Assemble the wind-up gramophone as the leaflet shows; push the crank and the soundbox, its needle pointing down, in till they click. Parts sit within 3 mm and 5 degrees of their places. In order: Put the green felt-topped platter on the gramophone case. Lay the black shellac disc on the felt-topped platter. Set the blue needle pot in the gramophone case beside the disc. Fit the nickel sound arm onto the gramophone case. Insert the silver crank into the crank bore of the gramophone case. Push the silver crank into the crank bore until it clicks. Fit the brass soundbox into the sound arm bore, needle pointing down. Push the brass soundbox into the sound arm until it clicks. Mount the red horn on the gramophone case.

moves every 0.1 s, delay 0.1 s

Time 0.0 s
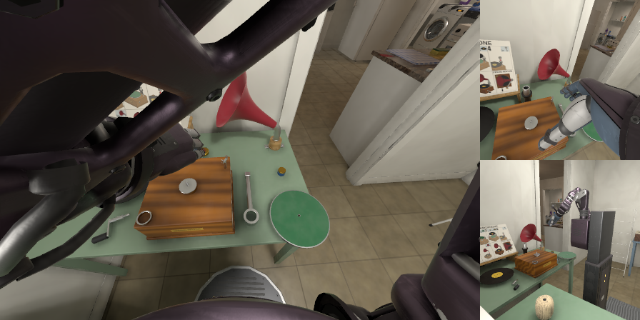C549 R472548293460586531562500579081t513490603i518589604m503590605r489590602l476588586e534482270 E501550

hold
R500499500
R500495500e500495500
R499490500e499489500
R499485500e499484500
R499481500e500481500
R500476500e501478500
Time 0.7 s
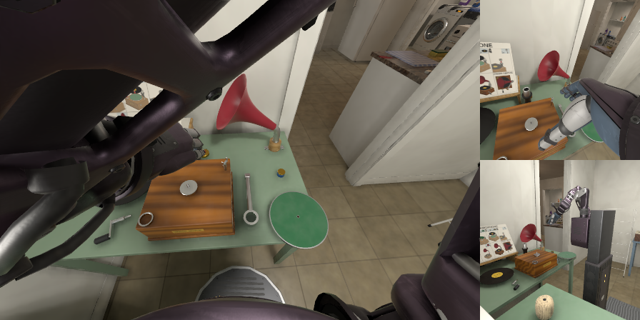C549 R472547293460586531562500579081t513490603i518589604m503590605r489590602l476588586e534482270 E501550

R500500500e498496501
Re499509500
hold
hold
hold
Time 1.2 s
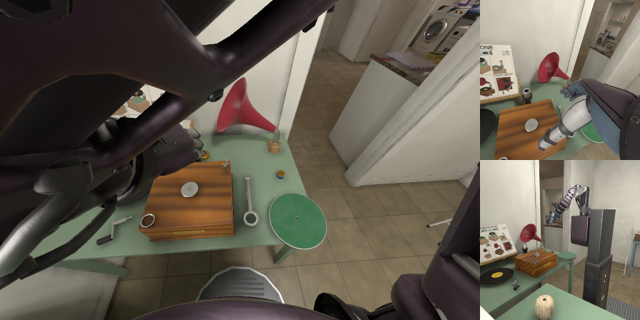C549 R472547293461587531562500579081t513490603i518589604m503590605r489590602l476588586e534482270 E501550

hold
B497498501
B488494503
B475488506
B463482509
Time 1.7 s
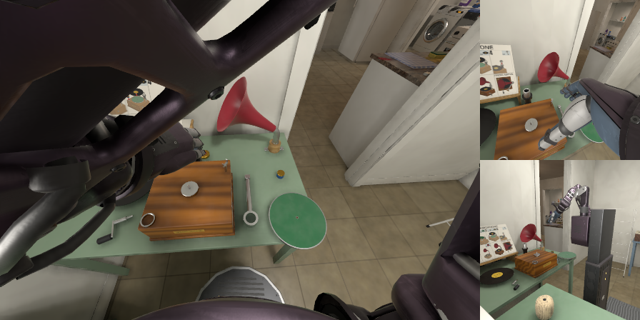C550 R472548293461587531562500579081t513490603i518589604m503590605r489590602l476588586e535482269 E501550

B454477511
B447474512
B444472513
B443471514
B446473513
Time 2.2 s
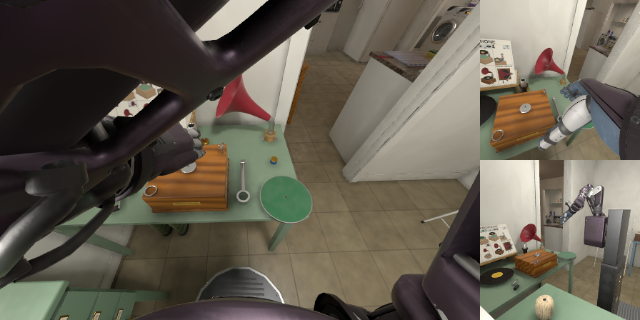C549 R472547293461587531562500579081t513490603i518589604m503590605r489590602l476588586e534482270 E501550

B451476512
B459480510
B469485507
B481491504
hold
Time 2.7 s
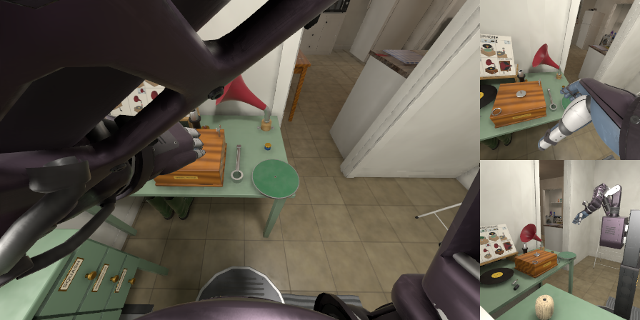C549 R472547294460586531562500579081t513490603i518589604m503590605r489590602l476588586e534483271 E501550

hold
hold
R499500500
hold
hold
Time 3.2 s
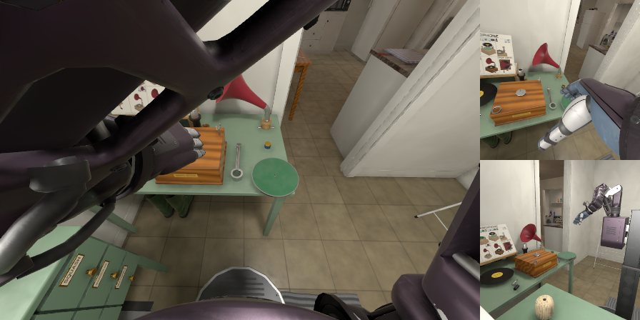C550 R472548293461587531562500579081t513490603i518589604m503590605r489590602l476588586e535482269 E501550

hold
hold
hold
R499501499499499500500
R497504497497498500500
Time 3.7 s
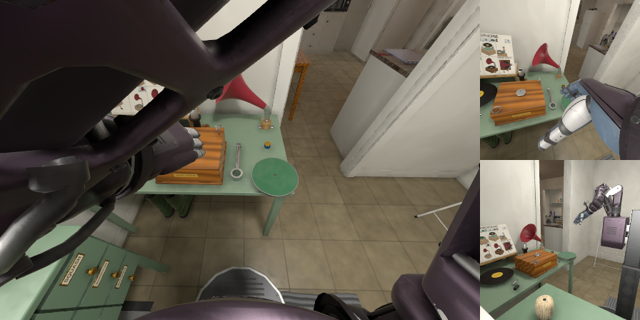C549 R472547293460586531562500579081t513490603i518589604m503590605r489590602l476588586e534482270 E501550

R495508495494496501500
R493511493492494501500
R491514491489492502500
R490516487486491502500
R488517483484489503500
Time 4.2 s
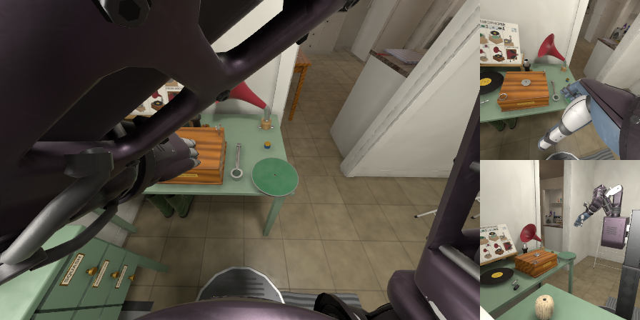C549 R469552290457589517555510583081t513490603i518589604m503590605r489590602l476588586e535485275 E501550

R486517479482486505500
R485516476479485506500
R484514472477483508500
R484510469476482510500
R484505466475482512500
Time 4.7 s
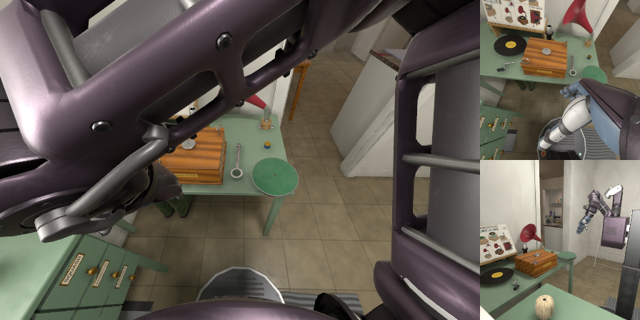C549 R462560277450583475531544584081t513490603i518589604m503590605r489590602l476588586e537495289 E501550

R484499464473482515500
R485492465473482518500e509543531
R487485466472482522500e509548529
R489476470472484525500e509554527
R492469476471486527500e509560524
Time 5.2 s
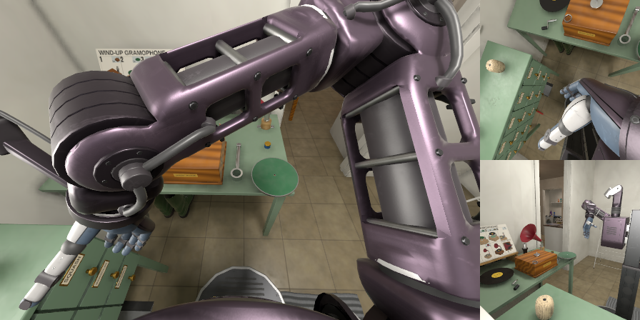C549 R454557257448544427488581558081t513490603i518589604m503590605r489590602l476588586e540516305 E501550

R495463485471489529500e508564519
R498458494471492532500e508567514
R502456505471496534500e509571509
R507456517471501534500e508572501
R512459529471506534500e509574494
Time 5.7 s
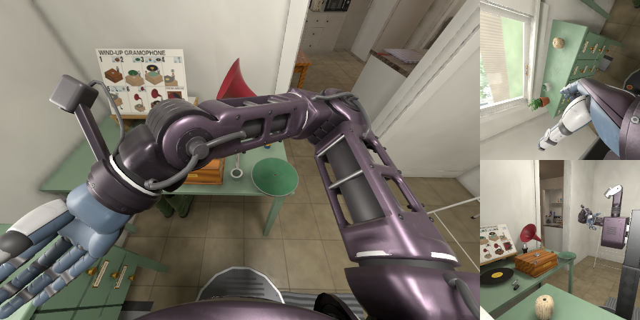C549 R453535251458475413437577508081t513490603i518589604m503590605r489590602l476588586e544548314 E501550

R516465540471511533500e509574487
R520473550471515531500e508573480
R524484559471519529500e508570473
R527496565470523526500e507567466
R531509568470526522500e507563459
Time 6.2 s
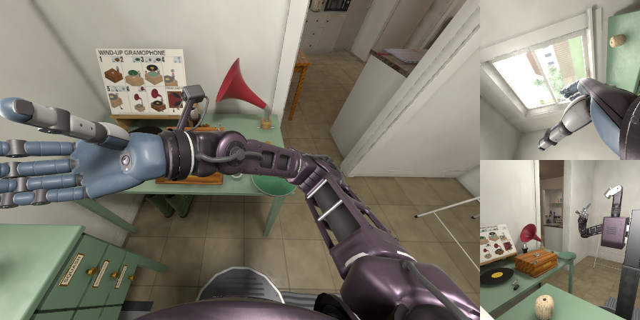C549 R462517274475417449405530498081t513490603i518589604m503590605r489590602l476588586e549585307 E501550

R534522567470528517500e507558454
R536534564470529513500e507552449
R537547561470531509500e506546446
R538556553471530505500e506540444
R539564544470529501500e506533443
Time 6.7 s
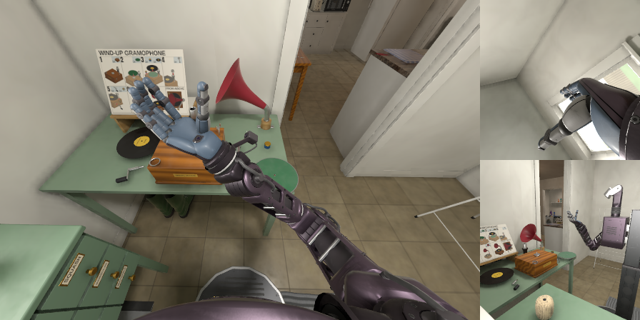C549 R481529311491401508408511538081t513490603i518589604m503590605r489590602l476588586e553613283 E501550

R539570534470527498500e506527442
R538575525471526495500e505522442
R537575515472523492500e504516444
R535573506472521491500e504510446
R535574501471520489500e503506452
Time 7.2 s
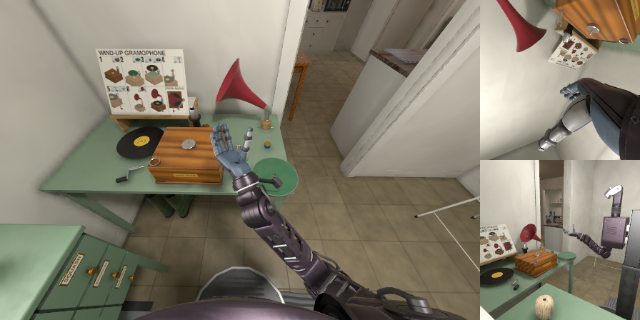C549 R501566330501418558436544563081t513490603i518589604m503590605r489590602l476588586e557626253 E501550

R535573497470520486500e502503459
R534572492470519483500e502501464
R531566486471517483500e501498469
R529560481472514485500e501498472
R525550478475511487500e501498476
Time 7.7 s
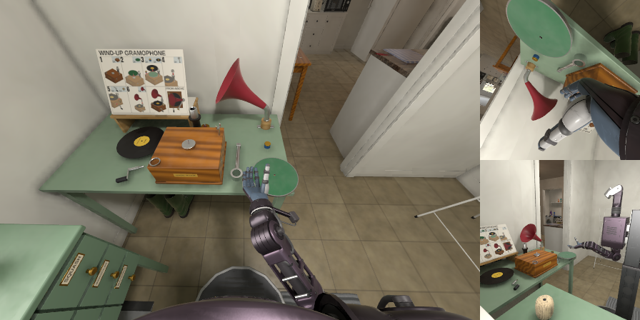C549 R520605328510456589473585545081t513490603i518589604m503590605r489590602l476588586e559628232 E501550

R521543477478508488500e500498479
R517535479481506490500e500497482
R513527482485504492500e500497487
R510519486488503494500e500498490
R506513490492502496500
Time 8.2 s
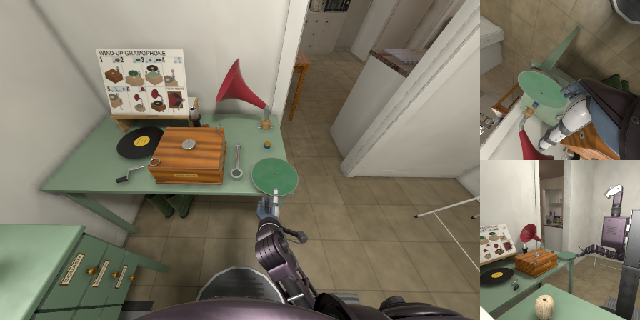C549 R531627317517488598497599513081t513490603i518589604m503590605r489590602l476588586e560626222 E501550

R502506495496502498500
R500502499
hold
hold
R499500500
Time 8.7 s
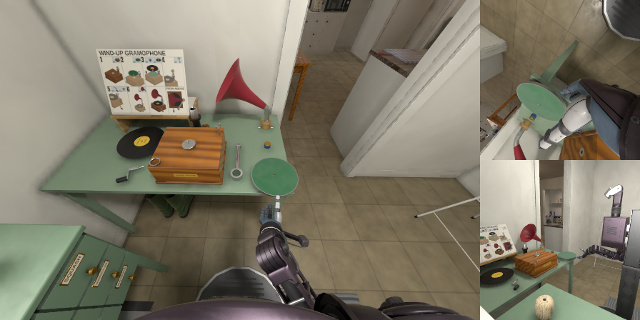C549 R533631314519495598501600505081t513490603i518589604m503590605r489590602l476588586e560626220 E501550

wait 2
Ri501500500r500487501l500496502
Ri502500500m501500500r500463494l502476506
Rm502500500r502448471l505451493
Rr502460456l506451469
Rr502484464l504473462
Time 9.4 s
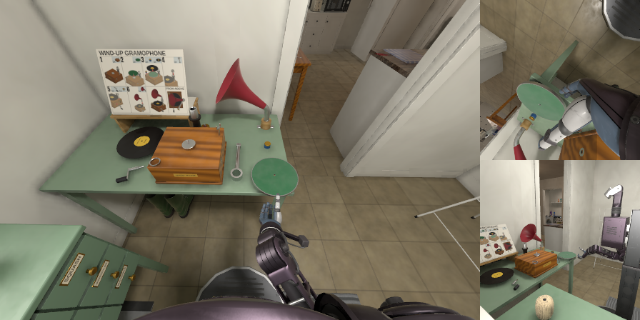C549 R533631314519495598501600505081t513490603i520589604m505590605r490541585l479547587e560626220 E501550

Rr501497484l501494472
Rl500501489
Rr500500498
R499498501r500501497l500501499
R499494501e501493500
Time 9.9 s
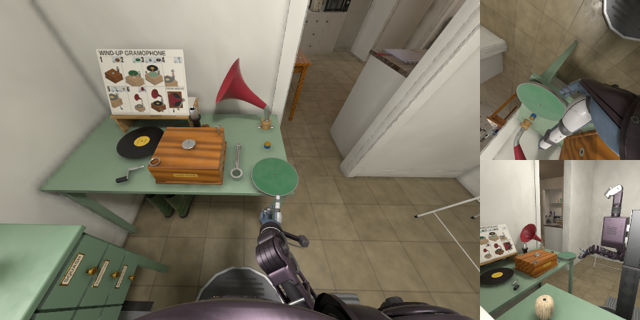C549 R533631314519495598501600505081t513489603i520589604m505590605r492533558l482533551e560626220 E501550

R499488500e501487500
R499483500e501481500
R499478500e500479500
R499473501e500478501
R499473501e499478501
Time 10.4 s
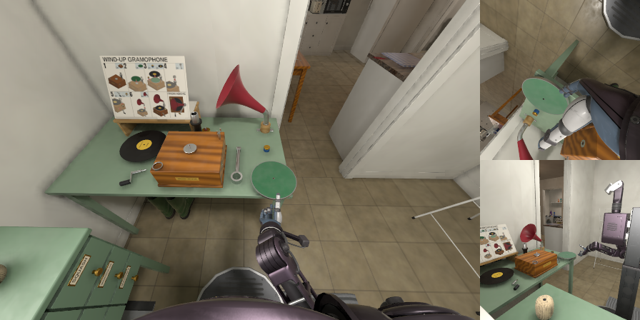C549 R533630314519495598501600505081t513489603i520589604m505590605r492534556l482533550e560627220 E501550

R499476501e500478500
R499478500e500478500
R499479500e501479500
R499478500e500479500
R499479501e500479500
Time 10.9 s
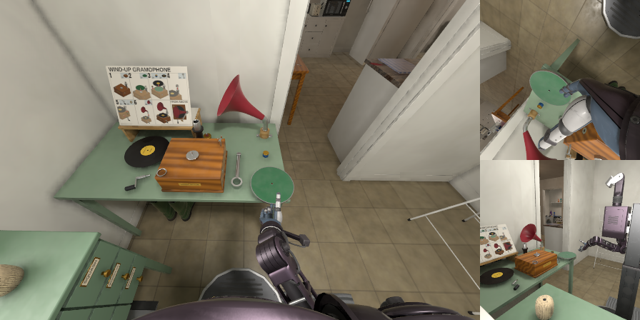C549 R533629314519495598501600505081t513489603i520589604m505590605r492534556l482533550e560627220 E501550

R499478501e500478500
R499478500e500478500
R499479500e500478499
R499480500e500478499
R499479501e500478500
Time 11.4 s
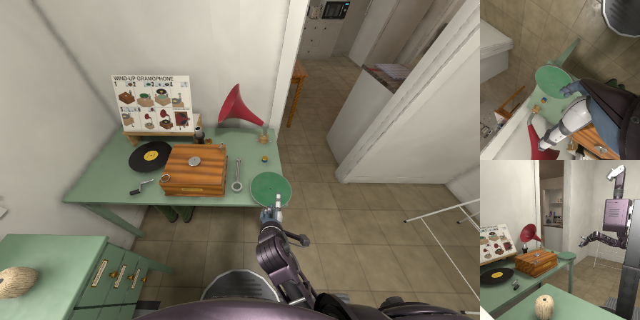C549 R534629314519495598501600505081t513489603i520589604m505590605r492534556l482533550e560627220 E501550

R499478501e500478500
R499477500e500478500
R499478500e500478500
R499479500e500478500
R499479501e500478500
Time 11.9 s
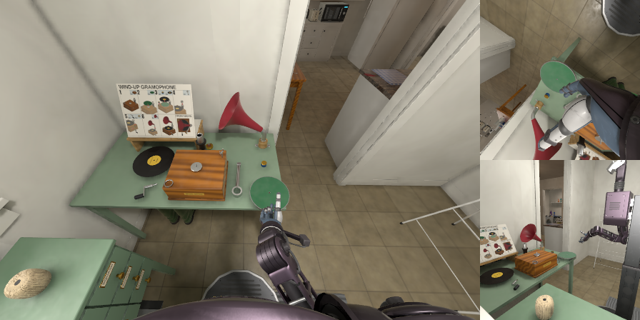C549 R534629314519495598501600505081t513489603i520589604m505590605r492534556l482533550e560627220 E501550

R499480501e500478500
R498484501e501478499
R498489500e501483498
R499495500e501491499
Re500499499
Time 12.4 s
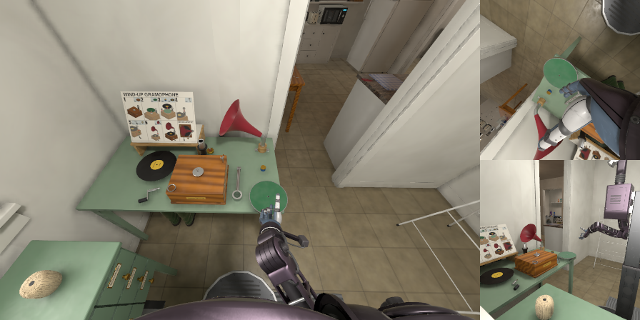C549 R533631314519495598501600505081t513489603i520589604m505590605r492534556l482533550e560626220 E501550

hold
hold
hold
R501508498498499500500t500505501i500492501m500495500
R503519496497498500500
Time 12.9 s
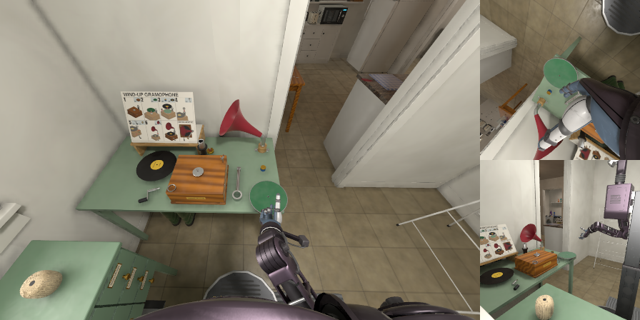C549 R534631314519495598501600505081t513490603i520588604m505589605r492534556l482533550e560626220 E501550

R506530495495496501500t500505501i500494500m500495500
R507538496493496502500t500512500i500492500m500490500
R507546500491496502500t500513500i500488500m500488500
R505551506489495502500t500511500i500487500m500488500
R503551514488496502500t500512500i500488500m500488500
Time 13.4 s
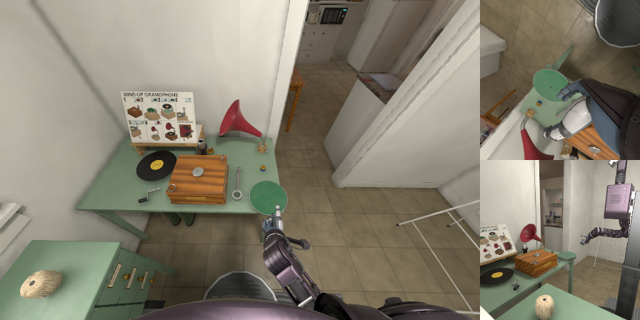C549 R537651313512507599498600493056t513505605i520572605m505575605r492534556l482533550e567623218 E501550

R500550519487497502500t500512500i500488500m500488500e499505527
R497548523487498502500t500511500i500493500m500488500e492507532
R495548524486499502500t500508500i500495500m500495500e488507537
R494548522485502502500t500503500i500497500m500495500e484507538
R494547516485504501500t500499500i500499500m500499500e480506535
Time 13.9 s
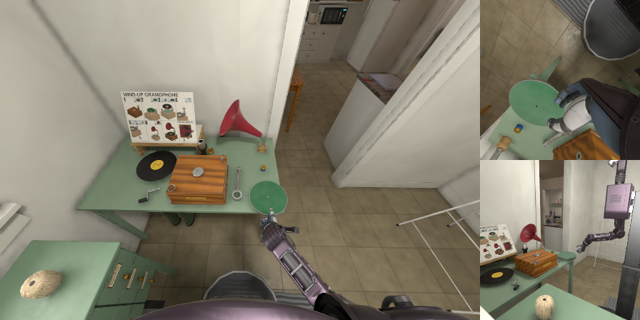C549 R536678323508529595496596471027t513520605i520558605m505560605r492534556l482533550e565626233 E501550

R494542504487505501500t501514496i499492498m500491497r500500498l500500499e480504525
R495535494489505500500t500502500i500499500m500499500r500500499e483502514
R497525489492504500500t501516495i500493498m500493497r500500498l500500499e487501506
R498517490494503500500t499495501i501503501m500503501r500500501l500499500e492501502
R499509494
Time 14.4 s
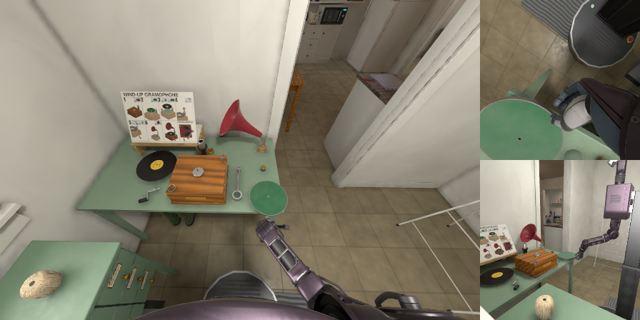C549 R535697323515547587492588454010t513531602i519552604m505553603r492534554l482533549e556628244 E501550

Rm500504502
hold
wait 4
R498499500
hold
hold
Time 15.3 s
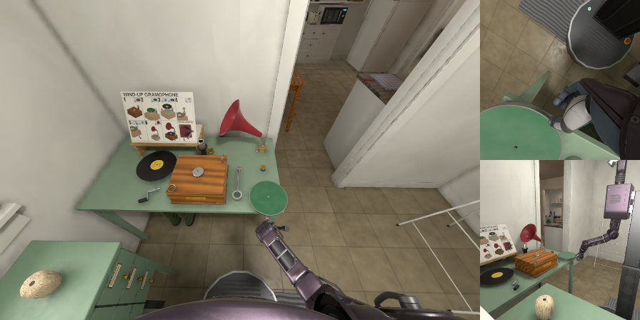C549 R535698322516548586491588452022t512522604i520556605m505557605r492534556l482532550e555628244 E501550

hold
R501506507
R503511513
R503510518
R503506519
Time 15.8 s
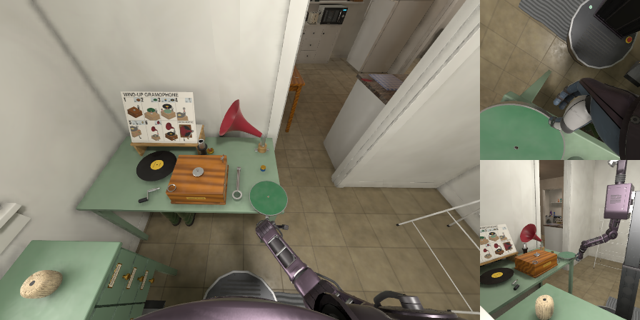C549 R535700324516548586491588453022t512522604i520556605m505557605r492534556l482532550e554628247 E501550

R503502520
R503500518500501500500m500499500
R502499514502500500500
R501499509505500499500t500501500i500499500
R500497504509500498500t501510498i499495499m500496498r500500499l501501499
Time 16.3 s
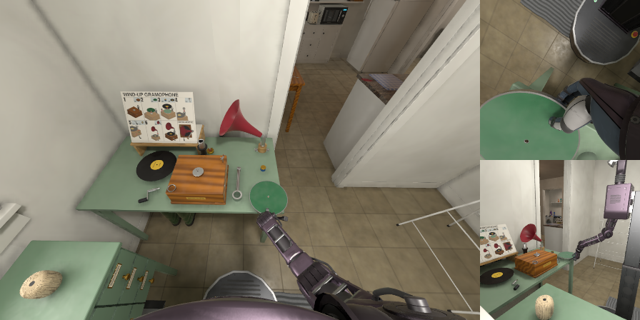C549 R537702334516547586491588453022t512522604i520556605m505556605r492534556l482532550e552626256 E501550

R499496501512500497500t500502500i500499500m500499500r500499500l501501500
R499496499514500497500t501510497i499494498m500494498r500500499
R499496499515500497500t500497501i501500500m500500501r499500500l500500501
R499497499514500497500
R499497499512500497500i500501501
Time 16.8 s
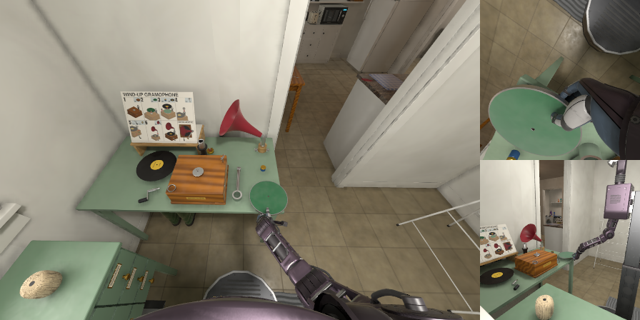C549 R537700335518527594495596473012t513530603i520553605m505554605r492534555l482533550e550628251 E501550

R499498499509500498500
R499498500507500499500r501500500
Rm500498499
Ri500498499
Rm500497499
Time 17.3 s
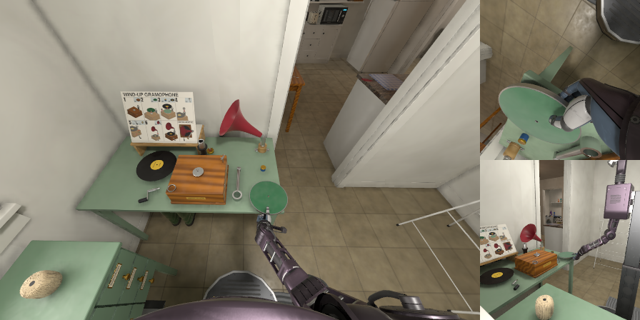C549 R537698335519513597497599488020t513525604i520556606m505556606r492534555l482533550e547629248 E501550

Rt500504500i500497499m500498499
Ri500498499
Rt500504500i500499500m500499500
Rt500504500
Rt500504500
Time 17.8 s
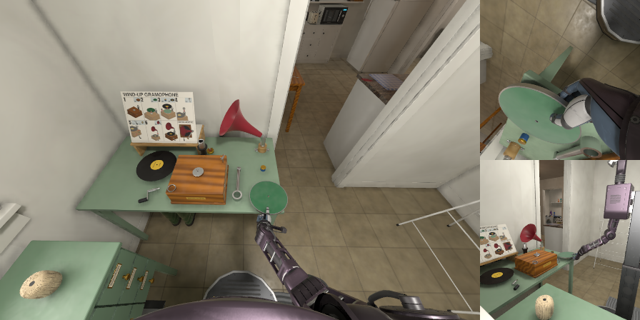C549 R537698335519513597497599488015t513529604i520556606m505556606r492534555l482533550e547629248 E501550

Rt500504500
Rt500504500
Rt500504500
Rt500504500
Rt500505498i499495499m500495498
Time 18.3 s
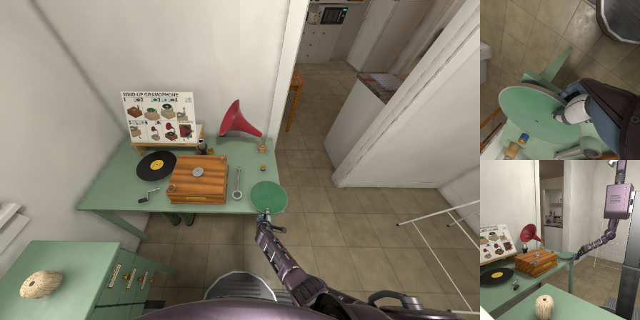C549 R537698335519513597497599488010t513534604i521557606m505557606r492534555l482533550e547629248 E501550

Rt503522488i498485495m499486494r500500498l500500498
Rt507538471i496475489m498476487
Rt510544455i495469483m498471481r500500497
Rt510543457l501500498
Rr499500498
Rt509542458i495469483m498471482r499500498l501500498
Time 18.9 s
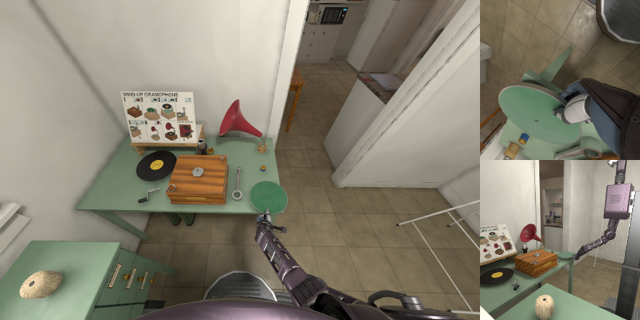C549 R537698335519513597497599487003t514539602i520555605m506555605r492534553l482533548e547628248 E501550

Rr500500498l500500498
hold
Rr500500498l500500498
R498499499
hold
Rr500501499l500501499
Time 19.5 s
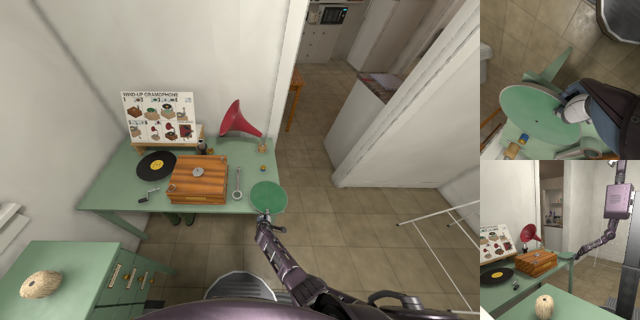C549 R537698335519513597497599487003t513539602i520555605m505555605r492534549l482533544e547628248 E501550

R499498499
hold
hold
R499498499504500499500t509542459r500501499l500501499
R499497499508500498500
R499496499512500497500
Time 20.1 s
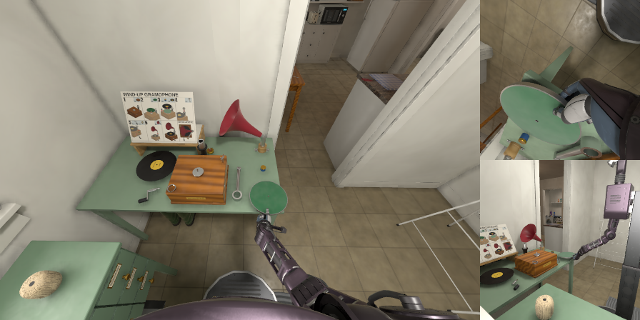C549 R537698335519511598498599489003t513539602i520555605m505554605r492535548l482534543e546629248 E501550

R499495499514500497500
R499494499515500497500
R499492500516500497500
R499482500514499498500t509544456i496470484m499473483r499501499
R499472501511499498500e506502484
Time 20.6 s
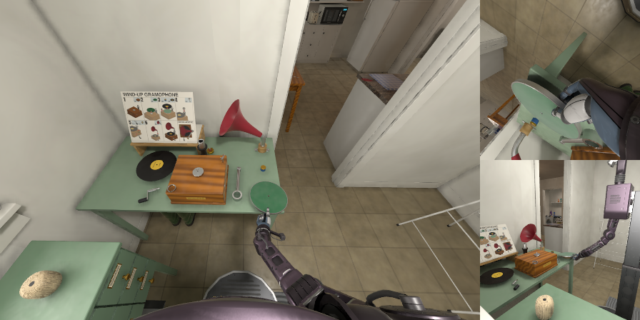C549 R537696334519489597503599511005t514537603i519554605m505553604r492535547l482535543e544628249 E501550

R499473499
R499476499504501499500
R499484500
hold
hold
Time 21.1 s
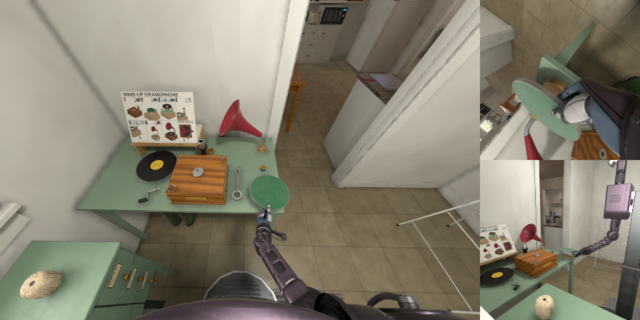C549 R537685335519480596504598519004t515537603i519554605m505553604r491536547l482535543e546629241 E501550

hold
hold
R505492499
R511486499
R518479499t507545456m499473484e521499488
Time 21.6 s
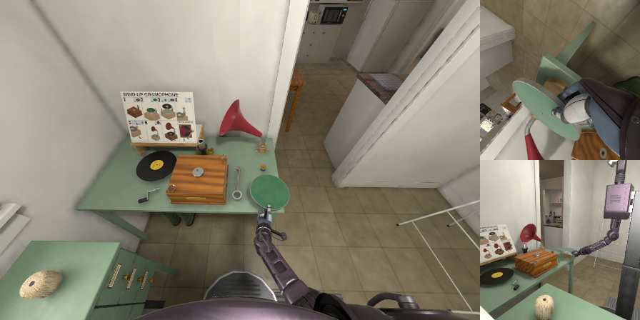C549 R538684335519480596504598519005t515537603i519554605m505553604r491536547l482535543e546629240 E501550

R521475499e531497490
R525471499
R527470500
R524472500
R520475500
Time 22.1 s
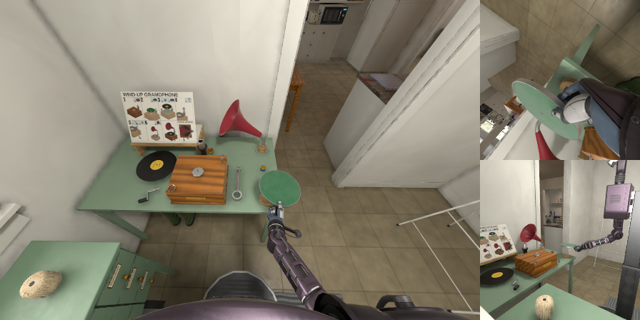C549 R549673334519481596504598519005t514537603i519554605m505553604r491536547l482535543e559628234 E501550

R514481500
R510485500
R504491500
hold
hold
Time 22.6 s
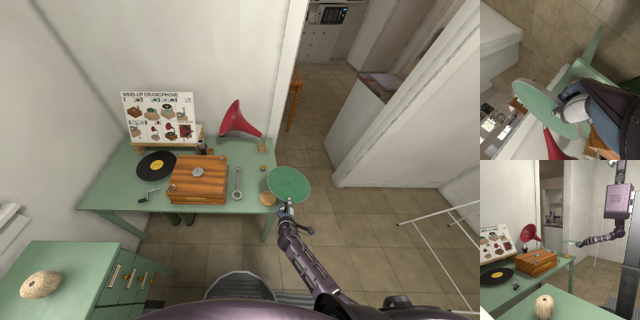C549 R557665334519480596504598519005t514537603i519554605m505553604r491536547l482535543e568625232 E501550

R499498500
hold
hold
Rt506545457i496471485
hold
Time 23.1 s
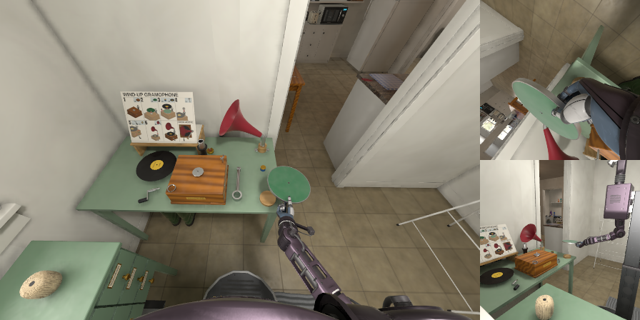C549 R557665334519480596504598519005t514537603i519554605m505553604r491536547l482535543e568625232 E501550

B500501501
B498508509
B495521525
B490535543
B486547557
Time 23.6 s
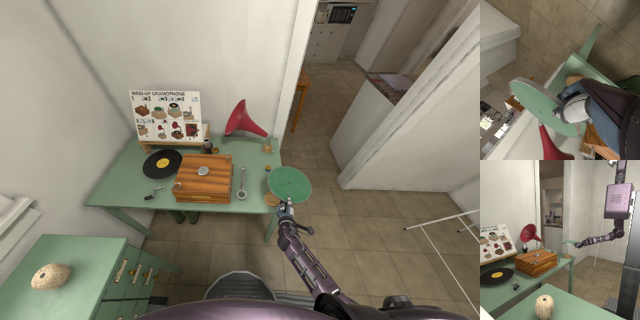C549 R555665334519481596503598519005t513537603i520554605m505554605r491536547l482535543e567625231 E501550

B483554565
B482557568
B483554566
R503498498503500499500 B485548559
B489537546
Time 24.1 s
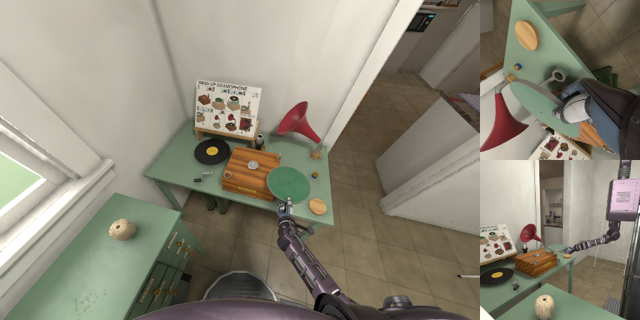C549 R557665334519480596504598520005t513537603i520554605m505554605r491536547l482535543e572625231 E501550

B493524530
hold
hold
hold
hold
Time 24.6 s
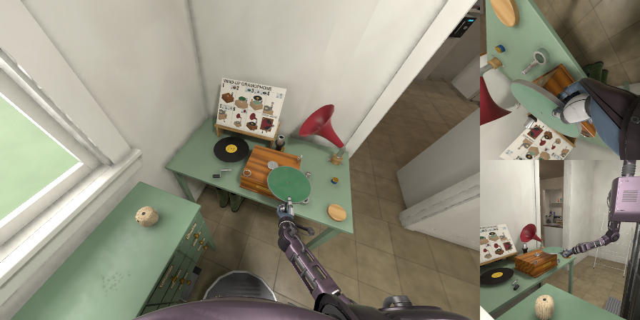C549 R557665334519479596504598520005t513537603i520554605m505554605r491536547l482535543e568625232 E501550

hold
hold
R498497500503500499500
hold
hold
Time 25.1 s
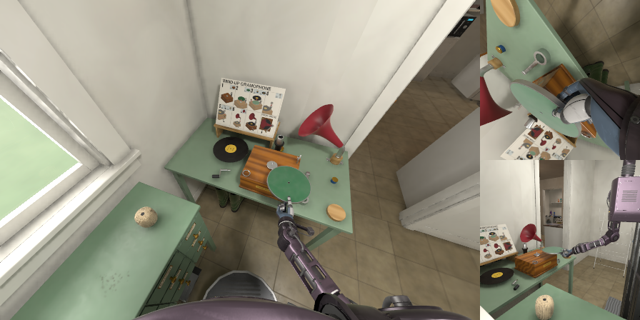C549 R557665334519479596504598521005t513537603i520553605m505554605r491536547l482535543e568625232 E501550

hold
R498498501
R495495507502500499500
R492492516502500498500
R489489526502500497500
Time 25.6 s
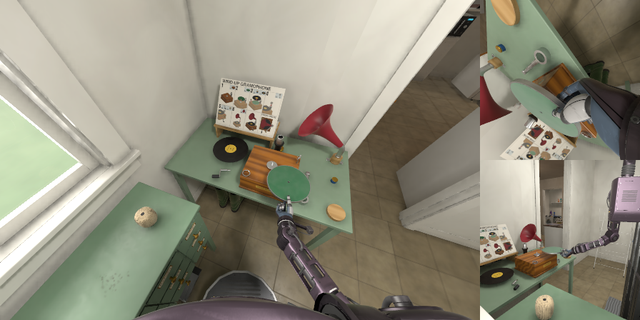C549 R556664336519479596505598521005t513537603i520554605m505554605r491536547l482535543e567626233 E501550

R487488533502500497500
R485488537502500496500
R483489538502500496500
R483491539502500496500
R483494539502500496500
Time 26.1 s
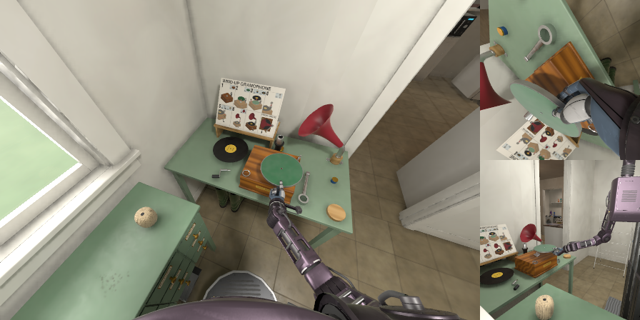C549 R549660354518477596510597521005t513537603i520553605m505554605r491536547l482535543e561627248 E501550

R485499534502499496500
R487505528
R491509518501500498500
R495510509
R498505502
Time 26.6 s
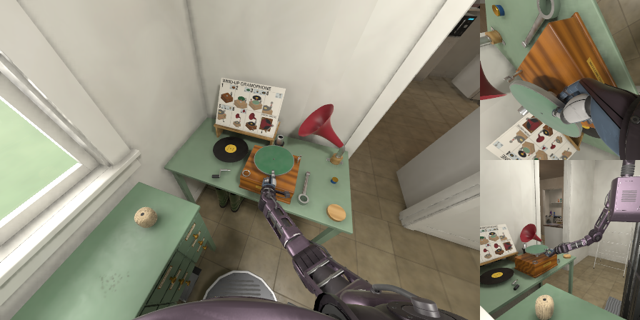C550 R543663369516477596515597521005t513537603i520553605m505554605r491536547l482535543e550624265 E501550

R499500499
Rt506545457m499473485
hold
hold
R499497499501500501500
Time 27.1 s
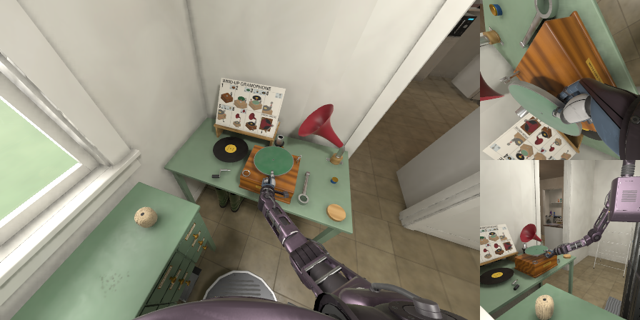C550 R542664369516477596515597521005t512537603i520553605m505554605r491536547l482535543e548623267 E501550

R499497499500500503500
R500497498499500504500
R500497498499500505500
R499499498499500504500
R499501498500500503500
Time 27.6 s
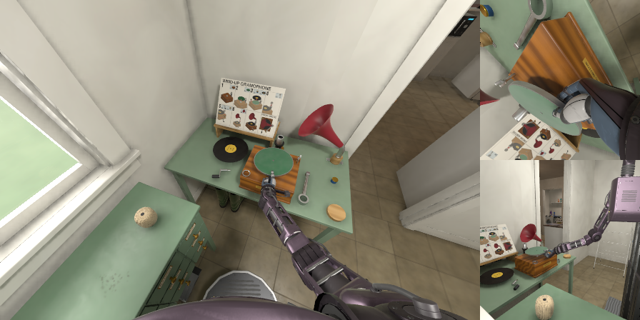C550 R543665369518482597508598516005t512537603i520553605m505554605r491536547l482535543e550623266 E501550

R499501499500500501500
R500501499500500500500
R500500499497500501500
R499498499495500501500
R499497499493500501500
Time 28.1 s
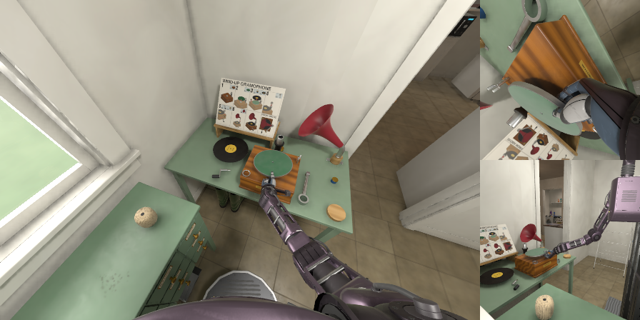C550 R543667369518489598505599510004t512537603i520553605m505554605r491536547l482535543e551623267 E501550

R499497499492500501500
R499498498491500502500
R498499498491500502500
R498499499491500502500
R498499499491500502500
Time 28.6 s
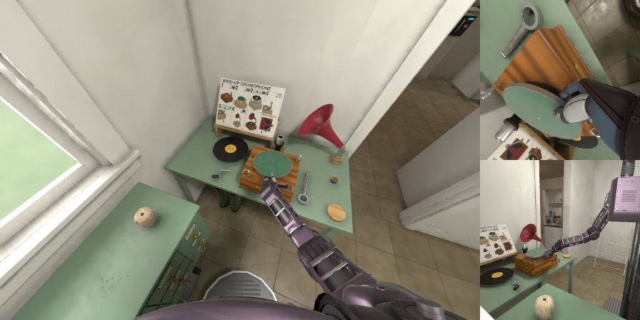C550 R543668369518507598501600493004t512538603i520553605m505554605r491536547l482535543e554621270 E501550

R499499499490500501500
R499499499490500501500t507543459i495470484m498472483
R499500499490500502500
R499500499490500502500
R499500499489500502500t507542461e504490515
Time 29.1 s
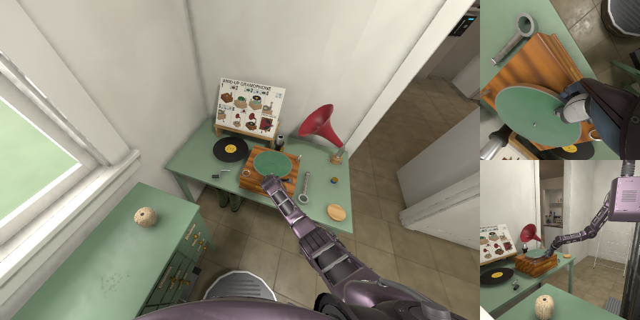C550 R543669370518525595498597475003t512539602i520554605m506555606r491536547l482535543e555618275 E501550

R499501499489500502500
R500501498490500501500t506541462i494469483m497471481
R499501498490500501500
R498501498491500501500e501490515
R498501498493500501500
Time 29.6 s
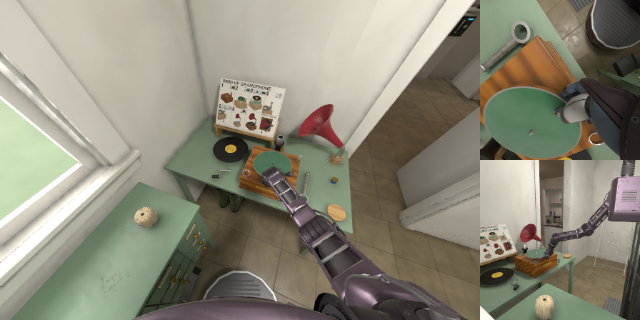C550 R543670370516542589495591458003t512540602i521555606m506555606r491536547l482535543e555614281 E501550

hold
hold
Rt507540463m497470480
hold
R499502498496500500500t504533475i495475489m498476487
Rt500513494i498491498m500491497
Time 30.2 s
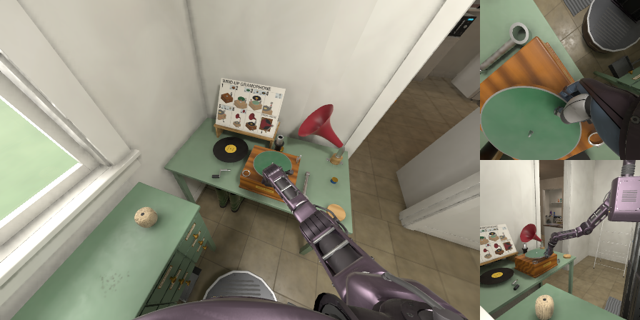C549 R543671371516545588494589455003t512540602i521555606m506555606r491536547l482535543e556612284 E501550

R499501498t500499500i501501500m501501500
Rt501497500i501503500m501503499
Rt501497499i501503499m500504499
hold
R499499499t501498500m500503500
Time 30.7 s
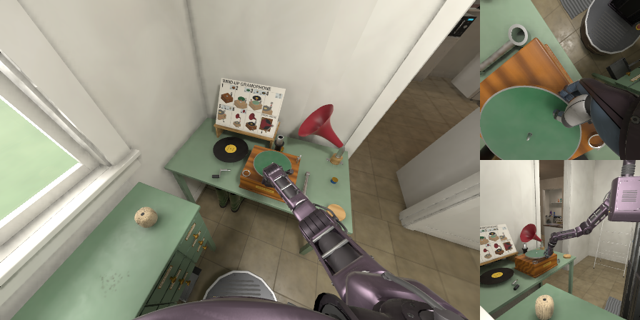C549 R543671370516548586494588453011t512536602i522560605m506558606r491536547l482535543e556611285 E501550

Rt500499500m500503500
R499500498m500503500
R498500493m500504500
R497500488
R497501485i499499500
R496502484i499496500m501505501
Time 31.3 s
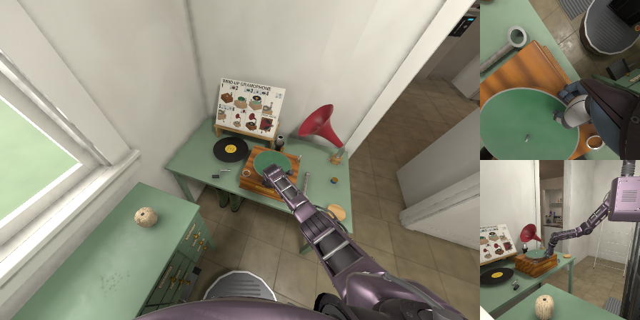C549 R543671368516548586494588452012t512535602i522560605m506558606r491536547l482535543e557612283 E501550

R496502482i500495500
R496501480
R495497476m500507501
R494490475t500495501i499499500m499499500r500500501l500500501
R494488477t500493502i499499500m499492499r500499503l500499503
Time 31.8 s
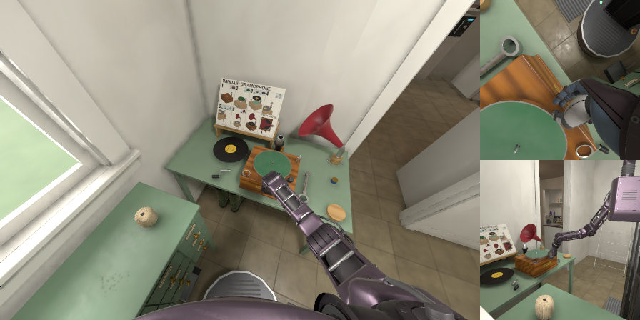C549 R541671359516548586494588452012t512535602i522555605m507563606r491536547l482535543e561616276 E501550

R496490483t500493502i499499500r500498506l501497504
R497495491t500495502m499494499r500499504l500499503
R499498497t500497501i499499500
Rt500498501r500500502l500500501
Rl501500501
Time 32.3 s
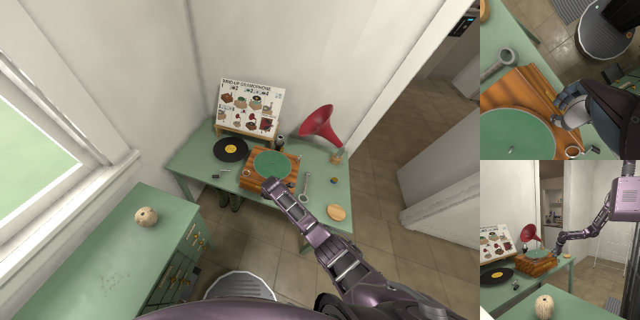C549 R539668352516548586494588452016t512526604i520554605m505554605r491534552l481533547e565618271 E501550

Rl501500501
Rr500500502l501500501
Rl500500501
Rl500500501
Rl500500501
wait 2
R499501500l501500501
hold
R499500499
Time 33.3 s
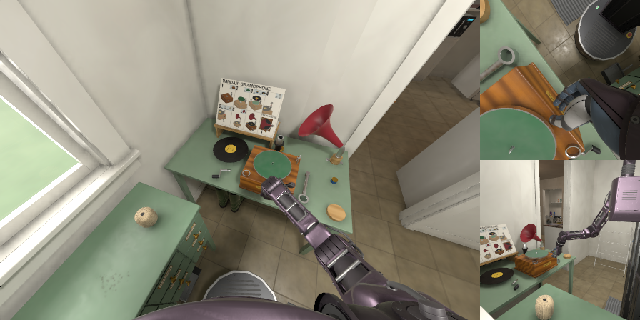C549 R540668352516548586494588452016t512525605i520553605m505554605r491534555l482533550e565618271 E501550

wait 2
R506501495501499500500
R515502491503498500500t501499500
R524500488504497500500
R530497487504497500500
R533487492504497500500
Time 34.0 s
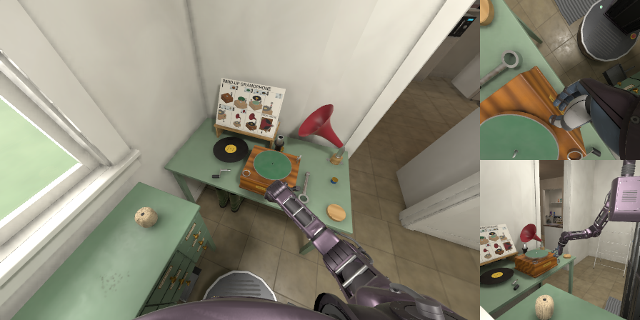C549 R545668349514545588495589455017t513525605i520553605m505554605r491534555l482533550e571618266 E501550

R532478497
R523475499499500499500e520490497
R512478498496503499500
R502486495495504500500
R496495493496504500500e502497504
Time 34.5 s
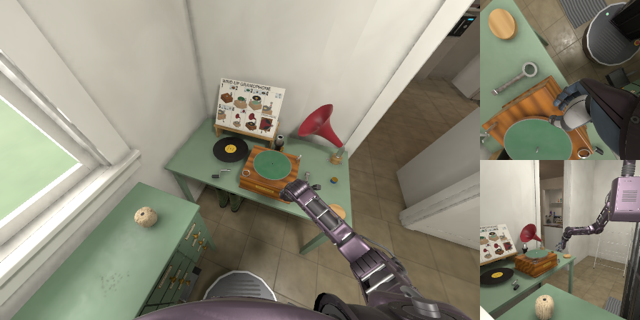C549 R558659347513545589496589456017t513524605i520553605m505554605r491534555l482533550e583613262 E501550

hold
hold
hold
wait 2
B502499503
B506495511
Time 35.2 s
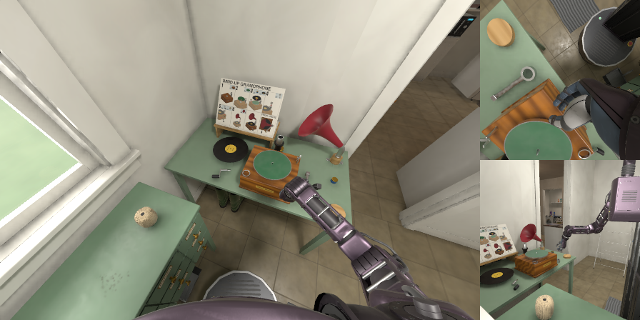C549 R558658345516548586494588453017t513524605i520553605m505554605r491534555l482533550e583613263 E501550

R499500500 B513489523
B521483536
B528479548
R501502503499500500500 B534475558
B539472566
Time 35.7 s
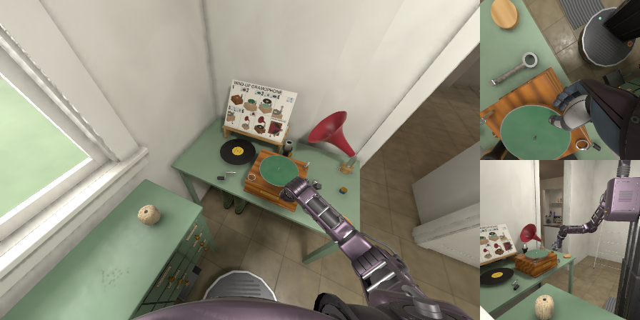C549 R558657345516547587494588453017t513524605i520553605m505554605r491534555l482533550e584613264 E501550

B542470572
R498500501 B545468577
B547467579
B547466579
B546467578
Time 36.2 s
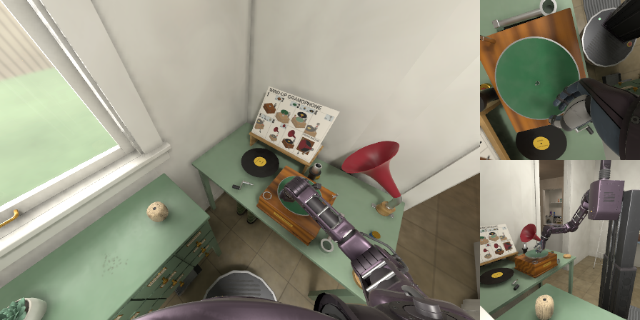C549 R558658345516548586494588452017t513524605i520553605m505554605r491534555l482533550e583613263 E501550

B544469575
B540472567
B535475559
B529478551
B522483540
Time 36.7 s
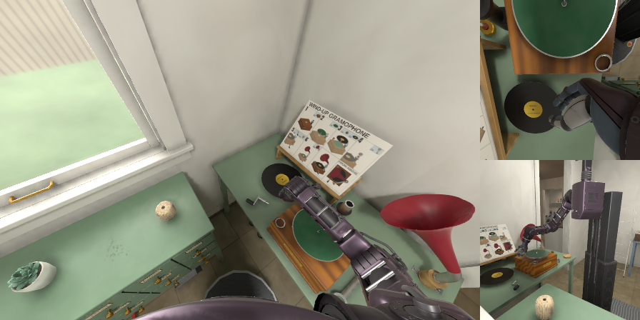C550 R558658344516548586494588452017t513524605i520553605m505554605r491534555l482533550e583613263 E501550

B516488528
B509493515
hold
hold
hold
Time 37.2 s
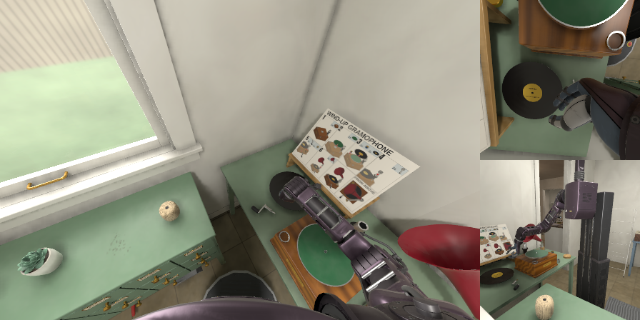C550 R558658344516548586494588452017t513524605i520553605m505554605r491534555l482533550e583613262 E501550

hold
hold
R499509499500502500500
R498517496500504500500
R497526493500507500500
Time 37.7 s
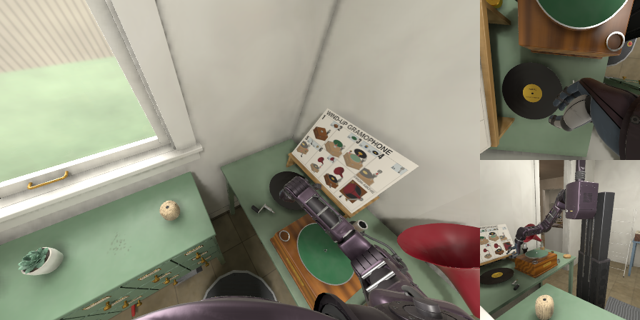C549 R558659344517548586494588452017t513524605i520553605m505554605r491534555l482533550e583613263 E501550

R497533491500509501500
R496541490500510501500
R497545489500511501500
R496546489500511501500
R496545489500511501500
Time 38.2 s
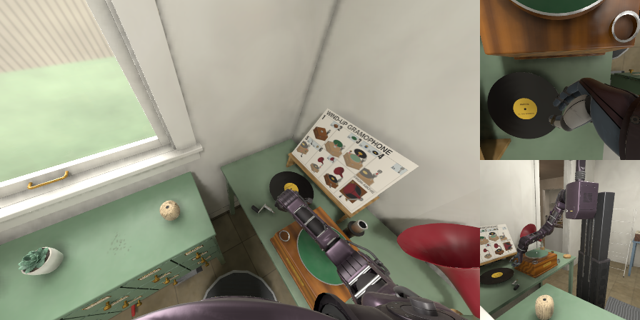C549 R557677340530548582485587454017t513524605i520553605m505554605r491534555l482533550e575619260 E501550

R497539491500510500500
R497533492500509500500
R498523494500506501500
R498516496500504501500
R499508498
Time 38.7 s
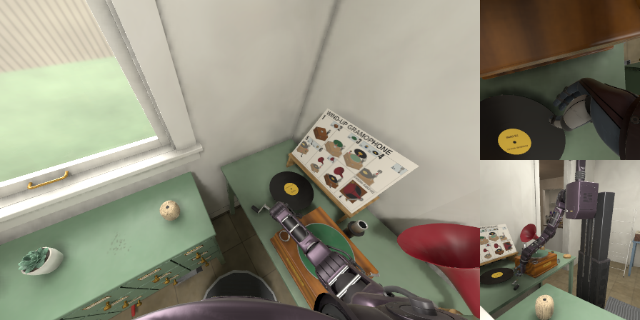C549 R557696336542549576477587457017t513524605i520553605m505554605r491534555l482533550e564623261 E501550

hold
hold
hold
hold
R503505505
R506510511501500499500
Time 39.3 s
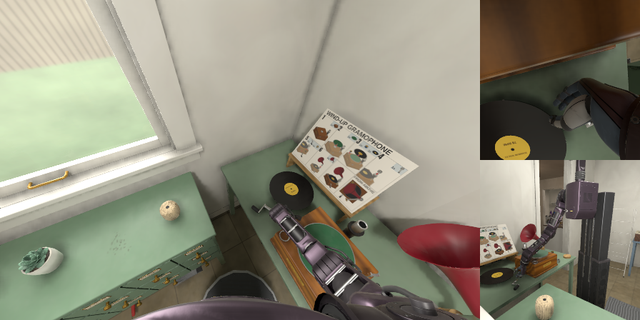C549 R557699336543549576476587458017t513524605i520553605m505554605r491534555l482533550e562623261 E501550

R508509515
R508505517
R509502517
R508500515t500502500
R506497511503500498500t500501500m501500500
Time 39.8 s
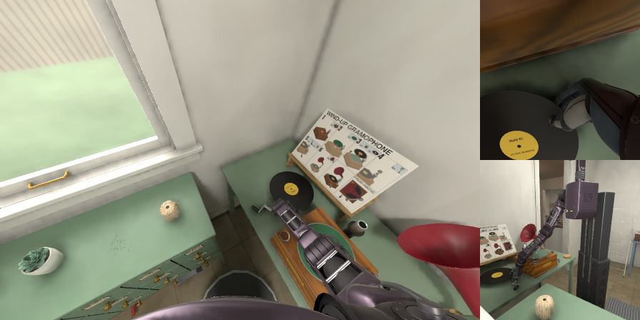C549 R562702344544548576476588458017t513524605i520553605m505553605r491534555l482533550e558620270 E501550

R504494506506500496500t500501500m501500500
R501491502509500494500t500509497i500496499m500496498l500500499
R500490500512500493500t501518494i499491498m499491497r500500498l500500498
R499490499512500493500t503525489i498487496m499488495
R498492499511500494500t499493502i500502501m500502502r500500501l500500501
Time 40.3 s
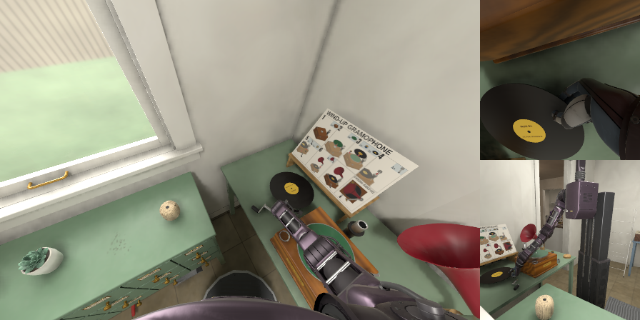C549 R563698346547533582484594471000t513537601i519548604m505549603r491534554l482533549e558621270 E501550

R498494500509500495500t499487504i501505502m500505503
R499496500506500497500t499486504i501505501m500505502
R499497500503500498500t500494501
Rt500499500i500500499
Rt500502500i500499500m500499500
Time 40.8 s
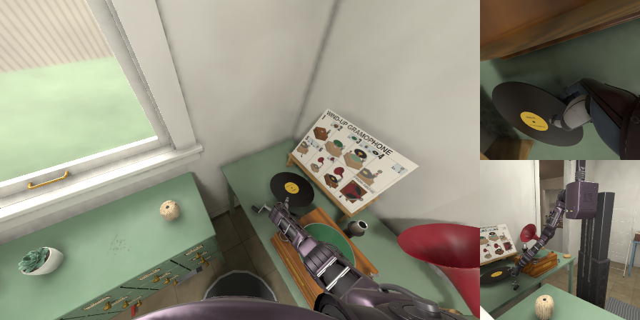C549 R563695347549520585490598482017t513525605i520554605m505554606r491534556l482533550e557622266 E501550

Rt500506500i500495500m500494499
Rt500506500i499500500
Rt500506500i500501500m500494500
Rt500505500m500500499
Rt500505500m500501500
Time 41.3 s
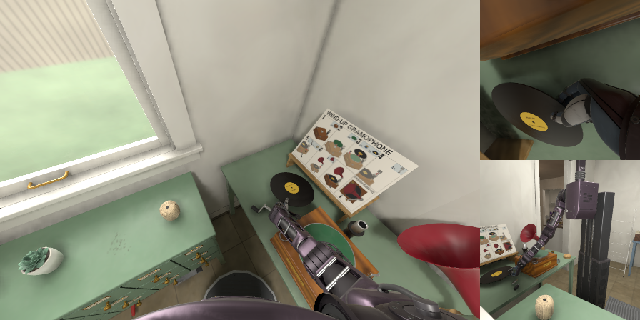C549 R563695347549520585490598482007t513532605i520553605m505549606r491534556l482533550e557622266 E501550

Rt501506498i499496499m500495498
Rt503523488i498487495m499485493r500500498l500500499
Rt507538471i496478489m498477486l500500498
Rt510544456i496474485m497472479r500500497l501500498
Rt509542457l501501498
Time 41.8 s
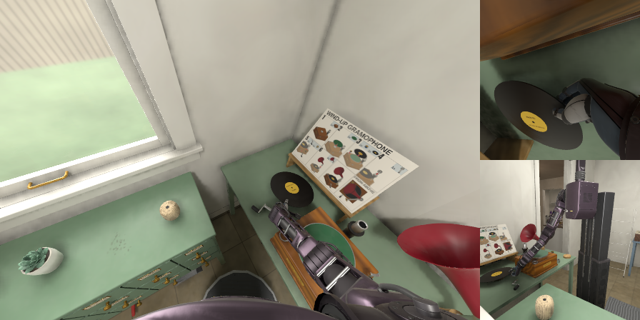C549 R563695347549520585490598482000t514539603i521548604m506547605r491534554l482533549e557622266 E501550

Rm497472479r500500498l501501498
Rt508541458i495474484r500500498l500500498
Rt508541459i496473484r500500498l500500498
hold
R499497500503500498500m497473480r500500498l500500498
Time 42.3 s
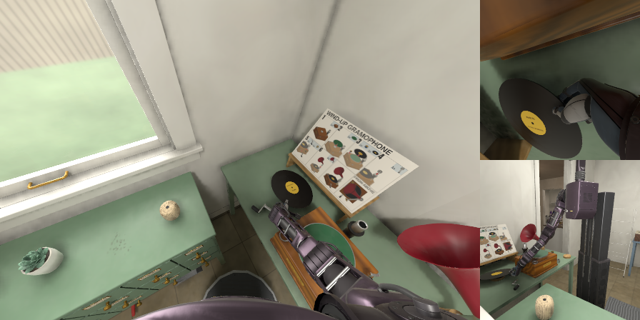C549 R563695347549521585490598482000t515540602i519549604m505546605r492534551l482534546e557622266 E501550

R498494500507500496500
R495490500510500494500
R490487500512500493500t507541459r500501498l500501499
R478484499513500493500
R467483498513500493500
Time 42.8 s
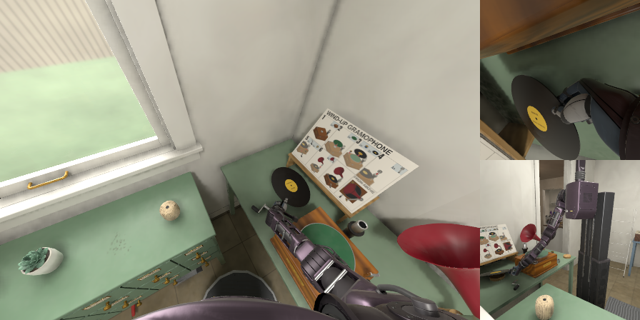C549 R560691347550504587498600496000t516539602i519549604m505546605r492535548l482534544e555623264 E501550

R463485496511500494500
R465488494508500495500
R473492494506500496500
R480494496504500497500
R489496498t505542459r500501499
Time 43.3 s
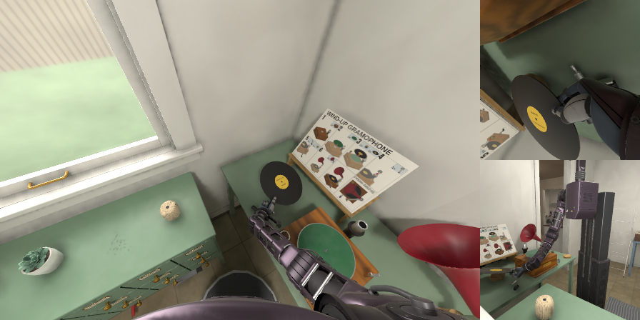C549 R545684345550488586506599511000t516539602i519549604m505545605r492535548l482535543e546625262 E501550

R495498499502500499500
hold
hold
hold
R499490502500499499500t505541460
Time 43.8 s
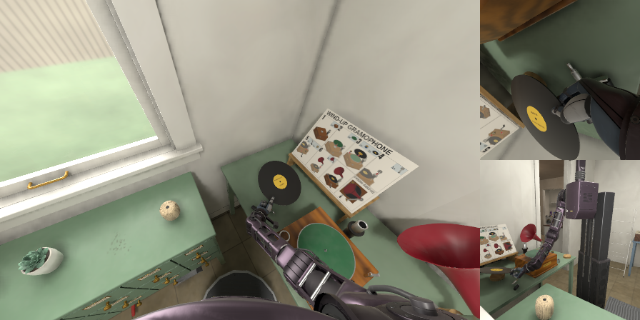C549 R543684344549486586507599512000t516539602i519549604m505545605r492536547l482535543e544625262 E501550

R498480504500498498500e509503490
R496471506500496497500
R494464509499494496500
R492459515498492494500
R489459519498490493500
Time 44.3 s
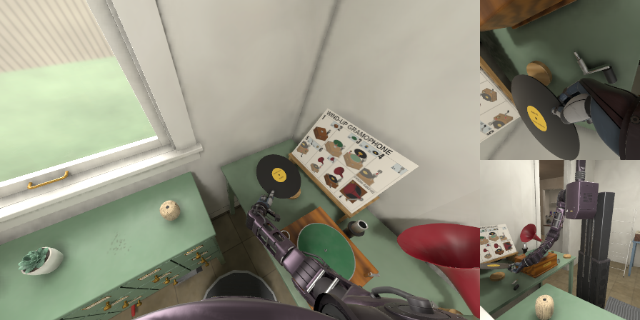C549 R541671348543486589510599510000t516539602i519549604m505545605r492536547l482535543e549626258 E501550

R489464520498490492500t504542460
R490470518498490493500
R492478514499493495500
R494484509500495496500
R497491504
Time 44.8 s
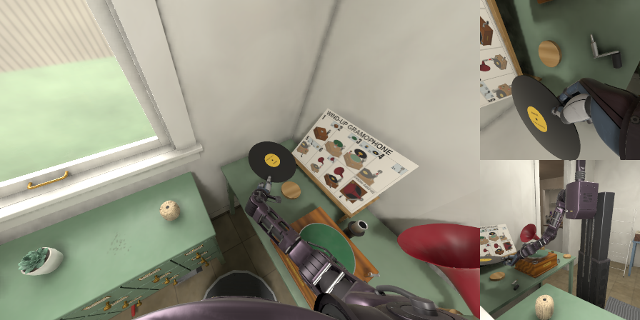C549 R536656357527487595519598508000t516539602i519549604m505545605r492536547l482535543e554624262 E501550

hold
hold
Rt503542461i496473484
hold
hold
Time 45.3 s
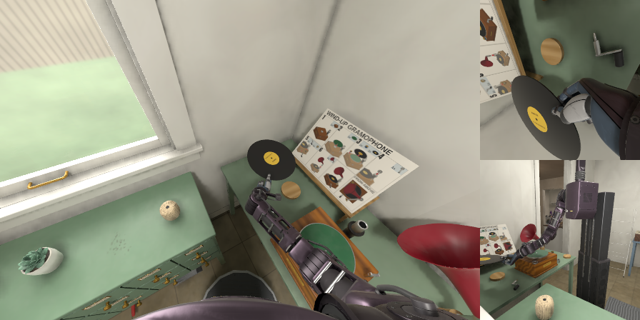C549 R535654358525486596521598508000t515539602i519549604m505545605r492536547l482535543e555624263 E501550

B498501497
B493503489
B485507477
B476511465
B468515453
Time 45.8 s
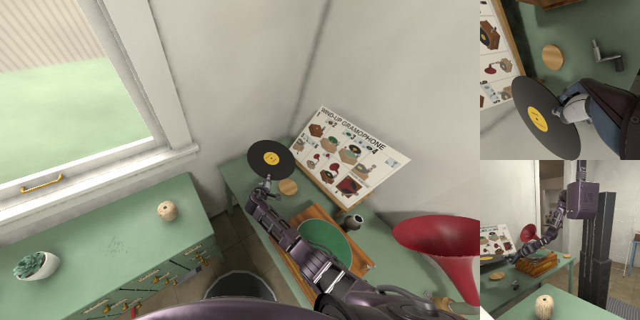C550 R535655357526487596520598508000t515539603i519548604m505545605r492536547l482535543e554624263 E501550

B462519443
B457522435
B453525428
B450526424
B448527420
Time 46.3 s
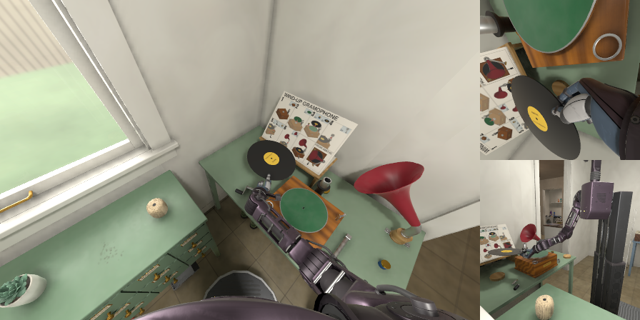C549 R535654358525486596521598508000t515539603i519548604m505545605r492536547l482535543e554624267 E501550

B448527420
B449527421
B451526425
B454524430
B459521437
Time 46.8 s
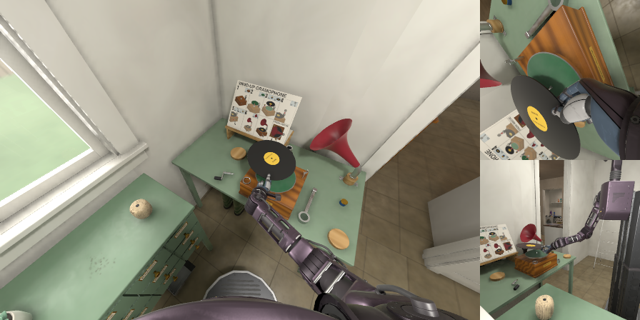C549 R535654358525486596521597509000t515539603i519548604m505545605r492536547l482535543e554624268 E501550

B464518445
B471514455
R499500502500500500500 B478510467
B486506479
hold
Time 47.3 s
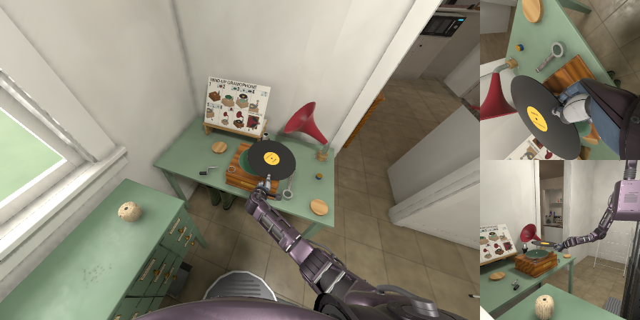C549 R535654358525487596520598508000t515539603i519548604m505545605r492536547l482535543e555624265 E501550

R500501502
hold
hold
hold
hold
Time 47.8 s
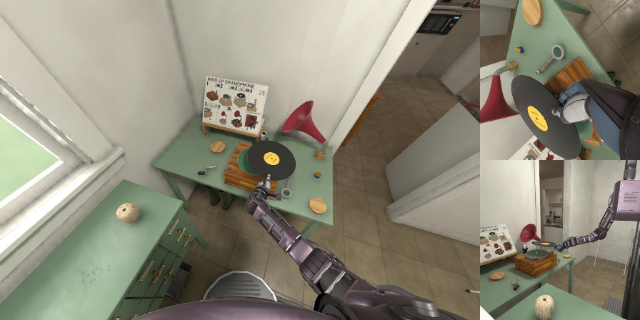C550 R535654358525487596520598508000t515539603i519548604m505545605r492536547l482535543e554624263 E501550

R496500503500498498500
R493502508499495497500
R489500513499492496500
R486499515498491495500
R484501517498490493500
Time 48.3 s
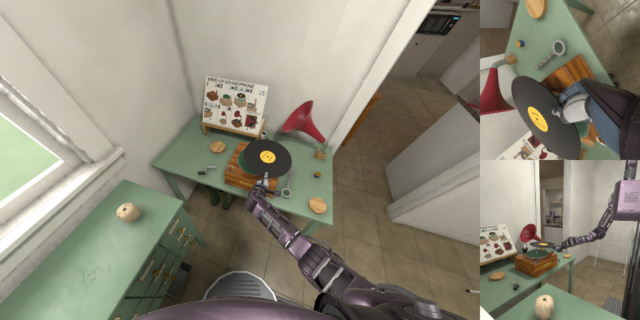C549 R532655362517488598524597508000t515539603i519548604m505545605r492536547l482535543e554623265 E501550

R484506518498489493500
R486513516498490494500
R489519512498492496500
R493518508499494497500
R495513504
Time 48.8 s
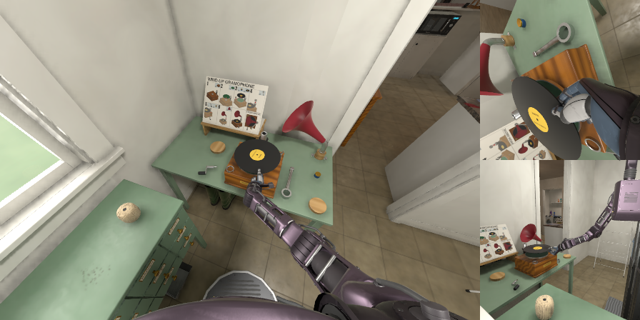C549 R525661370500491600532594508000t515538603i519548604m505545604r492536547l482535543e550620273 E501550

R497506501500499499500
R498501500
hold
hold
hold
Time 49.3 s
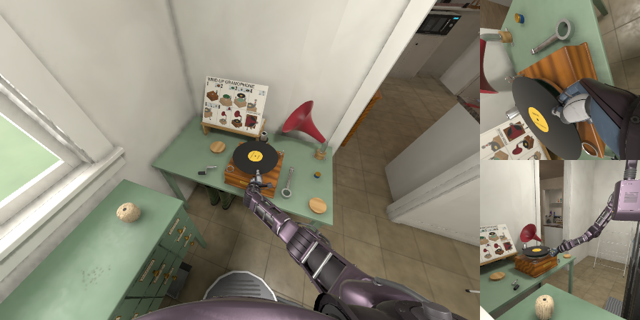C549 R524664371498492600533594508000t515538603i519548604m505545604r492536547l482535543e547619275 E501550

R500501500499501501500
R499504501498502502500
R499505501498502502500
R499506500498502501500
R499505500
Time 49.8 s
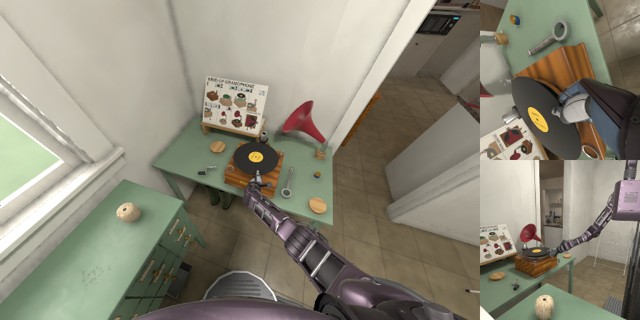C549 R524666371501496600531595504000t515538603i519548604m505545604r492536547l482535543e546618276 E501550

R499503500498501500500
R500502500496500500500t504543460i495474484m497475481
R500501500493500500500
R500500501492500500500
R499499501491500500500
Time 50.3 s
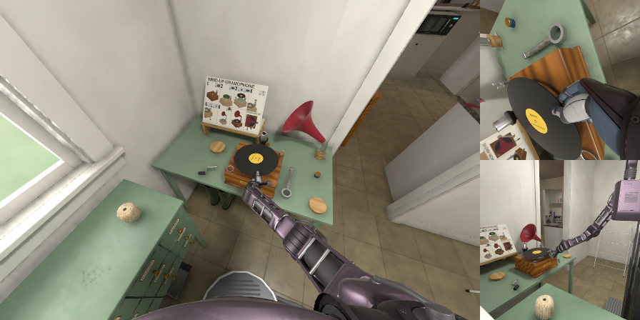C549 R524668372502504600531595495000t515538603i520548604m505545605r492536547l482535543e545617278 E501550

R499499500490500500500
R499499500490500500500
R499499500491500500500
R499499500491500500500
R499499500492500500500
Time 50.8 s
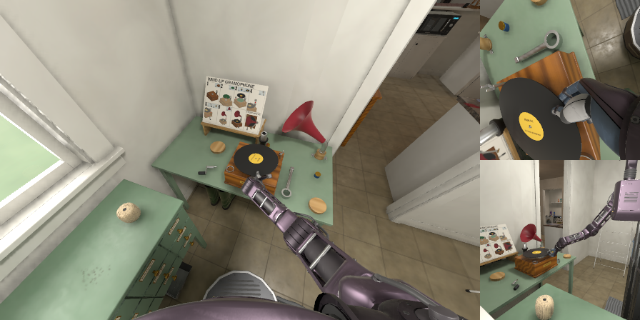C549 R524669372502522598531593479000t516539603i520548604m505544604r492536547l482535543e545615281 E501550

R499499500494500500500
hold
hold
hold
R499499500499500500500t499526484i497485493m498487492
R499498500t500499500i500499500m500499500
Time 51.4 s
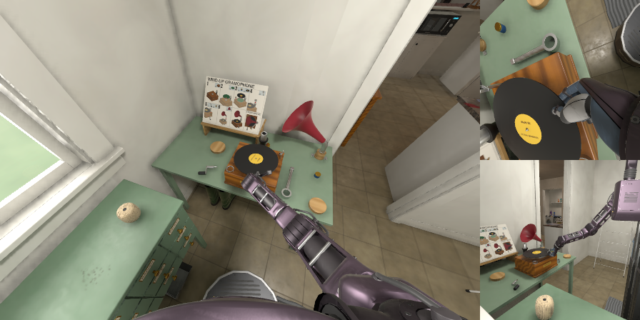C549 R524669372502528596531591472000t516539602i520549604m505544605r492536547l482535543e545614283 E501550

R499497500t500498500i500502500m500502500
R500497499t500496500i500504500m499503500
R500499496t499492500i500505499m500505499r500500501l500500501
R499501492t498490501i500506500m499505499r500497503l500499503
R499504491t497493502i499505501m499505500r500498505
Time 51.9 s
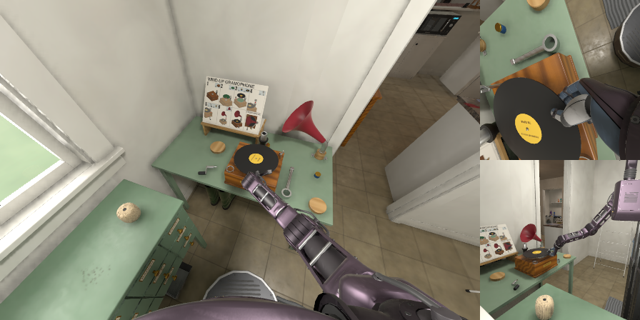C549 R525668371502529596531591471005t516534603i520554605m506549605r492536547l482535543e546614282 E501550

R499507491m499503500r500499503l501498503
R499507490t498499501i499502500r500500502l501499503
R498505487t499499500r500500502l501499502
R499501482i500496500m500498500
R499497478i501493500r500500502l500500502
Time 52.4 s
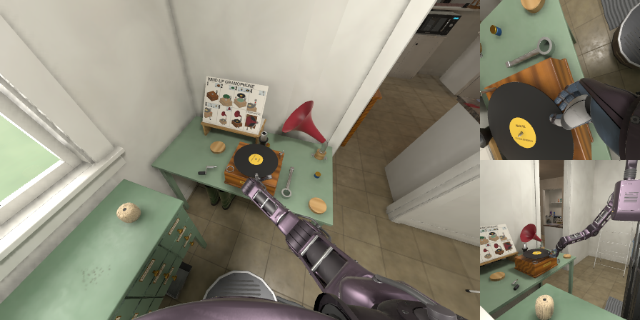C549 R524671367502529596531591472018t513527605i519560605m505554605r492534552l482533548e547617279 E501550

R499491475i501493500r500500502
R499486475
R499486480r500500501
R499489486r500500501
R499494493
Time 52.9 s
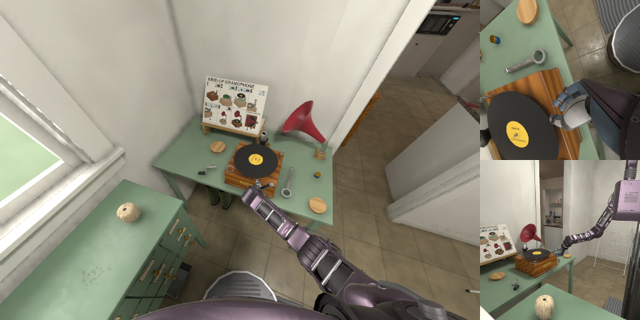C549 R524667355501530596531591471014t513526604i520552605m505553605r492534555l482533550e554621270 E501550

hold
hold
hold
hold
R499499501501497498500t500496500i500504500m500504500
R499498502501494496500t500494500i500507500m500506500
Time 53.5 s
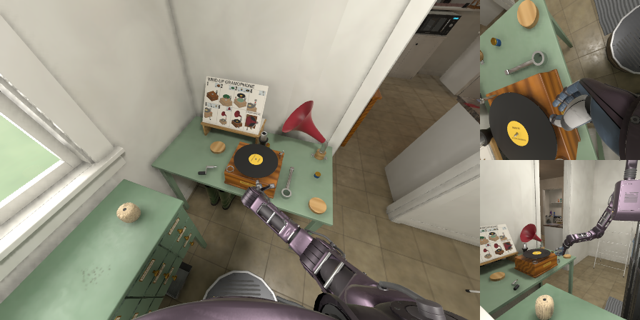C549 R524665353501529596531591472014t513526604i520552605m505553605r492534555l482533550e556621269 E501550

R501498503501491493500t500491500i500509500m500509500
R501498504501488491500t500495500i500505500m500505500
R502497506501486490500t500490500i500509500m500509500
R501496507501485489500t500495500i500505500m500504500e510496503
R502496506502484488500t500490500i500509500m500509500
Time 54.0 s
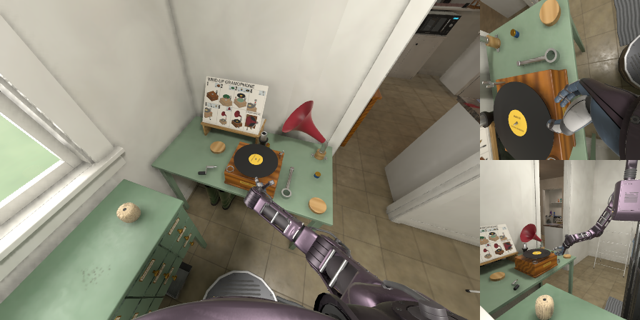C549 R525664356486528595548586481037t512515604i520564605m505564605r492534555l482533550e559620271 E501550

R501496506502484488500
R502495507502484489500e517488511
R501496507501484489500e519483517
R501496507501484488500e519480520
R501496507501485488500e517479521
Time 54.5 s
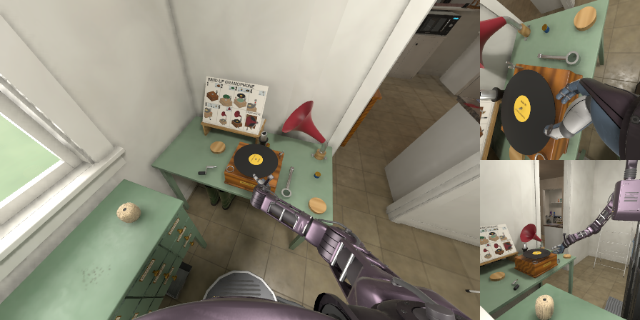C549 R525662359466530589568574501052t512507604i520571605m505571605r492534555l482533550e567615275 E501550

R501496507501485489500e516478520
R502496507501484489500e514477519
R501495506502484489500e512478518
R501495506502485489500e509479516
R501496506501487490500e507482514
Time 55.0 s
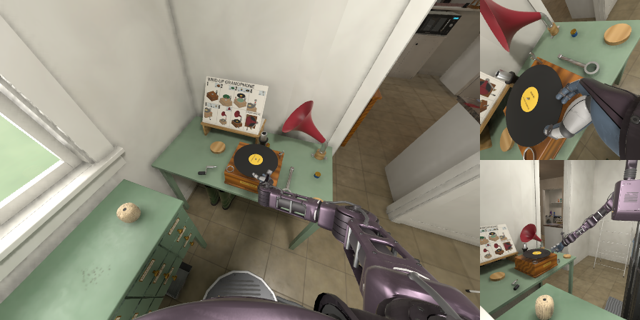C549 R525660363449536578578558523052t512507604i520571605m505571605r492534555l482533550e574604285 E501550

R500496505501488491500e505483513
R499497503500491494500e503487510
R500498502500494496500
hold
hold
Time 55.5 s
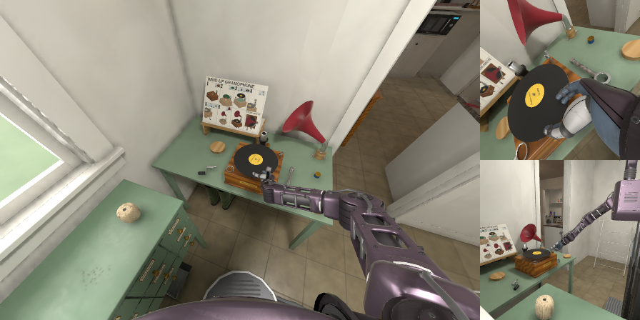C549 R526659365442542569579548537052t512507604i520571605m505571605r492534555l482533550e576596291 E501550

hold
R499499500
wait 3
B503499498
B511498491
B523496482
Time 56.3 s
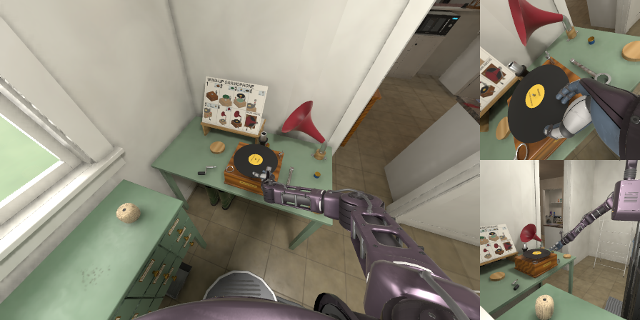C549 R526659365442542569579548537052t512507604i520571605m505571605r492534555l482533550e576596291 E501550

B536494473
B546491465
B554489458
B558488454
B561488452
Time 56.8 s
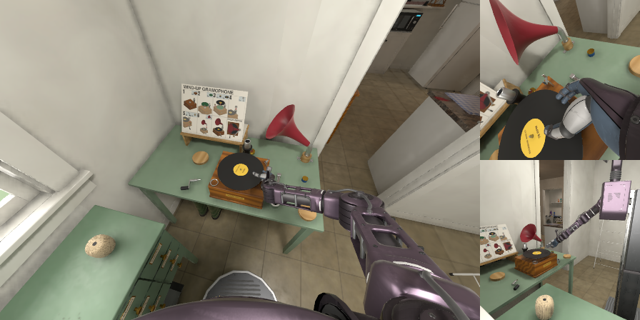C549 R526659365442542569579548537052t512507604i520571605m505571605r492534555l482533550e575596289 E501550

B559488453
B556488456
B550490461
B542492467
B532494474
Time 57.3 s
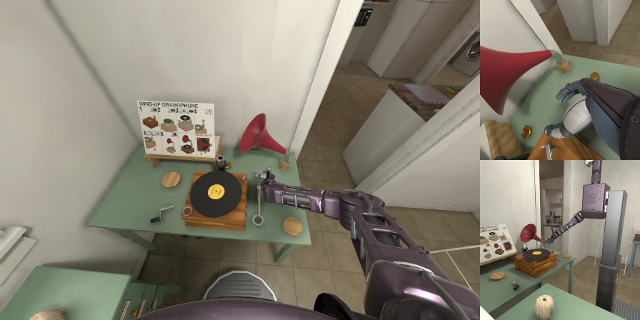C550 R526659364442542569579549537052t512507604i520571605m505571605r492534555l482533550e575596288 E501550

B520496484
hold
hold
R499497498 B500500500
R500494501503498501500
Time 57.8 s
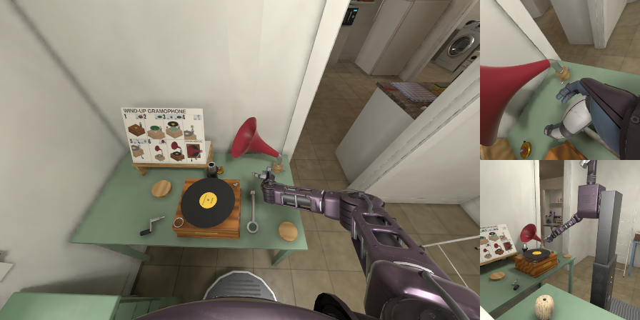C549 R526659364442542569579548537052t512507604i520571605m505571605r492534555l482533550e577596291 E501550

R503491506505496501500e507494500
R505486507508494502500e511490501
R506479505511492502500
R508474504513490501500
R509472505514488501500
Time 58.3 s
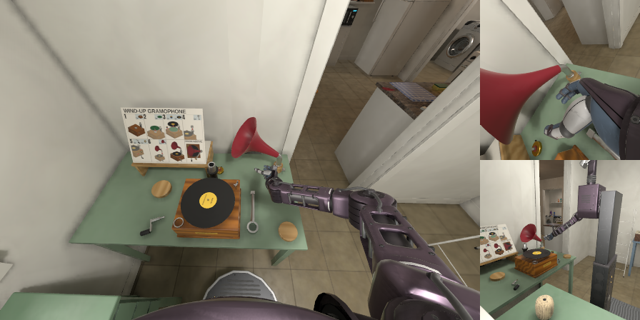C550 R528651367434531568574545551052t512507604i520571605m505571605r492534555l482533550e581593290 E501550

R510472505513487499500
R512473504512486497500
R512475502511486496500
R513478501510486494500
R514481499509486492500
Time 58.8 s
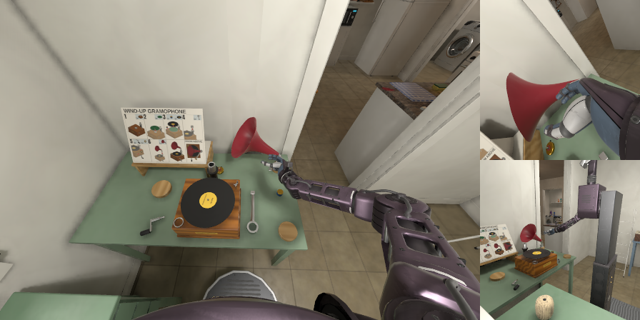C549 R533637369420521556559529575052t512507604i520571605m505571605r492534555l482533550e591589285 E501550

R515484499508486490500
R516489498506487488500
R517493497504487486500
R518498497502488485500
R519503496500490484500
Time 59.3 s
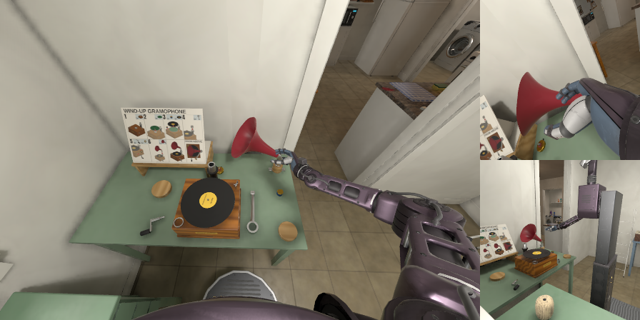C549 R542632368414533538543509590052t512507604i520571605m505571605r492534555l482533550e598585281 E501550

R520507496499492483500e507493496
R521511496498493483500e506486502
R522515496497494482500
R522518496497495482500
R523521496496497482500
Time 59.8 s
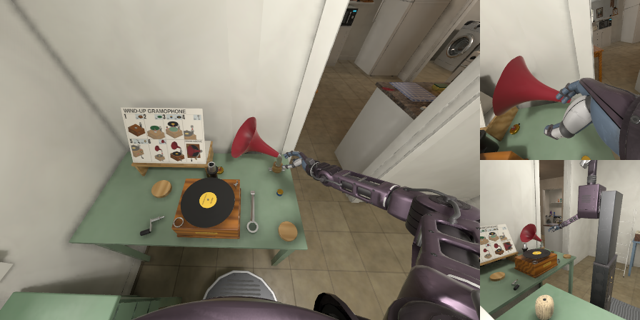C549 R554639366424559525532501595052t512507604i520571605m505571605r492534555l482533550e601579280 E501550

R523522496495498483500
R521522495495499485500
R517518496496500487500
R513514497497500490500e498505499
R509511498498500493500
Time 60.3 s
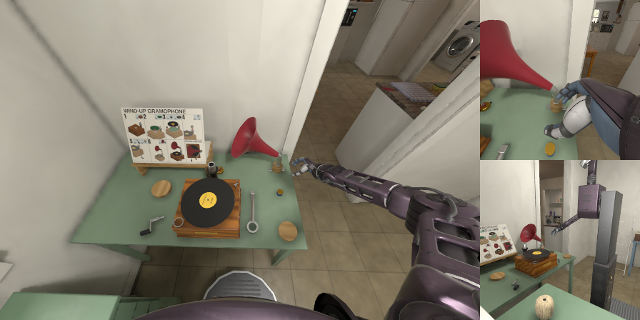C549 R566650364442579518529500596052t512507604i520571605m505571605r492534555l482533550e601579281 E501550

R504505499499500496500
hold
R499499499
hold
R498499499
R498503499e500503500
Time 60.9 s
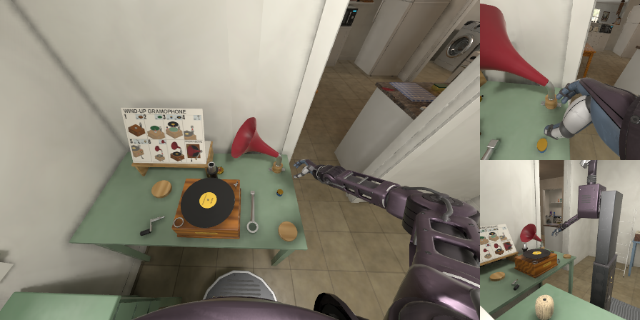C549 R568653364446582517529500596052t512507604i520571605m505571605r492534555l482533550e600580281 E501550

R499508499e500509500
R499515499e500515500
R499521499e499519502
R498525499e498521503
R499523499e499521501
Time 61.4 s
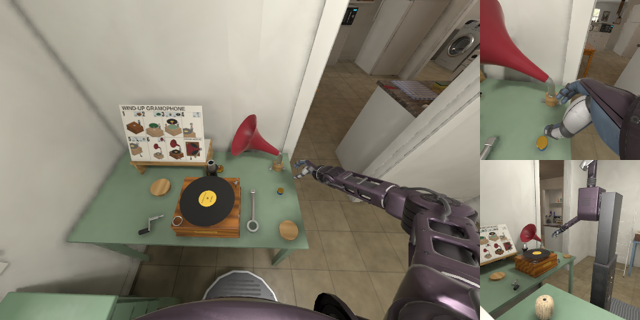C549 R568654364445582517529500596052t512507604i520571605m505571605r492534555l482533550e599580281 E501550

R499520499e500521500
R499519499e500520500
R498519499e500520500
R498518499e501519500
R499520499e501520500
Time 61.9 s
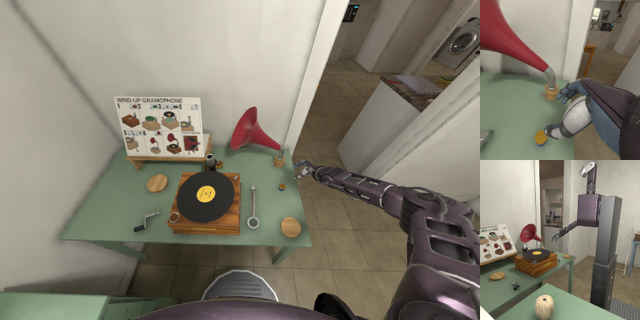C549 R568655364445582517529500596052t512507604i520571605m505571605r492534555l482533550e599581282 E501550

R499521499e501521500
R499523499e500523500
R499522499e500522500
R499521499e500522500
R498519499e501521500
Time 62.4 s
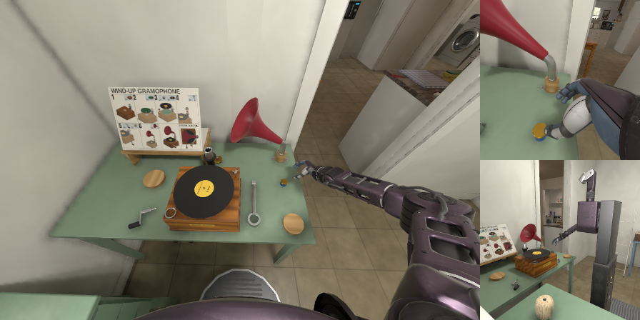C549 R568655364445582517529500596052t512507604i520571605m505571605r492534555l482533550e599580282 E501550

R498518499e502521498
R499512499e503517497
R500505499e502509499
hold
hold
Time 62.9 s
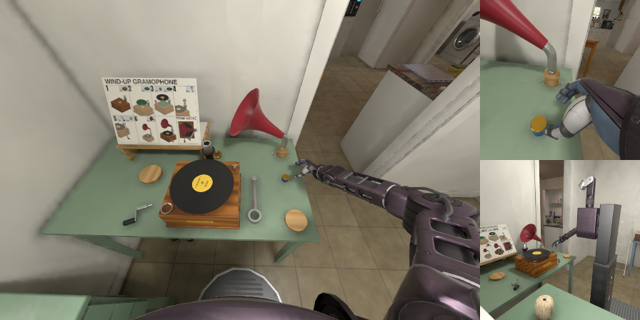C549 R568653364445582517529500596052t512507604i520571605m505571605r492534555l482533550e600580281 E501550

hold
hold
R494506498
R490512498
R487517498500499500500
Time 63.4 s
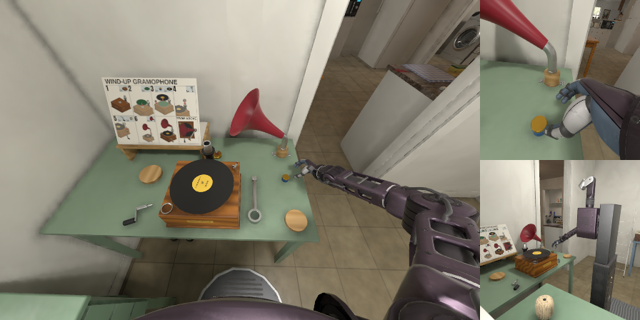C549 R568654364445582517529500596052t512507604i520571605m505571605r492534555l482533550e600581281 E501550

R486520498
R485520498
R486519499
R489515500500500500500
R492511500
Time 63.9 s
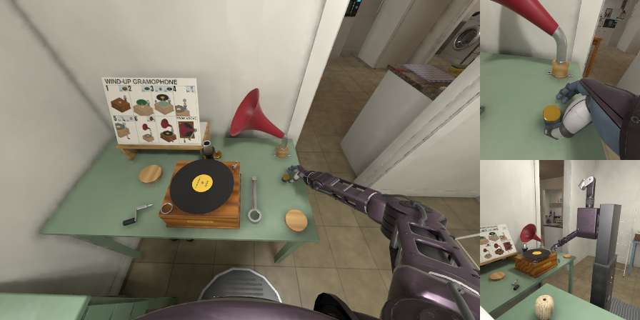C549 R561663363445582516528500596052t512507604i520571605m505571605r492534555l482533550e594589282 E501550

R495505500
R498501500
hold
Rt500506500i500495500m500495500
hold
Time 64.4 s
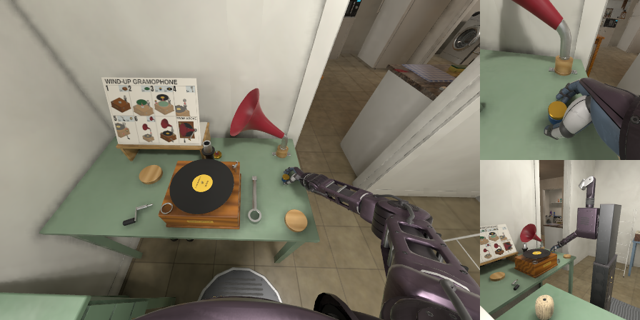C549 R559667364445582516528500596052t512507604i520571605m505571605r492534555l482533550e591591283 E501550

Rt500506500i500495500m500495500
Rt500504500i500495500m500495500
Rt500504500i500495500m500495500
Rt500504500i500495500m500495500
Rt500504500i500495500m500495500
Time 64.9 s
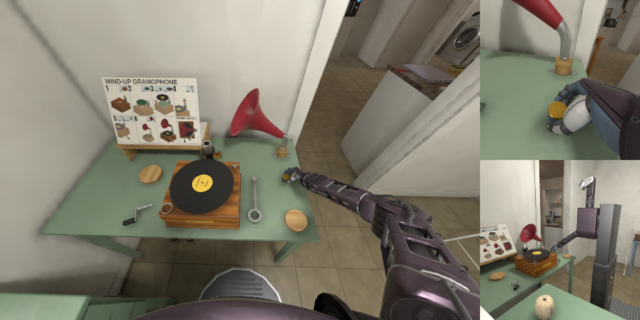C549 R559666364445582516528500596035t513515605i520562605m505562605r492534555l482533550e591591283 E501550

Rt500504500i500495500m500495500
Rt500499500i500494500m500501500
Rt500502500i499499500m500499500
Rt501511498i499496499m500496499r500500499l500500499
Rt502519496i499494498m500492498r500500497l501500498
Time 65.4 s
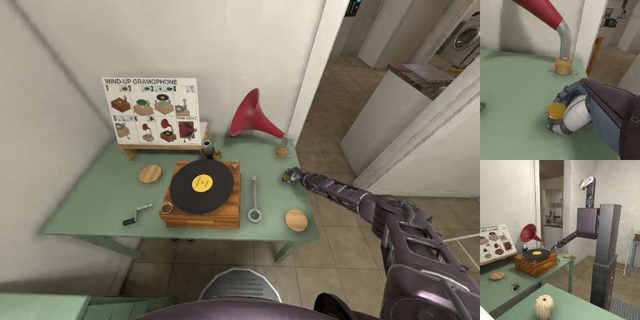C549 R559666364445582516528500596031t512516605i520558606m505560605r492534555l482533550e591591283 E501550

Rt501515497m500494498
Rt501515496i499492498m500492497r500500497l501500498
Rl500500498
Rt501516496r500500498l500500498
Rr500500498l500500498
R499498499t501517496r500500498
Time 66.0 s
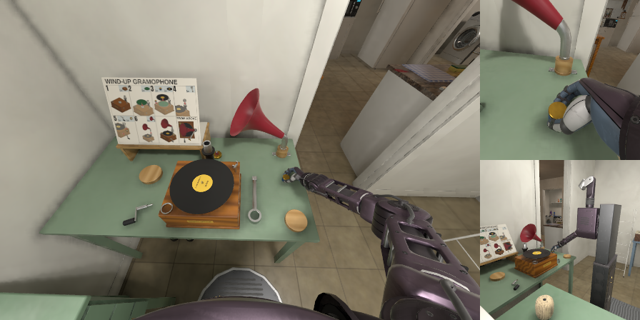C549 R559666364445582516528500596028t513518604i520557605m505559605r492533551l482533546e591591283 E501550

R499490499i499492498r500500498l500501498
R497480498500499500500m500491497r500501498
R489472495500497500500t501518495
R478469491500495500500t501519495i498491497l500501499
R466470486500492500500t501521494i498490497m500490497r499501499
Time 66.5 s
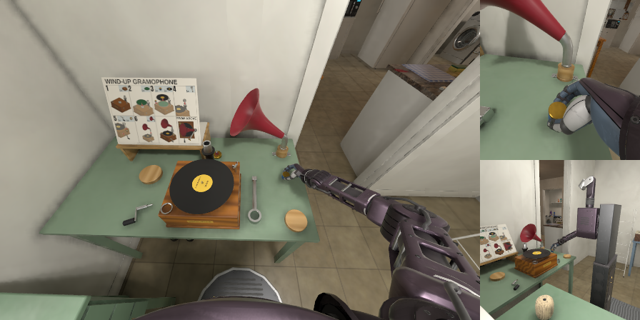C549 R556658363445582515526500597027t513519604i520557605m505559605r492534548l482534544e595590280 E501550

R457471483500490500500
R453472481500489501500t502521494l500501499
R453471481500488501500m499489496r500501499
R454471482500488500500
R454471482500489500500
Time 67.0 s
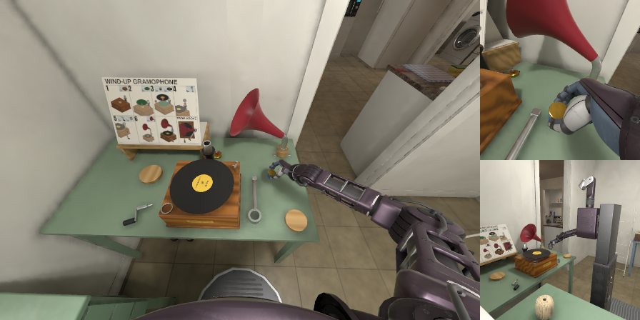C549 R534643354443582504507500600027t512519604i520557605m505559605r491535547l482535543e598588277 E501550

R454472482500489500500
R453472481500488500500
R453473481500488500500
R452473481499489501500
R452475481499489501500e483495521
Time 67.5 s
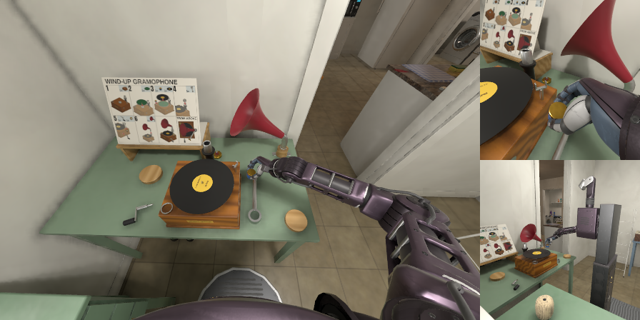C549 R511629344443582493487500599027t512519604i520557605m505559605r492536547l482535543e594587283 E501550

R451477481500488500500
R450479481500488500500
R450482480500488500500
R448485479500487500500
R448489479500487500500
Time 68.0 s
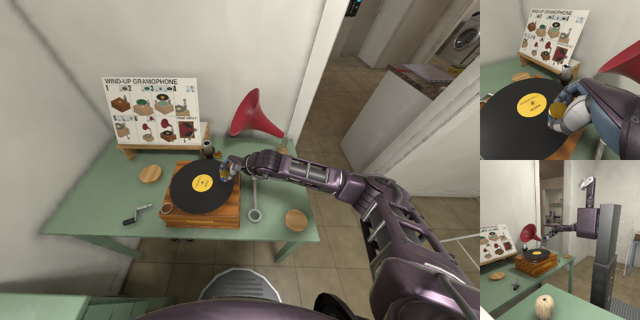C549 R486618333446582481467500594027t512519604i520557605m505559605r492536547l482535543e582585294 E501550

R447495479500487500500
R447499480500488501500
R448506479500488501500
R448511479500488500500
R450517480500488500500
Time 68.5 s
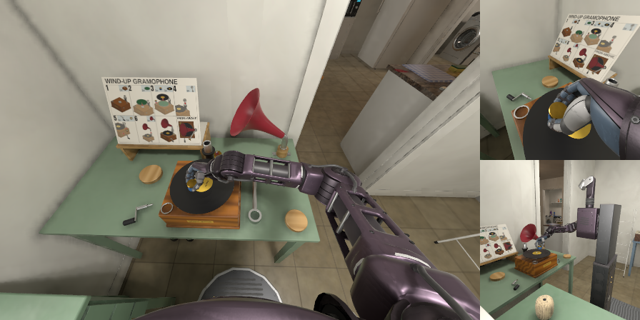C549 R459617322451582469446500584027t512519604i520557605m505559605r492536547l482535543e562587303 E501550

R453521482500489500500
R460523484500491500500
R468521487501493500500
R477517490501495501500
R485513493500496501500
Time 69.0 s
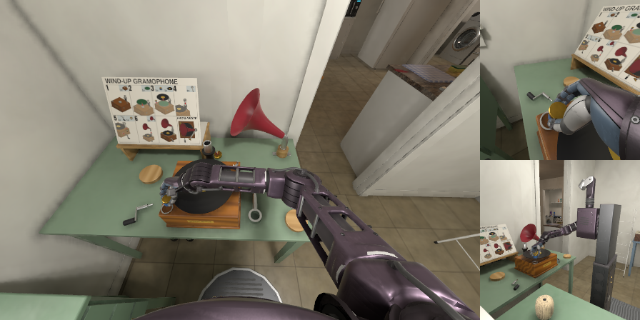C549 R438628314458582461432500574027t512519604i520557605m505559605r492536547l482535543e541590304 E501550

R492507496500498500500
hold
hold
hold
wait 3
R500501499502500498500
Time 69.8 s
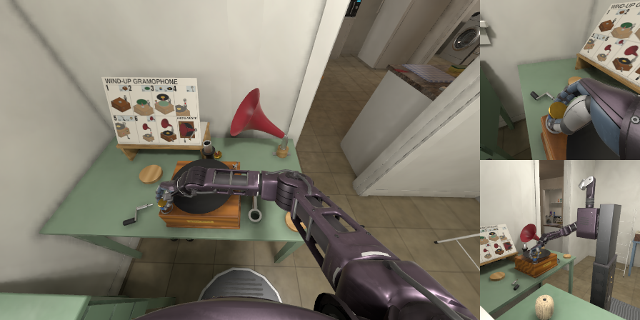C549 R435631312458582460431500572027t512519604i520557605m505559605r492536547l482535543e537591303 E501550

R500503498503500496500
R499505498504500495500
R499506498504500495500
R499506498503500497500
R500507498501500498500
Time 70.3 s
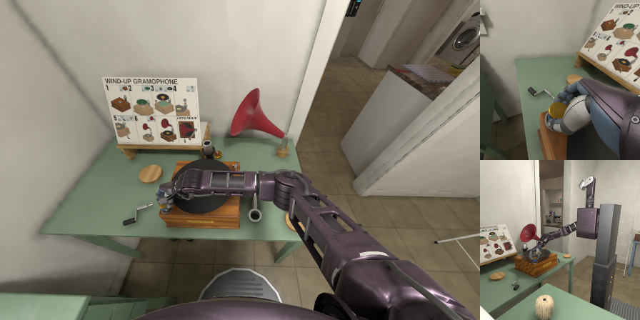C549 R436633312464586465431501572027t512519604i520557605m505559605r492536547l482535543e535591303 E501550

R500508499
R500507499
R500505499
hold
Rt499521494i499490497r500501500
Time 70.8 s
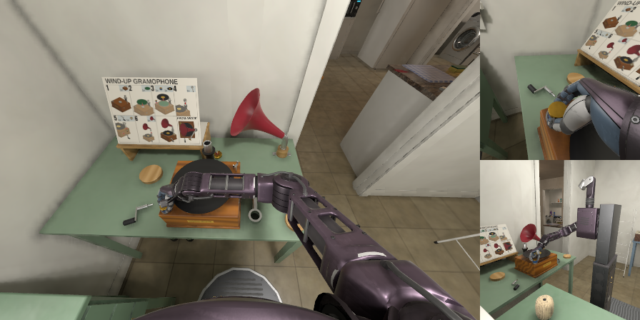C549 R436636312465587465431501572027t514519604i520557605m505559605r492536547l482535543e534592302 E501550

hold
Rt499516496i499492498m500492498
Rt500505499i499497499m500497499r500499500
Rt500499500i500501500m500501500
Rt500497500i500503500m500503500
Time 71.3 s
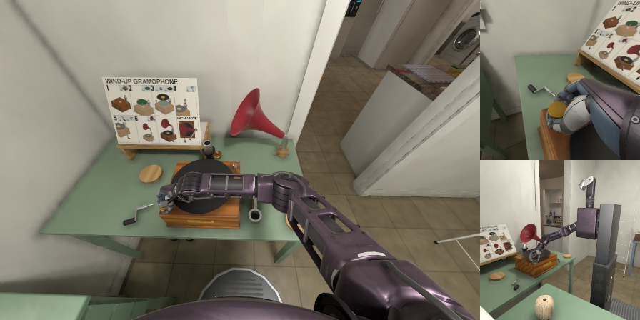C549 R436636312465587465431501572028t514518604i520558605m505560604r492536547l482535543e534592302 E501550

Rt500495500i500505500m500505500
Rt499491500i499511500m500510501r500499503l500499503
R500501500t499494500i500508500m500511501
Rm500508501r500499506l501498505
Rm500501500l500500503
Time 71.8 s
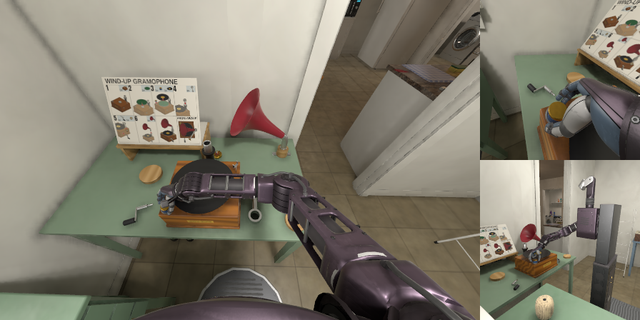C549 R436636312465587465431501572047t513510604i520569605m505570605r492534550l482534545e534592302 E501550

Rm500498500l500500502
R500498500r500500503l500500501
R503492502r500500503l500500501
R505484505l500500501
R507476506l501499502
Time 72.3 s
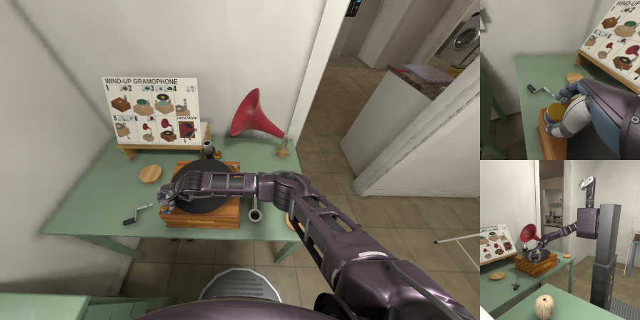C549 R437634312465587465431501572047t513510604i520569605m505569605r492534555l482534548e535592303 E501550

R506473506
R505476505
R503482503
R501490501
R500496499
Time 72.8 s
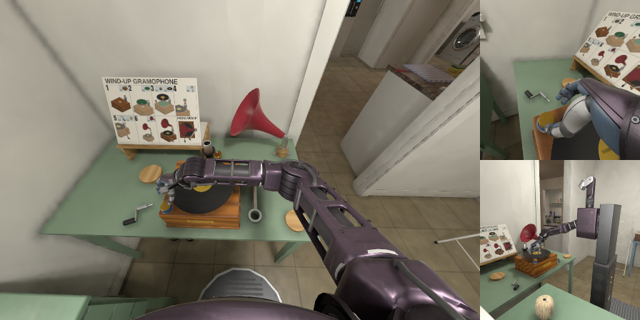C549 R439623315465587465431501572047t513510604i520569605m505569605r492534556l482533550e538585306 E501550

hold
hold
hold
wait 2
B497494505
B493483515
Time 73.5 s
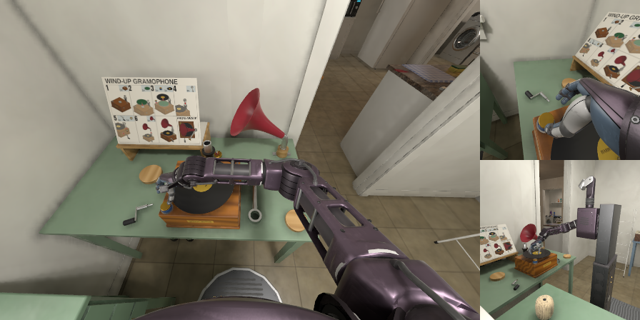C549 R439623315465587465431501572047t513510604i520569605m505569605r492534556l482533550e538584307 E501550

B487470525
B483459534
B480450541
B478443548
B476439551
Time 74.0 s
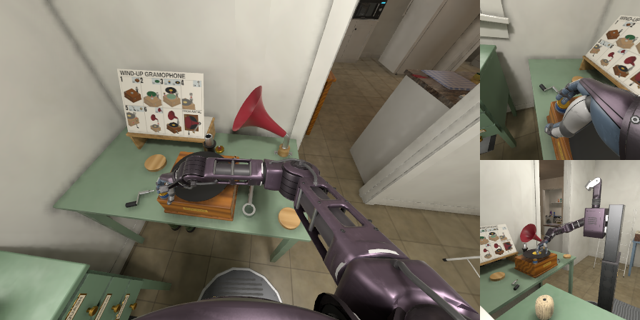C549 R440623315465587465431501572047t513510604i520569605m505569605r492534556l482533550e538585308 E501550

B476439552
B477443549
B478447545
B481454539
B485464530
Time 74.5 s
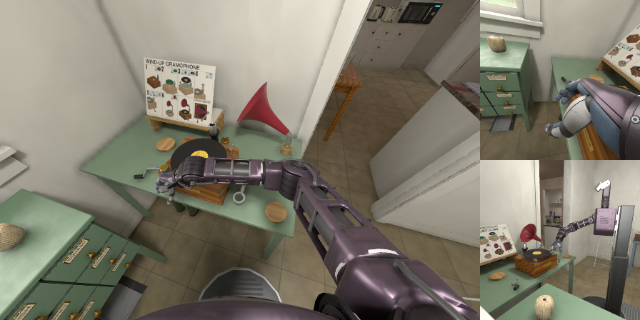C549 R439622315465587465431501572047t513510604i520569605m505569605r492534556l482533550e537585308 E501550

B490476521
B495488510
hold
hold
hold
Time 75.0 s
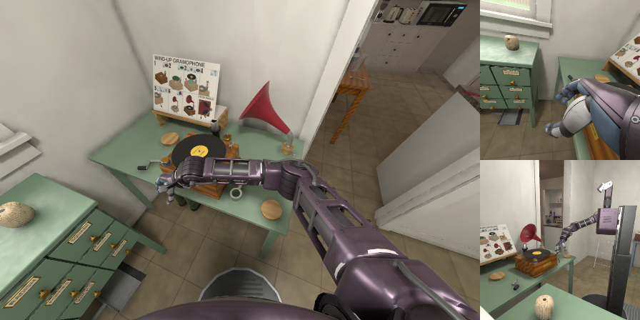C549 R439623315465587465431501572047t513510604i520569605m505569605r492534556l482533550e538585307 E501550

hold
hold
hold
hold
R500500500498502500500
R502501501495505501500t500499500i500501500m500501500
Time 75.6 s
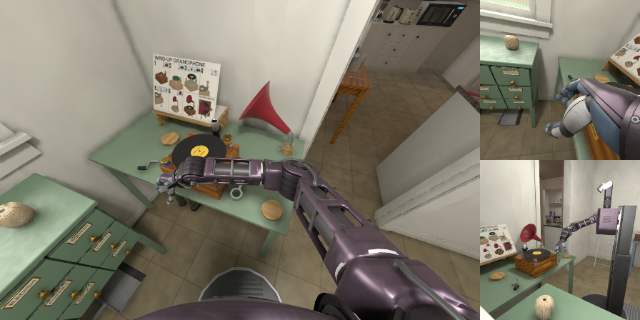C549 R439622315465587465431501572047t513510604i520569605m505569605r492534556l482533550e538585307 E501550

R504502502492508501500
R506501503489510501500t500498500i500502500m500502500
R506501503487511501500
R506501503487512502500t500498500i500502500m500502500
R507500504486513502500
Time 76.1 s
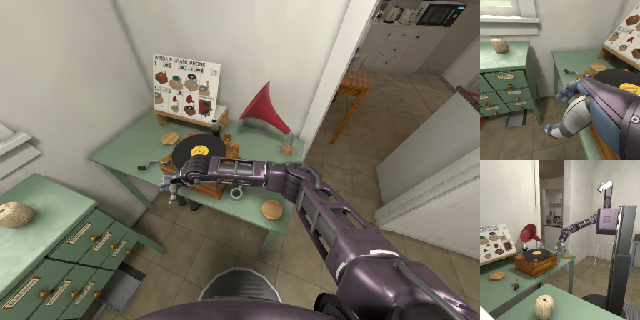C549 R441623316458580457442512580050t513508604i520571605m505571605r492534556l482533550e541587306 E501550

R507500504486513501500t500497500i500502500m500502500
R507499504486513501500t500498500
R507499504486513502500t500497500i500502500m500502500
R507498504486513502500i500502500m500502500
R507498503486513501500t500498500i500503500m500503500
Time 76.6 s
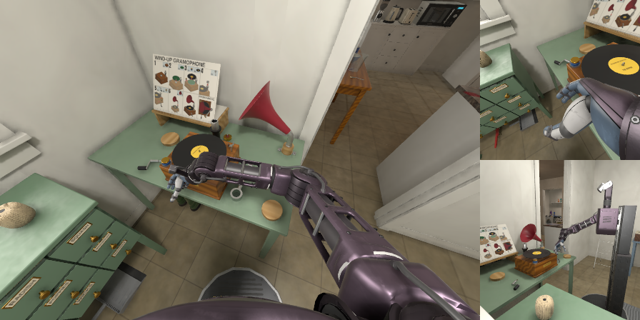C549 R445622319445567450461532586056t512505604i520573605m505573605r492534556l482533550e544590304 E501550

R507496503487513501500
R507497504486513501500t500499500
R507496504486513501500
R508496504486513501500t500498500i500501500m500501500
R507495504487513502500
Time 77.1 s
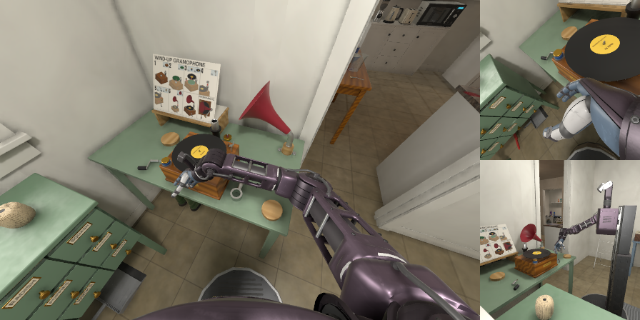C549 R448620321431552449480553582061t512503604i520576605m505576605r492534556l482533550e547593302 E501550

R508496504487513501500t500497500i500502500m500502500
R508495504486513501500t500498500
R507495503486513501500t500498500i500502500m500502500
R507494503486513501500m500502500
R508494503486513501500t500498500i500502500m500503500
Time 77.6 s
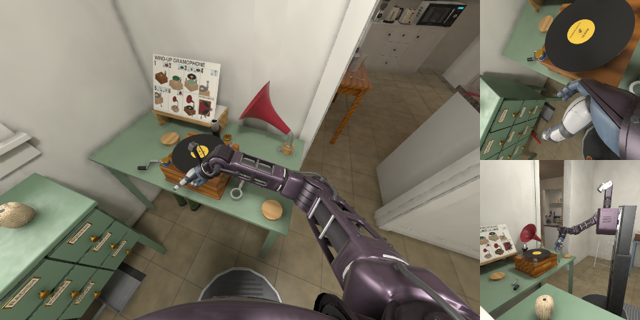C549 R452617324419539456497572569066t512500604i520578605m505578605r492534556l482533550e551594301 E501550

R508495504486513501500m500502500
R508495503486513501500
R508494503487513501500
R508495503487513501500
R508495504486513501500
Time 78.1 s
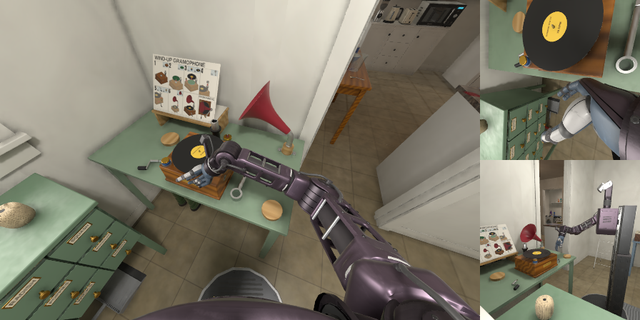C549 R456614326409527468510587548070t512498604i520580605m505581605r492534556l482533550e554595300 E501550

R508495503486513501500
R508495503486513500500
R508495503486513500500e508494502
R508495503486513501500e509493503
R509496503486513501500
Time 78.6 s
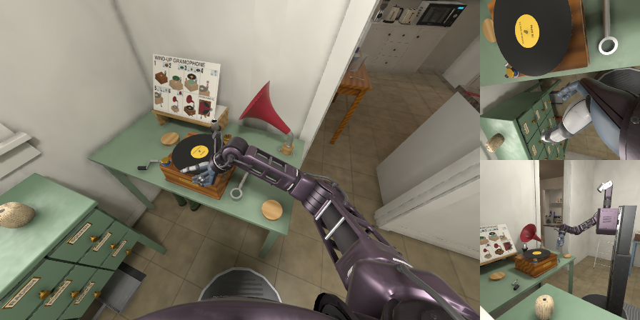C549 R461612329403520485517596521070t512498604i520580605m505581605r492534556l482533550e557595299 E501550

R509497503486513500500
R509496503486513500500e507496500
R508496502486513500500e510492502
R508497502487512501500e509494501
R509498503487512501500
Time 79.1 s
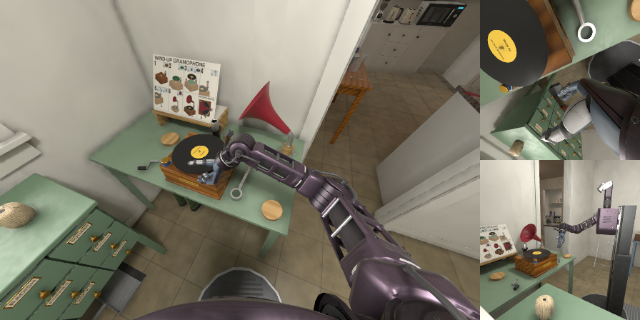C549 R466610331402518504518598491070t512498604i520580605m505581605r492534556l482533550e561593300 E501550

R509498502486513500500
R509499502486513500500
R509500502486513500500
R509501502486513500500e508497500
R508501502486513500500e510492502
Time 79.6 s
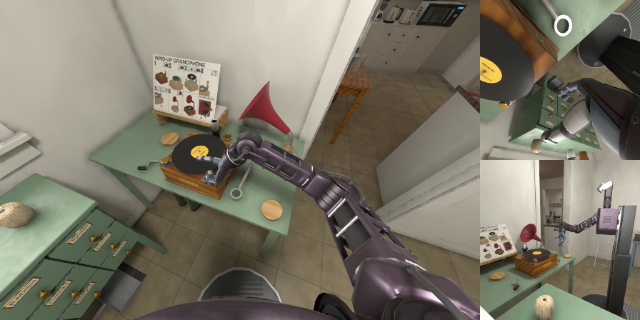C549 R471609334405521521512592464070t512498604i520580605m505581605r492534556l482533550e565593299 E501550

R509501501486513500500e509494500
R509502501486512500500e507499498
R509504501486512500500
R509504501485513500500
R509505501485513500500
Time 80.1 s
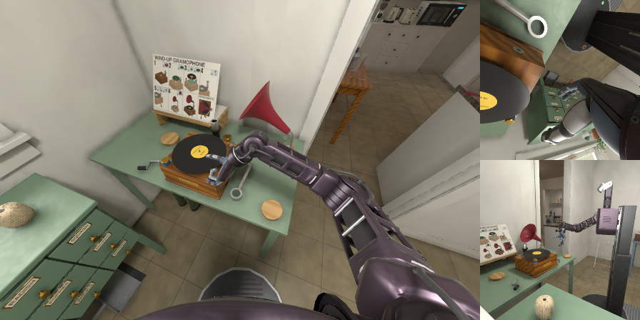C549 R476610335411528537500580440070t512498604i520580605m505581605r492534556l482533550e569591299 E501550

R509506501486512500500
R508506501486512500500
R509507501486513500500
R509509501486513500500
R509510500486512500500
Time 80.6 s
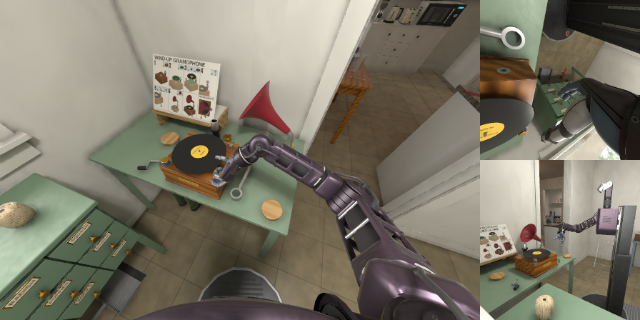C549 R482614337421539547484561423070t512498604i520580605m505581605r492534556l482533550e571592296 E501550

R508511500486512500500
R509512501485513500500
R509513501485512500500
R509515500486512500500
R509517499486512500500
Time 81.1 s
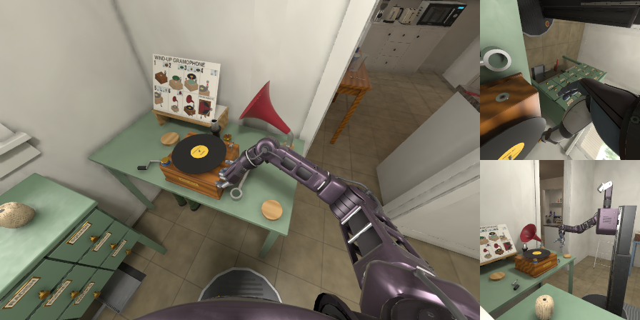C549 R488620337432553552466539415070t512498604i520580605m505581605r492534556l482533550e573595294 E501550

R509517499485512500500
R508518500485512500500
R509520500485512500500
R509521500485512500500
R509523500486512500500
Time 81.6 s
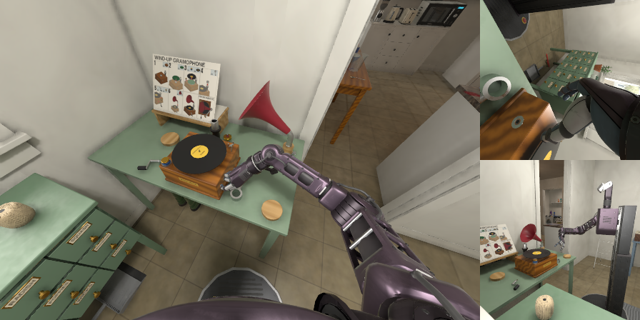C549 R493630338444566549447516417070t512498604i520580605m505581605r492534556l482533550e575598290 E501550

R509524500486512500500
R509526499485512500500
R508528500485512500500
R508529500486511500500
R507526500488510500500
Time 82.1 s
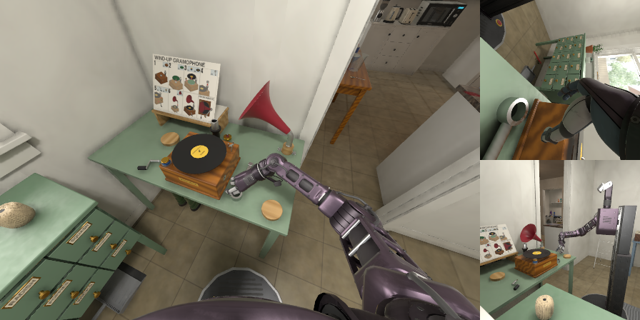C549 R498644338453579540430495429070t512498604i520580605m505581605r492534556l482533550e574602287 E501550

R506523499489508500500
R505517499492506500500
R503512499494504500500
R501506499
hold
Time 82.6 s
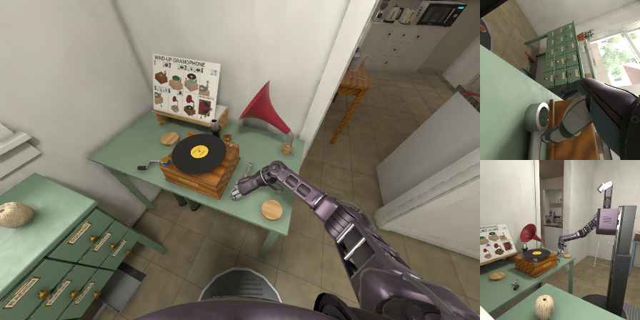C549 R502655337458585532421483441070t512498604i520580605m505581605r492534556l482533550e571605285 E501550

hold
hold
hold
R497507501500502500500
R495515503500503499500
R493520504500503499500
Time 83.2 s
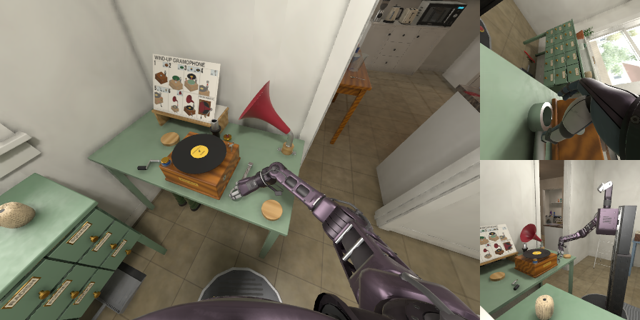C549 R501658338458585532420482443070t512498604i520580605m505581605r492534556l482533550e570606285 E501550

R492521505501502500500
R493518505
R494513504
R496506502
hold
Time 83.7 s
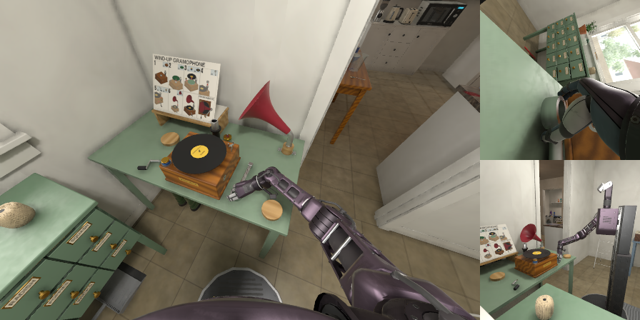C549 R499667340459585533419483445070t512498604i520580605m505581605r492534556l482533550e562608286 E501550

hold
Rt500506500i500496500m500495500
R499500499
Rt500505500i500496500m500495500
Rt500505500i500496500m500495500
Rt500505500i500496500m500495500
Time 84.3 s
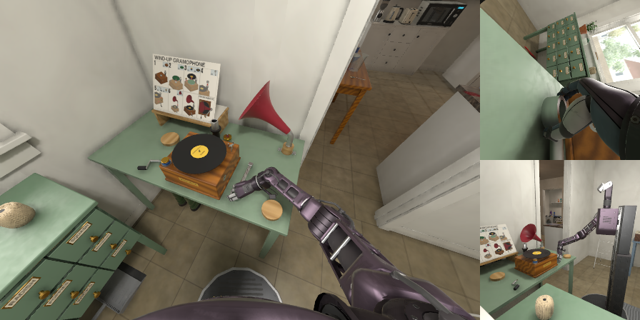C549 R498667340459585533419483445059t512504604i520576605m505575605r492534556l482533550e562608286 E501550

Rt500505500i500496500m500495500
Rt500499500i500496500m500500501
Rt500499500i500495500m500501500
Rt500502500i499500500m500499500r500500499
Rt501520498i499493499m500491498r500500498l500500499
Rt503536492i499485498m500483496r500500497l500500498
Rt504545485i498478496m500478494
Rr500500497l501500498
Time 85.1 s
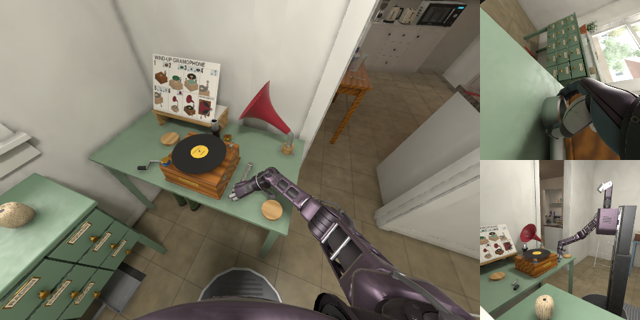C549 R498667340459585533419483445050t512509604i520570605m505572605r492534554l482533549e562608286 E501550

Rt505544484i498475495m499475493l501500498
Rr500500498
Rt506544484r500500498l500500498
hold
R499499500r500500498l500500498
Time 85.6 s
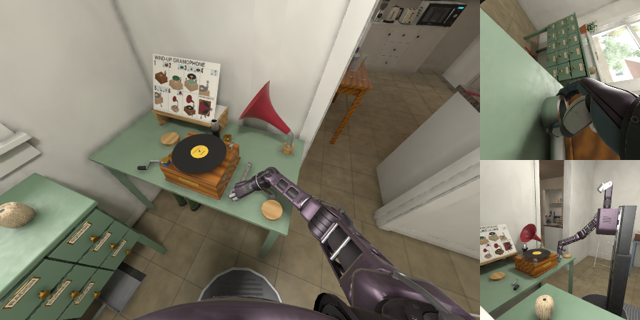C549 R498667340460585533419483445049t511509604i522570605m505571605r492534551l483533546e562608286 E501550

R499492500
R499484499
R500477499500501500500i496476495r500501498l500501499
R500474499
R499477499
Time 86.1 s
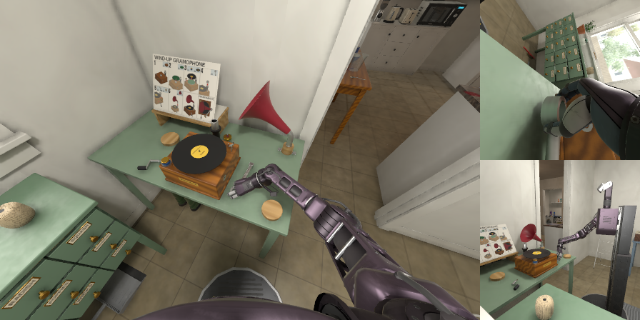C549 R499660340460585533418483445049t515509605i520569605m504570605r492534548l482533544e565607286 E501550

R499483499
R499491499t500545483m501478493r499501499l500501499
hold
hold
Rt499545483r500501500
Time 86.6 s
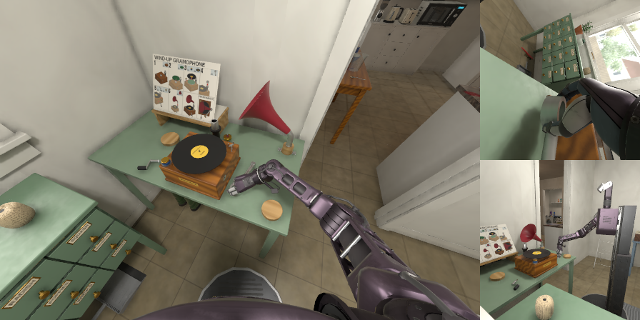C549 R499654340460585533418482445049t516509605i520570605m505570605r491535547l482535543e569605287 E501550

R498498500e493507495
Re488513491
Re485515489
R500500499t499545483i499477495e485514489
Re483513490
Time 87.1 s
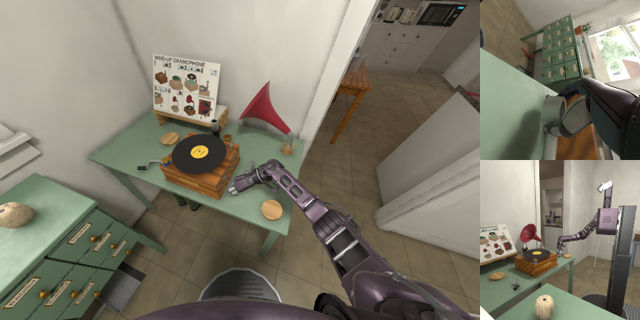C549 R498654340459585533418482445049t515509605i520569605m505570605r492536547l482535543e565609284 E501550

Re484512491
R499499499501500499500
hold
hold
R507496504501498502500
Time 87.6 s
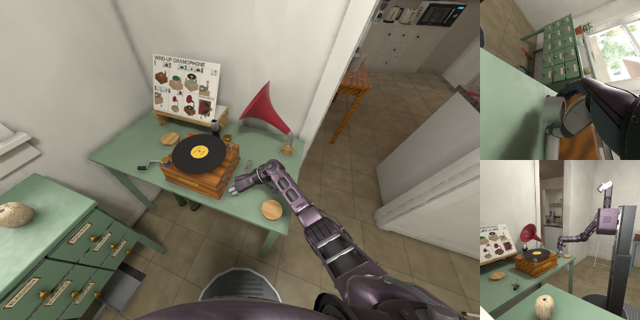C549 R498654340460585533418483445049t511509604i521568605m506570605r492536547l482535543e559614280 E501550

R516493510501496505500e509488513
R527490516501495508500e515481519
R535489518501494509500e515476522
R542488517501497510500t505545483i497478496e519476520
R546489513501501510500e525476514
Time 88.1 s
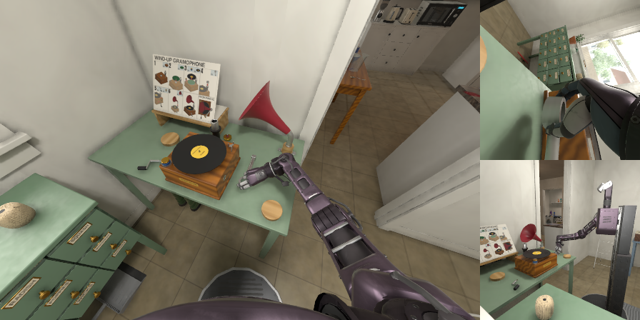C549 R510651347447580530425474439049t511509604i521568605m506570605r492536547l482535543e563607287 E501550

R547493505502507508500e534485499
R544496498502512507500e538494483
R535500490502515505500e537504470
R527502487502517503500e534508463
R520502486503518502500
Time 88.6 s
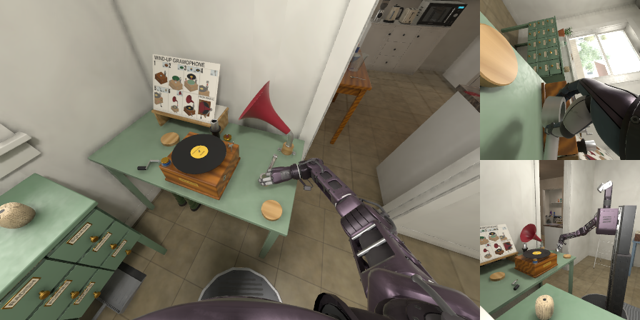C549 R532649348444572541420465452049t512509604i521569605m506570605r492536547l482535543e580601284 E501550

R517502485503517501500
R514503485502517501500
R512503485502517501500t505545483
R509503486502517500500
R508502486502517500500
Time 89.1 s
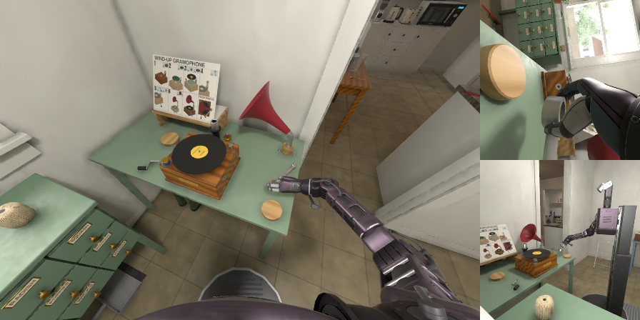C549 R541650341458569559409464478049t514509605i521569605m506570605r492536547l482535543e593605264 E501550

R507502487502518500500
R507502488502518500500
R505501489502517499500
R505500490502517499500
R504500491502517499500
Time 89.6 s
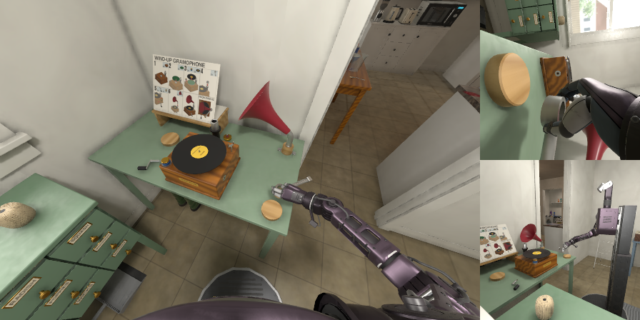C549 R545651336479567571407464507049t515509605i521569605m506570605r492536547l482535543e598605249 E501550

R503499492501517499500t500545483
R502498494501517499500
R501497496502518499500
R501496497501518499500
R501494499501517499500
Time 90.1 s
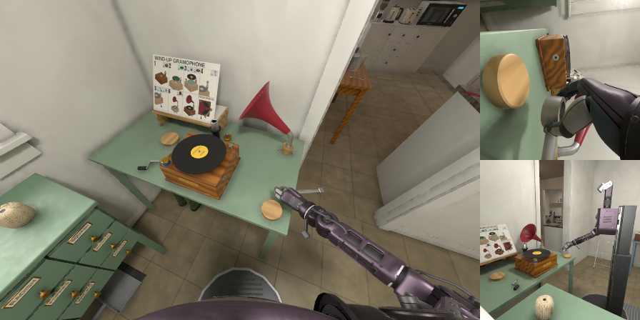C549 R548651333503566575413464535049t514509605i521569605m506570605r492536547l482535543e601602243 E501550

R501493502501517498500
R500492504500517498500
R500489507499518498500
R500487510499518498500e494505515
R499483515499517497500
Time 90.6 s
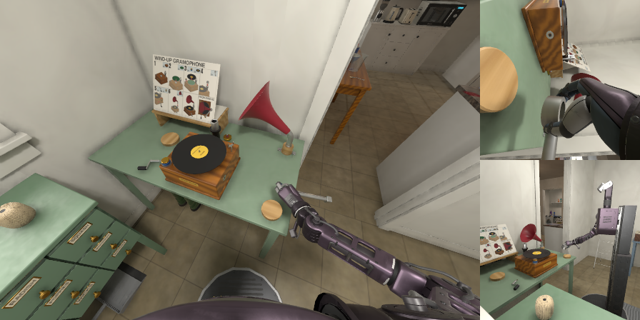C549 R550647335528566570428466561049t514509605i521569605m506570605r492536547l482535543e601602247 E501550

R498479521498517497500
R498474528496516497500
R497470534495515498500
R497467538494512498500
R498466540493510498500
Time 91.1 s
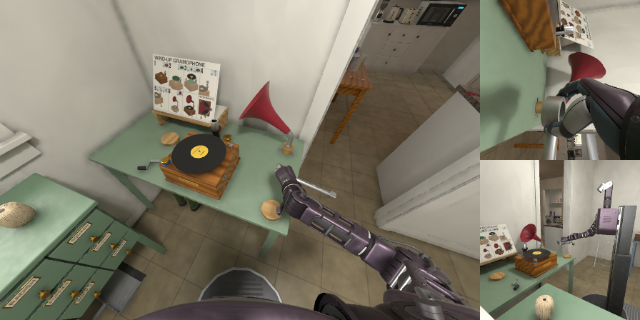C549 R550634348548568555447473580049t514509605i521569605m506570605r492536547l482535543e594605260 E501550

R498466541493507499500
R497468540493505499500
R497470537493503499500e485480538
R498475531494502499500e490477533
R499481523496501500500e493480524
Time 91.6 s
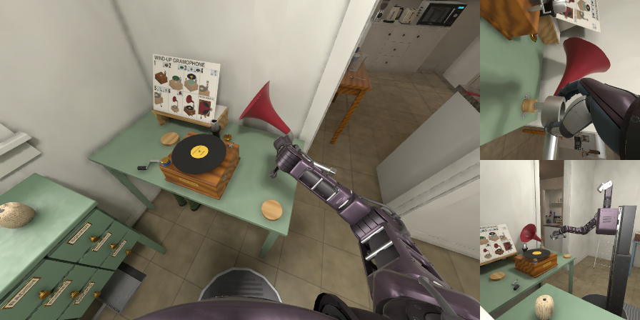C549 R549619368554574540456485588049t514509605i521569605m506570605r492536547l482535543e584600282 E501550

R499486515497501500500
R499492507
hold
R499498499
hold
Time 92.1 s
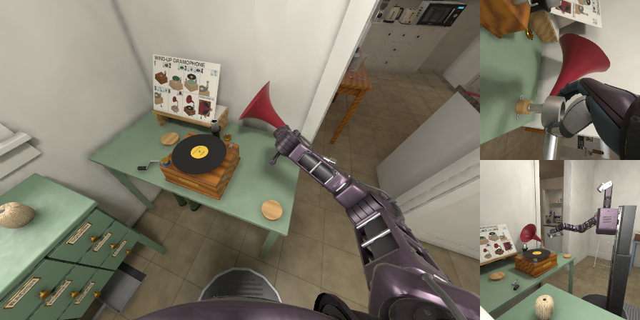C549 R549615374555575537457488589049t514509605i521569605m506570605r492536547l482535543e582594289 E501550

Rt500545483
hold
R499499499499500499500
hold
hold
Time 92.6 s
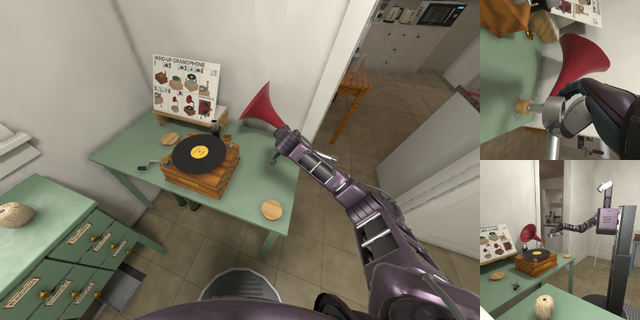C549 R549615374555575536457488589049t511509604i521569605m506571605r492536547l482535543e582594289 E501550

Rt504544484 B500501500
B501505500
B503514500
B505525500
Rt505544484 B507535500
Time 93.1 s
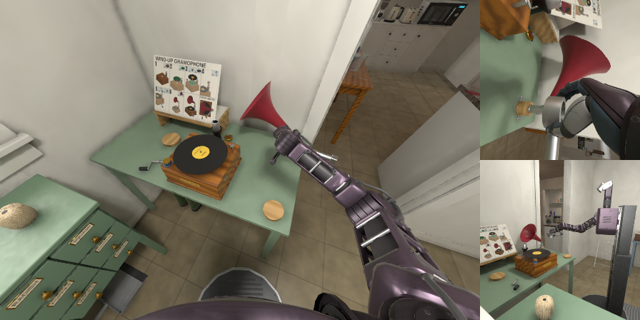C549 R548615374555576536457488589049t511509604i521569605m506571605r492536547l482535543e581594289 E501550

B508544500
B509552500
B511558500
B512563500
B513567500
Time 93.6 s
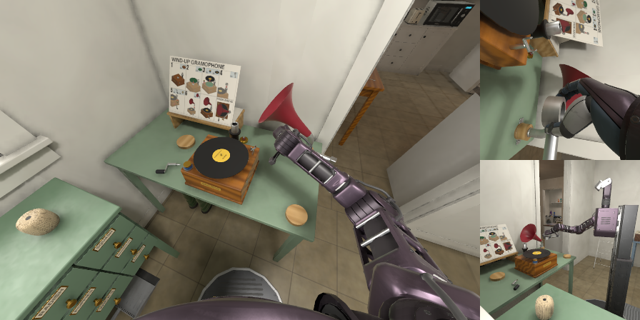C549 R549614374555575536457488589049t512509604i521569605m506571605r492536547l482535543e584594289 E501550

B513569500
B513569500
B513568500
B512565500
B511559500
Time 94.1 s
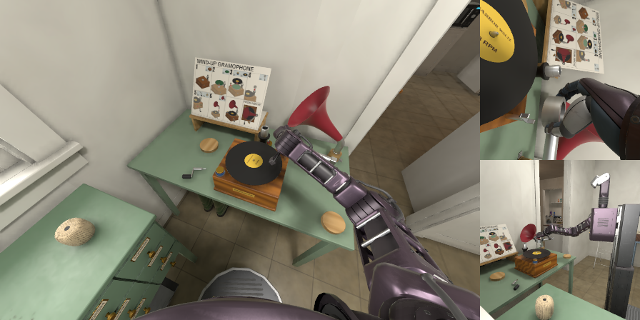C549 R549615374555575536457489589049t512509604i521569605m506571605r492536547l482535543e585594289 E501550

B510554500
Rt504545483 B509547500
B507539500
B506530500
B504520500
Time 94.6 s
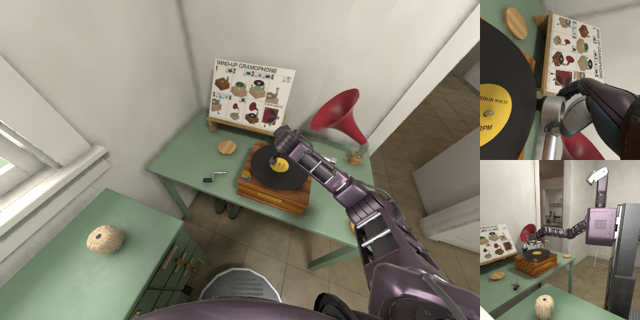C550 R550615373555575536457489589049t513509605i521569605m506571605r492536547l482535543e584594289 E501550

B502509500
hold
hold
R504495506500503500500 B500500500
R506491514499507499500
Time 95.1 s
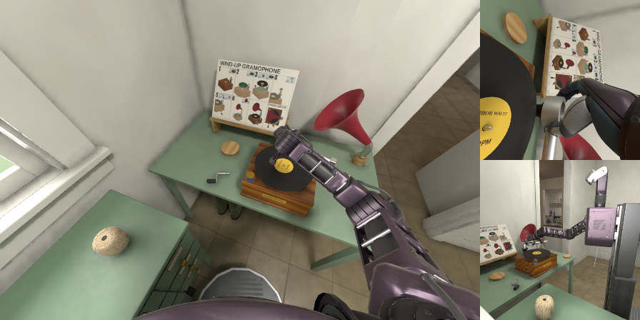C549 R549615374555575536457488589049t514509605i521569605m506571605r492536547l482535543e581594289 E501550

R510487522499511499500
R514486527499514499500
R518487531500516499500
R519489532500517499500
R517495530500516499500
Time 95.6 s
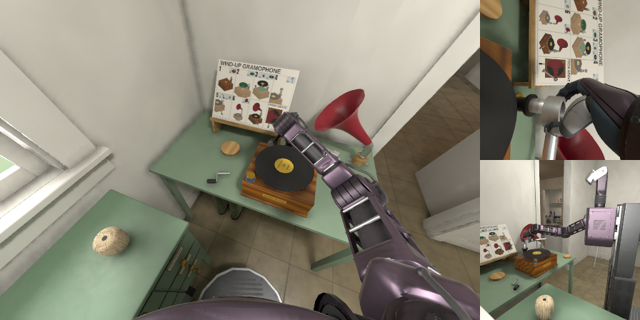C549 R557609387562576522479490597049t514509605i521569605m506571605r492536547l482535543e573588298 E501550

R514502526500513499500
R509509517500509499500
R505512509500505499500
R502508503
hold
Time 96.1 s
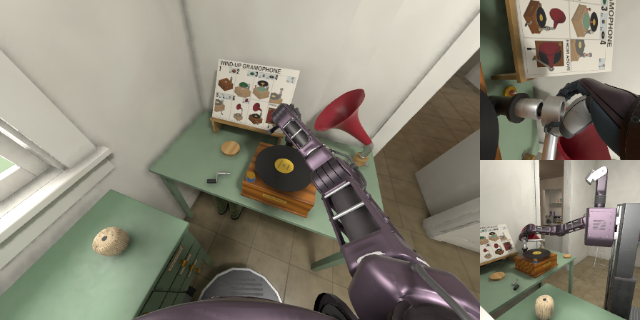C550 R564613397565575510496490599049t514509605i521569605m506571605r492536547l482535543e560582306 E501550

hold
R499499498
hold
hold
hold
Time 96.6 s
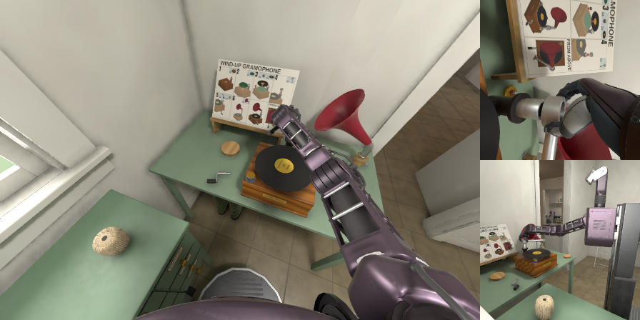C550 R564613397565575510496490599049t514509605i521569605m506571605r492536547l482535543e560582306 E501550

hold
hold
R498498498499500500500
hold
hold
R499498499
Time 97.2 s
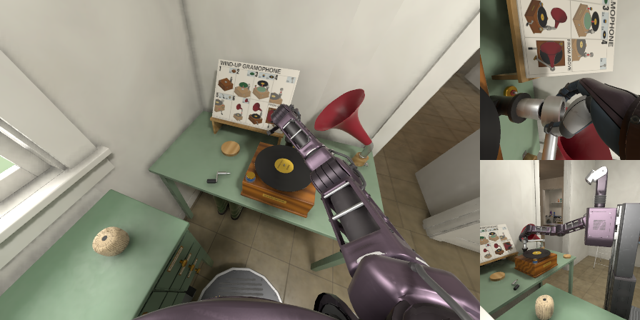C550 R563613396565576510496491599049t514509605i521569605m506571605r492536547l482535543e560582306 E501550

hold
R499499499
R499502499499500500500
R498506500497499500500
R498508500
R498507499
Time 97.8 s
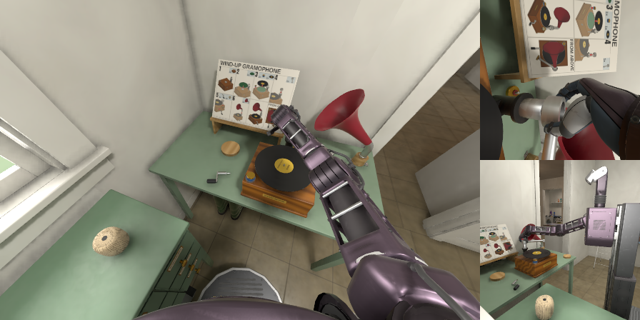C550 R563615397565576508495493600049t514509605i521569605m506571605r492536547l482535543e559582306 E501550

R499507498
R499508499
R499509499
R499508499
R499505499
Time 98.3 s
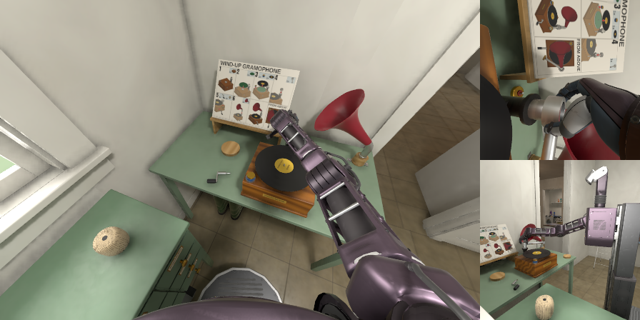C549 R563620397564576508495493600049t514509605i521569605m506571605r492536547l482535543e557583306 E501550

hold
hold
hold
hold
R500502499
R500506499500499499500
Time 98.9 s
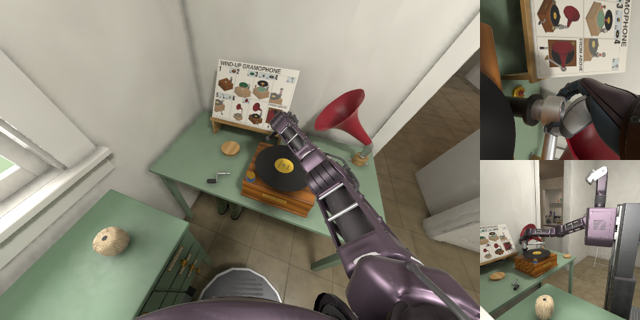C549 R563621397565576508495493600049t514509605i521569605m506570605r492536547l482535543e557584306 E501550

R500510499t501545483i497477496
R500511499
R499511499
R499509500
R500506499
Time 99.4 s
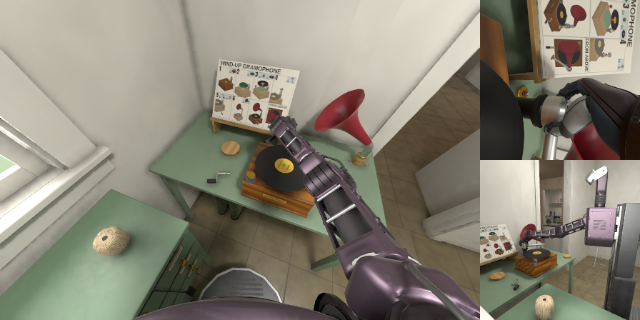C549 R563626397565576509494493600049t514509605i521569605m506570605r492536547l482535543e556585305 E501550

hold
R500500499
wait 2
Rt499525496i498488499m500488498
Rt501500500i500499500m500499500
Rt500498500i500502500m500502500
R500500499t500497499i500504500m500504500
Rt499489499i500510500m500510500r500500501l500500501
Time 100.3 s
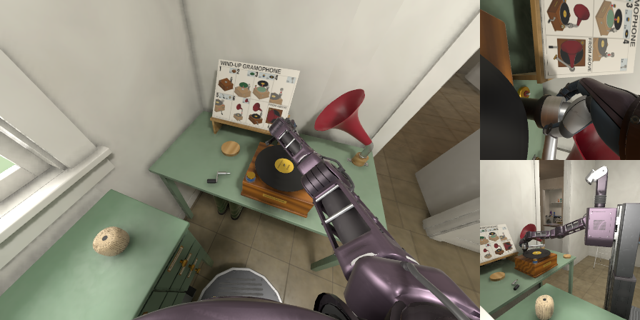C549 R563627397565575509494493600053t514506605i521571605m506572606r492536547l482535543e555585305 E501550

Rt499485499i500515500m500514500r500497503l501498502
Rt499492500i500507500m500507500r500498505l500498504
Rt499500500i499499499m500500499r500499503l500499503
R496495499i499495500r500500502
R490489498t500503501r500500502l500500501
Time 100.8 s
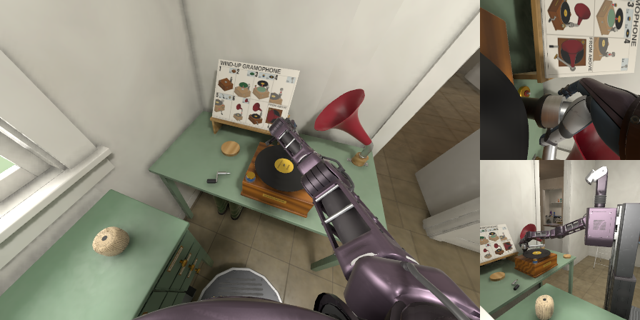C549 R564627397565575509494493600076t513495604i520582606m506583605r492534551l482533546e555585305 E501550

R486482497m500499500l500500501
R484476497t500501500r500500502l500500501
R487475497r500500502l501500501
R490479498l501500501
R494487498500500500500l500500501
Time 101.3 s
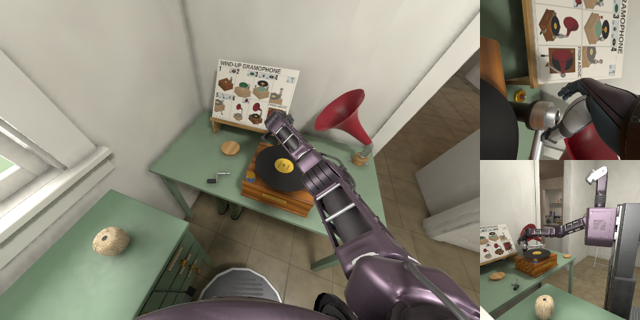C549 R558618396565575509494493600071t513498605i520581606m506581605r492533554l482533548e555584306 E501550

R496494499r500500501l500500502
hold
hold
R499499499
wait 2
R493500498499498502500t500505500i500496500m500495500
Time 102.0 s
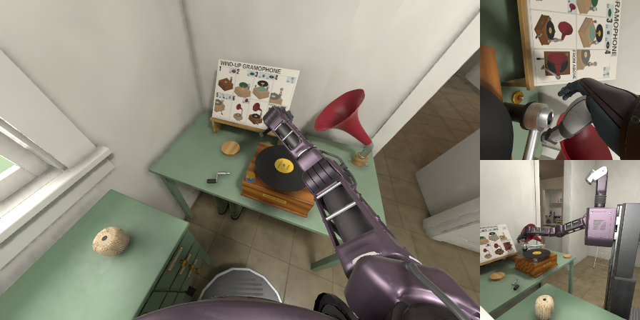C549 R556615396565576509494493600071t513498604i520581606m506581605r492533555l482533550e555583306 E501550

R487502496498495504500t500511500i500490500m500489500
R480504494497492505500t500513500i500489500m500488500e505503498
R475506493496491507500t500512500i500489500m500488500
R470507492495489508500t500511500i500489500m500488500
R467508490494488509500m500493500
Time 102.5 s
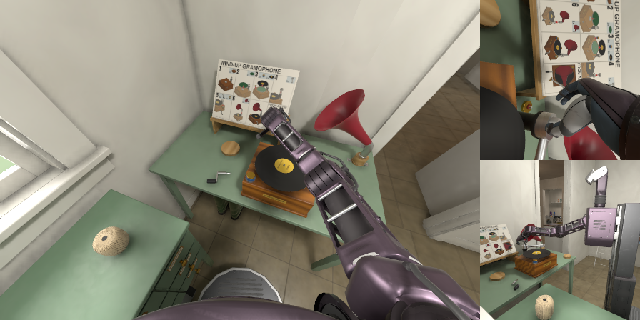C549 R547618394557581512483497599042t513512604i520567606m506566605r492533555l482533550e556584306 E501550

R465508488493487509500t500510499i500495499m500496499r500500499l500500499
R465508487493487510500t500502500i500495500m500497500r500501500l501500500
R465508486493487510500t500501500i500498500m500499500
R465508486493487509500t501515496i499491498m499492498r500500499l500500499e499501499
R466507486493488509500t500501500i500499500m500499500r500499500l499500500e500498501
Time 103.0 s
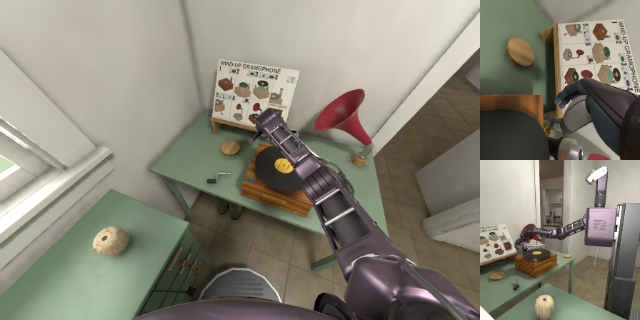C549 R529622388539591513461504592026t513520604i520558605m505559605r492534555l483533550e555588304 E501550

R469507485493488509500t501512496i499493498m500494498r500500499l500500499e499500501
R473506486493490508500t499493502i501503501m500503502r500500501l500500501e499499501
R477505488494492506500e500496502
R483503491496494504500m500503501
R488502493497496503500m500501500
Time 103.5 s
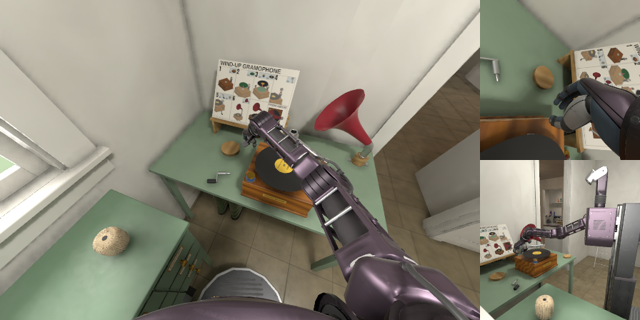C549 R514626381525596508444508582022t512523604i520556605m505557605r492534556l482533550e555587304 E501550

R494501495498498502500
hold
R499500499
hold
hold
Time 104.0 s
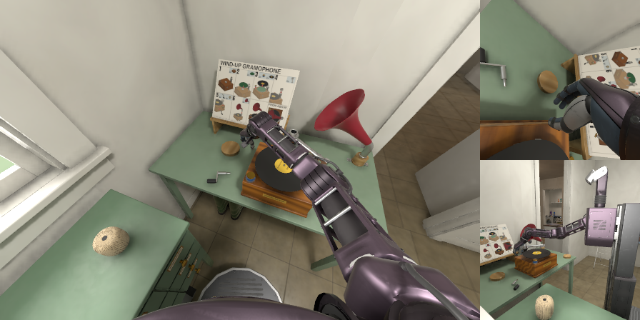C549 R512627380523597506441509580024t512521605i520557605m505558605r492534556l482533550e555587304 E501550

hold
B502499504
B508495516
B517489534
B526484550
B533481561
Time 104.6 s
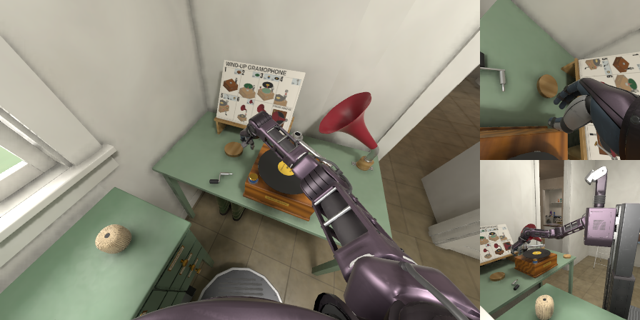C549 R513626380523597506441509581024t512521605i520557605m505558605r492534556l482533550e555587306 E501550

B536480568
B536480568
B533481563
B527483553
B519488538
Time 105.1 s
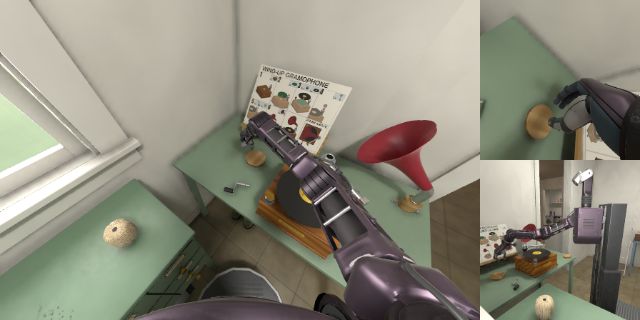C550 R512627379523597506441509580024t512521605i520557605m505558605r492534556l482533550e554587304 E501550

B510494521
R499498497
hold
hold
hold
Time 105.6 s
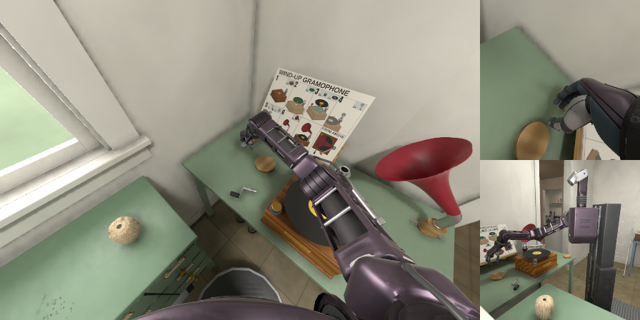C549 R512626379523597506441509580024t512521605i520557605m505558605r492534556l482533550e555587304 E501550

hold
hold
hold
R499499499
R500500501503502500500
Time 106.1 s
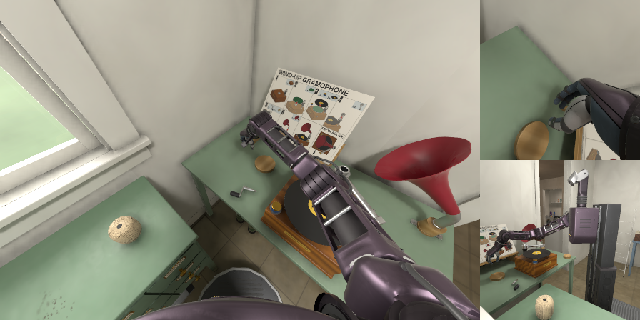C549 R512627380523597506441509580024t512521605i520557605m505558605r492534556l482533550e555587304 E501550

R500500502506504501500
R501500503509507503500
R501500504512508504500
R501500505515508504500
R500499506517508505500
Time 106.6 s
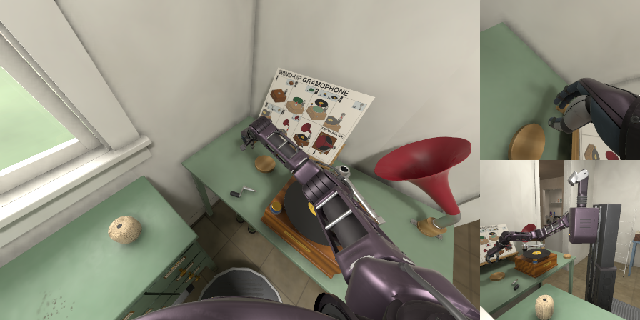C549 R513627382520597516448497586024t512521605i520557605m505558605r492534556l482533550e557591302 E501550

R500499506517507506500
R499498505518505507500
R499498503518503507500
R498498502518502508500
R497498500518499508500
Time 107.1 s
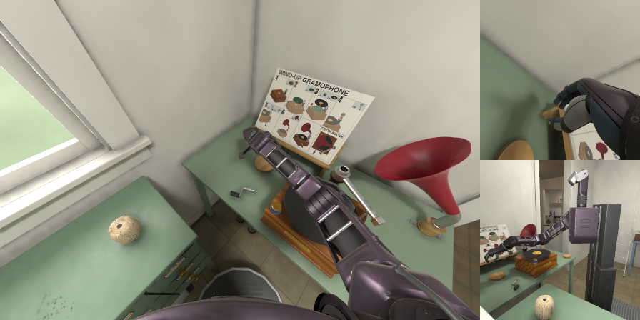C549 R513626386512590542460465585024t512521605i520557605m505558605r492534556l482533550e559600295 E501550

R495498499518496508500
R493499497517493508500
R492500495515491508500
R491502492513488507500
R490503490510486507500
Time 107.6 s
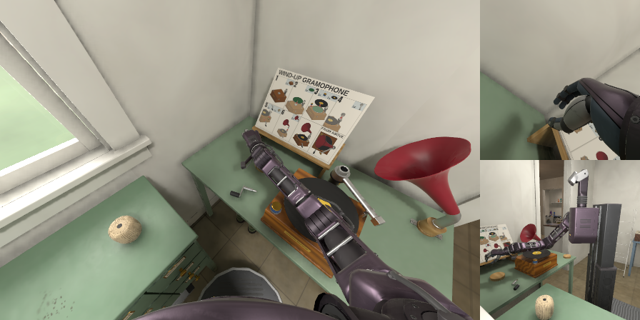C549 R510625386495574567461436567024t512521605i520557605m505558605r492534556l482533550e560609286 E501550

R489506488507483506500
R488507487505481505500
R488509486502481503500
R488511485499481501500
R490514483496481499500
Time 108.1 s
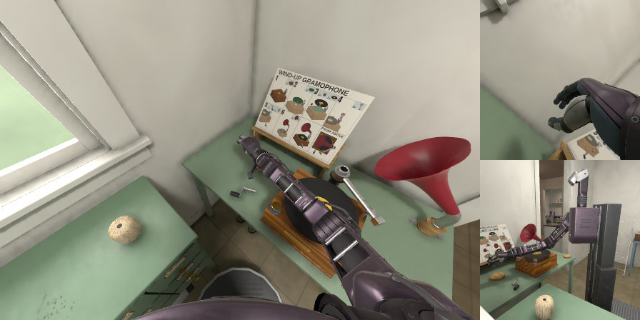C549 R504628380467564570451425545024t512521605i520557605m505558605r492534556l482533550e565609284 E501550

R492515483493481498500
R494516483491482497500
R495516483489484496500
R496517482488485494500
R497517482487486493500
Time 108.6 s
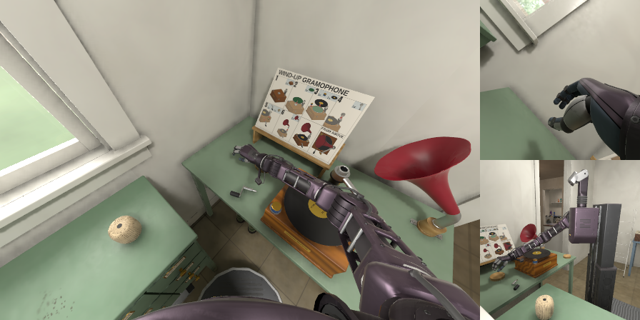C549 R499637371450573548436432536024t512521605i520557605m505558605r492534556l482533550e572597292 E501550

R499517483486488492500
R500517483486489491500
R501517483486490490500
R502517484485491489500
R503516484485493489500
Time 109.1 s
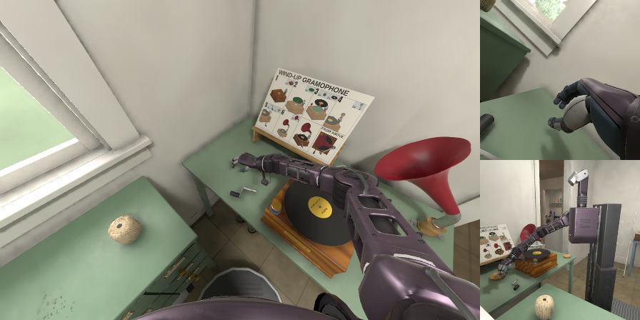C549 R500646361455587518420452535024t512521605i520557605m505558605r492534556l482533550e571585301 E501550

R505516485485494488500
R506515485485495488500
R506514486486496488500
R505512488488497489500
R505509489489498490500
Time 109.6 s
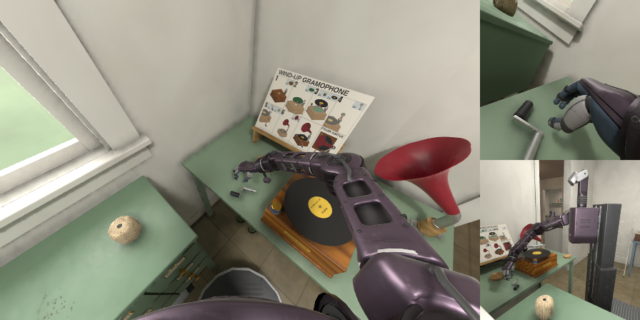C549 R503655353473596489409479535024t512521605i520557605m505558605r492534556l482533550e563578307 E501550

R504506492492499492500
R503504494495499494500
R501502497
R499500498499500499500
hold
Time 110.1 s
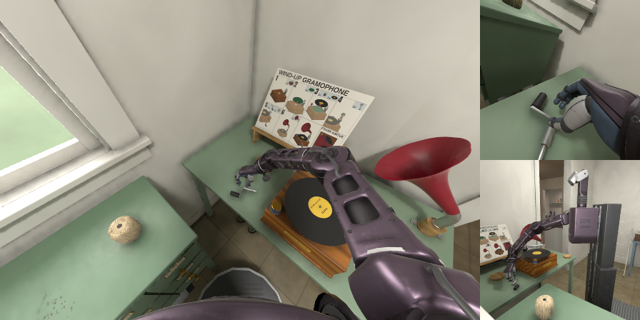C549 R506659349486596477407495535024t512521605i520557605m505558605r492534556l482533550e558575309 E501550

hold
hold
R498506498
R498513496
R497518495
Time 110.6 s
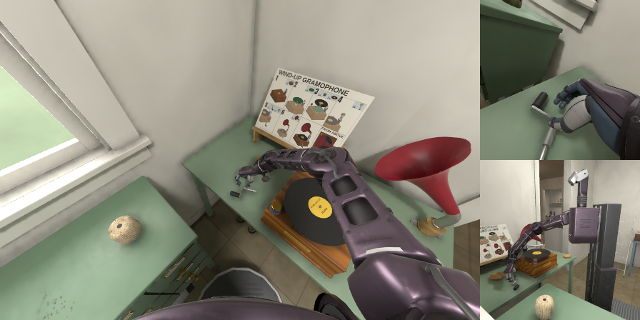C549 R506660348486596476407495535024t512521605i520557605m505558605r492534556l482533550e558576309 E501550

R497518495e495519493
R497515496e496517493
R498512496e497513494
hold
hold
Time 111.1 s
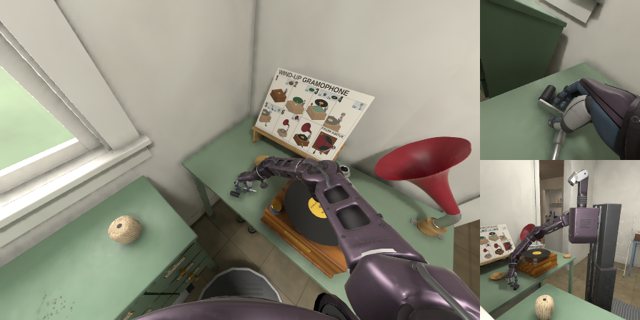C549 R505668346486596476407495535024t512521605i520557605m505558605r492534556l482533550e555585306 E501550

R499500500
Rt501506500i500495500m500495500
hold
Rt500506500i500494500m500495500
Rt500505500i500494500m500495500
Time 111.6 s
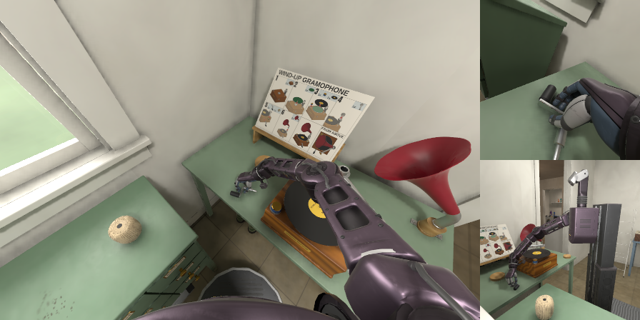C549 R505668347486596476407495535015t513526605i520553605m505554605r492534556l482533550e554585306 E501550

Rt500505500i500494500m500495500
Rt500505500i500494500m500495500
Rt500505500i499494500m500495500
Rt500501500i499499500m500495500
Ri499499499m500495500
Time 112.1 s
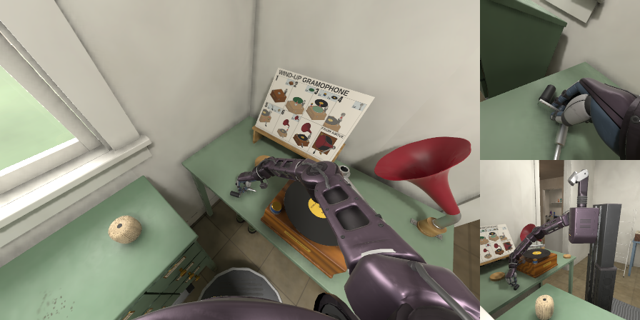C549 R505668347486596476407495535004t513531605i520546607m505547606r492534556l482533550e554585306 E501550

Rt500507498i499495498m500498499
Rt501513496i499492498m500497498r500500498l500500498
Rt501518493i498491497m499495496l501500498
Rt501517494r500500497
Rt501516494l501500498
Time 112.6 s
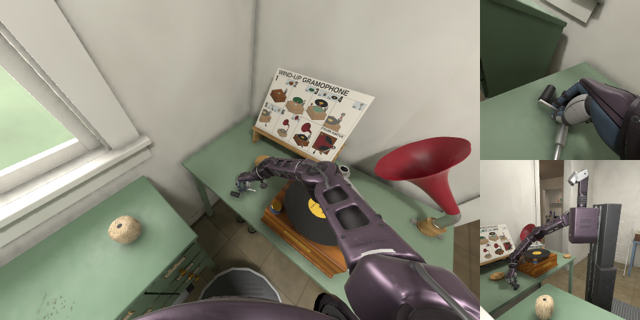C549 R505668347486596476407495535002t513532605i520545606m505546605r492534554l482533549e554585306 E501550

Rr500500498
Rt501513495m500495498r500500498l500500498
Rt501512496i499492497m500496498r500500498l500500498
R499496499t502514495i499491497m500495498r500500498
R499489499t502515494m500494497r500500498l500500498
R499484499t501511496i498493498m500495498r500500498
R499484499l500501498
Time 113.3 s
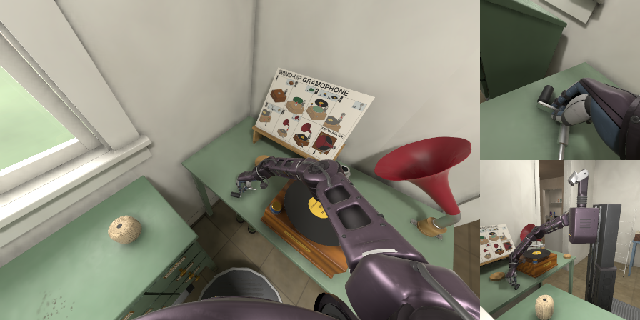C549 R505667346486596476407495535002t512532605i521545606m505547605r492533550l482533545e556583306 E501550

R499488499t502512496r499501499
Rt502514495i498493497m499494497
Rt502515495i498492497r500501499l500501499
Rt503516495m499493497r500501499
Rt503516494r500501499
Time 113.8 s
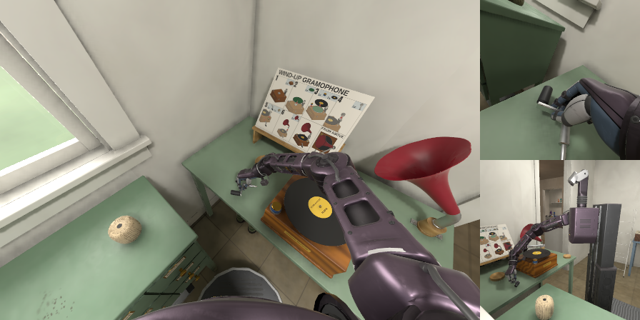C549 R505662346486596476407495535002t512532605i521544606m505547605r492534548l482534543e559579307 E501550

Ri497492497
Rr500501500
hold
hold
hold
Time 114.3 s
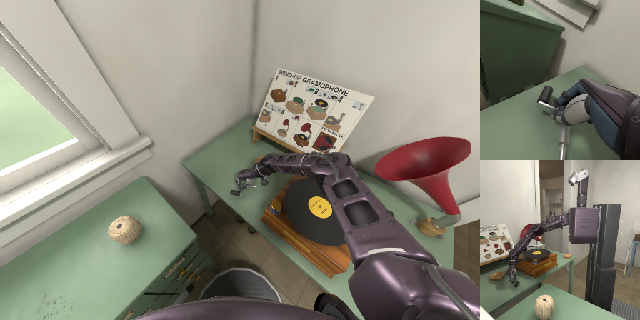C549 R505662346486596476407495535002t512532605i521545606m505547605r492536547l482535542e559579307 E501550

hold
R500499500
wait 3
R499498499
R499495499e500495500
R499490500e500490500
R499484499e500484500
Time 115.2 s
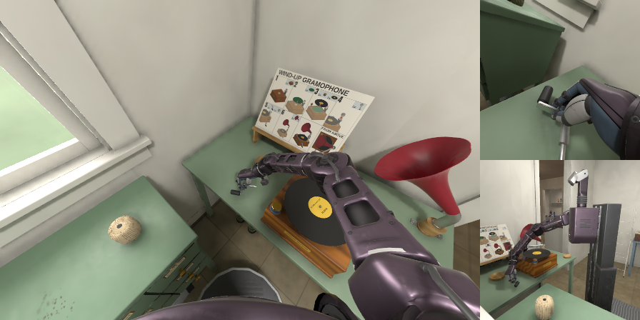C550 R505662347486596476407495535002t512532605i521545606m505547605r492536547l482535542e559579307 E501550

R499479499e501480500
R499474499e503475501
R499476499e502477501
R500479499e501480500
R499480499e500481499
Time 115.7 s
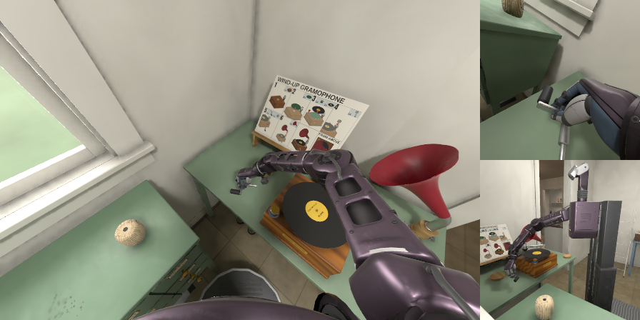C549 R505660347486596476407495535002t512532605i521545606m505547605r492536547l482535542e559577308 E501550

R499479499e500480500
R499479499e500480500
R499481499t504515494i497491496m500493496e499481500
R499481499e499481500
R499481499e500481500
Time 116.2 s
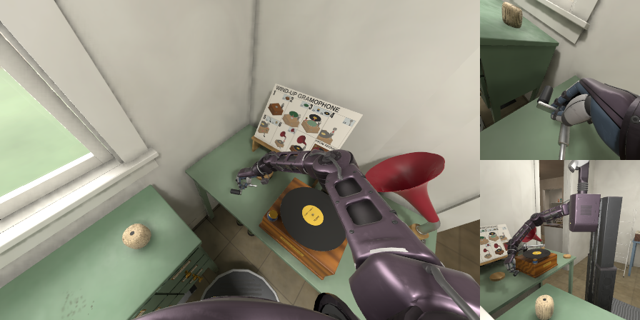C549 R505660347486596476407495535002t512532605i521545606m505547605r492536547l482535542e559577308 E501550

R499480499e501481500
R499481499e500482499
R499479499e500480499
R499478499e500479500
R499479500e500479500
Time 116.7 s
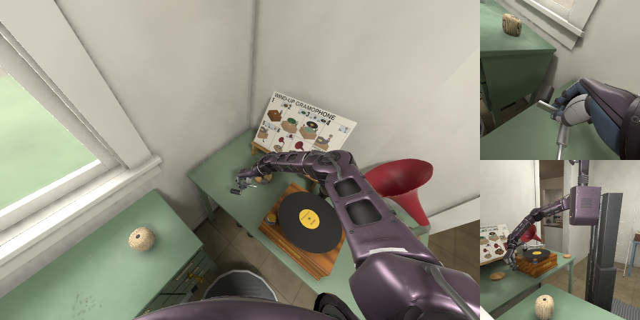C549 R505661346486596476407495535002t513532605i520545606m505546605r492536547l482535542e559578308 E501550

R499481500e500481500
R499483499e500483499
R499482498e500482499
R499479499e500479500
R499479499e501480500
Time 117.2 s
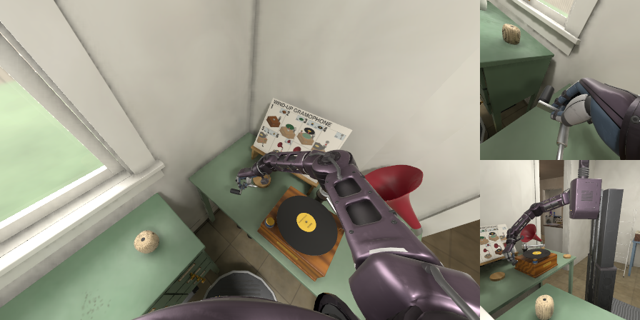C550 R505661347486596476407495535002t513532605i520545606m505546605r492536547l482535542e559578308 E501550

R499482499e500482500
R499483499e500483499
R499482499e500482499
R499482499e500482499
R499485499e498485499
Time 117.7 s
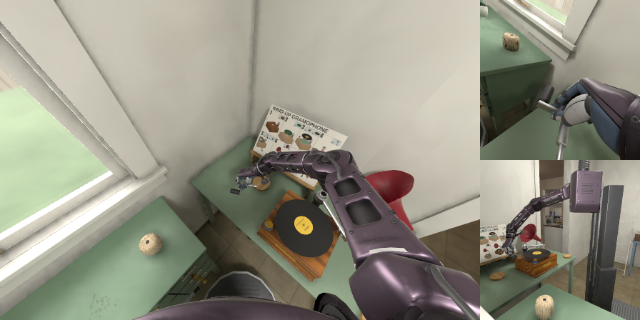C549 R505660347486596476407495535002t513532605i520545606m505546605r492536547l482535542e559577308 E501550

R499490499e497490498
Re498497498
hold
hold
hold
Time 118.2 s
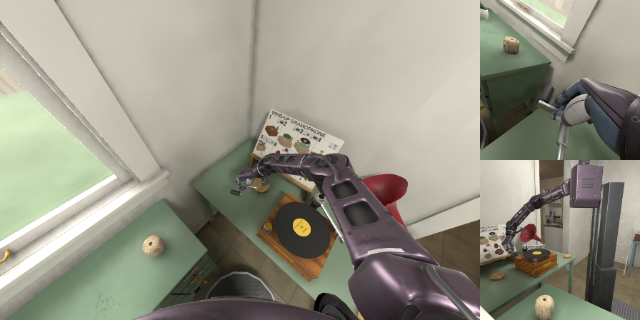C549 R505663347486596476407495535002t513532605i520545606m505546605r492536547l482535542e558580307 E501550

hold
B500500499
B501500493
B502499483
B503499471
B504499460
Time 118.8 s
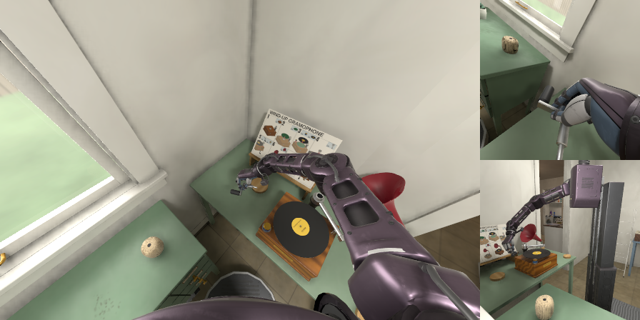C549 R505662347486596476407495535002t513532605i520545606m505546605r492536547l482535542e559580307 E501550

B506498450
B507497440
B507497433
B508497426
B509497422
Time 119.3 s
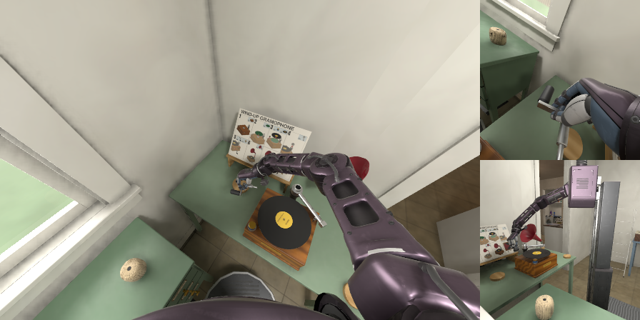C550 R505662347486596476407495535002t513532605i520545606m505546605r492536547l482535542e559580307 E501550

B509496420
B509496418
B509496420
B508497423
Rt502515495i498491497 B508497426
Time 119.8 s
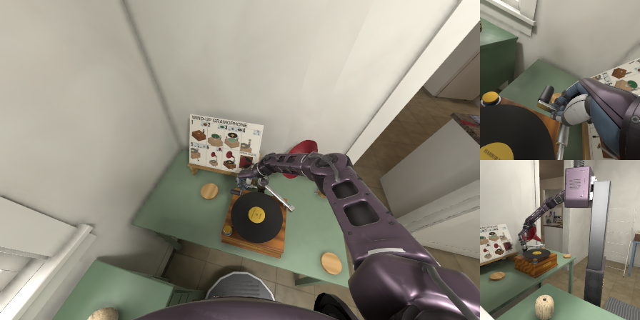C550 R505662347486596476407495535002t513532605i520545606m505546605r492536547l482535542e558580307 E501550

B507497432
B507497441
B506498450
B505499461
R498499499 B503499471
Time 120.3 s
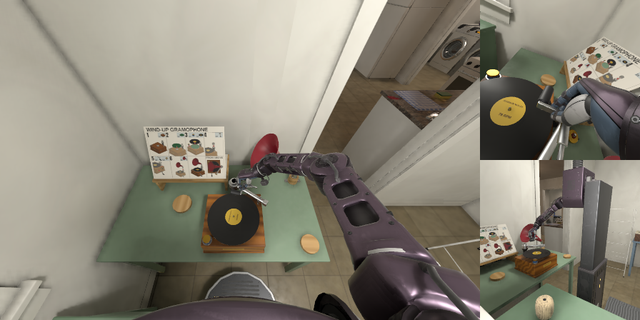C549 R505662347486596476407495535002t512532605i521545606m505546605r492536547l482535542e558580307 E501550

B502499482
hold
hold
hold
hold
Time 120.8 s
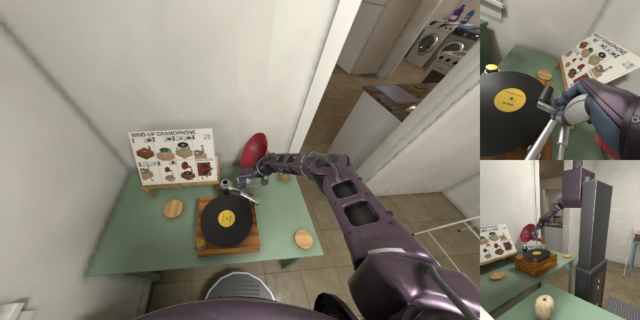C549 R505662347486596476407495535002t512532605i521545606m505546605r492536547l482535542e558579307 E501550

hold
hold
E496504
E477520
E449543
E425562
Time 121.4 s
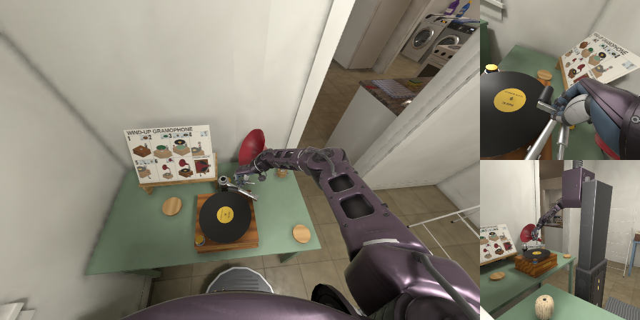C552 R500662347487596476405495531002t512532605i521545606m505546605r492536547l482535542e555579310 E499552

E421566
E439550
hold
hold
hold
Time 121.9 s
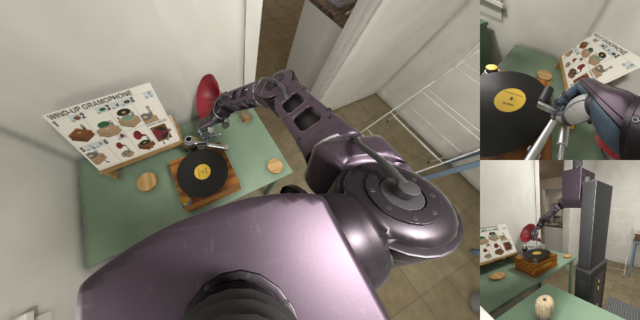C567 R464658345495596473400495500002t512532605i521545606m505546605r492536547l482535542e528575327 E480567

hold
Rt503516494m499494497
hold
hold
R502492500
R506483501500501500500
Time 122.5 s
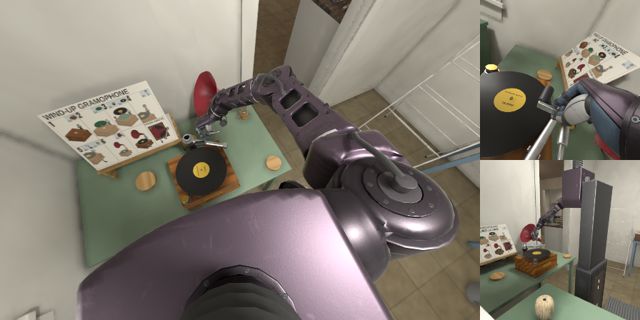C567 R463658345495596473400495499002t513532605i521545606m505546605r492536547l482535542e528575327 E480568

R512472503500503501500
R517464503499506503500
R518465502498510505500
R516472499497514506500
R512483496497517507500
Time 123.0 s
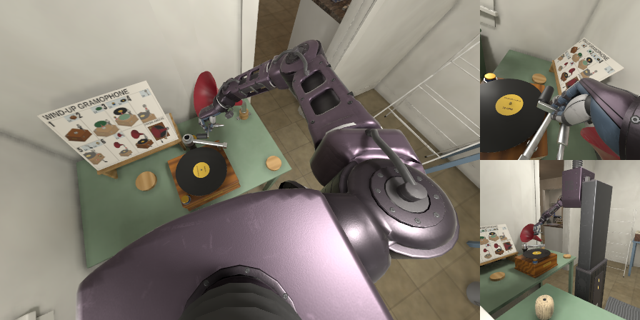C567 R470644346489596472401491508002t513532605i521545606m505546605r492536547l482535542e541563331 E480568

R509491495496518507500
R508498494496518507500
R507502495496518507500
R506505495495518506500
R506506495495518506500
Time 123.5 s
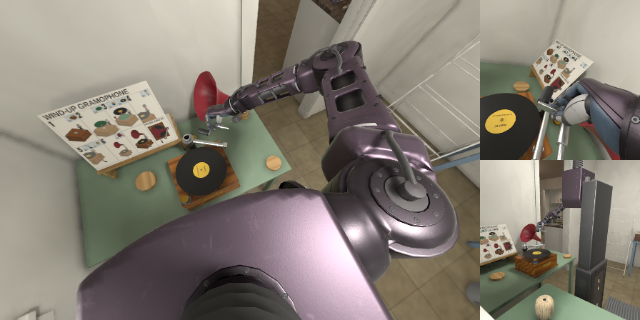C567 R474640345469591473410481539002t513532605i521545606m505546605r492536547l482535542e557564329 E480568

R506507495495518506500
R507508495495519506500
R507509496495518506500
R507509497495518505500
R508510497495518505500
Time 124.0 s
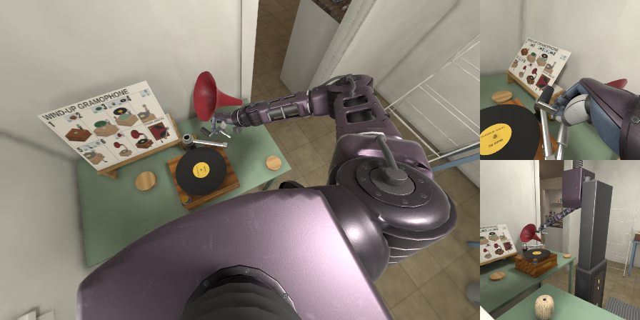C567 R477644343451584478430477568002t513532605i521545606m505546605r492536547l482535542e569577321 E480568

R508511497495518505500
R509513497495518505500
R510513498495519504500
R510514498495519504500e507524474
R510514498495519504500e505522475
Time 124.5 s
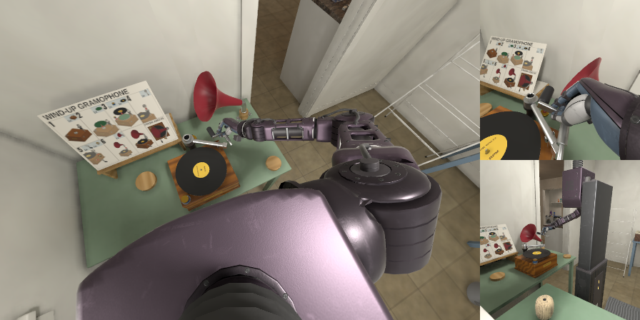C567 R482650343439578489459481589002t513532605i521545606m505546605r492536547l482535542e575591308 E480568

R511515497495519504500e503522475
R511515497495519504500m500495498
R512516497496519503500
R512517497496518502500
R513518497495519502500
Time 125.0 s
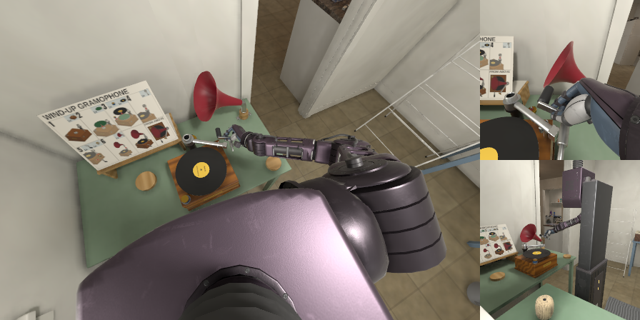C567 R488657343432573504492487599002t512532605i521545606m505547605r492536547l482535542e577602295 E480568

R513518497495519502500
R514518496496519502500
R514518496496519502500e493513480
R514519495496519501500e492512482
R515520495497519500500e490512483
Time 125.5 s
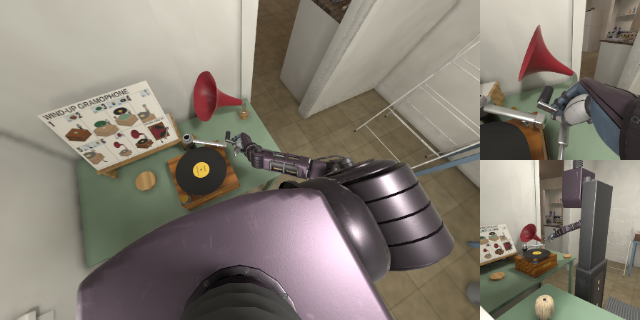C567 R497668342434572523530497595002t512532605i521545606m505547605r492536547l482535542e573612281 E480568

R515521494497519500500
R515520493496520500500
R515520492496520499500
R515521491497520499500
R514522491498519498500
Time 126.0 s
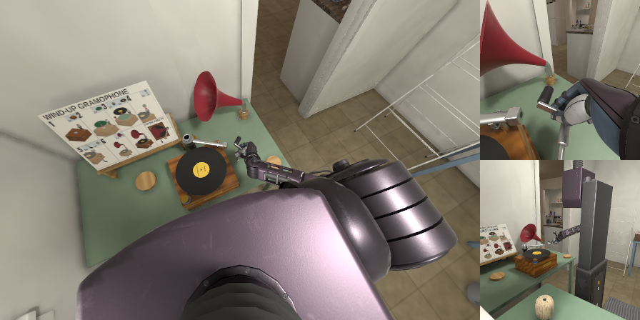C567 R505678339444574538558502581002t512532605i521545606m505547605r492536547l482535542e568617274 E480568

R514521491498519498500e480509489
R513521490497519497500e479508492
R511521490497520497500e474509489
R508521490498519496500e468510486
R506521489498519496500e464508489
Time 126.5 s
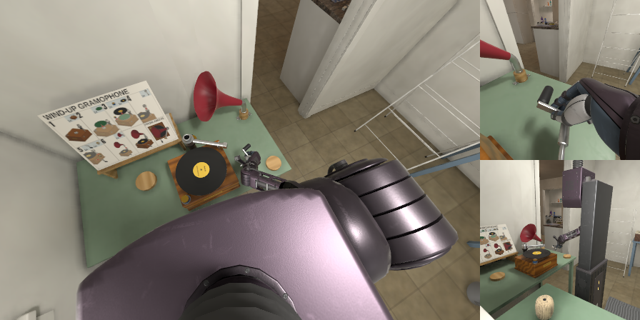C567 R513689335462577551582503556002t512532605i521545606m505547605r492536547l482535542e557622267 E480568

R500520490499517496500e462505497
R493517493499515496500e461503505
R488512497499511496500
R484507500499506498500
R487503501
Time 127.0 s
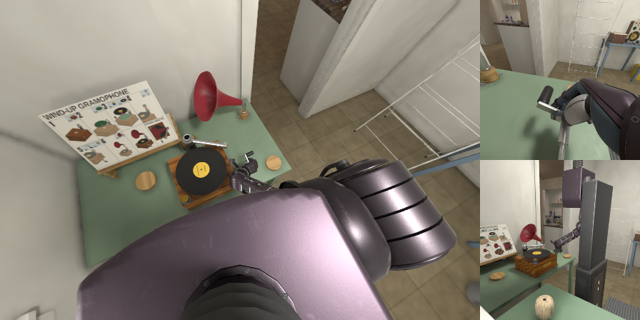C567 R513699331483580557595498531002t512532605i521545606m505547605r492536547l482535542e538624266 E480568

R494501500
hold
hold
hold
hold
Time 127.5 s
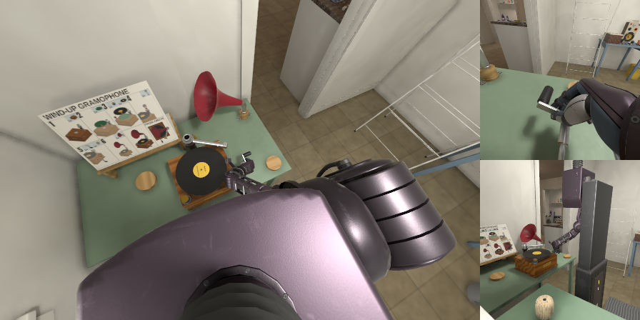C567 R510700332484581557595498530002t512532605i521545606m505547605r492536547l482535542e534624268 E480568

hold
R499500500
Rt504515494m500493497
R499500500
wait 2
R494500498501500498500
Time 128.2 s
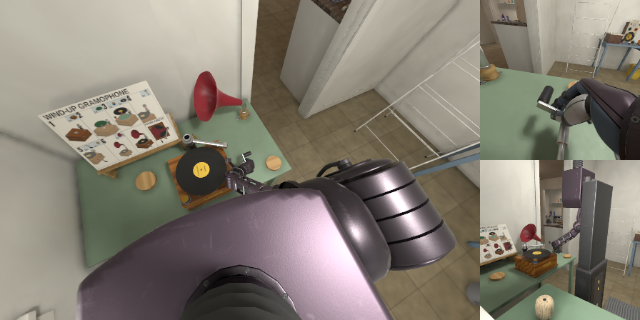C567 R510700332484581557595498530002t513532605i521545606m506546605r492536547l482535542e534624268 E480568

R489500496
R488499495501500498500
R491499496
R493499496500500500500
R493500496499499502500
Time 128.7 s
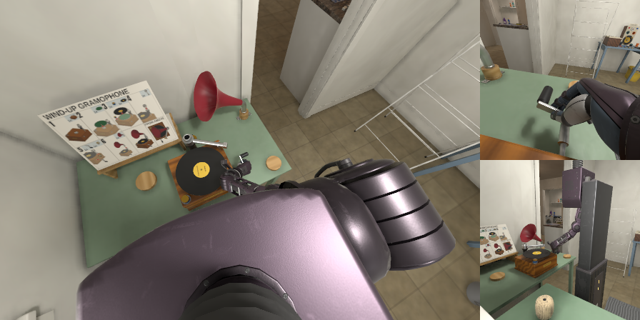C567 R506700330486580558595495530002t513532605i521545606m506547605r492536547l482535542e529623268 E480568

R495500498499497504500
R498500499498495506500
R499499499498494507500
R499500499498494508500
R498500499497494508500
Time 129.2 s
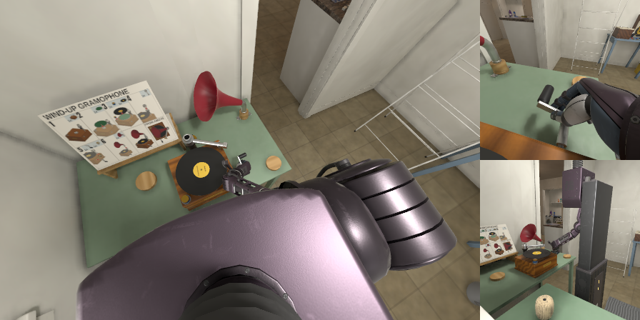C567 R504700329475580554593504537002t513532605i521545606m506547605r492536547l482535542e534624266 E480568

R498500499497494507500
R498499499498495507500
R497499498498495506500
R496500497498496505500
R495500497499497504500
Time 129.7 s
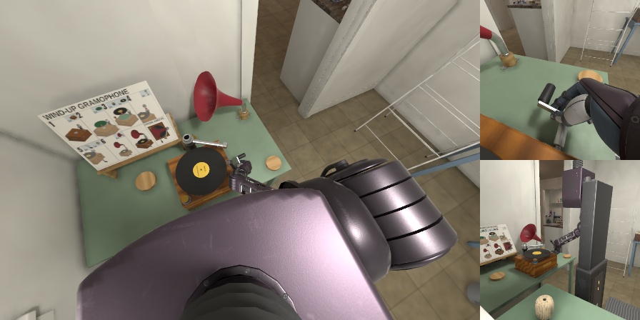C567 R503700329461579548588517545002t513532605i521545606m506547605r492536547l482535542e542624264 E480568

R496500498
hold
hold
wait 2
R498501500497500499500
R499502501494500498500
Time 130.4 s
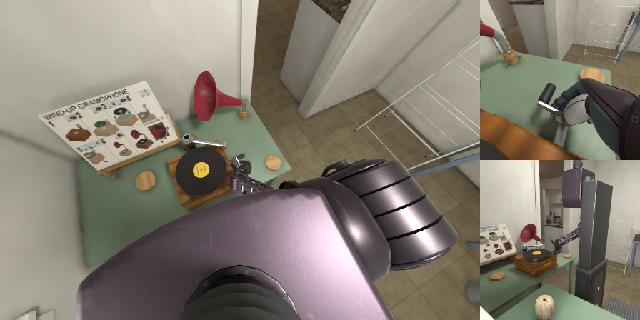C567 R502700328458578546587520546002t513532605i521545606m506547605r492536547l482535542e543624263 E480568

R498503502492500497500
R498504502491500496500
R498505502491499495500
R499505501491499495500
R499505500491500496500
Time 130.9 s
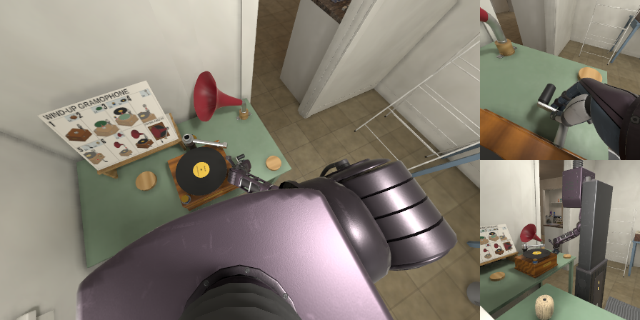C567 R502702329463586535588520544002t514531605i521545606m506546605r492536547l482535542e541624267 E480568

R499504500491501496500
R499504500491500496500
R499504499492500496500
R500504498493500496500
R499503499494500497500
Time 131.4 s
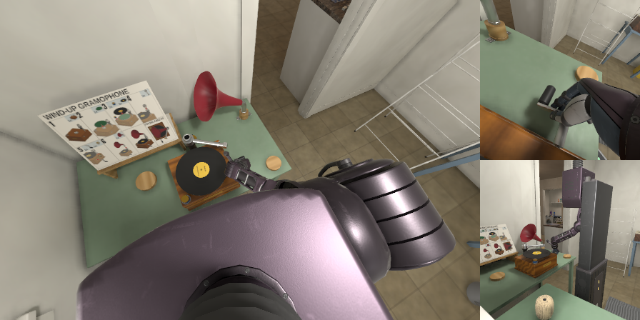C567 R502704328469593521589521540002t514531605i521545606m506546605r492536547l482535542e537623271 E480568

Rt501515495m499494497
hold
hold
Rt500508498i499496499m499497499
Rt501500500i500501500m501500500
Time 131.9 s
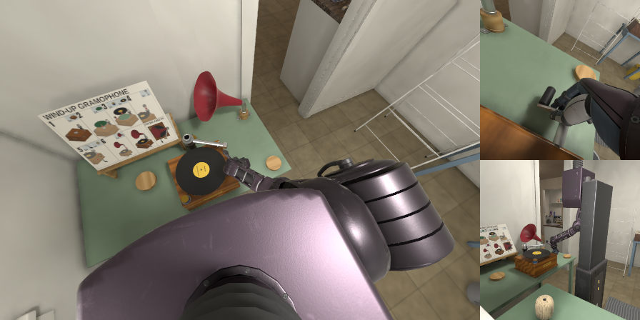C567 R502705328472595516590520539002t514531605i521545606m506546605r492536547l482535542e535623273 E480568

Rt500498500i500502500m500502500
Rt500496500i500506501m500504500
Rt500492499i500514500m500509500r500500501l500500501
Rt499493499i501514498m500507500r500499504l500499502
Rt499497499i500508497r500499503l500498505
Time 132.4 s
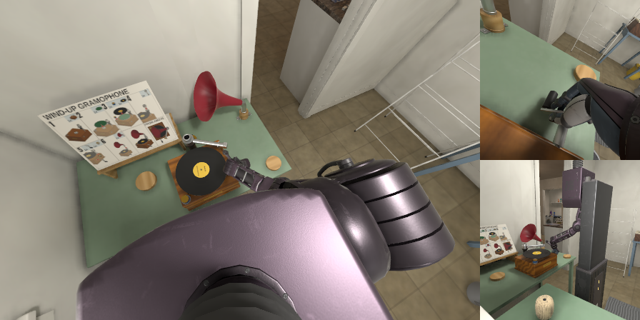C567 R502705328471594516590520539012t514526605i520550608m506551605r492536548l482535543e535623272 E480568

Ri499501499r500499505l500499503
R501495498i499498500r500499504
R502486496r500499504l500500501e513501495
R503477493r500500502e520502492
R504470492i500499500l500500501
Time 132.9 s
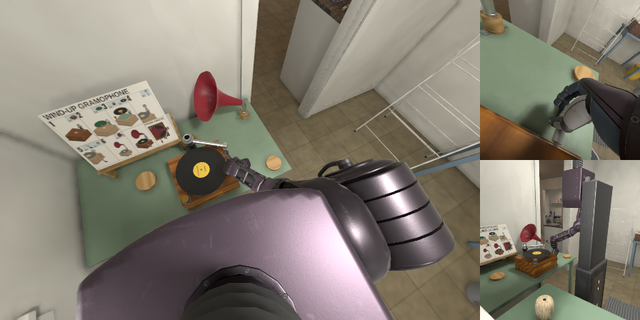C567 R503703327472595516590520539020t513523604i520556605m506555605r492534554l482533547e537623271 E480568

R505471493l501500501
R504476495l501500503e511501488
R503485497e503502488
hold
hold
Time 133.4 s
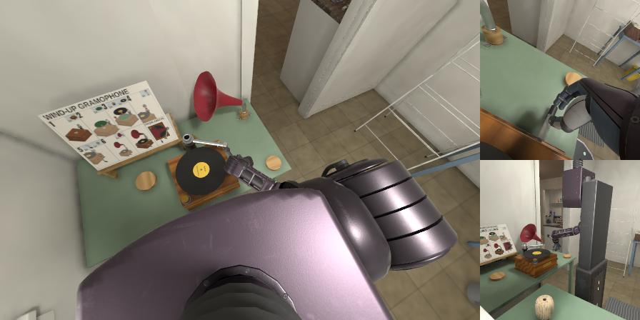C567 R505690325471594516590521539020t513523604i520555605m506555605r492534555l482533550e545624265 E480568

hold
hold
hold
Rt503502501i501504501
Rt523512498i502520501m500511503r500499506l500499501
Rt538528487i502541494m500532504r499506527l500498511
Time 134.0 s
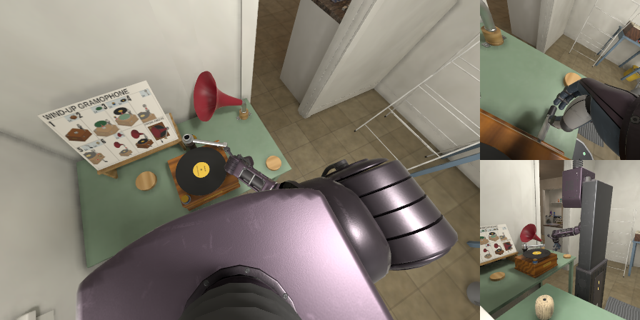C567 R505690325472594516590520539020t516524605i520558606m506556605r492534555l482533550e545624265 E480568

Rt537541473i501550483m499556493r495539545l493517533
Rt517547464i501543477m498555482r495577527l484554531
Rt497539468i500523483r495576500l483568507
Rt489523482i500510491m499515488l488549489
Rt493508494i499500500m499504497r499515490l497518489
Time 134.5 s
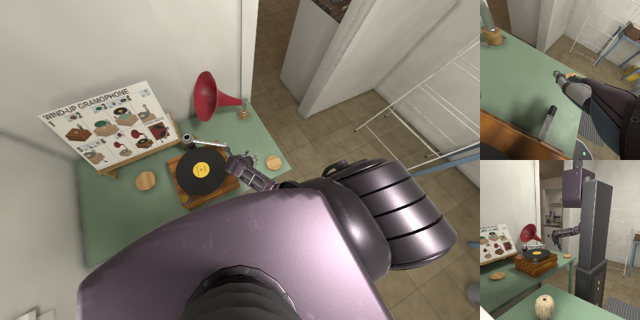C567 R505690325472594516590520539026t554582565i522617585m504622593r486610592l466590582e545624265 E480568

Rt497495505i494482515m499484510r500496503l499503498
Rt495482511i491454524m499444514r502462514l501487508
Rt486471510i494433518m501419487r504427497l510452508
Rt477464501i498445506m502436463r505430466l516437483
Rt477469495m502470463r504461458l513453466
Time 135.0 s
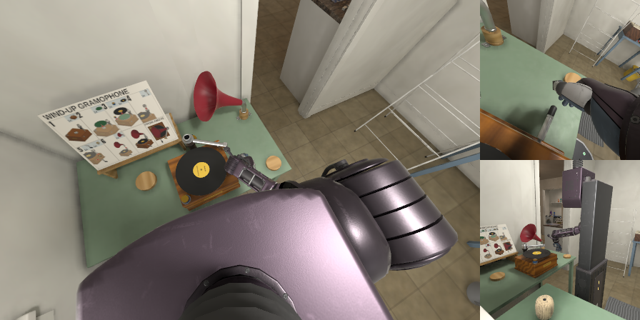C567 R505690325472594516590520539000t538564574i513563608m503551594r488557595l471564587e545624265 E480568

Rt485479496r502490472l508483469
Rt493491498i500496499m500498494
Rt496496498i500496499m500500496r500499496l501500496
R500500500500500501500i500496499
R501502500500499504500
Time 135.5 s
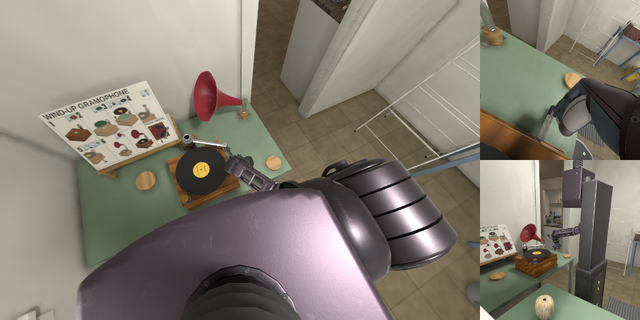C567 R505690325471594516590520539000t519538568i514542605m505536564r492534556l481532551e545624265 E480568

R502504501499497507500l500500499
R503506501499495510500
R504507502499494513500
R505508502499494515500
R506508502499494516500
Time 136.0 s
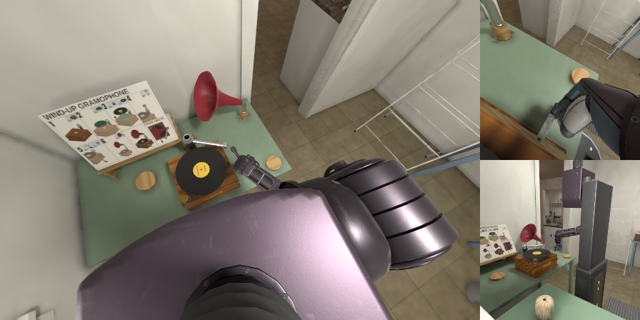C567 R507692325455588512582536545000t518537568i514540605m505537563r491534556l481532550e551623264 E480568

R505508502499493517500
R505508502498493516500
R505509502498493516500
R505509502499494516500
R505509502499494516500
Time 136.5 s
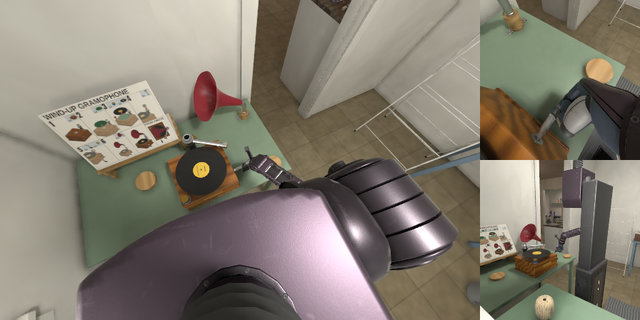C567 R509696326430572503562558552000t518537568i514540605m505537563r491534556l481532550e562620266 E480568

R504508502499494515500
R504508502498493515500
R503507502498494514500
R503505502499496510500e508488529
R503505501499497508500e503491523
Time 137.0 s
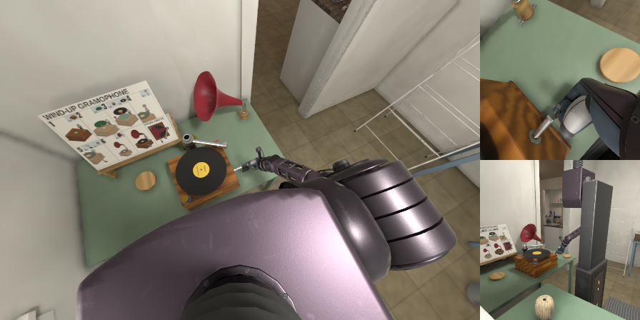C567 R510700327414551493539573556000t518537568i514540605m505537563r491534556l481532550e569616276 E480568

R503505501499497507500e497496515
R503504503499497508500e489504501
R502504503499496509500
R501504500499496509500
R500503499500497507500
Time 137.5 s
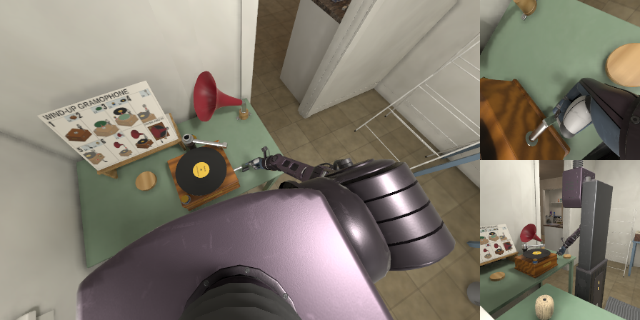C567 R512702328408538487525579557000t518537568i514540605m505537563r491534556l481532550e565615281 E480568

R499502499500499504500
hold
hold
hold
hold
R503496499501500497500
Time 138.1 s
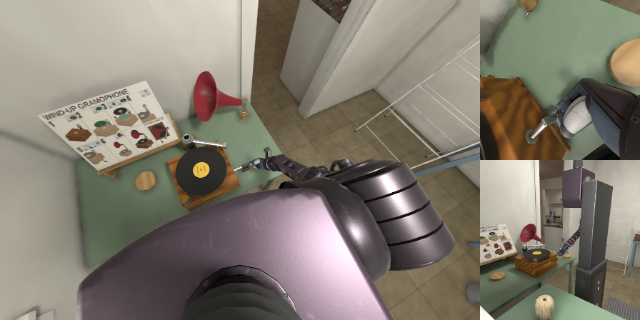C567 R512703328407533486520580557000t518537568i514540605m505537563r491534556l481532550e560617280 E480568

R505491496502502494500
R507493492503503492500
R508499491504504491500
R508507491504504491500
R507512493504504491500
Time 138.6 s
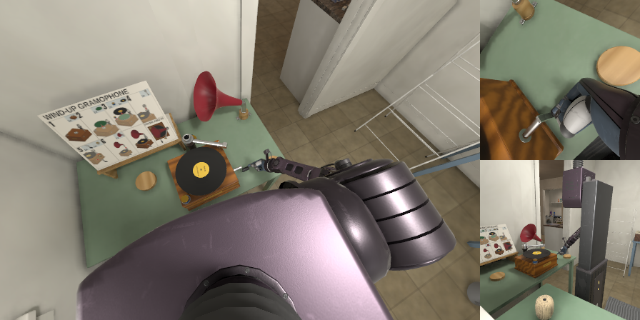C567 R516702325411545492532574559000t518537568i514540605m505537563r491534556l481532550e570614280 E480568

R505514494503504492500
R506516494503504491500
R508517491503504490500
R507514492503503492500
R505510495502503494500
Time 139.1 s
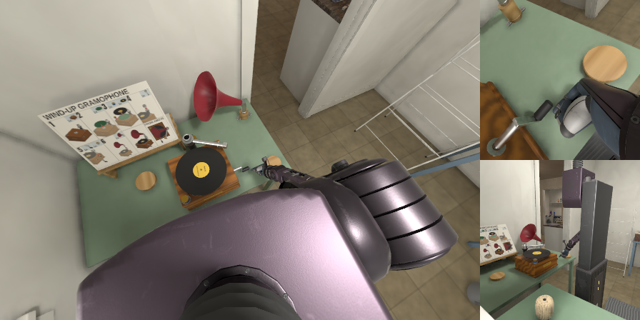C567 R520710322419558500546564561000t518537568i514540605m505537563r491534556l481532550e567617273 E480568

R503506499501502496500
hold
hold
hold
hold
R490503499
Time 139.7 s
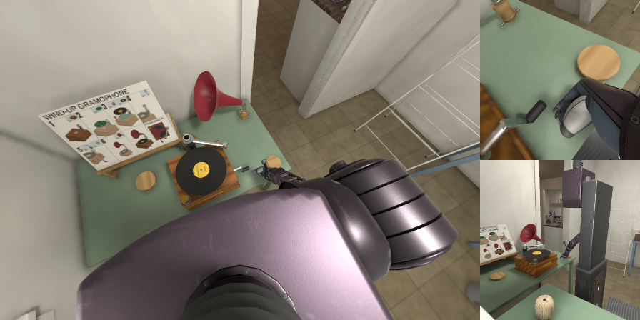C567 R521712321421562503550562561000t518537568i514540605m505537563r491534556l481532550e564619268 E480568

R483506500
R483506504
R488504507
R493502507
R496502505
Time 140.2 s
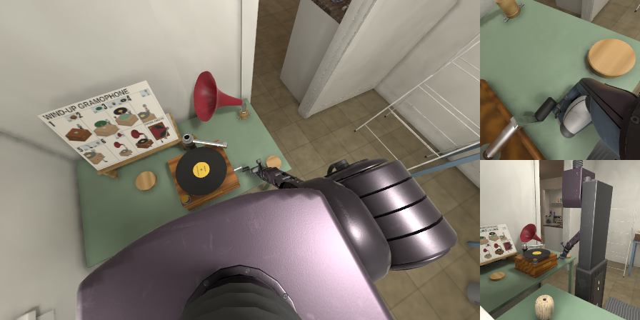C567 R515715323421562502550562561000t518537568i514540605m505537563r491534556l481532550e558621271 E480568

R498502503
hold
R500499498
R503498496
R511494496
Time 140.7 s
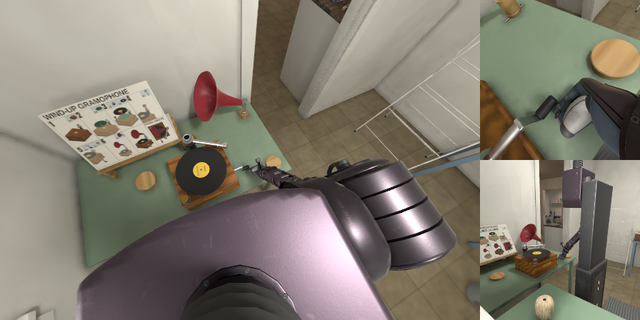C567 R515715323421562502550562561000t518537568i514540605m505537563r491534556l481532550e557621273 E480568

R517488499
R511478503499498505500e533488504
R498470505497495510500e535482517
R488477503495494512500e524482528
R490489503496496509500e510486531
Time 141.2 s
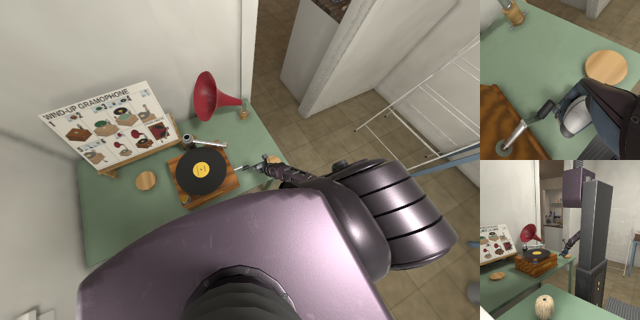C567 R518705325416555498542567561000t518537568i514540605m505537563r491534556l481532550e568617273 E480568

R495497505496497507500e500493521
R494498506497497508500e492502506
R489497506497496511500e481510497
R489498504497496511500
R490499502497496509500
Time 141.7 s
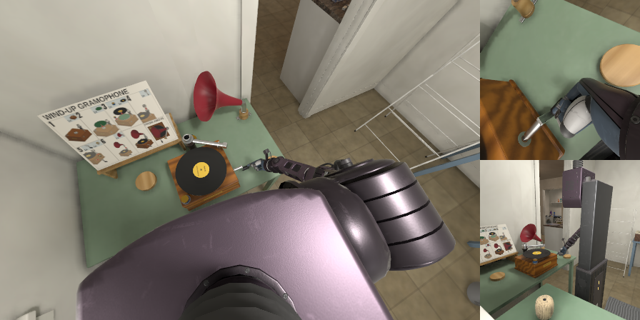C567 R514703327409540489526577558000t518537568i514540605m505537563r491534556l481532550e567615281 E480568

R493499502498497505500
R496499501499499502500
hold
hold
hold
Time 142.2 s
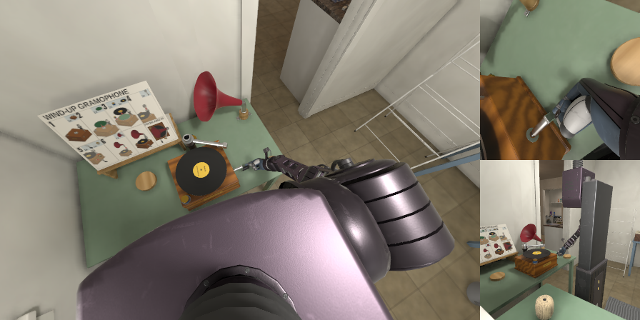C567 R512703327407533485519580557000t518537568i514540605m505537563r491534556l481532550e561617281 E480568

hold
R494500498
R489501495
R488500494500500501500
R489499495
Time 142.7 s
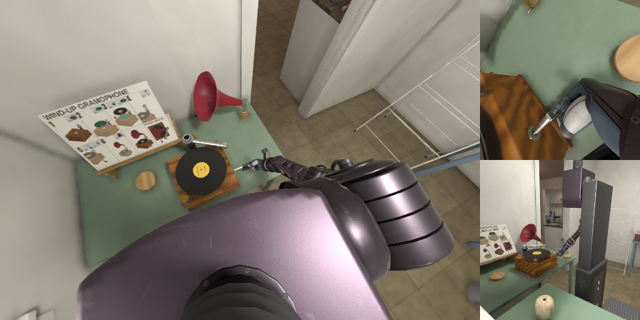C567 R509703326407533485519580557000t518537568i514540605m505537563r491534556l481532550e560618280 E480568

R490499495
R489500495
R489500495
R487499493500499500500
R485499492
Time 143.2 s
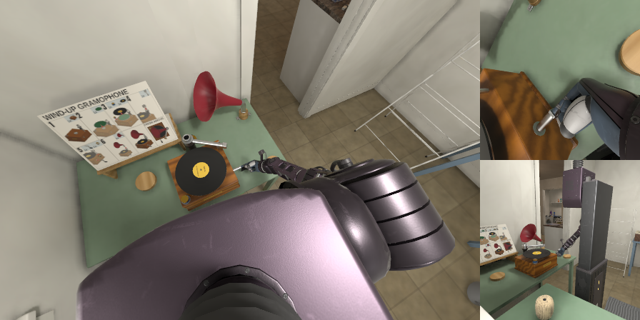C567 R505703324407533486519580557000t518537568i514540605m505537563r491534556l481532550e559618279 E480568

R485500492
hold
R488501494i500501500
R493500496
R500500500
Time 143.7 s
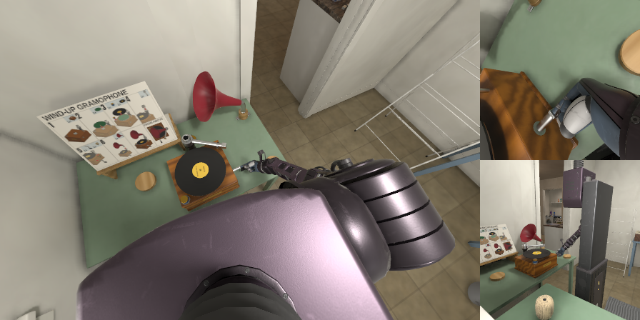C567 R505703324407533486519579558000t518537568i515539604m505537563r491534556l481532550e559618279 E480568

R511500505
R521500510
R524500512i500498500
R520500510
R510500505i500499500
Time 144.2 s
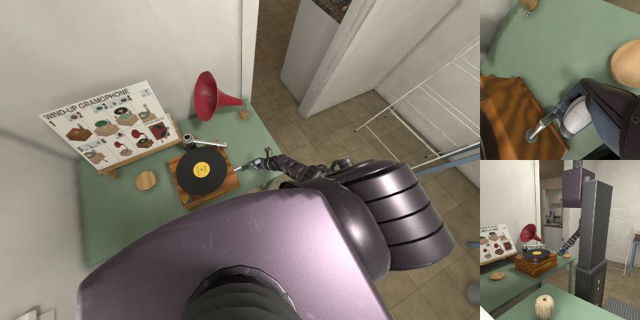C567 R514703328407532485518580557000t518537568i515540604m505537563r491534556l481532550e560617281 E480568

Ri500501500
R499499499
hold
hold
Ri500501500
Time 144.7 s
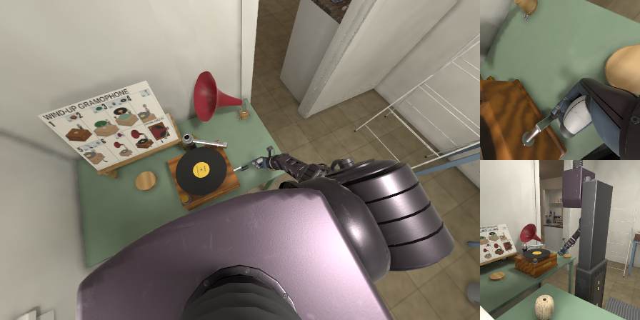C567 R516703329407532485518580557000t518537568i515538604m505537563r491534556l481532550e560617282 E480568

hold
Ri500501500
R498500499i500501500
R491500496
R483500492i499503501
R480499491
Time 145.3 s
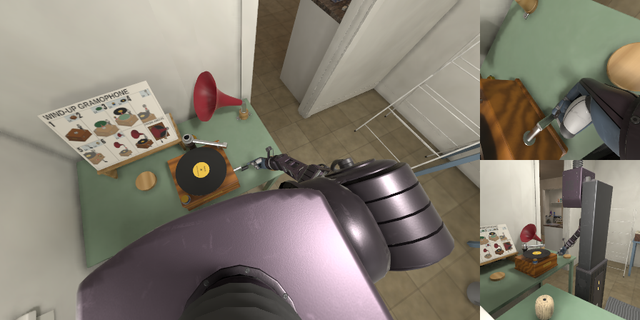C567 R513703328407532485518580557000t518537568i515538604m505537563r491534556l481532550e560617282 E480568

R481499491i500501501
R485499493i500501500
R488500494i500501500
R490500495
R489500494i499503501
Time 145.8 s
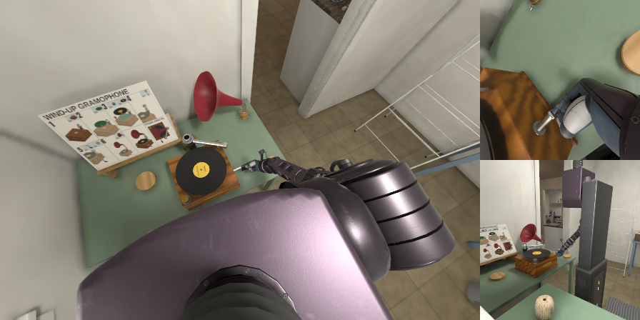C567 R506703325407533485519580557000t518537568i515539604m505537563r491534556l481532550e560618279 E480568

R485500493
R483500491e498500501
R482500491
hold
R484500492
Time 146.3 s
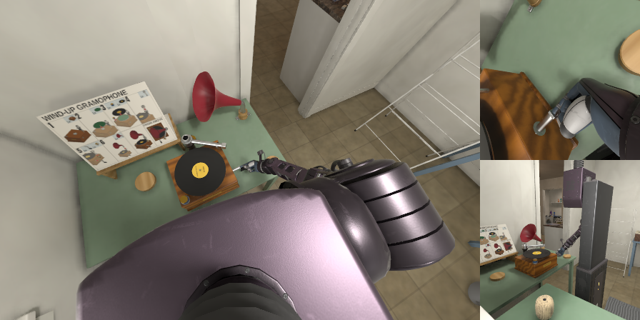C567 R504703324407533486520579558000t518537568i515539604m505537563r491534556l481532550e559617279 E480568

R487500493
R494500497
R502500501i499503501
R513500506
R522500511i499503501
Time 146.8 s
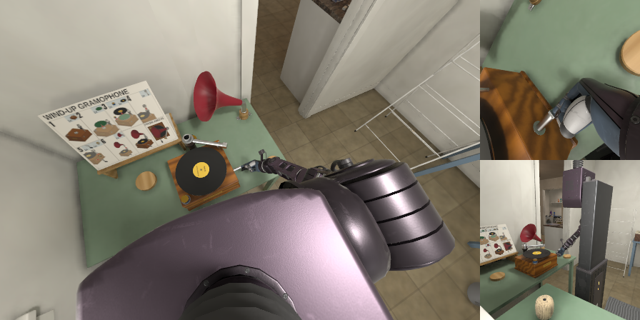C567 R507703325407532485518580557000t518537568i514542605m505537563r491534556l481532550e561618280 E480568

R523500511i500498500
R518500509
R509500505
hold
hold
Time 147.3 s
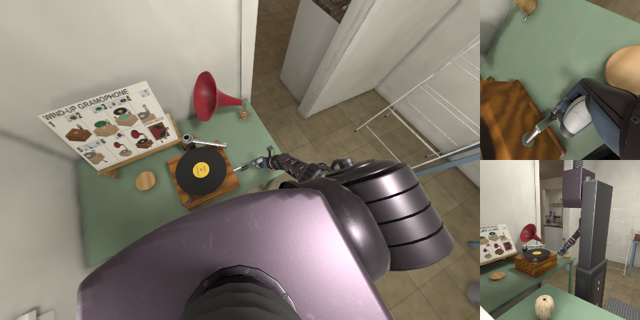C567 R515703329407532485518580557000t518537568i515539604m505537563r491534556l481532550e560617282 E480568

hold
hold
hold
Rt500500506i499509502
Rt498494523i498524504
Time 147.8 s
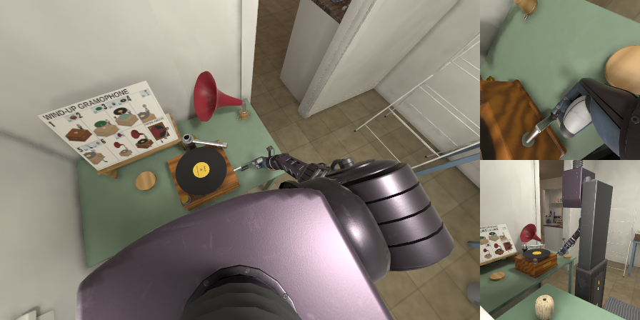C567 R515703329407532485518580557000t518537568i515539604m505537563r491534556l481532550e560617283 E480568

Rt496474535i497539501
Rt496459529i499541498l501500500
Rt497463514i500529496
Rt499476500
Rt499488497
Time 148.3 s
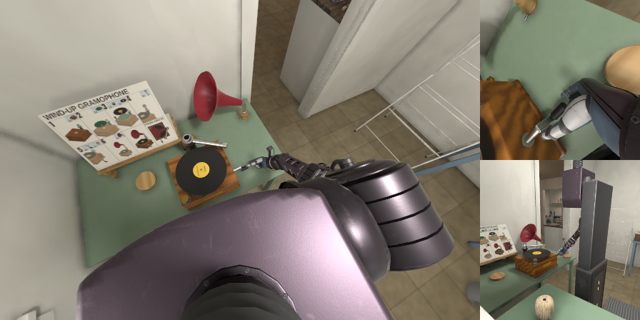C567 R515703329407532485518580557051t513498605i513586605m505537563r491534556l482532550e560617283 E480568

hold
hold
Rt500499500
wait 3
R500491500503499499500t500502501i500498501
R501482502506497499500t500504501i500496501
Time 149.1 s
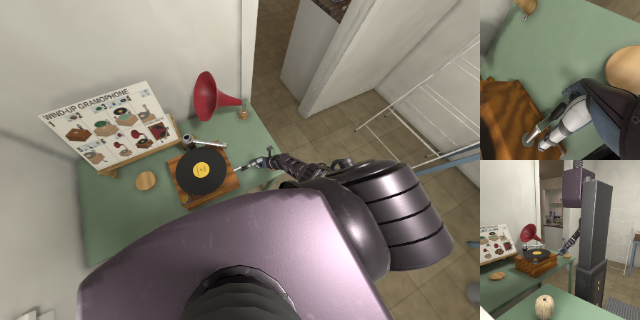C567 R515703329407532485518580557061t513489603i513589604m505537563r491534556l482532550e560617283 E480568

R502472504509495499500t500505501i500492502m500500499r500500499
R501465507511494500500t500506501i500494501r500501500
R499456512514493500500t500505501i500496501
R498452515515493499500t500509501i500492501m501500498r500500498l500501498e536475507
R497450517516493499500t500501500i500499500m501500500r500499500l500501500e532473512
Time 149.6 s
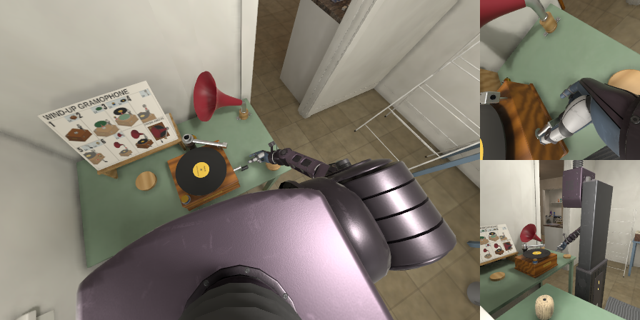C567 R516688333409537483514569571050t513496605i513581606m505537562r491534556l482532550e576610280 E480568

R497450519516492500500t500504500i500496500m500500499r500500499l501500500
R495449519516492500500t500499500i500502500m500500501r500500501l500500501
R495449518516492499500t500506500i500496500m500500499r500500499l500500499
R494449516516492499500t500501500i500501500m500500501r500500501l500500501
R493450513516492499500t500505500i500495500m500500499r500500499l501500499
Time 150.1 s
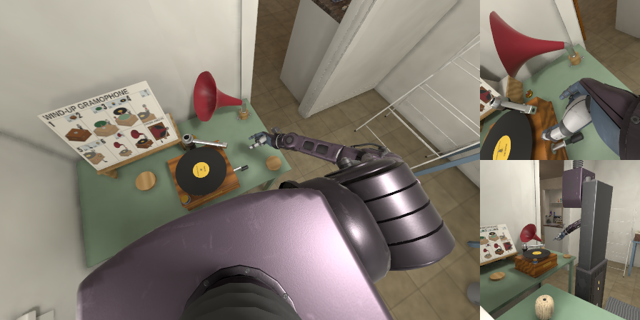C567 R515662342412544482504545589043t513501605i513577606m505537561r492534555l482533549e590596287 E480568

R492451507516492499500t500497499i500505499m500500501r500500501l500500501
R492452501516492499500t500502500i500499500r500501500
R492455493515492500500t500496499i500504499r500500501l500500501
R492458486515493499500t500497500
R492464482514493499500
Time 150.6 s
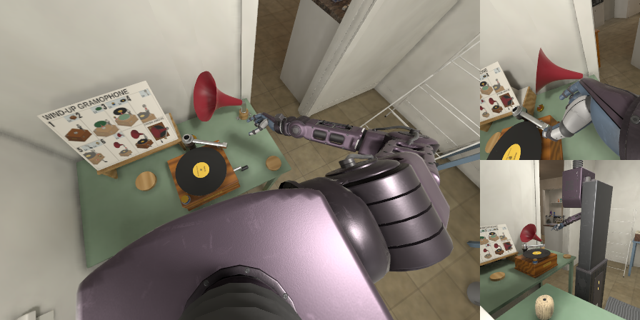C567 R513638345415550483491518598041t513503605i513576606m505537562r492534555l482533550e597584290 E480568

R493472480511494500500
R495480483508496500500
R496487487506497500500
R497493492
hold
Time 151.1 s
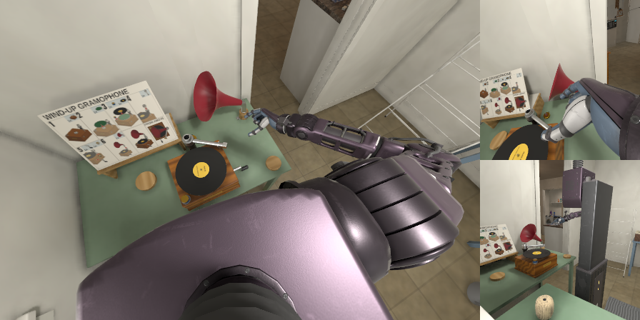C567 R511624337417555485482500598046t513500605i513579605m505537562r492534556l482533550e602583282 E480568

hold
hold
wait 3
R498500499
hold
R498500499
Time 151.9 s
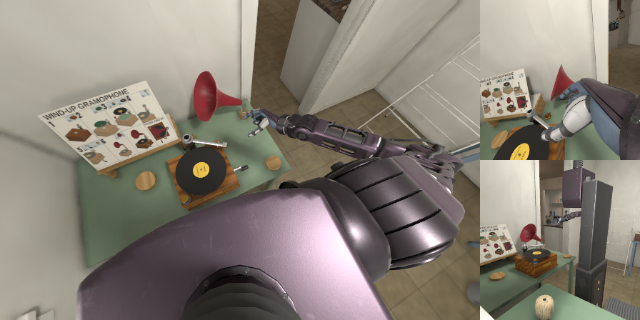C567 R510624336417554485482499598046t513500605i513579605m505537562r492534556l482533550e602583281 E480568

hold
hold
B500497504
B502490515
B504479530
B506468546
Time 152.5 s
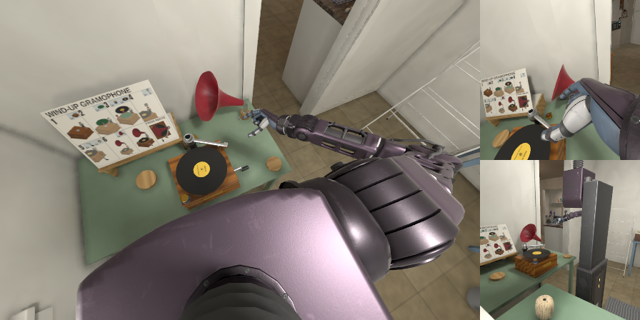C567 R511624337417554485482499598046t513500605i513579605m505537562r492534556l482533550e603584281 E480568

B507459558
B509454567
B510451572
B511451572
B510453568
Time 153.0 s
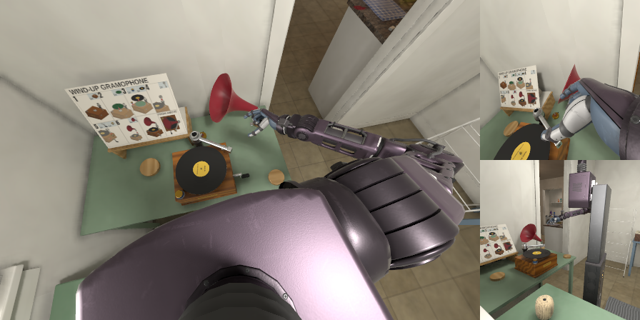C567 R510624337417554485482499598046t513500605i513579605m505537562r492534556l482533550e601583278 E480568

B508459560
B506466550
B505475536
B503486520
hold
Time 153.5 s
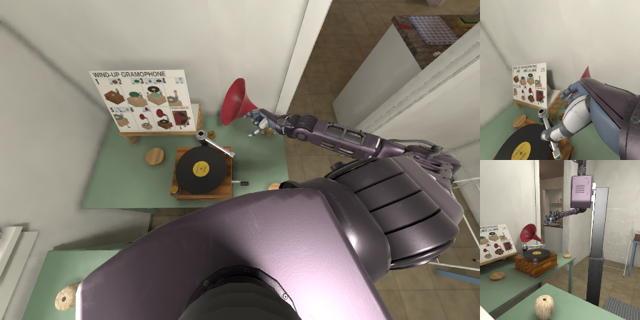C567 R509624336417554485482499598046t513500605i513579605m505537562r492534556l482533550e600584279 E480568

hold
hold
hold
hold
hold
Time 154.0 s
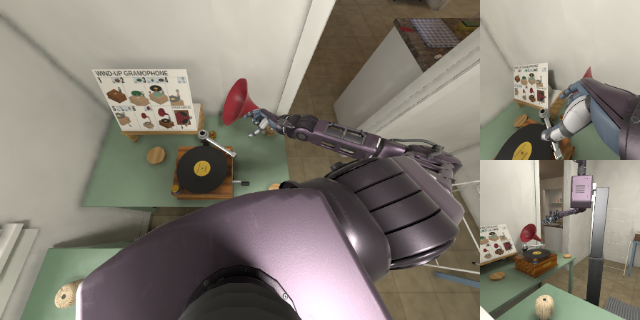C567 R510624336417554485482499598046t513500605i513579605m505537562r492534556l482533550e602584282 E480568

hold
hold
hold
hold
hold
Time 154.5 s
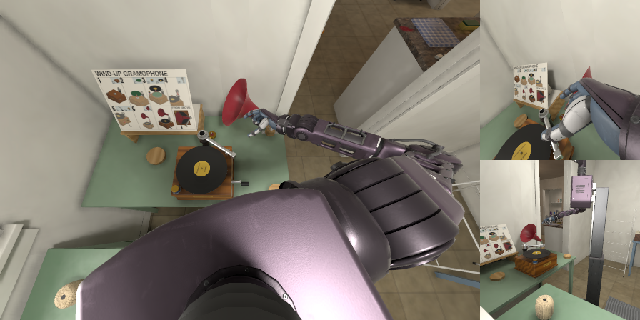C567 R510624336417554485482499598046t513500605i513579605m505537562r492534556l482533550e602584281 E480568

R499502500
R499505500e501504501
R499510499e501509500
R499514499e501513500
R499517500e500516501
R498520500e500519501
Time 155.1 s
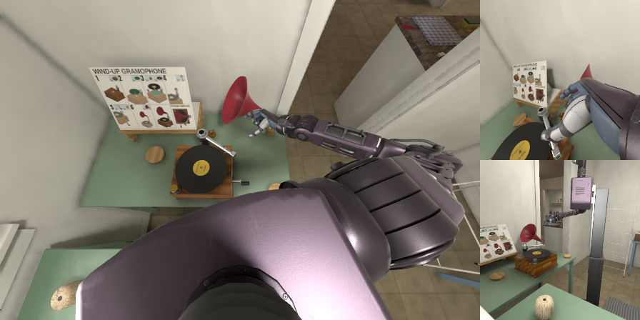C567 R510624336417554485482499598046t513500605i513579605m505537562r492534556l482533550e602584281 E480568

R498524500e500521501
R499526499e500522501
R499526499e500522500
R499522500e500520500
R499518500e501518501
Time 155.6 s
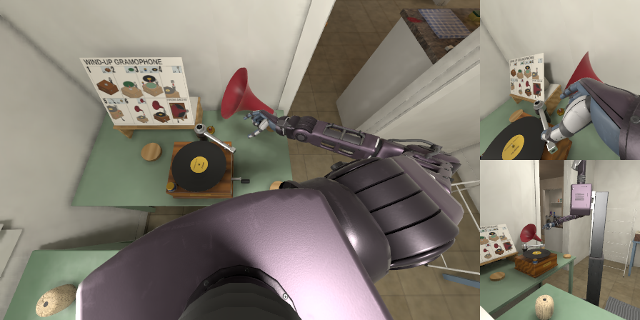C567 R510626336417554485482499598046t513500605i513579605m505537562r492534556l482533550e602584281 E480568

R499520500e501519501
R499522499e501521500
R499522500e500521500
R499519500e501519500
R499519500e501519501
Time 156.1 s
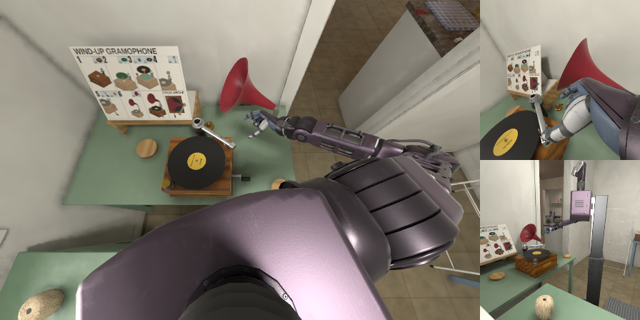C567 R510626336417554485482499598046t513500605i513579605m505537562r492534556l482533550e602584281 E480568

R498522499e501521501
R498522499e501522500
R499522500e500521500
R499522500e500520500
R499519499e501518501
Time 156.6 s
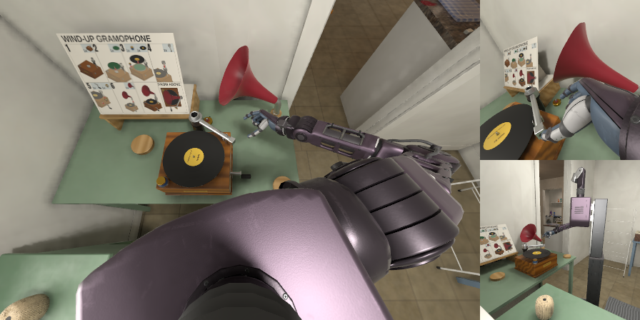C567 R510626336417554485482499598046t513500605i513579605m505537562r492534556l482533550e602584281 E480568

R499520499e501519501
R499520500e501520500
R499522500e500521500
R499521499e501520500
R499522499e501520501
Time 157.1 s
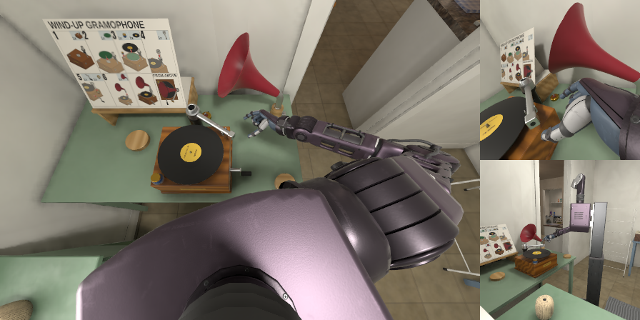C567 R510626336417554485482499598046t513500605i513579605m505537562r492534556l482533550e602584281 E480568

R499522500e501521501
R499523500e500522500
R499520500e500520500
R499519499e501518500
R499520499e501519501
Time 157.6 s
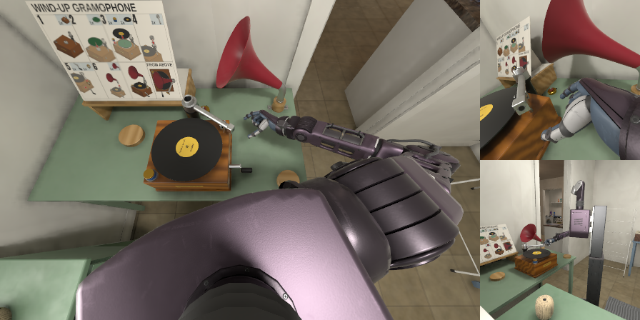C567 R510626336417554485482499598046t513500605i513579605m505537562r492534556l482533550e602584281 E480568

R499521500e501521500
R499521500e500521500
R499521500e500519500
R499519499e501518501
R499518499e501519500
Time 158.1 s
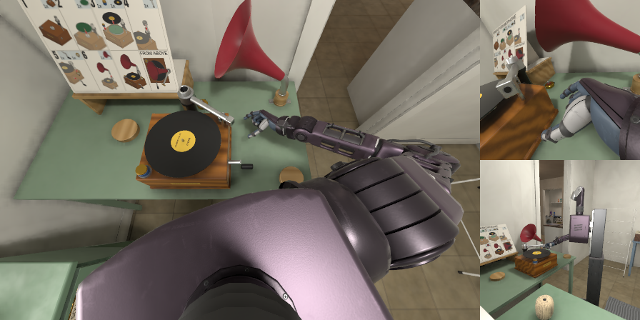C567 R510626336417554485482499598046t513500605i513579605m505537562r492534556l482533550e602584281 E480568

R499516500e501519500
R499513500e501516500
R499510499e501510501
Re501504501
hold
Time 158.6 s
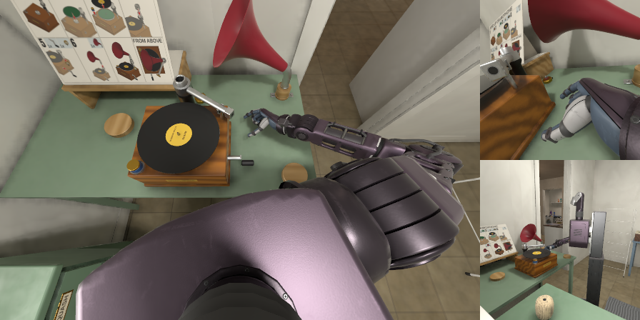C567 R510624336417554485482499598046t513500605i513579605m505537562r492534556l482533550e602583281 E480568

R499501500
hold
hold
hold
R496500508
R492500518
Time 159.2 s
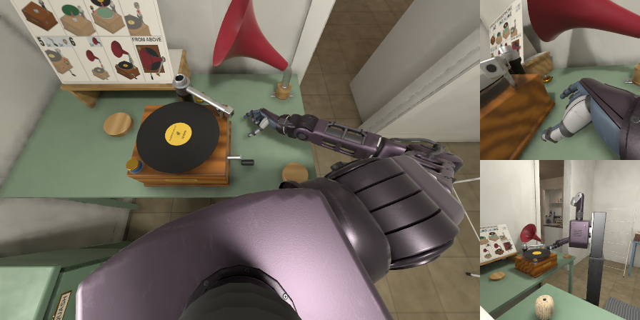C567 R510624336417554485482499598046t513500605i513579605m505537562r492534556l482533550e602583281 E480568

R488500528
R486501533
R489505535
R492508534e483500526
R491509533500501499500e480505522
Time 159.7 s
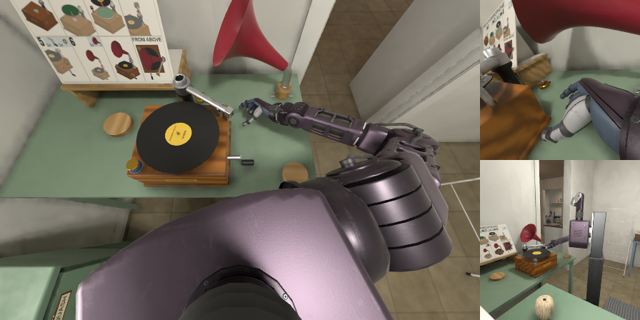C567 R505625350417554485481499598046t513500605i513579605m505537562r492534556l482533550e596584293 E480568

R486509532e476511520
R479508531e471514519
R474507529e468516518
R471505526e466514517
R469504524e465512517
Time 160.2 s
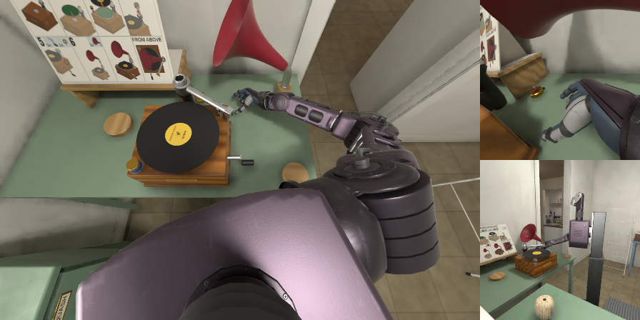C567 R497629367418555485482499598046t513500605i513579605m505537562r492534556l482533550e582589304 E480568

R468503522e464509517
R467503521e463507516
R467502519e464504515
R468501517
R470500515
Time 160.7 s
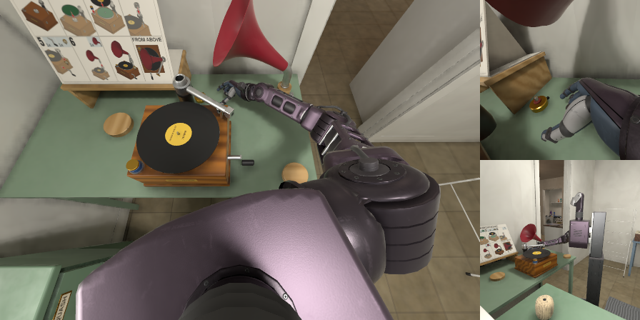C567 R480631378418555485482500598046t513500605i513579605m505537562r492534556l482533550e563594312 E480568

R473500513
R478500510
R483500507
R491499503
R497499500
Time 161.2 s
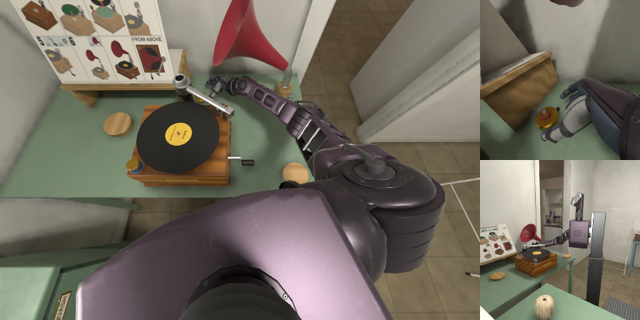C567 R467631385418555485482499598046t513500605i513579605m505537562r492534556l482533550e548594317 E480568

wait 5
R500499499
hold
R500499499
hold
hold
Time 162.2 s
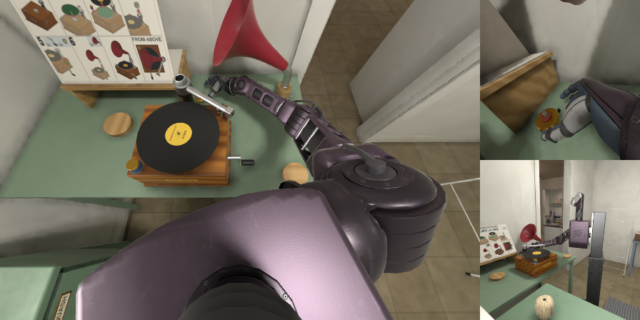C567 R467631385418555485482499598046t513500605i513579605m505537562r492534556l482533550e547594317 E480568

R495504498
R491510497
R487513496
R485513496500500501500
R486511497
R489508497
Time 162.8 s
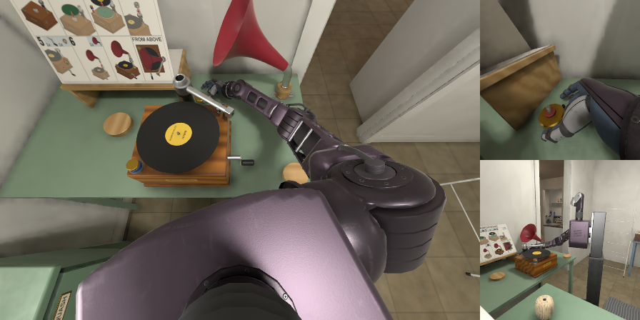C567 R462636384417554485482499598046t513500605i513579605m505537562r492534556l482533550e541596316 E480568

R494503498
R498502498
hold
Rt500504500i500495500
R499501498500500500500
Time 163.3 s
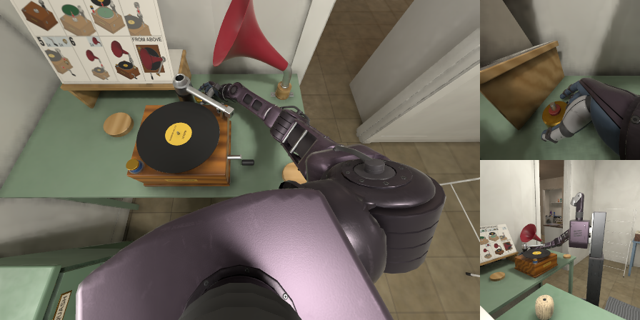C567 R460638384417554486482499598046t513500605i513579605m505537562r492534556l482533550e537597315 E480568

Ri500495500
Rt500503500i500495500
Rt500503500i500495500
Rt500503500i500495500
Rt500503500i500495500
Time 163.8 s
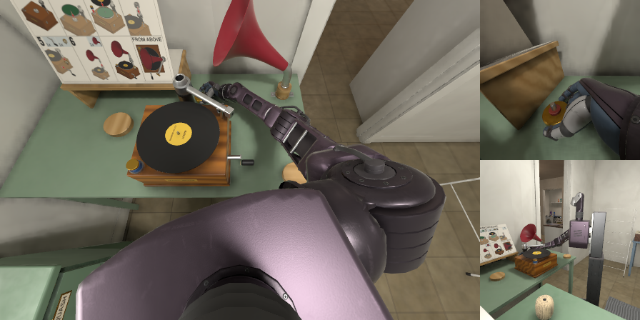C567 R460638384417555486482498598036t513505605i513570605m505537562r492534556l482533550e538597315 E480568

Rt500503500i500495500
Ri500496500
Rt500510500i501490499m500500498r500500498l500500498
Rt501517499i502484498m500500497
Rt501518498i502483497r500500497
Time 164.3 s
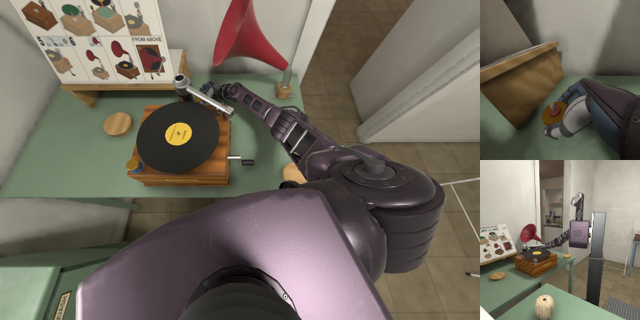C567 R460638384417555486482498598033t513507605i513567605m505537561r492534555l482533549e538597315 E480568

Rt501520498i502482497m500500497l501500498
Rr500500498
Rt501519497m500500497r500500498l500500498
Rr500500498l500500498
hold
R500500499m500500498r500500498l500500498
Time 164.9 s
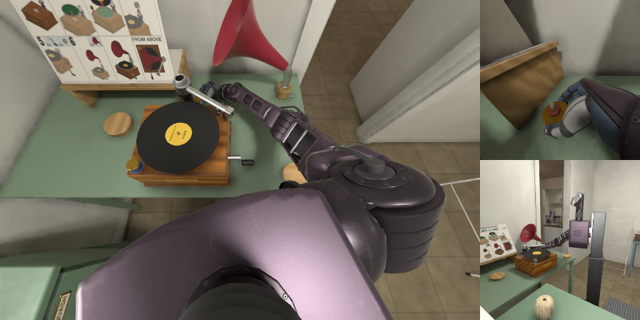C567 R460638384417554486482499598032t513508605i514567605m505537556r492533551l483533546e538597315 E480568

R503493499
R506486500
R513482500t502519498m500501498r500501499l500501499
R518484499
R524489497
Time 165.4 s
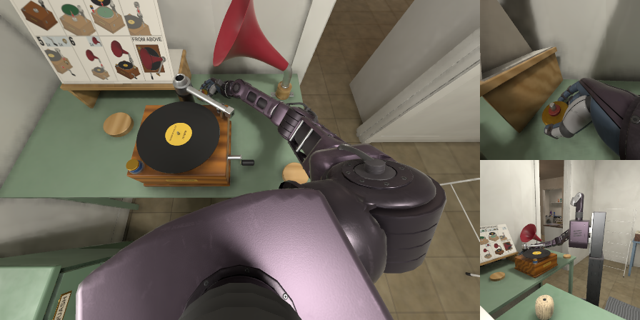C567 R464633384417554486482499598032t513508605i514567605m505537553r492534549l482534544e543595316 E480568

R526494494
R528497489r499501499l500501499e533497494
R529497485
R532498482
R533498480
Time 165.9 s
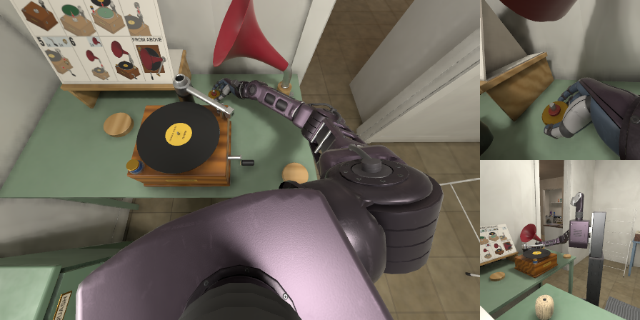C567 R478631380417554486483499598032t513508605i514567605m505538553r491535548l482535543e559594314 E480568

R533497478t502519498r500501499
R533496477
R531495475
R529494473
R526493471
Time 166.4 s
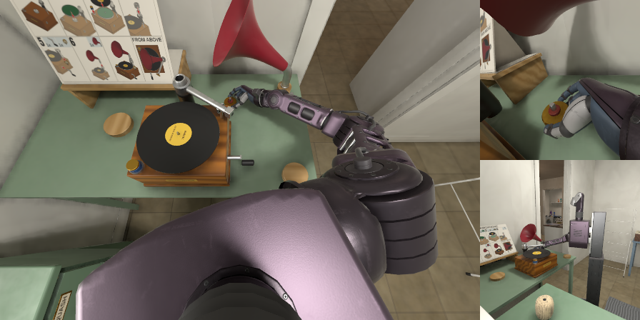C567 R495629368417554486483499598032t513508605i514567605m505538553r491536547l482535542e578591306 E480568

R523492469
R517491468
R510489469
R503490473
R500493480
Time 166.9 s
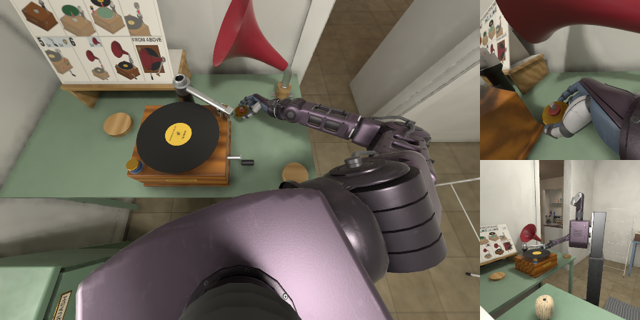C567 R505625354417554486483499598032t513508605i514567605m505538553r491536547l482535542e594584296 E480568

R499496489
hold
hold
hold
hold
hold
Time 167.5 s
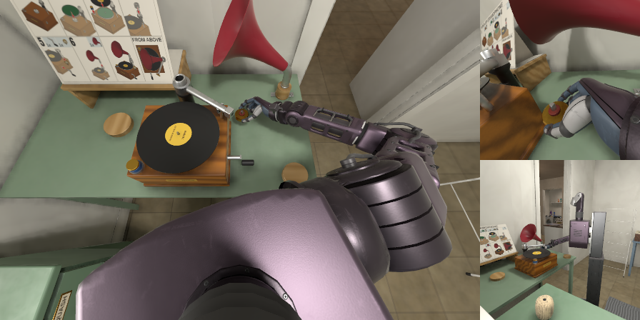C567 R505624350417554486482499598032t513508605i514567605m505538553r491536547l482535542e596584292 E480568

hold
R498500499
hold
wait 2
R504501501499500497500
R509504502498499495500
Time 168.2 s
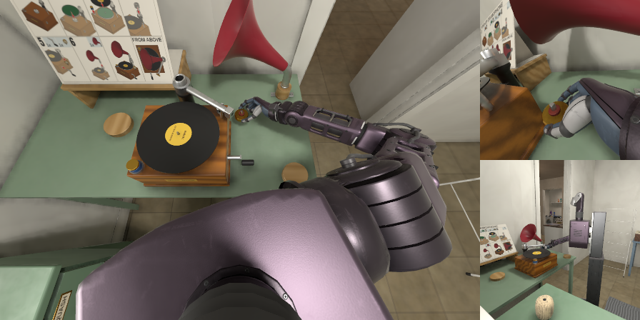C567 R505624350417554486482499598032t513508605i514567605m505538553r491536547l482535542e596585292 E480568

R517505501498496493500
R523506499497494493500
R524504498497493496500t503519498i501482497e509477504
R520502496498491500500e506494495
R516499495500490503500e504507489
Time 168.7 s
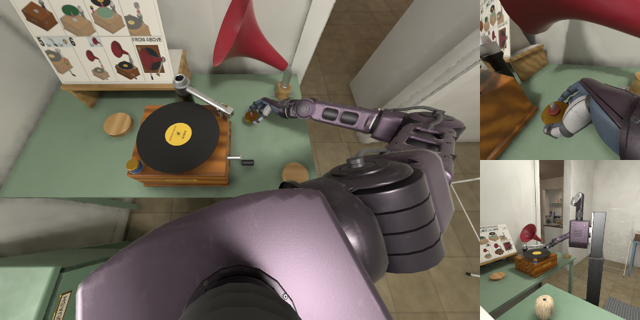C567 R516627350424561476474506596032t514508605i513567605m505538553r491536547l482535542e599574296 E480568

R514497495501491505500e503512486
R512497495502492505500
R508497496503494504500
R505497497502496504500t500519498
R502498498501498502500
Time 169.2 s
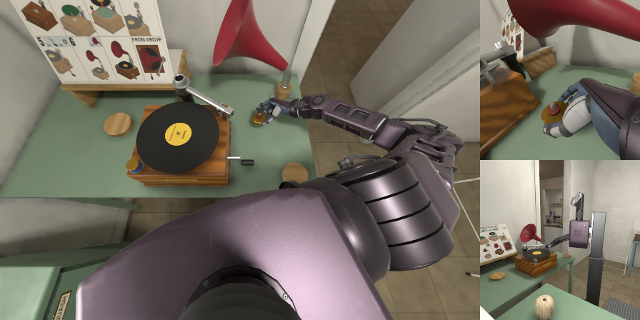C567 R522626347424556467461500592032t515508605i513567605m505538553r491536547l482535542e601578290 E480568

hold
R499500500
hold
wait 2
R500497499
R500491499e500492500
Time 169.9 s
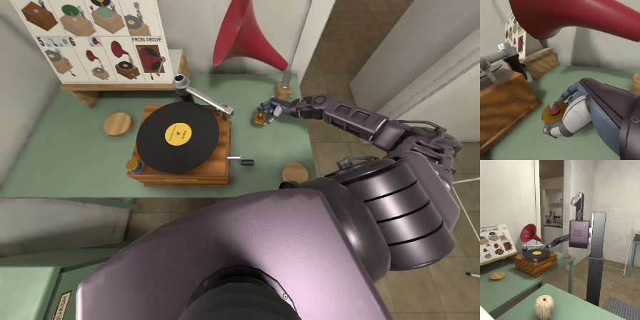C567 R523626347424555466460500591032t514508605i513567605m505538553r491536547l482535542e601579290 E480568

R499483500t500519497e500484500
R499476500e500478500
R499473499e501475500
R499474499e501475500
R499476499e500478500
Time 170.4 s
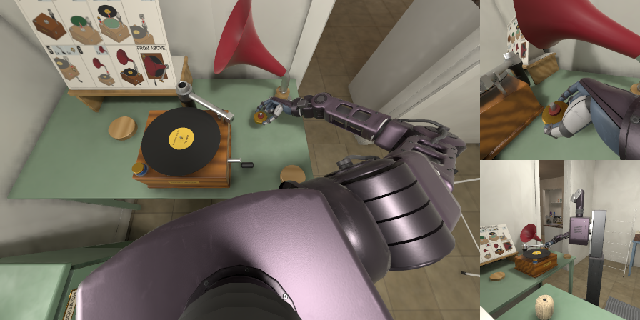C567 R523624347424555466460500591032t514508605i513567605m505538553r491536547l482535542e601578289 E480568

R499478500e500479500
R499479500e500479500
R499479500e500480500
R499481499e500481499
R499484499e498483499
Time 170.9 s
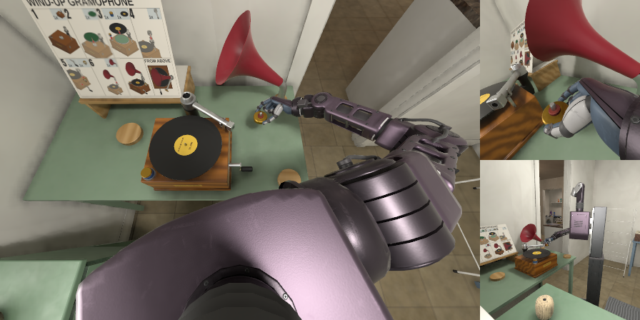C567 R523624347424555466460500591032t513508604i513567605m505538553r491536547l482535542e601578290 E480568

R499491500e497490499
Re498497500
hold
hold
hold
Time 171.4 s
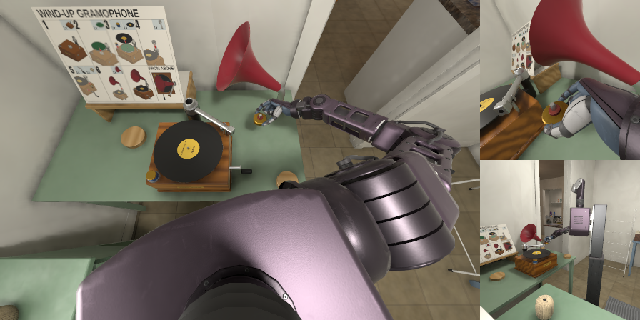C567 R523626347424555466460500591032t513508604i513567605m505538553r491536547l482535542e600579289 E480568

Rt500518498i502481496
B496502500
B487508500
B475515500
B463522501
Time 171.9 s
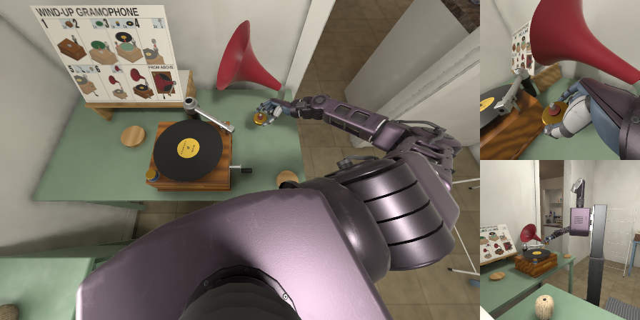C568 R522626347424555466460500591032t513508605i513566605m505538553r491536547l482535542e600579288 E480568

B454528501
B448532501
B446533501
B446532501
B449531501
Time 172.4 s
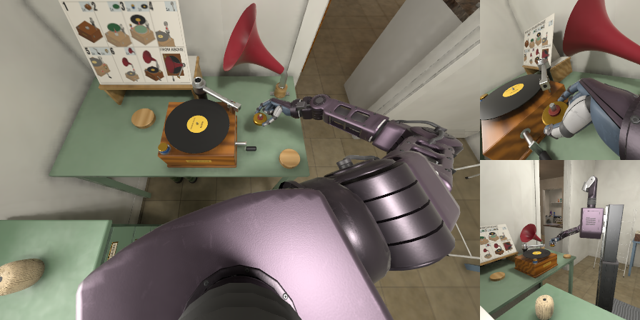C567 R522626347424555466459500591032t513508605i513566605m505538553r491536547l482535542e601579290 E480568

B454528500
B463522500
B474516500
Rt502519498 B486509501
hold
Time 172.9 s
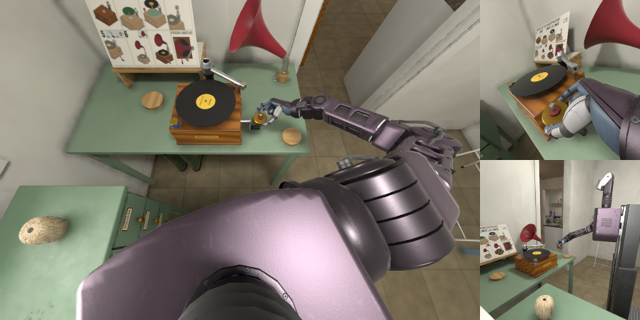C567 R523626348424555467460499591032t513508605i513566605m505538553r491536547l482535542e601579291 E480568

hold
hold
hold
hold
hold
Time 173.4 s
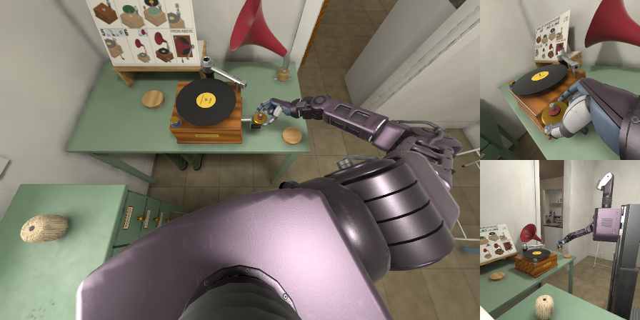C567 R523626347424555466460500591032t513508605i513566605m505538553r491536547l482535542e600579289 E480568

hold
hold
R491500499500497500500
R481501498500494500500
R470501498500492499500
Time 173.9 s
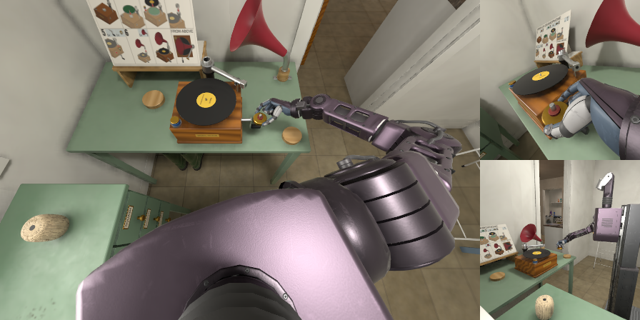C567 R521626347424555465458500591032t513508605i513566605m505538553r491536547l482535542e600580290 E480568

R465502498500490499500
R464502498500490500500
R467502498500490500500
R475501498500492499500
R482500498500495499500
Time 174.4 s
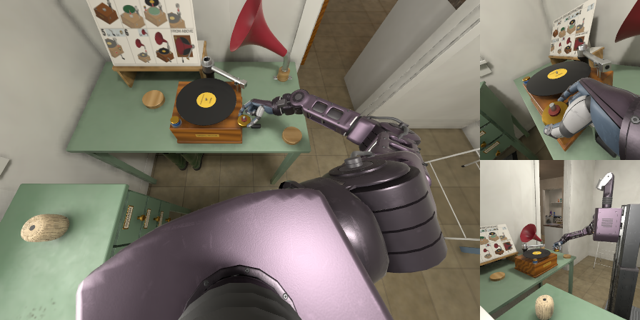C567 R506627346431555453444500583032t513507605i513566605m505538553r491536547l482535542e590587298 E480568

R491500498
R496499499500499500500
hold
hold
hold
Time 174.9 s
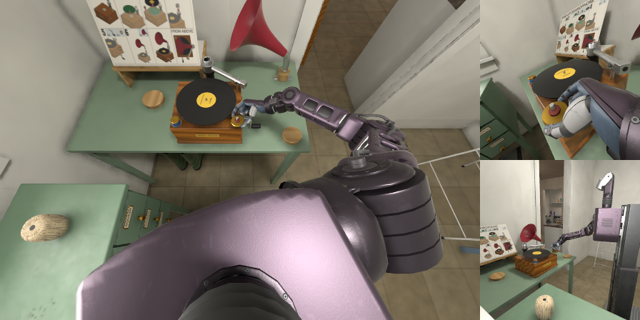C567 R501628345434556449439501579032t513507605i513566605m505538553r491536547l482535542e586588301 E480568

R500499499
R500501499
R500506499
R501512499500500501500
R501513499
R499510499
R499505499
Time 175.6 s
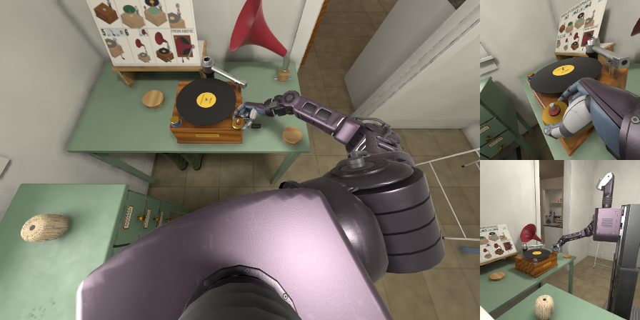C567 R501632345434555449439500580032t513507605i513566605m505538553r491536547l482535542e585591299 E480568

hold
hold
hold
Rt501510500i500491499
Rt499500500i500499500
Rt500498500i500502500
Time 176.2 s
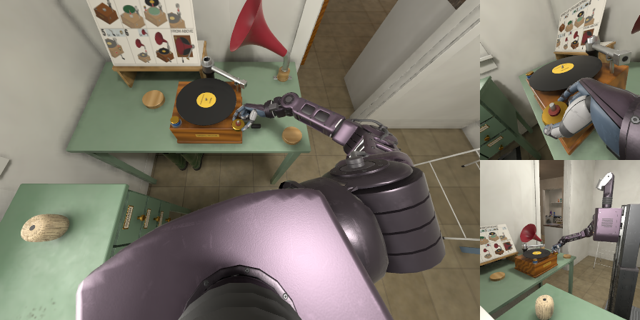C567 R501633345434555449439500580033t513507605i513566605m505538553r491536547l482535542e585592299 E480568

Rt500496500i500504500
Rt500491500i500512500m500499502r500500501l500499501
Rt500493500m500499506r500497503l500498504
Rt500498500i500507500m500498506r500499505l500499503
Ri500501500m500500505r500499503l501498503
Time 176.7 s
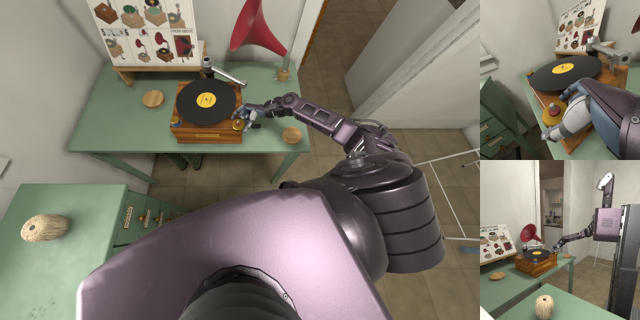C567 R501633345434555449439500580047t513498605i513577605m505537555r492535548l482534544e585592299 E480568

R499496500m500500504r500500502l501499504
R499489500r500500502
R499482499m500500502r500500502
R499478499r500500502e509485504
R499479499r500500502l500500501
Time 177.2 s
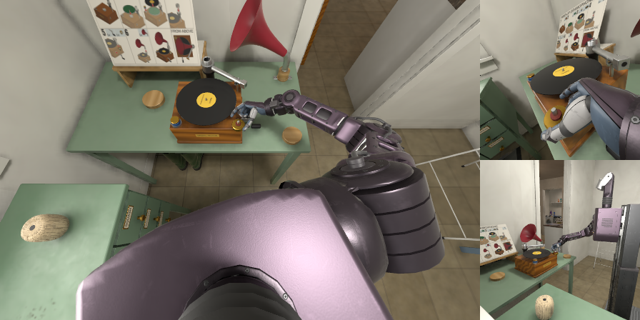C567 R501629345434555449439500580046t513499605i513579605m505536562r492534553l482532549e586590300 E480568

R500482500
R500489499
R499495499r500500501
hold
hold
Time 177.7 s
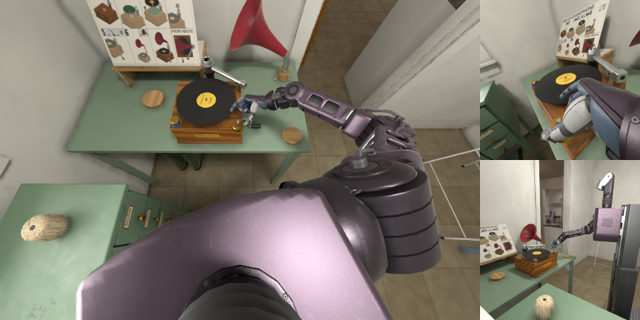C567 R501622345434555449439500580046t513499605i513579605m505536562r492534555l482532550e589585301 E480568

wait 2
R495498499501502502500
R490497498502503505500
R486495498503505508500
R483494498504507510500
R481493497504509512500
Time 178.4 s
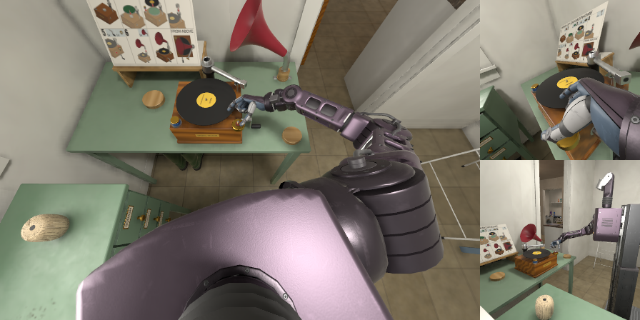C567 R498621345428552453443495582046t513499605i513579605m505536562r492534555l482532550e588587300 E480568

R479492497504510513500
R480491497503512512500
R480491497502514512500
R482491497501514511500
R484492497501515510500
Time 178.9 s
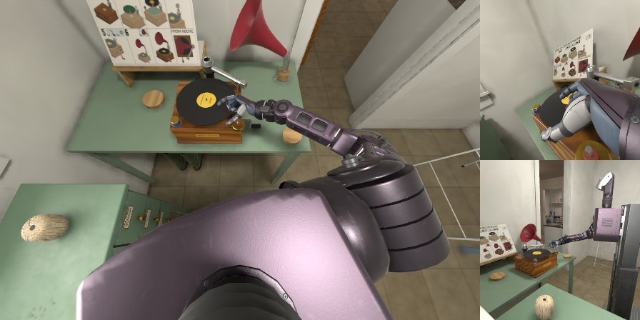C567 R488616345411537472463479590046t513499605i513579605m505536562r492534555l482532550e585597293 E480568

R485492498500515509500
R486493498498516509500
R488493498497516507500
R490494497497515506500e495503502
R492495498496513504500e493505500
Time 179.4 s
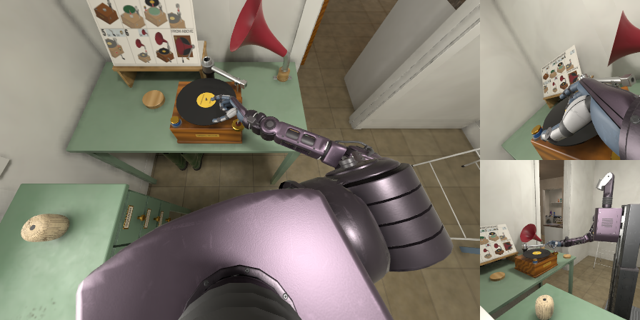C567 R480612344402522498493477597046t513499605i513579605m505536562r492534555l482532550e582601291 E480568

R493497498496511503500e493506499
R495498498497509502500e494504500
R496499498498506501500
hold
hold
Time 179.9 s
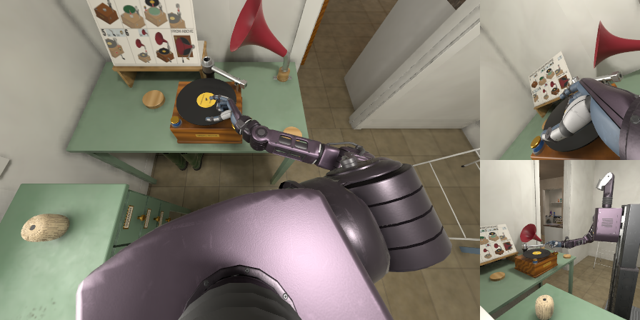C567 R478610344403517515512483598046t513499605i513579605m505536562r492534555l482532550e579604291 E480568

hold
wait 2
B499502495
B494507481
B488515462
B484521449
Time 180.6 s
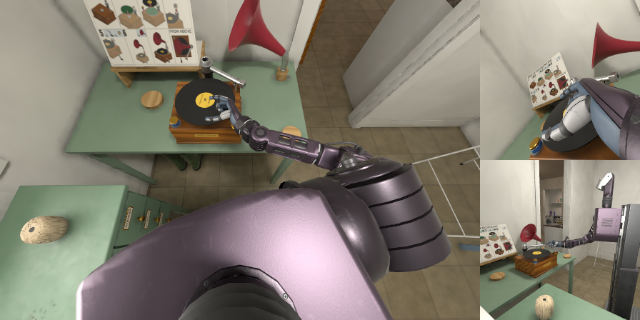C567 R477610344403517515512483598046t513499605i513579605m505536562r492534555l482532550e578604290 E480568

B484522447
B486518456
R500501502 B492510473
hold
hold
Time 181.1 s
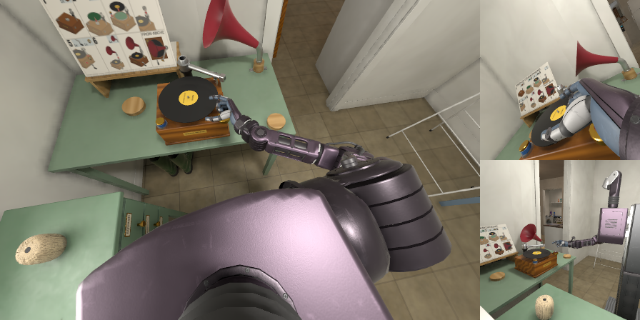C567 R478610345403517515512482598046t513499605i513579605m505536562r492534555l482532550e579604292 E480568

hold
hold
R498499497500500500500
hold
hold
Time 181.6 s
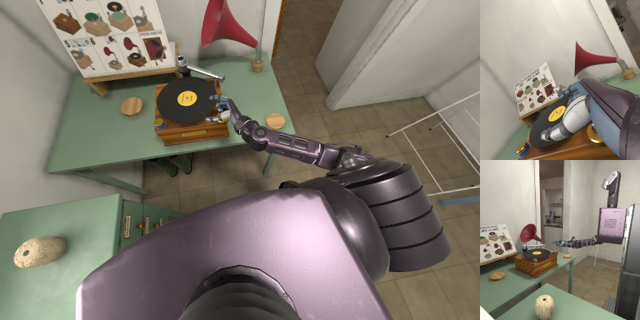C567 R478610344403517515512483598046t513499605i513579605m505536562r492534555l482532550e579604291 E480568

hold
R501501496500503502500
R504502491501506504500
R507505487501509506500
R509508485501512507500
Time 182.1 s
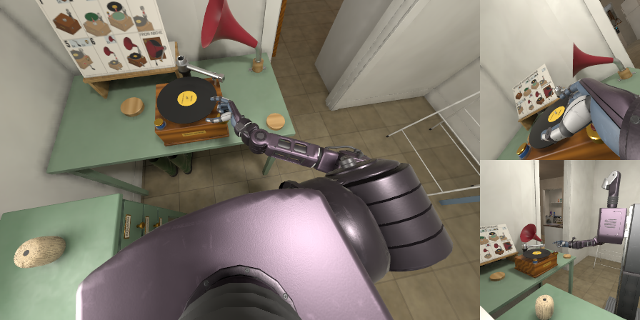C567 R479610343403514519517483597046t513499605i513579605m505536562r492534555l482532550e578606287 E480568

R511514483501515509500
R513519483501516510500
R514524485501516510500
R513528488502517510500
R512530493502517510500
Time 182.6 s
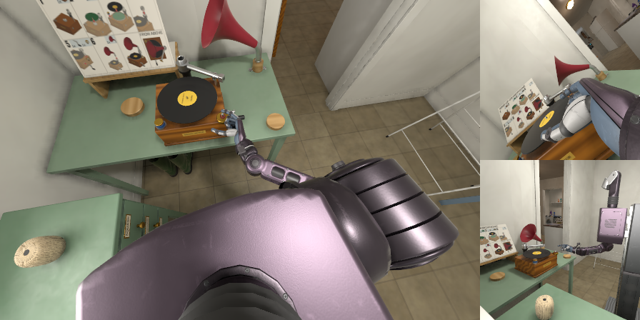C567 R485618336410499543543487589046t513499605i513579605m505536562r492534555l482532550e573616267 E480568

R510531497502516510500
R508529504501516510500
R506527510501516510500
R504522515501514508500
R502517516501511507500
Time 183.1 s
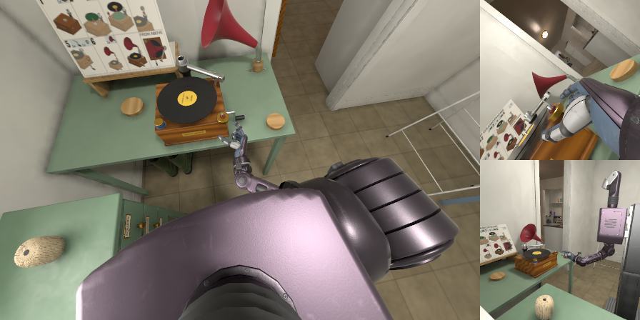C567 R492633337428482567569494572046t513499605i513579605m505536562r492534555l482532550e559622260 E480568

R500512515500509505500
R499508512500506504500
R499504506500503502500
R499501502
hold
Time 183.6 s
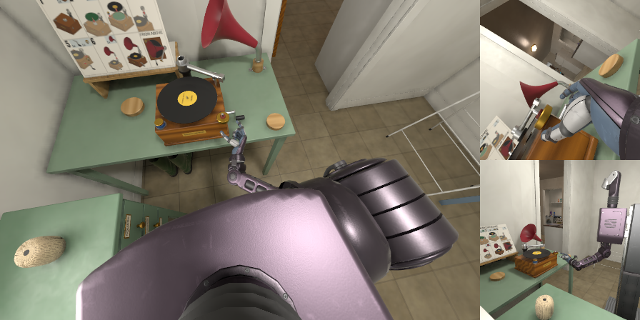C567 R493638343440475576578500562046t513499605i513579605m505536562r492534555l482532550e549624263 E480568

hold
hold
R495498505
R490496511e493500511
R486495516
R486495517499501499500
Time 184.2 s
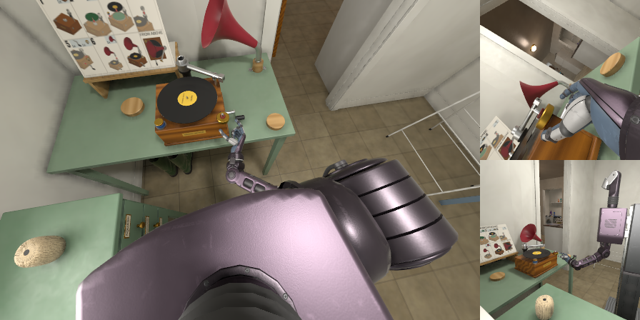C567 R491638346440475576578500562046t513499605i513579605m505536562r492534555l482532550e547624265 E480568

R488495514
R491496510
R495497505
hold
hold
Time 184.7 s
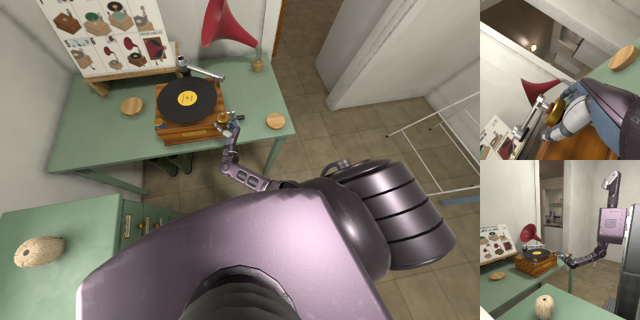C567 R486635352440476577579500561046t513499605i513579605m505536562r492534555l482532550e542623269 E480568

R499500500t500504500i500495500
hold
Ri500496500
Rt500503500i500495500
Rt500503500
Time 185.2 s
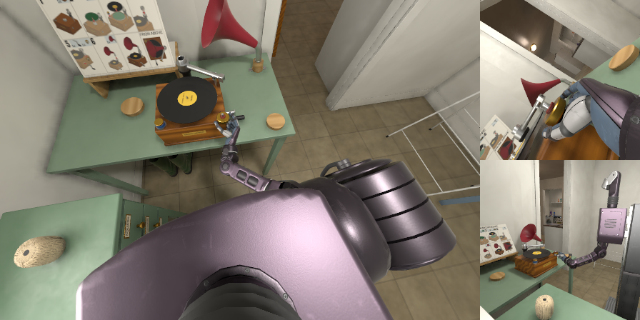C567 R486635352440476577579500561039t513503605i513573605m505536562r492534555l482532550e542623269 E480568

Ri500495500
Rt500503500i500495500
Rt500503500
Rt500499500i499500500
Rt500505500i500494500r500500499
Rt500513499i501487498m500500498r500500498l500500498
Rt501519498i502482497m500500497r500500497l501500498
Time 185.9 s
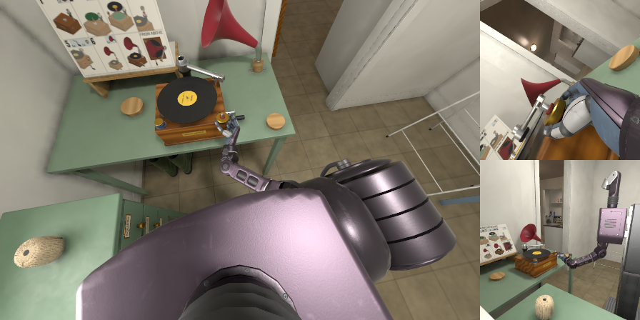C567 R486635352440476577579500561034t513506605i512568606m505536562r492534555l482532550e542623269 E480568

hold
Rt501520497i502481496m500500497r500500498l501501498
Rr500500498
Rm500500497r500500498l500500498
hold
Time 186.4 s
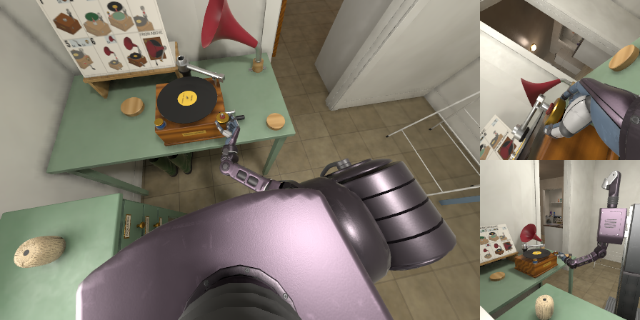C567 R486635352440476577579500561031t513508605i513566605m505536558r492534552l483533547e542623269 E480568

R499499499m500500497r500500498l500500498
R499493499
R499486500
R500485500m500501498r500501498l500501499
R500487499
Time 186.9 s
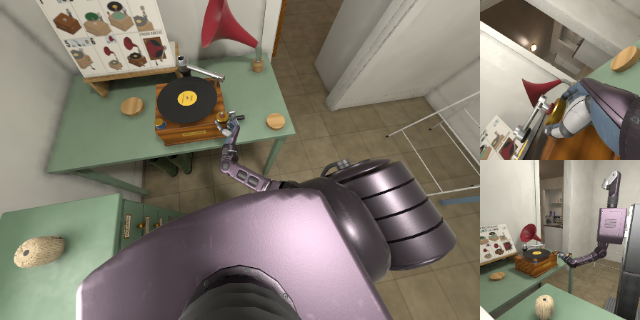C567 R486633352440476577579500561031t513508604i512566605m505536554r492534549l482533545e543623269 E480568

R499492499
hold
R499499500
Rr500501499l500501499
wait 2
R499498500
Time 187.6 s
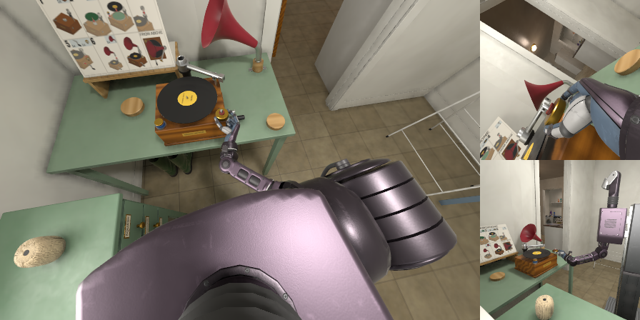C567 R486629352440476577579500561032t513508604i512566605m505537553r492535547l482535543e544624268 E480568

R499492500e502491502
R499483499e502482502
R499475499e502477501
R499473499e501478499
R499475500e501478499
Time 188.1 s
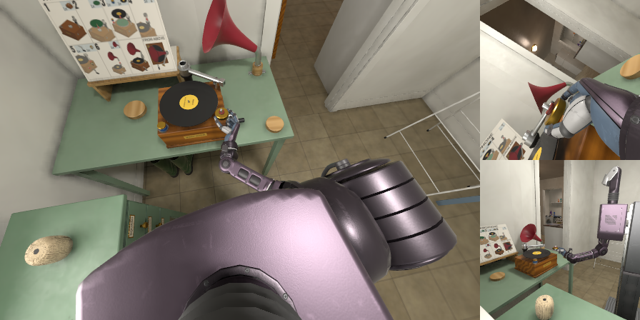C567 R486628352440476577579500561032t513508604i512566605m505537553r492535547l482535543e545625268 E480568

R499477500e500478499
R499479499e500479500
R499481499e500479500
R499486499e499479501
R499493500e499487501
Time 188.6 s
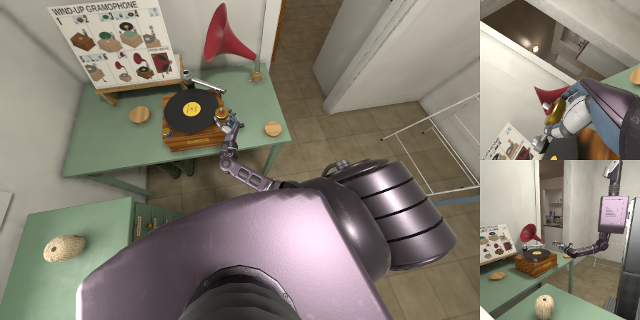C567 R486628352440477577579500561032t513508604i512566605m505537553r492535547l482535543e545625268 E480568

Re500496500
hold
hold
hold
R500497501501496500500
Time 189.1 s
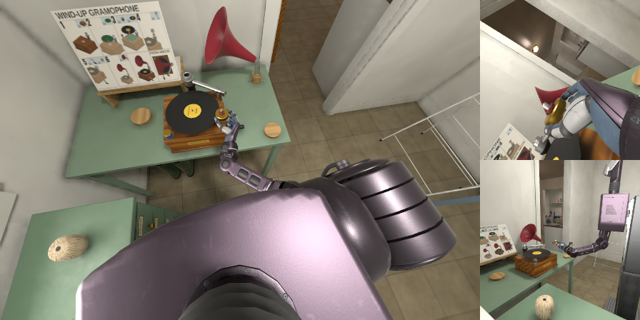C567 R486629352440476577579500561032t513508604i512566605m505537553r492535547l482535543e544623268 E480568

R501495503502492499500
R503492504502489499500
R504490505502486498500
R504488506502483497500
R503488507502482496500
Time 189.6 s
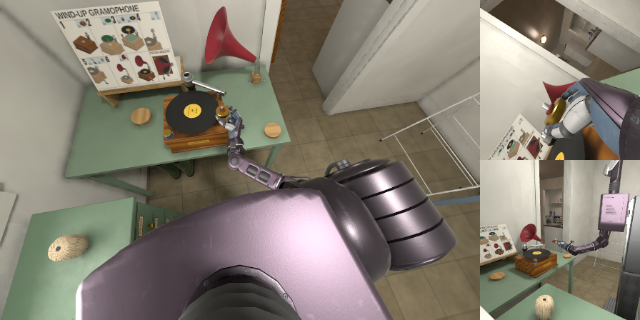C567 R487626354427476564567497575032t513508604i512566605m505537553r492535547l482535543e552622272 E480568

R502489506501482496500
R501489506500481495500
R501489505499481494500
R501491505499482493500
R500492505499483492500
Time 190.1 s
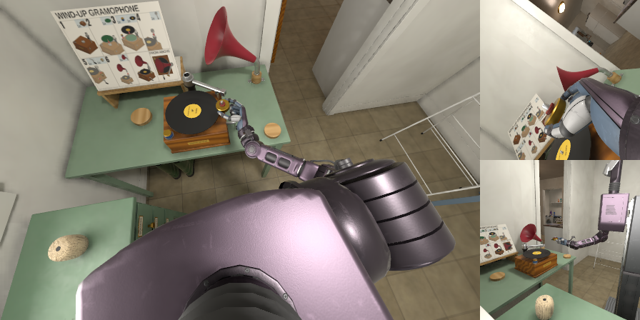C567 R488621356408483536538492592032t513508604i512566605m505537553r492535547l482535543e568614281 E480568

R499493504498483491500
R499494504497484489500
R499496505496485488500
R499497505496486488500
R499499505495487487500
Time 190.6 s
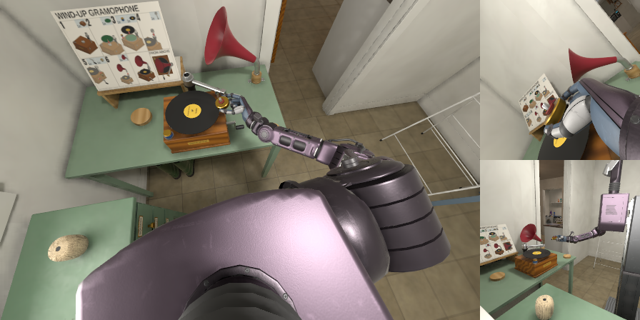C567 R487619358400501509509493599032t513508604i512566605m505537553r492535547l482535543e578603292 E480568

R499501506495488486500
R499502507494489485500
R500503508494491483500
R500504509494493483500
R500505510494494482500
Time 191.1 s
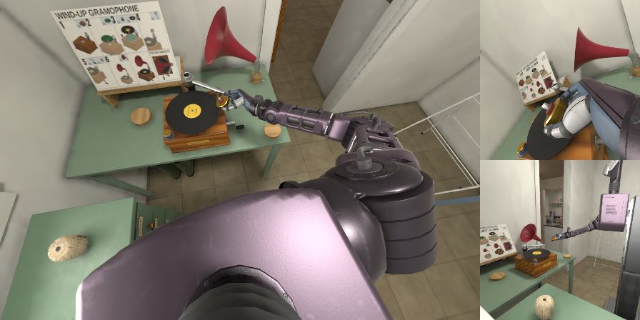C567 R487621361405528488489504599032t513508604i512566605m505537553r492535547l482535543e582589304 E480568

R501506511494496482500
R501507512494498482500
R501508512494499482500
R501509513494500482500
R501510514494502481500
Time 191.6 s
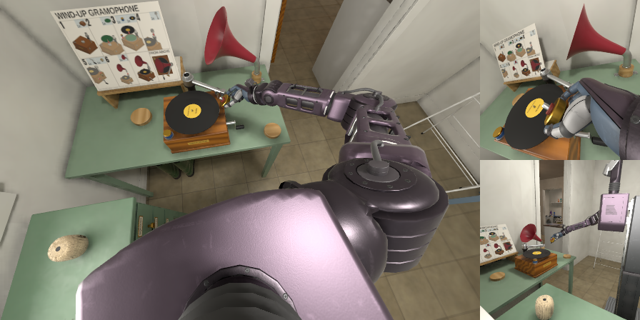C567 R489626367419554479487519597032t513508604i512566605m505537553r492535547l482535543e579580313 E480568

R502510516495504481500
R503510516495505482500
R503511516496506483500
R503511517496508483500
R503511518497509483500
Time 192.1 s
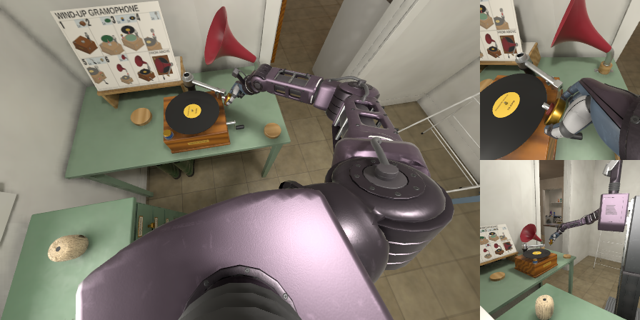C567 R491633376438575479503530595032t513508604i512566605m505537553r492535547l482535543e570578320 E480568

R503511518497509483500
R503512517497510484500
R504511516498511484500
R503510514499510486500
R502507512499509489500
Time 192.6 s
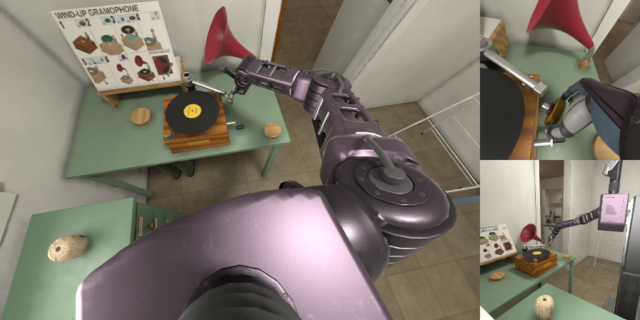C567 R494640386458589483529531591032t513508604i512566605m505537553r492535547l482535543e555577325 E480568

R502506509500507492500
R501504506500505495500
R500501502500502497500
hold
hold
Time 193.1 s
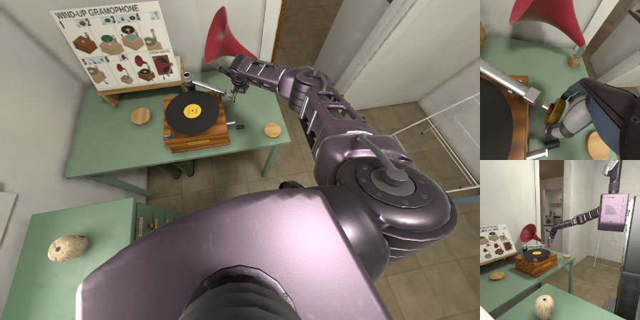C567 R495642390467593486540528587032t513508604i512566605m505537553r492535547l482535543e546577327 E480568

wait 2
R496500502502500500500
R493501504503501499500
R492501504
R493499502
R494499501
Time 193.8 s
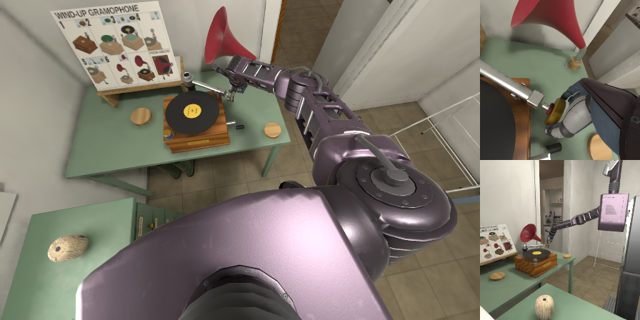C567 R493643391468594488541525588032t513508604i512566605m505537553r492535547l482535543e542577327 E480568

R496499501
R496499500
hold
Rt500519498r499501500
hold
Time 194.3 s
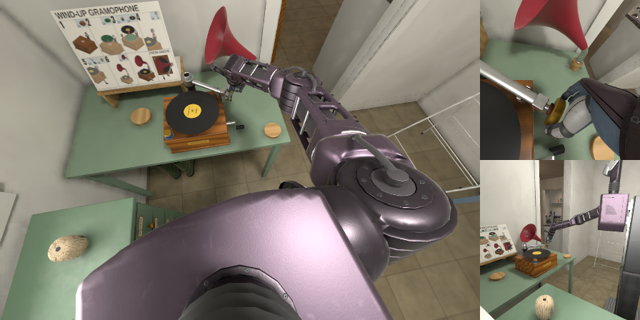C567 R491643392468594488541525588032t513508604i512566605m505537553r492535547l482535543e539577327 E480568

hold
R500499499
hold
R497499500
R494499501
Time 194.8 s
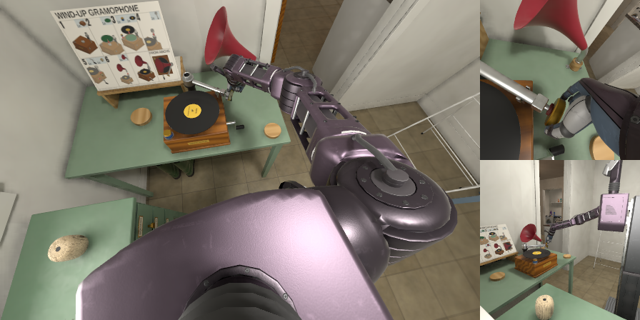C567 R491643392468594488541525588032t512508604i512566605m505537553r491536547l482535543e539577327 E480568

hold
hold
hold
hold
hold
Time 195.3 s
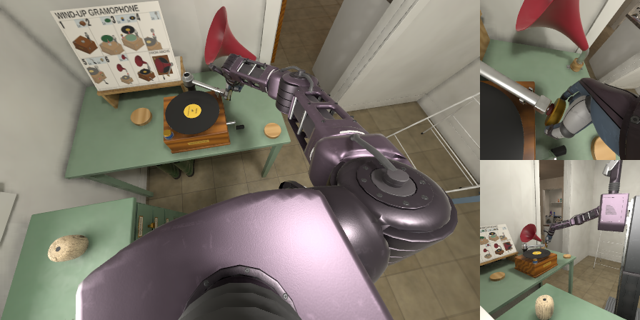C567 R490643393468594488541525588032t512508604i512566605m505537553r491536547l482535543e537577327 E480568

R499499499t501510500i501490499
Rt501500500i500499500
Rt500498500i500502500
Rt500496500i500504500
Rt500491500i500512500m500499502r500500501l500500501
Rm500500505r500500503l501498502
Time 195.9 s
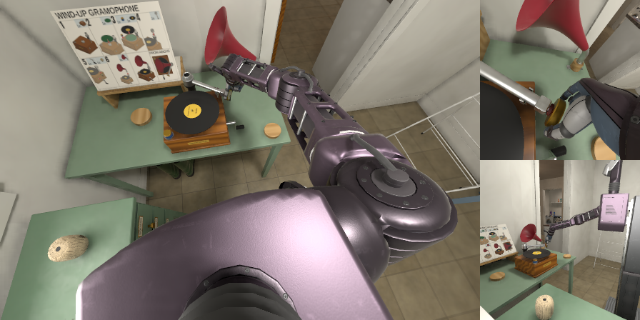C567 R490643393468594488541525588036t512505605i512568605m505537553r491536547l482535543e537577327 E480568

Rt501497500m500500505r500499503l500498504
Rt501501500m500500505r500498505l500499502
R501496499t501502500i501500500m500500505r500499503l500500502
R503489500r500501503
R505482501r500500502l501500501
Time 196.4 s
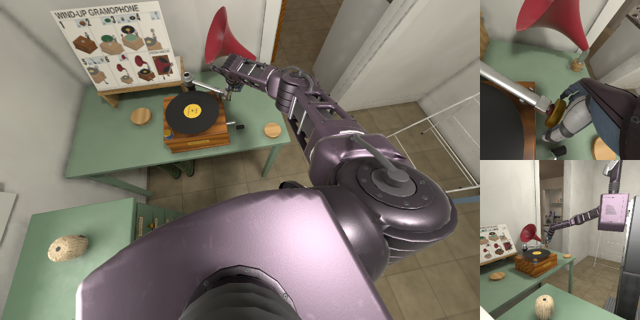C567 R490643393468594488541525588047t513499605i512579605m505537560r491534552l481533546e537577327 E480568

R506479501l501500501e512487505
R506480501l500500501
R505484500r500500501l500500501
R503489500l500500501
Rr500499501l500500501
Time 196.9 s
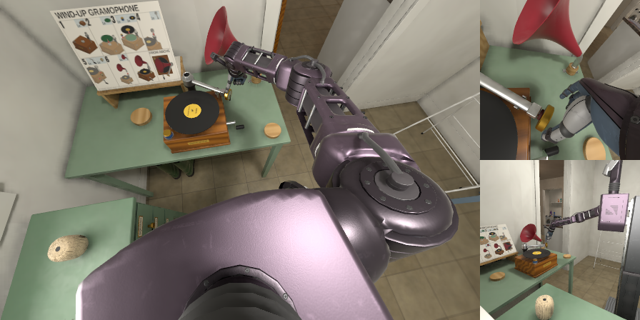C567 R493633394468594489541525588046t513500605i513579606m505537562r491534554l482533548e543572329 E480568

R500498499l500500501
hold
Rl501500501
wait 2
Rt504503501i500502499m500500501
Rt526518500i501514496m499499513r500500504l500500501
Rt545540489i504526490m498524539r499508529l500499511
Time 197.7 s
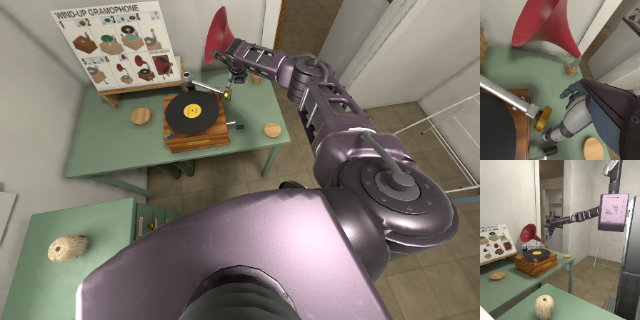C567 R494632394468594488541525588046t514500605i513579605m505537562r491533556l482533550e543571329 E480568

Rt542558473i507533482m498568537r495543545l494517533
Rt514565462i508527481m499585510r494580525l484552531
Rt489552466i506516486m500563487r495574500l484564511
Rt483529481i503506493l488550490
Rt491509494i500499501m500506495r500512491l496521488
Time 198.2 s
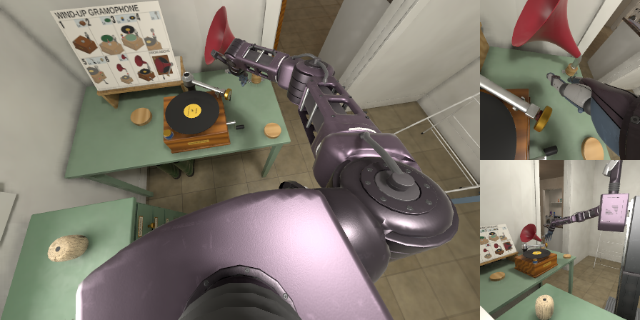C567 R494632394468594488541525588030t560576569i522619584m503617596r486605596l469578587e543571329 E480568

Rt497495505i494481516m500482511r501495503l499505496
Rt495483511i491454525m500442512r502464513l502485509
Rt487472511i494433519m501420484r505428497l510449507
Rt477464502i498442506m502438461r505430466l515437482
Rt476469496m502473463r503459456l511455465
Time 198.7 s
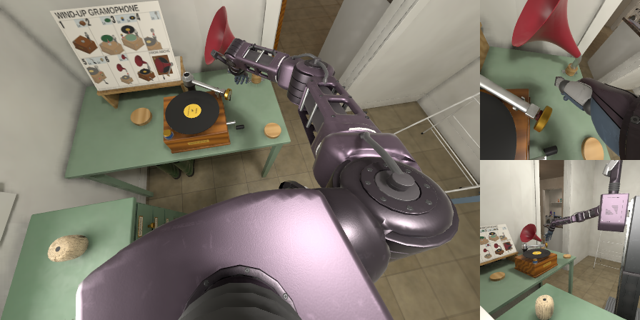C567 R494632394468594488541525588000t543570574i514576607m504564601r488574600l469577586e543571329 E480568

Rt484480495l508485470
Ri500494498m500499494
Rt498497497r500500497l501500496
R498499497500498501500t498498498i500497499
R496498495499497504500t498498499
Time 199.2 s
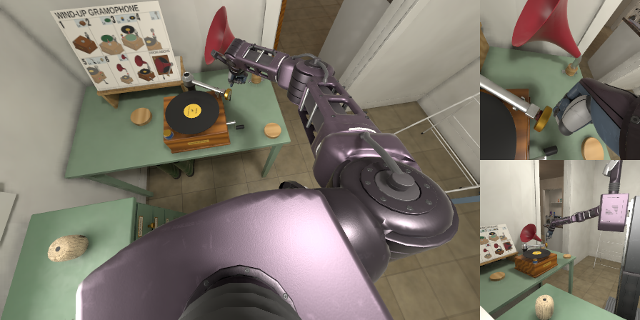C567 R494632394468594488541525588000t520539569i514540604m505537563r491534556l481533551e543571329 E480568

R495497492498495507500
R493497489498493509500
R492497486498491511500i500501500
R491496485497491513500
R491495485498491515500i500500501
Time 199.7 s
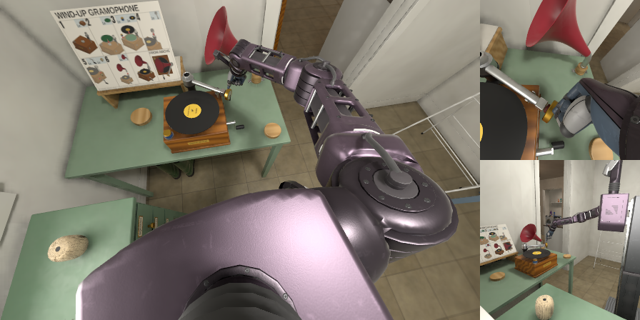C567 R490631390458589482528532590000t518537568i515539604m505537562r491534556l481533550e549573328 E480568

R490494484498491516500i500499500
R491493484499491517500i500499500
R492493485500492518500i500501500
R493493486500493518500i500501500
R494492487501495518500
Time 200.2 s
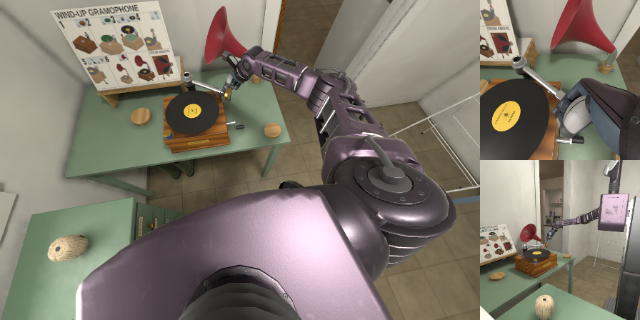C567 R485628382438573471503539592000t518537568i515539604m505537562r491534556l481533550e558577324 E480568

R494492488502496518500
R495492488502497519500i500501500
R497492489502498519500
R498492491503500519500i500501500
R499492493503502519500i500501500
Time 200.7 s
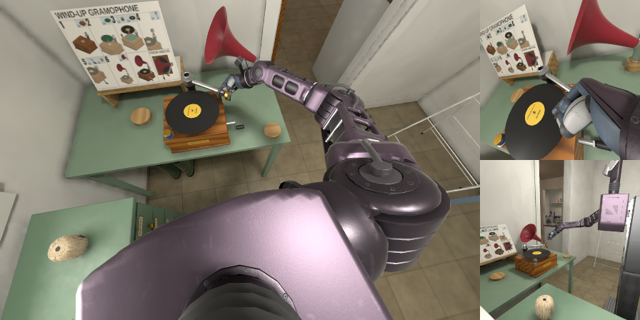C567 R482623377419550468484534593000t518537568i515538604m505537562r491534556l481533550e565584318 E480568

R500492494503504518500
R501493495503506518500i500501500
R502494496504507517500
R504495498504509516500
R506497500503511515500i499500500
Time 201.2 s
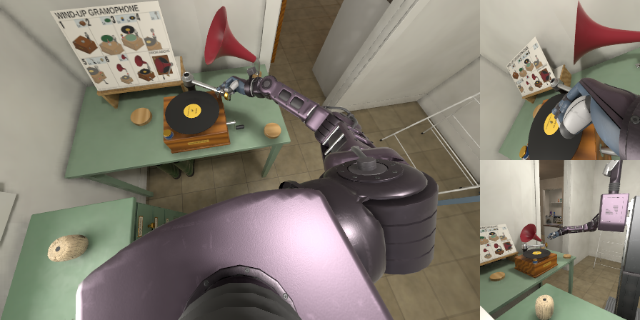C567 R482619375405523477482523596000t518537568i515538604m505537562r491534556l481533550e568595309 E480568

R507498502502513514500
R508500503502514513500i500501501
R508502504501515512500i500502501
R509504504500516510500
R509505505499517508500
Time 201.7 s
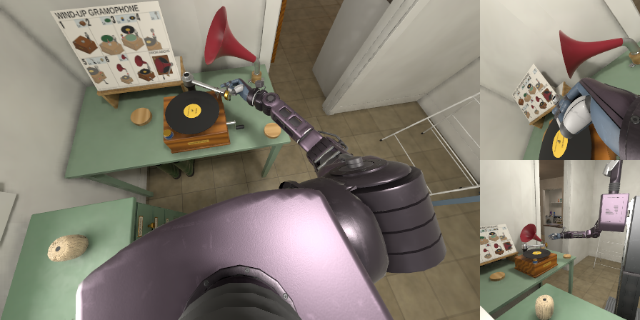C567 R486618377400500501501517599000t518537568i515539604m505537562r491534556l481533550e564607297 E480568

R510507506498518507500
R510509506497518506500
R509511506496518504500
R509512506495518502500e494505493
R508514506494518501500e496502497
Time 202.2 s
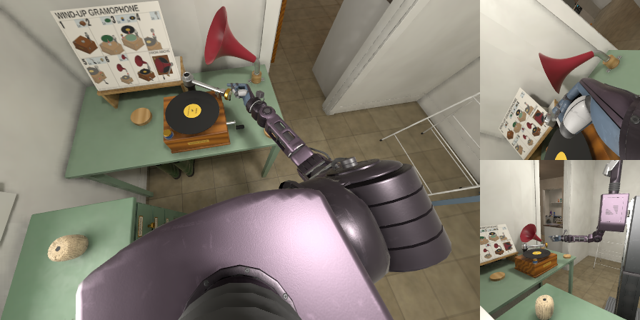C567 R492621382406489532529522593000t518537568i515540605m505537562r491534556l481533550e559614289 E480568

R508516505492517500500
R507516504492517500500
R506517503491516499500
R505518502489516498500
R504519502488515497500
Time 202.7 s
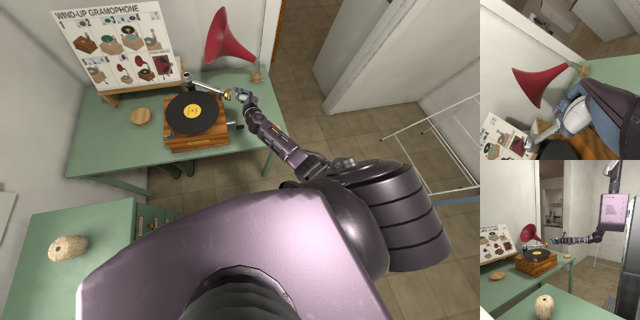C567 R497630385420495560555534576000t518537568i515540605m505537562r491534556l481533550e557615288 E480568

R503520501488514496500
R501518500488512496500
R500516499489509497500
R499513499491507497500
R499509499494505498500
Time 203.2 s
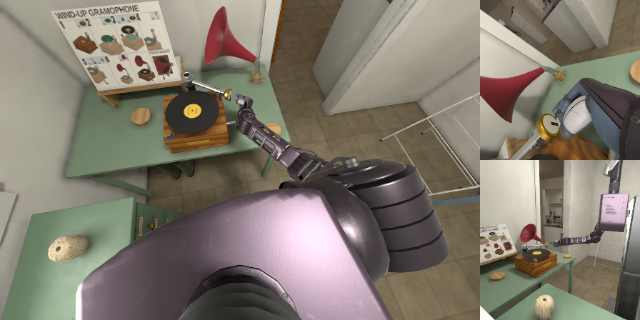C567 R500641387436514576572544553000t518537568i515540605m505537562r491534556l481533550e552615290 E480568

R499505499496503499500
hold
hold
hold
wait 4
R500499499
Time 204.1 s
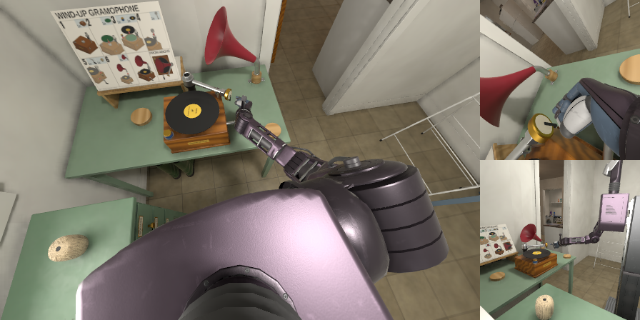C567 R500643387440520578576546547000t518537568i515540605m505537562r491534556l481533550e549615291 E480568

hold
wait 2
R492500503
R485500506500501499500
R482499507
R484499506
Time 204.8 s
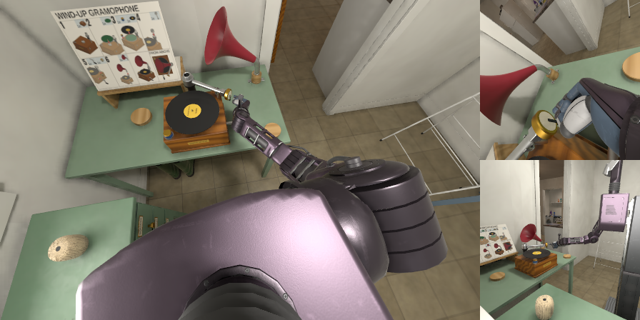C567 R496643388441520578576545546000t518537568i515540605m505537562r491534556l481533550e546615293 E480568

R487499505
R489500504
R489499504
R486499505
R485500505i500499500
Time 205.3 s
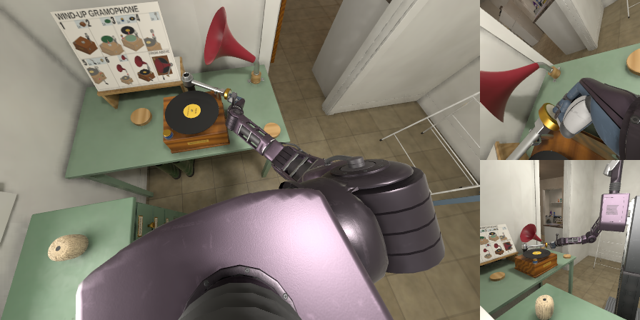C567 R491643391442520579577545545000t518537568i515542605m505537562r491534556l481533550e539614296 E480568

R485500506
R486501506
R488501505i500498499
R492501503i500496499
R498501501
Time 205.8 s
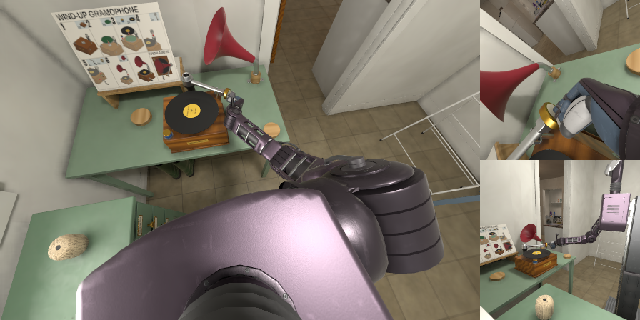C567 R490643391442521579577545545000t518537568i514542605m505537562r491534556l481533550e537614297 E480568

R507501496
R516501491i500496499
R520500490
R518499491i500501500
R510499495
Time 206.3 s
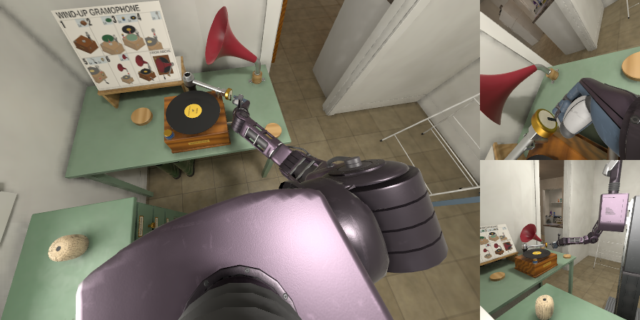C567 R498643387441520578577545546000t518537568i515538604m505537562r491534556l481533550e546615292 E480568

hold
hold
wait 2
Ri500501500
Rt499500506i499508502m500500503
Rt498493524i499524505m499504519
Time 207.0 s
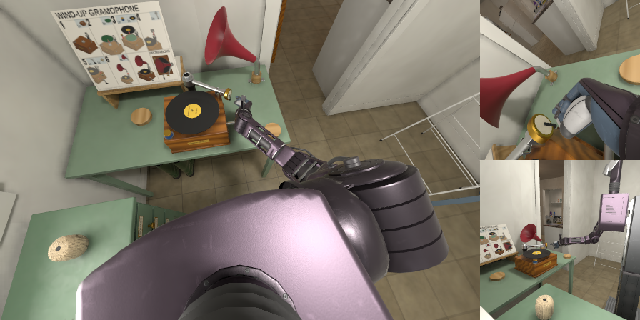C567 R499643387441520578576545546000t518537568i515538604m505537562r491534556l481533550e549615291 E480568

Rt496473536i501539503m499520536
Rt496457528i503539500m501546537l501500500
Rt497461512i503530496m502547522
Rt499477499i502516496m501530505
Rt499491498i503508498m500514499
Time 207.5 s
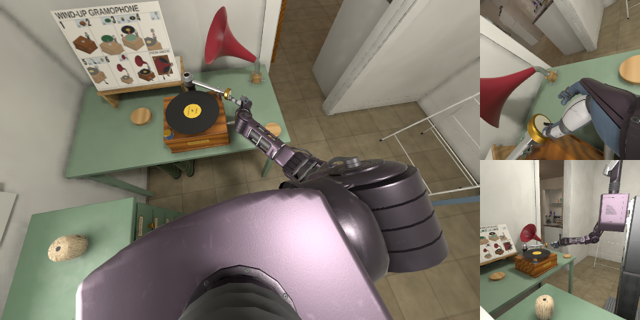C567 R499643387441520578576545546068t513499605i517581607m505576606r491534556l482533550e549615291 E480568

Rt500496499
hold
hold
R500497500503499501500t500501500i500498500m500499500
R502494501507498501500i500497501
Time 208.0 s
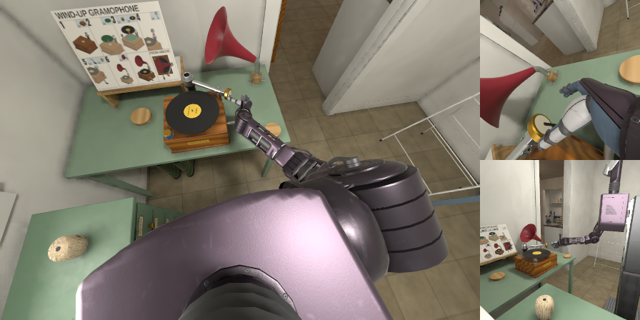C567 R499643387441520578576545546081t513489603i520589604m505590605r491534556l482533550e549615291 E480568

R503490501511498502500t500508502i500496501m500494500r500500499l500500499
R504488502513496503500t500502501i500499501m500497500r501500500l501500500
R504486501515494503500
R504484501517492503500t500499500e508500496
R503484499517491502500
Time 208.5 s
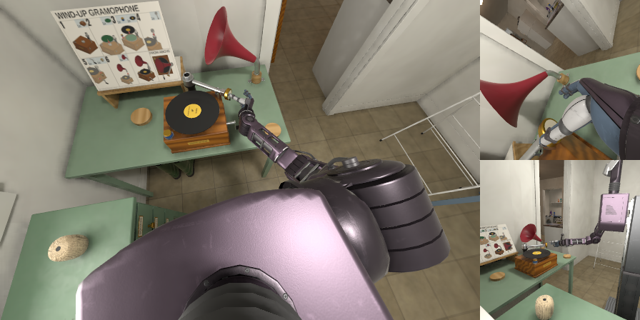C567 R501638388436503577571538559081t513493604i520586605m505586605r492534556l482533550e551616289 E480568

R502485498516489501500t500501500m500499500r499500500
R502486497514487500500t500506502i500498501m500496501r499500499l500500499
R502487496513485499500t500501500m500499500r499500500l499500500
R501489495511484498500i500499500
R501490494509484496500
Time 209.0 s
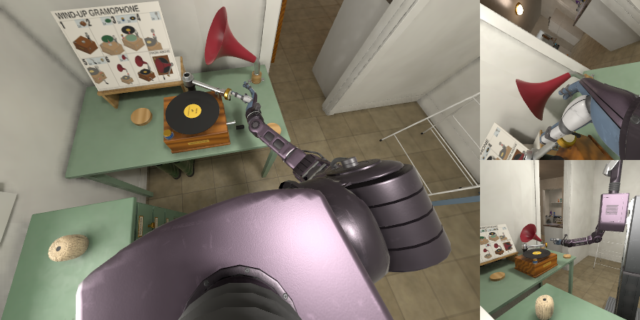C567 R502630387421483559556521580075t513496605i519584606m505583606r491534555l482533550e558614290 E480568

R501493493507483493500l501500500
R502496493504483491500l501500500
R504499493501485489500
R506501493498487487500
R509504494496490484500
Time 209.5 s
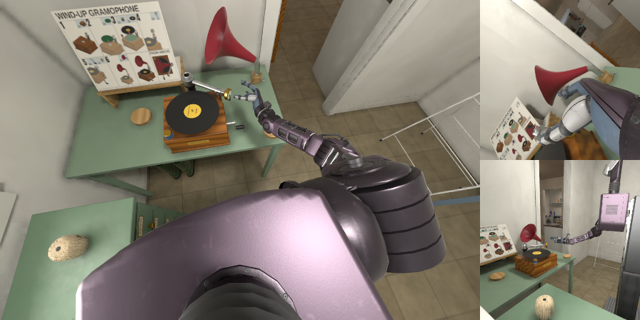C567 R503628383406490533532507594076t513495605i519581607m505585605r491534556l482533550e571604298 E480568

R511506496494493483500
R512507497493497482500
R512506499493500483500
R511505499494502485500
R512505499495503487500
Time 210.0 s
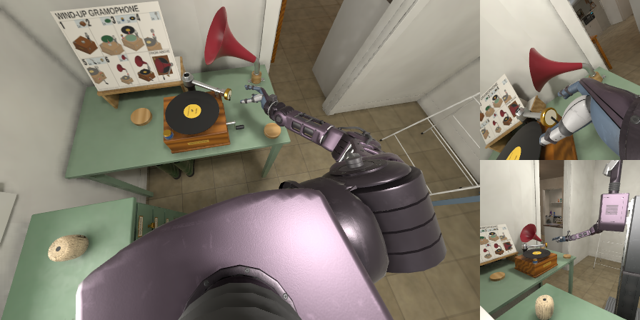C567 R509632381405521523525508596076t513495605i519581607m505585605r491534556l482533550e579598297 E480568

R517506499495506487500
R520505502495509486500
R522504503496512485500
R522503504497514486500
R522501504498515487500
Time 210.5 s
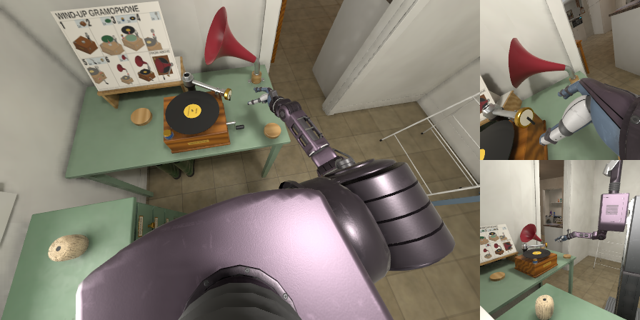C567 R518635382417546530539509592076t513495605i519581607m505585605r491534556l482533550e571611284 E480568

R522499504500516488500
R522497504502516489500
R521496503503516490500
R519495503504516492500
R517494502504514493500
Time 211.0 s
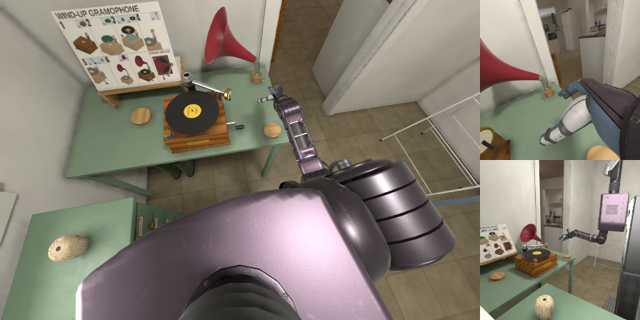C567 R532636385439561551563499577076t513495605i519581607m505585605r491534556l482533550e560618279 E480568

R513494501504512495500
R509495501503508496500
R505497501503505497500
hold
hold
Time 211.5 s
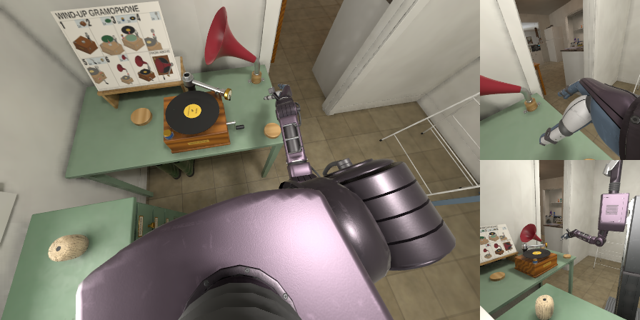C567 R539633386455562564576488564076t513495605i519581607m505585605r491534556l482533550e551621276 E480568

hold
R498499499
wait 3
B502499501
B511495507
B524489516
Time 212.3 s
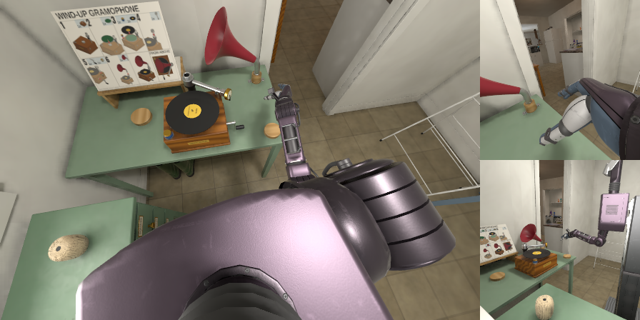C567 R539633386456562565576487564076t513495605i519581607m505585605r491534556l482533550e550621276 E480568

B538483525
B548479531
R499502504 B555476534
B555476535
B551478533
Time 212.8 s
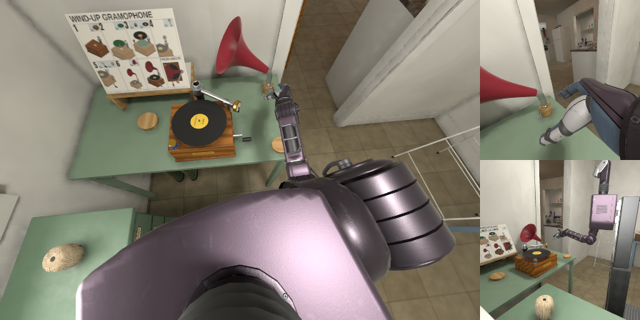C567 R539634386456562565576488564076t513495605i519581607m505585605r491534556l482533550e550621277 E480568

B543482528
B532486521
B517492511
hold
hold
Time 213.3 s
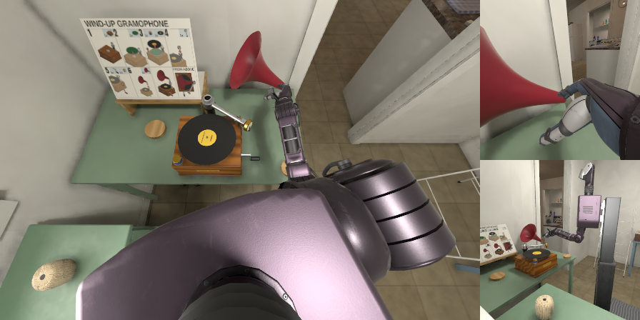C568 R539634385456562565576488564076t513495605i519581607m505585605r491534556l482533550e550621274 E480568

hold
hold
hold
hold
hold
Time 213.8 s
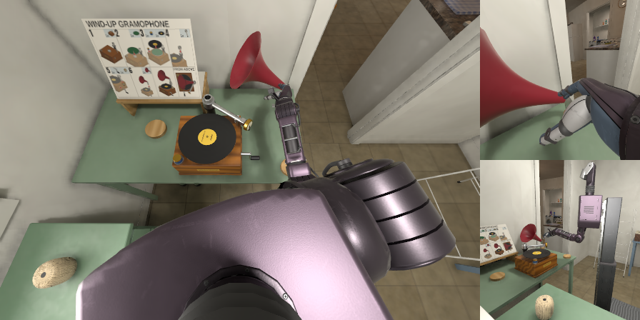C567 R539633386456562565576488564076t513495605i519581607m505585605r491534556l482533550e550621276 E480568

hold
hold
hold
R499498503500499497500
R498496505500498494500
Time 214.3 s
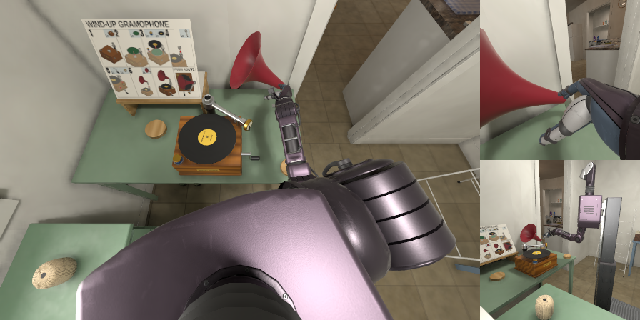C567 R539633386456562565576488564076t513495605i519581607m505585605r491534556l482533550e550621276 E480568

R497495508500497491500
R496494511500497488500
R496492514499496485500
R495491515499496484500
R495491515499495484500
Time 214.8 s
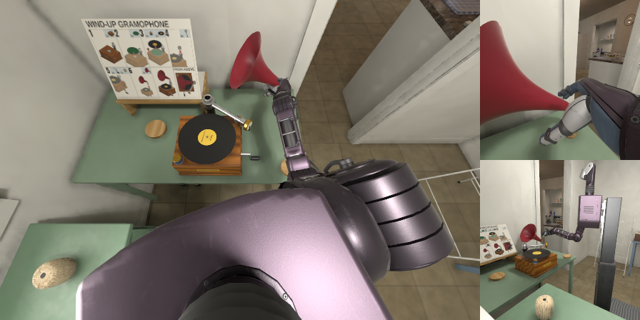C567 R538631391464569563569475567076t513495605i519581607m505585605r491534556l482533550e551619282 E480568

R495491516500495483500
R495491516500495483500
R495491515500495484500
R495491515499495484500
R495492514499496485500
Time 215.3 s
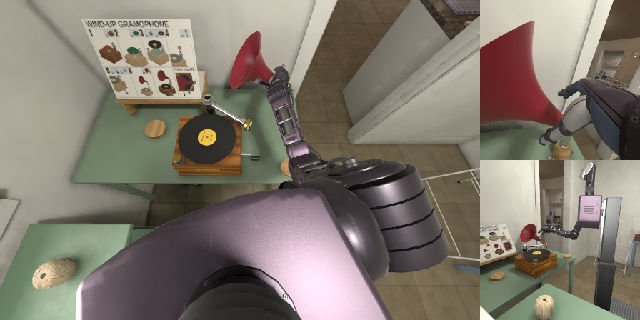C567 R537627399481578560553457573076t513495605i519581607m505585605r491534556l482533550e552615292 E480568

R496492512500496487500
R496494509500496489500
R497495507500497491500
R498496505500499494500
hold
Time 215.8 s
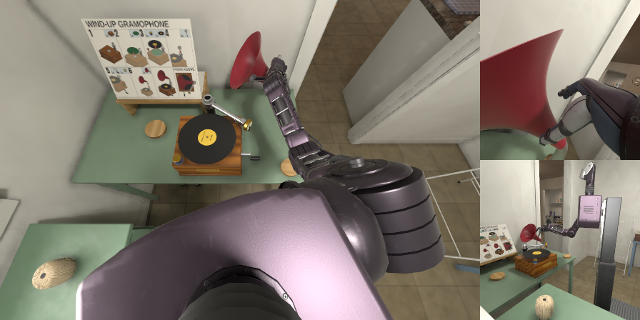C567 R535624406495581558537447577076t513495605i519581607m505585605r491534556l482533550e552610299 E480568

hold
hold
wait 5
R499499498
hold
hold
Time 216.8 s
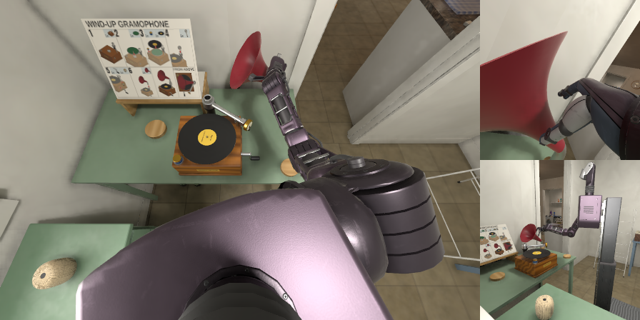C567 R535624406497581558536447577076t513495605i519581607m505585605r491534556l482533550e551610299 E480568

hold
R499509503
R499518508
R498525511501499499500
R498526511e491495509
R499522510
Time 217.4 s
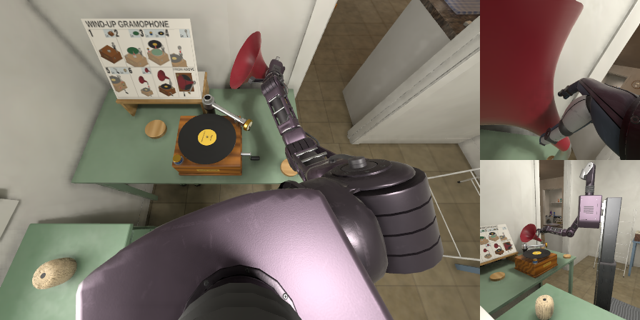C567 R535630409497581558535446577076t513495605i519581607m505585605r491534556l482533550e548610301 E480568

R500515509
R499508505i501501499
Ri501502499
Ri501503498
Rt500505500i501507498m500495500
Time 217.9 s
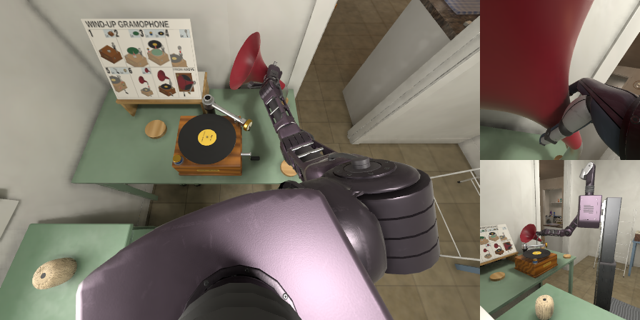C567 R535637413497581559535446577076t513495605i520581607m505585605r491534556l482533550e545607304 E480568

Ri500506498
Rt500504500m500495500
Rt500504500m500495500
Rt500504500m500495500
Rt500504500m500495500
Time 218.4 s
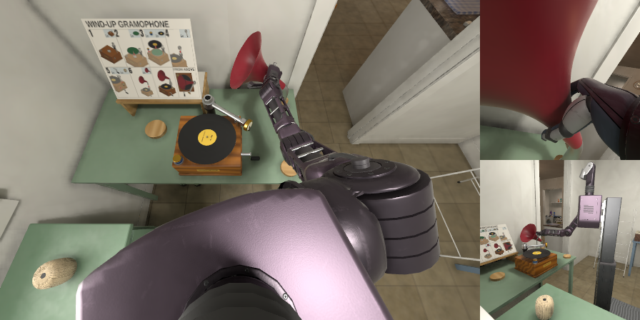C567 R535638413497581558535446577069t513501605i520587605m505577605r491534556l482533550e545607304 E480568

Rt500504500m500495500
Rt499500500m500495500
Rt500506500i500494502m500497500
Rt501519499i500488502m500492499r500500498l500500498
Rt502531496i499483503m500487498l501500498
Rt502531495m500485497r501500497l501500498
Rt502532494i500488500m500482496l501500498
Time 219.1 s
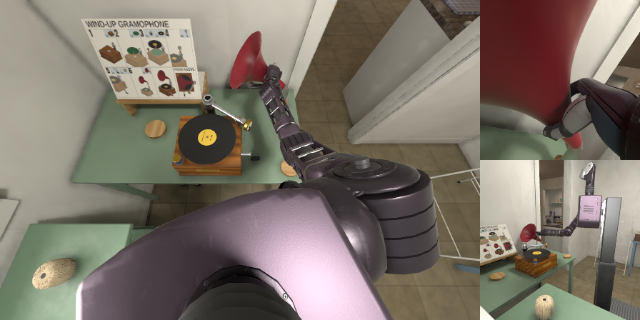C567 R535638413497581558535446577059t513506605i519579607m505574605r491534554l482533548e545607304 E480568

Rr500500498
Ri500490500r500500498l500500498
Rt501531494r500500498l500500498
hold
Rr500500498l500501498
hold
R499497498
Rr500501498l500501499
hold
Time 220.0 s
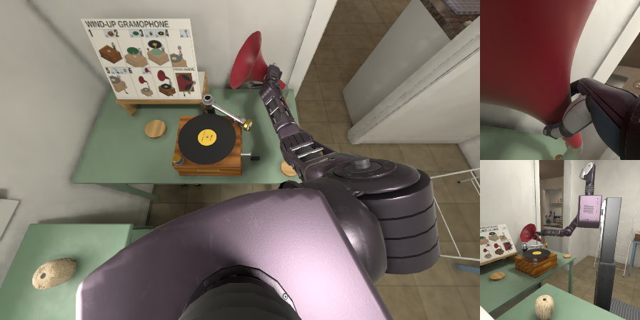C567 R535638413497581558535446577057t513506605i519578606m505574605r492533549l482534544e545607304 E480568

hold
R499490499
R499483499r499501499l500501499
R499479498
R499478497
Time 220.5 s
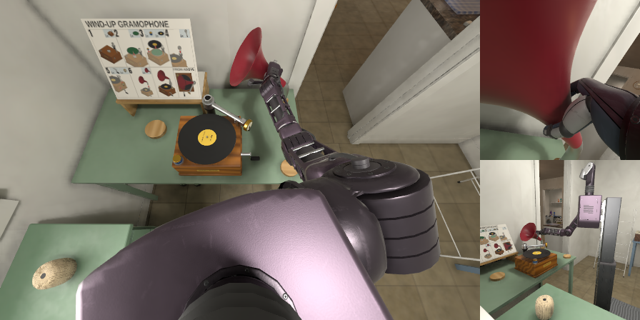C567 R535634413497581558535446577057t513506605i519578606m505574605r492535547l482535543e546607304 E480568

R499477498
R499476499
R499480499
R499484498
R500490498
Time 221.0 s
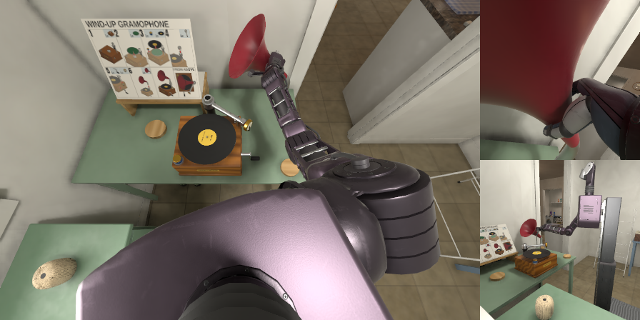C567 R535624413497581558535446577057t513506605i519578606m506574605r491535547l482535542e549606304 E480568

hold
hold
hold
hold
hold
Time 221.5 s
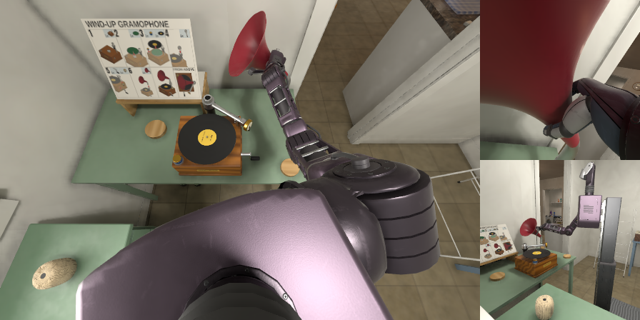C567 R535622413497581558535446577057t513506605i519578606m506574605r491535547l482535542e549606304 E480568

hold
R500499498
hold
hold
hold
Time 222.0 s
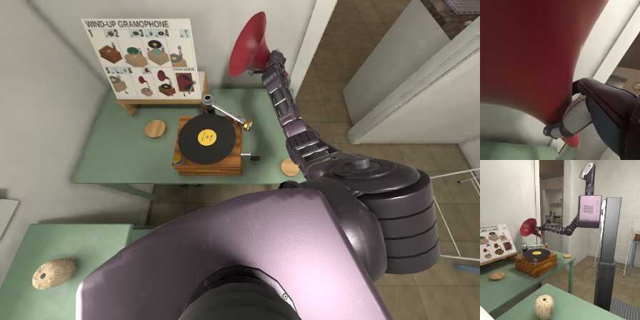C567 R535622413497581558535446577057t513506605i519578606m506574605r491535547l482535542e549606304 E480568

E505492
E519468
E537437
E552412
E555406
E546423
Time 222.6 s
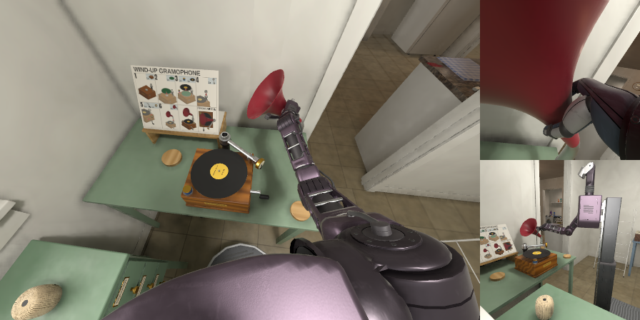C553 R560626402506581558546446571057t513506605i519578606m506574605r491535547l482535542e558610293 E489553

hold
hold
hold
Ri501491501m499482497r500501500
hold
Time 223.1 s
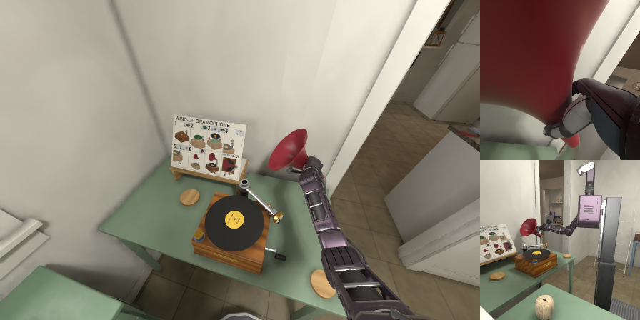C540 R581630391513581557554446565057t513506605i519578606m506574605r491535547l482535542e566614283 E496541

hold
hold
R493495496500497500500
R487492493500493500500
R480488489500489499500
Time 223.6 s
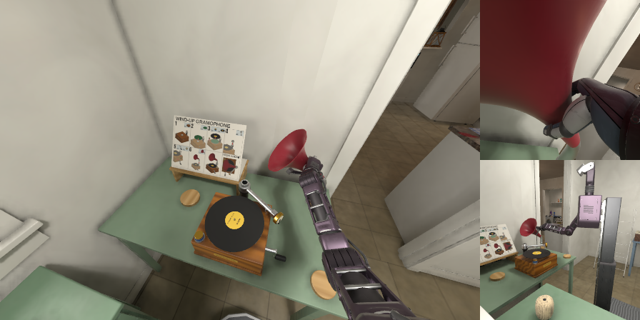C540 R579629390511581557552446566057t513507605i520578606m505574605r491536547l482535542e566614282 E496541

R476486487500487499500
R474483486500485499500
R472483485500484500500e523496489
R471482485500484500500e523493491
R471482485500484499500e521492493
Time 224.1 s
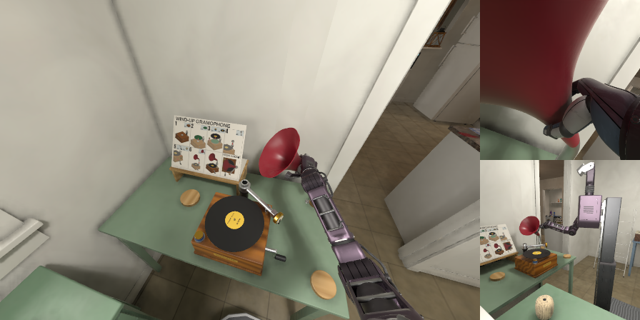C540 R567622384497581558534446577057t513507605i520578606m505574605r491536547l482535542e574614276 E496541

R471481485500484499500e520490495
R471481485500484500500
R472481486500484500500
R472481486500484500500
R472480486500484500500
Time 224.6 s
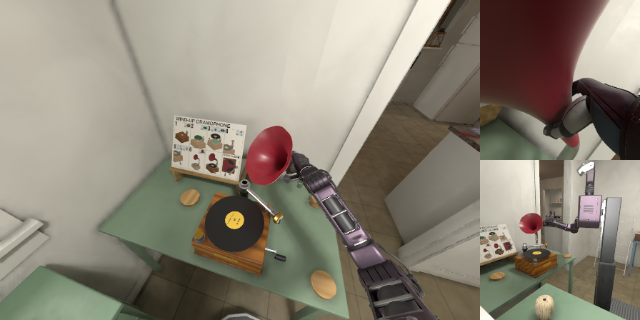C540 R552614377482581555511446583057t513507605i520578606m505574605r491536547l482535542e584610274 E496541

R471480486500483499500
R471481486500483499500
R472482486500484500500
R472482486500484500500
R472482487500484500500
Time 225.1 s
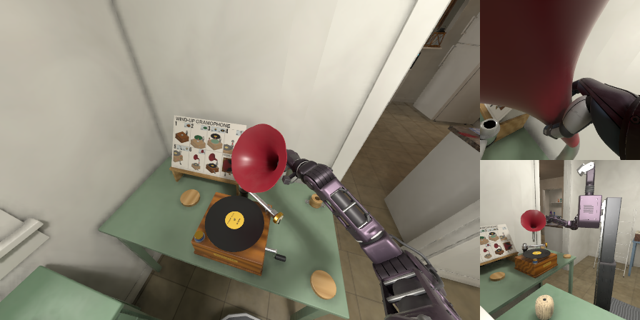C540 R537605369468582547486446583057t513507605i520578606m505574605r491536547l482535542e590603276 E496541

R472483487500484500500
R472485487500484500500
R472486487500485499500
R472487486500484499500
R471488486500484500500
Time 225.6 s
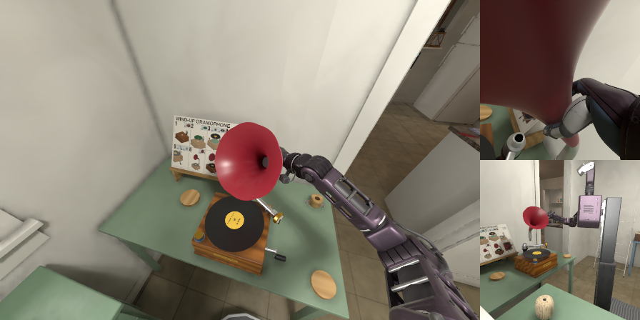C540 R522598363456583536463447576057t513507605i520578606m505574605r491536547l482535542e592596281 E496541

R471489487500484500500
R471491487500484500500
R472493487500485500500
R475494487500486500500
R477495488500487499500
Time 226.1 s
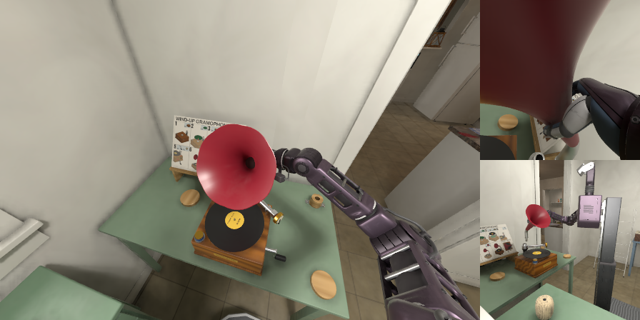C540 R508594356448583522443448563057t513507605i520578606m505574605r491536547l482535542e590592287 E496541

R482497491501490499500
R487498494500493500500
R493498496
R497498497
R499499498501500500500
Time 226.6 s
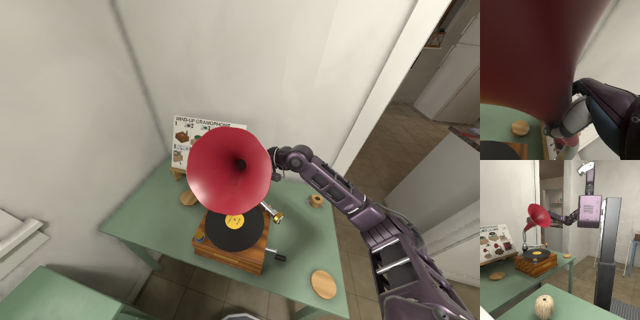C540 R501593352446583515435448555057t513507605i520578606m505574605r491536547l482535542e586591291 E496541

hold
R499498499
hold
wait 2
R499505499501501500500
R498510499
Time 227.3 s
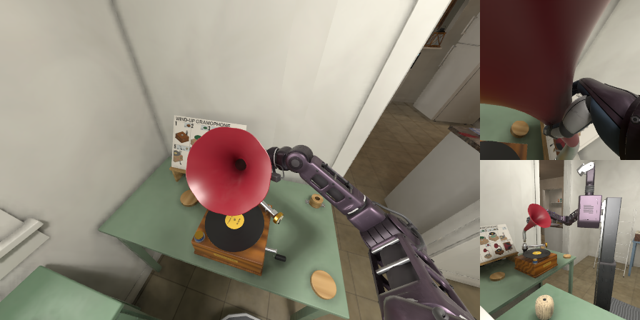C540 R501593352446583515435447555057t513507605i520578606m505574605r491536547l482535542e586591291 E496541

R498511499
R499509499
R499510499
R499512499
R499514498
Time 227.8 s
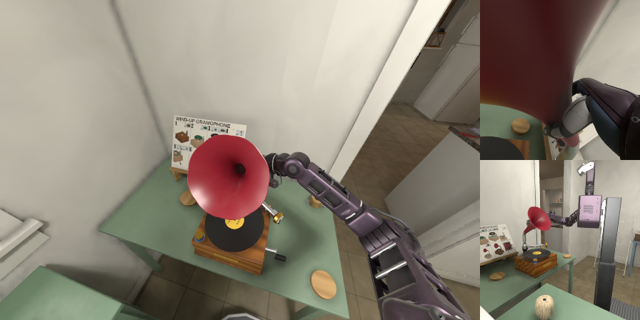C540 R501600353446583516435447555057t513507605i520578606m505574605r491536547l482535542e586594290 E496541

R499515498501501500500
R499512497502501500500
R499509496502500499500
R499504497
hold
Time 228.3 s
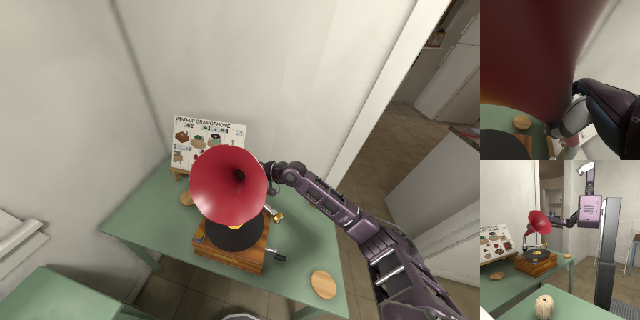C540 R501607352446583518435447554057t513507605i520578606m505574605r491536547l482535542e585597287 E496541

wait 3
R499500499t500516499i500495501m500491499
Rt500499500i500499500m500499500
Rt500498500i500502500m500502500
Rt500497500i500504500m500504500
Rt500488499i500508499m500510500r500500501l500499501
Rt499488499i500509498r500497503l500498504
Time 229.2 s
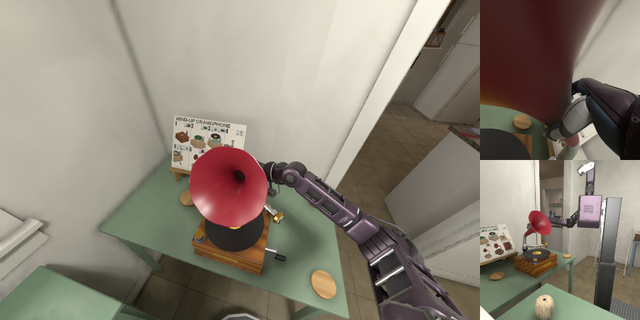C540 R501607352447583518435447554065t514502605i520582606m505577605r491536547l482535542e585597287 E496541

Rt499493500i500506499m500505500r500498505l500499503
Rt499500500i500502499r500499503l501499505
R501495498i500496501r500500502
R506488496i500496501r500500502l501499503
R512480494i500497500
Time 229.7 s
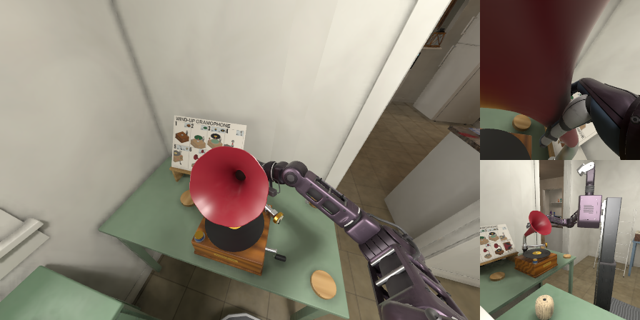C540 R501606352447583518435447554079t512493604i520584606m505584606r492534552l482533548e586597287 E496541

R516473493t500507502i500499500m500496500r500500503l500500501
R520470492t501519503i500495501m500490500r500501500l500500499
R523469491t501531501i499489501m500484499r500500498l500500498
R527470490t500493498i501506498m500504500r500500502l500500501
R534471488m500510500r500500502
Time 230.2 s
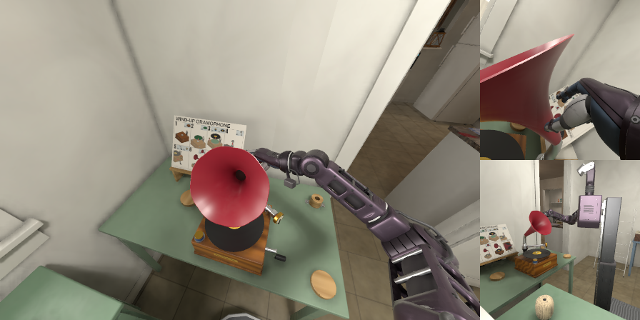C540 R512592348447583518435447554043t513516607i519570608m505572605r492534553l482533548e594590285 E496541

R538473486i501510498r500500502
R540474486i500507498r500500501
R537474487
R532478489
R526482491e515482482
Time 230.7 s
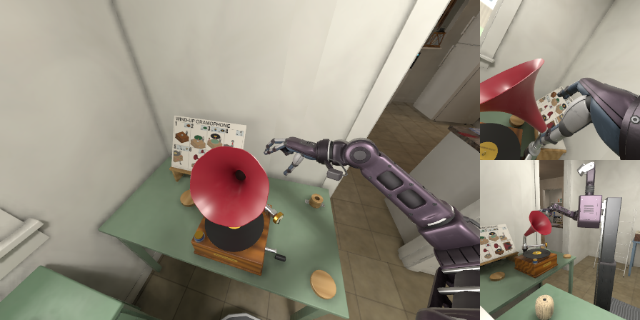C540 R532578342447583518435446554074t513495604i519580607m505584605r492534555l482533550e606579275 E496541

R519487494
R511492496
R503497498
hold
hold
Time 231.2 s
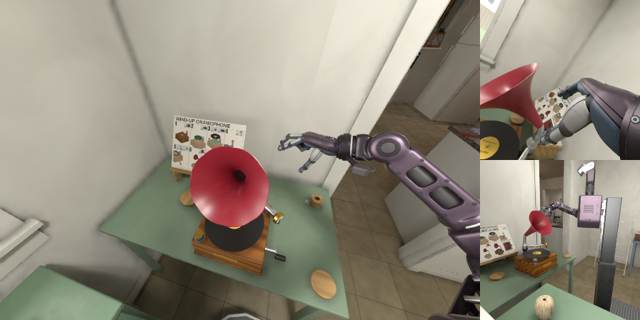C540 R539573340447583518435446554075t513495604i519580607m505584605r492534556l482533550e611574269 E496541

hold
hold
hold
hold
R498500500
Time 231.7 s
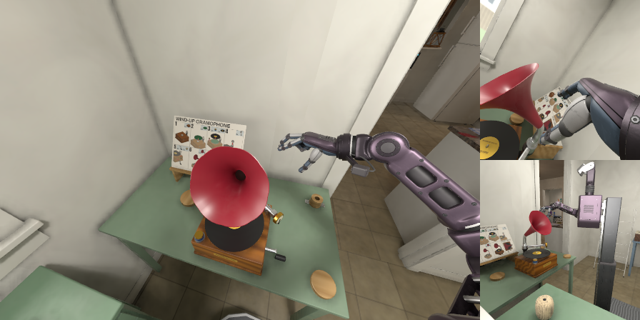C540 R539573340447583518435447554075t513495604i519580607m505584605r492534556l482533550e611574269 E496541

hold
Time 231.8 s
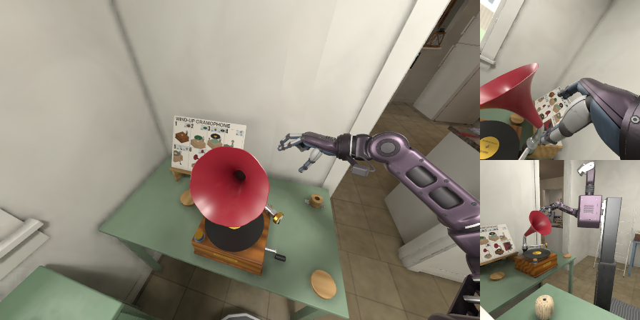C540 R539573340447583518435447554075t513495604i519580607m505584605r492534556l482533550e611574269 E496541

R499500500
R499500500
hold
hold
hold
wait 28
done
